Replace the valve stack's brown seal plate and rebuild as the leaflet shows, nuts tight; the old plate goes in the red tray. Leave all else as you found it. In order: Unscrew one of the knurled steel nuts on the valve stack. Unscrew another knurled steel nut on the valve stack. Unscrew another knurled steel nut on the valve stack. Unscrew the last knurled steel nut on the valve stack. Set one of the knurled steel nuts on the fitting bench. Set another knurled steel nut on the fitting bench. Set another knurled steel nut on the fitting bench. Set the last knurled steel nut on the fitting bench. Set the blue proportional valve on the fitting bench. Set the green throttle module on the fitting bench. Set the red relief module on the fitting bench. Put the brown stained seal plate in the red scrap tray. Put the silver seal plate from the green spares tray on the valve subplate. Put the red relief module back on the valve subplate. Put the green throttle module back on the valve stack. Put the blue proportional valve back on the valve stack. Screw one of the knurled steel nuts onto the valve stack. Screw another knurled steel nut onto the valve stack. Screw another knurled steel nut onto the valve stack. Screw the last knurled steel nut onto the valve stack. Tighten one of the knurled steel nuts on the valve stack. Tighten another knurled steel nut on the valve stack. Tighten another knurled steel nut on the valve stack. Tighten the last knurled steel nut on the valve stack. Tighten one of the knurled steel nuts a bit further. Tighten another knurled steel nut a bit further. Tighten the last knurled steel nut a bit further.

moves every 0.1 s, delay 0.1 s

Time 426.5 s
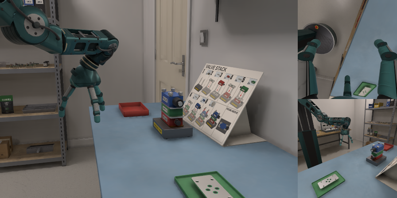C512 R446559470500600500600500507148t500416653i573542653m427542653e423490420

hold
B500500502
B500500508
B500500517
B500500526
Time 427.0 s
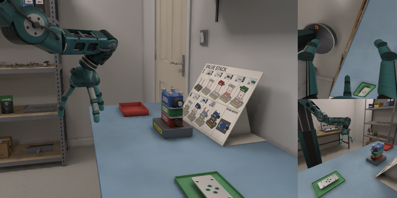C512 R445559471500600500600500508148t500416653i573542653m427542653e423490420

R499500501 B500500534
B500500541
B500500548
B500500555
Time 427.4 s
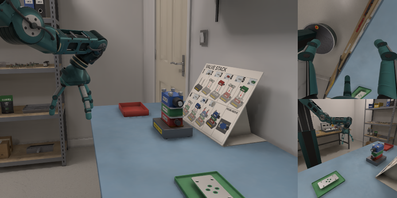C512 R434559479500600500598500519148t500416653i573542653m427542653e418490425

B500500562
R499500500 B500500567
B500500572
B500500576
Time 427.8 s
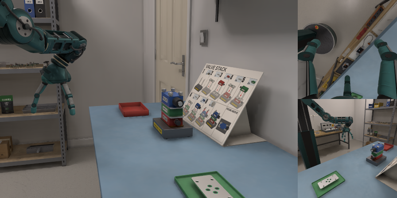C512 R413559489500600500593500537148t500416653i573542653m427542653e408490434

B500500580
B500500583
B500500585
B500500585
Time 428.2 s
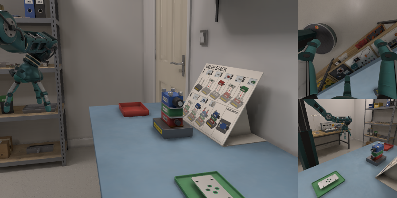C512 R384559497500600500582500558148t500416653i573542653m427542653e393491441

B500500585
B500500584
B500500583
B500500581
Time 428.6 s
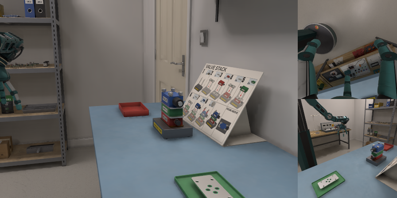C512 R353559497500600500565500576148t500416653i573542653m427542653e375491445

B500500577
B500500572
B500500568
B500500563
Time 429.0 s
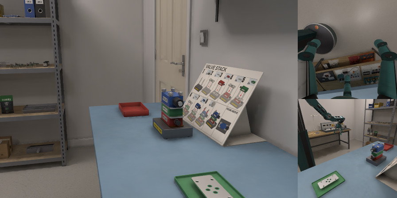C512 R325559490500600500546500589148t500416653i573542653m427542653e358491445

B500500556
B500500549
B500500542
B500500535
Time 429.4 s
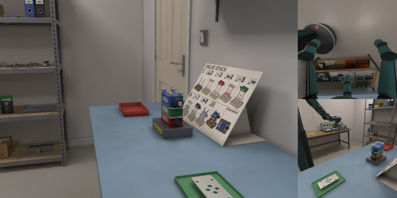C512 R307559482500600500531500595148t500416653i573542653m427542653e346491443

R501500501 B500500526
B500500518
R502499501 B500500510
B503500503
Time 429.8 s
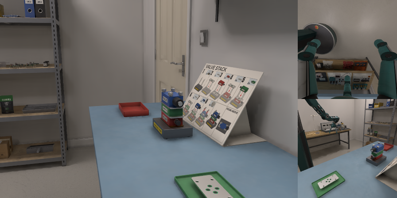C512 R300559478500600500525500597148t500416653i573542653m427542653e340490441

R501500500 B511500500
B522500499
B534500499
B544500499
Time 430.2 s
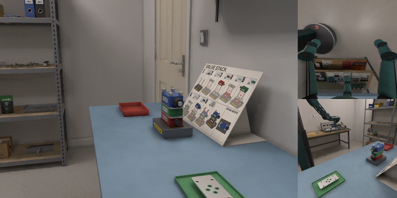C512 R301558483500600500524499597148t500416653i573542653m427542653e341491445

B553500500
B560500500
B565500500
B567500500
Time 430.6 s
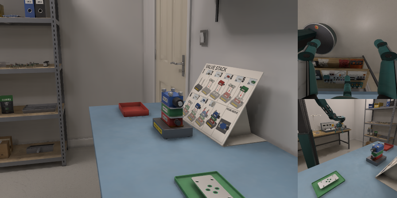C512 R307559506500600500524500597148t500416653i573542653m427542653e346491466

B567500500
B566500500
B562500499
B555500499
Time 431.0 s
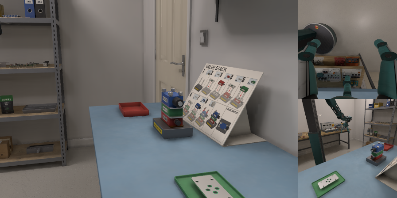C512 R314559534500600500524500597148t500416653i573542653m427542653e353491493

B546500500
B537500500
B526500500
B514500500
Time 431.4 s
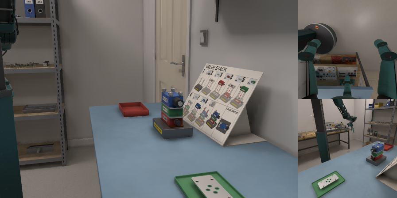C512 R319559552500600500525500597148t500416653i573542653m427542653e358490513

B504500498
B500500490
B499500478
B500500466
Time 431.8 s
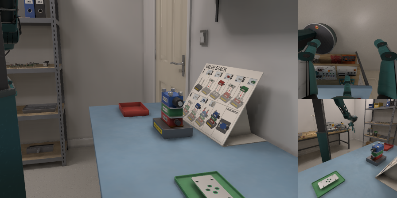C512 R321559555500600500526500596148t500416653i573542653m427542653e360490517

B500500456
B500500447
R502500501 B500500438
B500500431
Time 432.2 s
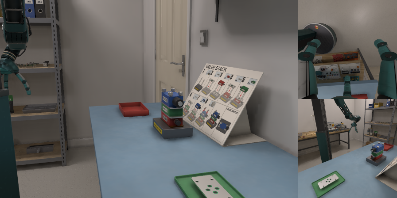C512 R336559563500600500539500592148t500416653i573542653m427542653e368491520

B500500426
B500500423
B500500420
R501500501 B500500419
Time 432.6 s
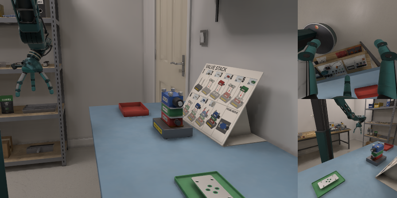C512 R363559571500600500558500581148t500416653i573542653m427542653e384491522

B500500420
B500500423
B500500427
B500500434
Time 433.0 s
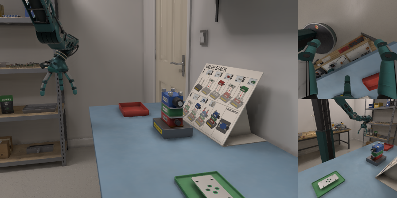C512 R392559573500600500576500565148t500416653i573542653m427542653e401490520

R499500500 B500500442
B500500450
B500500460
R499500500 B500500471
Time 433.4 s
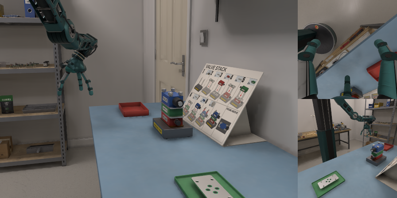C512 R412559571500600500585500552148t500416653i573542653m427542653e414491517

B500500482
R499500500
hold
R499500501
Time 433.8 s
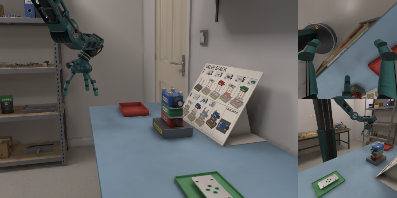C512 R418559570500600500588500548148t500416653i573542653m427542653e418491515

hold
R500500500
hold
hold
R501499501500499500500
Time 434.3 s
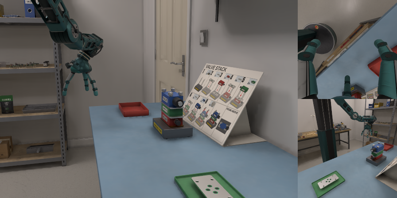C512 R417559570500600500588500548148t500416653i573542653m427542653e417490515

R506497505501496500500t500506500i495497500m505497500
R514495509502491499500t500512500i490494500m510494500
R525492513503484498500t500511500i490494500m510494500
R533488514503477498500t500509500i492495500m508495500
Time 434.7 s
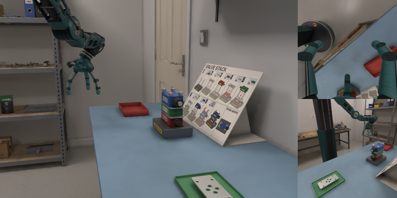C512 R421557572501600502583498556133t500425653i565537653m435537653e419488518

R541483507500468499500i497498500m503498500
R546480498498460499500t500499501i496497501m504497501
R551481498501456497500t500512502i477486500m523486500
R556486502506455494500t500500499i499500499m501500499
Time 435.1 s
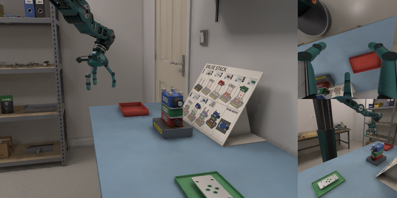C512 R439550575501600503545497589119t500430654i558533653m442533653e426471529

R560489500508453492500t500508500i493496500m507496500
R559489489505452490500t500495498i511507499m489507499
R553487471499454491500
R544486454493459494500
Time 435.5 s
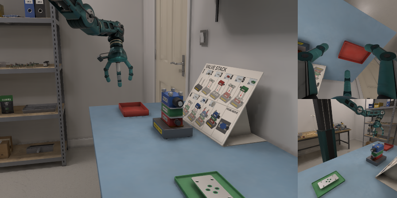C512 R464545573504599514478487597110t500435653i554531653m446531653e431476523

R533487441490465498500
R526489436489469502500
R528491442492467502500
R535492452496464500500
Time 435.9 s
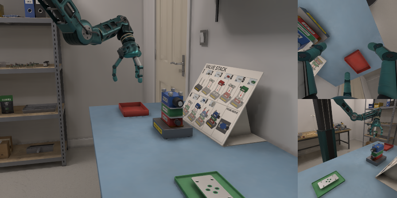C512 R478540549500600502433498574119t500432652i559534653m441534653e432492507

R540493457498462499500
R542493459499462499500
R541492460500462499500
R539492462500464499500
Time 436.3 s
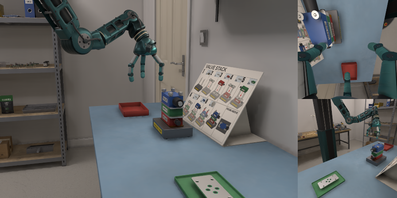C512 R495536531499600500404499528119t500432652i559534653m441534653e435500493

R534493467500468499500
R528495473500474499500
R520496480500481500500
R513497487500487500500
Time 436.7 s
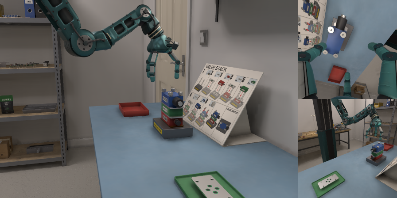C512 R509534518500600500401500484119t500432652i559534653m441534653e440501483

R506499494
R502500498500498499500
hold
R499500500500500500500
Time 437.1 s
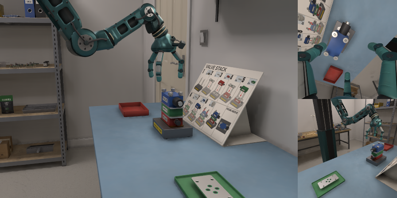C512 R512533515500600500403500476119t500432652i559534653m441534653e442501480

hold
R500505500e500505500
R500513500e500513500
R500518500e500519500
R500517500e501518500
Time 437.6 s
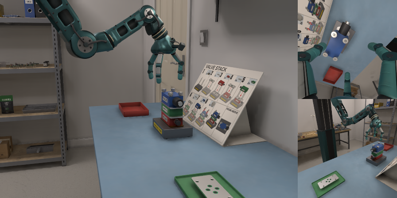C512 R511536515500600500403500476119t500432652i559534653m441534653e442504480

R500510500e501511500
hold
R500500500
hold
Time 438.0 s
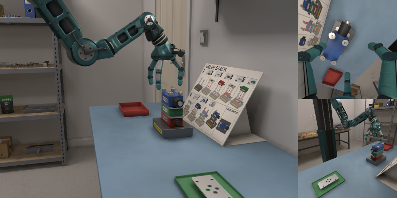C512 R512541515500600500403500476119t500432652i559534653m441534653e442509480

hold
R499506499500501500500
R498509499
R498507499500501500500
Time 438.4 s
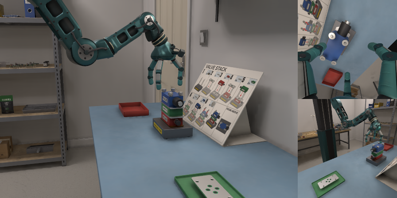C512 R511541515500600500403500476119t500432652i559534653m441534653e441509480

hold
R499501500
hold
R500501500
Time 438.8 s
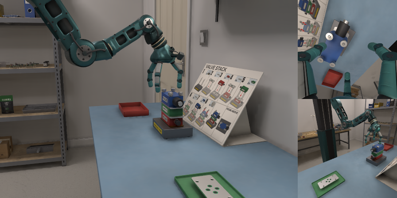C512 R511543515500600500403500477119t500432652i559534653m441534653e441509480

R500505499
R499510499500499500500
R499513499
R498512498
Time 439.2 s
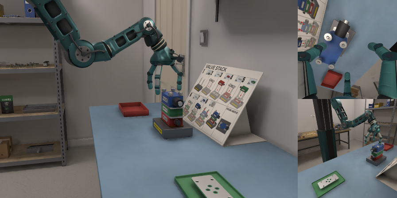C512 R511546515500600500403500476119t500432652i559534653m441534653e440510479

R492507494
R487503489
R495500485
R508500484
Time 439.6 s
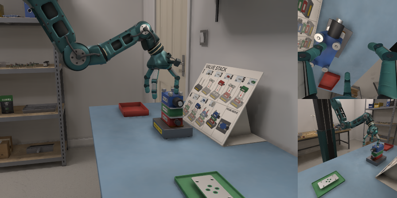C512 R507549512500600500403500476119t500432652i559534653m441534653e436512477

R515500484
R516500485
R516500493t500492500
R515500503t500490500
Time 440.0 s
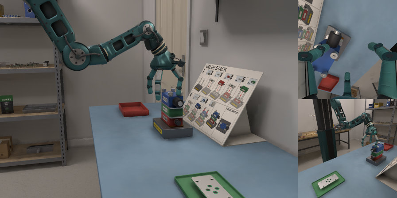C512 R512549505500600500403500476115t500438653i559534653m441534653e438512475

R504500512t500491499
R491500517t500493499
R484500518t500498499
R482499518t500505501
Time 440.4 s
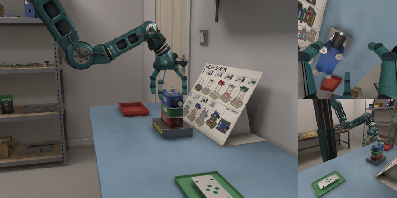C512 R513549509500600500402500478127t500421651i559534653m441534653e439511476

R482500509t500512502
R485500498t500514503
R498500489t500509501
R510500484t500503500
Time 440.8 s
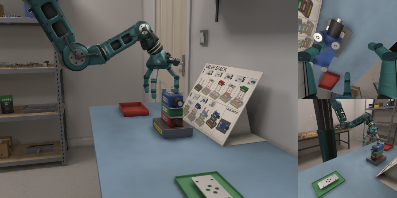C512 R507549512500600500403500476120t500431652i559534653m441534653e436512477

R516500484t500499500
R515500486
R515501494t500491500
R514500503t500489499
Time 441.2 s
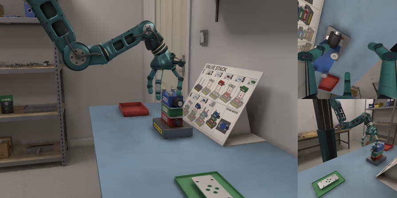C512 R512549505500600500403500476115t500438653i559534653m441534653e438512475

R503500512t500491499
R491500517t500493499
R484500518t500498499
R482500518t500505501
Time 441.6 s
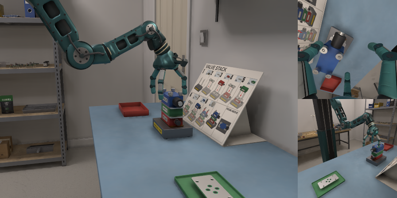C512 R513549509500600500402500478127t500421651i559534653m441534653e439511476

R482500509t500512502
R484501498t500514503
R497500489t500510501
R510500484t500503501
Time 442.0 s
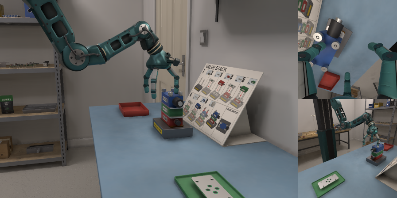C512 R507549512500600500403500476120t500431652i559534653m441534653e436512477

R516500484
R516501486t500496500
R515501494t500491499
R513500503t500489499
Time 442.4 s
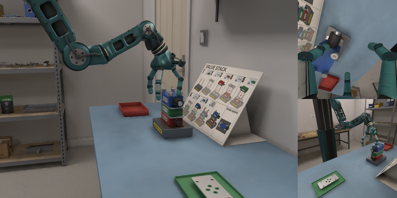C512 R512549505500600500403500476115t500438653i559534653m441534653e438512475

R502500512t500492499
R491500516t500495499
R484500518t500500499
R482500518t500506500
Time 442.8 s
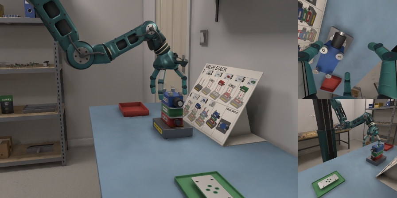C512 R513549509500600500403500478126t500421651i559534653m441534653e439511476

R481500509t500512502
R484500497t500514503
R498500488
R511501484t500502501
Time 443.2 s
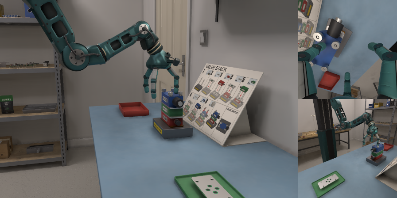C512 R507549512500600500403500476119t500432652i559534653m441534653e436512477

R516501484t500499500
R515501486
R515501494t500491499
R514500503t500489499
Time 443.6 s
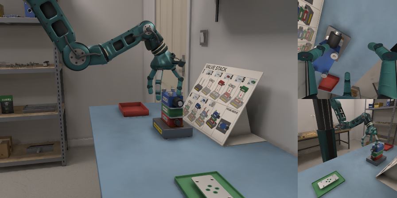C512 R512549505500600500403500476115t500438653i559534653m441534653e438512475

R503500512t500490499
R491500517t500493499
R484500518
R483500518t500505501
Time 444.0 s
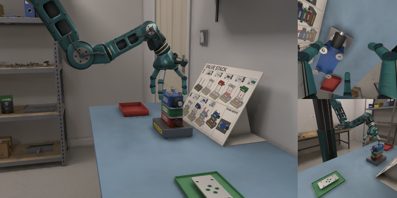C512 R513549509500600500403500478127t500421651i559534653m441534653e439511476

R487500512t500511502
R492500504t500514502
hold
Rt500503501
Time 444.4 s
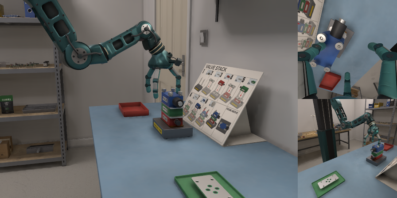C512 R509549513500600500403500477120t500431652i559534653m441534653e437512478

hold
Rt500499500
R497500499
R492500496
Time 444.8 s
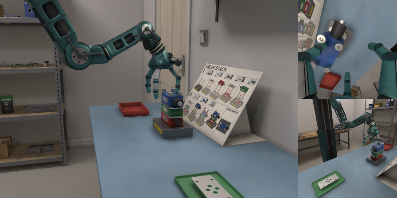C512 R509549513500600500403500476119t500432653i559534653m441534653e437512478

R495500491
R505500487
R513500485
R515500484
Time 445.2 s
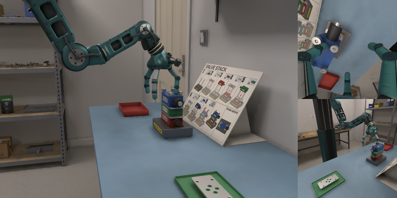C512 R508549509500600500403500476117t500436653i559534653m441534653e436513476

R516501488t500494500
R517501498t500491499
R510500508t500490499
R497499515t500491499
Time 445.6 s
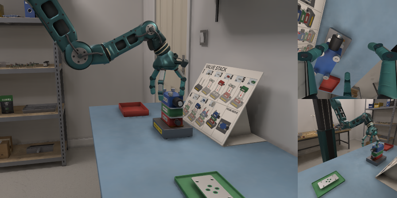C512 R514549506500600500403500477118t500434653i559534653m441534653e439511475

R487500518
R483500519t500501500
R482500514t500508501
R481500504t500513502
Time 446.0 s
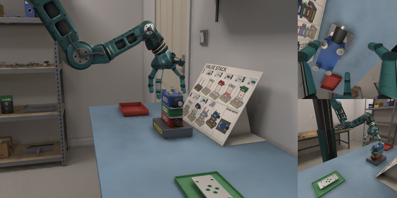C512 R511549512500600500403501477127t500419650i559534653m441534653e438511477

R490500492t500513502
R505500486t500506501
R514501484t500501501
R516500485t500499500
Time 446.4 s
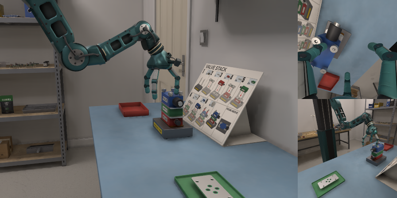C512 R508549509500600500403500476116t500436653i559534653m441534653e436513476

R513501487t500493500
R510500493t500491499
R509500498
R512500504t500500499
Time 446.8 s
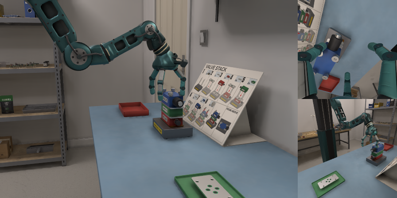C512 R513549504500600500403500476120t500431653i559534653m441534653e439512474

R512500511t500501500
R508500517
R501500520
R494500520
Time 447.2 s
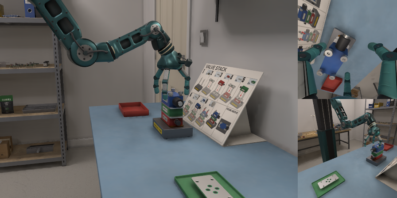C512 R517549510500600500403500476120t500431652i559534653m441534653e443509477

R487499521
R482499525
R481500527
R483500525
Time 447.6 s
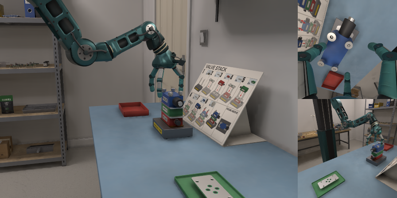C512 R512549519500600500403500476119t500431652i559534653m441534653e441509481

R491500520
R501500515
R502500513
R493500514
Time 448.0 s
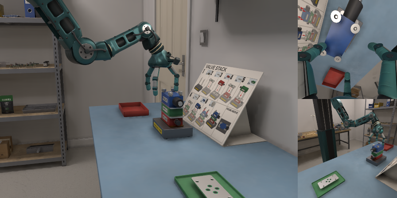C512 R509549527500600500403500477119t500431652i559534653m441534653e440508485

R486500517
R483500521
R481500519t500510502
R479500508t500517503
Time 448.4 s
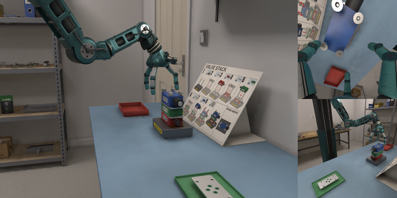C512 R506549533501600500402501478128t500419650i559534653m441534653e439508487

R487500493t500517503
R504499484t500505501
R515500481t500498500
R517501482t500496499
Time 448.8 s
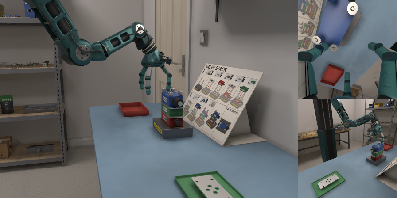C512 R503549530501600500403501476117t500436653i559534653m441534653e437509486

R515501490t500494499
R514500500t500492499
R506499508
R495499514t500496500
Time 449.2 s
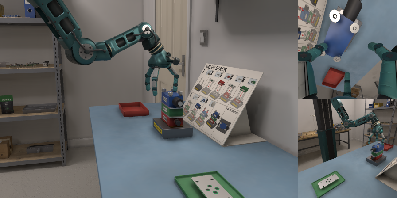C512 R509549527500600500403500477119t500433653i559534653m441534653e440508485

R487500517t500498500
R483500521t500501500
R481500519t500508501
R479500509t500515503
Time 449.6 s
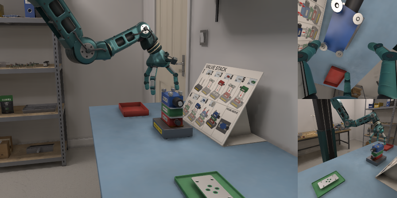C512 R506549532501600500402501478129t500418650i559534653m441534653e439508487

R487501495t500517503
R502500485
R514499481t500501500
R517500483t500497500
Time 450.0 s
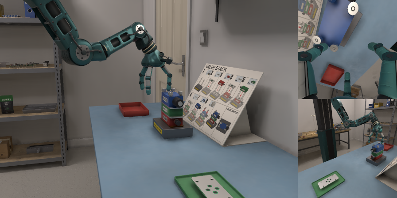C512 R503549530501600500403501476117t500435653i559534653m441534653e437509486

R516501490
R514500500t500491499
R507499508t500492499
R495500514t500495499
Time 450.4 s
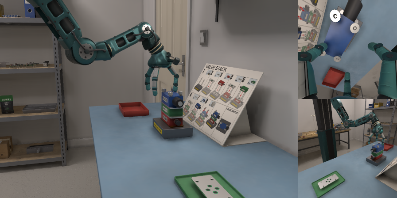C512 R509549527500600500403500477118t500433653i559534653m441534653e440508485

R487500518t500496499
R483500520t500501500
R481499516t500509502
R480500506t500514503
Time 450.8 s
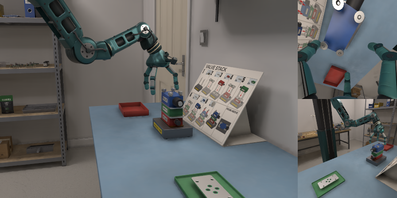C512 R506549533500600500403500478128t500419650i559534653m441534653e439508487

R488500494t500515503
R503500485t500507501
R514500482t500501500
R516501484t500498500
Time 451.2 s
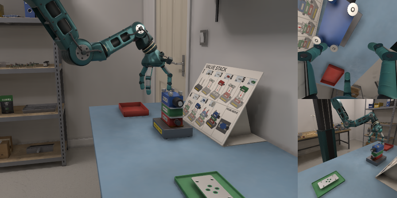C512 R503549530500600500403500476117t500435653i559534653m441534653e437509486

R515501490
R515500499t500491499
R508499508t500491499
R496499515
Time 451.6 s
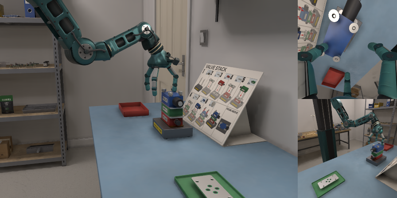C512 R509549527500600500403500477118t500434653i559534653m441534653e440508485

R487500518t500496499
R484500521
R484500519t500508501
R487500512t500514503
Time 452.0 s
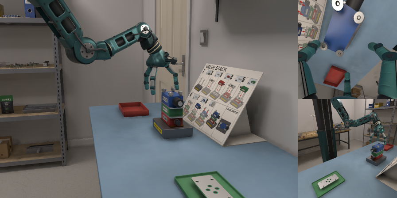C512 R506549533500600500402500478128t500418649i559534653m441534653e439508487

R493500503t500515503
R499499498t500507501
Rt500501500
R499500499
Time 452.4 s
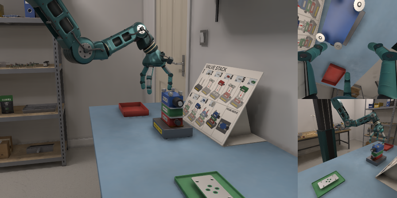C512 R503549534500600500403500476118t500434653i559534653m441534653e438508488

R491500500500501500500t500498500
R492500496
R502500489
R512500484
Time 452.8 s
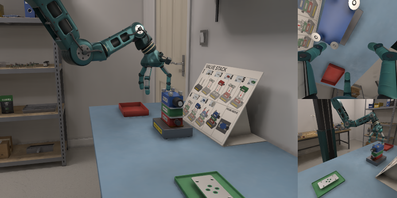C512 R501549533500600500403500477119t500432652i559534653m441534653e436509487

R515500483
R516501487
R516500497t500493499
R510500508t500491499
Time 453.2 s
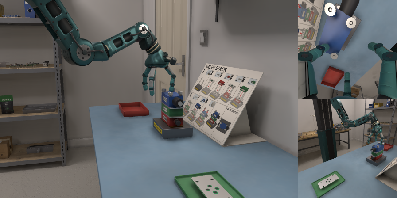C512 R506549527500600500403500477115t500438653i559534653m441534653e438509485

R498500516t500490499
R489499521500500500500t500490499
R485499525
R484499526t500495499
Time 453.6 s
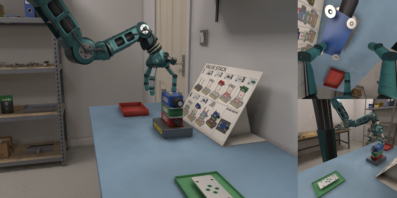C512 R506549528500600498402499482120t500431653i559534653m441534653e439508486

R483499523
R489499518t500501500
R499498511t500504500
R509499501t500500499
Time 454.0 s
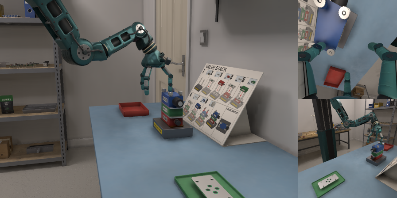C512 R501549531500600500401500483121t500430652i559534653m441534653e436509487

R515500486
R518500484t500497500
R519500489
R513501502t500488500
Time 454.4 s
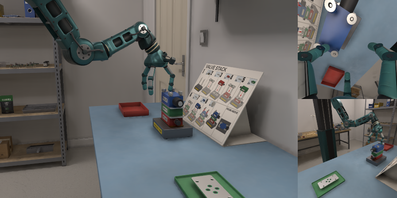C512 R505549528500600499403500478114t500440653i559534653m441534653e438509485

R500501515t500488499
R488501521t500492499
R483500524
R484500522t500506501
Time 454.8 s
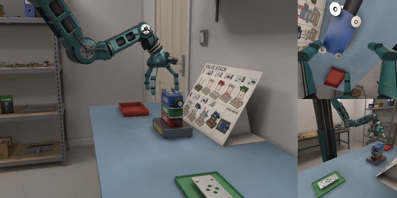C512 R507549531500600500402500480129t500418650i559534653m441534653e439508487

R488500513t500513503
R491499505t500510502
R488500498
R483501495
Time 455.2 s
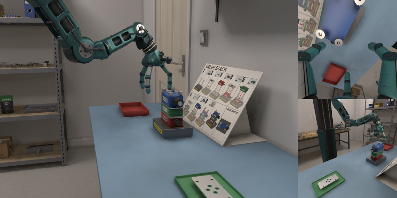C512 R501549536500600500402500478120t500430652i559534653m441534653e438507489

R480500495
R479500493
R479500489
R487500485
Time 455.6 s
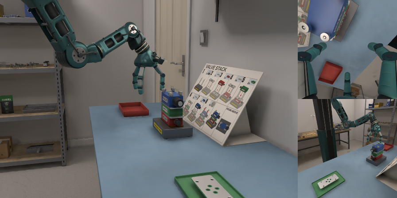C512 R493549533500600500402500478119t500432653i559534653m441534653e432511486

R503500484
R513501484
R515501484
R515500488t500495499
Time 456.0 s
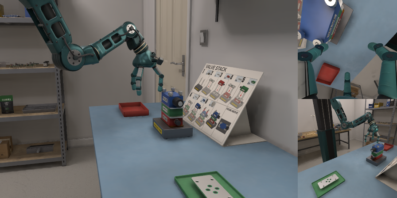C512 R493549527500600500403500477115t500438653i559534653m441534653e430513482

R515500498t500492499
R510500507t500491499
R498500515t500490499
R489500520t500490498
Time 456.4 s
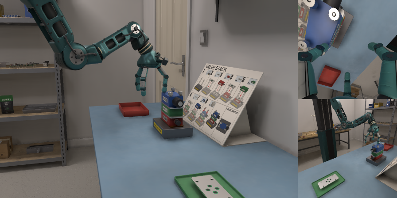C512 R497549525499600499402499479116t500436653i559534653m441534653e432512482

R486499525t500491498
R485499526
R484498523
R489497517503491499500t500501500
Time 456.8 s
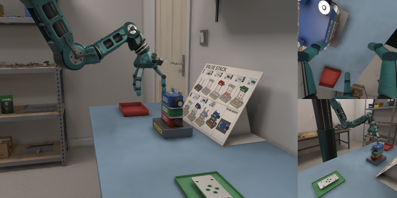C512 R493550526499600497401499486124t500424651i559534653m441534653e431512483

R499497511t500505501
R509498502t500501501
R515501487500495500500
R518501485t500497500
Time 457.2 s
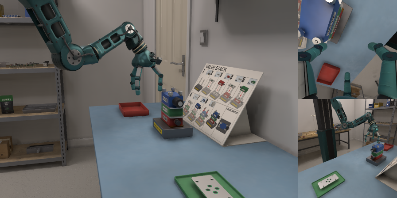C512 R492549529500600499402500478117t500435653i559534653m441534653e430513482

R519501491t500493499
R513500503501500500500t500489499
R499500515t500488498
R488500521
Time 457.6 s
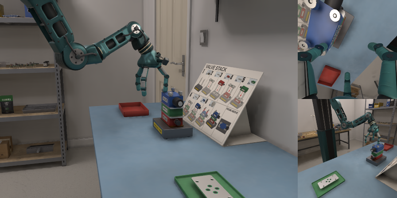C512 R498549525500600500402500478119t500432653i559534653m441534653e432512482

R483500524t500497499
R481499518t500507502
R480500505t500512503
R490500493t500512502
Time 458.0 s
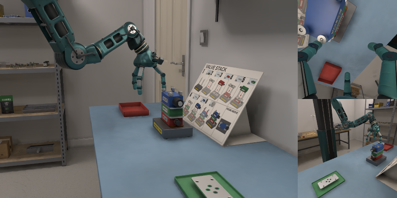C512 R492549532500600500402500478124t500424651i559534653m441534653e431512484

R505500486t500506501
R514501483t500502500
R515501484
R515500490
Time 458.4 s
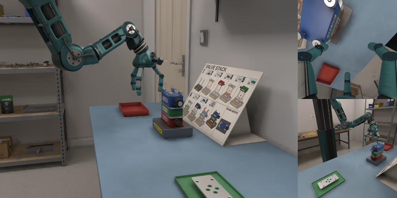C512 R493549526500600500403500477116t500437653i559534653m441534653e430513482

R515500499t500492500
R509500508t500491500
R498500516t500490499
R489499520t500491499
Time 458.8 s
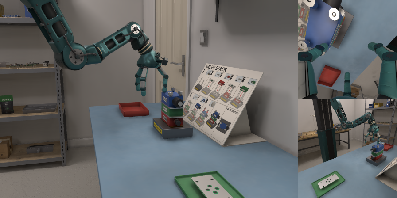C512 R497549525500600499402500479117t500435653i559534653m441534653e432512482

R485499525
R487499528t500494499
R491499527t500497499
R494499526t500500499
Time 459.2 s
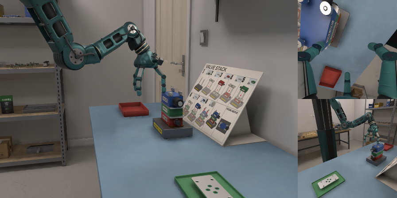C512 R494549526500600498401499486123t500426652i559534653m441534653e431512483

R495498525t500502500
Rt500503500
Rt500504500
R498498521t500504500
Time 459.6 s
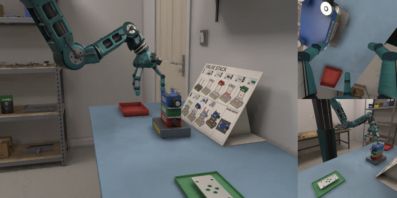C512 R493549527500600498401499487122t500428652i559534653m441534653e431512484

R502498512t500503500
R506499503t500501500
R511500490t500494500
R513499482t500491500
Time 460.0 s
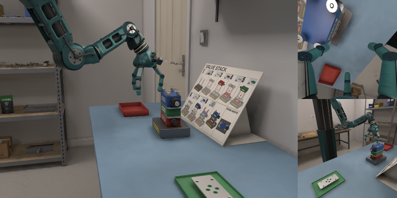C512 R493549528500600500402500481114t500440653i559534653m441534653e431513483

R512494483t500488499
R506489491
R501487498t500499500
R497488506t500502501
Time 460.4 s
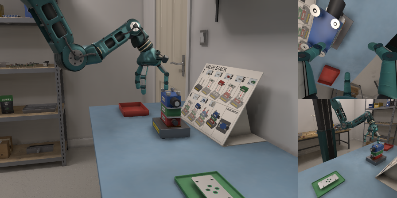C512 R498546522500600500402500478121t500429652i559534653m441534653e432513480

R493492526
R490497541
R493500532t500501500
R498500513
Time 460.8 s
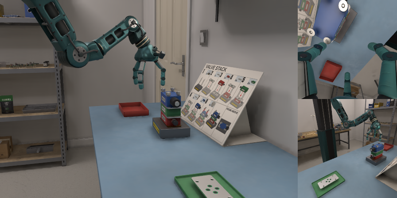C512 R494543533500600500403500478120t500431653i559534653m441534653e433511486

hold
hold
hold
hold
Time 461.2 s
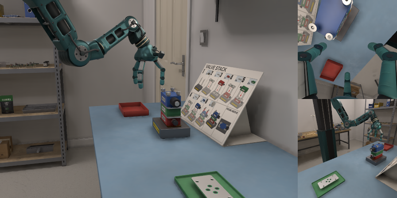C512 R494543534500600500403500478119t500432653i559534653m441534653e434510488

R500506500
R500512499
R500514498
R500512499
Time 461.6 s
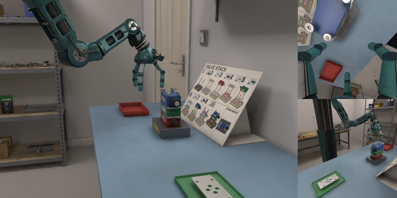C512 R494546534500600500403500478119t500432653i559534653m441534653e433510487

R500508500
R500503500
hold
hold
R491500494
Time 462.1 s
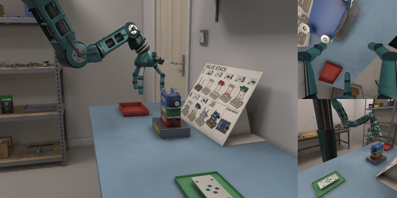C512 R494549534500600500403500478119t500432653i559534653m441534653e432511486

R485500488
R494500485
R508499485
R514500484
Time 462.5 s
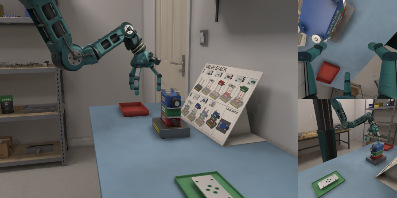C512 R491549530500600500403500478119t500432653i559534653m441534653e429513483

R516500485
R516500493t500493499
R514500503t500492499
R502500511t500495499
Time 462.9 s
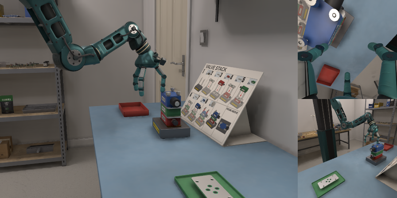C512 R496549525500600500403500478118t500434653i559534653m441534653e431513481

R490500516
R484500518
R483499518t500505501
R481500510t500513503
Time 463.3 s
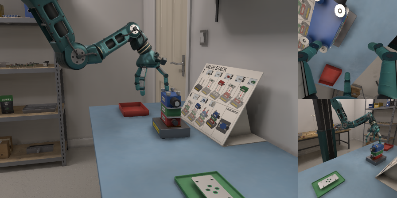C512 R496549529500600500402500479128t500419650i559534653m441534653e432512484

R483501499t500516503
R496500488t500514502
R510499483t500503500
R515500482t500498500
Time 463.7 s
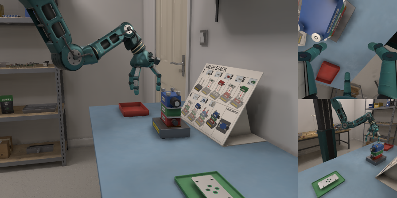C512 R491549531500600500403500478118t500434653i559534653m441534653e429513483

R515501486
R515501495t500493500
R512500504t500493499
R501500511t500496499
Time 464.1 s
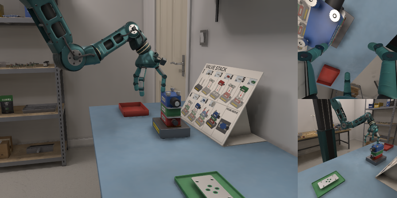C512 R497549525500600500403500478118t500434653i559534653m441534653e431513481

R490499515
R485500518
R483500520t500505501
R480500513t500512503
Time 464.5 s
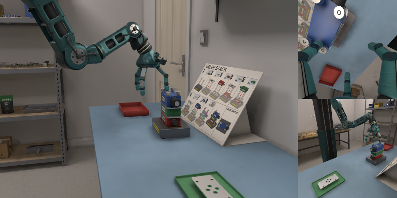C512 R496549528500600500402500480127t500420650i559534653m441534653e432512484

R481500501t500516504
R494500488t500515503
R509499483t500504500
R516501482t500499499
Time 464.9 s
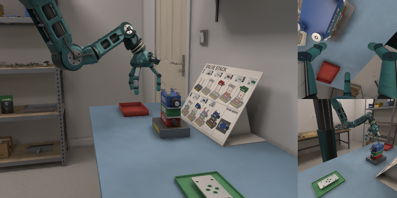C512 R490549531500600500403500478118t500434653i559534653m441534653e429513483

R516501486t500496499
R515501494
R512500504t500492499
R500500511t500497500
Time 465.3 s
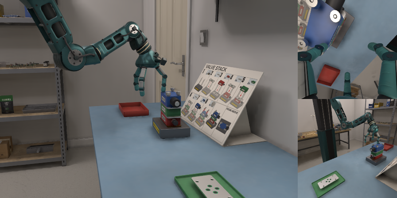C512 R497549525500600500403500478118t500434653i559534653m441534653e432513481

R489499515t500498500
R484500517
R484500519t500507501
R486500515t500514503
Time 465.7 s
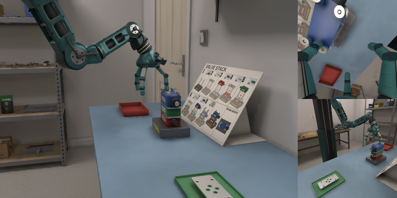C512 R496549529500600500402500480127t500420650i559534653m441534653e432512484

R489500507t500517503
Rt500514502
R500499497t500503500
R501501497t500497500
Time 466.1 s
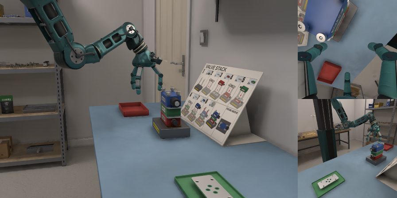C512 R492549533500600500402500478117t500435653i559534653m441534653e431512485

R494501499500501500500
R487500500500503500500
R494500494
R507499487
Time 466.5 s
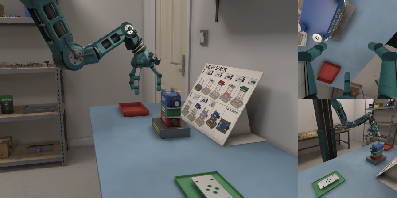C512 R490549532500600500402500480119t500432653i559534653m441534653e429513484

R514500483
R514500484
R514501492t500496499
R513500502t500494499
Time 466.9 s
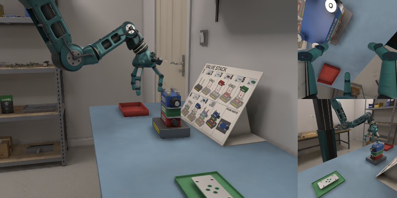C512 R493549526500600500402500480116t500437653i559534653m441534653e430513482

R503500512t500494499
R492499518
R487499523t500492499
R486499527
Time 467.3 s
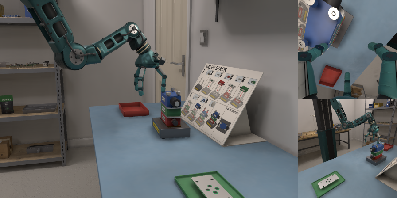C512 R495549526500600499401500483119t500433653i559534653m441534653e431512483

R484498525
R484498521t500501500
R492498514t500504500
R506500498t500501500
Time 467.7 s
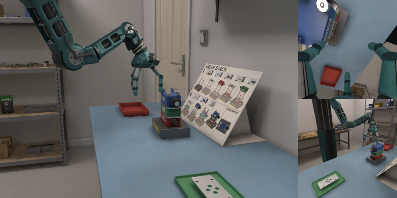C512 R490549530499600500401500487121t500429652i559534653m441534653e429513484

R514501483t500502501
R516499479t500502501
R517499486500500500500
R515500499t500494499
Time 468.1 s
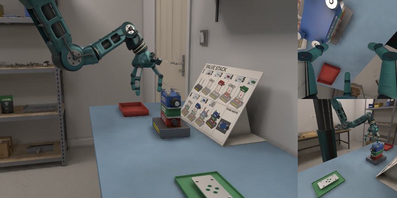C512 R493549527500600500402500480116t500437653i559534653m441534653e430513482

R503501512t500494499
R490501519t500496499
R484500522
R483499526
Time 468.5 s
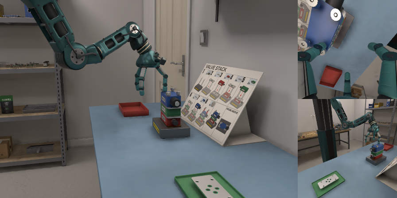C512 R496549527500600498401500484122t500427652i559534653m441534653e432512483

R488499526t500510502
R491501519500495500500t500519504
R489501504t500518503
R488499491t500505501
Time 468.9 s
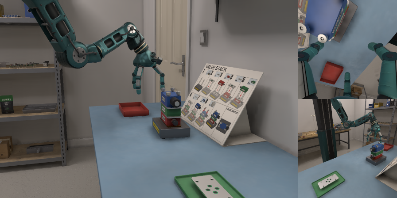C512 R492549535500600500402500482121t500429652i559534653m441534653e431511487

R491500481t500499500
R497500478500500501500t500496500
R503500480
R508501482
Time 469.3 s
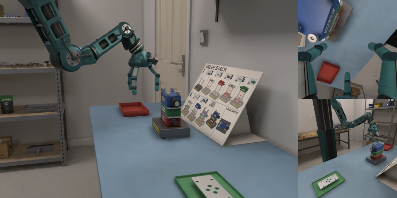C512 R489549529500600500402500481119t500433653i559534653m441534653e428514482

R513500479
R517500473
R516500472
R511500475
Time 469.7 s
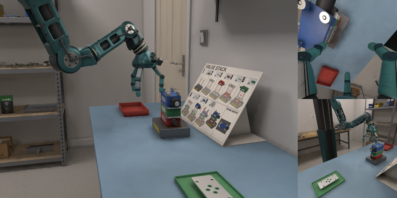C512 R494549520500600500402500481119t500432653i559534653m441534653e429515478

R498500481
R488500486
R493500486
R506500485
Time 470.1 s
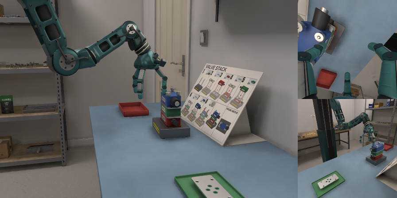C512 R494549511500600500402500481119t500432653i559534653m441534653e426516474

R514500484
R515500485
R515500493t500496499
R513500503t500493499
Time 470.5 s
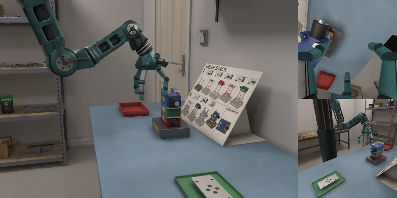C512 R498549505500600500402500480116t500437653i559534653m441534653e427516472

R502500512
R492499518t500493499
R487499523
R486499526t500496499
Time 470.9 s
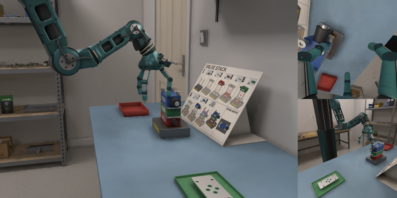C512 R499549505500600498401499484119t500432653i559534653m441534653e429516473

R484499525
R484498520
R493498514t500505501
R504498505502490499500t500505501
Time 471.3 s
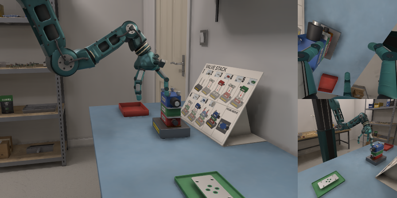C512 R495549506499600498401499489123t500427652i559534653m441534653e426516473

R512500488
R515500482501497500500
R517500486
R515500497t500492499
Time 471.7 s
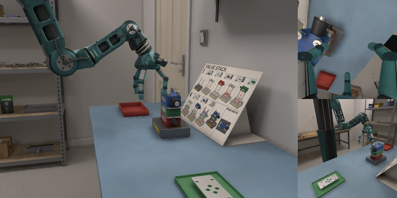C512 R497549506500600499402500480115t500438653i559534653m441534653e427516472

R504500510t500491499
R492501519t500493499
R485501523
R483500526
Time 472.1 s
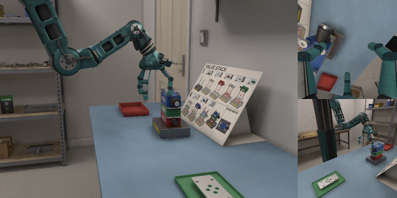C512 R500549505500600499401500483121t500430652i559534653m441534653e429516473

R482499524t500503500
R483499520t500508501
R491499514t500513502
R499499507502490500500t500516503
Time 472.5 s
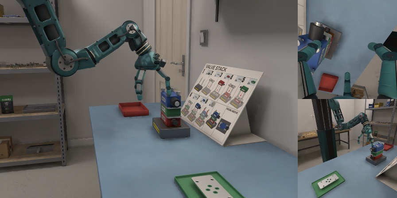C512 R496549505500600498401500489128t500419650i559534653m441534653e426516473

R505499501t500518503
R507499497t500518503
R510500499t500514502
R510501504500496500500
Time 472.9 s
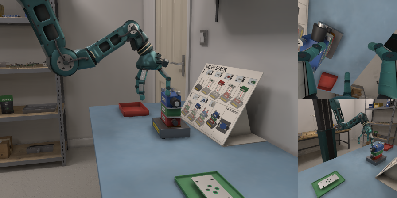C512 R498549505500600500401500484118t500435653i559534653m441534653e428516472

R502501510t500501500
R492501516t500494500
R487501521t500491500
R486500526t500492499
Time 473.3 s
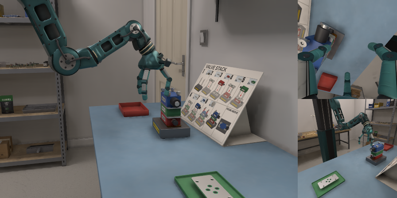C512 R499549505500600499401500483113t500441653i559534653m441534653e429516473

R489500527t500493499
R492500526
Rt500495499
hold
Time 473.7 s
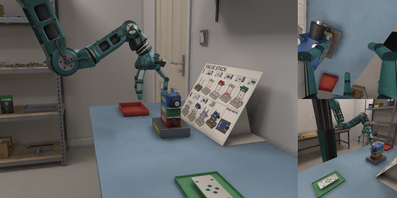C512 R496549507500600498401500488117t500435653i559534653m441534653e427516474

Rt500495499
R499499520
R500499516t500494500
R506500497
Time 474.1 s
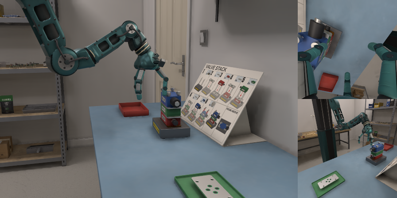C512 R495549510500600500401500487118t500434652i559534653m441534653e427516474

R509501481t500499500
R511500471t500502500
R511497468
R510492470
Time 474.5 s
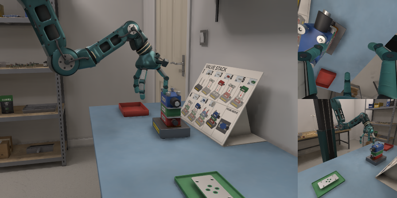C512 R497549510500600502403500476118t500433653i559534653m441534653e428516472

R509488475
R508484481t500495499
R505483494t500492499
R500487517t500490498
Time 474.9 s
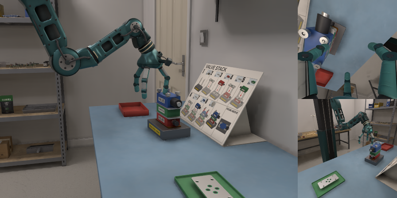C512 R498547506497600502404497473115t500438653i559534653m441534653e429516471

R496493530
R495499525t500500499
R497501513t500502501
Rt500502501
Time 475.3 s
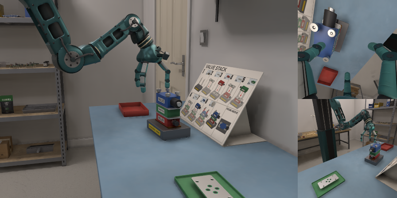C512 R498543513500600500402500480121t500429652i559534653m441534653e431514477

hold
Rt500501500
hold
R501500497
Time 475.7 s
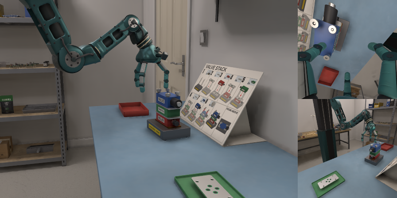C512 R497543514500600500402500481120t500431653i559534653m441534653e431514477

R501500497
hold
hold
R501505495
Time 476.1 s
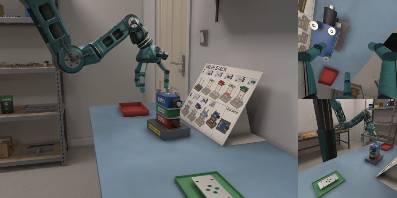C512 R497543514500600500402500481119t500432652i559534653m441534653e431514477

R501511491
R501514490
R502512491
R502507494
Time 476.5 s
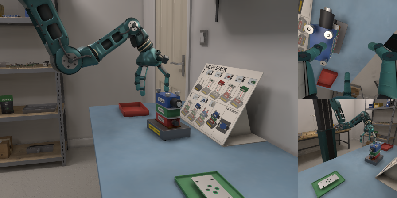C512 R498547511500600500402500481119t500432652i559534653m441534653e429515475

hold
hold
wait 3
R500500502
R500501503
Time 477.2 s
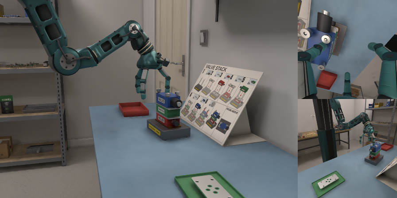C512 R498549509500600500402500481119t500432652i559534653m441534653e429516474

hold
R500500501
hold
hold
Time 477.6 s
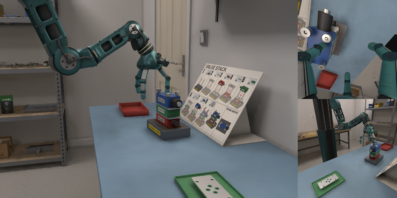C512 R498549510500600500402500481119t500432652i559534653m441534653e429515474

hold
R499499501
R499494501
R500489500
R500487500
R500487500
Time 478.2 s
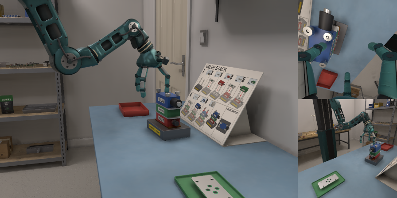C512 R498547510500600500402500481119t500432652i559534653m441534653e429515474

R500492500
hold
hold
R501499500500502500500t500503500i498499500m502499500
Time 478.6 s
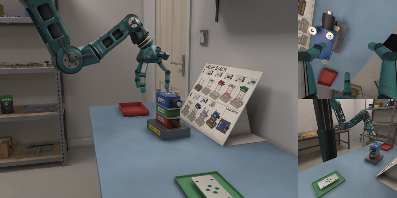C512 R498543510500600500402500481119t500432652i559534653m441534653e431515475

R502498500500505500500t500508500i493496500m507496500
R503497500500506500500t500511500i490494500m510494500
R503497500500506500500t500509500i490494500m510494500
R502498499500506500500t500506500i490494500m510494500
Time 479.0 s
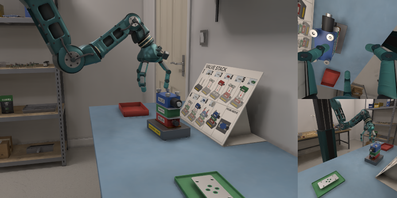C512 R499542510500600500401500487101t500441652i551530653m449529653e431514476

R502498500500506500500t500504500i490494500m510494500
R504497499500508500500t500505500i490494500m510494500
R505496499500511500500t500507500i490494500m510494500
R505496499500513500500t500509500i490494500m510494500
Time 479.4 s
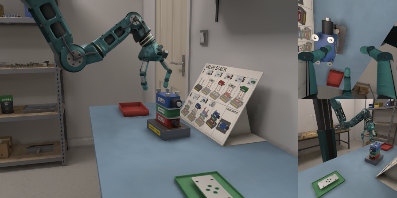C512 R500541510500600500400500498079t500448652i539523653m461523653e433513477

R505496500500513500500t500512500i489494500m511494500
R506496500500512500500t500512500i489494500m511494500
R505496499499513500500t500512500i490494500m510494500
R506496499499514500500t500512500i495497500m505497500
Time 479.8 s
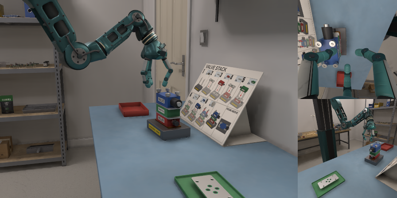C512 R503539510500600500401500517050t500462653i527515653m473515653e436512479

R506497499500514500500t500509500i499499500m501499500
R506498499500514500500t500510497i486492494m514492494
R506498499500515500500t500502500i498499500m502499500
R506498500500515500500t500504499i495497498m505497498
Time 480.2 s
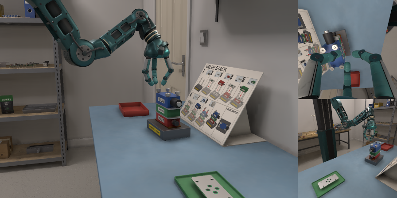C512 R505538509500600500407500538026t500475651i517510650m483510650e439510482

R507498500500515500500t500516494i484491491m516491491
R506500499500515500500t500500501i504502502m496502502
R507500499500515500500i508505504
R506501499500515500500m488507505
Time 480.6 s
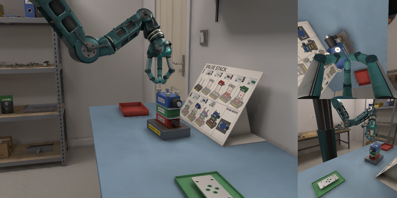C512 R508538509500600500418500557016t500481650i513508649m487507649e443507485

R507501499500515500500
R506502499500515500500
R506501499500515500500
R506503499499513500500
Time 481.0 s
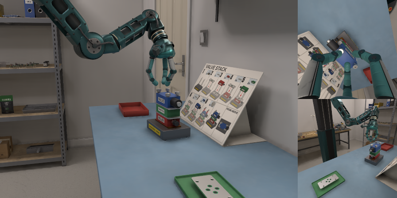C512 R511538509500600500433500574032t500475653i521512653m479512652e447504487

R506504500500512500500
R505504499500512500500
R505504499500512500500
R505505499500512500500
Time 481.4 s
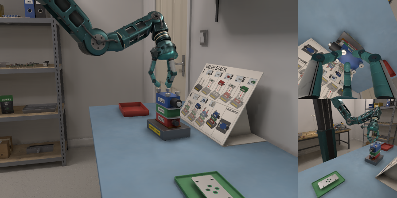C512 R513540508500600500448500585033t500475653i521512653m479512652e450501489

R505505499500511500500
R504503500500509500500
R502502500500507501500
R502502500500505500500
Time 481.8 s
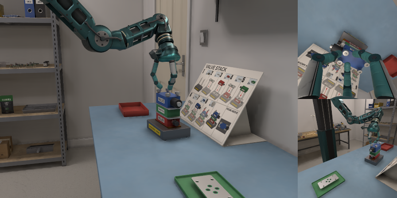C512 R515542508500600500461500592033t500475653i521512653m479512652e453498490

R502502500500505500500
R502503500500505500500
R502502500500505500500
hold
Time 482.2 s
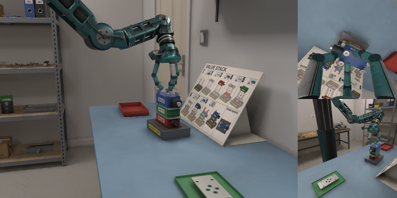C512 R516543508500600500468500595033t500475653i521512653m479512652e455496490

hold
hold
R500506498
R500511496
R500514497
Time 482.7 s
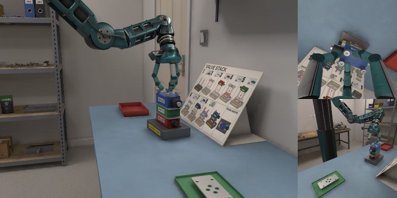C512 R516544508500600500470500595033t500475653i521512653m479512652e455496490

R500513499
hold
R499503500
hold
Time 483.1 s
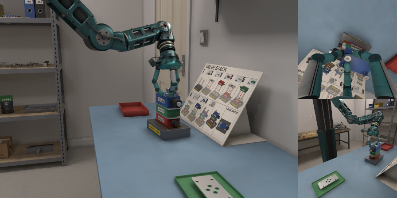C512 R516549507500600500470500595033t500475653i521512653m479512652e455497490

hold
Rt500503500i497498500m502499500
Rt500505500i495497500m504498500
Rt500505500
Rt500505500i495497500m504498500
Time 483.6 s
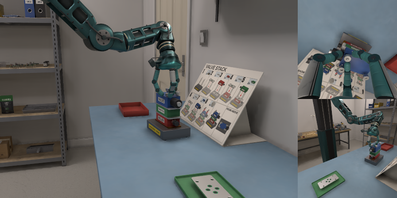C512 R516549507500600500470500595028t500478653i519511653m480511652e454497489

Rt500505500i495497500m504498500
Rt500505500i495497500m504498500
Rt500505500i499499500m504498500
Ri500500499m500500499
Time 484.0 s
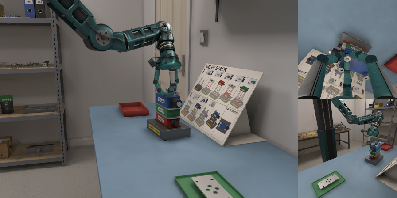C512 R516549507500600500470500595018t500484653i514508653m484509653e454497489

Rt500508496i487493493m511493494
Rt500515491i478487486m520489488
R500500500500498500500t500516490i477487485m522488487
R501499500500491500500t500515491i478487486
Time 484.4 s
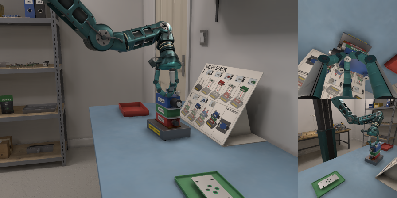C512 R516549507500600500469500595014t500486652i513507652m485508652e454497489

R501499500500482500500t500515492
R500499500501471500500m520489488
R501499500501462499500
R501499501500458499500t500517491i478487485m522488486
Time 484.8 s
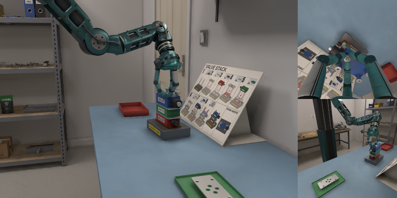C512 R515549507499600500441499581013t500486652i512507652m485508652e451500487

R500499501500457499500t500518490i476486483m525486483
R500499501500457500500t500520488i473485480m528484480
R500499501500459500500t500521487m529484479
R500499501500467500500i473485480
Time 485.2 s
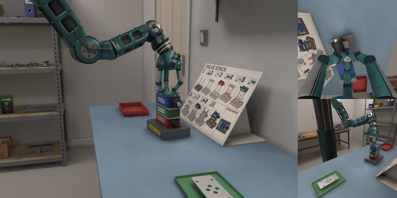C512 R516549507499600500405499531012t500487651i511507652m485508652e444507482

R499499501501477499500i473485480
R499499501501488499500
R499499501500495500500
hold
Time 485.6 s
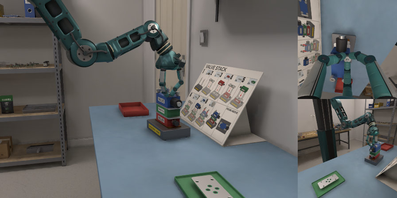C512 R516549507500600500400500502012t500487651i511506652m485508652e442509478

hold
Rt500515492i479489486m522487486
Rt500505497i492496496m508495496
Rt500499500i501500500m499500500
Rt500499500
Rt500499500i501501500m499501500
Rt500499499i501501499m498501499
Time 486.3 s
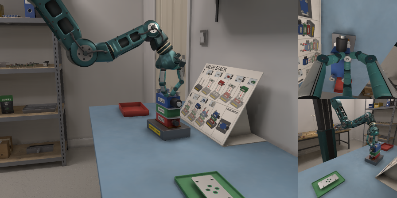C512 R516549507500600500400500501017t500485652i514508653m484509653e442509478

Rt500495499i506503499m495503499
Rt500491500i508505499m495503500
Rt500492501i507504500
Rt500496501i503502501
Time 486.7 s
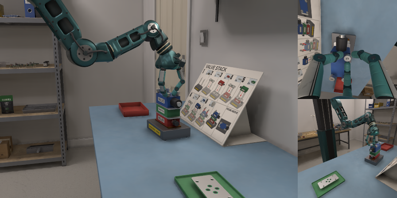C512 R516549507500600500400500502029t500477652i520511652m479512652e442509478

hold
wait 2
R500497500t500497500i503502500m497502500
R500495500t500491500i508504500m492504500
R500494500t500486500i512507500m488507500
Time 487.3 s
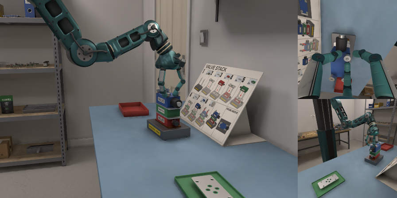C512 R516548507500600500400500502034t500475652i522513653m478513652e442509478

R499494500t500484500i514508500m486508500
R500494500t500483500i515509500m485509500
R500494500t500483500i516509500m484509500
R499494500t500483500i516509500m484509500
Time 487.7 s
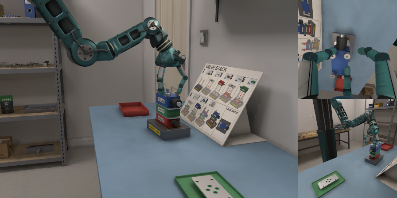C512 R516546507500600500400500502070t500456652i537521653m463521652e443509479

R498493500t500483500i516509500m484509500
R495492501500498500500t500487500i512507500m488507500
R493492501500497500500i507504499
R491493501500497500500
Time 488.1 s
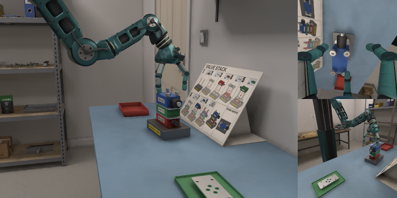C512 R515543507500600500400500501113t500434653i556532653m444532653e443509479

R492492501500497500500
R492492501500497500500
R492492501500497500500
R491495501500496501500
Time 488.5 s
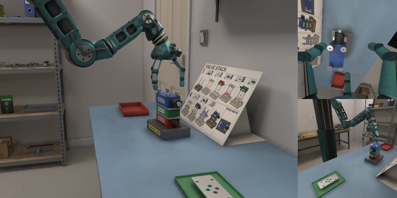C512 R511540508500600500400500496119t500432653i559534652m441534653e441510478

R490497501500496501500
R490500501500496500500
R490502501500496500500
R490504501500496500500
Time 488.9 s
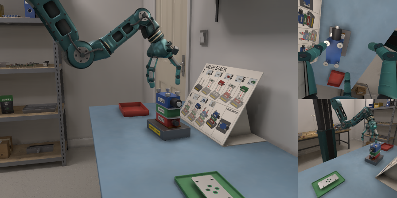C512 R507538508500600500400500491119t500432653i559534652m441534653e439511478

R490504501500496500500
R490503501500496500500
R490504501500497501500
R492504501500497501500
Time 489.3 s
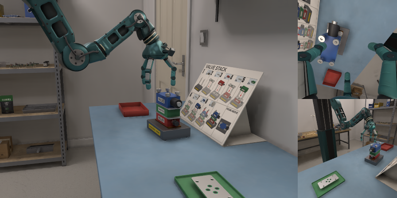C512 R503540508500600500401500485119t500432653i559534652m441534653e435513476

R494503501
R495503501500498500500
R496504500
R496504500500498500500
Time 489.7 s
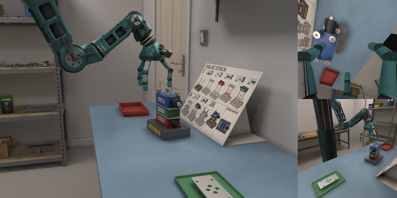C512 R500541509500600500402500481119t500432653i559534652m441534653e433514476

R496503501
R496503501500499500500
R497503500500499500500
R498502500
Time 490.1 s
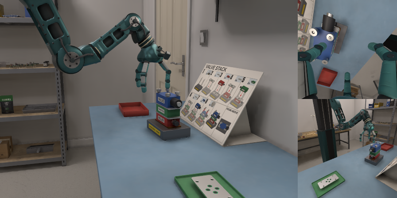C512 R498543509500600500402500479119t500432653i559534652m441534653e431515475

hold
hold
R500506500
R500511501500499499500
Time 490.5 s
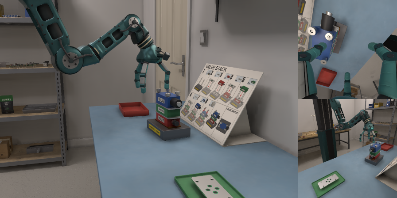C512 R498543509500600500402500479119t500432653i559534652m441534653e430515475

R500514500
R499513499
R492508494
R486502489
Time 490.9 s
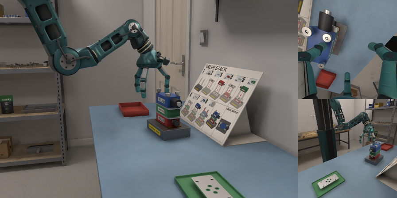C512 R498548509500600500403500478119t500432653i559534652m441534653e428516473

R494500485
R507500484
R514500484
R516500484500501500500
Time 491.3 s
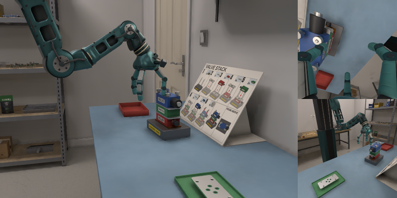C512 R495549504500600500403500477117t500435653i559534652m441534653e425517470

R517500493t500492499
R515500502t500489499
R504500512t500491498
R491500517t500494499
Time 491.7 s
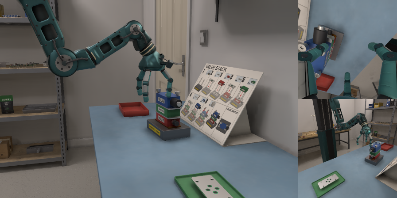C512 R501549500500600501402500478119t500433653i559534652m441534653e429516470

R485499520
R483500519t500504501
R482500512t500511502
R484501499t500514503
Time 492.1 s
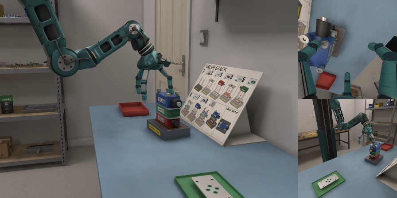C512 R498549506501600501402501479128t500419650i559534652m441534653e427516472

R497500488t500510501
R510500483t500503501
R516500483
R516500486
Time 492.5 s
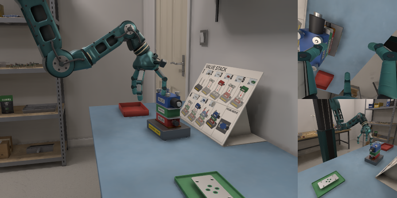C512 R496549504500600501402500478117t500436653i559534652m441534653e425517470

R515500494t500491499
R514500504t500489498
R503500512t500491498
R491500517
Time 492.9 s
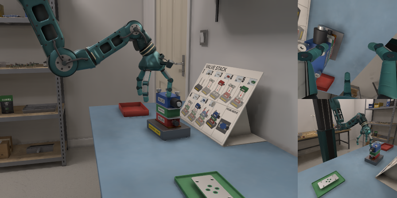C512 R501549500500600500402500478118t500433653i559534652m441534653e429516470

R485499519
R483499522t500503501
R482500515t500510503
R483501502t500515503
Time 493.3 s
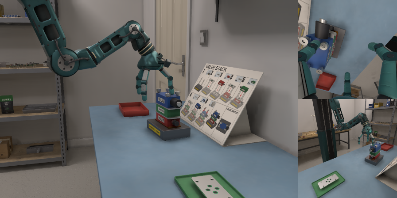C512 R499549506501600501402501480129t500418649i559534652m441534653e427516472

R496500488t500513502
R509499482t500504500
R515500482
R516501486t500496500
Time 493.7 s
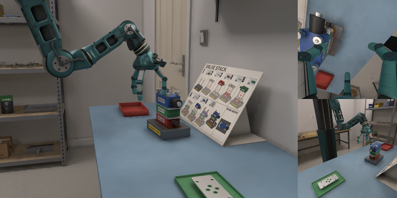C512 R495549504500600500402500478117t500436653i559534652m441534653e425517470

R516501494t500492500
R513500504t500490499
R502499512t500491499
R491500517t500493499
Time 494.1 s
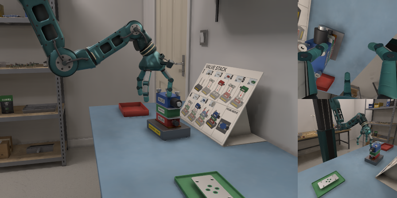C512 R501549500500600500402500478118t500434653i559534652m441534653e429516470

R486500519
R483499519t500505501
R481500511t500511502
R484500499t500513503
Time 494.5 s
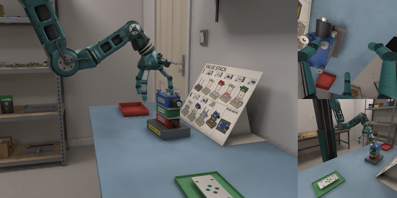C512 R498549506501600501402501479128t500419650i559534652m441534653e427516472

R497500489t500509501
R510500484t500503500
R515501483
R516501485t500496500
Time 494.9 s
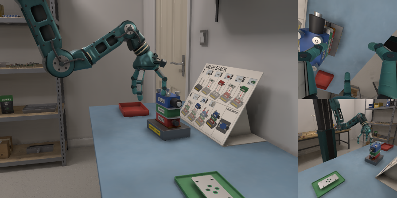C512 R496549504500600501403500478117t500436653i559534652m441534653e425517470

R516500494t500491500
R513499504t500490499
R503500512t500491499
R491500517t500493499
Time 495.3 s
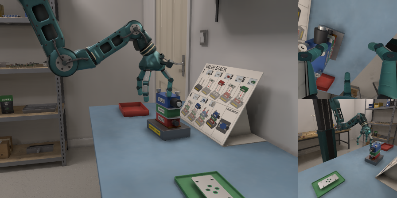C512 R501549500500600500402500478118t500434653i559534652m441534653e429516470

R485500520
R484500519t500504501
R487500513t500511502
Rt500513502
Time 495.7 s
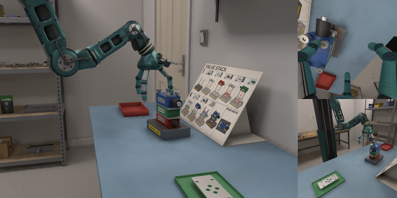C512 R498549507501600500402501479128t500420650i559534652m441534653e427516472

Rt500509501
Rt500503500
hold
Rt500499500
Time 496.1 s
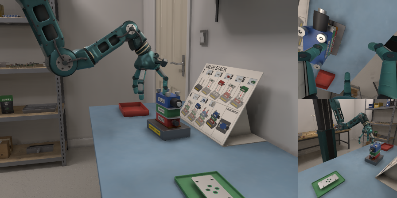C512 R496549508500600500402500478119t500433652i559534652m441534653e427516472

hold
R500500501
hold
hold
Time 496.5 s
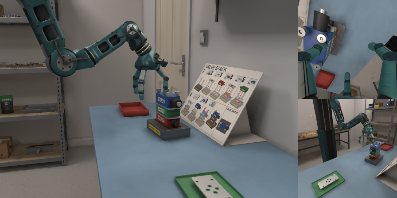C512 R496549508500600500402500478119t500432652i559534652m441534653e427516472

hold
hold
R494500497
R491500494
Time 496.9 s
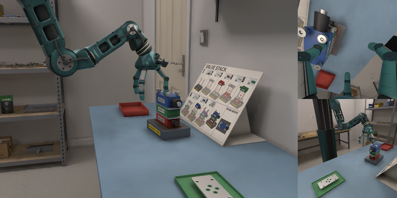C512 R497549508500600500402500478119t500432652i559534652m441534653e427516472

R499500489
R509500485
R514500484
R516500484t500495500
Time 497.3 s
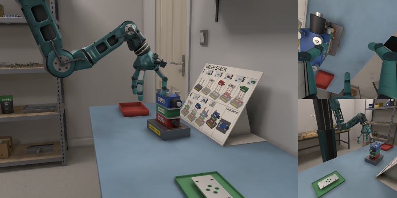C512 R496549504500600501403500477117t500436653i559534652m441534653e425517470

R517501492t500491499
R515500503t500489499
R504500512t500490499
R491500517t500493499
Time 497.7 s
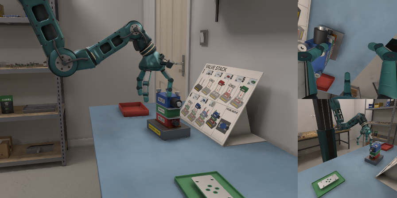C512 R501549500500600500402500478118t500433653i559534652m441534653e429516470

R485500518
R484500518t500504501
R488500511t500510502
Rt500512502
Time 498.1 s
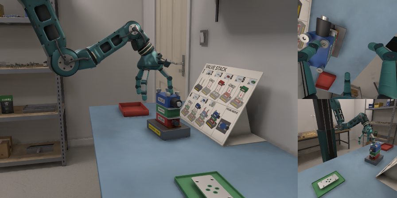C512 R498549507501600500402501479127t500421650i559534652m441534653e427516472

R499500500
Rt500503500
hold
hold
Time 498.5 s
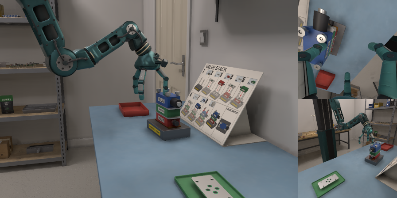C512 R496549508500600500402500478119t500432652i559534652m441534653e427516472

R495499498
R491499494
R499500489
R509500485
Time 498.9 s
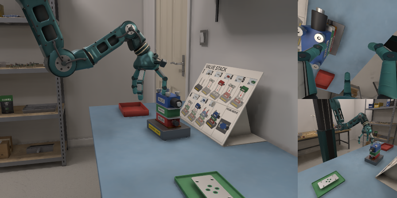C512 R495549507500600500402500478119t500432652i559534652m441534653e425517471

R514500484
R516501484t500495500
R517501492t500490500
R515501503t500489499
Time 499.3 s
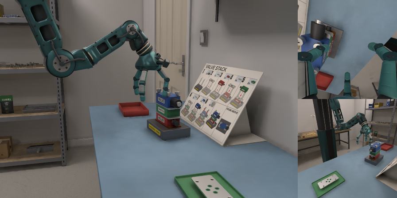C512 R498549501500600500403500478114t500440653i559534652m441534653e427517470

R504500512t500490499
R492500517t500493499
R485499519
R483499518t500504501
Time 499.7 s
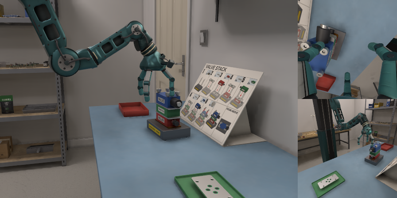C512 R501549503500600500402500479125t500424651i559534652m441534653e428516471

R482500508t500510502
R486501497t500511502
R499500489
R510500485
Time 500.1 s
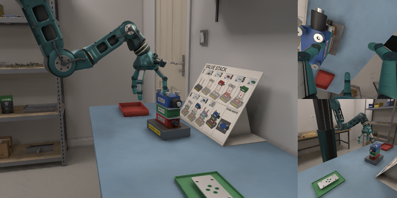C512 R494549507501600500402501478121t500429652i559534652m441534653e425517471

R515500484
R515501483
R513501487t500491499
R510500493t500490499
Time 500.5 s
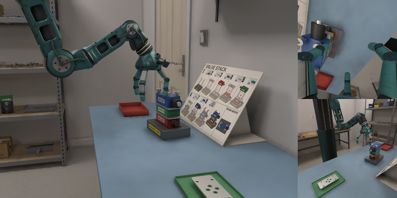C512 R498549500501600500403501478115t500439653i559534652m441534653e426517469

R504495498t500497499
R500489500t500501500
R498486501
R499487500
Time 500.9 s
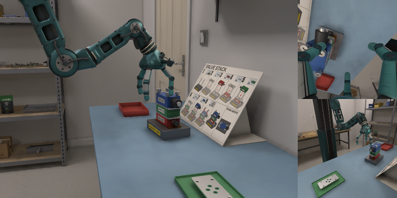C512 R501547499500600500402500478120t500430652i559534652m441534653e429516470

R500492500
hold
hold
R500500500
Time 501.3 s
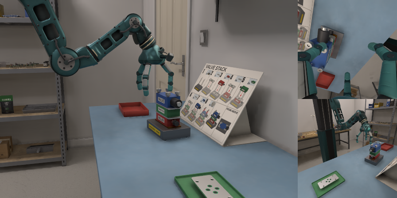C512 R501543498500600500402500478120t500432652i559534652m441534653e430516470

hold
hold
hold
R500499499
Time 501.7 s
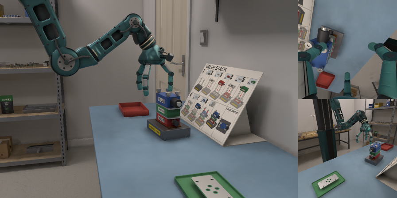C512 R500543499500600500402500478120t500432652i559534652m441534653e430516470

hold
hold
hold
R501500501500502500500t500506500i494497500m505497500
R502499501500504500500t500511500i490494500m509495500
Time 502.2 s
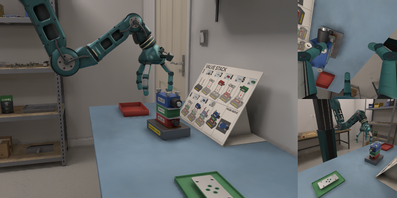C512 R500543498500600500402500478119t500432652i559534652m441534653e430516470

R503498502500504500500t500511500i489494500m510494500
R502498502500504500500t500507500i489494500m510494500
R502498501500504500500t500504500i489494500m510494500
R502498501500505500500t500504500i489494500m510494500
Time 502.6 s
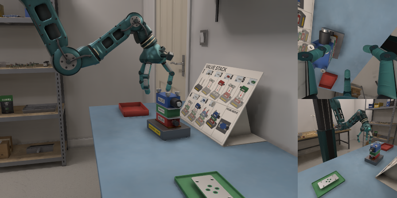C512 R501542499500600500401500484092t500444652i546526652m453527653e431515471

R502498502500505500500t500506500i490494500m510494500
R503498502500506500500t500508500i490494500m510494500
R504497502500508500500t500511500i490494500m510494500
R505496503500509500500t500512500i490494500m511494500
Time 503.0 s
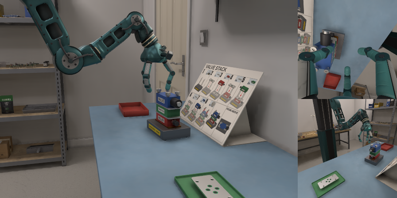C512 R503542500500600501400500493068t500452652i533519652m465520653e432515472

R505497503500509500500t500512500i490494500m511494500
R505497503500509500500t500512500i496498500m505497500
R505496503500510500500t500512500i496498500m505497500
R505496503499510500500t500503499i495497498m506497498
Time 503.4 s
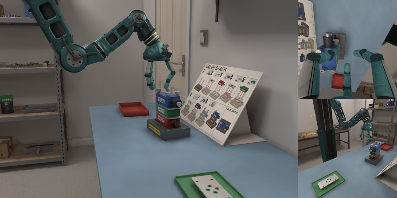C512 R505540501500600501400500507042t500468652i524514652m476514653e435513474

R505497503499510500500t500514494i478487490m522487489
R506498504500511500500t500504500i499500500m501500500
R506499504500512500500t500511497i490494495m511494495
R506499504500512500500t500495503i510506505m490506505
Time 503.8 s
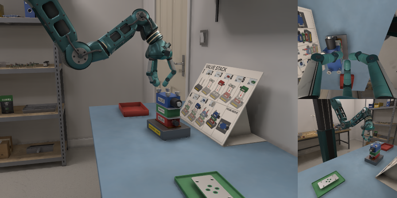C512 R507539502500600500403500523019t500478650i513508649m487508649e438511477

R506500503500512500500t500497502
R506500503500512500500
R506500504500511500500
R506500504500511500500
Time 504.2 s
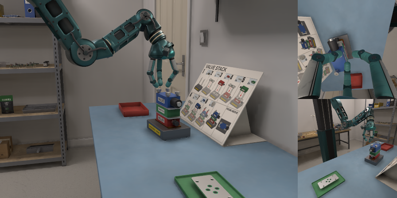C512 R510539504500600500408500539031t500475652i520512652m480512652e441509480

R506501503500510500500
R505503503500509500500
R504503503500509500500
R504504503500509500500
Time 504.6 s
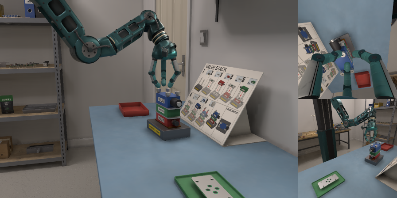C512 R512540505500600500415500552032t500475652i521512653m479512652e444507483

R505503503500509500500
R505503502500509500500
R504503502500508500500
R503503502500506500500
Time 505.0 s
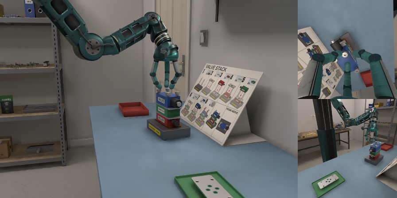C512 R514541506500600500423500563032t500475652i521512653m479512652e447505485

R502503502500505500500
R502503501500504500500
R502502501500503500500
R502502501500503500500
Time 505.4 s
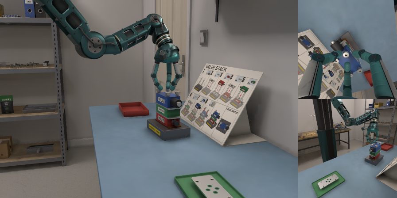C512 R515543507500600500427500569032t500475652i521512653m479512652e448503486

R502502501500504500500
R502502501500504500500
hold
hold
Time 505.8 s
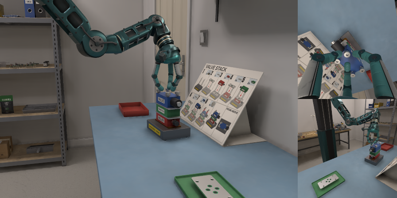C512 R516543507500600500431500572032t500475652i521512653m479512652e449502486

hold
R500505500
R500510500
R500512500
R500511500
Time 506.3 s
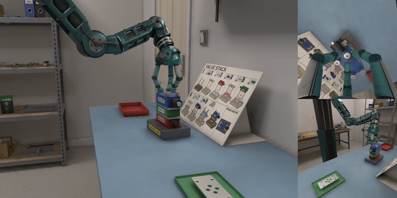C512 R516545508500600500431500572032t500475652i521512653m479512652e449502486

hold
R500502500
hold
hold
Rt500505500i495497500m504498500
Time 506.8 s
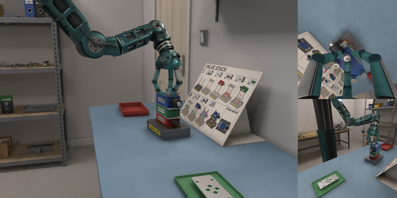C512 R516548508500600500431500572032t500475652i521512653m479512652e449503486

hold
Rt500505500i495497500m504498500
Rt500505500i495497500m504497500
Rt500505500i495497500m504498500
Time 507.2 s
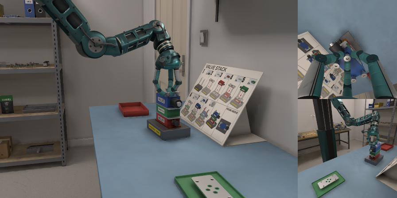C512 R516548508500600500431500572022t500481652i516509653m483510652e449503486

Rt500505500i495497500m504497500
Rt500499500i499500499m505497500
Rt500504498i494496496m505497497
Rt500511495i486492492m512493493
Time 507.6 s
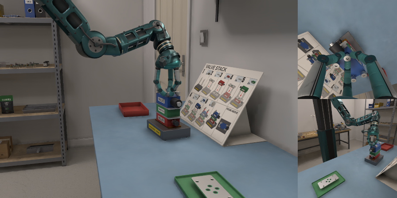C512 R516548508500600500431500572017t500483653i514508653m486508653e449503486

Rt500513494i484491491m514492491
R500500500500496500500
R500499500500489500500
R500498500500480500500i486491492m512493493
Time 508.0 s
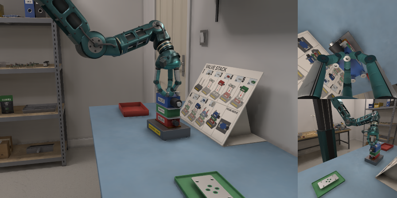C512 R516548508500600500428500569014t500484652i513507652m487507652e448503486

R500497500500470499500
R500497499500465499500t500513493i485491491m513492492
R500498499500464500500t500514493i483489490m515491491
R500498500500469500500t500516492i481488488m517490489
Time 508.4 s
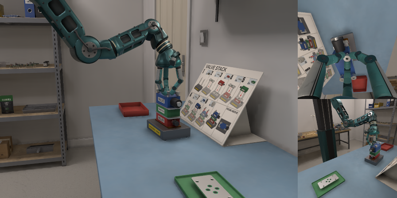C512 R516547507500600500405500532014t500484652i513507652m487508652e444507482

R500498500500476500500t500516491i480488487m518489488
R501499500501485500500i481488488
R500500500i481488488m517489489
hold
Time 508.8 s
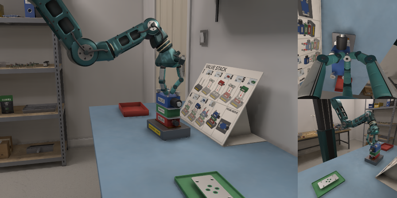C512 R516547508500600500400500502013t500484652i512507652m487507651e443509479

Rt500514493i484489490m514491491
Rt500511495i487491493m511493494
R500495500t500512494i487491492m511493493
R500486500i487490492m511492493
R495480493500503500500i487490492m512492493
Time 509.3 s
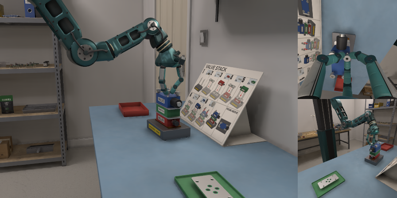C512 R516546507500600500400500502014t500484652i513507652m487507652e442509479

R486480481500509500500i487490492m512492493
R479493472499514500500t500513494i486490491m513492493
R478515469499515500500t500514493i484488490m514490492
R480535472500514501500t500516492i482487488m516489490
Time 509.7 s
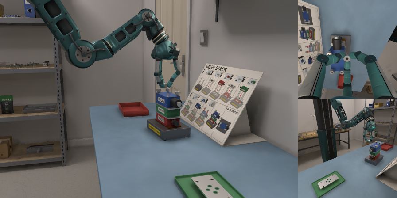C512 R511539501501600500401501513014t500484652i513507652m487507652e440511476

R484545477500511501500t500517491i481487487m517489489
R486549481499509500500i482487488m517489489
R488550483499508500500i482487488m517489489
R488550484500508500500i482487488m517489489
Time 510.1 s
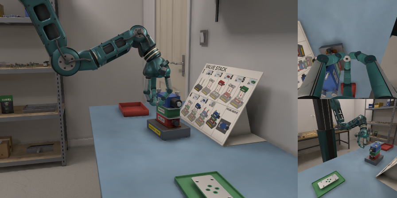C512 R504557490500600500405500530013t500484652i512507652m487507651e429516470

R488550484500508500500i482487488m517489489
R489548486500507499500i482487488m517489489
R491544488500506499500i482487488m517489489
R494535492500504500500i482486488m516489489
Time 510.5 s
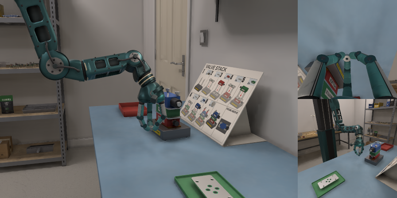C512 R499578484500600500409500541013t500484652i512507652m487507651e422518466

R498525496i482486488m516489489
R500514499i482486488m516489490
R500506500i482486488m516489490
R500501501i483486488m516489490
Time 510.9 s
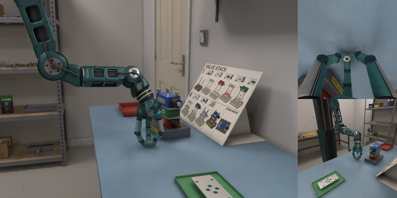C512 R497590481499600500410499544013t500484652i512507652m487507651e422519465

Ri483486488m516488490
Ri483486488m516488490
Rt500509496i491493495m508494496
Rt500499500i499500500m501500500
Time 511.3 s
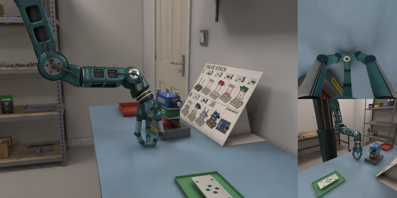C512 R497590482500600500410500544013t500484652i512507652m487507651e422519465

Ri501500500m499500500
Rt500499500i501501500
Rt500498499i501501499m499501499
Ri502501499m498501499
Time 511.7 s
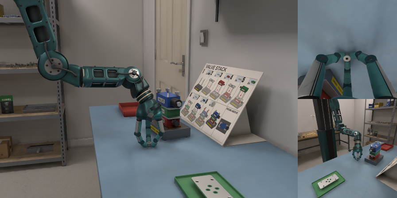C512 R497590482500600500410500544017t500482653i514508653m486508652e422519465

Rt500493500i507504500m493504500
Rt500494501m494503501
hold
Rt500499500
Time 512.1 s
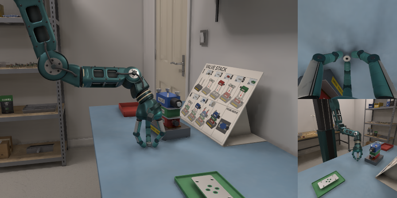C512 R497590482500600500410500544029t500476652i519511652m481511652e422519465

hold
hold
R500491500
R500481501
R501470506500501499500
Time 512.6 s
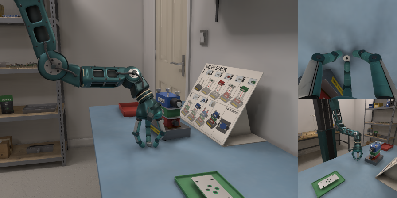C512 R497589482500600500410500544032t500475652i521512653m479512652e421519465

R503462511500503500500
R504455516500504500500
R505453520500504500500
R505452521500504501500
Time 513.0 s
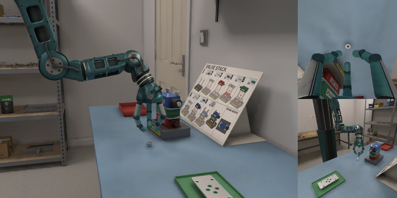C512 R498573486501600500412501547032t500475652i521512653m479512652e422518467

R505452522500504501500
R505452522500505501500
R506454523500505501500
R507459529500506501500
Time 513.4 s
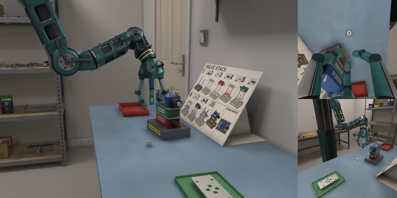C512 R500553495501600500415500553032t500475652i521512653m479512652e430515473

R508466536500508500500
R510478543500509500500
R511490547500510501500
R510502545500510501500
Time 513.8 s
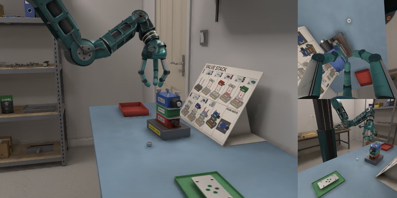C512 R503538510501600500421500562032t500475652i521512653m479512652e440508485

R509510538500508500500
R506513527500506500500
R504512517501504499500
R501507508
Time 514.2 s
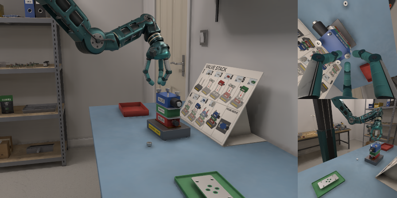C512 R507541526500600499429500571032t500475652i521512653m479512652e447499496

R500503502
R500500500500500500500
hold
hold
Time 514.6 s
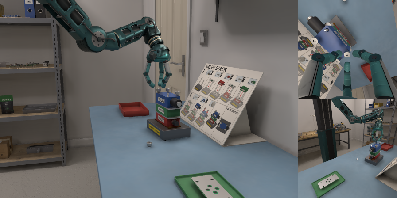C512 R507543528500600500431500572032t500475652i521512653m479512652e447498497

R501505499
R501510499
R501512499
R500511499
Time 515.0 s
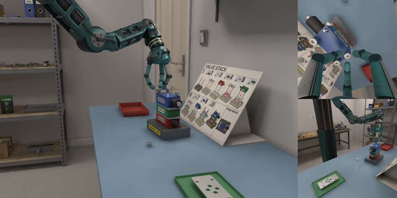C512 R508546528500600500431500572032t500475652i521512653m479512652e447498497

R500507500
hold
hold
hold
Rt500502500i497498500m502499500
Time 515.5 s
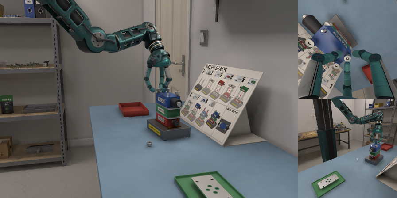C512 R508548528500600500431500572032t500475652i521512653m479512652e447499497

Rt500505500i495497500m504498500
hold
Rt500505500i495497500m504498500
Rt500505500i495497500m504498500
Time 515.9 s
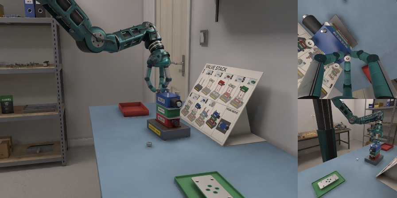C512 R508548528500600500431500572023t500480652i517510653m483510652e447499497

Rt500505500i495497500m504498500
Rt500505500i499500499m504497500
Rt500499500m502499500
Rt500506497i490494495m508496496
Rt500511495i483490492m513492492
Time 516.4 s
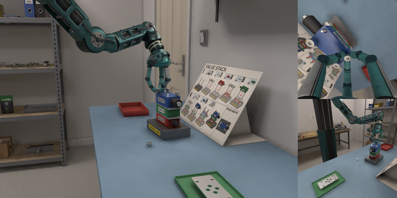C512 R508548528500600500431500572017t500483653i515509653m486508653e447499497

R500500500500499500500t500512494i483490491m514492491
R500499500501493500500
R500499500501485500500
R500498500500474500500
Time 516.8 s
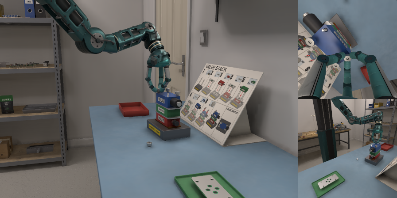C512 R508548528500600501426500567014t500485652i513508653m487508652e446499496

R500497500500467500500
R500496500500464500500
R500495500500465499500t500512494i483490490m516491491
R500495500500472499500t500514493i481489488m518490489
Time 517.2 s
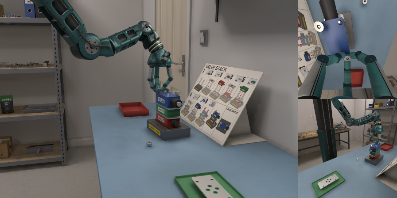C512 R508548528499600500403499525014t500485652i513508653m487508652e442504491

R500495500501481499500t500515492i479488487m520489488
R500495500501490500500m520489487
hold
hold
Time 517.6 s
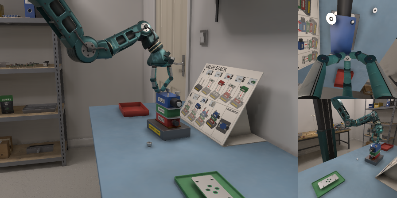C512 R508548528499600500400499501013t500485652i513508653m487508652e440507488

Rt500511494i484491490m515491491
Rt500504498i494497497m505497497
Rt500499500i501500500m499500500
Rt500499500m499501500
Rt500498500i501500499m499501500
R499501499t500497500i501501499m498501500
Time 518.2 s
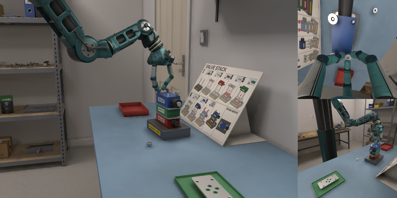C512 R508546528500600501400500502017t500484652i515509654m485508653e441506488

Rt500494500i505503500m495503500
Rt500493500i506504500m494503500
hold
hold
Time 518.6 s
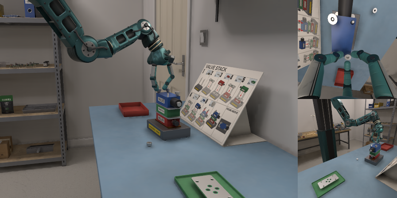C512 R508547528500600500400500502027t500478652i519511653m481511652e441506488

R499500500500501500500
R500501500500507500500
R500501500500515500500
R500501500500526500500
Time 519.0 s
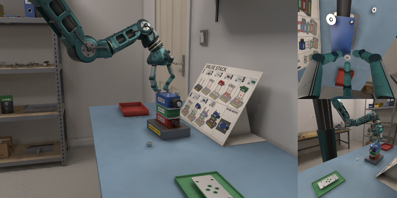C512 R508547528500600500400500506032t500476652i521512653m479512653e441506488

R500501501500534500500
R500502501500541500500
R500502500499544500500
R500502500499542500500
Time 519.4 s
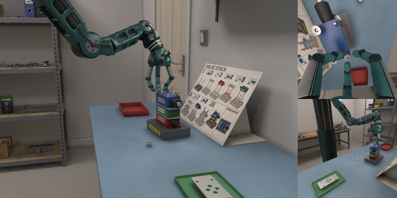C512 R508548528500600501414499550032t500476652i521512653m479512653e444502493

R500501500500537500500
R501500500500528500500
R501500500500519500500
R500500500500510500500
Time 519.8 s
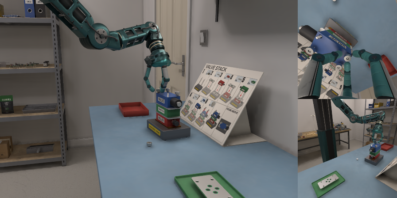C512 R508548528500600500452500587032t500476652i521512653m479512653e450495499

hold
hold
Rt500502501i497498500m503499500
Rt500504501i495497500m504497500
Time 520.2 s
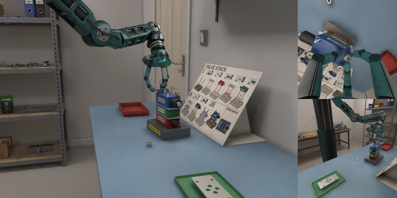C512 R508548528501600500460500591032t500476652i521512653m479512653e451493500

Rt500505500
Rt500506500i495497500m505497500
Rt500506500i495497500m505497500
Rt500505500i495497500m505497500
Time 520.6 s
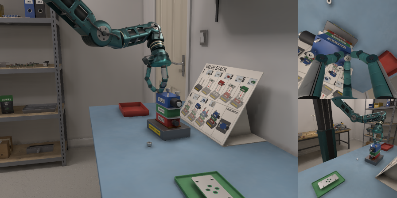C512 R508548528500600500459500591020t500482653i516509653m484509653e451493500

Rt500506500i499499500m505497500
Rt500505498i494496497m506497497
Rt500510494i486492491m513492491
Rt500512493i483490490m515491490
R500500500500499500500i484491491
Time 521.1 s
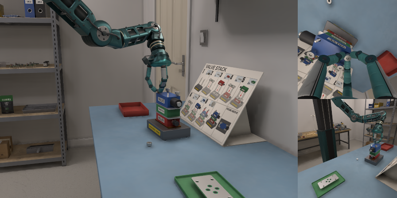C512 R508548528500600500459500591015t500485653i514508653m487508653e451493500

R500499499500493500500m514492492
R500499499500485500500
R500498500500474500500
R500498500500466500500t500513493i483490490m516491490
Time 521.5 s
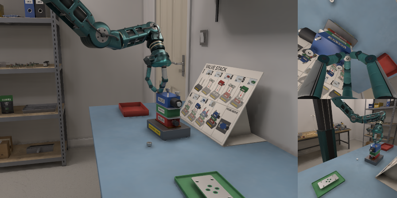C512 R508548528500600500450500587014t500485652i514508653m487508652e450495499

R500497499500459500500m516491491
R500496499500456500500t500515492i481489488m517490489
R500496499500458499500t500516491i480488487m519489487
R500495499501463499500
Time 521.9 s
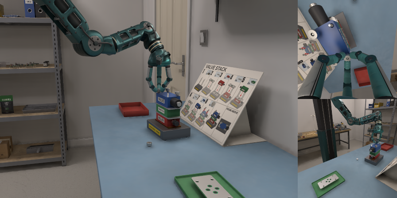C512 R508548528499600500411499546014t500485652i514508652m487508652e444503493

R500495499501472499500
R501495499501481499500
R501495499501490500500
hold
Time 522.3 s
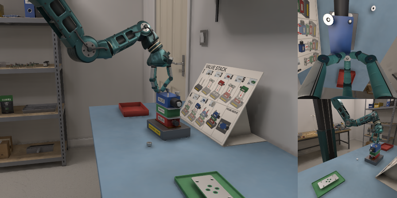C512 R507548528500600500400500505013t500485652i513508652m487508652e440507488

hold
R501495500500500499500t500512494i485491491m515491491
Rt500504498i495497497m505497497
Rt500499500i501500500m499500500
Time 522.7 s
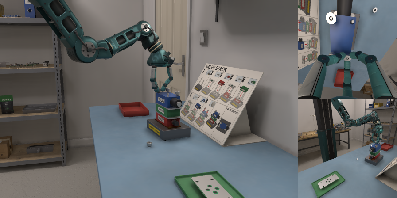C512 R508548528499600500400499501014t500485652i514508653m487508652e440507488

R500495499t500499500
Rt500498500i501500500m499500500
Rt500497500i501501499m499501499
Rt500494500i504502499m496503499
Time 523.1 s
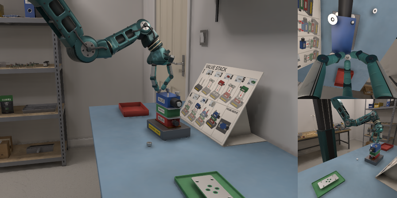C512 R508546528500600500400500501018t500484652i515509653m485509653e440507488

Rt500493500i506503500m493504500
Rm495503500
Rt500497500
R500500500500502500500
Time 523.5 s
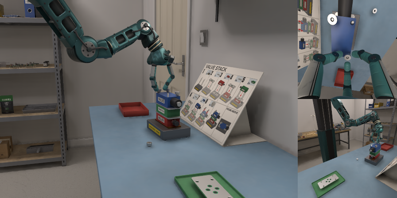C512 R508547528500600500400500501031t500477652i520512653m479512652e440507488

R500501500500508500500
R500501501500515500500
R500501501500525500500
R500501501500534500500
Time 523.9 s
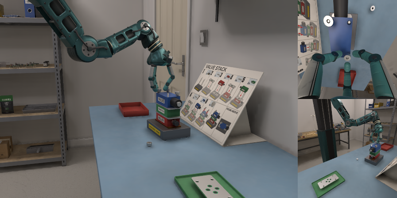C512 R508547527500600500401500513033t500476652i521512653m479512652e441506489

R500502500500541500500
R500501500500544500500
R500501500500542500500
R501501500500537500500
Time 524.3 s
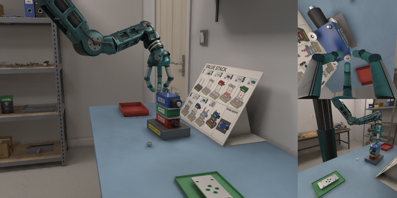C512 R507548528500600501423500564033t500476652i521512653m479512652e445500495

R501501500500528500500
R500500500500519501500
R500500500500509501500
R500500500500503500500
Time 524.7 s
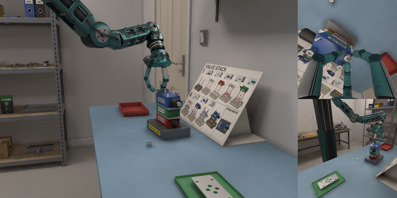C512 R508548528500600501457500590033t500476652i521512653m479512652e450494500

hold
hold
Rt500503500i497498500m502499501
Rt500505500i495497500m503498501
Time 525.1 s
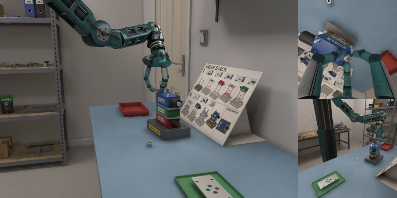C512 R508548528500600501460500591033t500476652i521512653m479512652e451493500

Rt500505500m504498500
Rt500505500i495497500m505497500
Rt500505500i495497500m505497500
Rt500505500i495497500m505497500
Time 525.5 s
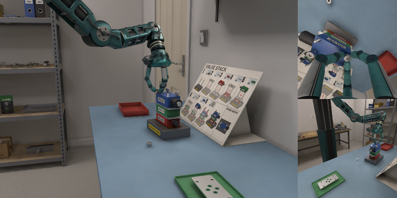C512 R508548528500600501459500591020t500482652i516509653m483510653e451493500

Rt500503500i499499499m505497499
Rt500501500i498499499m502499500
Rt500507497i490494495m509495496
Rt500512494i484490491m514492491
R500500500500499500500t500512494i483490491m515491491
R500499500500493500500
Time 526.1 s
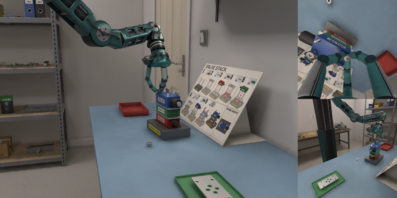C512 R508548528500600501459500591014t500485653i514508653m487508653e451494500

R500499500500485500500m514492492
R500498500500474500500
R500497500500466500500
R500497500500459500500
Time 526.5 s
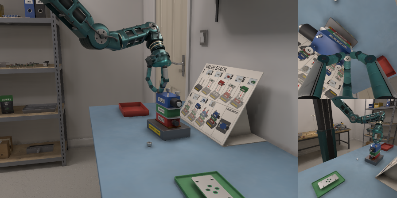C512 R508548528500600500441499580014t500485652i514508653m487507652e448497498

R500496500500456499500t500513494i482489489m516491491
R500495499500458499500t500514492i480488487m517490489
R500495499501463499500t500516491i478487485m519489487
R500495499501472499500
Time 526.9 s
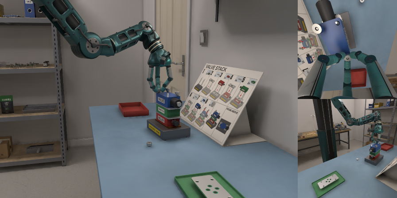C512 R508548528499600500405499532014t500485652i513508653m487507652e442504491

R500495499501481499500t500515492
R500495499500490500500
hold
R500501500t500510495i484490491m513493493
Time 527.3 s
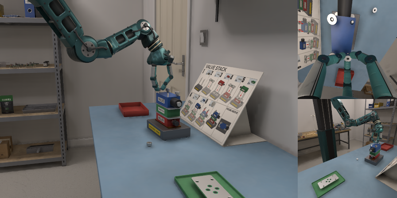C512 R508547528500600500400500502013t500486652i514508653m488507652e441506488

Ri484490491m513493493
Ri484490490m513493493
Ri483490490
R499500499
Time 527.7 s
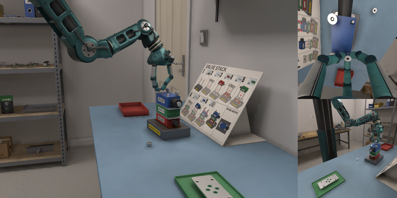C512 R508547528500600500400500502013t500486652i514508653m487507652e441506488

hold
hold
R499491499
R496482499500501500500
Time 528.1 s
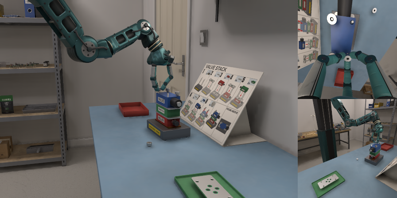C512 R508547528500600500400500502013t500486652i514508653m487507652e441507488

R484477496500506500500
R471482493500511500500
R463503491500514500500t500511494i483489489m515493492
R462526491500515500500t500513494i481488488m517492491
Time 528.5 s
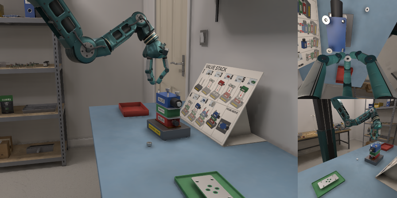C512 R501539526500600500401500510014t500485652i514508653m487507652e438508488

R465541492500513501500t500514493i479487486m518491489
R471546494500511501500t500510495i484489490m514494493
R476549494499509501500i484489490m514494493
R479551495499508500500i484489490m514494493
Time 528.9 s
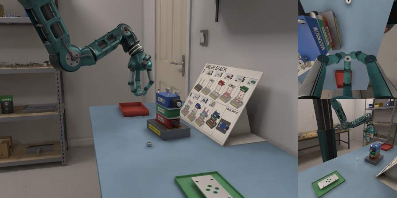C512 R487553523500600501404500529013t500486652i514508653m487507652e426514482

R481551496500508500500i484489490m514494493
R482550496500507500500t501512494i482488488m516493491
R484546496500506500500t501514493i480487487m518492490
R487541497500505500500t501515492i478486485m520491488
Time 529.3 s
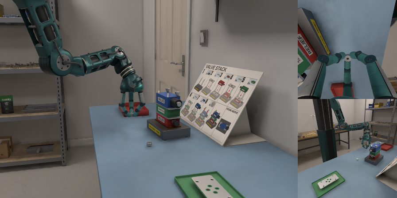C512 R479575521500600500408500540013t500485652i513508653m487507652e420517477

R493531498t501515492i478486485m520491488
R498521499t501515492i478486485m519491488
R500510500501500500500t501515492i478486485m519491488
Rt501510495i484489490m513495493
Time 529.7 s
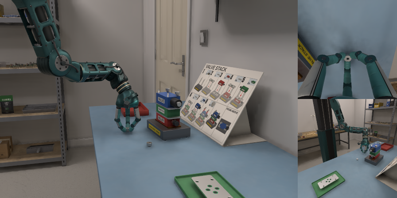C512 R475589520500600500410500544013t500486652i513508653m487507652e419517477

Rt501511495i483489490m514494493
Rt501510495i484489490m514495493
Rt501510495i484489490m514494493
Rt501510495i484489490m514494493
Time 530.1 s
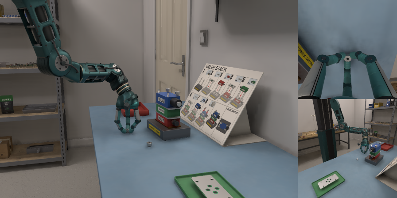C512 R475590520500600500410500544013t500485652i513508653m487507652e419517477

R501500501t501511495i484489490m514495493
Rt501511495i484489490m514495493
Rt501510495i484489490m514495493
Rt501511495i483489490m514495493
Rt501511495i483489490m514495493
Rt501511495i483489490m514495493
Rt500505498i491494496m507497497
Rt500500499i499500500m501500500
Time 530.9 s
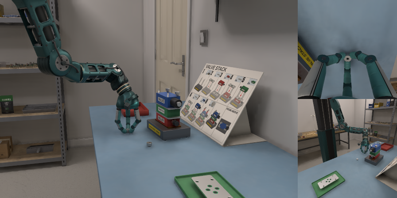C512 R475590520500600500410500544014t500485652i513508653m487507652e419517477

R500501500t500499500i501500500m499500500
Rt500499500i501501500m499501500
Rt500498500i502501500m498501500
Rt500497500i503502500
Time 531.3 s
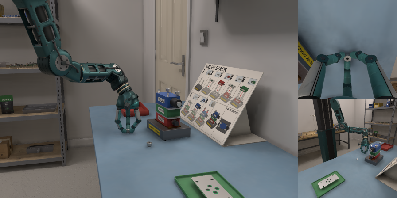C512 R475590520500600500410500544017t500483652i515508653m485508653e419517477

Rt500492500i508505500m494504500
Rt500494500i509505500
Rt500496500i508505500m493504500
Ri506503500
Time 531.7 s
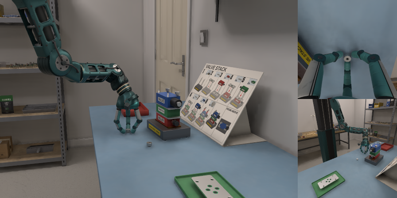C512 R475590520500600500410500544029t500477652i520512652m481511653e419517477

Rt500499500
hold
Rm501500500
Rt500503499i496498499m504498499
Rt500509497i488493496m512493495
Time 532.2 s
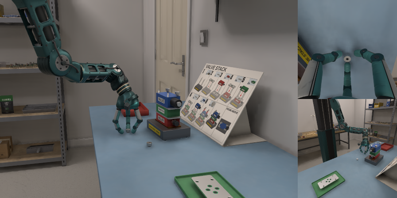C512 R475590520500600500410500544037t500476652i525514652m477513652e419517477

R500495500t500515494i481489492m518489491
R500487500t500496501i501500501m497502501
R502476501t500491503m491505504
R506467502t500490504i508504504m489506505
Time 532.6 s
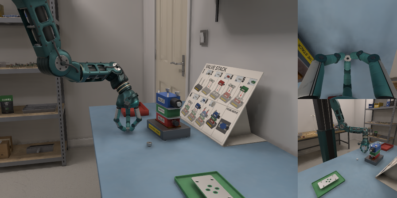C512 R475588520500600500410500544017t500483650i515509649m487508649e419517477

R506475501t500497501i503502502m496503502
hold
hold
R500500500
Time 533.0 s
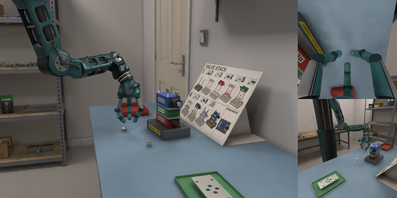C512 R477578520500600501410500544034t500475653i522513653m478513653e419517477

hold
hold
R497502505500494500500
R494505511500488500500
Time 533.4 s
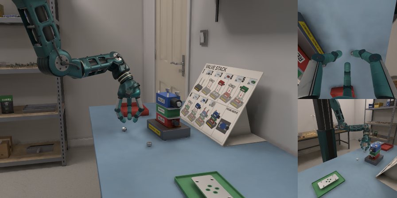C512 R477578520500600500410500544034t500475652i522513653m478513653e419517477

R489508518500482500500
R487510522500477500500
R488511521500478500500
R491512517500482499500
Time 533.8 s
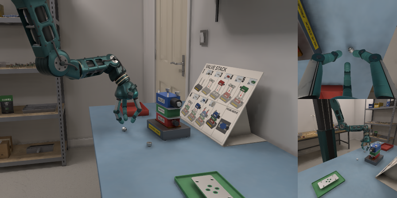C512 R473581527500600500402500520034t500475652i522513653m478513653e418517477

R495512510501490499500
R498511503501496500500
R502507498
R504502497
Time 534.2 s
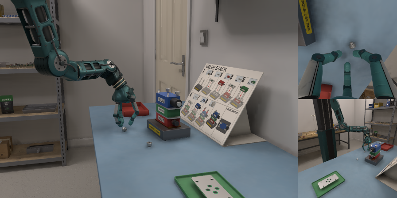C512 R470586532500600500400500503034t500475652i522513653m478513653e417517478

R505498496
R505497496
R506498496
R506498496
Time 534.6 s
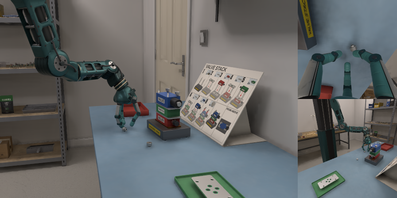C512 R472586530500600500400500503034t500475652i522513653m478513653e417518477

R505499496
R505499496
R505500496
R505500496
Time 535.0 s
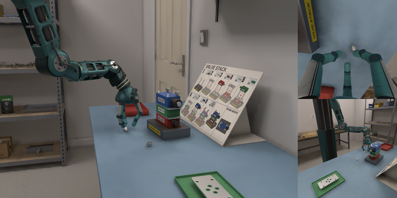C512 R475586528500600500400500503034t500475652i522513653m478513653e418518477

R505500496
R504499496
R503498498
R501496499
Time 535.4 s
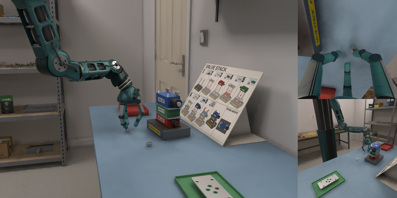C512 R477586527500600500400500503034t500475652i522513653m478513653e418518476

R501493500
R500491499
R500494499
hold
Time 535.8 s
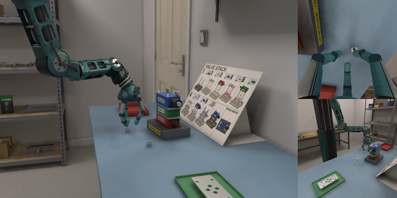C512 R477583527500600500400500503034t500475652i522513653m478513653e418518476

R500500500
hold
R500498500
R501491500500501500500
R503481501
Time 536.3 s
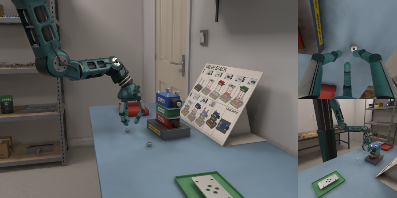C512 R477582526500600500400500503034t500475652i522513653m478513653e418518476

R507468501500501500500
R509458501500502500500
R509452501500503500500
R510448502
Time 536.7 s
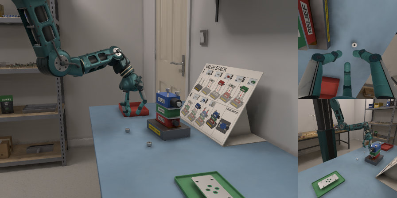C512 R479570527500600501400500505034t500475652i522513653m478513653e419517477

R513448502499503501500
R518449502499505501500
R527455503499507500500
R536463505500509500500
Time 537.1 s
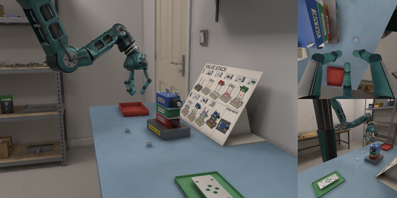C512 R485548527500600500401500511034t500475652i522513653m478513653e426514483

R545478506500511500500
R550492506500512500500
R548504506500512500500
R542511505500511500500
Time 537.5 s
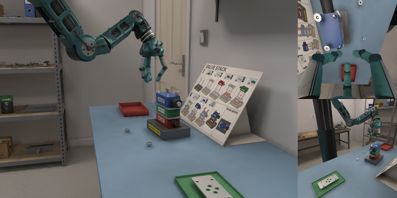C512 R503538530500600500403500526034t500475652i522513653m478513653e441504493

R531514504500508499500
R519512503500505499500
R508508501
hold
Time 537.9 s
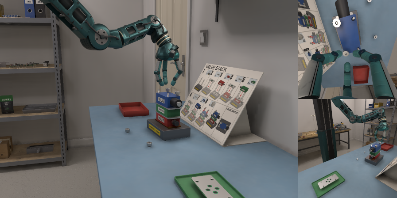C512 R517543532499600500407499537034t500475652i522513653m478513653e450496497

R500501500
hold
hold
R500505501
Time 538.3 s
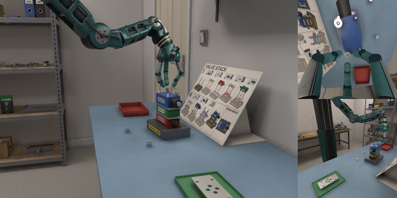C512 R517543532500600500407500538034t500475652i522513653m478513653e451496497

R499510500
R499512500
R500511500
hold
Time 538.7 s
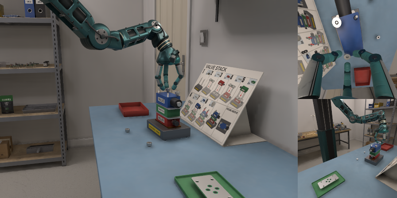C512 R517547532500600500407500538034t500475652i522513653m478513653e450496497

R500502500
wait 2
Rt500503500i496498499m503498499
Rt500505500i495497499m505497499
Rt500505500i495497500m505497500
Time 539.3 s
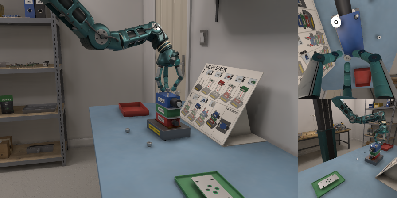C512 R517548532500600500407500538030t500477652i520512653m479512652e450496497

Rt500505500i496498500m504498500
Rt500505500i496498500m504498500
Rt500505500i495497500m504497500
Rt500500499m504498500
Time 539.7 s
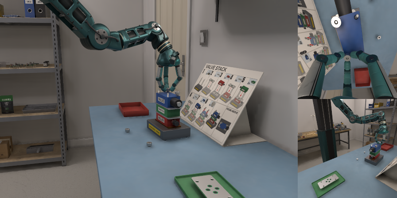C512 R517548532500600500407500538019t500483653i515509653m484509652e450496497

Rt500499500i500500499m504498500
Rt500504498i495497497m503498498
Rt500511496i488493493m510494494
Rt500514494i483490491m514492491
hold
R500499500500499500500
R501499500500493499500
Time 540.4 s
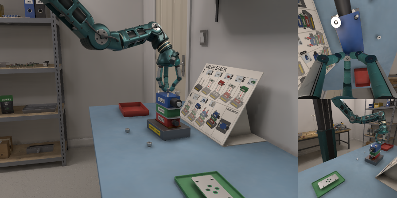C512 R517548532500600500407500538014t500484652i513508652m487507652e450496497

R501499500500485499500i485492492
R500498500500475500500
R501497500500467500500t500513494i482490490m516491491
R501496500501463500500t500512494i484492491m513493492
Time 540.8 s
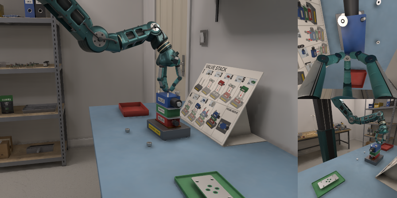C512 R517548532500600500402500517014t500484652i513508652m487507652e449499494

R501495500501465500500t500513494i482491490m515491491
R500495501501472499500t500515493i480489488m518490489
R500495501501481499500t500516492i478488487m520489488
R501495501501490500500i478488486
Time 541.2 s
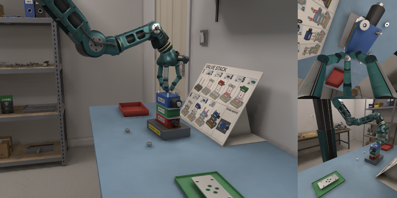C512 R517548532500600500405500469014t500485652i513508653m487507652e447502489

R501495501500497500500i478488486
Ri478489486m520489487
hold
Rt500512494i483491490m515492491
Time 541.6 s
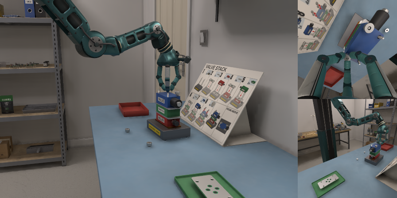C512 R517548532500600500408500461013t500485652i513508653m487507652e447503488

Rt500504498i494497497m505497497
Rt500499500i501500500m499500500
Rt500499500
Rt500498500i501500500m499501500
Rt500497500i501500499m499501499
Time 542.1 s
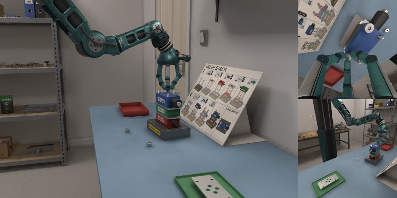C512 R518547532501600500408501461018t500484652i516509654m485509653e448502488

Rt500494500i504502499m495503500
Rt500493500i507504499m494504500
R499501499i505503499
R499500499500500500500
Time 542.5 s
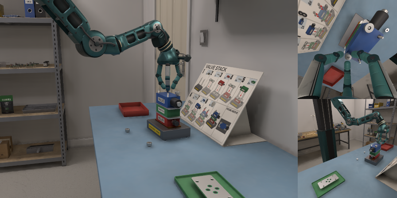C512 R518547532500600500408500461027t500478652i519511653m481511653e448502489

R499500499500501500500t500499500
R500501500500508500500
R500501500500517500500i499500500
R500501500500528500500
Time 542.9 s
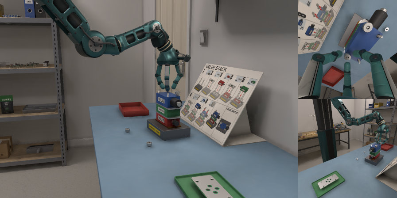C512 R517547532500600500406500465033t500476652i522513652m479512653e448502489

R500501501500537500500
R500501501500544500500
R500501501500548500500
R500501501500549500500
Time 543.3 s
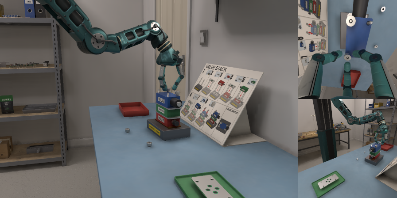C512 R517548532500600500401500515033t500475652i521512652m479512653e449499494

R500501501500549500500
R501501500499546500500
R501501500499541500500
R500500500500531500500
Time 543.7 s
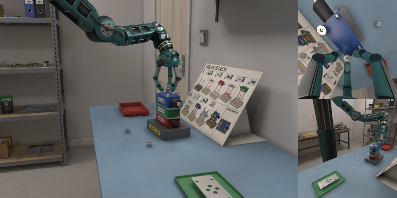C512 R517548532500600500435500576033t500475652i521512652m479512653e455487502

R500500500500521500500
R500500500500511500500
hold
hold
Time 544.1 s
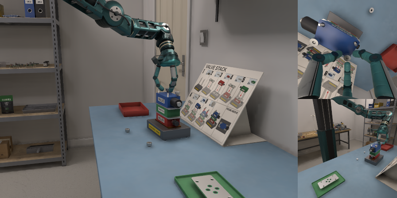C512 R517548532501600500464500593033t500475652i521512652m479512653e461476507

hold
Rt500505500i497498501m505497500
hold
Rt500505500i496498500m505497500
Rt500505500i495497500m505497500
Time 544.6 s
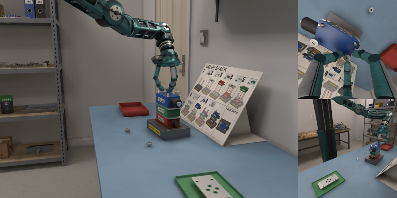C512 R517548532501600500464500593026t500479652i520511653m482510653e462476507

Rt500505500i495497500m505497500
Rt500503500i495497500m505497500
Rt500499500i497498500m505497500
Rt500505498i494497497m506497497
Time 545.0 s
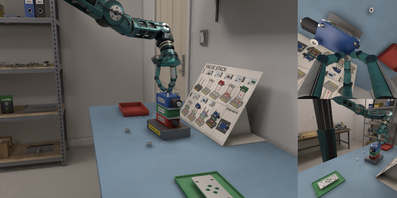C512 R517548532501600500464500593017t500483653i515509654m487508654e462476507

Rt500512495i487492492m513493492
Rt500514493i485491490m514492490
R500500499500496500500t500513494i486492492
R500499499500488500500
R500499500500478500500
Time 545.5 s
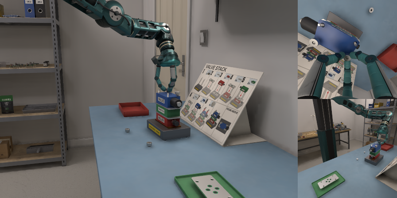C512 R517549532500600500462500592014t500484652i514508652m488507652e461477507

R500498500500467500500
R500498500500459500500
R500497500500454500500i485491491m514491491
R500497499501451500500t500515493i483490490m516490490
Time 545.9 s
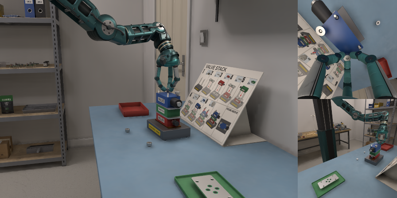C512 R517548532500600500426500567014t500484653i514508652m488507652e454490501

R500496499501450499500t500516491i482489488m518489488
R500495500500453499500t500517491i481488488m519488488
R501495500500456499500i481488487
R501495500501464499500i481488488m519488488
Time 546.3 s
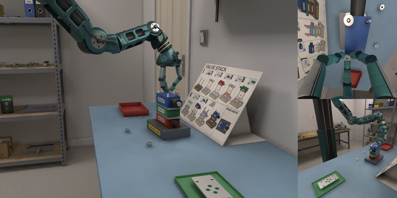C512 R517548532500600500400500503013t500484652i514508652m488507652e448500493

R501494500501474499500
R501495500501484500500
R501498500500493500500
hold
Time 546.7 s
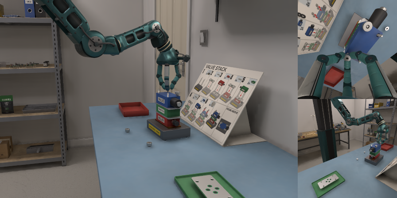C512 R517547532501600500407501462013t500484652i514508652m488507652e447502488

R501501500
hold
R501496500
R500487499i481488488m519488487
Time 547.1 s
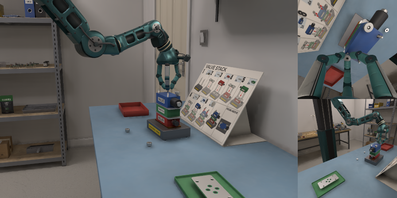C512 R517547532501600500408501461013t500484652i514508652m488507652e447502488

R493480494500503501500
R479480485500507501500t500514493i484489490m515490490
R466486477500511501500t500513494i486490492m513491492
R458494471499514501500t500514493i485489490m515490490
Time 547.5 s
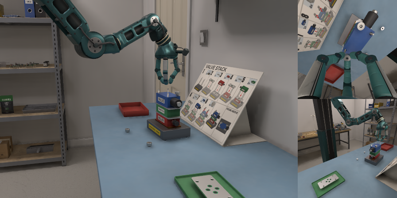C512 R514540529501600501406501465013t500484652i513508652m489507652e446504487

R457507470499515501500t500516492i483488489m517488489
R460522472499514501500t500517491i482488488m518488488
R466535476499512501500i482488488m518488488
R472543480499510501500i482488488m518488488
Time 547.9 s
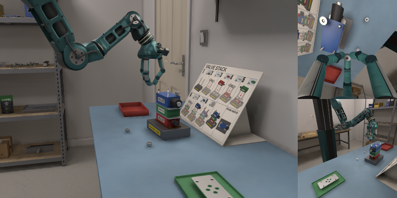C512 R497541517501600501401501484013t500484653i513508652m489507652e432513479

R477547484500508501500t500512494i488491493m512491492
R481551487500507501500i488491493m512491492
R485552490500505501500t500513494i488491493m512491492
R487552491499504500500t500514493i487490492m513490491
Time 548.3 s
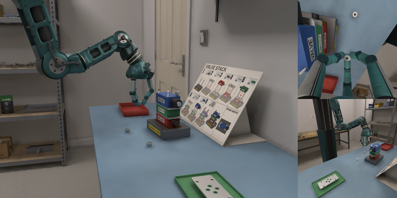C512 R487561510500600501400500497013t500484653i513508652m488507652e419519470

R488550492500504500500t500515492i485489491m515489490
R490546493500504500500t500517491i483488489m517488488
R493537495t500518491i483487488m517487488
R497526498i483487488m517487488
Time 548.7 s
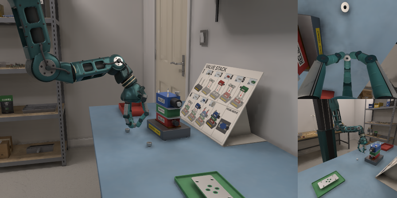C512 R482582507499600500400499503013t500484652i513508652m489507652e413520466

R499515500t500517491i483487488m517487488
R500506500t500512494i489490493m511490493
Ri489490493m511490493
Rt500513494i489490493m511490493
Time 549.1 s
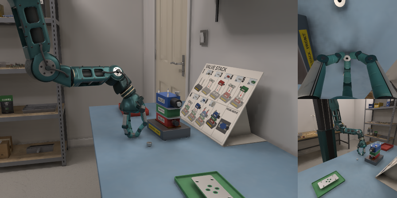C512 R481590506500600500400500503013t500484652i513508652m489507652e413520466

R500500500i489490493m511490492
Rt500507497i494495497m506495497
Rt500499500i499500500m501500500
Ri501500500m499500500
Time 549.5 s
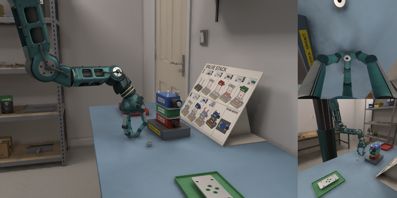C512 R481590506500600500400500503014t500484653i514508652m488507652e413520466

Rt500499500i501501500m499501500
Rt500498499i501501499m498501499
Rt500497499i502501499m498501499
Rt500493500i506504500m492504500
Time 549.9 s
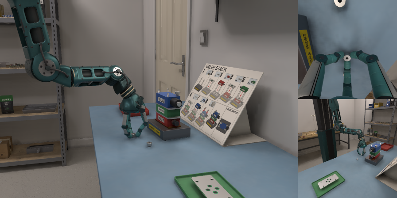C512 R481590506500600500400500503019t500481652i516509652m486508652e413520466

Rt500495500
hold
hold
hold
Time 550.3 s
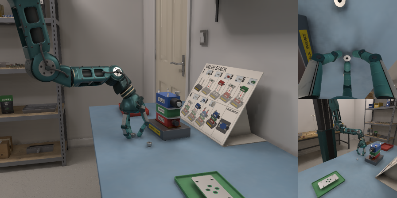C512 R481590506500600500400500503033t500475652i521512652m479512652e413520466

hold
R500491500
R501481500
R503469500500501500500
R506460500500502500500
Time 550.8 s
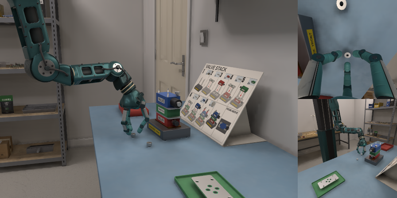C512 R481584506500600500400500503033t500475652i522512652m479512653e413520466

R509453501500503500500
R511450502500504500500
R513449502500504500500
R516449502500505501500
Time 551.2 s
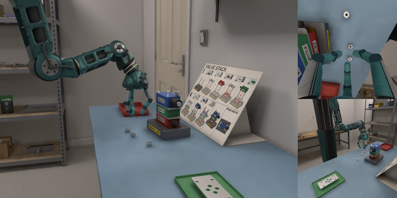C512 R485564507501600501400501508033t500475652i522512652m479512653e415519467

R521452503499507501500
R527455503499509500500
R534462504500511500500
R541470505500513500500
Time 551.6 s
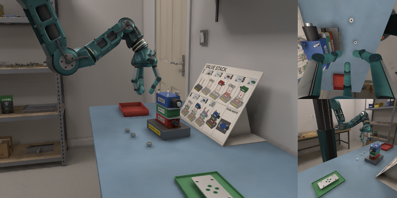C512 R495544508501600500402501519033t500475652i522512652m479512653e427516475

R547482505499516501500
R550493506500517500500
R546504505500515500500
R539510504500513499500
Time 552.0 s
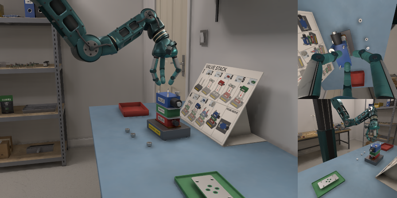C512 R515538510500600500409500541033t500475652i522512652m479512653e445506484

R528513503500509499500
R517512502500506499500
R508508502
hold
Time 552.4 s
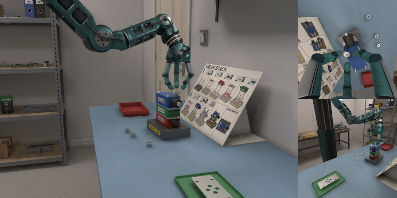C512 R525543511499600500415500552033t500475652i522512652m479512653e454498488

hold
hold
R499506500
R499511500
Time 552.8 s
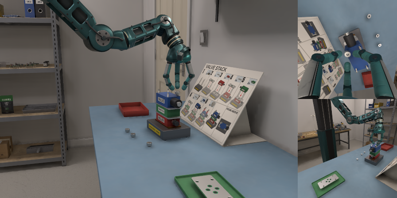C512 R526543512500600500415500552033t500475652i522512652m479512653e455497488

R500513500
R500511500500500499500
hold
hold
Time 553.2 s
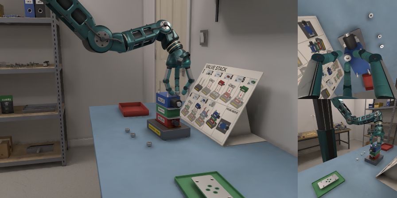C512 R525548512501600500415501552033t500475652i522512652m479512653e454498488

R500500500
hold
Rt500502500i498499500m503499500
Rt500504500i496497500m504497500
hold
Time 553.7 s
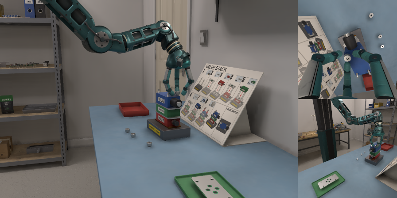C512 R526548512501600500415501552031t500476652i521512652m480512653e453499488

Rt500504500i496497500m505497500
Rt500504501i496497500m505497500
Rt500504501i495497500m505497500
Rt500505500i495497500m505497500
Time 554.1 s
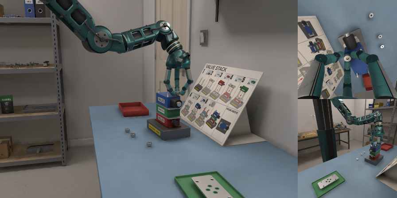C512 R525548512501600500415501552019t500482653i516509653m485508653e453499488

Rt500506500i499500500m501499500
Rt500506497i492496496m508496496
Rt500512493i484491490m515491490
R500500500500499500500t500516490i478488485m522488485
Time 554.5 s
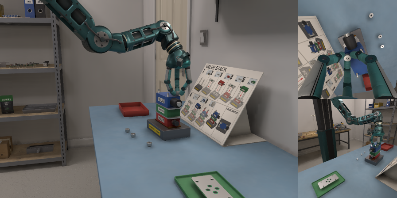C512 R525548512501600500415501552015t500484653i514508653m487507653e453499488

R500499500500493500500i480488487m520489487
R500499499500485500500
R500498499500475500500
R501497500500467500500
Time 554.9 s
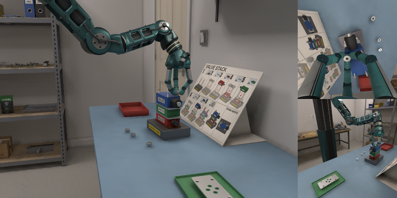C512 R525548512501600500408501538013t500484652i513507652m488507652e452500486

R501498500501464500500
R500498500501465500500
R501498499500472500500
R501498500500481500500
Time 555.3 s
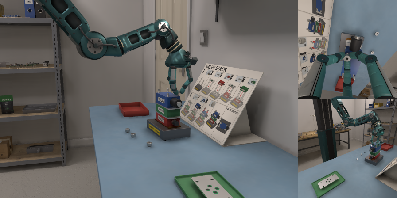C512 R525547512500600500401500489013t500484652i513507652m488507652e450503481

R501499500500491500500
R501499500501497500500
hold
hold
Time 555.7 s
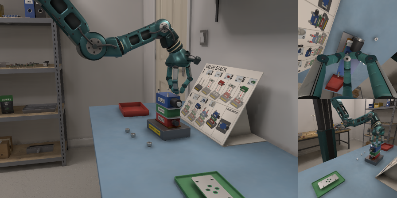C512 R525547512500600501403500476013t500484652i513507652m488507652e450504480

R500491500
R498482499500501500500
R486478493500505500500
R472480486499509500500
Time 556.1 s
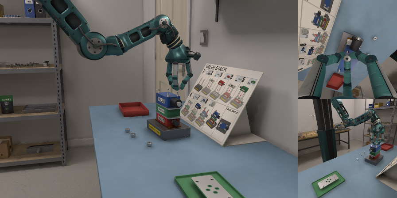C512 R525542511500600501403501477013t500484652i513507652m488507652e450504480

R460489480499513500500
R454499478500515501500
R457517479500514501500
R464532482500512501500
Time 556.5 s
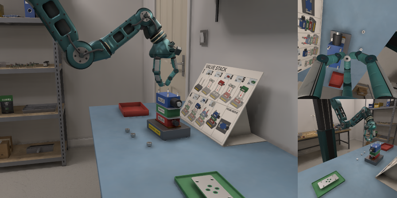C512 R508539503501600501400501496013t500484652i513507652m488507652e440511476

R471543485499510501500
R476547488499508501500
R479549490500507501500
R481550491500506500500
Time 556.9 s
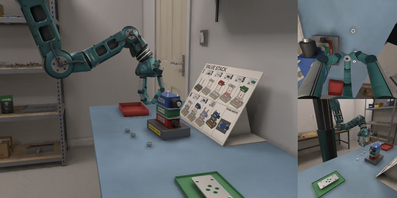C512 R496557497500600501400500509013t500484652i513507652m488507652e424518469

R483550491500506500500i482489489
R484549491500505500500
R486546493500504500500
R489541495500504499500
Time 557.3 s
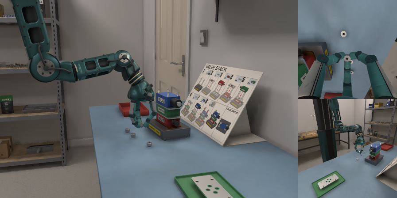C512 R489578493500600501401500517013t500484652i513507652m488507652e415520464

R494530497
R498520499
R500510500500500500500
hold
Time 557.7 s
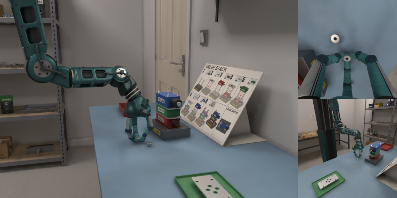C512 R487590492500600501402500520013t500484652i513507652m488507652e413520463

hold
Rt500512494i486491492m514491492
Rt500504499i495497498m505497498
Rt500499500i501500500m499500500
Rt500499500
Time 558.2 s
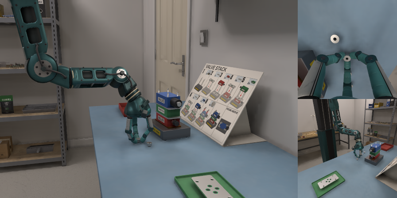C512 R487590492500600501402500520014t500484652i513508652m488507652e413520463

Rt500498499i501501499m499501499
Rt500498499i502501499m498501499
Rt500494500i505503500m494504500
Rt500494500i506503500m493504500
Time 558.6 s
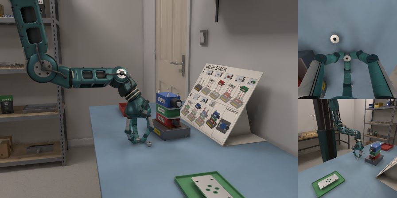C512 R487590492500600501402500520020t500481652i516509651m485508652e413520463

Ri505503501m494503501
hold
hold
hold
R500494500t500494500i507504500m494503500
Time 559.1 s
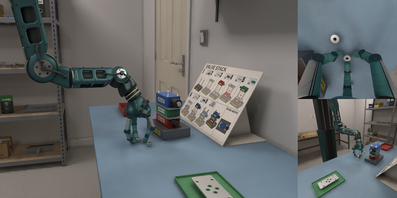C512 R487590492500600501402500520032t500475652i521512652m479512652e413520463

R500487500t500488500i513508500m489506500
R501480501500499500500t500484501i515509500m486508500
R502475502t500483500i515509500m484509500
R503470503500498500500t500483500i514508500m484509500
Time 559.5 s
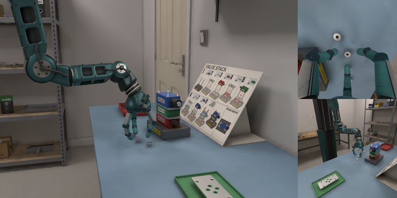C512 R487584492501600501402500519061t500461653i534520652m468519653e412520463

R504467504500498500500t500484500i514508500m485509500
R505464504500497500500
R506462505500497500500
R506462505500497501500
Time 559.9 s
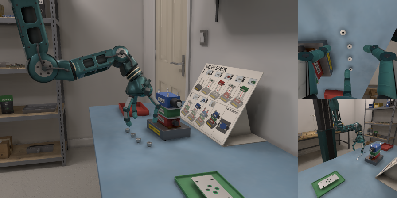C512 R489569494501600501401501516096t500443653i549528653m451528653e414520464

R506463505500497501500
R506462506500497500500
R507463506500496500500
R508465508500495501500
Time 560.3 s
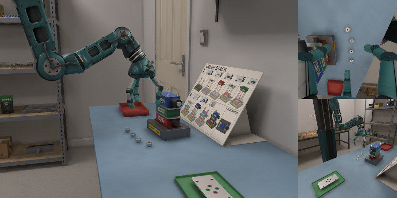C512 R492553496501600501401501511098t500442653i550529652m450529653e419519467

R511467510500494501500
R516471514499491500500
R520477517499489500500
R524487521500487500500
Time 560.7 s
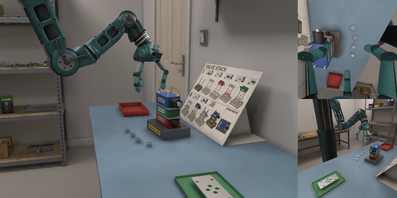C512 R497540501501600500400501500098t500442653i550529652m450529653e428516472

R526496524501485500500
R525503523500485500500
R523506521500487500500
R519509518501489500500
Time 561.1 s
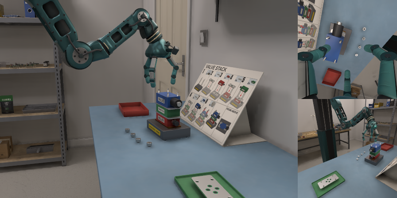C512 R507539511500600500402500479098t500442653i550529652m450529653e438511478

R516511514501491499500
R511511510501494499500
R507509507501496499500
R504506503
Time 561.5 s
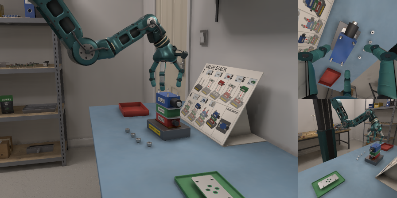C512 R514543516500600501405500468098t500442653i550529652m450529653e443508480

hold
R500500500500500500500
hold
R500501500
R500507500
R500515500499500500500
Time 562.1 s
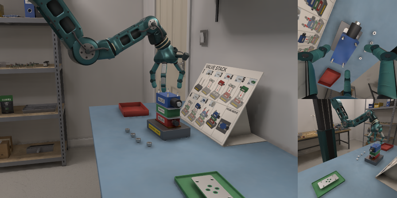C512 R514544517500600501406500467098t500442653i550529652m450529653e443508480

R499522500
R499525500
R500523500
R500517500
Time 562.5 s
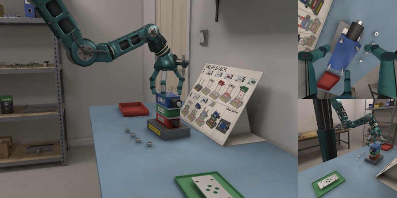C512 R514552517500600500406500467098t500442653i550529652m450529653e441509480

R500509500
hold
R500500500
hold
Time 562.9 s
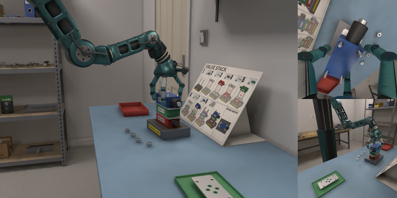C512 R514557517500600500406500467098t500442653i550529652m450529653e441510479

Rt500503500i498499500m502499500
Rt500505500i496497500m504498500
Rt500505500
Rt500504500i496497500m504498500
Rt500504500i496497500m504498500
Rt500504500i496497500m504498500
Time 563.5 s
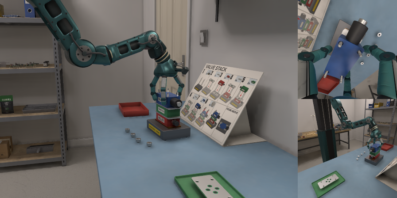C512 R514557517500600500406500467089t500448653i546526652m454527653e441510479

Rt500505500i496497500m504498500
Rt500505500i496498500m504498500
Rt500499500i496498500m504498500
Rt500499500i496498500
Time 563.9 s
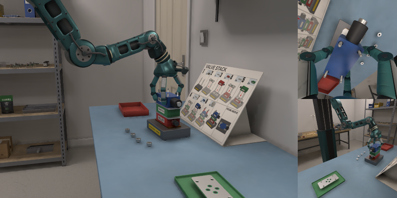C512 R514557517500600500406500466081t500452653i541524652m456526653e441510479

Ri496498500m504498500
Ri496497500m504498500
Ri496497500m504497500
Ri501500500
Rm504497500
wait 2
Rm504497500
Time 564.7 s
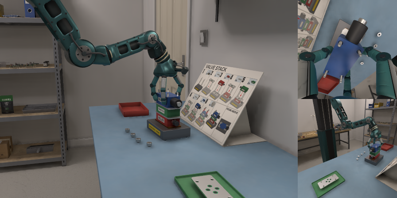C512 R514557517500600500406500466078t500450653i538522653m458524653e440510479

Rt500506499i492496498m508496498
Rt500520496i476486492m524486493
Rt500532491i464479483m537478484
Rt500536488i464479481m538478482
Rt500538488i469482484m532481485
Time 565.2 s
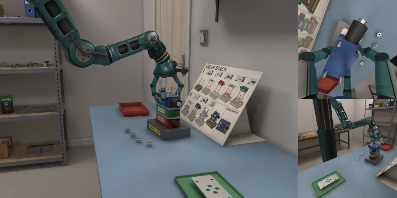C512 R514557517500600500406500466066t500450652i530517651m466520651e440510479

Rt500538489i474484486m527483487
Ri475484487m525483488
Ri475483487m525483488
Ri476482487m525482488
Ri476482486m524481488
R504499501500501500500i477481486m524481488
R504499501500503500500i477480486m523480488
R504499502500504500500i478480486m523479488
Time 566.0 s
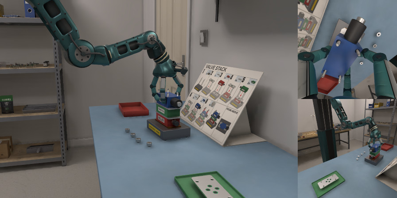C512 R513557517500600500406500466061t500449652i526515650m470518650e440510479

R504499502500505500500i478479487m523479488
R504499502501505500500t500541488i471483483m531482484
R505500502501506499500
R505500502501507498500
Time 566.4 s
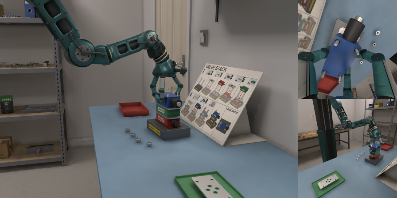C512 R512557517498600499405498469055t500449652i522513649m473516650e441510479

R506500502500507498500
R507500503500507499500
R508500503501506499500t500544487i481489487m521487487
R509500503501506499500
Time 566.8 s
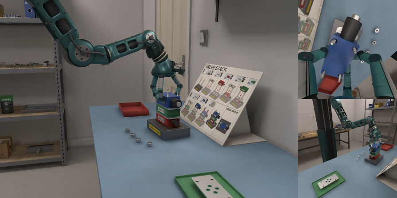C512 R512557516499600499403498475046t500446652i515509647m480512648e440510480

hold
hold
R509500503501504498500t500535493i485491491m517490491
R509500503501502498500t500512499i495497497m506497497
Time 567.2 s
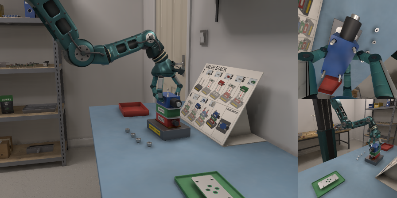C512 R511557516499600499403498475047t500446652i515509647m480512648e440510480

R509500503501501499500t500500499i501500500m499500500
R509500502501499499500t500499500m499501500
R509500503501497499500t500499500i502501500m498501500
R508500503500497499500t500499500i501501500m498501500
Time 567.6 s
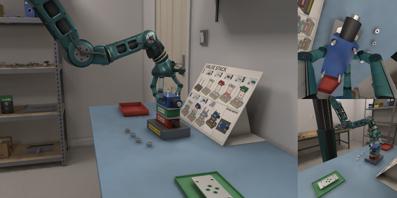C512 R512557516499600499404499472051t500443652i516510647m479512648e440510479

R507499503500497499500t500496500i506503501m493504501
R507499502501497499500t500490500i521512503m479512503
R507500501501498499500t500489501i534520503m469518503
R504500501t500494500i535520500m469518500
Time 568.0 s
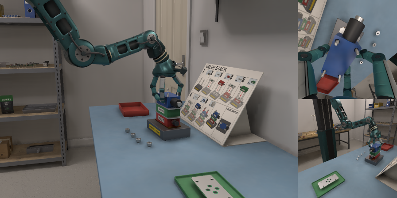C512 R513557517499600500405499467069t500438652i527515649m469518650e440510479

Rt500500501i518510500m479512499
Rt500503500i501501501m499501500
Rt500504500i494497501m508496501
Rt500504499i495497501m509495501
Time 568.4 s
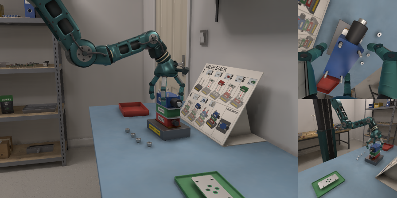C512 R514557517500600500406500467116t500433653i555532651m441534651e441510479

Rt500504500
R499501500t500504500
R499500500t500505500
hold
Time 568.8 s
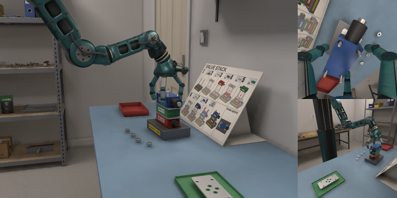C512 R514557517500600500406500467102t500439653i551529652m449529652e440510479

hold
hold
R500493500
R500485500
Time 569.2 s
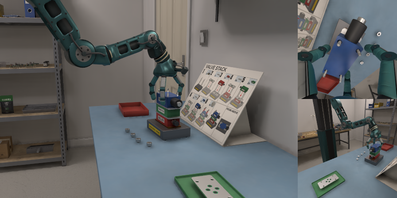C512 R513557517500600500406500467100t500442652i550529652m449529652e440510479

R500477500
R500474500
R500476500
R500482500
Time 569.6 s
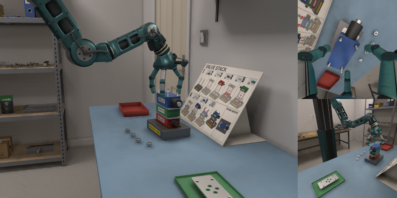C512 R513548517500600500406500467100t500442652i550529652m449529652e442509480

R500490500
hold
hold
hold
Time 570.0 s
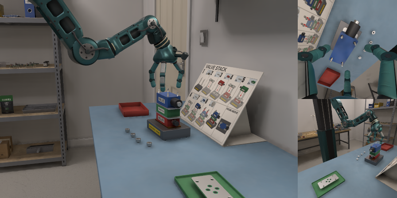C512 R513543517500600500406500467100t500442652i550529652m449529652e443508480

hold
R501500500
hold
R501500500
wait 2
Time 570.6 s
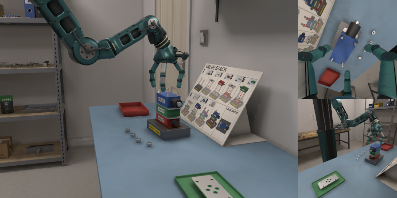C512 R514543517500600500406500467100t500442652i550529652m449529652e443508481

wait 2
R500500501 B500500499
B500500497
R499500502500499500500 B500500496
R499500502 B500500494
R498500503 B500500493
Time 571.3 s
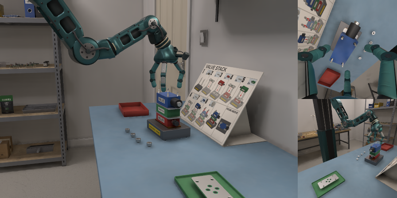C512 R514543517500600500406500467100t500442652i550529652m449529652e443508480

R498500504500499500500 B500500491
R497500506 B500500491
R496500507500498500500 B500500489
R495500508500498500500 B500500488
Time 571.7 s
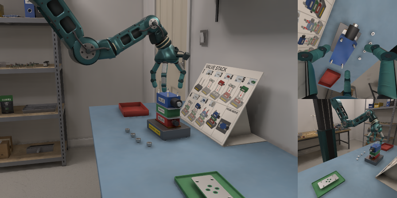C512 R515544515500600500405500468100t500442652i550529652m449529652e444508480

R495500509500498500500 B500500487
R495500510500498500500 B500500486
R494500511500497500500 B500500485
R494500512500497500500 B500500483
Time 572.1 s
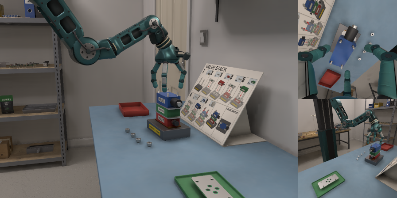C512 R515544514500600500405500469100t500442652i550529652m449529652e444508479

R493500513500497500500 B500500483
R493500515500497500500 B500500482
R492500516500497500500 B500500481
R492499516500497500500 B500500479
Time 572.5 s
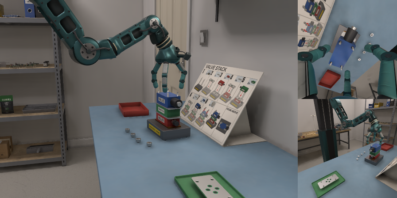C512 R516544513500600500405500469100t500442652i550529652m449529652e444508478

R492499516500496500500 B500500479
R491500517500496500500 B500500478
R490500519500496500500 B500500478
R490500519501496500500 B500500477
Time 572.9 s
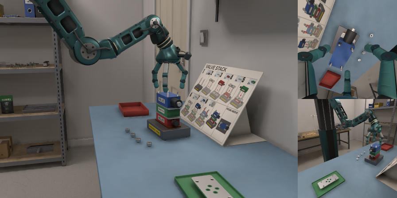C512 R516543512500600499405500470100t500442652i550529652m449529652e445508477

R491500520501495500500 B500500476
R490500520500495500500 B500500476
R490500520500496500500 B500500476
R489500521500496500500 B500500475
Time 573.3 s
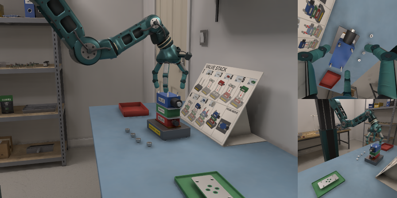C512 R516543512500600500405500470100t500442652i550529652m449529652e445508476

R489500522500495500500 B500500474
R489500522500495500500 B500500475
R489500522500495500500 B500500475
R489500523500495500500 B500500475
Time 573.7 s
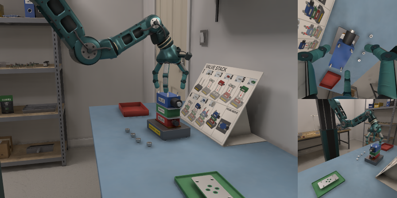C512 R517544511500600499404500471100t500442652i550529652m449529652e446507475

R489500523501495500500 B500500474
R489500522501495500500 B500500474
R488500522500495501500 B500500475
R488500523500495501500 B500500475
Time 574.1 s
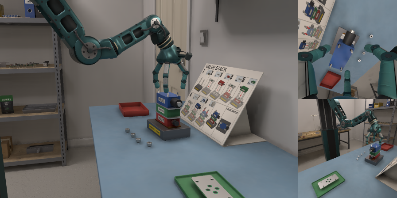C512 R517544511500600500404500471100t500442652i550529652m449529652e446507474

R489500523500495500500 B500500475
R489500522500495500500 B500500476
R489500522500495500500 B500500477
R489500521500495500500 B500500477
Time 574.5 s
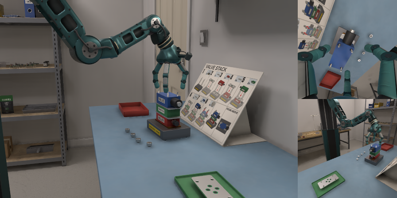C512 R517544511500600499404500471100t500442652i550529652m449529652e446507474

R490499521500495500500 B500500477
R490499520501495500500 B500500478
R490500520501496500500 B500500479
R490500520500496500500 B500500479
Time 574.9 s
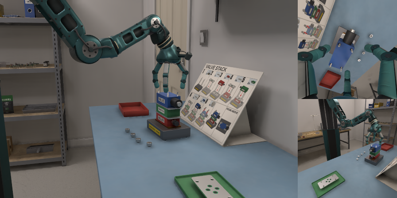C512 R516543512500600500405500470100t500442652i550529652m449529652e447506473

R491500519500496500500 B500500480
R491500518500496500500 B500500481
R491500518500496500500 B500500482
R491500517500496500500 B500500483
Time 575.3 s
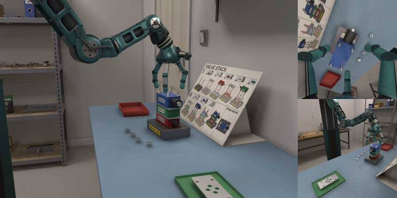C512 R516543512500600500405500470100t500442652i550529652m449529652e447506473

R492500516500496500500 B500500485
R492500515500497500500 B500500486
R493500514501497500500 B500500487
R493500513501497500500 B500500488
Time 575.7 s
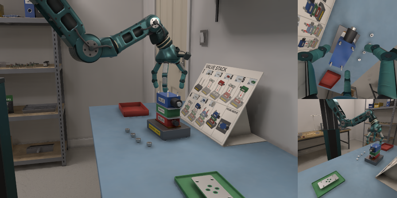C512 R516543513500600499405500469100t500442652i550529652m449529652e447505473

R494500512500497500500 B500500489
R494500511500498500500 B500500490
R495500509500498500500 B500500491
R496500509500498500500 B500500493
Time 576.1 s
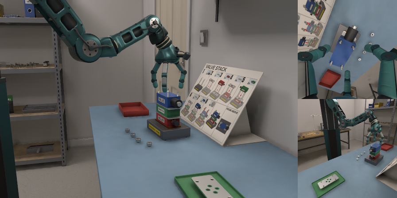C512 R515543514500600500405500469100t500442652i550529652m449529652e446505473

R496500508500498500500 B500500494
R497500507 B500500495
R497500505500499500500
R498499504 B500500499
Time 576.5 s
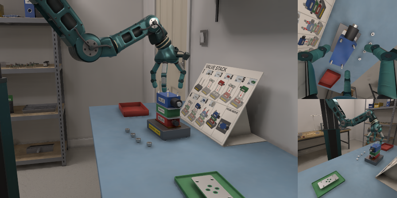C512 R515544515500600500405500468100t500442652i550529652m449529652e446505473

R498499504500499500500
R498500503
R499500502500499500500
hold
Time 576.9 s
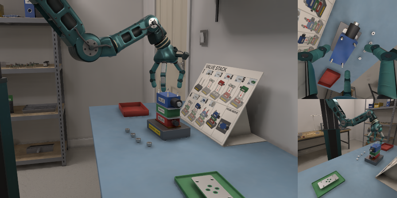C512 R514544516500600500406500467100t500442652i550529652m449529652e446505474

R500500500
hold
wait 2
R500500500500497500500
R500501501500495500500
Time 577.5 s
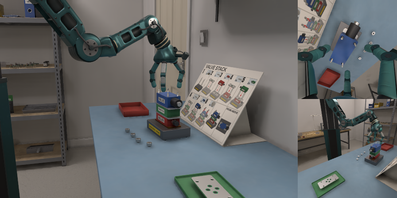C512 R514544517500600500406500466100t500442652i550529652m449529652e446505474

R500501501501496500500
R500500500
hold
hold
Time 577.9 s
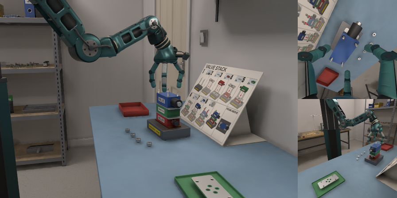C512 R514544517500600500408500462100t500442652i550529652m449529652e446505473

R500507500
R500516500499500501500
R500523499
R500526500
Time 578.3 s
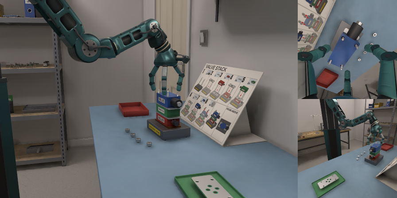C512 R514548517499600500408499462100t500442652i550529652m449529652e446505473

R500524500
R499517500
R500509500
R500503500
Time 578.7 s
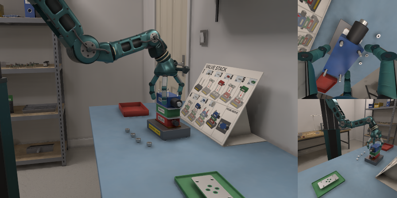C512 R514557517499600499408499462100t500442652i550529652m449529652e445506472

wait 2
Ri497498500m503498500
Rt500503500i495497500m505497500
hold
Rt500503500i495497500m505497500
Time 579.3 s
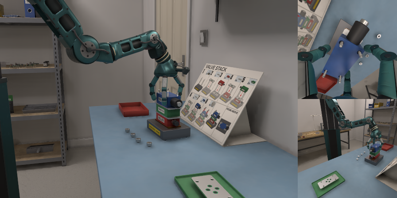C512 R514557517499600500408499462095t500443652i548528652m452528652e445506472

Rt500503500i496497500m505497500
Rt500504500i496497500m505497500
Rt500505500i496497500m504497500
Rt500505500i496498500m504498500
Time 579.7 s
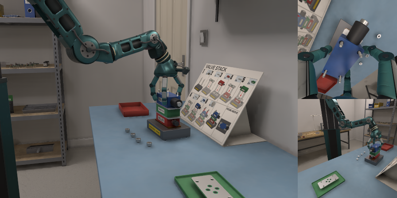C512 R514557517499600500408499462084t500447652i543525652m458524652e445506472

Rt500505500i496498500m504498500
Rt500499500i496498500m504498500
Rt500499500i496498500m504498500
Ri496498500m499500500
Ri496497500
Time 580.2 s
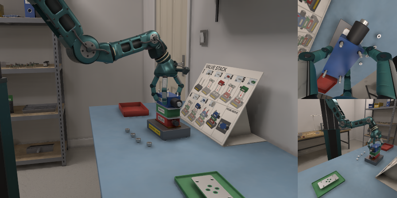C512 R514557517499600500408499462076t500449652i538522652m462522652e445506472

Ri496497500
Ri495497500
hold
hold
Ri495497499
hold
Ri495497499
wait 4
Rt500505499i494496498m505497499
Rt500514498i483490494m516491496
Rt500522496i473484490m526485492
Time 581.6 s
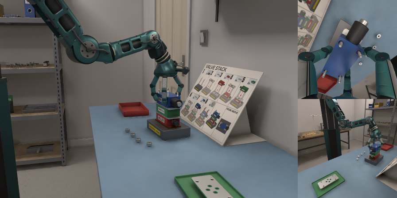C512 R514557517499600500407499462074t500449652i535520653m462522652e445506472

Rt500524495i471483488m524486491
Rt500525495i475485489m520488493
Rt500525495i478486490m517490494
Ri479486490m516490494
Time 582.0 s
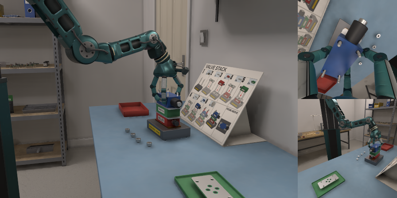C512 R513557516499600500407499462063t500449652i529517651m470517651e444507472

Ri479486491m516490494
Ri479485491m515489494
R502499501i480485491m515489494
R500498500i480484491m515488494
R499495499i480484491m515488494
R499488499i481484491m514488494
R499479500i483484491m512489495
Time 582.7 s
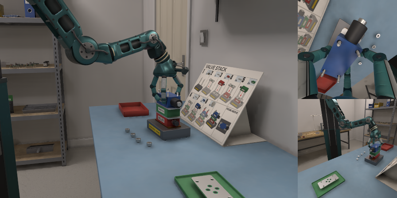C512 R513557516499600499408499462061t500448652i527516651m472516650e444507472

R500471500i485484492m511488495
R500467500i485484492m511488495
R500464500500500499500i485483492m510487495
R500466498500501499500i486482492m510487495
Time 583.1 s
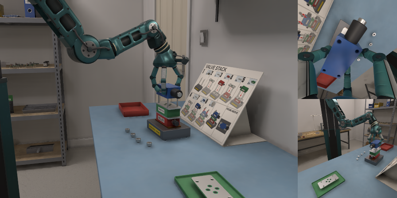C512 R513546516499600500408499462061t500447652i527516651m472516650e445506473

R500471487500505499500i486482492m509487495
R499477474500510500500i486482492m509487495
R499484460500515500500i487482491m508487495
R500491451500518500500i487482491m508487495
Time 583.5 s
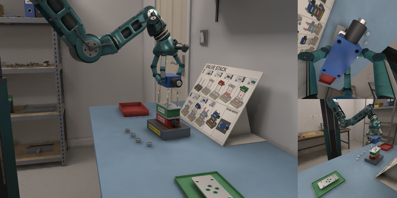C512 R513535509499600500404499471061t500447652i527516651m472516650e446505472

R500497447500520500500i488481492m507486496
R500503449500520499500i488481492m507486495
R500518457499517499500i489481493m506486496
R500534466499513500500i489481493m506486496
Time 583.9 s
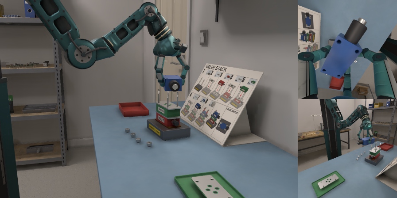C512 R514537488500600500400500500061t500447652i527516651m472516650e444509464

R499545474500510500500i489481493m505486496
R499550480500508499500i490480492m505486496
R499552483499506499500i490480492m505486496
R500551484499506499500i490480493m504485496
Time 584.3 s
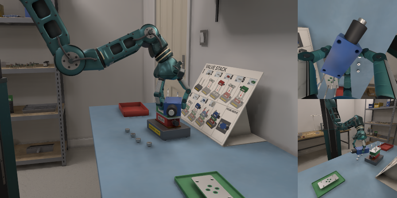C512 R514557477499600500401499514061t500447652i527516651m472516650e438514457

R500548485500506499500i490481493m504485496
R499543486500505499500i490481493m504484496
R499533490500503498500i490481493m503484496
R500522495500502498500i490481493m503484496
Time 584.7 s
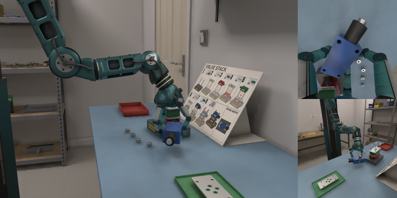C512 R514578471498600500402498522061t500447652i527516651m472516650e435515454

R500509499i490481493m503484496
Ri490481493m503484496
Ri490481493m503484496
R499497500i490481493m503484496
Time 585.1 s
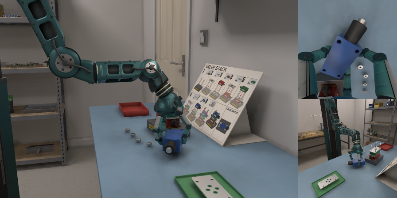C512 R514582470499600500403499523061t500447652i527516651m472516650e435515454

Ri490481493m503484496
Rt500527494i490481493m503484496
Ri490481493m503484497
Ri490481493m503484497
Ri490481493m503484497
Ri490481493m503484497
Ri490481493m503484497
Ri490481493m503484497
R499500499499500499500i490481493m503484496
R499507500499500498500i490481493m503484496
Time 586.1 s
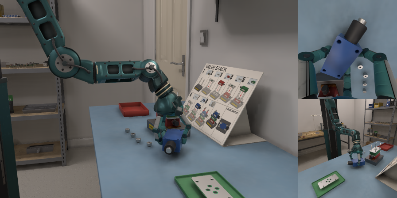C512 R514582470499600500403499523061t500448652i527516651m472516650e435515454

R499511500i490481493m503484497
R500510500i490481493m502484497
R500505500i490481493m502484497
Ri490481493m502484497
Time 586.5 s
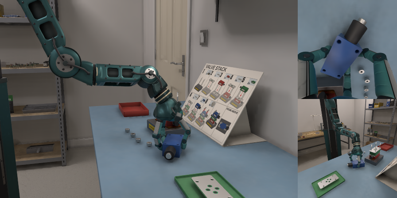C512 R514587470500600499403501523061t500448652i527516651m472516650e435515454

Ri490481493m502484497
Ri490481493m502484497
Ri490481494m502484497
R499501500t500514498i494493497m503495499
Rt500501500i499500500m501500500
Rt500499500i501500500m499500500
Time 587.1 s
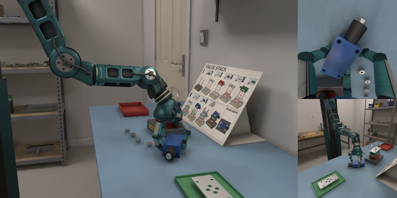C512 R514587470501600499403501523062t500447652i528516651m472516650e435515454

Rt500499500i501501500m498501500
Rt500499500i502501500m498501500
Rt500499500i503502500m497502500
Rt500493500i513508501m486508501
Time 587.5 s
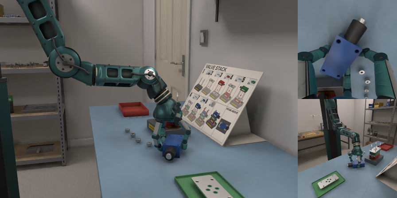C512 R514588470501600499403501523067t500444652i529517651m470517650e435515454

Rt500489500i524514501m479512502
Rt500493500i519511501m484509502
Rt500499500i509505500
Rt500503500
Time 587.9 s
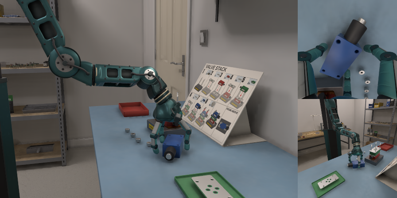C512 R514588470501600499403501523103t500435652i550529652m452528652e435515454

Rt500504500
Rt500504500
Rt500505500
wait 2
R500490500
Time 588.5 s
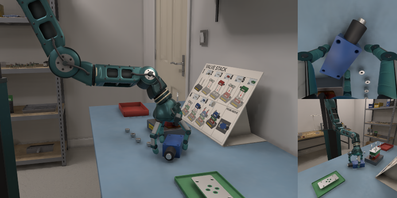C512 R514588470501600499403501523099t500442652i550529652m451528653e435515454

R500480500
R500471501
R500465503500499501500
R500457509500496501500
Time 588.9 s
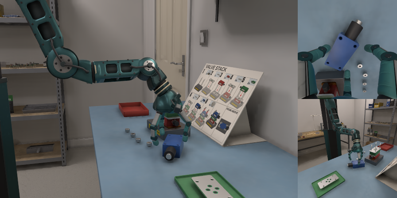C512 R514578470501600499403501523099t500442652i550529652m451528653e433516454

R500451515500494500500
R500448518500493500500
R500447519500493501500
R500447521500493501500
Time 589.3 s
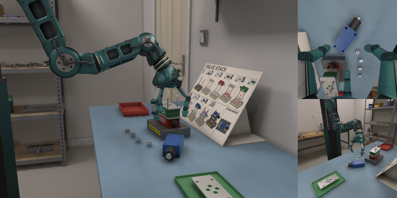C512 R514558477502600499401502514099t500442652i550529652m451528653e435515456

R501450524500491501500
R501463536500487501500
R500479548500483501500
R499490554500480501500
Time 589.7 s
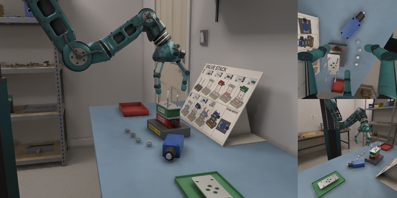C512 R514539490501600500400501498099t500442652i550529652m451528653e441511462

R500495555500480500500
R500502551501482500500
R500509544501484500500
R500514530501488500500
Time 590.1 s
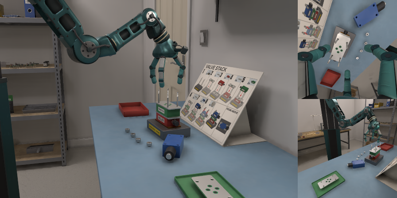C512 R513539512500600499404500471099t500442652i550529652m451528653e445506471

R500514517501493500500
R500509507
R500503502
hold
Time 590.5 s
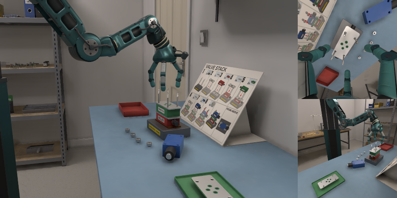C512 R513543519500600500407500462099t500442652i550529652m451528653e446505474

hold
R501509500
R501520500
R501529500
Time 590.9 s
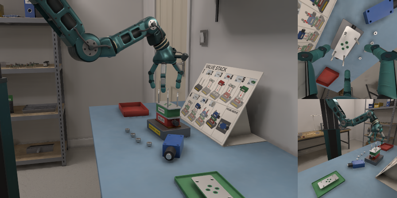C512 R513546519500600500407500462099t500442652i550529652m451528653e446505474

R500532500
R500534499
R500534499
R500529500
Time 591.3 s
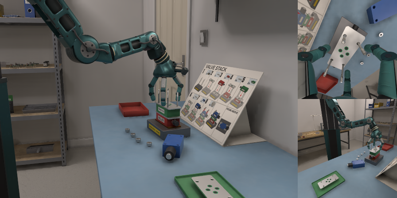C512 R513560519500600500407500462099t500442652i550529652m451528653e444506473

R500522500
R500512500
hold
hold
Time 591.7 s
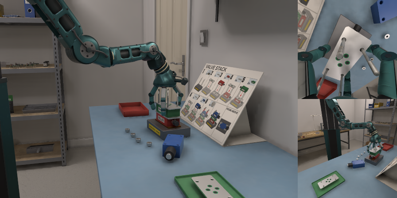C512 R513568519500600500407500462099t500442652i550529652m451528653e444506473

hold
Rt500504500i495497500m504498500
hold
Ri495497500m504498500
Rt500504500i495497500m504498500
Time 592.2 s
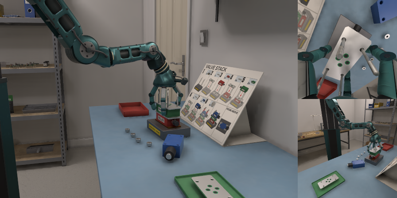C512 R513568519500600500407500462091t500446652i546527652m454527653e444507473

Rt500504500i495497500m504498500
Rt500505500i496497500m504498500
Rt500505500i496498500m504498500
Rt500505500i496498500m504497500
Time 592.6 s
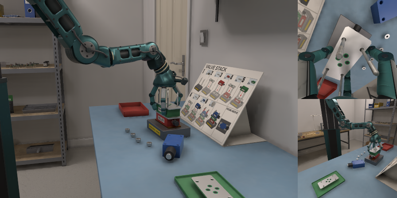C512 R513567519500600500407500462081t500450652i541524652m458524653e444507473

Rt500499500i500500501m504497500
Rt500499500i501500500m504497500
Rm504497500
R500500500m505497500
Rt500501500i498499500m502499500
Rt500510499i488493498m512493497
Rt500519497i477487494m522487493
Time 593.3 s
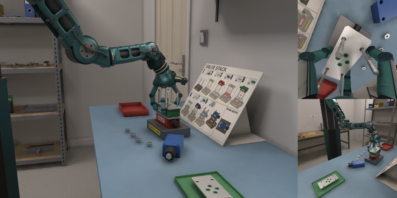C512 R513567519500600500407500462078t500450653i540523652m461522653e444507473

Rt500525494i473484490m529483489
Ri477487492m525485491
Rt500525494i481489493m521487492
Ri484490494m518488492
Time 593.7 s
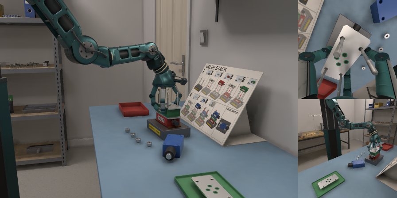C512 R513568519500600500407500462065t500450652i532518651m469518651e443507473

Ri484489495m518488493
Ri484489495m518487493
R501499500i485488494m517487493
R500497499i485488494m517486493
R499492499i485487494m516486493
R499484499i486487494m515485493
R499476500i487487494m515485493
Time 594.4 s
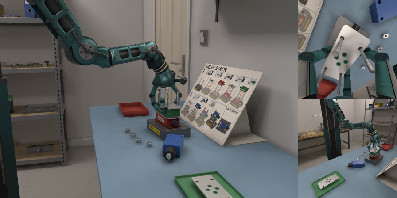C512 R513566518500600500407500462065t500449652i531518651m470518651e443507472

R499469500i487486494m514484493
R500468500i488486494m514484493
R500469500i489486495m513483493
R500471500i489486495m513483493
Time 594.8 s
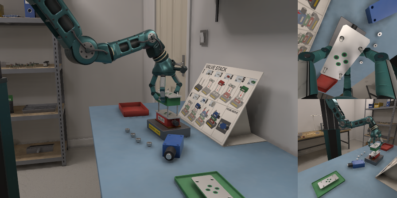C512 R512555518500600500407500462064t500449652i531518651m470517651e443507472

R500471500i490486495m512483493
R500470500i490485495m512483493
R499469499i490485495m511483494
R491472495i491485495m511482494
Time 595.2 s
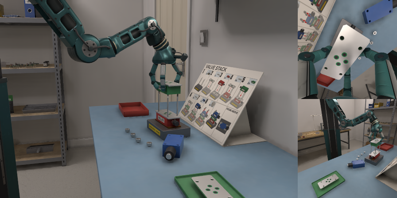C512 R513543518500600500407500462064t500449652i531518651m470517651e445506474

R477478488500501500500i491485495m511482494
R464488481500502500500i492485496m510482494
R456499477500502500500i492485496m510482494
R456513477500502500500i493485496m509482494
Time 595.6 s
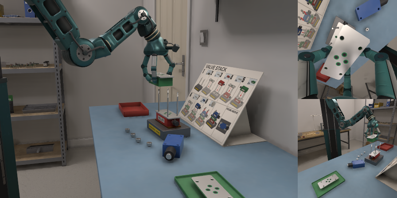C512 R502536513500600500407501464064t500449652i531518651m470517651e441509471

R461527479500502500500i493484496m509481494
R466537482i494484496m509481494
R468539483500502500500i494484496m508481494
R468539483500502500500i494484496m508481494
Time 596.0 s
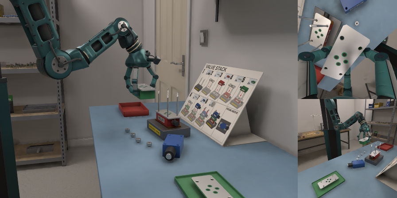C512 R486549504501600500406501466064t500449652i531518651m470517651e425517461

R467538482i495483496m508482495
R466538482500501500500i495483496m508482495
R466537482500502500500i495483496m508482495
R468536483500502500500i495483496m508482495
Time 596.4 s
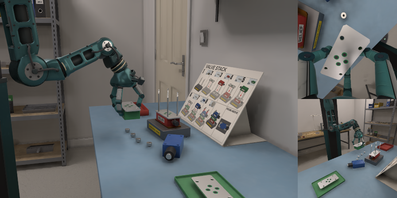C512 R472566497500600500405500469064t500449652i531518651m470517651e410521448

R471534484i495483496m508482495
R477528488500501500500i495483496m508482495
R486522492i495483496m508482495
R494513497i495483496m508482495
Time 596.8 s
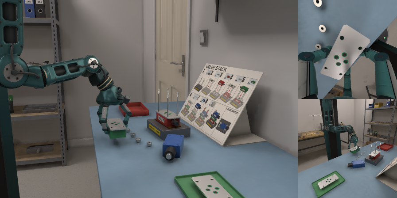C512 R461580491500600500404500470064t500449652i531518651m470517651e400520438

R498505499i495483496m508482495
Ri495483496m508482495
Ri495483496m508482495
Ri495483496m508482495
R499501500500500499500i495483496m508482495
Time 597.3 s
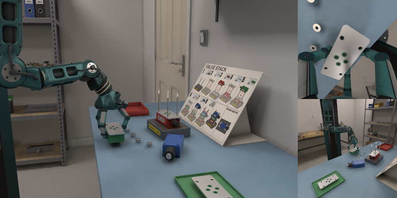C512 R461583490500600500404500470064t500449652i531518651m470517651e399520437

R499508500500500498500i495483496m508482495
R500512500i495483496m508482495
R500511500i495483496m508482495
R500506500501500499500i495483496m508482495
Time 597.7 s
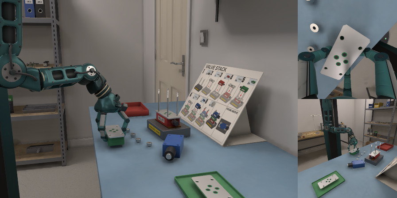C512 R460586490501600500404501470064t500449652i531518651m470517651e399520437

R499502499i495483496m508482495
R499499499500500499500i496483496m508482495
Ri496483497m508482495
Ri496483497m508482495
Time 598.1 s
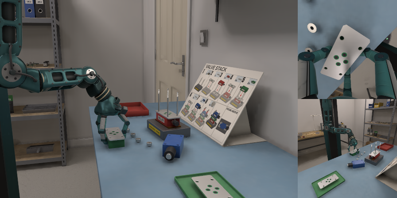C512 R460588490502600500404502470064t500449652i531518651m470517651e399520437

R500501500t500514498i496494499m506493498
Rt500499500i499500500m501500500
Ri501500500m499500500
R501501500500500500500t500499500i502501500m499501500
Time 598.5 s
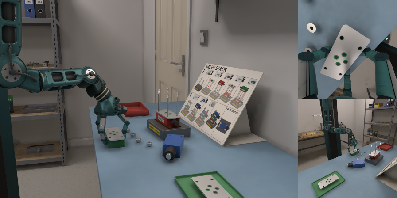C512 R460588490502600500404502470067t500447652i531518651m469518651e399520437

R501501500t500499500i502501500m498501500
Rt500498500i503502500m497501500
Rt500492500i513508501m487508501
Rt500491500i520512501m479512501
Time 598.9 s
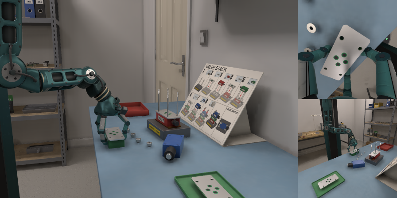C512 R460589490502600500404502470073t500445652i534520651m466519651e399520437

Rt500495500i516509501
Rt500501500i507504500m493504500
Rt500503500i501500500
Rt500504500i499499500
hold
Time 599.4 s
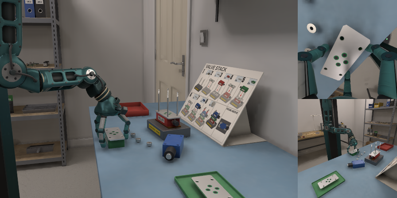C512 R461589490502600500404502470101t500441652i551529652m449529652e399520437

hold
R500492500
R500482500
R501474501
R503470502
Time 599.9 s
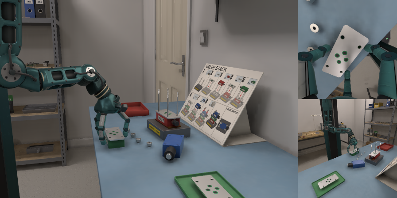C512 R461585490502600500404502471100t500442652i550529652m449529652e398520436

R512465506
R522462511500499500500
R528461515
R531461516500498501500
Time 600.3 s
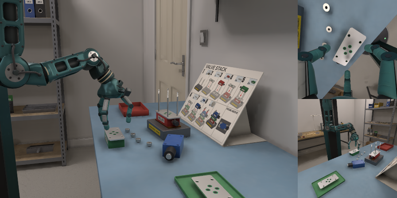C512 R465571493502600500405502470100t500442652i550529652m449529652e402520440

R531461515
R531460515
R530460516499499500500
R531461516499498500500
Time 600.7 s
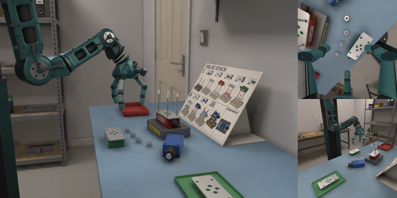C512 R478554499501600501405502468100t500442652i550529652m449529652e415520452

R533466517500498500500
R537472519
R541482521500498501500
R544492522
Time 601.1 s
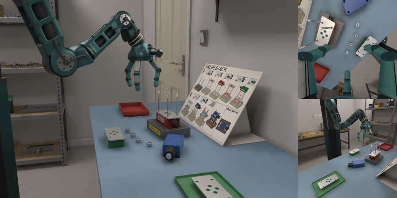C512 R492539507501600500406501466100t500442652i550529652m449529652e431515465

R541504521500498500500
R535513518501498499500
R525516513
R516513508
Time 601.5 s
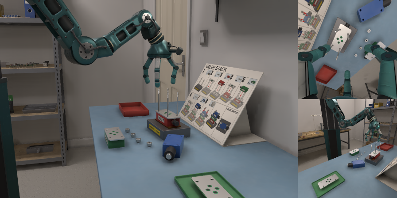C512 R509540516500600500407500463100t500442652i550529652m449529652e444507473

R507508503
hold
hold
hold
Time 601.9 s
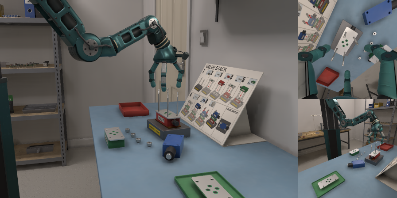C512 R514544518500600500407501463100t500442652i550529652m449529652e446505474

hold
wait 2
R500501500
hold
hold
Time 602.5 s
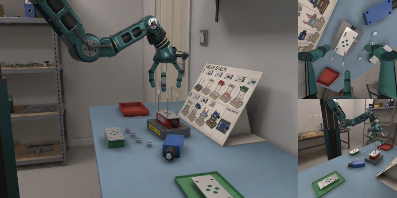C512 R514544518501600501407501463100t500442652i550529652m449529652e446505474

hold
R500507500500499501500
R500515500
R500523500
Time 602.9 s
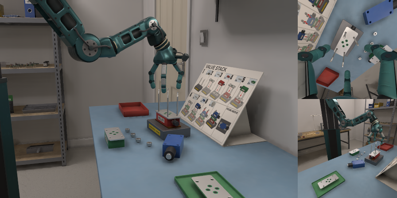C512 R514546518500600500407500462100t500442652i550529652m449529652e446505474

R500528500
R500531500
R500530500
R500530500
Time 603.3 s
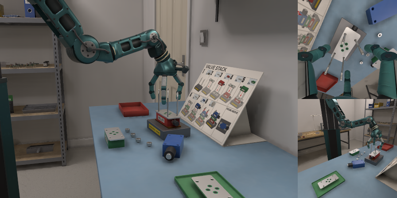C512 R514558518500600500408500462100t500442652i550529652m449529652e445506473

R500530500
R500530500
R500528500
R500524500
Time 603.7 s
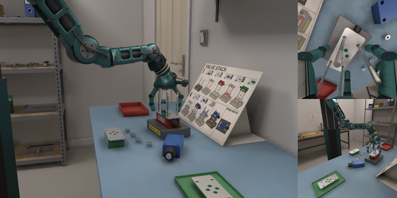C512 R514571518500600500408500462100t500442652i550529652m449529652e444506473

R500518500
R500509500
R500503499500500500500
hold
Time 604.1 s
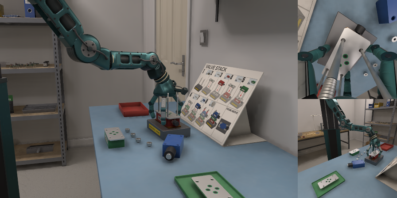C512 R514577518500600500407500462100t500442652i550529652m449529652e445506473

hold
Rt500501500i497498500m503498500
Rt500503500i495497500m505497500
Rt500503500
Rt500503500i495497500m505497500
Rt500503500i495497500m505497500
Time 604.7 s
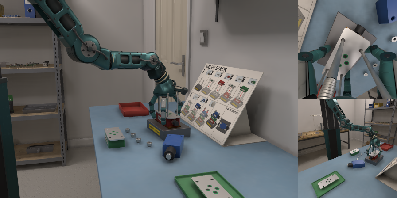C512 R514577518500600500407500462092t500444652i546527652m453527652e445506473

Rt500504500
Rt500505500i496497500m504497500
Rt500505500i496498500m504498500
Rt500505500i496498500m504498500
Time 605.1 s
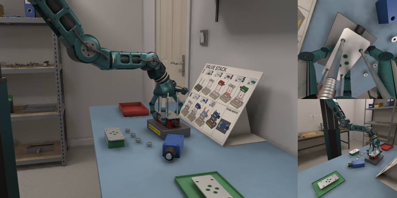C512 R514577518500600500407500462082t500449652i541524652m458524652e445506473

Rt500501500i496498500m504498500
Rt500499500i496498500m499500500
Ri496498500
Rt500505499i495497499m506497499
Rt500515498i484491496m517490496
Rt500523495i474485491m527485491
Rt500525494i473484490m526485491
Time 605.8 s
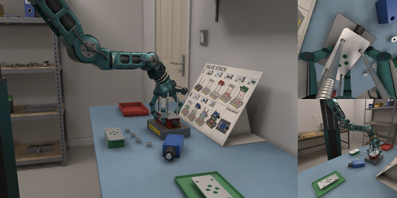C512 R513577518500600500407500462073t500451652i537521652m463521652e445506473

Rt500526494i477486492m521488493
Rt500526495i480488493m518489494
R502500501i482488493m517489494
Ri482487493m517489494
Rt500526494i482487493m517488494
Ri483486493m516488494
R500498500i483486493m516487494
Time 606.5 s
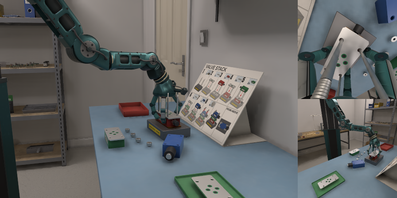C512 R513577518500600500407500462065t500450652i531518651m469518651e445506473

R499496500i483485493m516487494
R499489500i484485493m515487494
R499480500i485485493m514487494
R499472500i486485493m513486494
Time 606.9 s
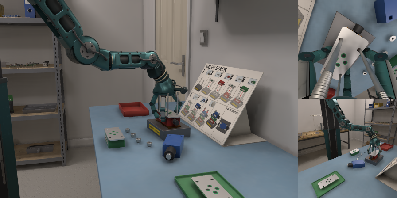C512 R513575518499600500407500462064t500449652i530517651m470517651e444507472

R499470500i487484493m513486494
R500468500i487483493m512485494
R500469500i487483493m512485494
R500470500i488483493m511485494
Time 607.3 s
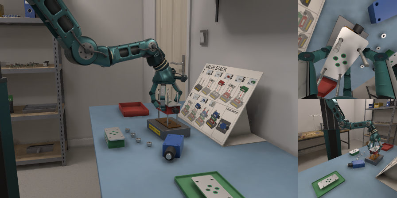C512 R513563518500600500407500462064t500449652i530517651m470517651e443507472

R500471500i488483493m511485494
R500470500i489483494m510485495
R500470500i489482494m510485495
R500471500i489482494m509485495
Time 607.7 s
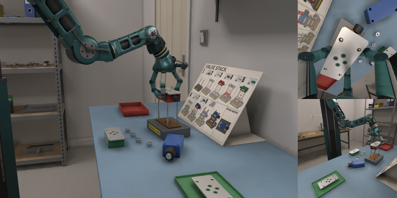C512 R513551518500600500407500462064t500449652i530517651m470517651e444507472

R499471500i490482494m509485495
R497470502i490482494m508485495
R491470506500501500500i491481494m508485495
R479477517500503500500i491481494m507484496
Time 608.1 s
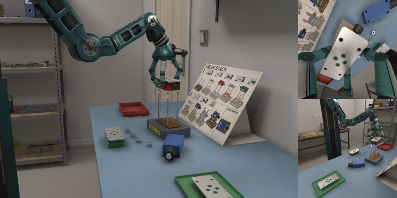C512 R512540518500600500407500462064t500449652i530517651m470517651e446505474

R466486528500504500500i491481494m507484496
R459494534499505500500i491481494m507484496
R458499535500506500500i492481494m506484495
R458504534500506500500i492481494m506483495
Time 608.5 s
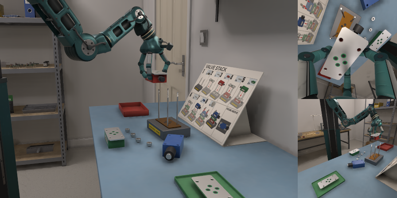C512 R498535530500600500405500468064t500449652i530517651m470517651e441505480

R461511531500505500500i492482494m506483495
R469525524500504500500i492482495m505483496
R477539518500503500500i492482495m505483496
R481547514500502500500i492482495m505483496
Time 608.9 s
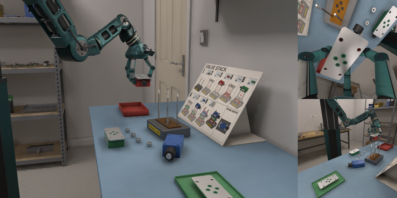C512 R483544542499600500403499475064t500449652i530517651m470517650e433506485

R483547513501502499500i492482495m505483496
R484547513501502499500i492482495m505483496
R484547512501502499500i492482495m505483496
R485544512501502500500i492482495m505483496
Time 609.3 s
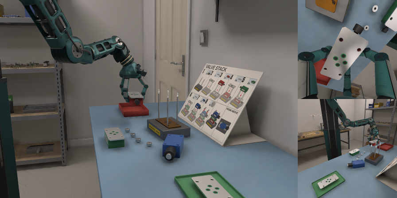C512 R476565548499600499402499478064t500449652i530517651m470517650e428507486

R486539511501502500500i492482495m505483496
R491529508i491482495m505483496
R495520504i491482495m505483496
R499509501i491482495m505483496
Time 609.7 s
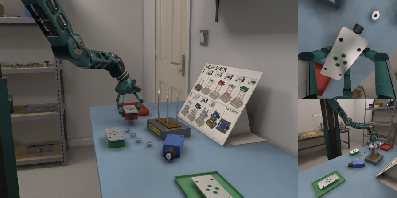C512 R471581552499600500402499480064t500449652i530517651m470517650e427504490

R499501499500500499500i491482495m505483496
Ri491482495m505483496
Ri491482495m505483496
Ri491482495m505483496
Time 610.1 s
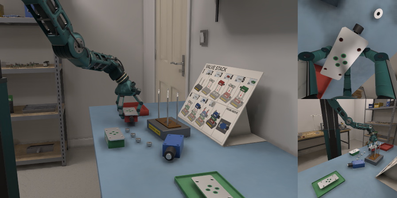C512 R471583552500600500402500481064t500449652i530517651m470517650e427504492

Ri491482495m505483496
R500502500i491482495m505483496
R500509500501500499500i491482495m505483497
R500512500501500498500i491482495m505483497
R500511500i491482495m505483496
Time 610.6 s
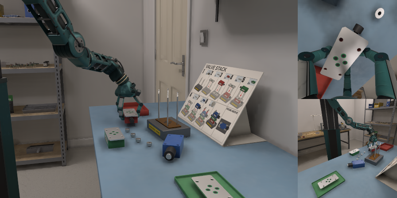C512 R471585552500600500402500480064t500449652i530517651m470517651e428503492

R500506500i491482495m505483496
R500501500i491482495m505483496
Ri491482495m505483496
Ri491482495m504483496
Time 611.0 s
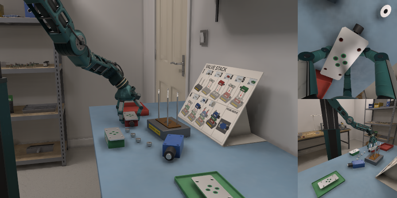C512 R471588552501600501402501480064t500449652i530517651m470517651e428501494

Ri491482495m504483496
R500502500t500514498i494493498m504494499
Rt500499500i499500500m500500501
Ri501500500m499500500
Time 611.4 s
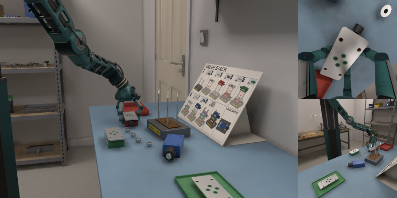C512 R471588552501600501402501481065t500448652i530518651m470518651e429501495

Rt500499500i502501500m499501500
Rt500499500i502501500m498501500
Rt500498500i502501500m497502500
Rt500492500i513507501m486508501
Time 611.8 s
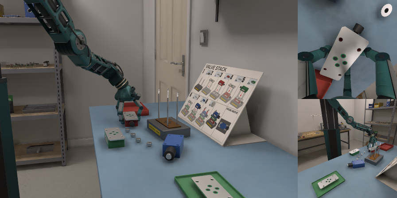C512 R471589552501600501402501481070t500445652i533519651m468519651e429501495

R500500499t500491500i521512501m479512501
Rt500495500i517510501m484509501
Rt500500501i507504500m493504500
Rt500503500
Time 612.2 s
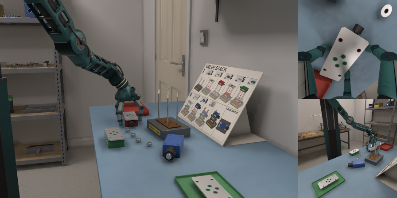C512 R471589552501600501402501481103t500438652i551529652m449529652e429501495

Rt500504500m501500500
hold
Rt500502500
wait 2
R500490500
R500480500
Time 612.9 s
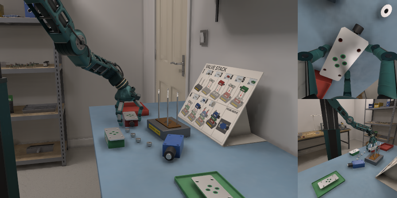C512 R471588552501600501402501481100t500442653i551529652m450529652e429501495

R501471498
R504466496
R513461489500499501500
R521457483499497501500
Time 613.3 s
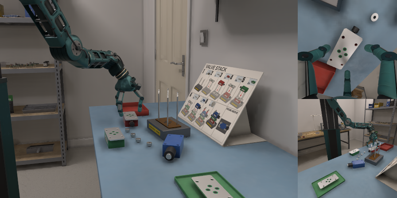C512 R472575551501600501402502480100t500442653i551529652m450529652e426506489

R526455480499496500500
R526455480500497500500
R526455479500497500500
R527456479499497500500
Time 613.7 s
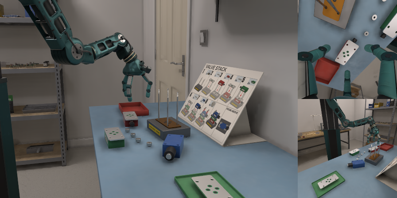C512 R483556543501600501403501476100t500442653i551529652m450529652e429508483

R528457478499496501500
R530461477499496501500
R536474472500496500500
R541488468500495500500
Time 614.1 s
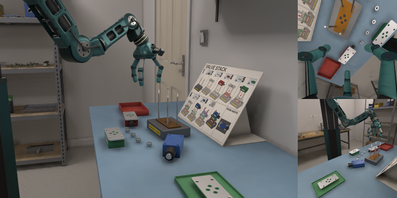C512 R495539533501600500405501470100t500442653i551529652m450529652e436506481

R540502468500495500500
R535511472500496500500
R524515481500497500500
R515513488
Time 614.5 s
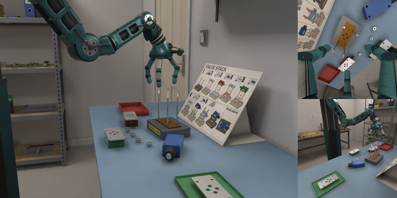C512 R511541520500600501407500464100t500442653i551529652m450529652e445505476

R507508495500499499500
hold
hold
hold
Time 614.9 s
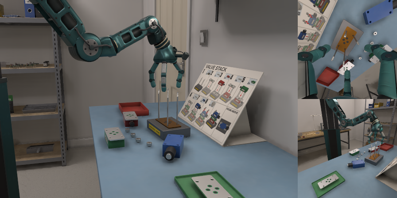C512 R514544519500600501407501462100t500442653i551529652m450529652e446505474

R498508499499500501500t500501500i497498500m503498500
R497517498t500504500i496497500m504498500
R498525499
R499530500
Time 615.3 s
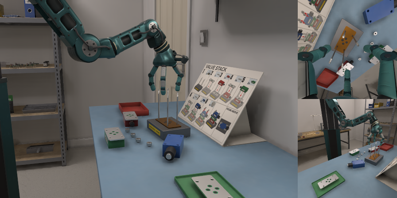C512 R513548518500600500407499462094t500445653i548527652m452527652e445505474

R499532500t500502500i495497500m506497500
R500532499t500509499i486492499m514492499
R501532500t500501500i501500500m499500500
R500533500t500498500
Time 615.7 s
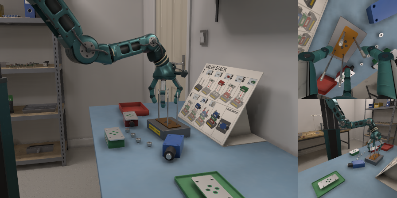C512 R513562518499600499407499462076t500451652i539523652m461522652e444507473

R500532500
R500530500
R500525500
R500519500
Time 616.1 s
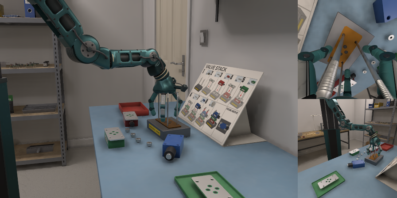C512 R513575518499600499407499462089t500447652i546527652m454527652e444506473

R500513500
R500508500
hold
R499502499
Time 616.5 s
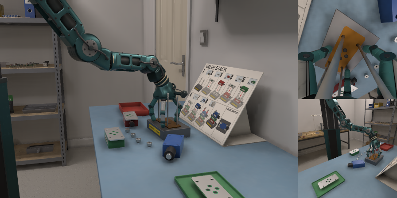C512 R513580518500600500407500462090t500447652i546527652m454527652e446505474

hold
Ri500500501m500500501
hold
R499500499
R499499499
R500499500
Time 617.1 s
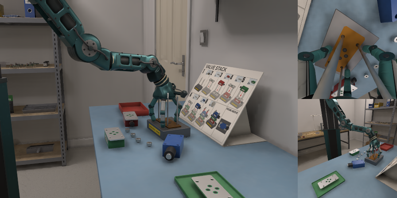C512 R513580518500600500407499463090t500447652i546527653m454527653e445505474

hold
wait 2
Rt500516500i488493500m512493500
Ri490494501m510494501
Rt500516500i490494501m510494501
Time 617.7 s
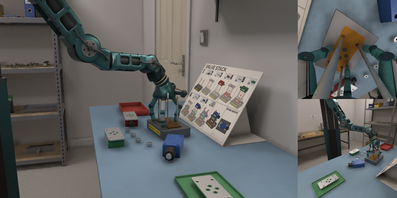C512 R513579518500600500407500462084t500451653i544525653m456525653e445505474

Rt500515499i491495500m509495500
Rt500516498i490494500m510494500
Rt500518496i490494499m510494499
Rt500521494i489494498m511494498
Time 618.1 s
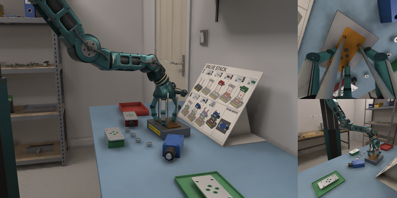C512 R513579518500600500407500463063t500461654i535520655m465520655e445506474

Rt500522493i490494498m510494498
Rt500523493i491494498m509494498
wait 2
R499500499
R500497499
R500493500
R499488500
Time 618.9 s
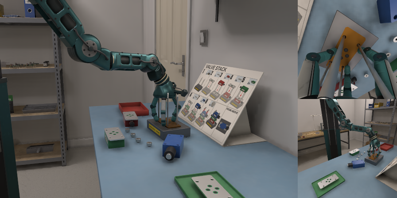C512 R513578518500600500407500463062t500461654i535520655m465520655e445506474

R499483500
R500479500
R500476500
R500474499
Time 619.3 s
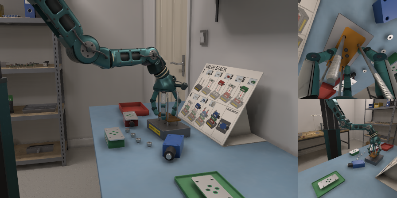C512 R513571518500600500407500462062t500461654i535520655m465520655e444506473

R500474500
R500474500
R500474500
R500474500
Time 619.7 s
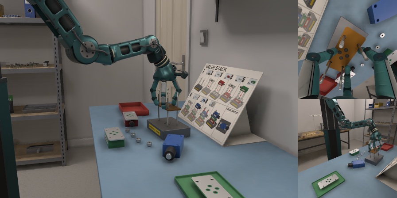C512 R513560518500600500407500462062t500461654i535520655m465520655e444507473

R499474500
R499474500
R500474500
R500475499
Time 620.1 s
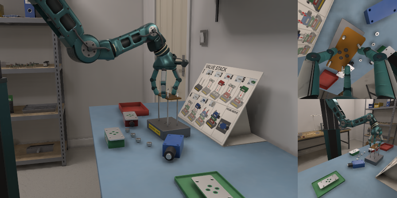C512 R513549518500600500407500462062t500461654i534520655m465520655e445506473

R500477499
R500480500
R500488500
R500496500
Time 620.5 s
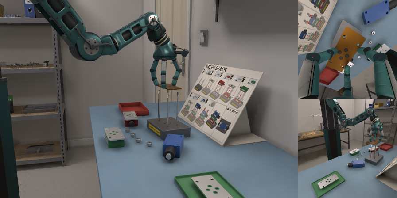C512 R513540518500600500407500463062t500461654i534520655m465520655e447504475

hold
hold
B500500502
B500500510
B500500522
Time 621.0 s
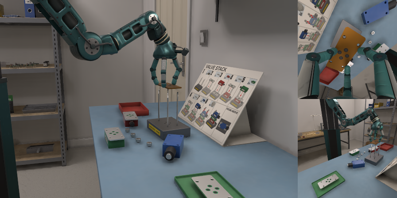C512 R513540518500600500407500462062t500461654i534520655m465520655e447504475

R499500501 B500500535
B500500546
R499500502 B500500555
B500500563
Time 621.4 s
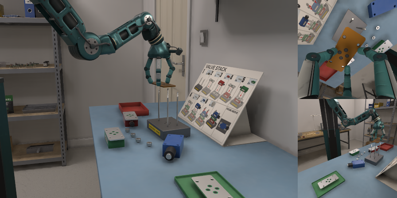C512 R506540530500600500411500454062t500461654i534520655m465520655e444504480

R499499501500499500500 B500500570
B500500575
B500500578
B500500580
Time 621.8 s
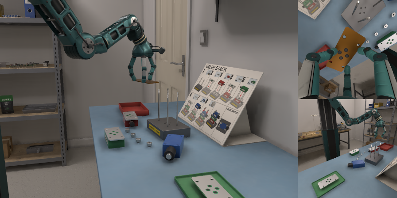C512 R487540552500600500423499437062t500461654i534520655m465520655e437504492

B500500580
B500500579
B500500575
B500500569
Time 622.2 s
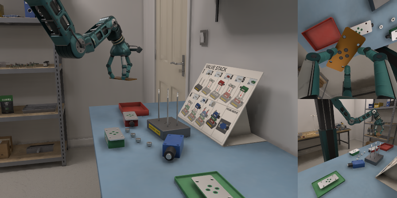C512 R460540573500600499440499420062t500461654i534520655m465520655e425504502

B500500562
B500500553
R501500499 B500500543
B500500532
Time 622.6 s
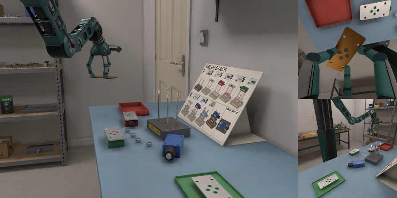C512 R435540585500600499456499410062t500461654i534520655m465520655e415504508

R502499499 B500500521
B500500509
R502499499501501500500
R501500500
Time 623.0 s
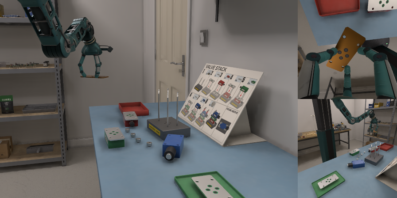C512 R426540588500600499462499408062t500461654i534520655m465520655e411504510

R500500500500500500500
hold
hold
hold
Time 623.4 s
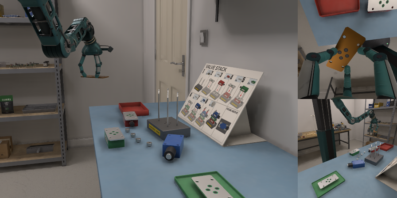C512 R427540588500600500461500408062t500461654i534520655m465520655e411504510

R508499502500504500500
R517497504501508500500
R526496506502513499500
R532496508502516499500
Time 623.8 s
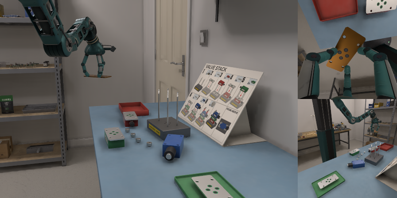C512 R431539589500600500454500411062t500461654i534520655m465520655e412503511

R537495510502518499500
R538494510502518499500
R538495510502518499500
R538495510503519500500
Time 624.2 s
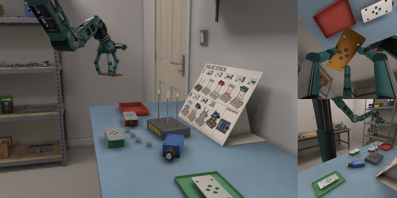C512 R447537593502600503433503426062t500461654i534520655m465520655e417498516

R538494509503519500500
R538494509503519499500
R536495509502518499500
R534495509502516500500
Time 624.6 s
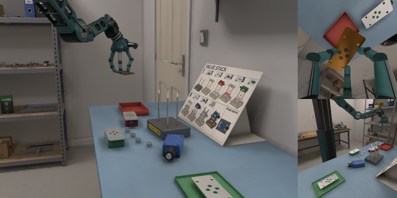C512 R463535597503600506415506448062t500461654i534520655m465520655e424490522

R527496507502513500500
R519497505502510500500
R509498502
R503498500
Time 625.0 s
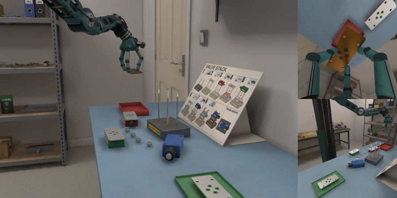C512 R473534600503600508407506464062t500461654i534520655m465520655e430479528

R499500500500500499500
hold
hold
hold
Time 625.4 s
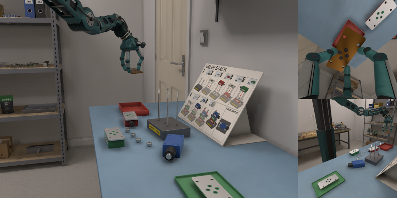C512 R473534601504600508407507464062t500461654i534520655m465520655e430479528

R501502499e500503500
R501508499e500509500
R500515500e500515500
R500520500e500519500
R500524501e500520500
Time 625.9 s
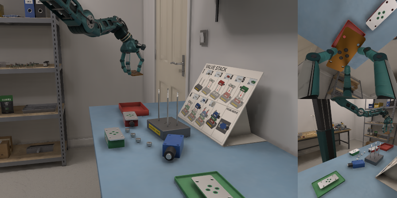C512 R474538600504600508407507464062t500461654i534520655m465520655e430482528

R500525500e500521500
R500522500e500521500
R500520499e500521500
R500520499e500520500
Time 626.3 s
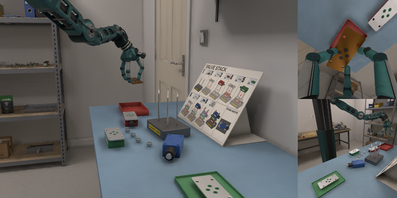C512 R474548601504600508407507464062t500461654i534520655m465520655e430491528

R500519500e500519500
R500518500e500520500
R500518500e500520500
R500518500e500520500
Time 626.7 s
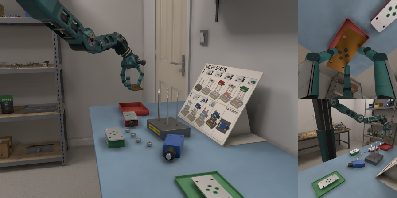C512 R474556600504600508407507464062t500461654i534520655m465520655e430499528

R500520500e500520500
R500520500e500521500
R500521500e500521500
R500521500e500521500
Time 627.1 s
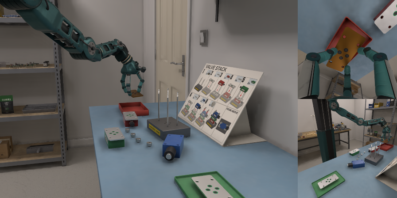C512 R474565600504600508407507464062t500461654i534520655m465520655e430508528

R500520500e500521500
R500517500e500522500
R500512499e500520500
R500507499e500511500
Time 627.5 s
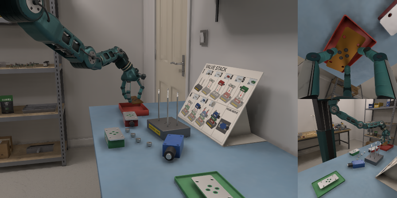C512 R474573601504600508407507464062t500461654i534520655m465520655e430517528

Re500503500
hold
hold
R499508502
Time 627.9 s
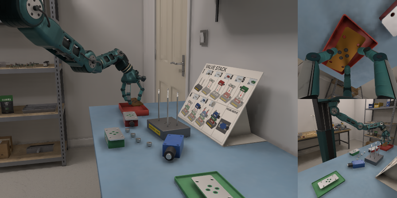C512 R474575600504600508407507464062t500461654i534520655m465520655e430520528

R498516505
R499520504
R500520501
R500518500
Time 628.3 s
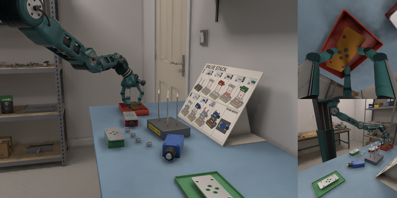C512 R473582602504600508407506464062t500461654i534520655m465520655e430517530

R500514500
R500507500
hold
hold
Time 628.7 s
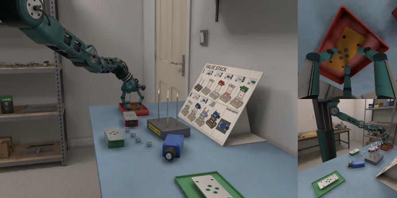C512 R473587602504600508407507464062t500461654i534520655m465520655e431515531

Rt500503499i493496499m507496499
Rt500501500i498499500m502499500
R500500500t500499500i501500500m499500500
Ri503502500m497502500
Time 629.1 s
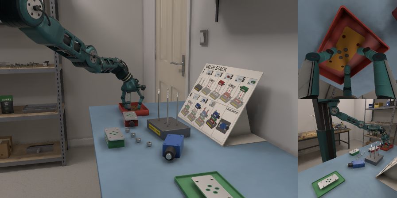C512 R473587602504600508407507464061t500460654i533519655m467519655e431515531

Rt500498500i504502500m496502500
Rt500495499i505503499m495503499
Rt500490499i508504498m492504498
Rt500489499i509505498m491505498
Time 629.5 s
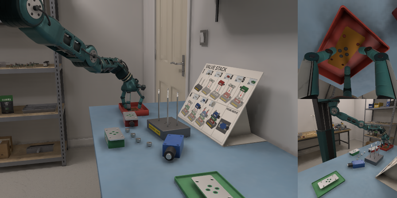C512 R473586602504600508407507464071t500457654i538522654m462522654e431515531

Rt500493499
Ri503502499m497502499
R500499500
R500494500
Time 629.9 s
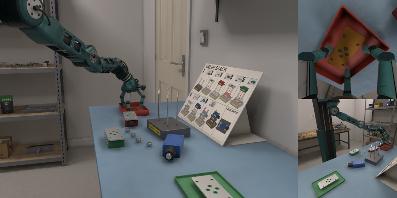C512 R473587602504600508407507464088t500448653i545526653m455526653e431515531

R500487500
R500481499
R500478499
R500481499
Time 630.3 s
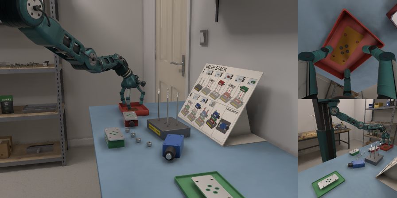C512 R473581602504600508407507464088t500448652i545526652m455526652e430518530

R500485500
R500492500
hold
hold
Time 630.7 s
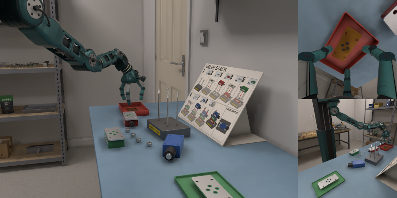C512 R473575602504600508407507464088t500448652i545526652m455526652e430519529

hold
R498493496499501501500t500495500i505503500m495503500
R495484491498502501500t500494500
R492475485498503501500
R490469480497504502500
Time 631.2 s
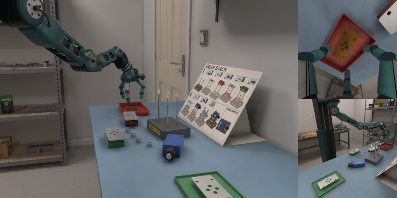C512 R472572600503600507406506465095t500444653i548528653m452528652e430520529

R489465479496505503500
R489466480496505502500
R492473484496504502500
R494482489
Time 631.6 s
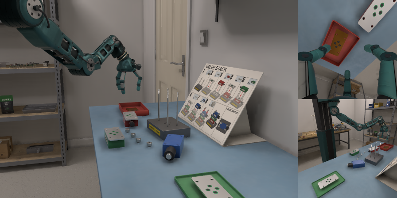C512 R468558591501600503404502472099t500442653i550529652m450529652e428523527

R497490494498501501500
R499497498
hold
hold
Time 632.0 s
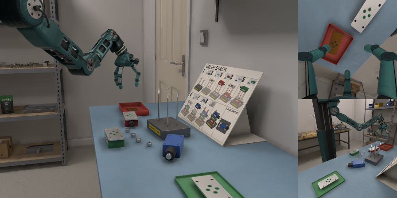C512 R466553588500600500404500474099t500442653i550529652m450529652e428523527

R500497500
R500491500e500491500
R500482500e500483500
R500476500e500478500
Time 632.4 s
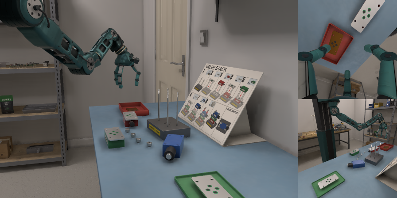C512 R466552588500600500404500474099t500442653i550529652m450529652e428521527

R500475500e500478501
R500477500e500479500
R500483500e500481499
R500491500e499487498
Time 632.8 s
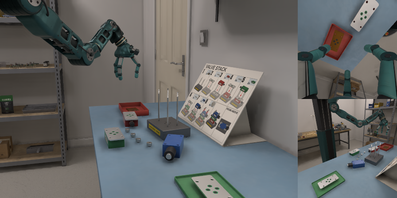C512 R466541588500600500404500474099t500442653i550529652m450529652e429512528

hold
hold
hold
hold
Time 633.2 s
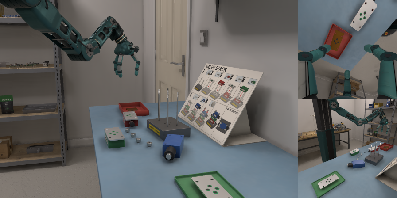C512 R466539588500600500404500474099t500442653i550529652m450529652e428509527

hold
B500500496
B500500488
B500500475
R502500499 B500500463
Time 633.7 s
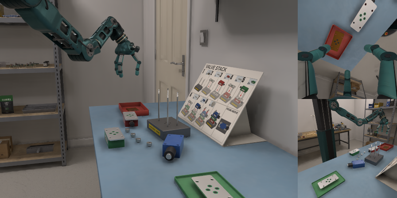C512 R468539587500600500403500475099t500442653i550529652m450529652e429509527

B500500452
B500500444
B500500436
R500499499 B500500429
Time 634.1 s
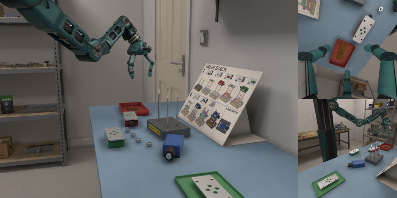C512 R486539575500600500401500488099t500442653i550529652m450529652e439508520

B500500424
R501500499 B500500421
B500500420
B500500420
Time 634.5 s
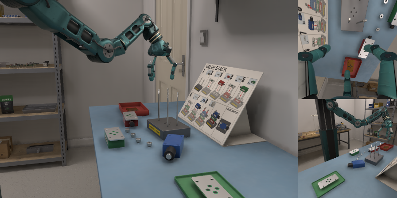C512 R511539550500600500400500510099t500442653i550529652m450529652e454509507

B500500422
B500500427
B500500433
B500500440
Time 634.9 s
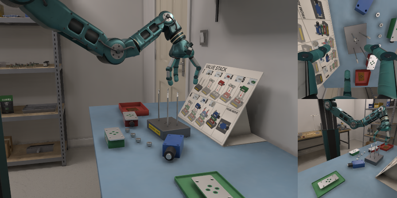C512 R531539519500600500405500532099t500442653i550529652m450529652e465508490

B500500448
R499500501 B500500459
B500500470
B500500482
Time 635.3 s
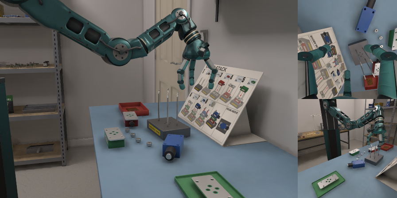C512 R540539495500600500412500547099t500442653i550529652m450529652e471509477

hold
R500500502
hold
hold
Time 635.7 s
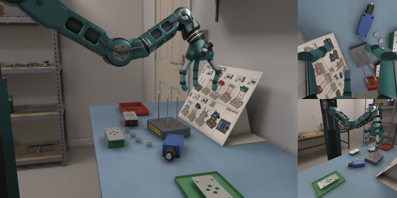C512 R542539490500600500413500550099t500442653i550529652m450529652e472509474

hold
hold
R500503491500501500500
R499508481500502500500
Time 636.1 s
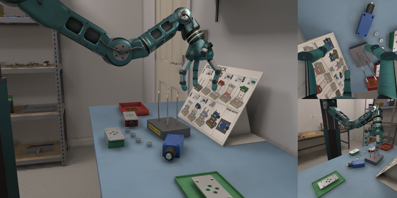C512 R542539491500600500413500549099t500442653i550529652m450529652e472508475

R499514468500503500500
R499517457500503500500
R499519451500504500500
R499521449500505500500
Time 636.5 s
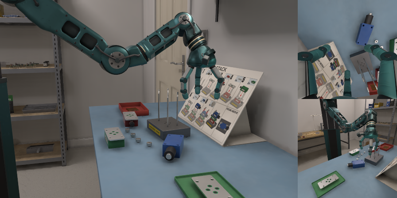C512 R541545476500600500415500553099t500442653i550529652m450529652e470514468

R499522448500505500500
R498521448500504500500
R498521448500504500500
R498521448500505500500
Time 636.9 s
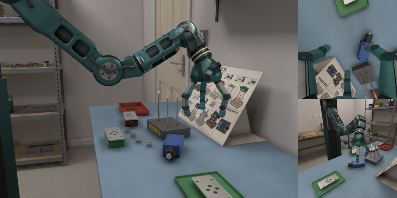C512 R541554454500600500419500559099t500442653i550529652m450529652e467521456

R499521448500505500500
R499521448499505500500
R498521448499504499500
R498521448500504499500
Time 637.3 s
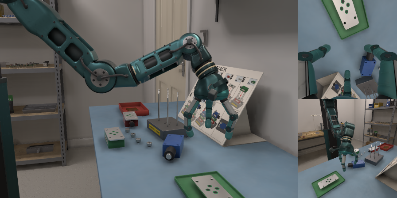C512 R541563432499600500423499564099t500442653i550529652m450529652e465525445

R499521448500505500500
R499521449499505500500
R499520452499504499500
R499519457500504499500
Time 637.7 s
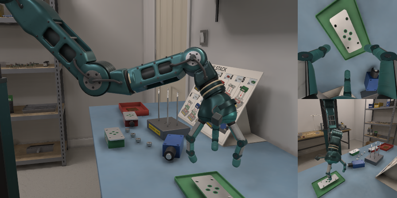C512 R540573410500600500428499569099t500442653i550529652m450529652e464525435

R499519471
R499517486
R500510496
R500504499499501500500
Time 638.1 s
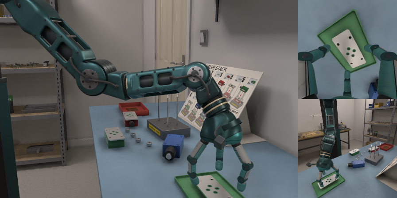C512 R540580399500600501430499571099t500442653i550529652m450529652e464523429

hold
hold
R501506504500499499500
R501513507
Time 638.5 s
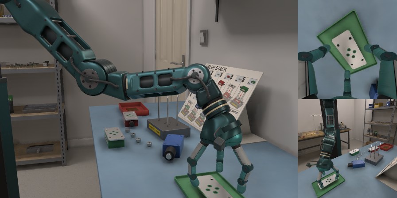C512 R540581399500600500430500572099t500442653i550529652m450529652e464523429

R500517506
R500516502
R500511500
hold
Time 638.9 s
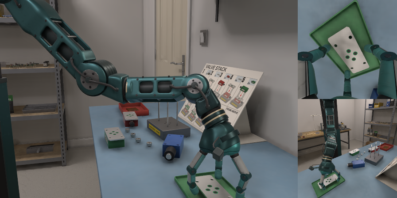C512 R540587401500600500430500571099t500442653i550529652m450529652e464524430

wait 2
Rt500503500i498499500m503499500
Rt500506500i496497500m504497500
Rt500505500
Rt500504500i496497500m504497500
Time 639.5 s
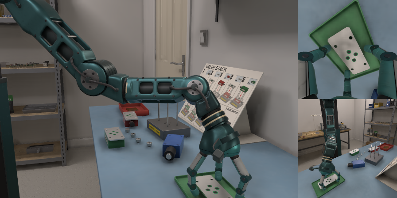C512 R540588401501600500430500571094t500445653i548528652m452528652e464524430

Rt500504500i496497500m504497500
Rt500504500i496497500m504497500
Rt500505500i496497500m504497500
Rt500505500i496498500m504498500
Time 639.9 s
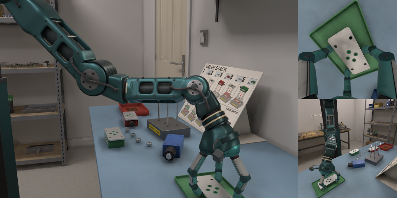C512 R540588401501600500430500571083t500450653i543525652m457525652e464524430

Rt500505500i499500500m504498500
Rt500505500m499500500
Rt500502499i495497499m504498499
Rt500504499i489494499m508495499
R499498500t500507499i485492498m513493498
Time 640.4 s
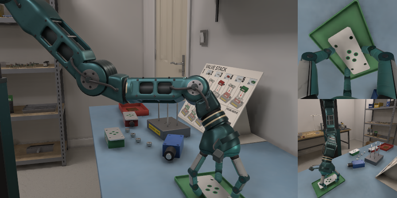C512 R540588401501600500430500571077t500456653i543525652m460523652e464524430

R500491500t500507499m511494498
R500482502m509496499
R498475512t500506499i487493498m508495498
R495473524500499500500
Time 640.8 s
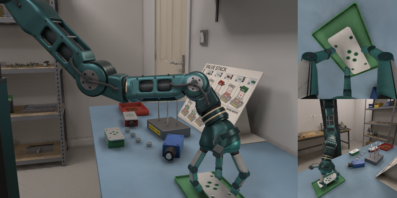C512 R540584401501600500430501571072t500457652i542524653m464521652e463524430

R494474537
R493476545500498501500
R492477549
R492478549500499501500
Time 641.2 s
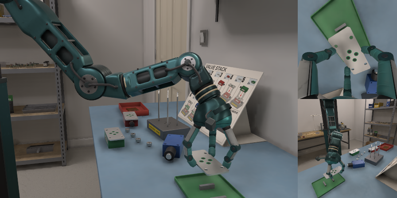C512 R538573415501600500429501570072t500458652i543525653m464521652e460528437

R493478548500498501500
R493478548
R492477549501498500500
R492477549
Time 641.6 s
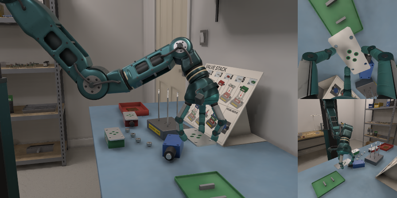C512 R534564435501600499427501569071t500458652i543525653m464521652e459529446

R492478548500499501500
R493478548500498501500
R493477549
R492478548500498501500
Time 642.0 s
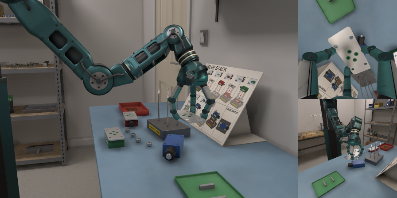C512 R531554456501600500426501567071t500458652i543525653m464521652e460528456

R492478548
R492478548501498500500
R492478548
R492479549500498501500
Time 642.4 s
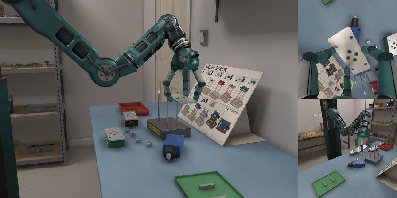C512 R527545477501600500424501565071t500458652i543525653m464521652e462523468

R492484550500498501500
R492490551
R491496552501498500500
R492500551
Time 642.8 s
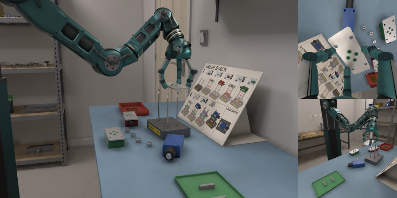C512 R524538498500600500423500563071t500458652i543525653m464521652e463516480

R492506547500498500500
R493512540
R496516527
R498515513
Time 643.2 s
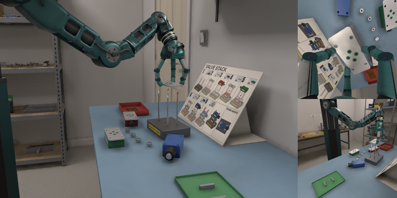C512 R520541518500600499421501561071t500458652i543525653m464521652e460511490

R499510504
hold
hold
hold
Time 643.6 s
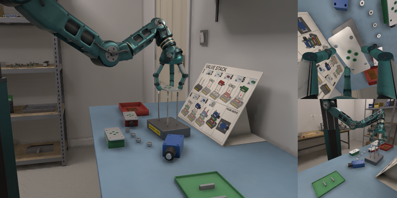C512 R520545522500600500421500561071t500458652i543525653m464521652e459511492

hold
hold
R501499499
hold
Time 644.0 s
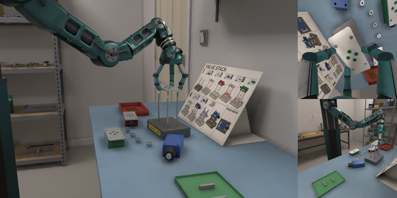C512 R520545522500600500421500561071t500458652i543525653m464521652e459511492

hold
hold
R499503499
R499506499500500501500
R499507499
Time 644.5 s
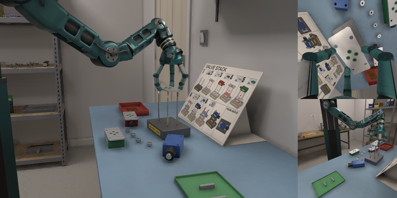C512 R520546521500600500421500561071t500458652i543525653m464521652e459511491

R500506500
R500506500
R500506500
R499504500
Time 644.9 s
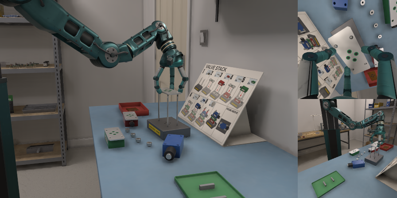C512 R520548521500600500421500561071t500459652i543525653m465520652e459512491

hold
hold
R500507500
R500515500
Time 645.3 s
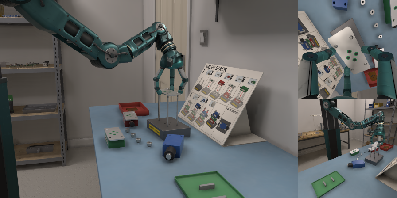C512 R520549521500600500421500561071t500459652i543525653m465520652e459512491

R499520500
R499522500
R500523500
R500523500
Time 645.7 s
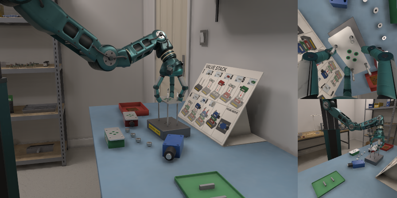C512 R520558521499600500421500561071t500459652i543525653m465520652e457514490

R499522500
R499522500
R500522500500500500500
R500522500
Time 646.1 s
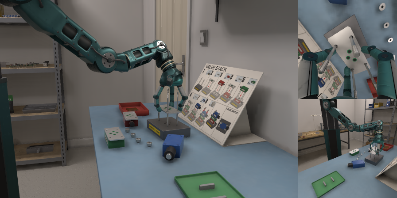C512 R520568521499600500421500561071t500459652i543525653m465520652e456516489

R499522500
R499521500
R499517500
R500512500
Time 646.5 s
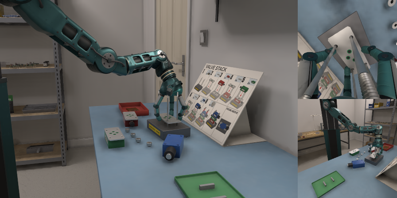C512 R520577521499600500421499561071t500459652i543525653m465520652e456516489

hold
R499501500
hold
hold
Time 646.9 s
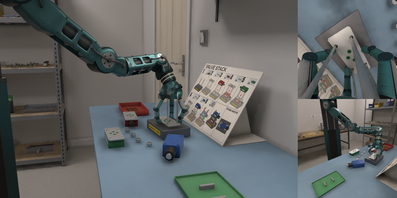C512 R520580521499600500421500561071t500459652i543525653m465520652e456516489

Rt500502499i493496499m503498499
Rt500499500i499500500m500500501
Ri501500500m499500500
Rt500499500i501501500m499501500
Rt500498500i502501500m498501500
Rt500497500i502501500m497501500
Rt500489500i507504500m490506500
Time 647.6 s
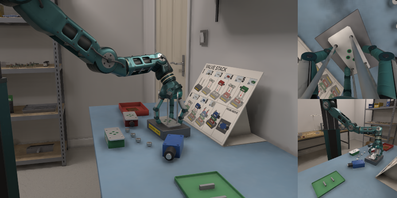C512 R520580521499600500421499561077t500456652i545526653m462522652e456516489

R500500500t500486500i509505500m485509500
Rt500490500i506503500m489506500
Ri501501499m495503500
Ri498499499
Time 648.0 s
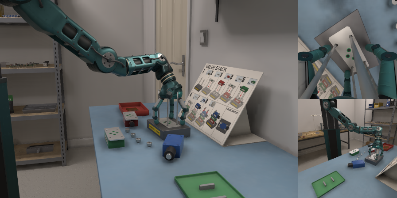C512 R520580521499600500421499561101t500443652i552530652m449529652e457516489

Ri498499500
Rm501500500
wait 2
R500498500
R500492500e500492501
R500485500e500484501
R500478500e500479500
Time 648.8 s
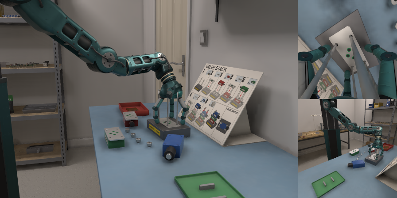C512 R520578521499600500421499561099t500443652i551529653m450529652e456515489

R499473500e499479500
R499474500e500478500
R500477500e500478500
R500479499e500479500
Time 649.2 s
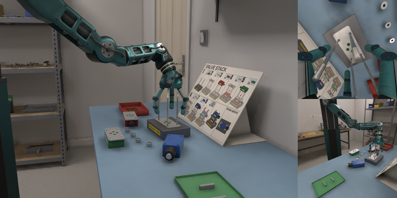C512 R519568521499600500421500561099t500443652i551529653m450529652e456506489

R500478499e500478500
R500478500e500477500
R500478500e501477501
R500480500e500477501
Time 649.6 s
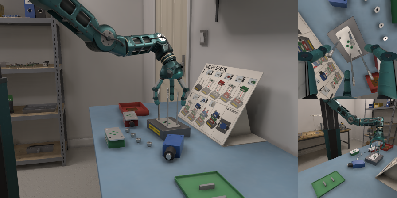C512 R520559521499600500421500561099t500443652i551529653m450529652e456496489

R500486500e501478501
R500493500
hold
hold
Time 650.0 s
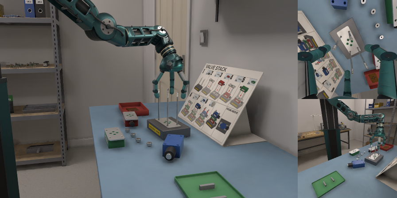C512 R520552521499600500421500561099t500443652i551529653m450529652e456488489

R500491500
R500482500
R498474501500499500500
R494471503500497500500
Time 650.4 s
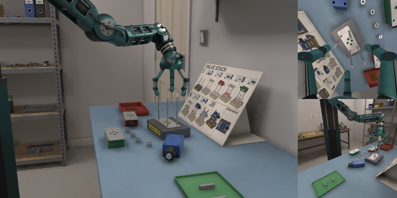C512 R520549521500600500421500561099t500443652i551529653m450529652e456489489

R482474511500491500500
R470480520499485500500
R461489526499481500500
R458496528500479500500
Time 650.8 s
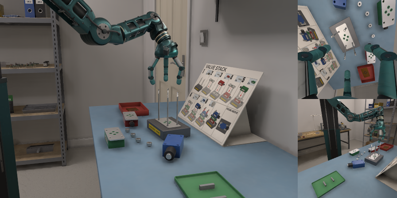C512 R513538526500600500414500551099t500443652i551529653m450529652e451493489

R457503527500478501500
R459509526500479501500
R465522523500482501500
R471534520501485500500
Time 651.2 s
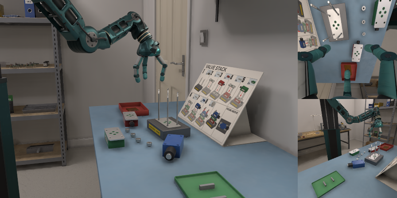C512 R495539537500600499402500522099t500443652i551529653m450529652e440499490

R473541518501486500500
R474541517501487500500
R474541517500487500500
R475540516500487500500
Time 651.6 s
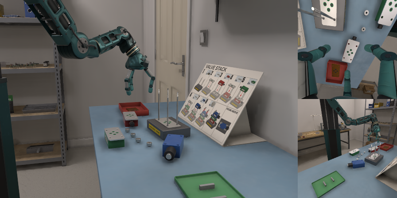C512 R483555545500600500400500501099t500443652i551529653m450529652e432504489

R477538515501488500500
R481533512501490500500
R488527508501494500500
R494519504501497500500
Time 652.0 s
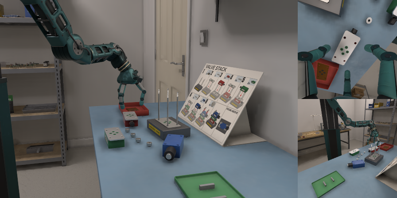C512 R473571551500600499401500483099t500443652i551529653m450529652e427505490

R499510501
R500503500
hold
hold
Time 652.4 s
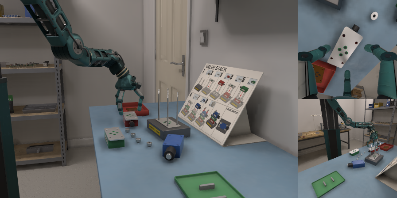C512 R471576552500600500402500481099t500443652i551529653m450529652e427504490

R501507499
R502515500
R502519500
R501520500
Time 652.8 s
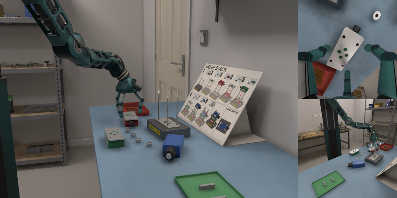C512 R472580552500600500402500481099t500443652i551529653m450529652e428504491

R501519500
R500516500
R500509500
hold
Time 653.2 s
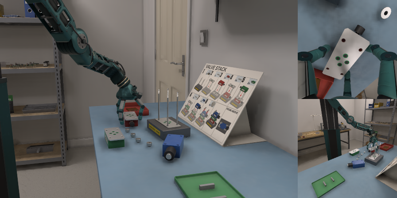C512 R472588552500600500402500481099t500443652i551529653m450529652e430500495

hold
R500500500
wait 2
Rt500502500i498499500m503498500
Rt500504500i496498500m505497500
Rt500504500i496498500
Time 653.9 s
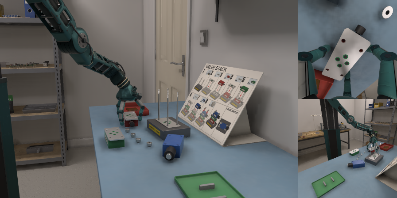C512 R472588552500600500402500481097t500444652i550529653m451528652e430499496

Rt500504500i496498500m505497500
Rt500505500i496498500m505497500
Rt500505500i496498500
Rt500505500i496498500m504498500
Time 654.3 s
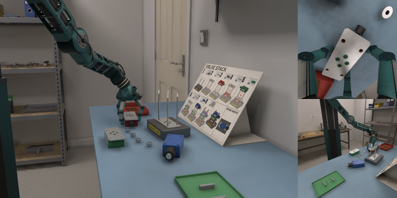C512 R472588552500600500402500481085t500449652i545526653m457525652e430499496

Rt500505500i496498500m504498500
Rt500499500i496497500m501500500
Rt500499500i496497500
Ri496497500
Ri496497500
Ri495497500
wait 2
Ri495497499
Rt500504500m505497500
Rt500513498i484491496m516491497
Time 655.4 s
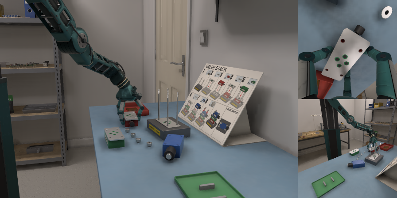C512 R472588552500600500402500481078t500450652i539522653m459524652e430499496

Rt500522496i474485491m525485493
Rt500525494i472484489m526485491
R501498500t500526494i477486491m521488493
R501491500t500526494i481488492m515490494
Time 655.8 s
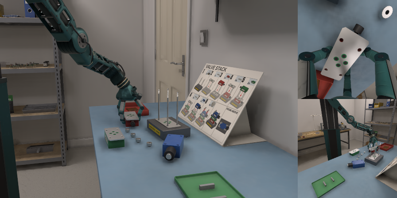C512 R472588552500600500402500481065t500450652i531518651m469518651e430499496

R501481500i484489494m513491495
R503468499i484488493m513490495
R504457495i485487493m512489495
R507450492500499500500i485487493m512489495
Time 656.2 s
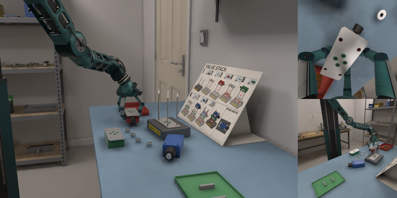C512 R473582552500600500402500481064t500449652i529517651m470517651e428503492

R510448490500498500500i486486494m512488495
R512447490i486485494m511488495
R513447490500498499500i487485494m511487495
R513447490i487484493m511486495
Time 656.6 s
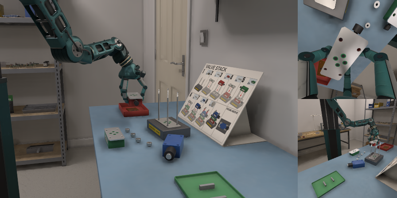C512 R476561548500600500402500479064t500449652i530517651m470517651e428507486

R514449487500498500500i487483493m510486495
R519454483500497500500i488483493m510486495
R527463477500496500500i488483493m509486495
R534477470500496500500i489483494m509485495
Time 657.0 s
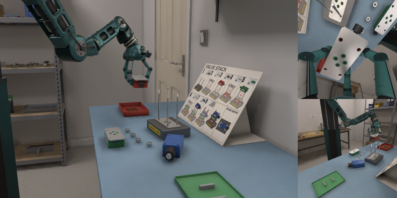C512 R483541543500600500403500476064t500449652i529517651m470517651e432505486

R538489466500495500500i489482494m508485495
R540495465500495499500i490482494m508485495
R539497466500495499500i490482494m507485496
R536501468500495499500i491482494m507485496
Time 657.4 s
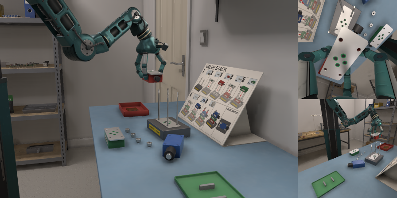C512 R498535530499600500405499469064t500449652i530517651m470517651e440505481

R531506472500496499500i491481494m506485496
R520509481500497499500i492481494m506484496
R510511490i492481494m505484496
R503507497i492481495m505484496
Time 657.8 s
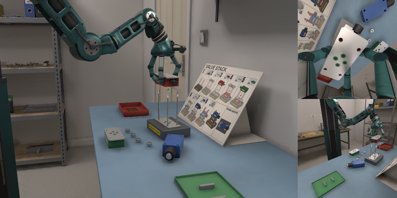C512 R512538518499600500407499463064t500449652i530517651m470517651e446504475

Ri492482495m505483496
R499497500i492482495m504483496
Ri492482495m504483496
Ri492482495m504483496
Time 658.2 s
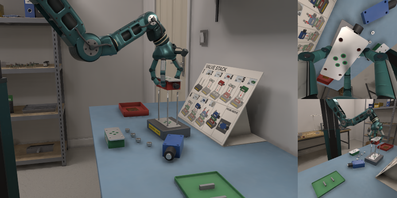C512 R513540518500600500407500463064t500449652i530517651m470518651e446505474

Ri492482495m504483496
R499499500i492482495m504483496
R499503500501500498500i492482495m504483496
R498506500i492482495m504483496
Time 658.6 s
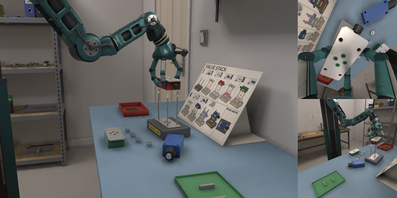C512 R513541518500600500407500463064t500449652i530517651m469518651e446505474

R499506499i492482495m504483496
R499505499i492482495m504483496
R500505499i492482495m504483497
R499504500i492482495m504483497
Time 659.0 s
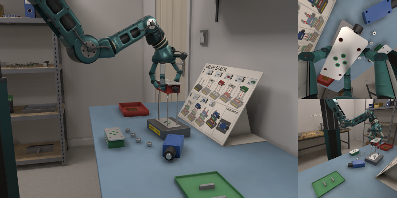C512 R512544518501600501407501463064t500449652i530517651m470518650e445506473

Ri492482495m504483497
Ri492482495m504483497
Ri492482495m504483496
Ri492482495m504483496
Ri492482495m504483497
Ri492482495m504483497
R498496500i492482495m504483497
Ri492482495m504483497
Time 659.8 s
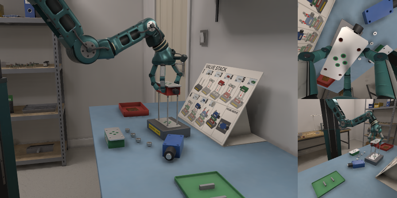C512 R512546518501600501407501463064t500449652i530517651m469518651e444506473

Ri492482495m504483497
Ri492482495m504483496
Ri492482495m504483496
R498499500i492482495m504483496
R498505500i492482495m503483497
R498513500i492482495m503483497
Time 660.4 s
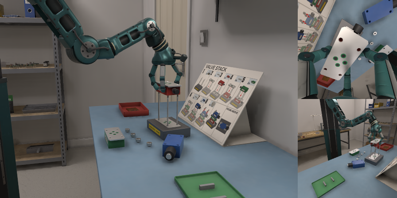C512 R512546518501600501407501463064t500449652i530517651m470518651e444507473

R498520500i492482495m503483497
R498522500i491482495m503483497
R498523500i492482495m503483497
R498523500i492482495m503483497
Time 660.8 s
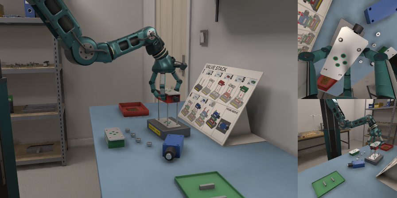C512 R512555518501600501407501463064t500449652i530517651m470518651e443507472

R498523500i491482495m503483497
R498523500i491482495m503483497
R498523500i491482495m503483497
R498523500i491482495m503483497
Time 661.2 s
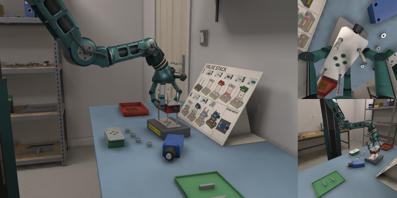C512 R512565518501600500407501463064t500449652i530517651m470518651e442508472

R498522500i491482495m503483497
R498521500i491482495m503483497
R498517500i491482495m503483497
R498512500i491482495m503483497
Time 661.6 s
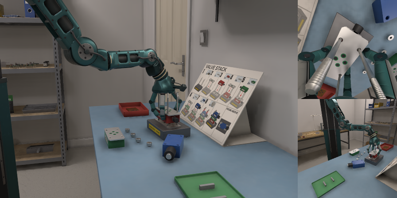C512 R512575518501600500407501463064t500449652i530517651m470518651e442508472

R498505500i491482495m503483497
Ri491482495m503483497
Ri491482495m503483497
Ri491482495m503483497
R498501500t500521496i491491497m505491498
Rt500507499i498495499m501496499
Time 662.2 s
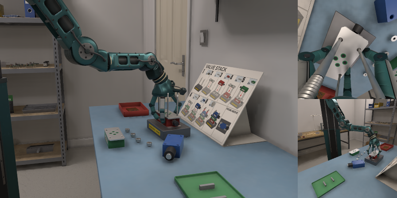C512 R512577518501600501407501463064t500449652i530517651m470518651e443507472

Rt500499500i501500500m499500500
Rt500499500i501501500m499501500
Rt500499500i502501500m498501500
Rt500499500i502501500m497502500
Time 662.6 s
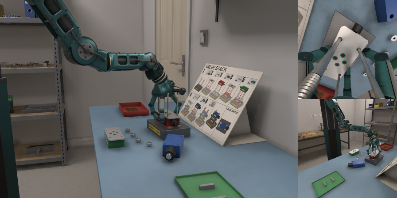C512 R512577518501600501407502463068t500446652i531518651m469518651e443508472

Rt500496500i507504500m492504500
Rt500489500i517510501m483510501
Rt500491500i516509501
Rt500496500m490506501
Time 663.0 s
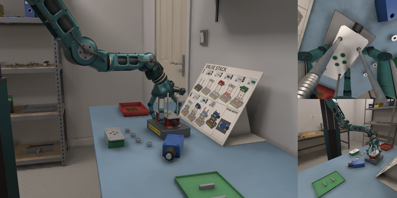C512 R512577518501600501407502463091t500438652i542524652m457525652e443508472

Rt500502500i505503500
Rt500504500
Rt500505500
Rt500504500
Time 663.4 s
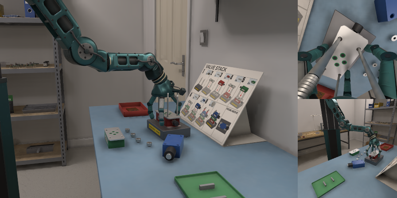C512 R512577518501600501407502463100t500439652i550529652m451528652e443508472

hold
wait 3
R501500500
hold
R501500500
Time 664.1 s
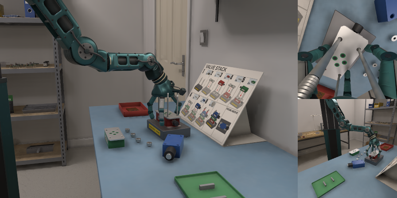C512 R512577518501600501407502463099t500442652i550529652m451528652e443508472

hold
hold
R500491500
R500482500
R500474500
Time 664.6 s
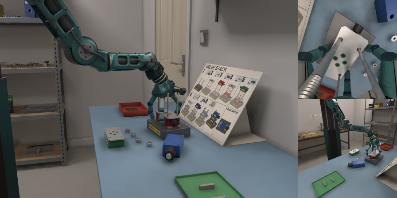C512 R512576518502600501407502463099t500442652i550529652m451528652e443508472

R500470499
R500469499
R500469500
R500469500
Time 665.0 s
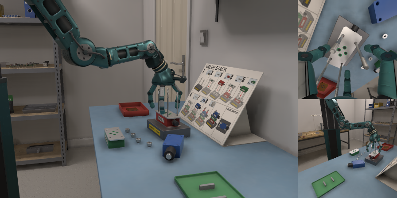C512 R512564517502600501407502463099t500442652i550529652m451528652e442508471

R500468500
R500469500
R499468500
R493468497
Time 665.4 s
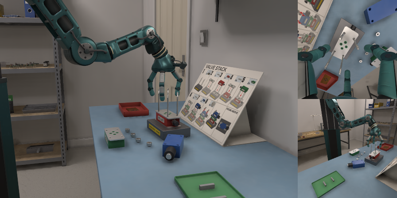C512 R512551517502600501407502463099t500442652i550529652m451528652e443507472

R485469492
R471478485499501501500
R460489480499502501500
R455503477500502501500
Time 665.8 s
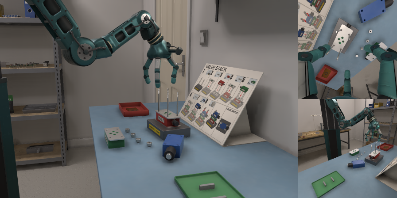C512 R506538514502600501407502463099t500442652i550529652m451528652e441509471

R456515478500502501500
R460527479499502501500
R464535481499502501500
R466538482
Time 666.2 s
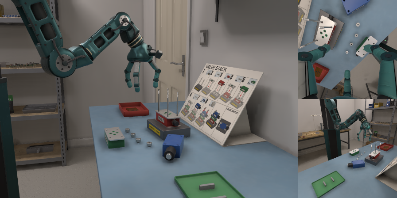C512 R488543505502600501406502466099t500442652i550529652m451528652e426517461

R466538483500502501500
R465538483
R465537482500501500500
R468536483500501500500
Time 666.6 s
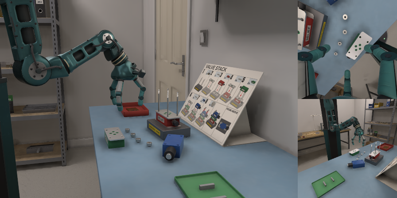C512 R473559497501600500405501469099t500442652i550529652m451528652e410521448

R473533486500502500500
R482527491
R491520496
R498511499
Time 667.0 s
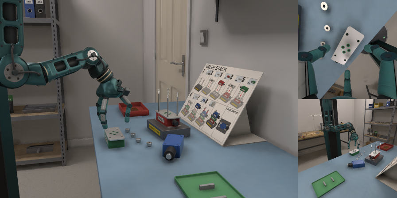C512 R462573491501600500405501470099t500442652i550529652m451528652e399520438

hold
hold
hold
R500507500500500501500
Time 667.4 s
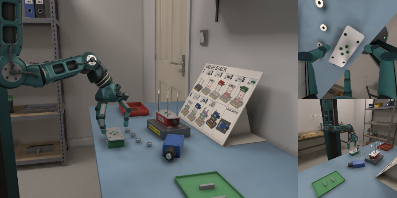C512 R461576491501600500405501470099t500442652i550529652m451528652e399520437

R501515499
R501520499
R500521500
R500519500
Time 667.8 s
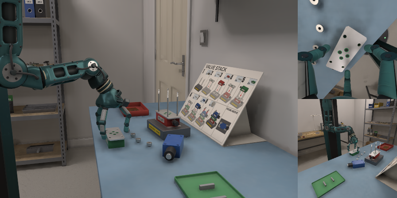C512 R461583491500600500404500470099t500442652i550529652m451528652e399520438

R500516500
R500510500
hold
hold
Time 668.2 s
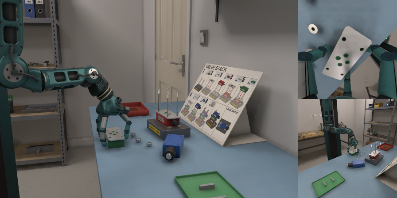C512 R461588491500600500404500470099t500442652i550529652m451528652e400520438

hold
Rt500504500i495497500m504497500
hold
Rt500504500m504497500
Rt500504500i496497500m504497500
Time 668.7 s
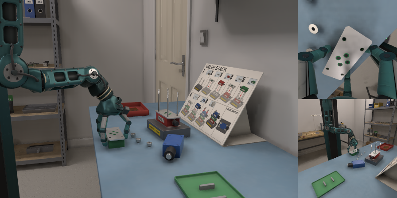C512 R461588491500600500404500470091t500445652i546527652m454527652e400520438

Rt500504500i496497500m504497500
Rt500505500i496497500m504497500
Rt500505500i496498500m504498500
Rt500505500i496498500m504498500
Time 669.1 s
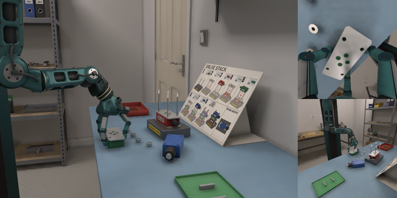C512 R461588491500600500404500470081t500450652i542524652m459524652e400520438

Rt500499500i496498500m504498500
Rt500499500i496498500m499500500
Ri496497500
Ri496497500
hold
Ri495497500
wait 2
Rt500505499i494497498m506497499
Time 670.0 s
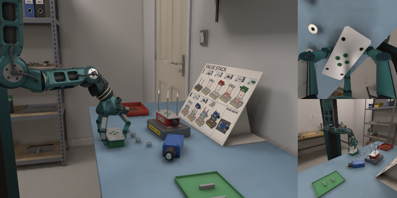C512 R461588490500600500404500470078t500450653i538522653m459524652e400520438

Rt500515498i483490495m517490496
Rt500523495i474485490m526485492
Rt500525495i474485490m525486492
R500495500t500526494i478487491m520488493
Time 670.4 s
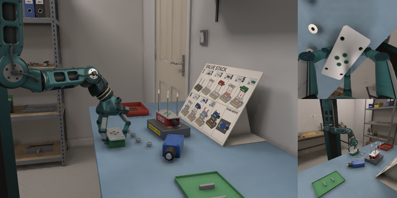C512 R461588491500600500404500470066t500450652i531518651m468519651e400520438

R500486500t500526494i482488493m516490494
R505474503i484488493m513491495
R512464507i484488493m512490495
R520457511500499500500i485487493m512490495
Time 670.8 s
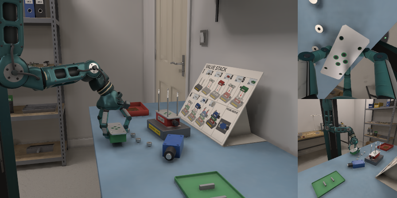C512 R463581491500600500405500470063t500448652i529517651m471517651e400520438

R527455515i485486493m512489495
R532455517500498500500i486486493m511488495
R533456517i486485493m511488495
R532456517500498499500i487484493m510487495
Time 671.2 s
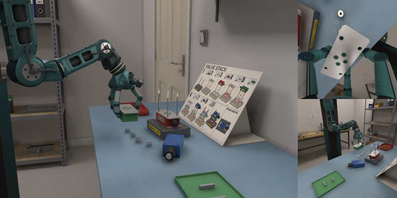C512 R474563498499600500405499468063t500448652i529517651m471517651e409521447

R531457517i487484493m510487495
R531456517500499499500i488483493m510486495
R532456517500498500500i488483493m509486495
R535461518i488483493m509486495
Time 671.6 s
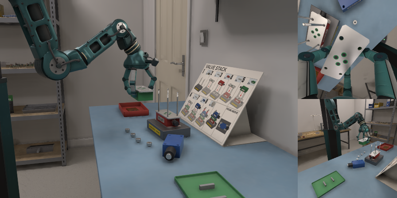C512 R488546505500600500406499466063t500448652i529517651m470517651e424518460

R539471521500498499500i489482494m508486496
R541483522i489482494m508486496
R541494522501498499500i490482494m507486496
R532504517501498499500i490482494m507485496
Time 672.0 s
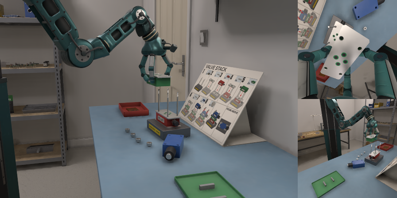C512 R504536514499600499407499464063t500448652i529517651m470517651e440509471

R520510511i491481494m506485496
R508510505i491481494m506485496
R502504501i491481494m505485496
Ri492481494m505485496
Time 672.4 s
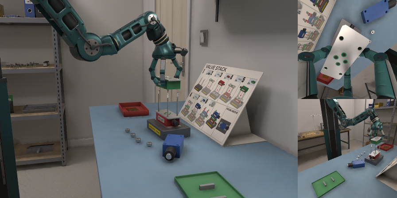C512 R512540519499600499407499462063t500448652i529517651m470517651e446504475

Ri492481494m504484496
Ri492481495m504484496
Ri492482495m504483496
R499498500i492482495m504483496
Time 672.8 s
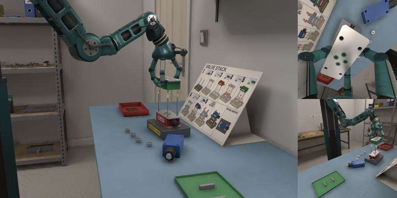C512 R512541518500600500407500462063t500449652i529517651m470517650e446505475

R499501499501500499500i492482495m504483497
R499504499502500499500i492482495m504483497
R499506499i492482495m504483497
R500506499501500499500i491482495m504483496
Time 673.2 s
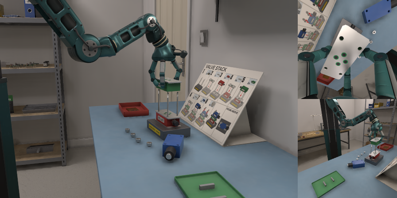C512 R512542518500600501407501462063t500449652i529517651m470517651e445505474

R500506499i491482495m504483496
R500505500i491482494m504483496
R499502500i491482494m503483496
Ri491482495m503483497
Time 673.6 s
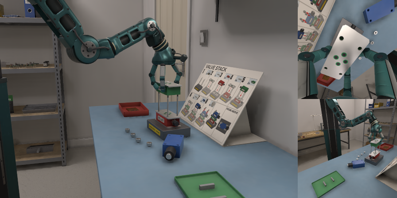C512 R512546518500600502407501462063t500449652i529517651m470517651e444506473

Ri491482495m503483497
Ri491482495m503483497
Ri491482495m503483497
Ri491482495m503483497
Ri491482495m503483497
R499497499i491482494m503483496
Ri491482494m503483496
Ri491482495m503483497
Ri491482495m503484497
Ri491482495m503484497
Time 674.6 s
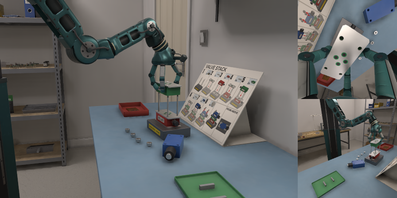C512 R512546518501600502407501462063t500449652i529517651m470517650e444506473

R499501500i491482494m503484497
R499509500i491482494m503484497
R499517499i491482494m503484497
R499521499i491482494m503484497
R499522499i491482495m503484497
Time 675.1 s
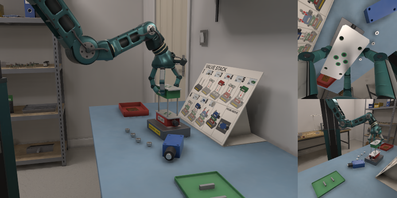C512 R512550518501600502407501462063t500449652i529517651m470517650e443507472

R499522500i491482494m502484497
R499522500i491482494m502484497
R499522500i491482494m502484497
R499519499i491482494m502484497
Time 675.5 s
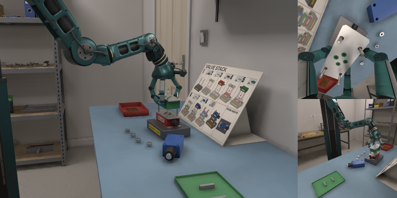C512 R512561518500600501407501463063t500449652i529517651m470517650e442508472

R499514499i491482494m502484497
R499508500i491482494m502484497
Ri491482494m502484497
Ri491482494m502484497
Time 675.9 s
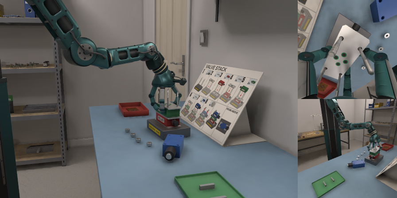C512 R512568518501600502407501462063t500449652i529517651m470517650e442508471

Ri491482495m502484498
Ri491482495m502484498
R499501500t500514498i494493498m503495499
Rt500499500i499500500m500500499
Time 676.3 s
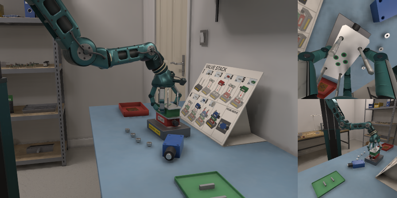C512 R512568518501600502407501463063t500449652i529517651m470517651e442508471

Ri501500500m499500500
R500501500t500499500i501501500m498501500
Rt500499500i502501500m498501500
Rt500499500i503501500m497502500
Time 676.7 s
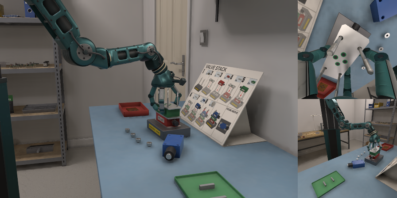C512 R512568518501600502407502462067t500445652i530518651m469518650e442508471

Rt500493500i513508501m486508501
Rt500490500i522513501m481511502
Rt500493500i517510501m486508501
Rt500499500i508505500
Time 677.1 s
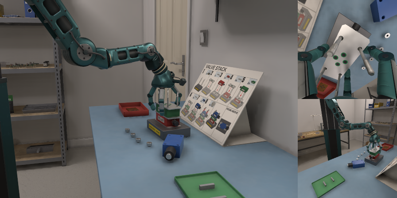C512 R512568518501600502407502462097t500437652i547527652m454527652e442508471

Rt500503500m498501500
Rt500504500
Rt500504500
Rt500503500
Rt500502500
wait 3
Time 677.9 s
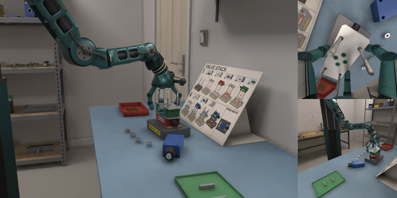C512 R512568518501600502407502462099t500442652i550529652m450529652e442508471

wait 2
R501501500
hold
R500500500
hold
R499498500
R500491500
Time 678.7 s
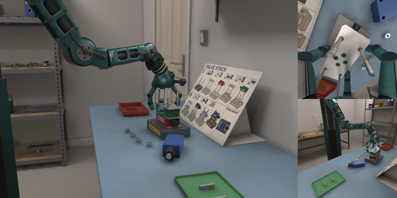C512 R512568518501600502407502462099t500442652i550529652m450529652e442508471

R500482500
R500475500
R500471499
R500468500
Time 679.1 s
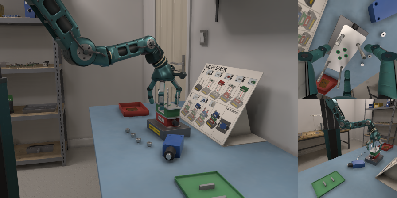C512 R512560518501600502407502462099t500442652i550529652m450529652e442508471

R500468500
R500468500
R501468496500501501500
R501470483499506501500
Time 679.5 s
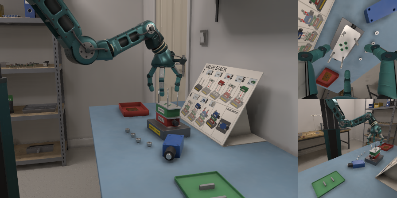C512 R512546518501600502407502463099t500442652i550529652m450529652e443507472

R502476469499512501500
R502489457500516501500
R502503450500518501500
R502513447499519501500
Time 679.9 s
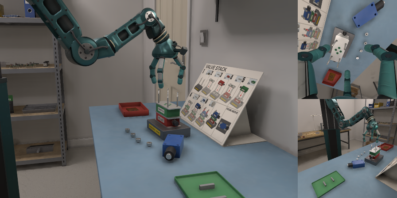C512 R513539504501600502402501480099t500442652i550529652m450529652e444508469

R503518450499518500500
R503529458499516500500
R502539466499513500500
R501545470499511500500
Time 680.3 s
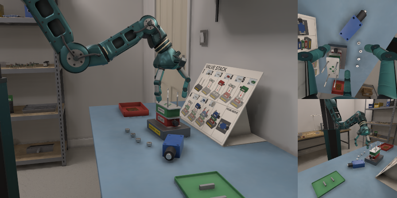C512 R514548484501600501400500505099t500442652i550529652m450529652e440512460

R502546472499510500500
R501544475499509500500
R501539479500507500500
R500531486500505499500
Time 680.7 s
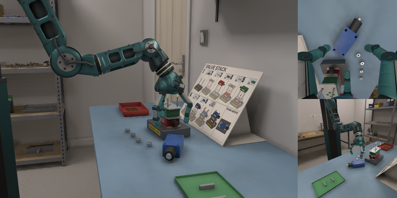C512 R515567473500600500402500519099t500442652i551529652m450529652e436515455

R501522494
R500511498
hold
R500500500500500500500
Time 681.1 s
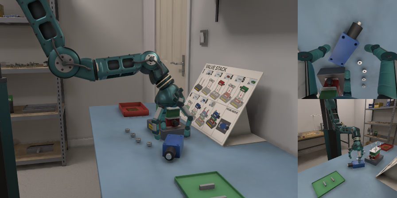C512 R515575470500600500403500522099t500442652i551529652m450529652e435515454

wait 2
R501507500
R501514500500501500500
R500519500
R500520500
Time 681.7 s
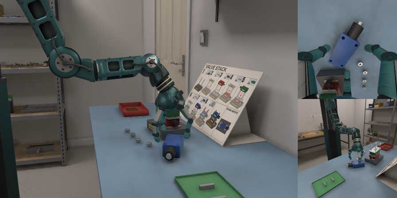C512 R515578470500600500403500523099t500442652i551529652m450529652e435515454

R500519500
R501516500
R500510500
hold
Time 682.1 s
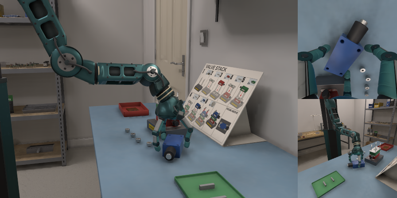C512 R515586470500600500403500523099t500442652i551529652m450529652e437514455

hold
hold
Rt500502500i497498500m503498500
Rt500504500i495497500m505497500
hold
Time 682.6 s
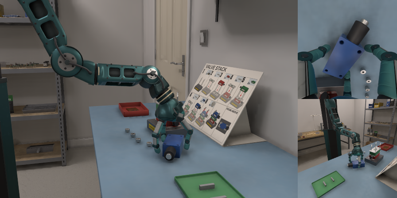C512 R515587470500600500403500523098t500442652i550529652m451528652e437514455

Rt500504500i495497500m505497500
Rt500504500i495497500m505497500
Rt500504500
Rt500505500i496497500m504498500
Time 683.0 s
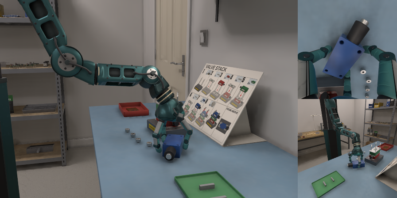C512 R515587470500600500403500523085t500448652i544525652m457525652e437514455

Rt500505500i496498500m504498500
Rt500500501i496498500m504498500
Rt500499500i496498500m504498500
Ri501500500m504498500
Rm504498500
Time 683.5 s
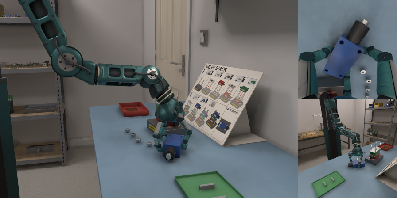C512 R515587470500600500403500523077t500449653i539522652m461522652e437514455

Ri501501500m504498500
R501500499m504498500
Rm504497500
hold
Rt500501500i499500500m501499500
Rt500510499i489493498m512493497
Rt500519497i478487494m522487493
Rt500524494i473484490m530483488
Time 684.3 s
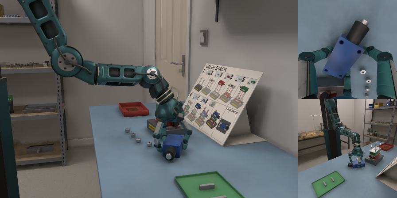C512 R515587470500600500403500523074t500450653i538522652m463521653e437514455

R501498500t500525494i477487492m525486490
R500490500t500525495i483490494m520488492
R501479501i488492496m516489493
R501464504500498500500i489491496m515489494
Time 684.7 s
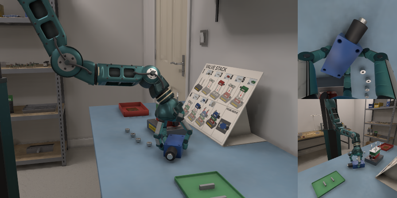C512 R515586470500600500403500523061t500448652i528516650m472516651e436515454

R500450509500496499500i489491496m514488494
R499444513500495499500i489490495m514488493
R499442516500494500500i489489495m513487493
R500442517499494500500i490489495m513486493
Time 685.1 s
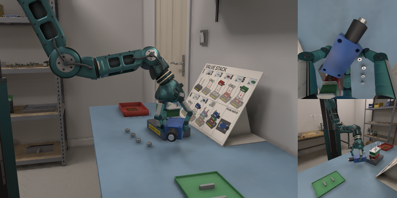C512 R515569473500600500402500519061t500448652i528516650m472516651e435515455

R501442518500494500500i490488495m512485493
R500443518500493500500i491487495m512485493
R499446521500491500500t500527494i491487495m511484493
R498458532500487499500i492487495m511484493
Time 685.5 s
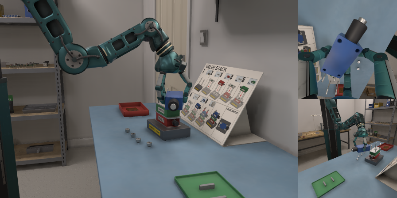C512 R515546480500600500400499510061t500448652i528516650m472516651e440512459

R497472544500483499500i492486495m510483493
R497485551500481500500i493486496m510483494
R498493552500481500500i493486496m510483494
R498500549500482499500i494486496m509483494
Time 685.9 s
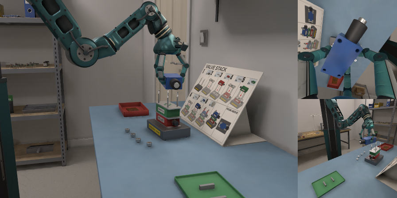C512 R514534497500600500401500487061t500448652i528516650m472516651e446508467

R497504543501483499500i494486496m509482494
R498508529501488499500i495486496m508482494
R499511515501494499500i495485496m508482494
R499507505i496485496m507482494
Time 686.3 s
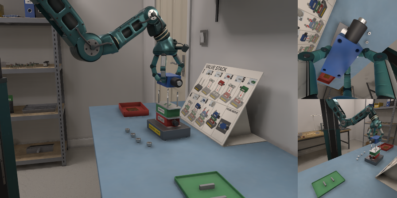C512 R513537515499600499407499464061t500448652i528516650m472516651e447505474

Ri496485496m507482494
Ri497484496m507482494
Ri497484496m507482495
R500497499i497484496m507482495
Ri497484496m507482495
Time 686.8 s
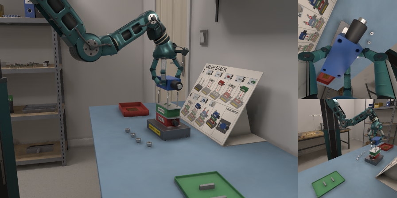C512 R513540516500600500407500463062t500448652i528516650m472516650e446505474

R499499499500500499500i497484497m507482495
R499501500499499498500i497484497m507482495
R498504500499499497500i497484497m507482495
R498505500i497484497m507482495
R499505499i497484497m507482495
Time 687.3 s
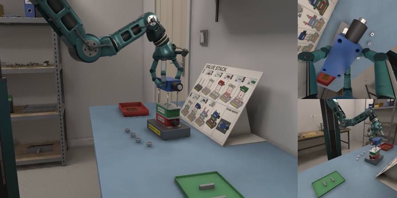C512 R513541517502600499408501462062t500448652i529517650m472516650e445506474

R499504499i497484497m507482495
R499503499i497484497m507482495
Ri497484497m507482495
Ri497484497m507482495
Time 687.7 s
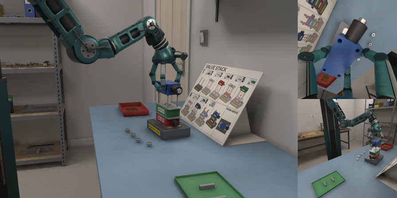C512 R513545516502600499408501462062t500448652i529517650m472516650e444506473

Ri497484497m507482495
Ri497484497m507482495
Ri497484497m507482495
Ri497484497m507482495
R499496499i497484497m507482495
Ri498484497m507482495
Ri498484497m507482495
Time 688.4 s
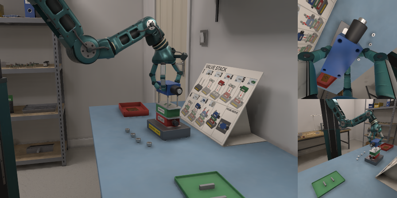C512 R513544516502600499408501462062t500448652i529517650m472516650e444506473

Ri498484497m507482495
Ri498484497m507482495
R499498500i498484497m507483495
R499505500i498484497m507483495
R499514499i498484497m507483495
R499520499i498484497m507483495
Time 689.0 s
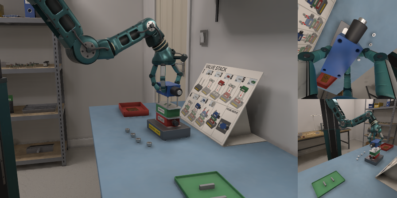C512 R513547516502600499408501462062t500448652i529517650m472516650e444507473

R499521499i498484497m507483495
R499517499i498484497m507483495
R499512499i498484497m507483495
Ri498484497m507483495
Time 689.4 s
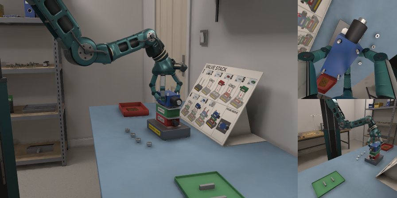C512 R513556516502600499407501462062t500448652i529517650m472516650e442508472

R499499499i498484497m508483495
Ri498484497m507483495
Ri498484497m507483495
R499500499500500500500t500521496i496492498m508491497
Rt500507499i500496499m502495499
Rt500499500i501500500m499500500
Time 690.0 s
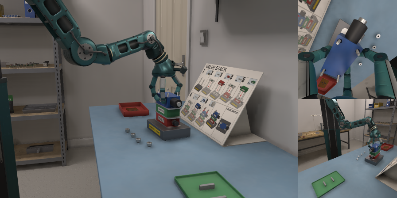C512 R513557516502600499407501462062t500448652i529517650m472516650e442508471

R500500500t500499500i501501500m499501500
R500500500t500499500i502501500m498501500
Rt500499500i503502500m498501500
Rt500496500i508504501m493504501
Rt500489500i520512501m480512501
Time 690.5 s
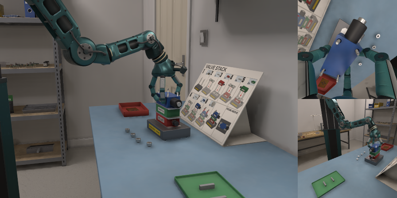C512 R512557516502600499407501462067t500444652i531518650m470517651e442508471

Rt500491500i518510501m479512501
Rt500497500i511507501m487508501
Rt500503500
Rt500504500
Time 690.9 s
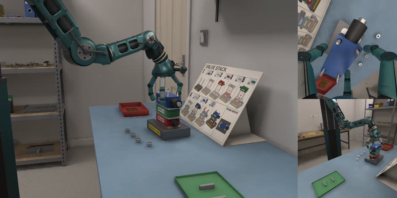C512 R513557516502600499407502462103t500435652i549528652m450529652e442508471

R500499500t500505500
R500493500t500504500
R500484500t500503500
R500476500501500501500
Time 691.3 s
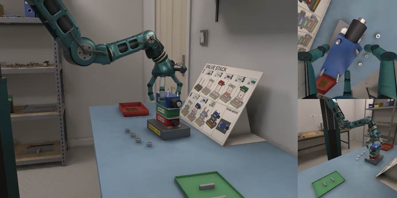C512 R513556516502600499407502462100t500441652i550529652m449529653e442508471

R500472500
R501475499501500501500
R500482499
R500490500500500501500
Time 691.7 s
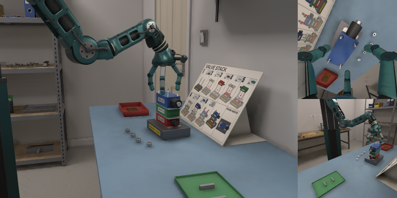C512 R513545516501600500407501462099t500442652i550529652m449529653e444507472

hold
hold
hold
hold
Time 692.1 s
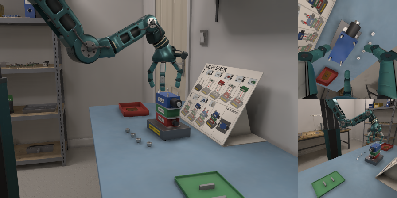C512 R513543516500600500407501462099t500442652i550529652m449529653e445506473

hold
R500501500
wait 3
R498497499t500505500i495497500m504497500
R495493498t500510500i490494500m509495500
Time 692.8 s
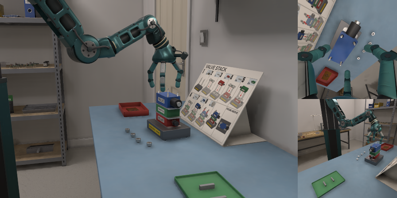C512 R512543516500600500407501462099t500442652i550529652m450529653e445506473

R493491498t500510500i490494500m510494500
R491491497t500511500i490494500m510494500
R487493496500501500500t500511500i490494500m510494500
R483494494t500512500i490494500m511494500
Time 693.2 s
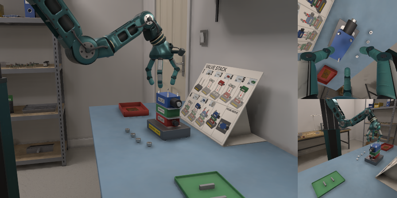C512 R509540515501600500407501462072t500455652i538522653m461523653e444507472

R480495493500501500500t500512500i489494500m511494500
R479496493t500512500i489494500m511494500
R480502494500501501500t500502499i497498499m503498499
R481509494t500509497i488493495m512493495
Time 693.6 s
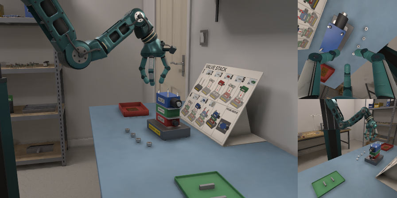C512 R501538512501600501407501463043t500471652i525515653m474515653e438510470

R482514494499501501500t500504500i497498500m504498500
R482517494499501500500t500502501
R484520495500501500500t500498501m498501501
R486521495t500508497i489494495m511494495
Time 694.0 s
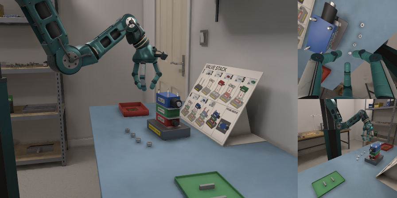C512 R493544510501600500406500465034t500474652i521512652m478513652e431514466

R488523496t500501500i500500501m501500500
R489524497500501500500t500504499i494497498m505497498
R491525497t500497502i505503502m495503503
R492525497
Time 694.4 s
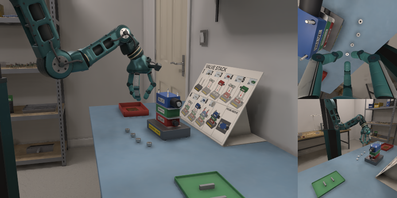C512 R488554508500600500406501466024t500478651i517510651m483510650e425517461

R492525497
R492525497
R493525498
R494525498
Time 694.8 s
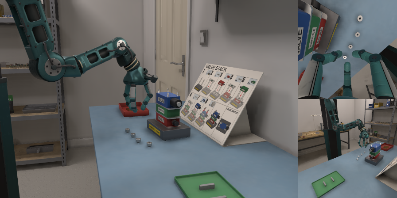C512 R485565507500600500406500466032t500475652i521512652m479512653e420519458

R494524498500501500500
R494523498
R495522499
R496520499
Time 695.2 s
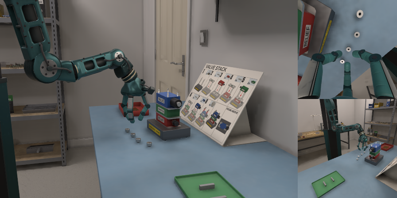C512 R482575506500600500406500467032t500475652i521512652m479512653e418519456

R497516499
R498512499
R499510499
R500510499
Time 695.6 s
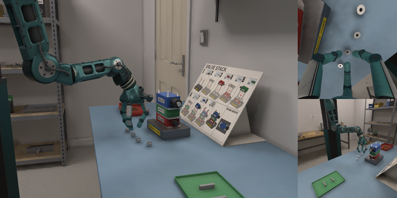C512 R481581506500600500406500467032t500475652i521512652m479512653e417519455

hold
hold
hold
R500500500
R499501500
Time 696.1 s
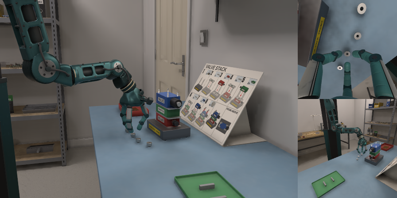C512 R481583506500600500406500467032t500475652i521512652m479512653e417519455

R499506501
R500512501
R500515501
R500513500
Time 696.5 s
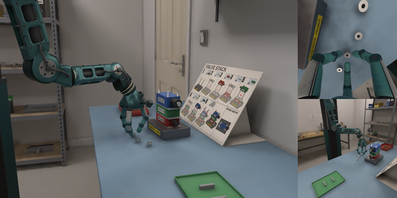C512 R481587506500600500406500467032t500475652i521512652m479512653e417519455

R500508500
hold
hold
hold
Rt500505500i497498501m505497500
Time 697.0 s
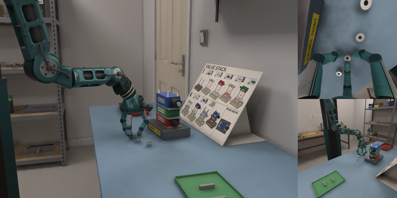C512 R481590506500600500406500467032t500475652i521512652m479512653e417519456

hold
Rt500505500i496498500m505497500
Rt500505500i495497500m505497500
Rt500505500i495497500m505497500
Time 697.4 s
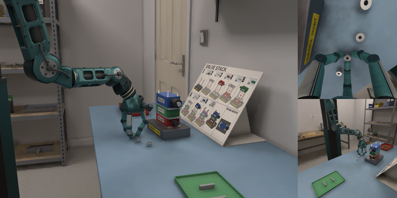C512 R481590506500600500406500467022t500481652i518510653m484509653e417519456

Rt500505500i495497500m505497500
Rt500500499i499499500m503498500
Rt500506497i491495495m508495495
Rt500512494i484491490m515491490
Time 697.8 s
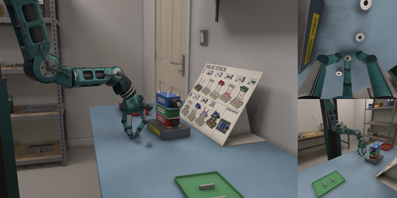C512 R481590506500600500406500467016t500483653i515509654m487508654e417519456

Rt500517492i479488486m520488486
R500495500
R501487500t500515492
R503476500
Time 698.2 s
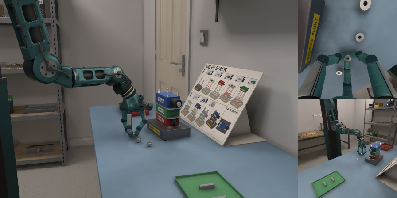C512 R481588506500600500406500467013t500486652i514508652m488507652e417519455

R506465500m518489488
R510456501
R513452502
R515450502
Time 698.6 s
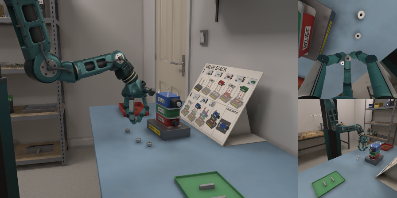C512 R484573506501600501406501467013t500486652i514508652m488507652e418519456

R515450502
R518451502
R523454503
R530458503
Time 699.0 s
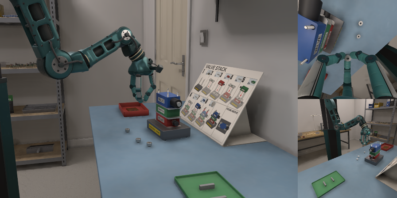C512 R491552507501600501406501467013t500486652i514508652m488507652e425517461

R537463504
R543474505
R548485506
R548497505
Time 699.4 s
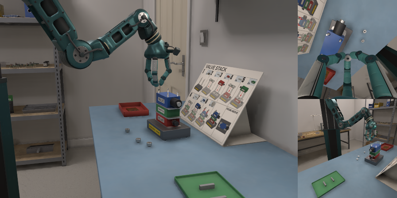C512 R508538509500600500406500467013t500486652i514508652m488507652e440510469

R545505505
R534512504
R519515502
R507513501
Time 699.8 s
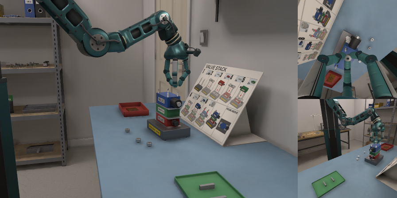C512 R525541511499600500406499467013t500486652i514508652m488507652e453501473

R501507500
hold
hold
hold
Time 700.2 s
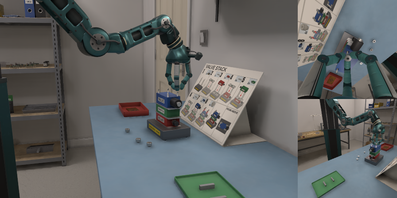C512 R525543511500600500406500467013t500486652i514508652m488507652e453501473

R500504501
R500507502i479487486m519491488
R500508501i479487486m519491488
R500507500i479487486m519491488
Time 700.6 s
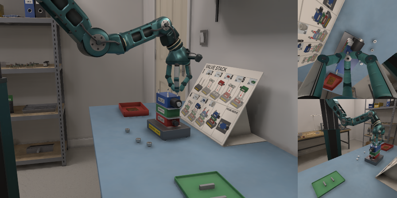C512 R525545512500600500406500467013t500486652i514508652m488507652e453501473

R500509500m519491489
R500509500500503500500m519491489
R500506500500515500500m519491489
R500502500500528500500i479487486m519491488
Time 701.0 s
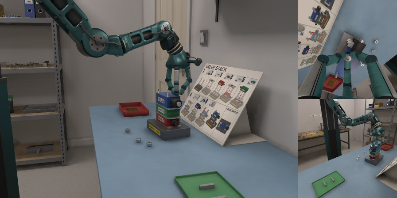C512 R526549512500600500404500471013t500486652i514508652m488507652e453501473

R500502500500535500500i479487487m519491489
R500502500500536500500i480487487m519491489
R500502500500536500500i480487487m519491489
R500502500499536500500i480487487m519491489
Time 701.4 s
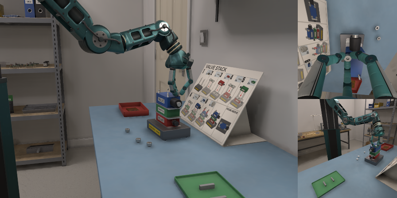C512 R526549512501600501402500519013t500486652i514508652m488507652e454499477

R500502500499536501500i480487487m519491489
R500501500500534501500i480487487m519491489
R500501500500522500500i480487487m519491489
Ri480487487m519491489
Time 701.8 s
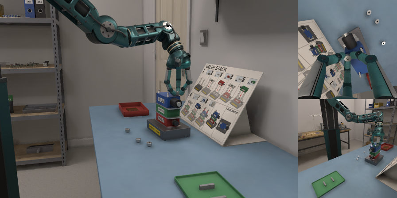C512 R526549512500600500423500563013t500486652i514508652m488507652e458491483

Ri479487487m519491489
Ri479487487m519491489
Rt500511495i484490491m515493492
Rt500504498i494496497m505498497
Rt500499500i501500500m499500500
Rt500499500
Rt500499500i501501500m499501500
Rt500498500i502501500m498501500
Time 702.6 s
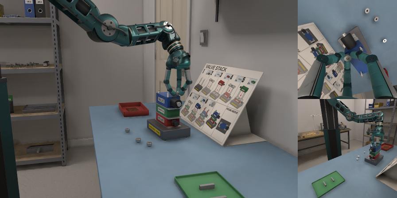C512 R526549512501600500425500566017t500484652i516509653m487508652e459489484

Rt500494500i505503500m494504500
Rt500491500i506503500m492504500
Rt500494500i504502500
Rm497502500
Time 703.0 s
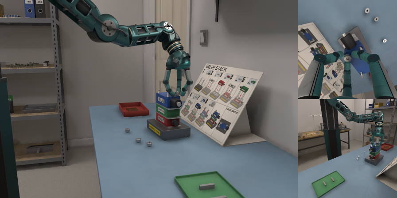C512 R526549512500600500425500566027t500478652i520511653m482510652e459490484

hold
hold
R500492500
R498483499500499500500i502501500
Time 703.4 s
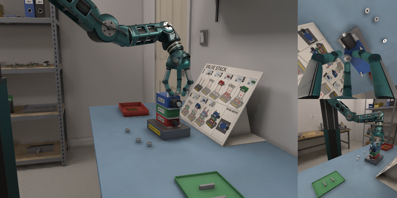C512 R526549512500600500425500566032t500475652i521512653m479512652e459490484

R491476495500494500500i501500500
R481475491500487500500
R469482485500478500500
R460491480500471501500
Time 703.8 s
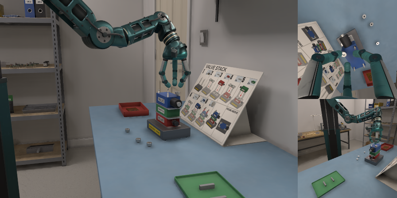C512 R521539509501600500417501555033t500475652i522513653m479512652e455495481

R457504478499469501500
R458515478499469500500
R463528481500472500500
R470538485500477501500
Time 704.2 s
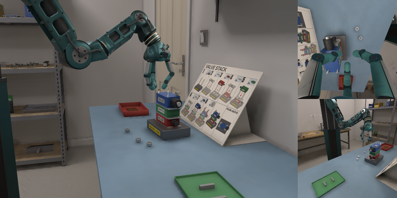C512 R503542500501600500401501514033t500475652i522513653m479512652e439510469

R476544488500482501500
R479547490500485500500
R482549491500487500500
R484549492500488500500
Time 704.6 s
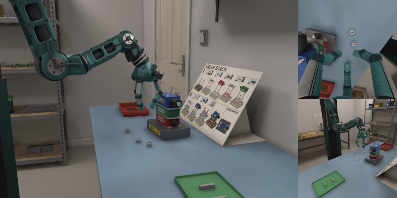C512 R493561495500600499401500488033t500475652i522513653m479512652e424518458

R486545493501490500500
R488541494501492500500
R493532496500495500500
R497522499
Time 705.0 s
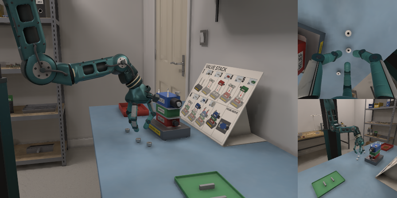C512 R487580492500600500403500474033t500475652i522513653m479512652e416520452

R499511500
hold
hold
R500500500
R500501500
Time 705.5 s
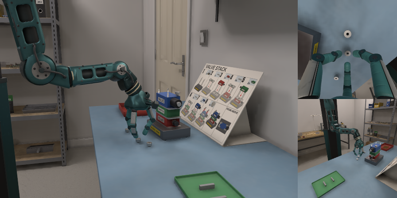C512 R487584492500600500404500473033t500475652i522513653m479512652e415520451

R500505499501499500500
R500511498
R500514498
R500513500
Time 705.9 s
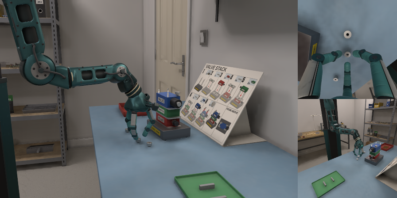C512 R487586492500600500404500472033t500475652i522513653m479512652e415520451

R500508500
R500503500
hold
hold
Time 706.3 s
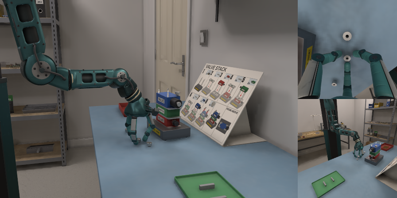C512 R487590492500600500404500472033t500475652i522513653m479512652e416520451

Rt500504500i495497500m504498500
hold
Rt500504500i495497500m504498500
Rt500504500i495497500m504498500
Rt500504500i495497500m504498500
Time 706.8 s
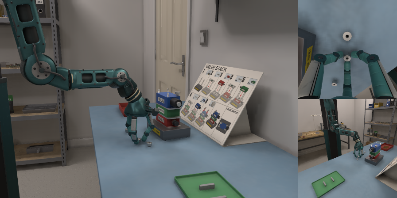C512 R487590492500600500404500472023t500480652i517510653m483510652e416520451

Rt500504500i495497500m504498500
Rt500505500i495497499m504498500
Rt500501500i498499499m501500500
Rt500506497i491495495m508496496
Rt500512494i484491490m515491491
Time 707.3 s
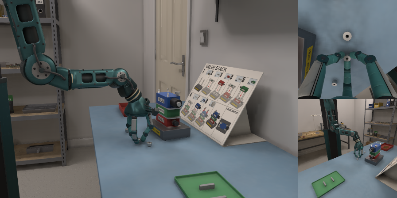C512 R487590492500600500404500472017t500483653i514508653m485508653e416520451

Rt500516491i478488486m520488487
hold
R500496500t500510495i484491491m513492492
R500487500t500509496m513493493
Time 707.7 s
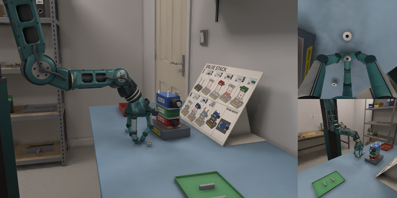C512 R487590492500600500404500472013t500485651i513507652m487507652e416520451

R502475502
R504463505
R507455509t500511495m514492492
R508450511
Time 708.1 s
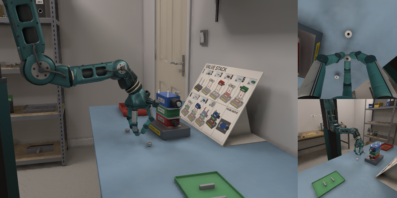C512 R488580493500600501404501473014t500484652i513507653m487507652e416520451

R510448513t500512494i482489489m516491491
R511449515t500514493i480488487m518490489
R514451518t500515492i479488486m519490488
R518454523
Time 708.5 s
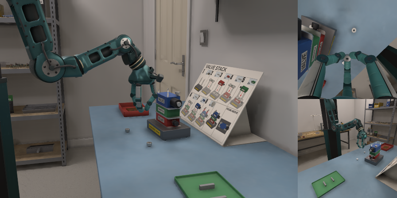C512 R492559498500600501404501473014t500484652i513507652m487507652e422518456

R522460529t500512494i481489489m516491491
R526466533t500509496i485491491m513493493
R529475537m513493493
R531485541m513493493
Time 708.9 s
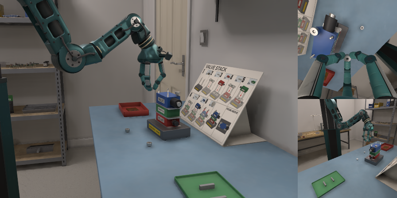C512 R501541510500600500404500472014t500484652i513507653m487507652e436512468

R531496541t500511495i484490490m514493492
R529504539t500512494i482489489m516492491
R523511530t500514493i480488487m518491489
R514516518i479488486m519490488
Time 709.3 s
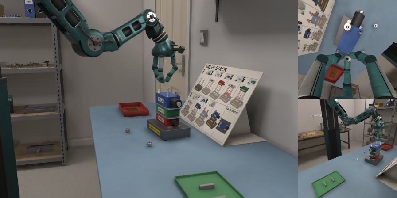C512 R513538527499600500404499472014t500484652i513507653m487507652e449500481

R506515508501499499500m519490488
Rm518490489
R500502499501500499500t500513494i481489489m516492491
Rt500510495i485491491m513494493
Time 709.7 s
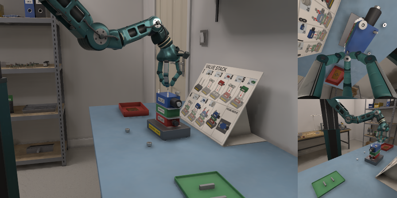C512 R517543532500600500404500472013t500484652i513507652m487507651e451496484

Rm513494493
R500502500m513494493
R500505500m513494493
R500507500
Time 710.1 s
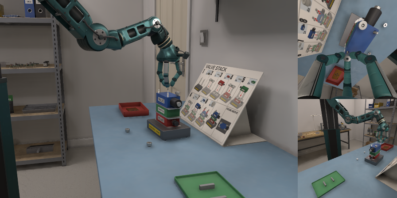C512 R517544532500600501404500472014t500484652i513507653m487507652e451497484

R499507500
R499508500m513494493
R500510500m513494493
R500508500500507500500m513494493
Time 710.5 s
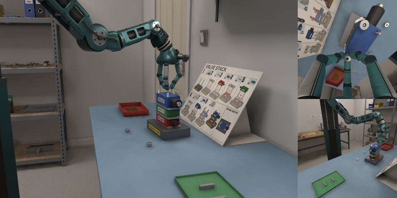C512 R517547532500600501404500472014t500484652i513507653m487507652e451497484

R500504500500520500500m513494493
R500502500500531500500i484490490m514493492
R500502500500536500500t500512494i482489489m516492491
R500502501499536500500t500514493i480488488m518491490
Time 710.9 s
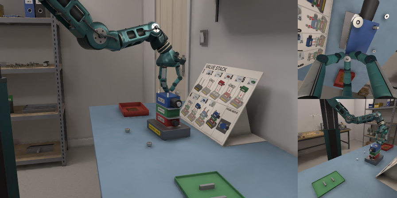C512 R517549532500600501400500497014t500484652i513507652m487508652e451495486

R500502501499536500500i479488487m519491489
R500501500500536500500m519491489
R500502500500534500500m519491489
R500502500500529501500m519491489
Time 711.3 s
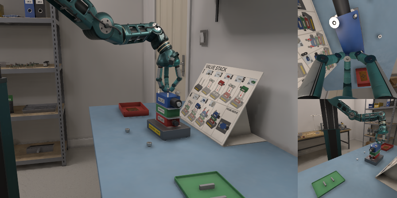C512 R517549532501600500412500547013t500484652i513507652m487507652e455486494

R500501500500518500500m519491489
R500501500499507500500m519491489
Rm519491489
Rm519491489
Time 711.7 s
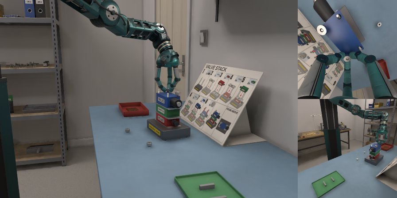C512 R517549532501600500428501570013t500484652i513507652m487507651e459476499

Rm519491489
Rt500510495i485491492m513494493
Rt500503499i495497498m504498498
Rt500499500i501500500m499500500
Rt500499500
Rt500498500i501501500m499501500
Rt500498500i502501500m498501500
Rt500494500i507504500m494503500
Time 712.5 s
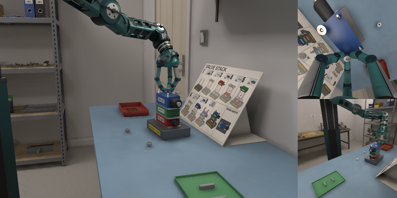C512 R517549532501600500428501570018t500482652i515508653m486508652e459475499

Rt500494500i508504499m494504500
Rt500496500
Ri503501500
hold
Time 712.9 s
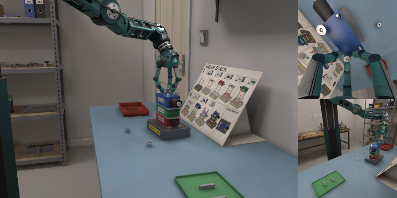C512 R517549532501600500428501569031t500476652i520512652m480512652e459475499

hold
R500492500i502501501
R498484499
R492479498500497500500i501500500
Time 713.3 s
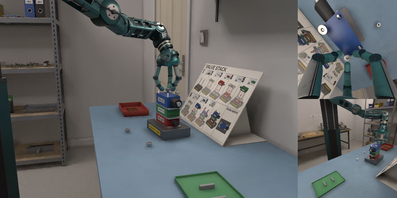C512 R517547532501600499428501570033t500476652i522513652m479512652e459475499

R484478496500494500500
R474481494500491500500i499500500
R463488491500488500500
R457498489500486501500
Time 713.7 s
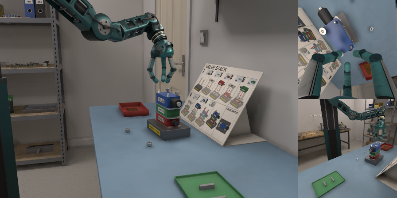C512 R509538530501600500422501562033t500476652i522513652m479512652e452488494

R456512488500485501500
R459525489500486501500
R465536491499488500500
R472542493499490500500
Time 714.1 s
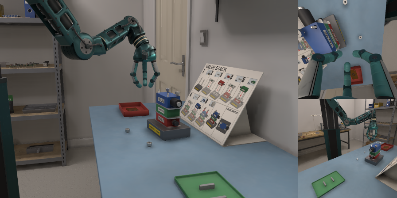C512 R491545525501600500411500545033t500476652i522512652m479512652e438504484

R476545495500492501500
R478546495501493501500
R479546495500493500500
R480545494500493500500
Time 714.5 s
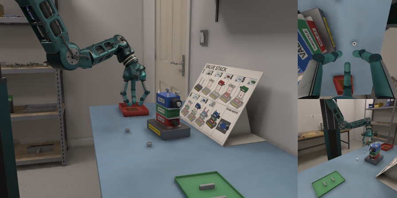C512 R481564523500600500406500534033t500476652i522512652m479512652e428512476

R482542495500494500500
R486536496501495500500
R492527498
R497517500
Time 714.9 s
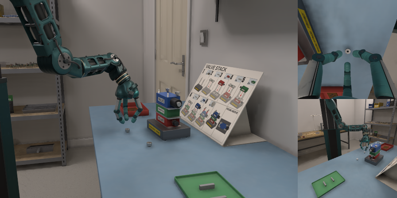C512 R474581521500600500403500526033t500476652i522512652m479512652e422515470

R500508500
hold
hold
hold
R500505500
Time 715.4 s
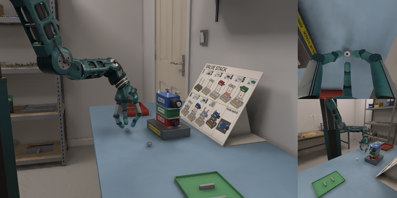C512 R474584521500600500403500526033t500476652i522512652m479512652e422515470

R501511500
R501514500
R501512500
R500507500
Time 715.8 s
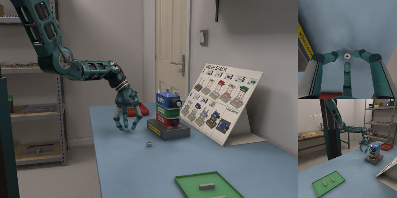C512 R475588521500600500403500526033t500476652i522512652m479512652e423515471

hold
hold
hold
Rt500504500i496497500m503498500
hold
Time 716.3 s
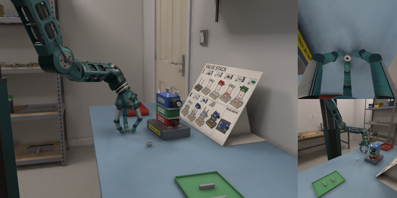C512 R475590521500600500403500526033t500476652i522512652m479512652e423515471

Rt500504500i496497500m503498500
Rt500504500i495497500m503498500
Rt500504500m503498500
Rt500504501i495497500m503498501
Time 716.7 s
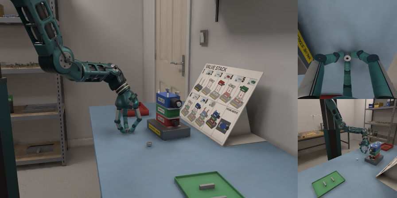C512 R475590521500600500403500526023t500481652i517510653m482510652e423515471

Rt500504500i495497499m504498500
Rt500501500i499499500m504498500
Rt500504498i495497497m504498498
Rt500509495i488493493m511494494
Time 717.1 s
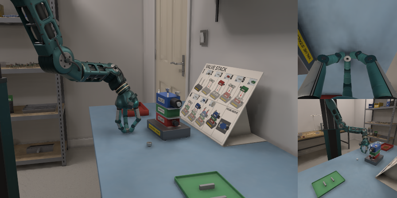C512 R474589521500600500403500526017t500484653i514508653m485509653e423515471

Rt500513494i484491491m515492491
hold
R500495500t500511495
R500487500
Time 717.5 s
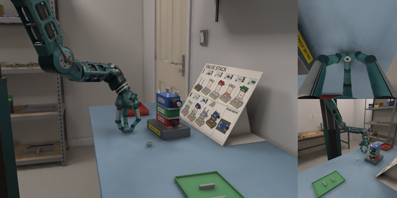C512 R475589521500600500403500526014t500486652i512507652m486508652e423515471

R503477500
R508466501
R513458503
R516453504i485491491m515491491
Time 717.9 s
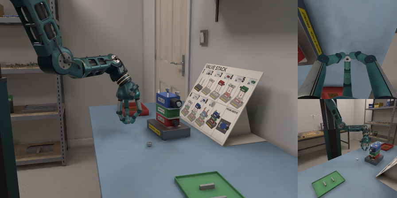C512 R477578521500600500403500526014t500486652i512507652m486508652e423515470

R518451504499500500500t500513494i483490490m517490490
R518452503t500514493i481489488m519489488
R520452504t500515492i480489487m520488487
R523453505
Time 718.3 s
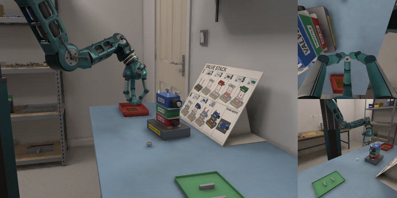C512 R484558523500600500403500526013t500486652i512507652m486508652e427513474

R528456506t500510495i486492492m515492492
R533461506
R536473507
R537491507
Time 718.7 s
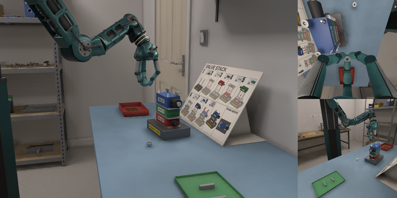C512 R497540525500600500403500526013t500486652i512507652m486508652e437506482

R531506506
R518514504t500512494i484491491m517490490
R507513502t500513493i482490489m519489488
R501507500t500515493i480489488m521488487
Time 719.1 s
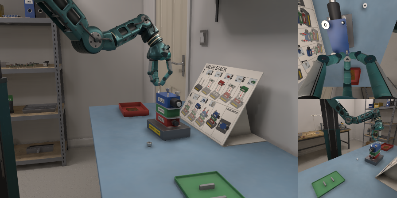C512 R507542528500600499403500526013t500486652i512507652m486508652e446499486

Rt500510495i486493492m515492491
hold
Ri486493492
R500502500i486493492
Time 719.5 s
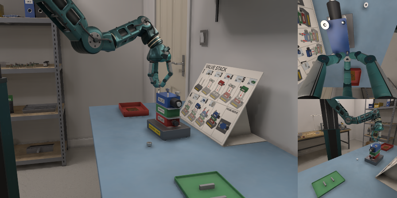C512 R507543528500600500403500526013t500486652i512507652m486508652e445499486

R500505499501500500500
R500507498
R500507499
R500508500
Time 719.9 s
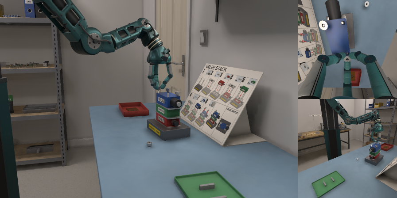C512 R508546527500600500403500526013t500486652i512507652m486508652e445500485

R500509500
R500507500500510500500
R500504500500528500500
R499502500500542500500t500511495i485493492m516491491
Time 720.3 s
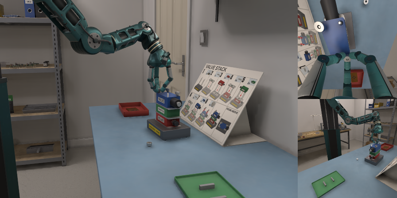C512 R508548527500600501407500536013t500486652i512507652m486508652e445500485

R499501500500547500500t500512494i483491490m518490489
R499501500500548501500t500514493i481490489m520489488
R499502501500548501500t500515492i480490488m521488487
R499501500499538501500i480490488
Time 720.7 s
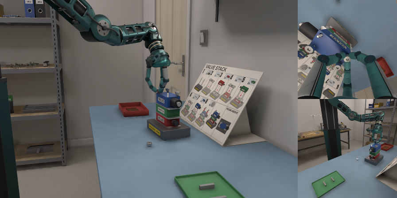C512 R507549527501600501450499587013t500486652i512507652m486508652e452489493

R499501500499519500500i480490488
Ri480490488
Rt500513494i482491490m519489489
Rt500514493i480490488m520488488
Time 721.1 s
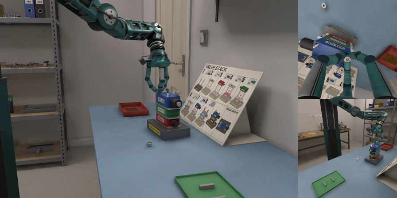C512 R507549527501600500474500596013t500486652i512507652m486508652e457480498

Rt500507497i490495495m511494495
Rt500500499i499500500m501500500
Rt500499500i501500500m499500500
Rt500499500i501501500m499501500
Rt500498500i502501500
Rt500497500i502501500m499501500
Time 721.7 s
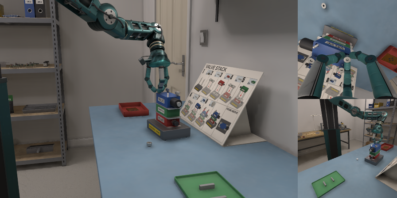C512 R507549527501600500474500596017t500484652i513508652m483510653e457480498

Rt500492500i507504500m494504499
Ri507504500m493504499
Rm496502500
hold
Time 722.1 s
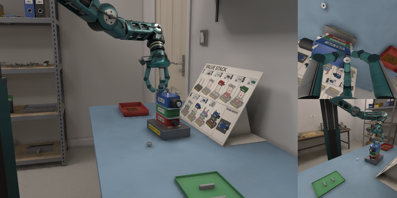C512 R507549527501600500473500596031t500476652i519511652m478513652e457480498

hold
Rm501499500
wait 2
R500491500
R500482499500499500500
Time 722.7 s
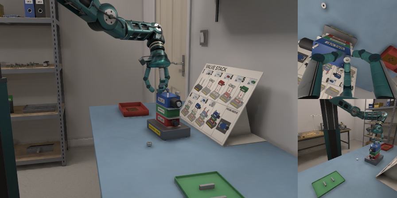C512 R507549527501600500473500596032t500476652i521512652m479512652e457480498

R500477493500492500500
R500476484500484500500
R496483472500479500500
R490494460500477501500
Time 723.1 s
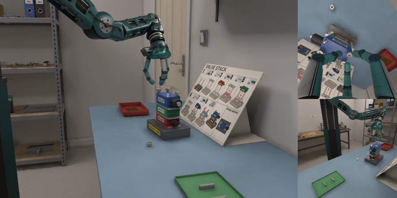C512 R507539524501600501459500591032t500476652i521512652m479512652e454487494

R487506454499475501500
R488517454499472500500
R491528459499473500500
R493538466500477500500
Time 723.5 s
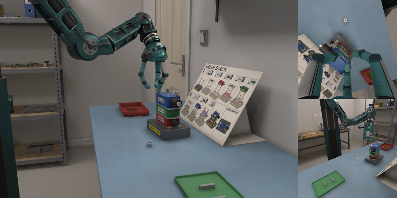C512 R502543505500600500428500569032t500476652i521512652m479512652e444504478

R494543472500480500500
R494545474500482499500
R495545475500483499500
R494545474500483500500
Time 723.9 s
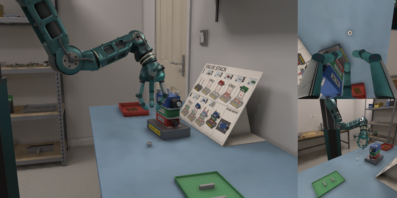C512 R500561493500600500411500545032t500476652i521512652m479512652e433514464

R494542476500484500500
R495539479500486499500
R497532485501489499500
R498525491
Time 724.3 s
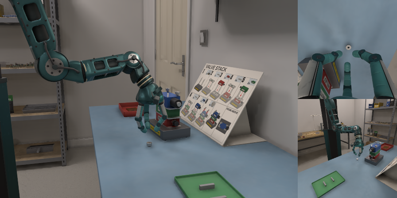C512 R498578483500600500403500525032t500476652i521512652m479512652e424518456

R499515497500498499500
R500507499
R500501500500500500500
hold
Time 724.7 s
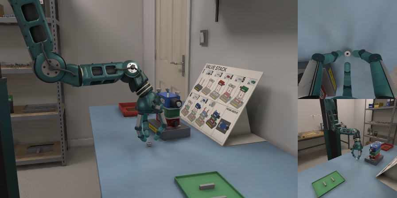C512 R498584482500600500402500521032t500476652i521512652m479512652e423519454

hold
R500506500
R500512500
R500514500
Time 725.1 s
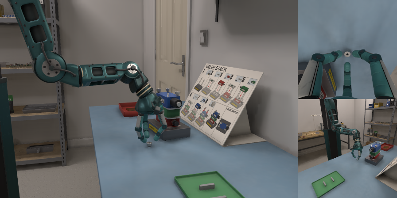C512 R498585482500600500402500521032t500476652i521512652m479512652e423519454

R500513500
R500508500
hold
hold
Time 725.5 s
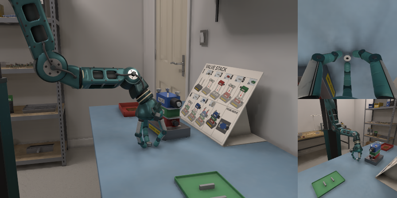C512 R498590482500600500402500521032t500476652i521512652m479512652e424518454

Rt500502500i498499500m502499500
Rt500504500i496497500m504498500
hold
Rt500504500i496497500m504498500
Rt500504500i496497500m504498500
Rt500504500i496497500m504498500
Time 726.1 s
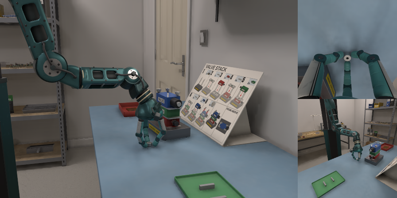C512 R498590482500600500402500521024t500480652i517510653m482510652e424518454

Rt500504500i495497500m504498500
Rt500504500i499500499m504498500
Rt500502499i496498498m503498499
Rt500508496i488493493m510494494
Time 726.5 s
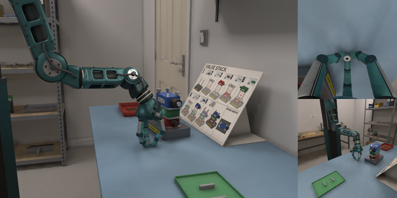C512 R498590482500600500402500521017t500483653i514508653m486508653e424518454

Rt500511494i484491491m514492491
hold
R500498500i486492492
R500491500m512493493
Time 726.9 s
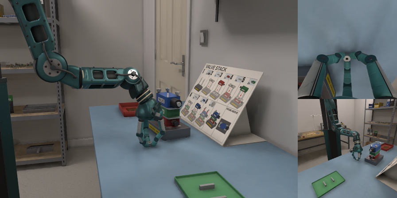C512 R498590482500600500402500521014t500484652i513507652m487507652e424518454

R500483500
R503472503
R505462507
R508455511t500511494i485491491m513492492
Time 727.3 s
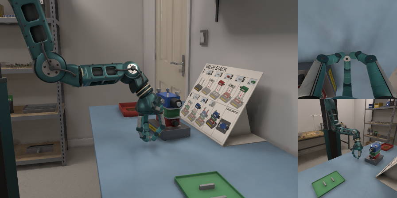C512 R498583482500600500402500521014t500484652i513507652m487508652e423519454

R509453513
R510452514t500513494i484490490m515491491
R510452515t500514493i482489489m517490490
R512453517t500515492i481488488m518489489
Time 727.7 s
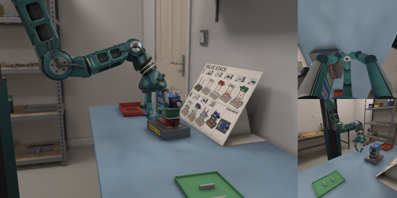C512 R502563487501600501402500521014t500484652i513507652m487507651e428517458

R515455520t500513494i484490491m515491491
R517458523t500510495i487492493m512493493
R519464526i487492493
R521481529
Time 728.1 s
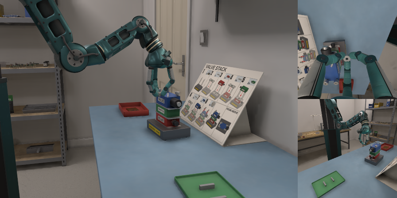C512 R507544496500600501402500521014t500484652i513507652m487507651e439511466

R521499529i487492492
R515510520t500511495i486491492m513492493
R507513509t500513493i484490490m515491491
R502510503t500515493i482489489m517490490
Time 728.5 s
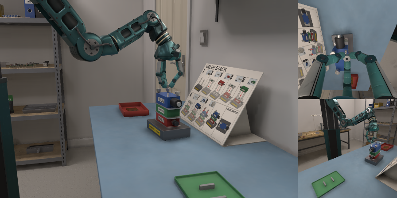C512 R515541507500600500402500521014t500484652i513507652m487507652e447504474

Rt500511495i487491492m512492493
Ri487491492
Ri487491493m512492493
Ri487491493m512492493
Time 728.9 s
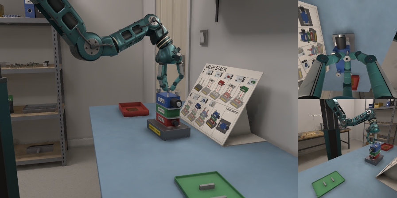C512 R516543508500600500402500521014t500484652i513507652m487508652e447504474

R499503499
R498506498i487491492m512492493
R499508499
R500508500
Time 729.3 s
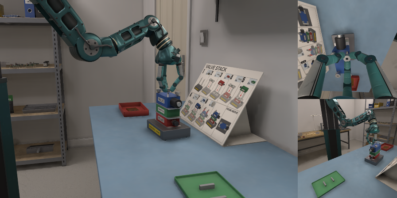C512 R515545507500600500402500521014t500484652i513507652m487508652e446505474

R500509500i487491492m512492493
R500509500500502500500i487491492m512492493
R500506500500515500500i487491492m512492493
R499502500500528500500i487491492m512492493
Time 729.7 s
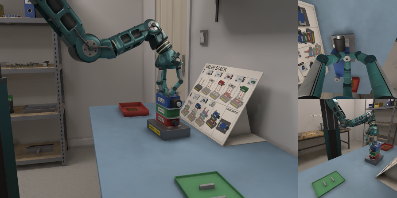C512 R516549507500600500403500522014t500484652i513507652m487508652e446505473

R500502500499535500500t500512494i486490491m514491492
R500502500499536500500t500514493i484489490m516490490
R500502500500536500500t500515492i482488488m518488489
R500501500500536501500i482488488m517489489
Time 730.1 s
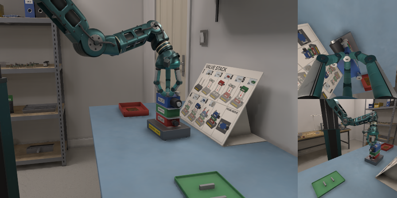C512 R515549507501600500422501563013t500484652i512507652m487507651e450501479

R500501500500536501500i482488488m517489489
R500501500499534501500i483488489m517489489
R500501499499521500500t500514493i485489490m515490490
R500501499500508500500t500515492i483488489m517488489
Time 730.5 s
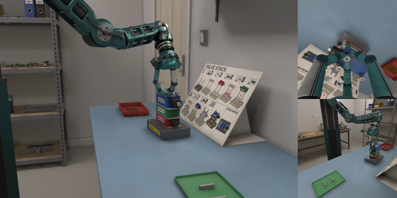C512 R515549508500600500463500593013t500484652i512507652m487507651e457492484

Ri482488489m517488489
Ri483488489m517488489
Rt500512494i487491492m513491492
Rt500504499i495497498m505497498
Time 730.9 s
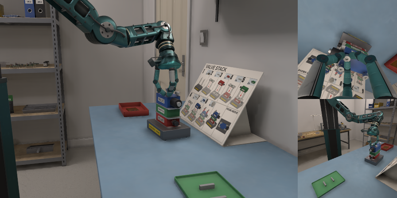C512 R515549508501600500470500595013t500485651i512507652m487507651e458491484

Rt500499500i501500500m499500500
Rt500499500
Rt500498500i501501500m499501500
Rt500498500i502501500m499501500
Rt500494500i506504500m495503500
R500500500i507504500m494504500
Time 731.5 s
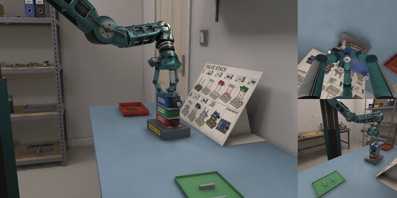C512 R515549507500600500470500595019t500482652i515508652m484509652e457491484

Rt500496500
Rt500498500
hold
hold
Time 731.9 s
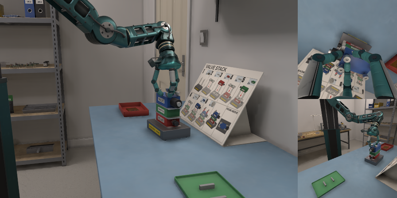C512 R515549507500600500470500595033t500476652i521512652m478513652e457491484

hold
R500496500t500493500i505503500m495503500
R500492500t500488500i510506500m490506500
R500490500t500484500i514508500m486508500
R499489500500499500500t500483500i515509500m485509500
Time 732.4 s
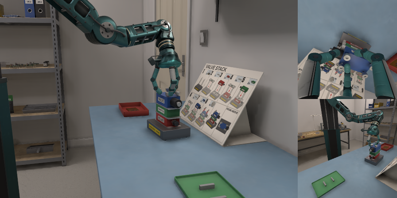C512 R515547507500600500470500595049t500467652i528516653m472516652e457491484

R498489500500495500500t500483500i516509500m484509500
R496491500500490500500t500483500i516509500m484509500
R495491499500487500500t500483500i516509500m484509500
R494491499500485500500t500484500i514508500m486508500
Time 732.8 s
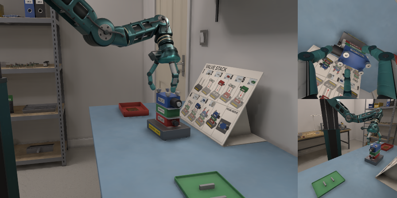C512 R514543508501600500460500592093t500445652i547527653m453527653e456493484

R493492500499483500500t500490500
R493494500499482500500
R492495500500480500500
R492497500500479500500
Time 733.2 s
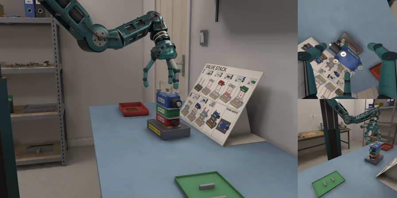C512 R512539507501600499439501579118t500432652i558534653m442534653e452498482

R492498500500479500500
R492498499500479500500
R492499499500479500500
R492500500500479500500
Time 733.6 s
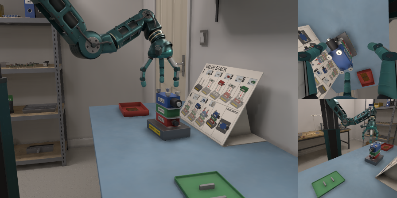C512 R508538507501600500417501556119t500432652i558534653m441534653e446503478

R492502500500479500500
R492502500500480500500
R492503500500480500500
R492503500501480501500
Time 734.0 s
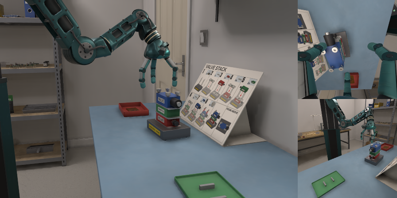C512 R505539507501600499404501528119t500432652i558534653m441534653e441507474

R492504499501480501500
R493504499500481500500
R493505500500483500500
R494504500500484500500
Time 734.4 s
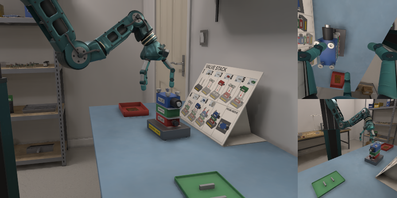C512 R502541507500600500400500500119t500432652i558534653m441534653e437511470

R494504500500485500500
R495504500501486500500
R496504500501489500500
R497503499500491500500
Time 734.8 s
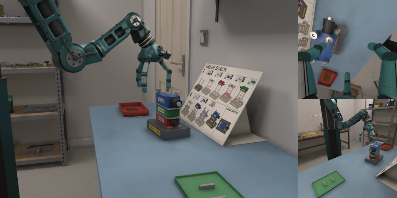C512 R499542507500600500402500478119t500432652i558534653m441534653e435513467

R497503499500492500500
R497502500500493500500
R498501500500496500500
hold
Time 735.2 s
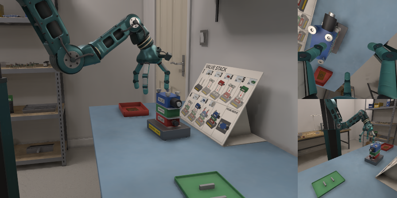C512 R498543507500600500405500468119t500432652i558534653m441534653e433514465

hold
R500506501500501500500
R499512502
R499514501500501501500
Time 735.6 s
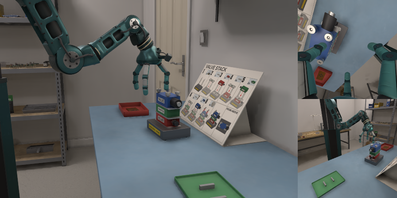C512 R498545507500600500405500468119t500432652i558534653m441534653e433514465

R501512500
R508507498
R512503495
R508500489
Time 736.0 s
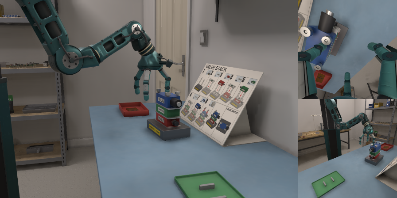C512 R500549507499600500405499468119t500432652i558534653m441534653e433514465

R501500482
R496500477
R494500474t500505501
R488500481t500511502
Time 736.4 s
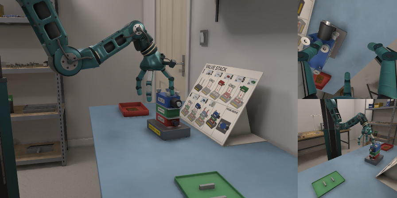C512 R501549501500600500405500468125t500422651i558534653m441534653e432515462

R484499493500501500500t500513502
R489499509
R498500520t500499500
R505501524
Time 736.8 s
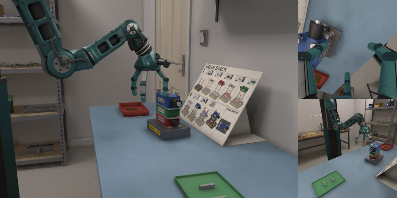C512 R496549499500600500405500469117t500435653i558534653m441534653e429516460

R507501522
R512501514t500491499
R514500503t500491499
R508500490t500498500
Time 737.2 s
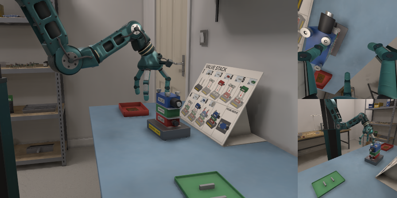C512 R500549507500600500405500469119t500432652i558534653m441534653e432514464

R500499481t500501500
R495499478
R494500477t500507501
R488500483t500512502
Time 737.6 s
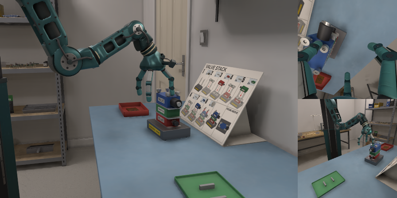C512 R501549501500600500405500468125t500422651i558534653m441534653e432515462

R484500494t500513502
R490499509t500506501
R499500519t500499500
R504501523
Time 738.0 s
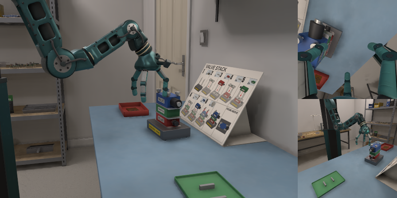C512 R497549500500600500405500469116t500435653i558534653m441534653e429516460

R506501522t500494500
R512501514t500491499
R515500503t500491499
R508500491t500498500
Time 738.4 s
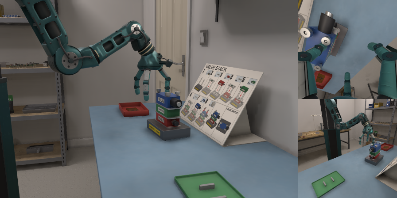C512 R500549507500600500405500469119t500432653i558534653m441534653e432514464

R500499482t500501500
R495499477
R494500476t500507501
R488500484t500512502
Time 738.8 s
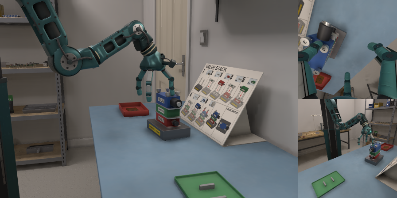C512 R501549500500600500405500468125t500422651i558534653m441534653e432515462

R484500495t500512502
R490499509t500505500
R499500519t500499500
R504501523
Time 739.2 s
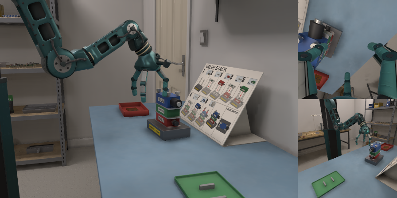C512 R497549500500600500405500469116t500435653i558534653m441534653e429516460

R507501522t500494500
R512501514t500491499
R514500503t500491499
R508500490t500498500
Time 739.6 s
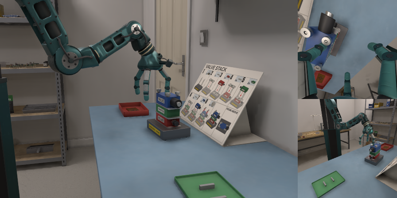C512 R500549507500600500405500469119t500432653i558534653m441534653e432514464

R500499481t500501500
R495499478
R494500477t500507501
R488500483t500512502
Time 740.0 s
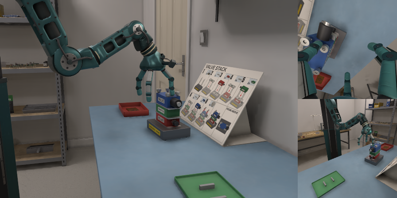C512 R501549500500600500405500468125t500422651i558534653m441534653e432515462

R484500494t500513502
R490499509t500506501
R499500519t500499500
R504501523
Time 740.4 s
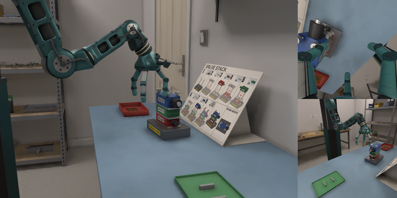C512 R497549500500600500405500469116t500435653i558534653m441534653e429516460

R506500522t500494499
R505500514t500491499
Rt500492499
R500500500t500498500
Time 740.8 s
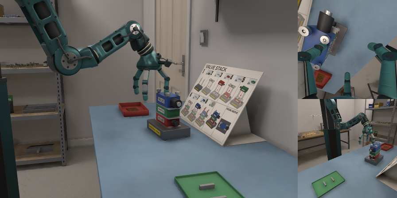C512 R498549507500600500405500469119t500431653i558534653m441534653e432514464

Rt500501500
hold
hold
R507500500
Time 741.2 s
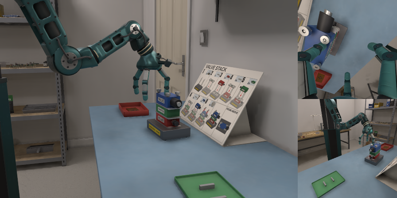C512 R498549507500600500405500469119t500431652i558534653m441534653e432514464

R512500498
R508500490
R501500482
R496500477
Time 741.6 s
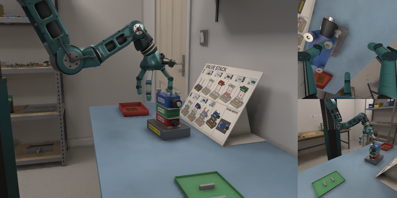C512 R501549505500600500405500468121t500429652i558534653m441534653e434514464

R494500476t500506501
R488500483t500511502
R484500494t500512502
R489500509
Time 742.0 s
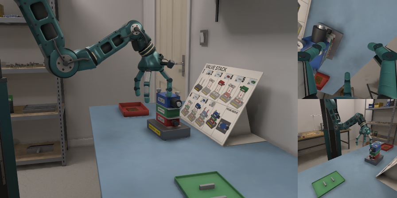C512 R499549497500600500405500469119t500432653i558534653m441534653e430516460

R498500520t500499500
R505501523
R507500521
R512500513t500491499
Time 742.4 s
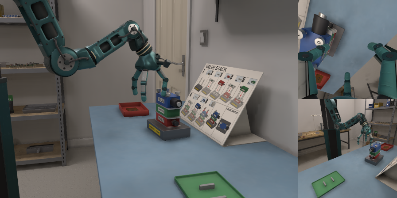C512 R497549504500600500405500469114t500439653i558534653m441534653e430515462

R514500503t500491499
R508500491t500498500
R500499482t500501500
R496499478
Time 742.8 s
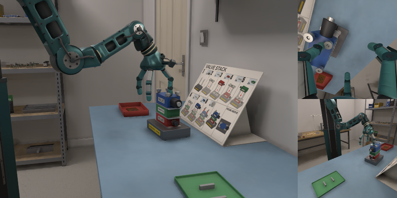C512 R501549505500600500405500468121t500428652i558534653m441534653e434514464

R494500476t500507501
R488500483t500512502
R484500494t500513502
R490499509
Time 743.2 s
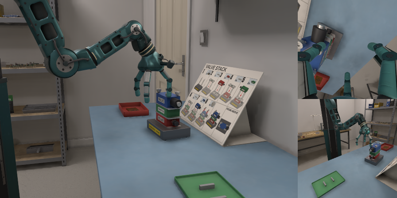C512 R498549497500600500405500469119t500432653i558534653m441534653e430516460

R499500519t500499500
R504501523
R506500522t500494499
R511500513t500491499
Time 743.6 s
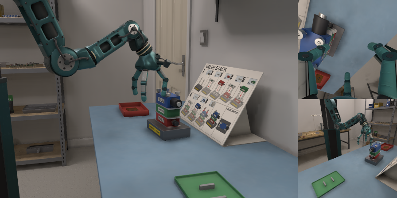C512 R497549504500600500405500469114t500439653i558534653m441534653e430515462

R514500502t500492499
R508500490t500498500
R501499482t500501500
R496500478
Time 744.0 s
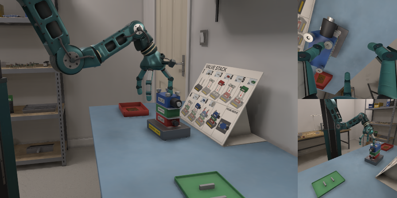C512 R501549505500600500405500468122t500428652i558534653m441534653e433514464

R494500477t500507501
R488500483t500512502
R484500494t500513502
R489499509t500506501
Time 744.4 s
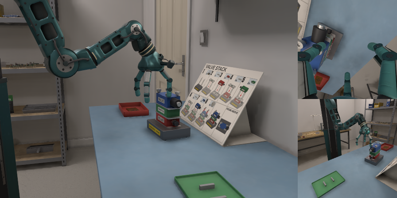C512 R499549497500600500405500469119t500432653i558534653m441534653e430516460

R498500519t500499500
R504501523t500497500
R506500521t500495499
R505500514t500491499
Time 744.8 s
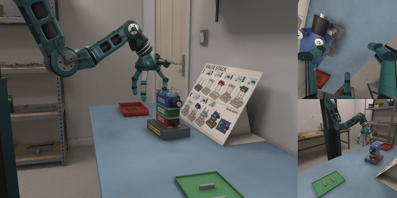C512 R497549504500600500405500469114t500439653i558534653m441534653e430515462

hold
R500500500t500499500
hold
Rt500501500
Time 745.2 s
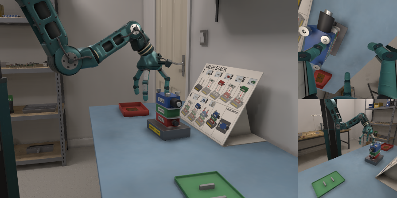C512 R498549507500600500405500469120t500431652i558534653m441534653e432514464

hold
R502500501
R504500504
R508500506
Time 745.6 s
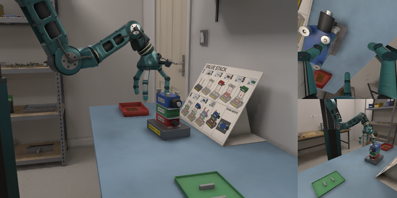C512 R498549507500600500405500469119t500432652i558534653m441534653e432514464

R514500507
R519500506
R521500505
R520500504
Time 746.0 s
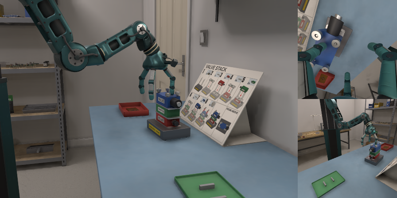C512 R505549510500600500405500469119t500432652i558534653m441534653e436512467

R517499502
R511499496
R503500486
R498500479
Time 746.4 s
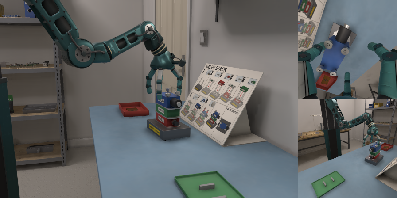C512 R511549510500600500405500469119t500431652i558534653m441534653e441509469

R496500475
R491500477t500509502
R484500486t500512502
R485500501t500512502
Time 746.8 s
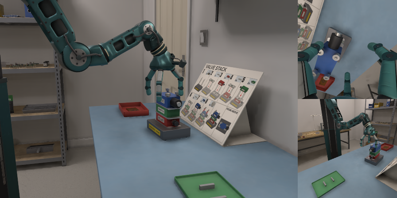C512 R509549501500600500405500469121t500428652i558534653m441534653e439512464

R494500515t500503500
R502500523t500498500
R506501523
R509501518t500492499
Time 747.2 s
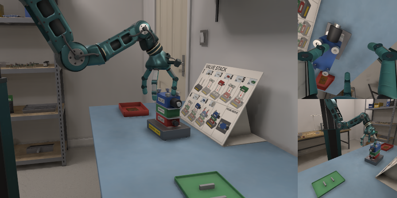C512 R506549507500600500405500469114t500439653i558534653m441534653e438512466

R514500508t500491499
R511500497
R504500486t500499500
R497499479t500501500
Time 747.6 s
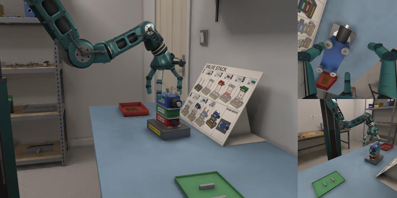C512 R511549509500600500405500469120t500430652i558534653m441534653e441509469

R495499476t500504500
R491500478t500510501
R485500487t500513502
R486500501t500512502
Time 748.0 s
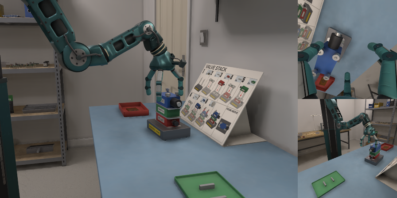C512 R509549501500600500405500469121t500428652i558534653m441534653e439512464

R494500515t500503501
R502500523t500498500
R505501523
R509501518t500492499
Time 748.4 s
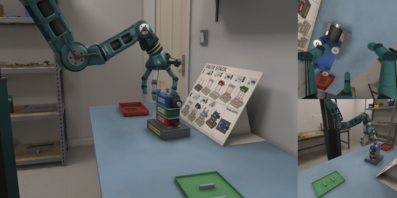C512 R506549507500600500405500469114t500439653i558534653m441534653e438512466

R514500508t500491499
R511500497t500496500
R503499485t500499500
R497499479t500501500
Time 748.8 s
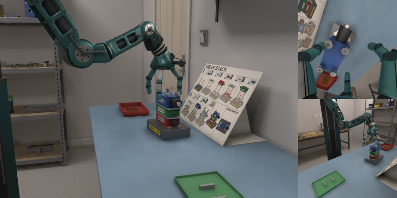C512 R511549509500600500405500469120t500430652i558534653m441534653e441509469

R495500476t500504500
R492500479t500510502
R485500487t500514502
R485499501t500513502
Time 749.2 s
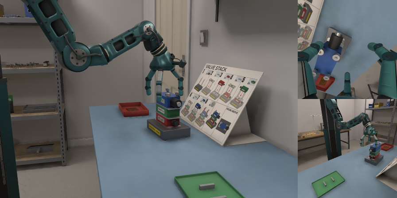C512 R509549502500600500405500469122t500427652i558534653m441534653e439512464

R494499514t500505500
R502500522t500498500
R505501523t500496500
R509501518t500492500
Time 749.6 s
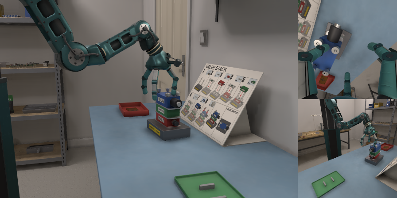C512 R506549507500600500405500469114t500439653i558534653m441534653e438512466

R514500508t500491499
R511500497t500497499
R503500486
R497500479t500501500
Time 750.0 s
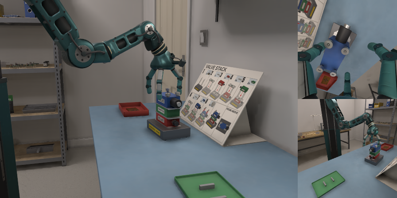C512 R511549510500600500405500469120t500430652i558534653m441534653e441509469

R495500475
R491500478t500509502
R485500487t500513503
R486499501t500513502
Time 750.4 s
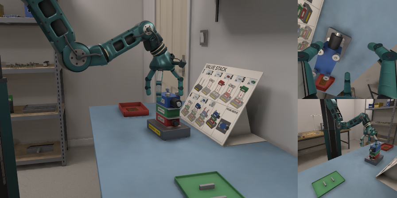C512 R509549502500600500405500469122t500427652i558534653m441534653e439512464

R494499515t500504500
R502500523t500498500
R505501523
R509501517t500492499
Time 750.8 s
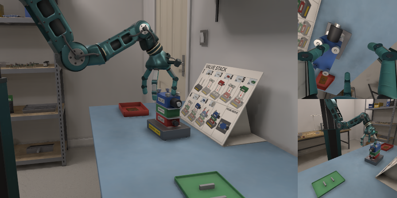C512 R506549507500600500405500469114t500439653i558534653m441534653e438512466

R514500508t500491499
R511500497t500497499
R503500485
R497500479t500501500
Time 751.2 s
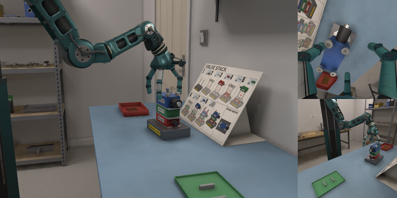C512 R511549509500600500405500469120t500430652i558534653m441534653e441509469

R495500476
R491500479t500510502
R485500487t500513502
R486500501t500513502
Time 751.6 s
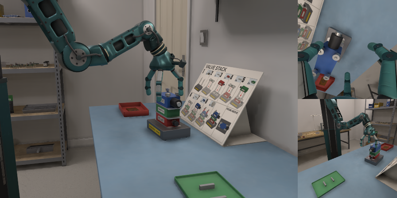C512 R509549502500600500405500469122t500427652i558534653m441534653e439512464

R494500514t500505501
R502500522t500498500
R505500523
R505500518t500492499
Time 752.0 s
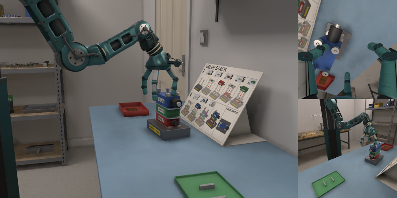C512 R506549507500600500405500469114t500439653i558534653m441534653e438512466

R504500509t500490499
Rt500496499
Rt500500499
Rt500502500
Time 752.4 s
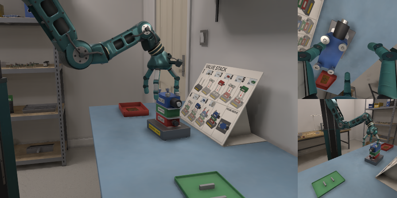C512 R508549511500600500405500469120t500430652i558534653m441534653e439510469

hold
R502500500
R507500500
R511500498
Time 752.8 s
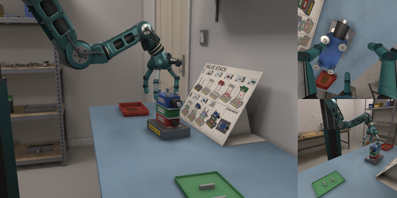C512 R508549511500600500405500469119t500432652i558534653m441534653e440510469

R507500490
R501500482
R496500477
R494500475
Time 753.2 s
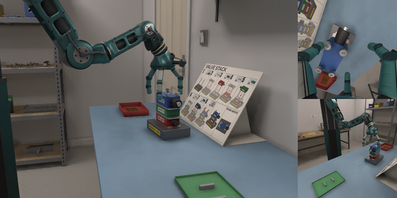C512 R511549507500600501405500468124t500425651i558534653m441534653e441510467

R488500481t500511502
R484500492t500513502
R489499508t500509502
R498500520t500501500
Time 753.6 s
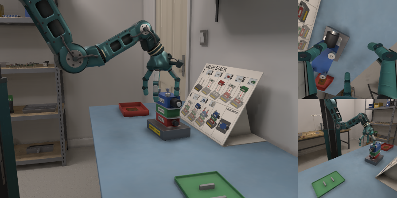C512 R507549501500600500405500469117t500434653i558534653m441534653e437513464

R504501525t500497500
R507501521t500494499
R512500513t500491499
R513500503t500493499
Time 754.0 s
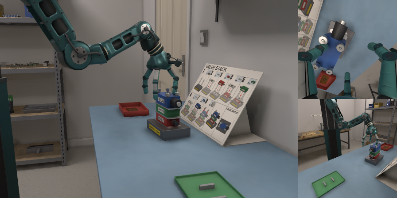C512 R508549510500600500405500469117t500434653i558534653m441534653e439511468

R507500491t500497500
R500500481t500501500
R496500477
R495500476t500507501
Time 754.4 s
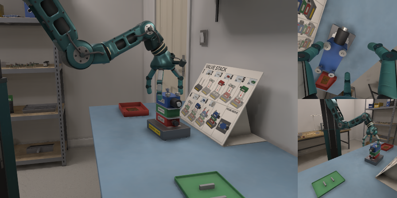C512 R511549507500600501405500468124t500424651i558534653m441534653e441510467

R495500482t500512502
R495500491t500514502
Rt500509501
Rt500501500
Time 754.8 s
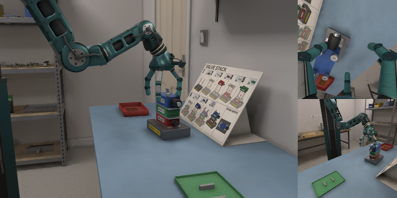C512 R509549501500600500405500469117t500435653i558534653m441534653e439512464

Rt500497500
Rt500496500
R501500500
Rt500498500
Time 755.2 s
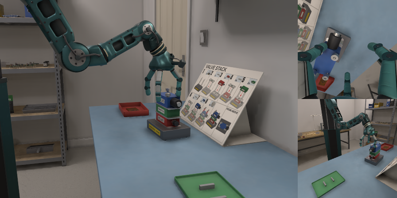C512 R510549502500600500405500469118t500433653i558534653m441534653e439512464

R500500500
hold
hold
R503500499
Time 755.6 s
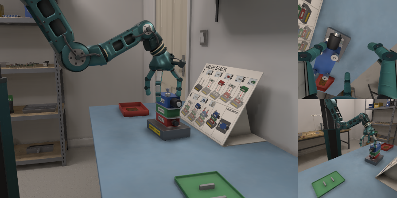C512 R510549502500600500405500469119t500432653i558534653m441534653e439512464

R506500499
R511500503
R514500509
R510500516
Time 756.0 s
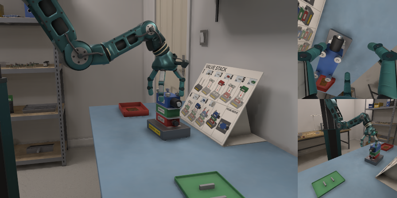C512 R513549502500600500405500469119t500432653i558534653m441534653e441511465

R504500520
R496500520
R488500518
R482499521
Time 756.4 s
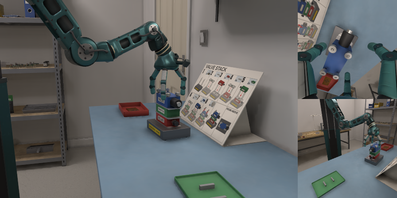C512 R514549510500600500405500469119t500432653i558534653m441534653e444508469

R478499525
R478500524
R479501519
R479500512
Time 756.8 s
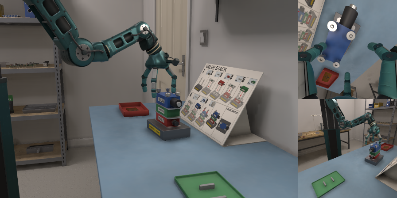C512 R505549520500600500405500469119t500432653i558534653m441534653e440509473

R480500506
R489500510
R498500517
R503499523
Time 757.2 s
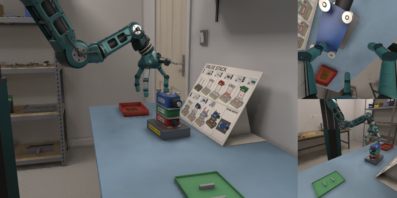C512 R498549524500600500405500469117t500435653i558534653m441534653e436510474

R506500525t500495499
R513500518t500491499
R516500505t500491498
R509500490t500498500
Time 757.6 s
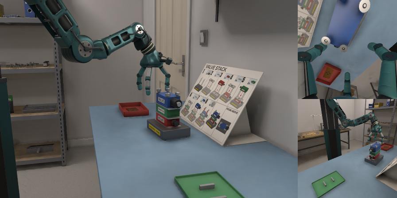C512 R501549532500600500405500469119t500432653i558534653m441534653e439506479

R500499480t500501500
R496499476
R494500477t500506501
R488500485t500511502
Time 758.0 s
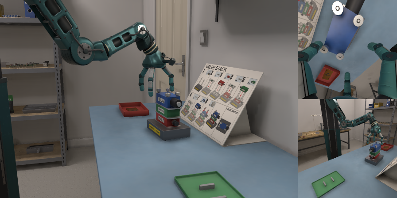C512 R503549525500600500405500468125t500423651i558534653m441534653e439508476

R484500496t500512502
R490500509t500508501
R499500518t500501500
R504500523t500497500
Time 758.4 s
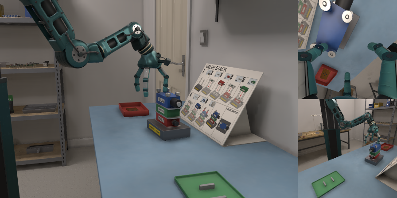C512 R498549524500600500405500469116t500436653i558534653m441534653e436510474

R506500522t500493499
R512500514t500490499
R515500504t500491499
R508500491t500498500
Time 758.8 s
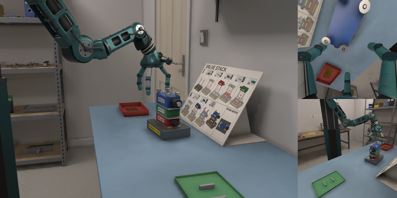C512 R501549531500600500405500469119t500431652i558534653m441534653e439506479

R500499481t500501500
R496499477t500502500
R494500476t500506501
R488500483t500511502
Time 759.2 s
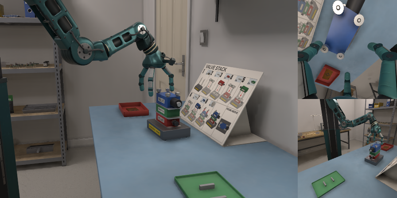C512 R503549525500600500405500468125t500423651i558534653m441534653e439508476

R484500495t500512502
R490499509
R499500519t500500499
R505501523t500497500
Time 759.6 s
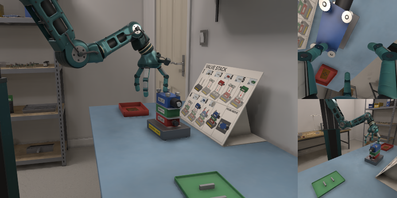C512 R498549524500600500405500469116t500436653i558534653m441534653e436510474

R506501522
R512501514t500490500
R515500504t500491499
R508500491t500498499
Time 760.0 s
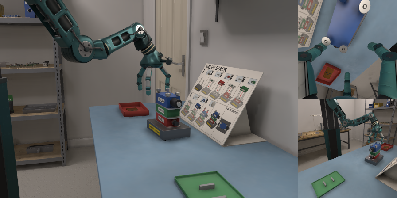C512 R501550531500600500405500469119t500431653i558534653m441534653e439506479

R500499481t500501500
R496499477t500502500
R494500477t500506501
R488500484t500511502
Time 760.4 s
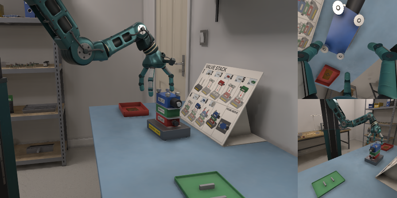C512 R503549525500600500405500468125t500423651i558534653m441534653e439508476

R484500494t500512502
R489499509t500509501
R498500519t500501500
R505501523t500497500
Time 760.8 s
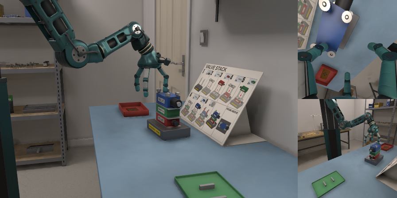C512 R498549524500600500405500469116t500436653i558534653m441534653e436510474

R507501522t500494499
R512500513t500490499
R514500503t500491499
R508500491t500498500
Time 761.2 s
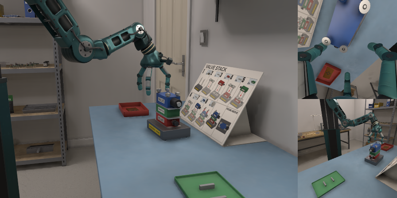C512 R501549531500600500405500469119t500431652i558534653m441534653e439506479

R500499482t500501500
R496499478t500502500
R494500476t500506501
R488500483t500511502
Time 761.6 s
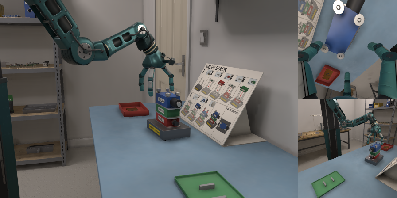C512 R503549525500600500405500468125t500423651i558534653m441534653e439508476

R484500494t500512502
R490499509t500508501
R498500519t500501500
R504501523t500497500
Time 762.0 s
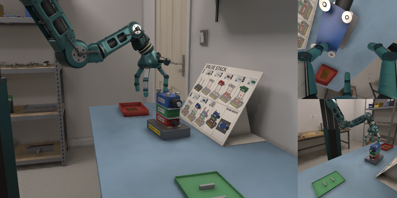C512 R498549524500600500405500469116t500436653i558534653m441534653e436510474

R506501522t500493499
R505500514t500490499
R503500505
Rt500499500
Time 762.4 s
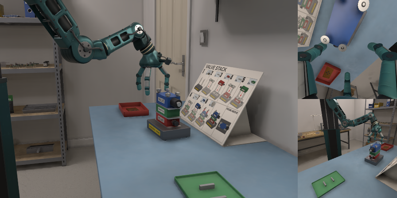C512 R500549531500600500405500469119t500431652i558534653m441534653e438507479

hold
hold
Rt500501500
R500500500
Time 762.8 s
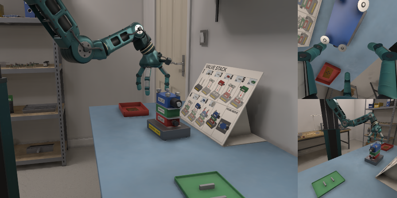C512 R499549531500600500405500469119t500431653i558534653m441534653e439507479

hold
hold
R506499499
R511499498
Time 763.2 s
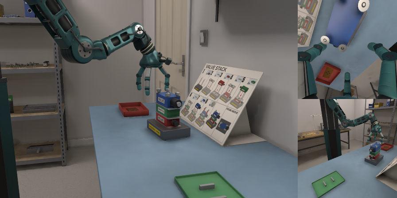C512 R500549531500600500405500469119t500432653i558534653m441534653e438507479

R508499491
R501501482
R497501477
R494501474
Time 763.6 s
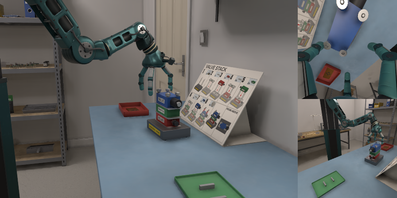C512 R503549528500600501405500468124t500425651i558534653m441534653e439507477

R488500480t500511502
R483500493t500513502
R490499510t500506501
R499501520t500499500
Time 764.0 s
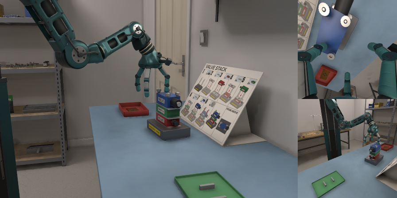C512 R498549522500600500405500469117t500434653i558534653m441534653e436510473

R505501524
R506501522t500494499
R511499513t500491499
R514499502t500493499
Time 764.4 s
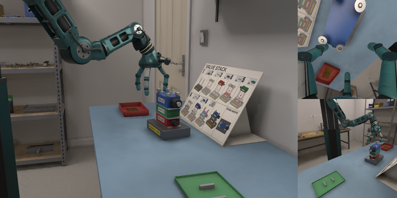C512 R499549531500600500405500469118t500434653i558534653m441534653e438507478

R508500490t500499500
R500500482t500501500
R496500477
R494500476t500507501
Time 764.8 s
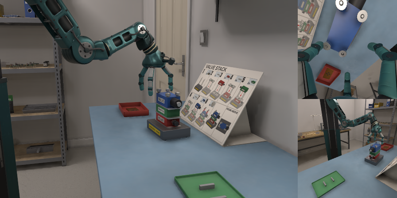C512 R502549527500600500405500468124t500424651i558534653m441534653e439507477

R488500482t500512502
R484500494t500513502
R490499509t500506501
R499500520t500499500
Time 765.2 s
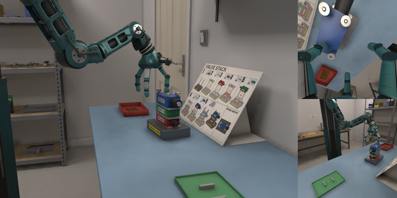C512 R498549522500600500405500469117t500434653i558534653m441534653e436510473

R504501523
R505501521t500495500
R505500513t500491499
hold
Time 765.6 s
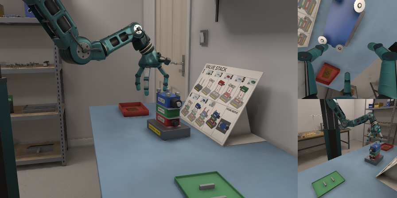C512 R499549531500600500405500469118t500434653i558534653m441534653e438507478

Rt500499500
Rt500501500
hold
hold
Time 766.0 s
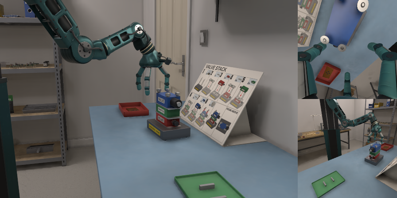C512 R499549531500600500405500469119t500431652i558534653m441534653e438507479

R497500501
R493500501
R487500498
R482500495
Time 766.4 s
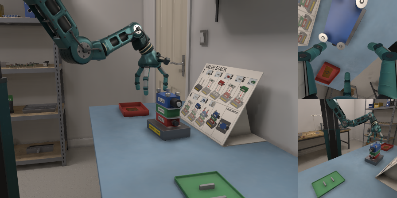C512 R497549531500600500405500469119t500432652i558534653m441534653e438507479

R480500493
R482500493
R495500493
R509500492
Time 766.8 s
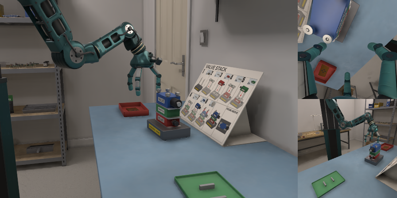C512 R490549528500600500405500469119t500432652i558534653m441534653e432511475

R509500487
R502500481
R497501477
R494500475t500506501
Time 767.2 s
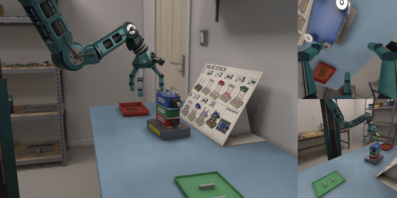C512 R493549524500600501405500468124t500424651i558534653m441534653e432512473

R488500481t500511502
R484500493t500513502
R490500509
R499500520t500499500
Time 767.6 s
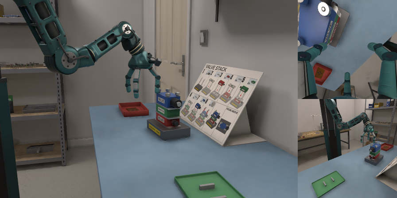C512 R488549518500600500405500469117t500434653i558534653m441534653e429514468

R504501524
R506501522
R512500514t500491499
R514500503t500492499
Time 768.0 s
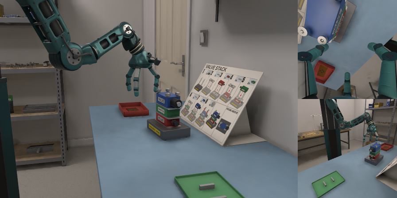C512 R490549527500600500405500469117t500434653i558534653m441534653e431512473

R508499490t500498500
R500499481t500501500
R496500477
R494500476t500507501
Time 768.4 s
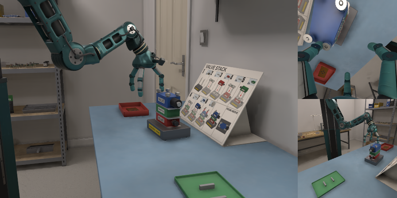C512 R493549523500600500405500468125t500423651i558534653m441534653e432512473

R488500483t500512502
R484500494t500513502
R490500509
R499500519t500499500
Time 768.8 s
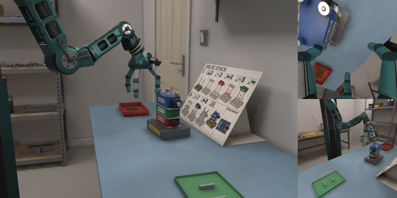C512 R488549518500600500405500469117t500434653i558534653m441534653e429514468

R504500524
R506500522t500494500
R512500514t500491499
R514500502t500493499
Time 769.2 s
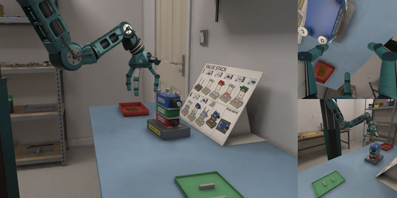C512 R490549527500600500405500469118t500434653i558534653m441534653e431512473

R508500490t500499500
R500500482t500501500
R496500477
R494500476t500507501
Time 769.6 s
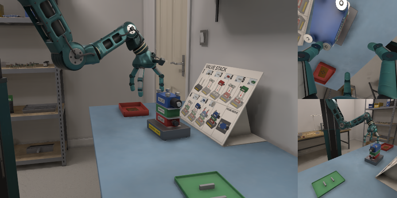C512 R493549523500600500405500468124t500424651i558534653m441534653e433512473

R488500483t500512502
R484500494t500513502
R489500508
R499500519t500499500
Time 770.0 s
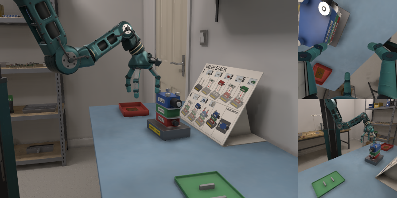C512 R489549518500600500405500469117t500435653i558534653m441534653e429514468

R504500524
R506500522t500494500
R512500514t500491499
R514500502t500493499
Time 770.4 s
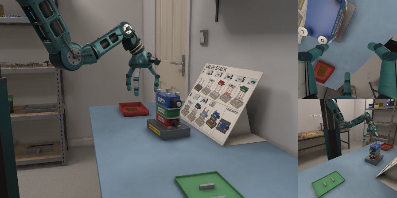C512 R490549527500600500405500469118t500434653i558534653m441534653e431512473

R508500490t500499500
R500500482t500501500
R496500477t500502500
R493500476t500507501
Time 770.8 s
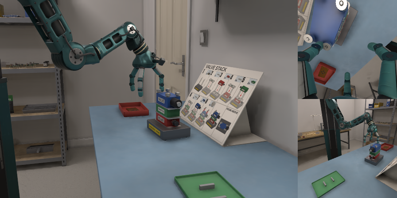C512 R493549523500600500405500468124t500424651i558534653m441534653e433512473

R488500483t500512502
R484500494t500513502
R489500509
R499500519t500499500
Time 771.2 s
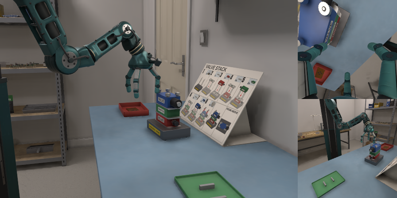C512 R489549518500600500405500469117t500435653i558534653m441534653e429514468

R504500523
R505500521t500494500
R505500514t500492499
Rt500493499
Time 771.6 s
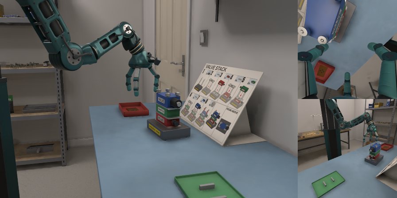C512 R489549527500600500405500469118t500434653i558534653m441534653e431512473

Rt500499500
hold
hold
Rt500501500
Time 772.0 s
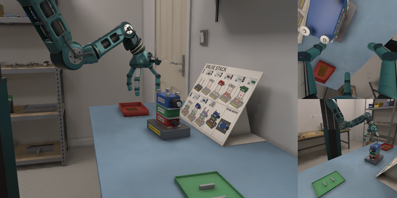C512 R490549527500600500405500469119t500431653i558534653m441534653e432511474

R504500500
R510500500
R510500495
R504500486
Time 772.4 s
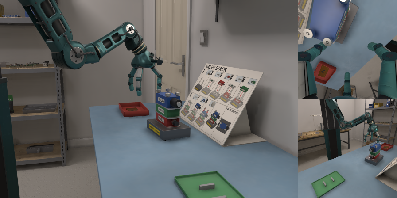C512 R492549527500600500405500469119t500432653i558534653m441534653e433511475

R498500479
R496500474
R492500477t500509501
R485500486t500513502
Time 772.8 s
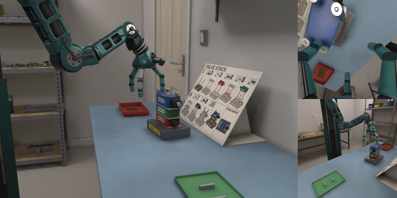C512 R493549520500600500405500468125t500423651i558534653m441534653e431513470

R485500501t500512502
R494500515t500503501
R502501523t500498500
R506500524
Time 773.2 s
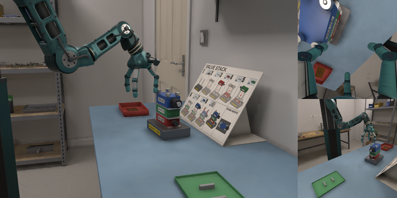C512 R488549521500600500405500469116t500437653i558534653m441534653e429514469

R509500518t500493499
R514500508t500491499
R511500496t500497500
R503499485
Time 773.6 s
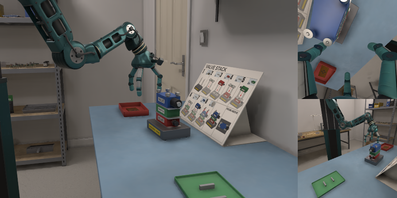C512 R492549527500600500405500469120t500431653i558534653m441534653e433511475

R497499479t500501500
R495500476t500504500
R491500479t500510501
R485500487t500513502
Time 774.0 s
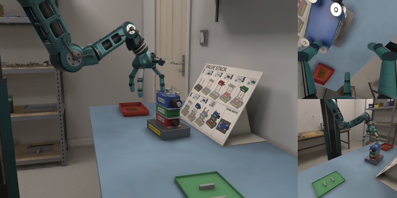C512 R493549520500600500405500468125t500423651i558534653m441534653e432513470

R486500501t500512502
R494500515t500503501
R502501522t500498500
R505501523
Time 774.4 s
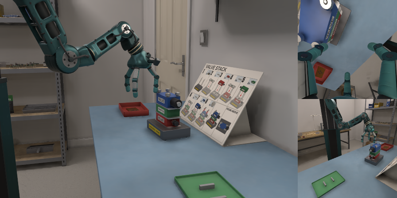C512 R488549521500600500405500469116t500437653i558534653m441534653e429514469

R509500517t500493499
R514499508t500491499
R511500496t500497500
R503500486t500500499
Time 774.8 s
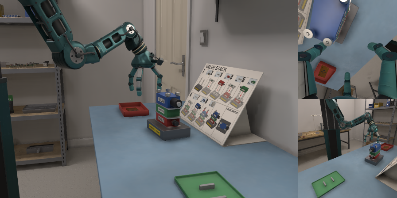C512 R492549527500600500405500469120t500431653i558534653m441534653e433511475

R497499479t500501500
R496500475t500504500
R495500477t500510502
R495500484t500514503
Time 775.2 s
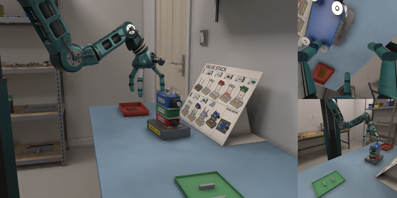C512 R493549520500600500405500468126t500421650i558534653m441534653e432513471

R496500495t500513502
R498500501t500503500
Rt500498500
Rt500496500
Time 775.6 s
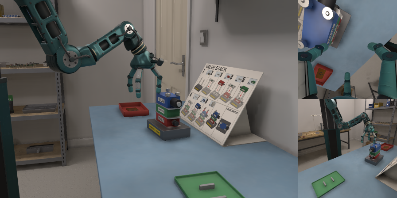C512 R491549518500600500405500469117t500435653i558534653m441534653e430514469

hold
R501500499
hold
R500500500
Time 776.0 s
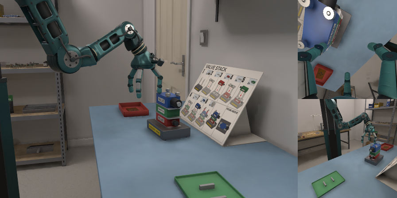C512 R492549518500600500405500469119t500432653i558534653m441534653e430514469

hold
hold
R503500499
R505499497
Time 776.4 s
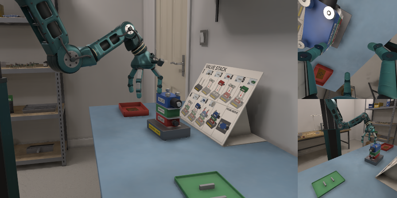C512 R492549518500600500405500469119t500432653i558534653m441534653e430514469

R504494498
R501489499
R500486500
R500487500
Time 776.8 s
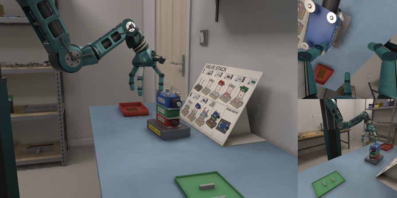C512 R493546517500600500405500469119t500432653i558534653m441534653e432513469

hold
R500497500
hold
hold
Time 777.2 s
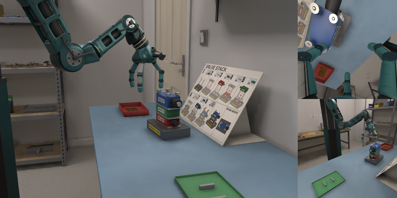C512 R493543517500600500405500469119t500432653i558534653m441534653e433513470

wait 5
R501499501t500506500i496498500m505497500
R503497502500499500500t500512500i491495500m510494500
R504496502t500511500i491495500m510494500
R504497502t500507500i490494500m510494500
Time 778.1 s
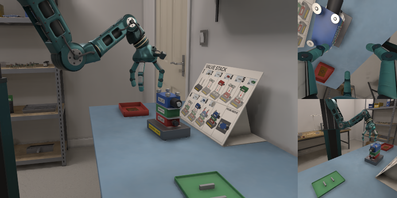C512 R494543518500600500405500468103t500441653i553530653m448530653e433512471

R504497502t500504500i490494500m510494500
R504496502500499500500t500503500i490494500m510494500
R503496502t500505500i490494500m510494500
R503497502500499500500t500507500i490494500m510494500
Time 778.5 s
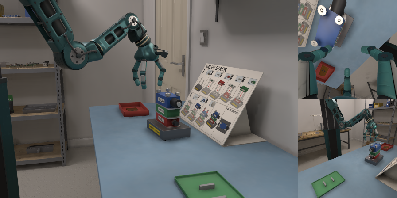C512 R495541519500600500406500467081t500447653i541524653m460523653e435511472

R505497503t500511500i489494500m510494500
R506496504500499500500t500512500i489494500m511494500
R508496505500498500500t500513500i489494500m511494500
R509497505500498500500t500513500i495497500m505497500
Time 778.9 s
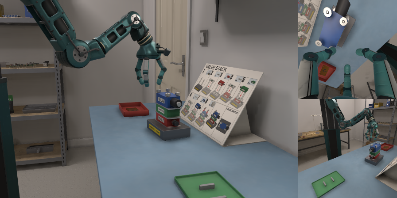C512 R497540520500600500406500466053t500460653i528516653m472516653e437510473

R509497505500498500500t500513500i495497500m505497500
R509497505500498500500t500510497i486492495m513493495
R509497505500498500500t500503500i497499500m502499500
R510497506501498499500t500501500
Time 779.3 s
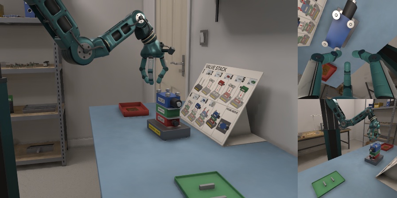C512 R501539522499600500407499463027t500475652i517510651m483510651e440508475

R509497506
R509497506500498500500t500501500i502501500
R509499505
R509502505500498500500
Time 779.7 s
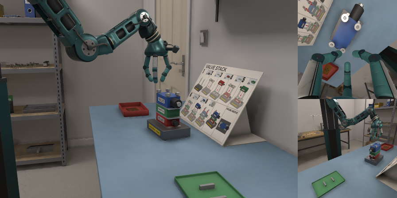C512 R505538525500600500408500460033t500475652i521512652m479512653e443505477

R509503505
R509504505500498500500
R509503505500498500500
R509503505500498500500
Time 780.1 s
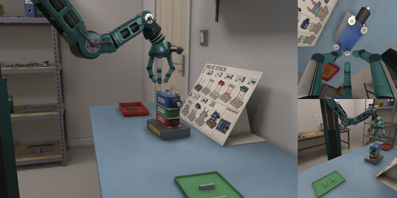C512 R509539527499600500409499458033t500475652i521512652m479512653e446503479

R509503505501498500500
R509503505
R508503505500499499500
R506503504500499499500
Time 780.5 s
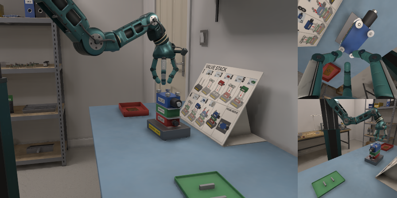C512 R513540529499600500410499456033t500475652i521512652m479512653e449500480

R504502503
R503503502500499500500
R504503502
R504503502500499500500
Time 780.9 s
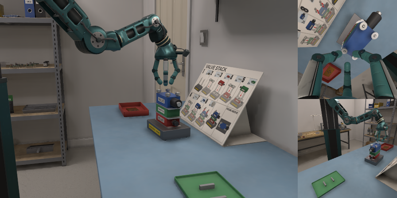C512 R515542531500600500411500455033t500475652i521512652m479512653e450499481

R503503502
R503503502500499500500
R503503502
R503502501
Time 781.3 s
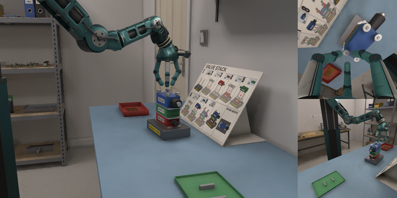C512 R516543532500600500412500453033t500475652i521512652m479512653e451498482

hold
R501500500
hold
hold
R500506500500499500500
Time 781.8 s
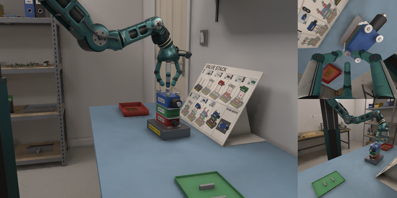C512 R517543532500600500412500453033t500475652i521512652m479512653e451497482

R500511499
R500514499
R501512500501500499500
R500508500
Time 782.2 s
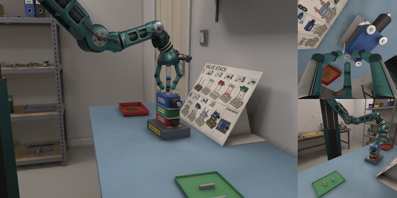C512 R517548532500600500412500453033t500475652i521512652m479512653e451498482

hold
hold
hold
Rt500505500i496498500m505497500
hold
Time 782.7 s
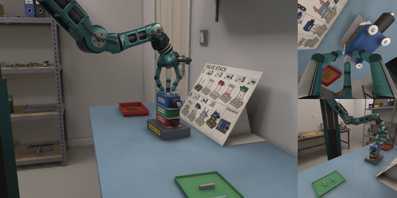C512 R517549532500600501412501453032t500475652i521512652m479512653e451498482

Rt500505500i496498500m505497500
Rt500505500i496498500m505497500
Rt500505500i496498500m505497500
Rt500505500i496498500m505497500
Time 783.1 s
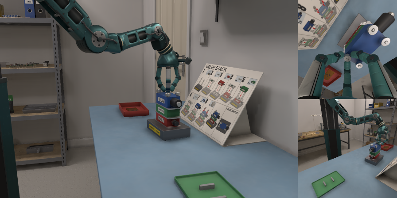C512 R517549532500600501412501453019t500482653i516509652m485509653e451498482

Rt500500499i496498500m501499499
Rt500504497i495497497m506496496
Rt500511495i487492493m515492492
Rt500514494i484491490m517490490
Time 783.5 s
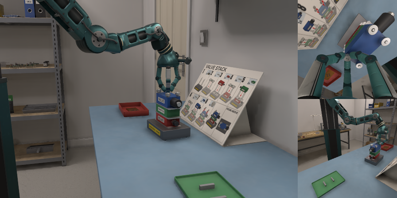C512 R517549532500600501412501453013t500485651i513508652m488507652e451498482

R500499499500504500500
R500499499500510500500
R500500499500519500500
R500500499500527500500
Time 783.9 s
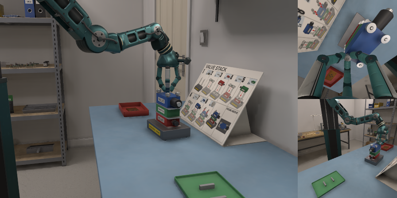C512 R517549532500600501408501462013t500485652i514508652m488507652e450498482

R500500499499532500500
R500500499499534500500
R500499499500530500500m517491490
R500499499500522500500m517491490
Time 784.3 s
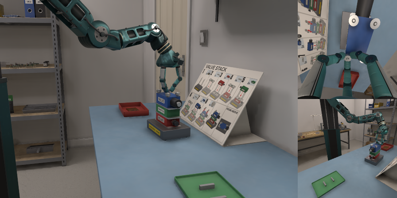C512 R517549532501600500400501507013t500485652i514508652m488507652e451494487

R499500499500514500500m517491490
Rt500514493i482490489m518490489
Rt500516492i480489487m520489487
Rt500517491i478488486m522488486
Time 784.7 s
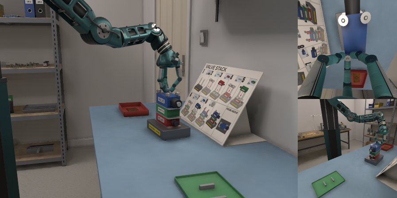C512 R517549532501600500403501524013t500486652i514508652m488507652e452491490

Rt500518490i477487485m523488484
R499499499t500509496i488493494m512494494
Rt500499500i500500501m500500501
Ri501500500m499500500
Rt500499499i501501499m499501499
Rt500499500i502501499m499501499
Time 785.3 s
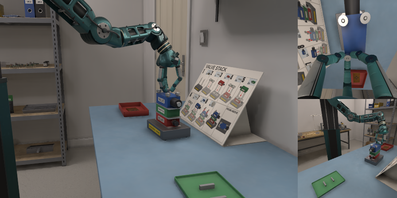C512 R517549532501600500403501524017t500483652i515509653m486508653e452491490

Rt500498500i502501500m498501500
R500500500t500492500i506503500m493504499
Rt500492500
Rt500495500m495503500
hold
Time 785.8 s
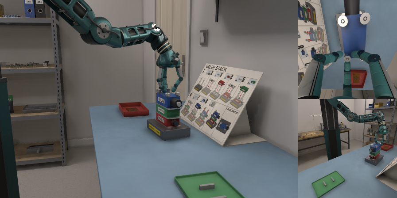C512 R517549532501600500403501524029t500476652i520511652m481511652e452491490

hold
hold
R500492500
R499484499
R499477491500498500500
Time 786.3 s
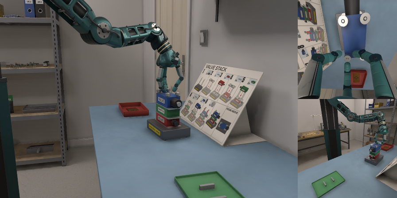C512 R517548532501600500403501524033t500475652i521512652m479512652e452491490

R498475480500496500500
R498480467500494500500
R497491458500492501500
R498503458499492501500
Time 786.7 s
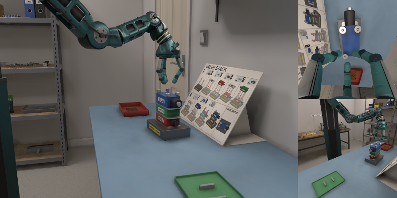C512 R517539524501600501402501518033t500475652i521512652m479512652e451496484

R498511464499493500500
R499513475500495500500
R499512485500497501500
R499507494
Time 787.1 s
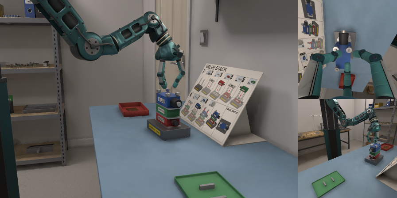C512 R516542509501600500400501508033t500475652i521512652m479512652e447504474

R500503498
hold
R500500500
R500501500
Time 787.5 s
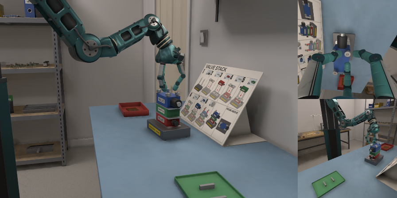C512 R516543507500600500400500507033t500475652i521512652m479512652e446505473

R500506500
R500511500
R500513500
R500512500
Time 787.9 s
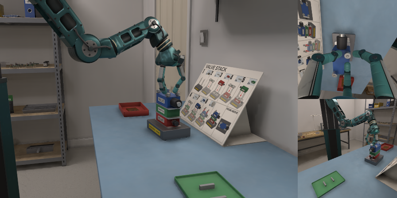C512 R516546508500600500400500507033t500475652i521512652m479512652e446506473

R499507499
R500502499500500499500
R500500500
hold
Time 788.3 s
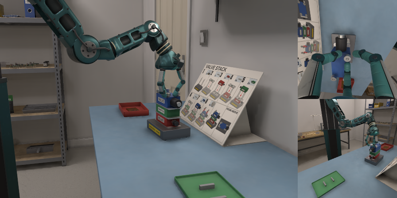C512 R516549507500600500400500507033t500475652i521512652m479512652e445506472

Rt500502500i498499500m502499500
Rt500505500i496498500m504498500
Rm504498500
Rt500505500i496498500m504498500
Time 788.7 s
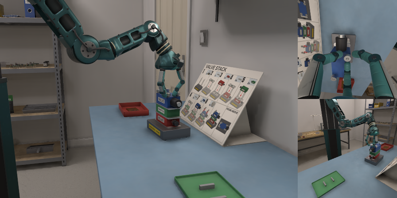C512 R516549507501600500400501507027t500478652i519511652m481511652e445506472

Rt500505500i496498500m504498500
Rt500505500i496498500m504497500
Rt500505500i496498500m504497500
Rt500499500i496498500m505497500
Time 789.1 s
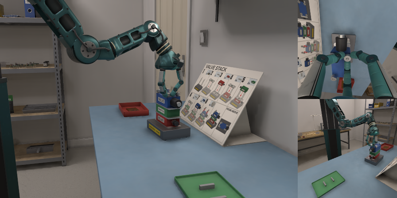C512 R516549507501600500400501507018t500484653i515509652m485509653e445506472

Rt500504498i495497497m505497497
Rt500512494i486492492m514492491
Rt500518491i479488487m521488486
Rt500519490i478488486m522487485
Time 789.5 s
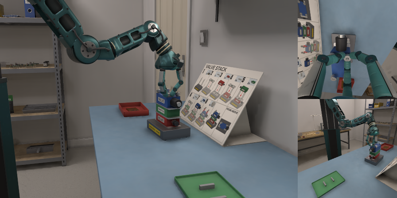C512 R516549508501600500400501507013t500485652i513507652m488507652e445506472

R500499499500502500500
R501499500500509500500
R501499500500518500500
R500499499500529500500
R500500499500537500500
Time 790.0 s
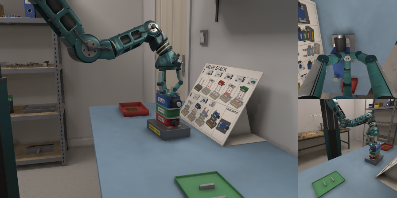C512 R516549508500600500402500520013t500485652i513508652m488507652e446505473

R500500500500541500500
R500499500500542500500
R500499500500542501500
R500499500500540501500
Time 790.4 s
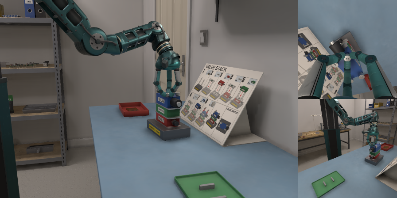C512 R516549508501600500429500570013t500485652i513508652m488507652e451499480

R500499499499533500500
R499499500499523500500
R499499500500512500500
hold
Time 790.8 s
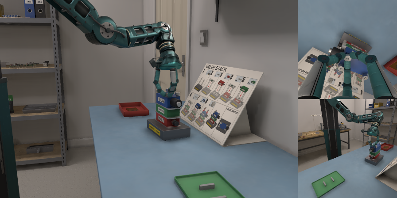C512 R516549507500600499469501595013t500486652i514508652m488507652e458491485

Rm522488486
hold
Rt500514493i482490489m517491490
Rt500505498i494497497m506497497
Rt500499500i501500500m499500500
Rt500499500
R499500500500501500500t500498500i501501500m499501500
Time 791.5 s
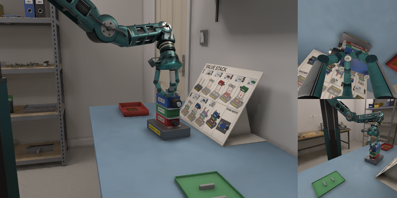C512 R516549507500600499472501596016t500484653i515509653m486508652e458490485

Rt500498499i502501499m499501499
Rt500495499i505503499m496503499
Rt500492500i506503500m493504500
Rt500494501
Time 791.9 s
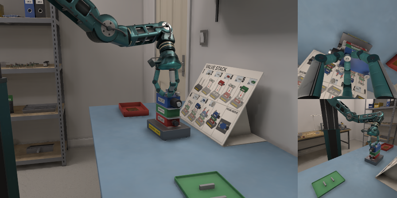C512 R516549507500600499473501596024t500480652i518510652m483510652e458490485

Rm497502501
R500500500500498500500
R500500500500493500500
R500500500500485500500
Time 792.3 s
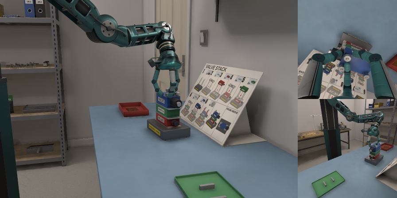C512 R516549507500600499471501596033t500475653i521512652m479512653e458490485

R500500500500475500500
R500500500500467500500
R500500500500461500500
R500500499500458500500
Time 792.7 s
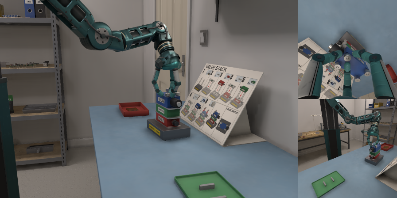C512 R516549508500600499436500577033t500475653i521512652m479512653e454496482

R500500499500459499500
R500500499500464499500
R500500499500473500500
R500500500501482500500
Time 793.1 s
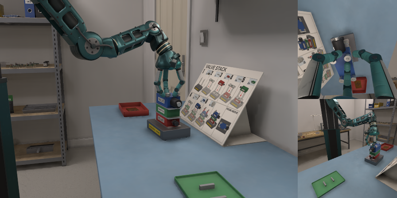C512 R516549507501600499405501531033t500475653i521512652m479512653e447504476

R500500500501491500500
R500500500500497500500
hold
hold
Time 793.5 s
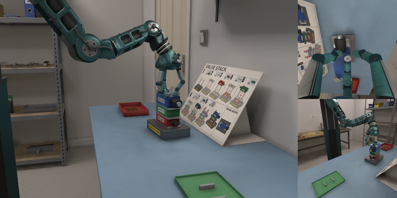C512 R516549507501600500402501520033t500475653i521512652m479512653e446505473

Rt500504500i498499500m503498500
Rt500506500i496498500m505497500
Rt500506500
Rt500506500i496498500m505497500
Rt500506500i496498500m505497500
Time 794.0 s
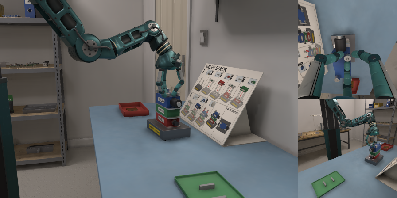C512 R516549507501600500402501520024t500481653i518511652m483510653e446505473

Rt500506500i496498500m505497500
Rt500501499i496498500m503498499
Rt500505498i496497498m506497497
Rt500512494i487493493m514492492
Rt500518491i480489487m521488486
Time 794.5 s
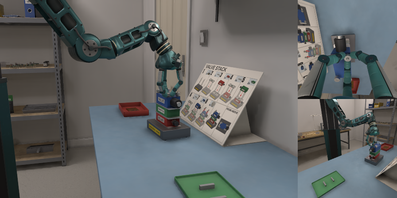C512 R516549508500600500402501520014t500486653i514508652m487507653e446505473

R500499500500501500500t500517491i481489488m520488487
R500499500500507500500t500513493i485491491m517490490
R500499500500516500500t500514493
R500499499500526500500m517490490
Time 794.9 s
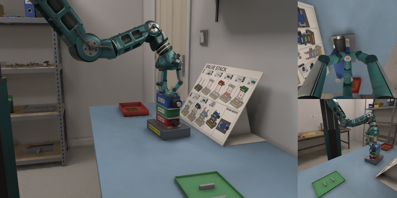C512 R516549508500600500404500527014t500486653i514508652m487507652e446505474

R500500499500534500500
R499500500500538500500t500516491i482490489m519489488
R498500500500539500500t500517491i479488487m521488487
R498499500500538501500t500518490i477487485m522488485
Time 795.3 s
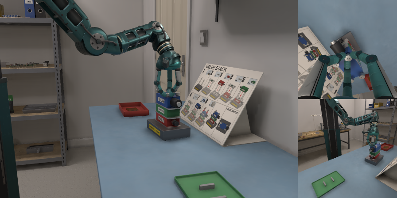C512 R516549508501600500428501569013t500487652i515509652m488507652e450500479

R498499500500536501500
R498499500499529501500i478487486
R498499500499521501500
R498499501500512500500
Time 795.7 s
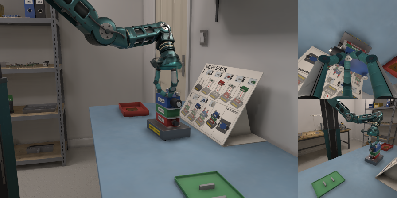C512 R516549507500600499467501594012t500487652i515509652m488507652e457492484

hold
hold
Rt500514493i483490490m516491490
Rt500505498i494496497m506497497
Rt500499500i501500500m499500500
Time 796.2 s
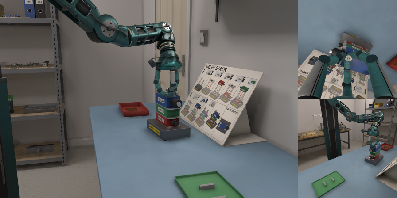C512 R516549507501600499473501596013t500487652i515509652m488507652e458490485

Rt500499500
Rt500499500i501501500m499501500
Rt500499499i502501499m499501499
Rt500494499i505503500m495503500
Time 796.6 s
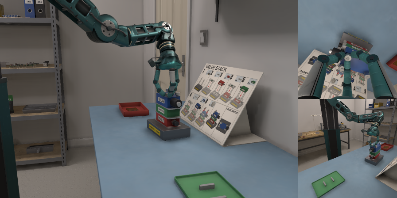C512 R516549507501600499473501596018t500484653i517510653m486508653e458490485

R499500500t500490499i506503500m491505500
Ri503502500m493504500
Rt500496500
Rm499500500
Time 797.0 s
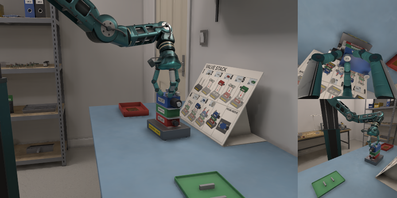C512 R516549507501600499473501596033t500474652i522512652m479512652e458490485

Rt500501500
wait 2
R500490500
R501481500500497500500
R504479502500484500500
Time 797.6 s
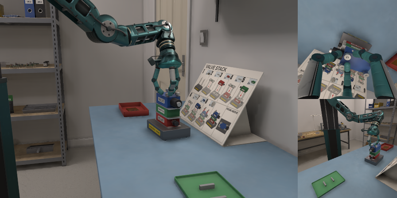C512 R516546507501600500473501596033t500475652i522512652m478512652e458490485

R507484503500470501500
R509490504500461500500
R510495503500457500500
R510499504500455500500
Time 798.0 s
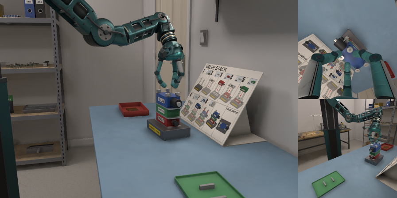C512 R519540509500600500433500575033t500475652i521512652m479512652e456493483

R511501504500455499500
R511505503500456499500
R510507503500459500500
R508507503501468500500
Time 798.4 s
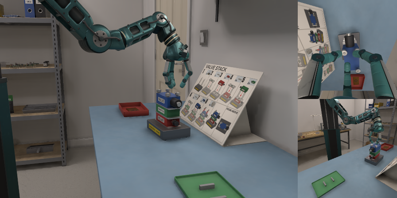C512 R524541511500600499402500519033t500475652i521512652m479512652e453498478

R505505502501478499500
R502503500501489499500
hold
R500500500500500500500
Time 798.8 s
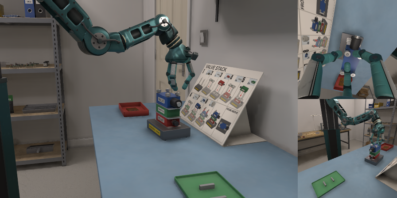C512 R526543511501600500400501491033t500475652i521512652m479512652e453500475

hold
hold
R500506500500500501500
R500512500
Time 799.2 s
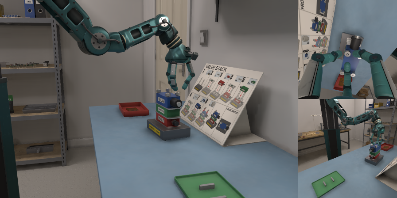C512 R526543512501600500400501491033t500475652i521512652m479512652e453500475

R500514499
R500513499
R500508500
hold
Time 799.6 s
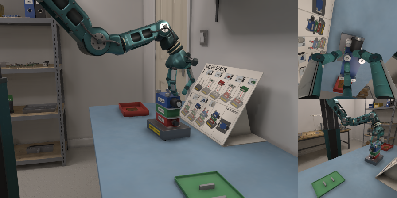C512 R526549511500600500400500491033t500475652i521512652m479512652e453500475

hold
hold
Rt500504500i496498500m504498500
hold
Rt500504500i496498500m504498500
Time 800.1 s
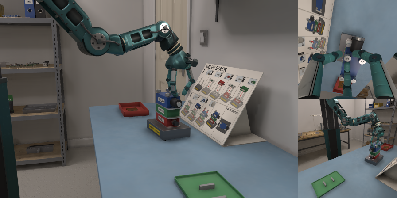C512 R526549512500600500400500491029t500477652i520511652m480511652e453500475

Rt500504500i496498500m504498500
Rt500504500i496498500m504498500
Rt500504500i496498500m504498500
Rt500504500i496498500m504498500
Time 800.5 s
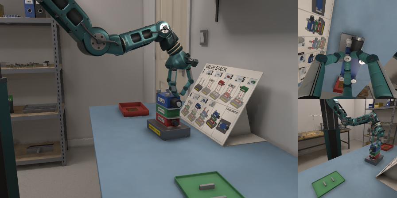C512 R526549512500600500400500491019t500482652i515509652m485509652e453500475

Rt500499500i500500501m504498500
Rt500503499i495497498m504498498
Rt500510495i487492492m512493492
Rt500517492i479488487m519489487
Rt500513494i483490490m516491491
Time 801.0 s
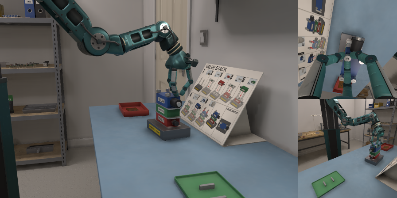C512 R526549512500600500400500491014t500485652i514508652m488507652e453500475

R500499499500505500500
R500499499500513500500m515492491
R499499499500523500500i483490490
R499500499500533500500t500513493i481489488m518490489
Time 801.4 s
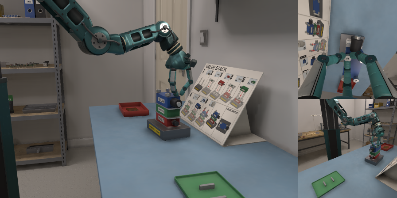C512 R526549512500600500400500504012t500486651i513508652m488507651e453500476

R499500499500540500500t500515492i479488487m519489488
R499500499500543500500t500517491i477487485m521488486
R499500500500542501500
R499500500500541501500
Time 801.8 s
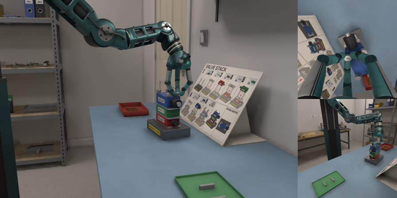C512 R526549511500600501419500558013t500486652i514508653m488507652e457493482

R499500500499537500500
R499500500499528500500
R499499500500518500500
hold
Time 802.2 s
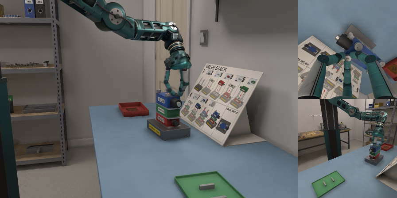C512 R526549511500600500454500589013t500486652i514508652m488507652e465480488

hold
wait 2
Rt500513493i482490489m517491489
R499500500500501500500t500504498i494496497m506497497
Rt500499500i501500500m499500500
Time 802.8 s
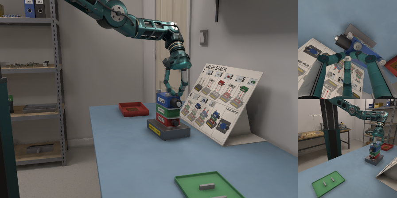C512 R526549511500600500457500590013t500485652i514508653m487507652e466478489

Rt500499500
Rt500499500i502501500m499500500
Rt500498500i502501500m499501500
R500500500t500495500i505503500m495503500
Rt500492500i506503500m493504500
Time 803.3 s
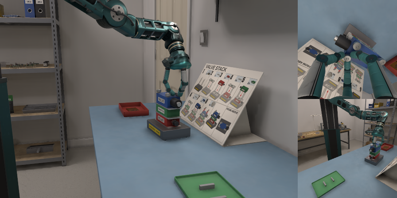C512 R525549511500600500458500591019t500482652i516509653m485509652e466478489

Rt500494500
Rm497502500
hold
hold
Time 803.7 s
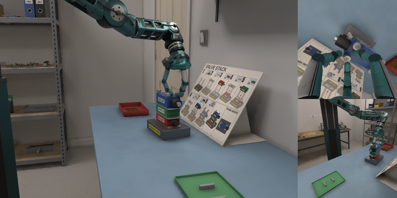C512 R525549511500600500458500591033t500475652i521512653m479512652e466477489

R500492500
R499483501500498500500
R495478505500491500500
R489477510500482500500
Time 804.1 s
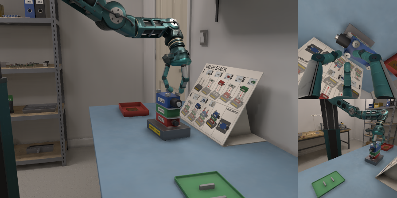C512 R525545512500600500455500589033t500475652i521512653m479512652e465479488

R482481516500472500500
R477488520500463500500
R475496522500459500500
R475502522499459500500
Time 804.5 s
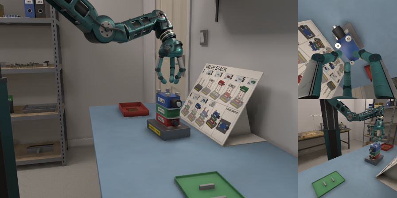C512 R517538519500600501421500561033t500475652i521512653m479512652e456490487

R479508519500464500500
R483513516500471500500
R488513511500479500500
R492510507501486500500
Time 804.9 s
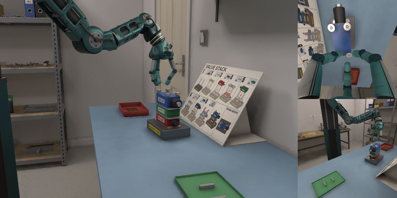C512 R509541527500600500401500517033t500475652i521512653m479512652e447499485

R496506503501493500500
hold
hold
hold
R501505500
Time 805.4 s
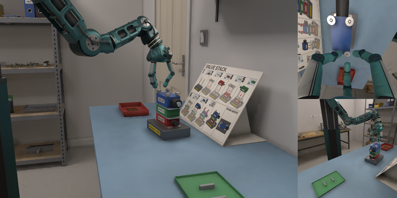C512 R507544528500600500400500508033t500475652i521512653m479512652e444501484

R501511500500501500500
R500513500
R500512500
R500507500
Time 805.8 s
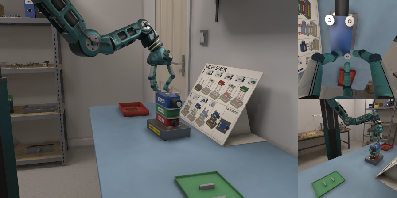C512 R508547528500600500400500509033t500475652i521512653m479512652e444501483

hold
hold
Rt500502500i497498500m502499500
Rt500505500i495497500m504498500
Rm504498500
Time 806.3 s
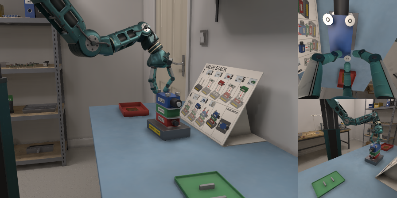C512 R508549528500600500400500509032t500475652i521512653m479512652e444502483

Rt500505500i495497499m504498500
Rt500505500i495497499m504498500
Rt500505500i495497500m504498500
Rt500505500i498499500m504497500
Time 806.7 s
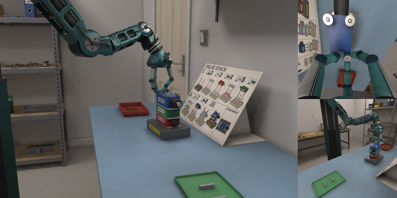C512 R508549528500600500400500509020t500482652i515509652m484510652e444502483

Rt500499500i501500500m504497500
Rt500504498i494497497m505497498
Rt500511495i485492492m512493493
R500500500500502500500t500514493i481489489m516491490
R500500500500509500500
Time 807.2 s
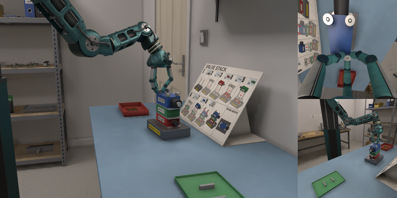C512 R508549528500600500400500509015t500484652i514508653m487508653e444502483

R500500500500518500500i483490490
R500500500500529501500t500512494
R500500500500537501500
R499500500500541500500
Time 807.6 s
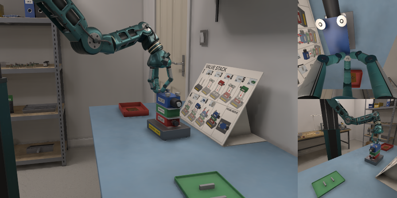C512 R508549528500600501406499533013t500485652i514508652m487507652e446499486

R499500500499542500500t500513494i482489489m515491490
R499500500499542500500i482489489
R499499500500540500500t500515492i480488487m517490489
R500499500500532500500t500513493i482489489m515492491
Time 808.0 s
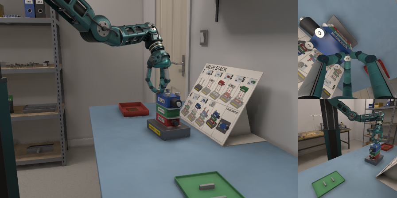C512 R508549528500600500442500581013t500485652i513508652m487507652e452488494

R500499501500523500500t500515492i481488488m518490489
R500499501500513500500t500516491i478487486m520489487
Rt500517491i478486485m521488486
Ri478487486m522488486
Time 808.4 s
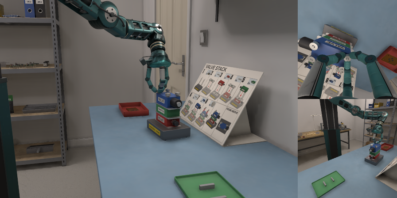C512 R507549528500600500474500596013t500486652i513507652m487508652e458477498

Ri479487486m522488485
Rt500513494i484490490m517490490
Rt500504498i494496497m506497497
Rt500499500i501500500m499500500
Rt500499500
Rt500499500i501501500m499501500
Rt500498499i501501499m498501499
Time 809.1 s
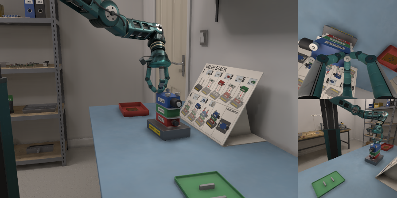C512 R507549528500600500474500597017t500483652i514508653m485509652e458477499

Rt500495500i505503500m495503500
Rt500492499i508504499m495503500
Rt500494500i506504500
Ri503502500m498501500
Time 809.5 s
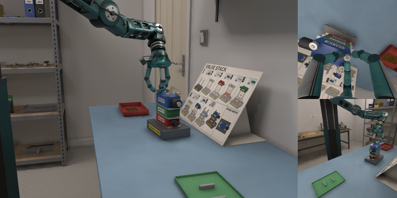C512 R508549528500600500474500597029t500477652i520511652m480511652e458477499

Rt500500501
hold
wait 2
R500495500t500497500i502501500m497502500
R500490500t500491500i507504501m492505501
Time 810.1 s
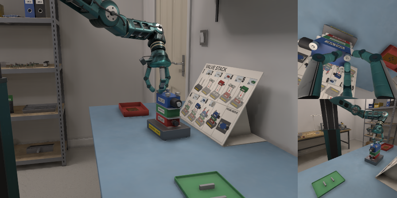C512 R508549528500600500474500597032t500476653i522512652m479512652e458477499

R499487499500498500500t500486500i512507501m488507501
R498486498500496500500t500484500i515509500m485508500
R495485496501492500500t500483500i516509500m484509500
R493484494501488500500t500485500i514508500m486508500
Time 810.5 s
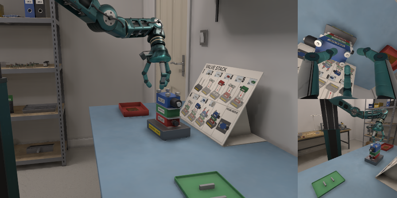C512 R507543528500600500470500595064t500459653i535520653m465520653e456481497

R489486491500484500500i509505500
R485489488500481499500
R481492485500479499500
R479493483499478500500
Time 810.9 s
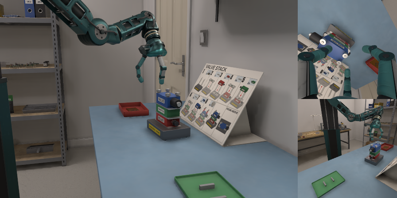C512 R502537523501600502448499585089t500447653i546526653m454526653e450492491

R477495480499480501500
R475498479499482501500
R474499479499483500500
R476498481499484500500
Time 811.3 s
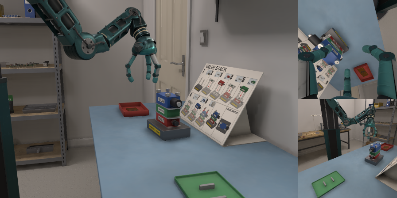C512 R492536515500600501425500567090t500447653i546526653m454526653e440504483

R480498484499485501500
R484498487500486501500
R488499490500488500500
R490499492500490500500
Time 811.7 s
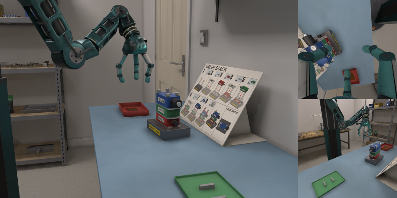C512 R484535508500600500413500549090t500447653i546526653m454526653e432511475

R492499493500492500500
R494499495500494500500
R496500497
R498500499500499501500
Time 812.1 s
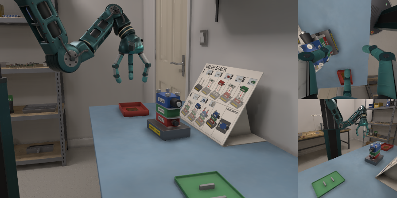C512 R481534506500600500408500539090t500447653i546526653m454526653e429513471

hold
hold
hold
hold
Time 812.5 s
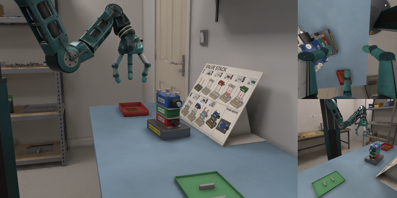C512 R480534506500600500408499539090t500447653i546526653m454526653e429513471

hold
hold
hold
hold
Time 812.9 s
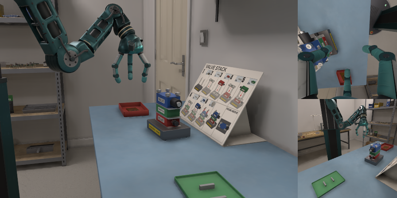C512 R480534506500600500408499539090t500447653i546526653m454526653e429513471

hold
hold
hold
hold
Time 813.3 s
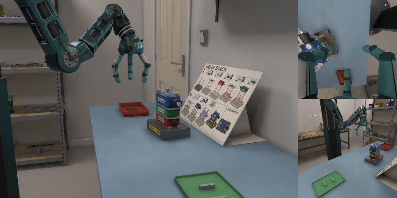C512 R480534506500600500408499539090t500447653i546526653m454526653e429513471

done
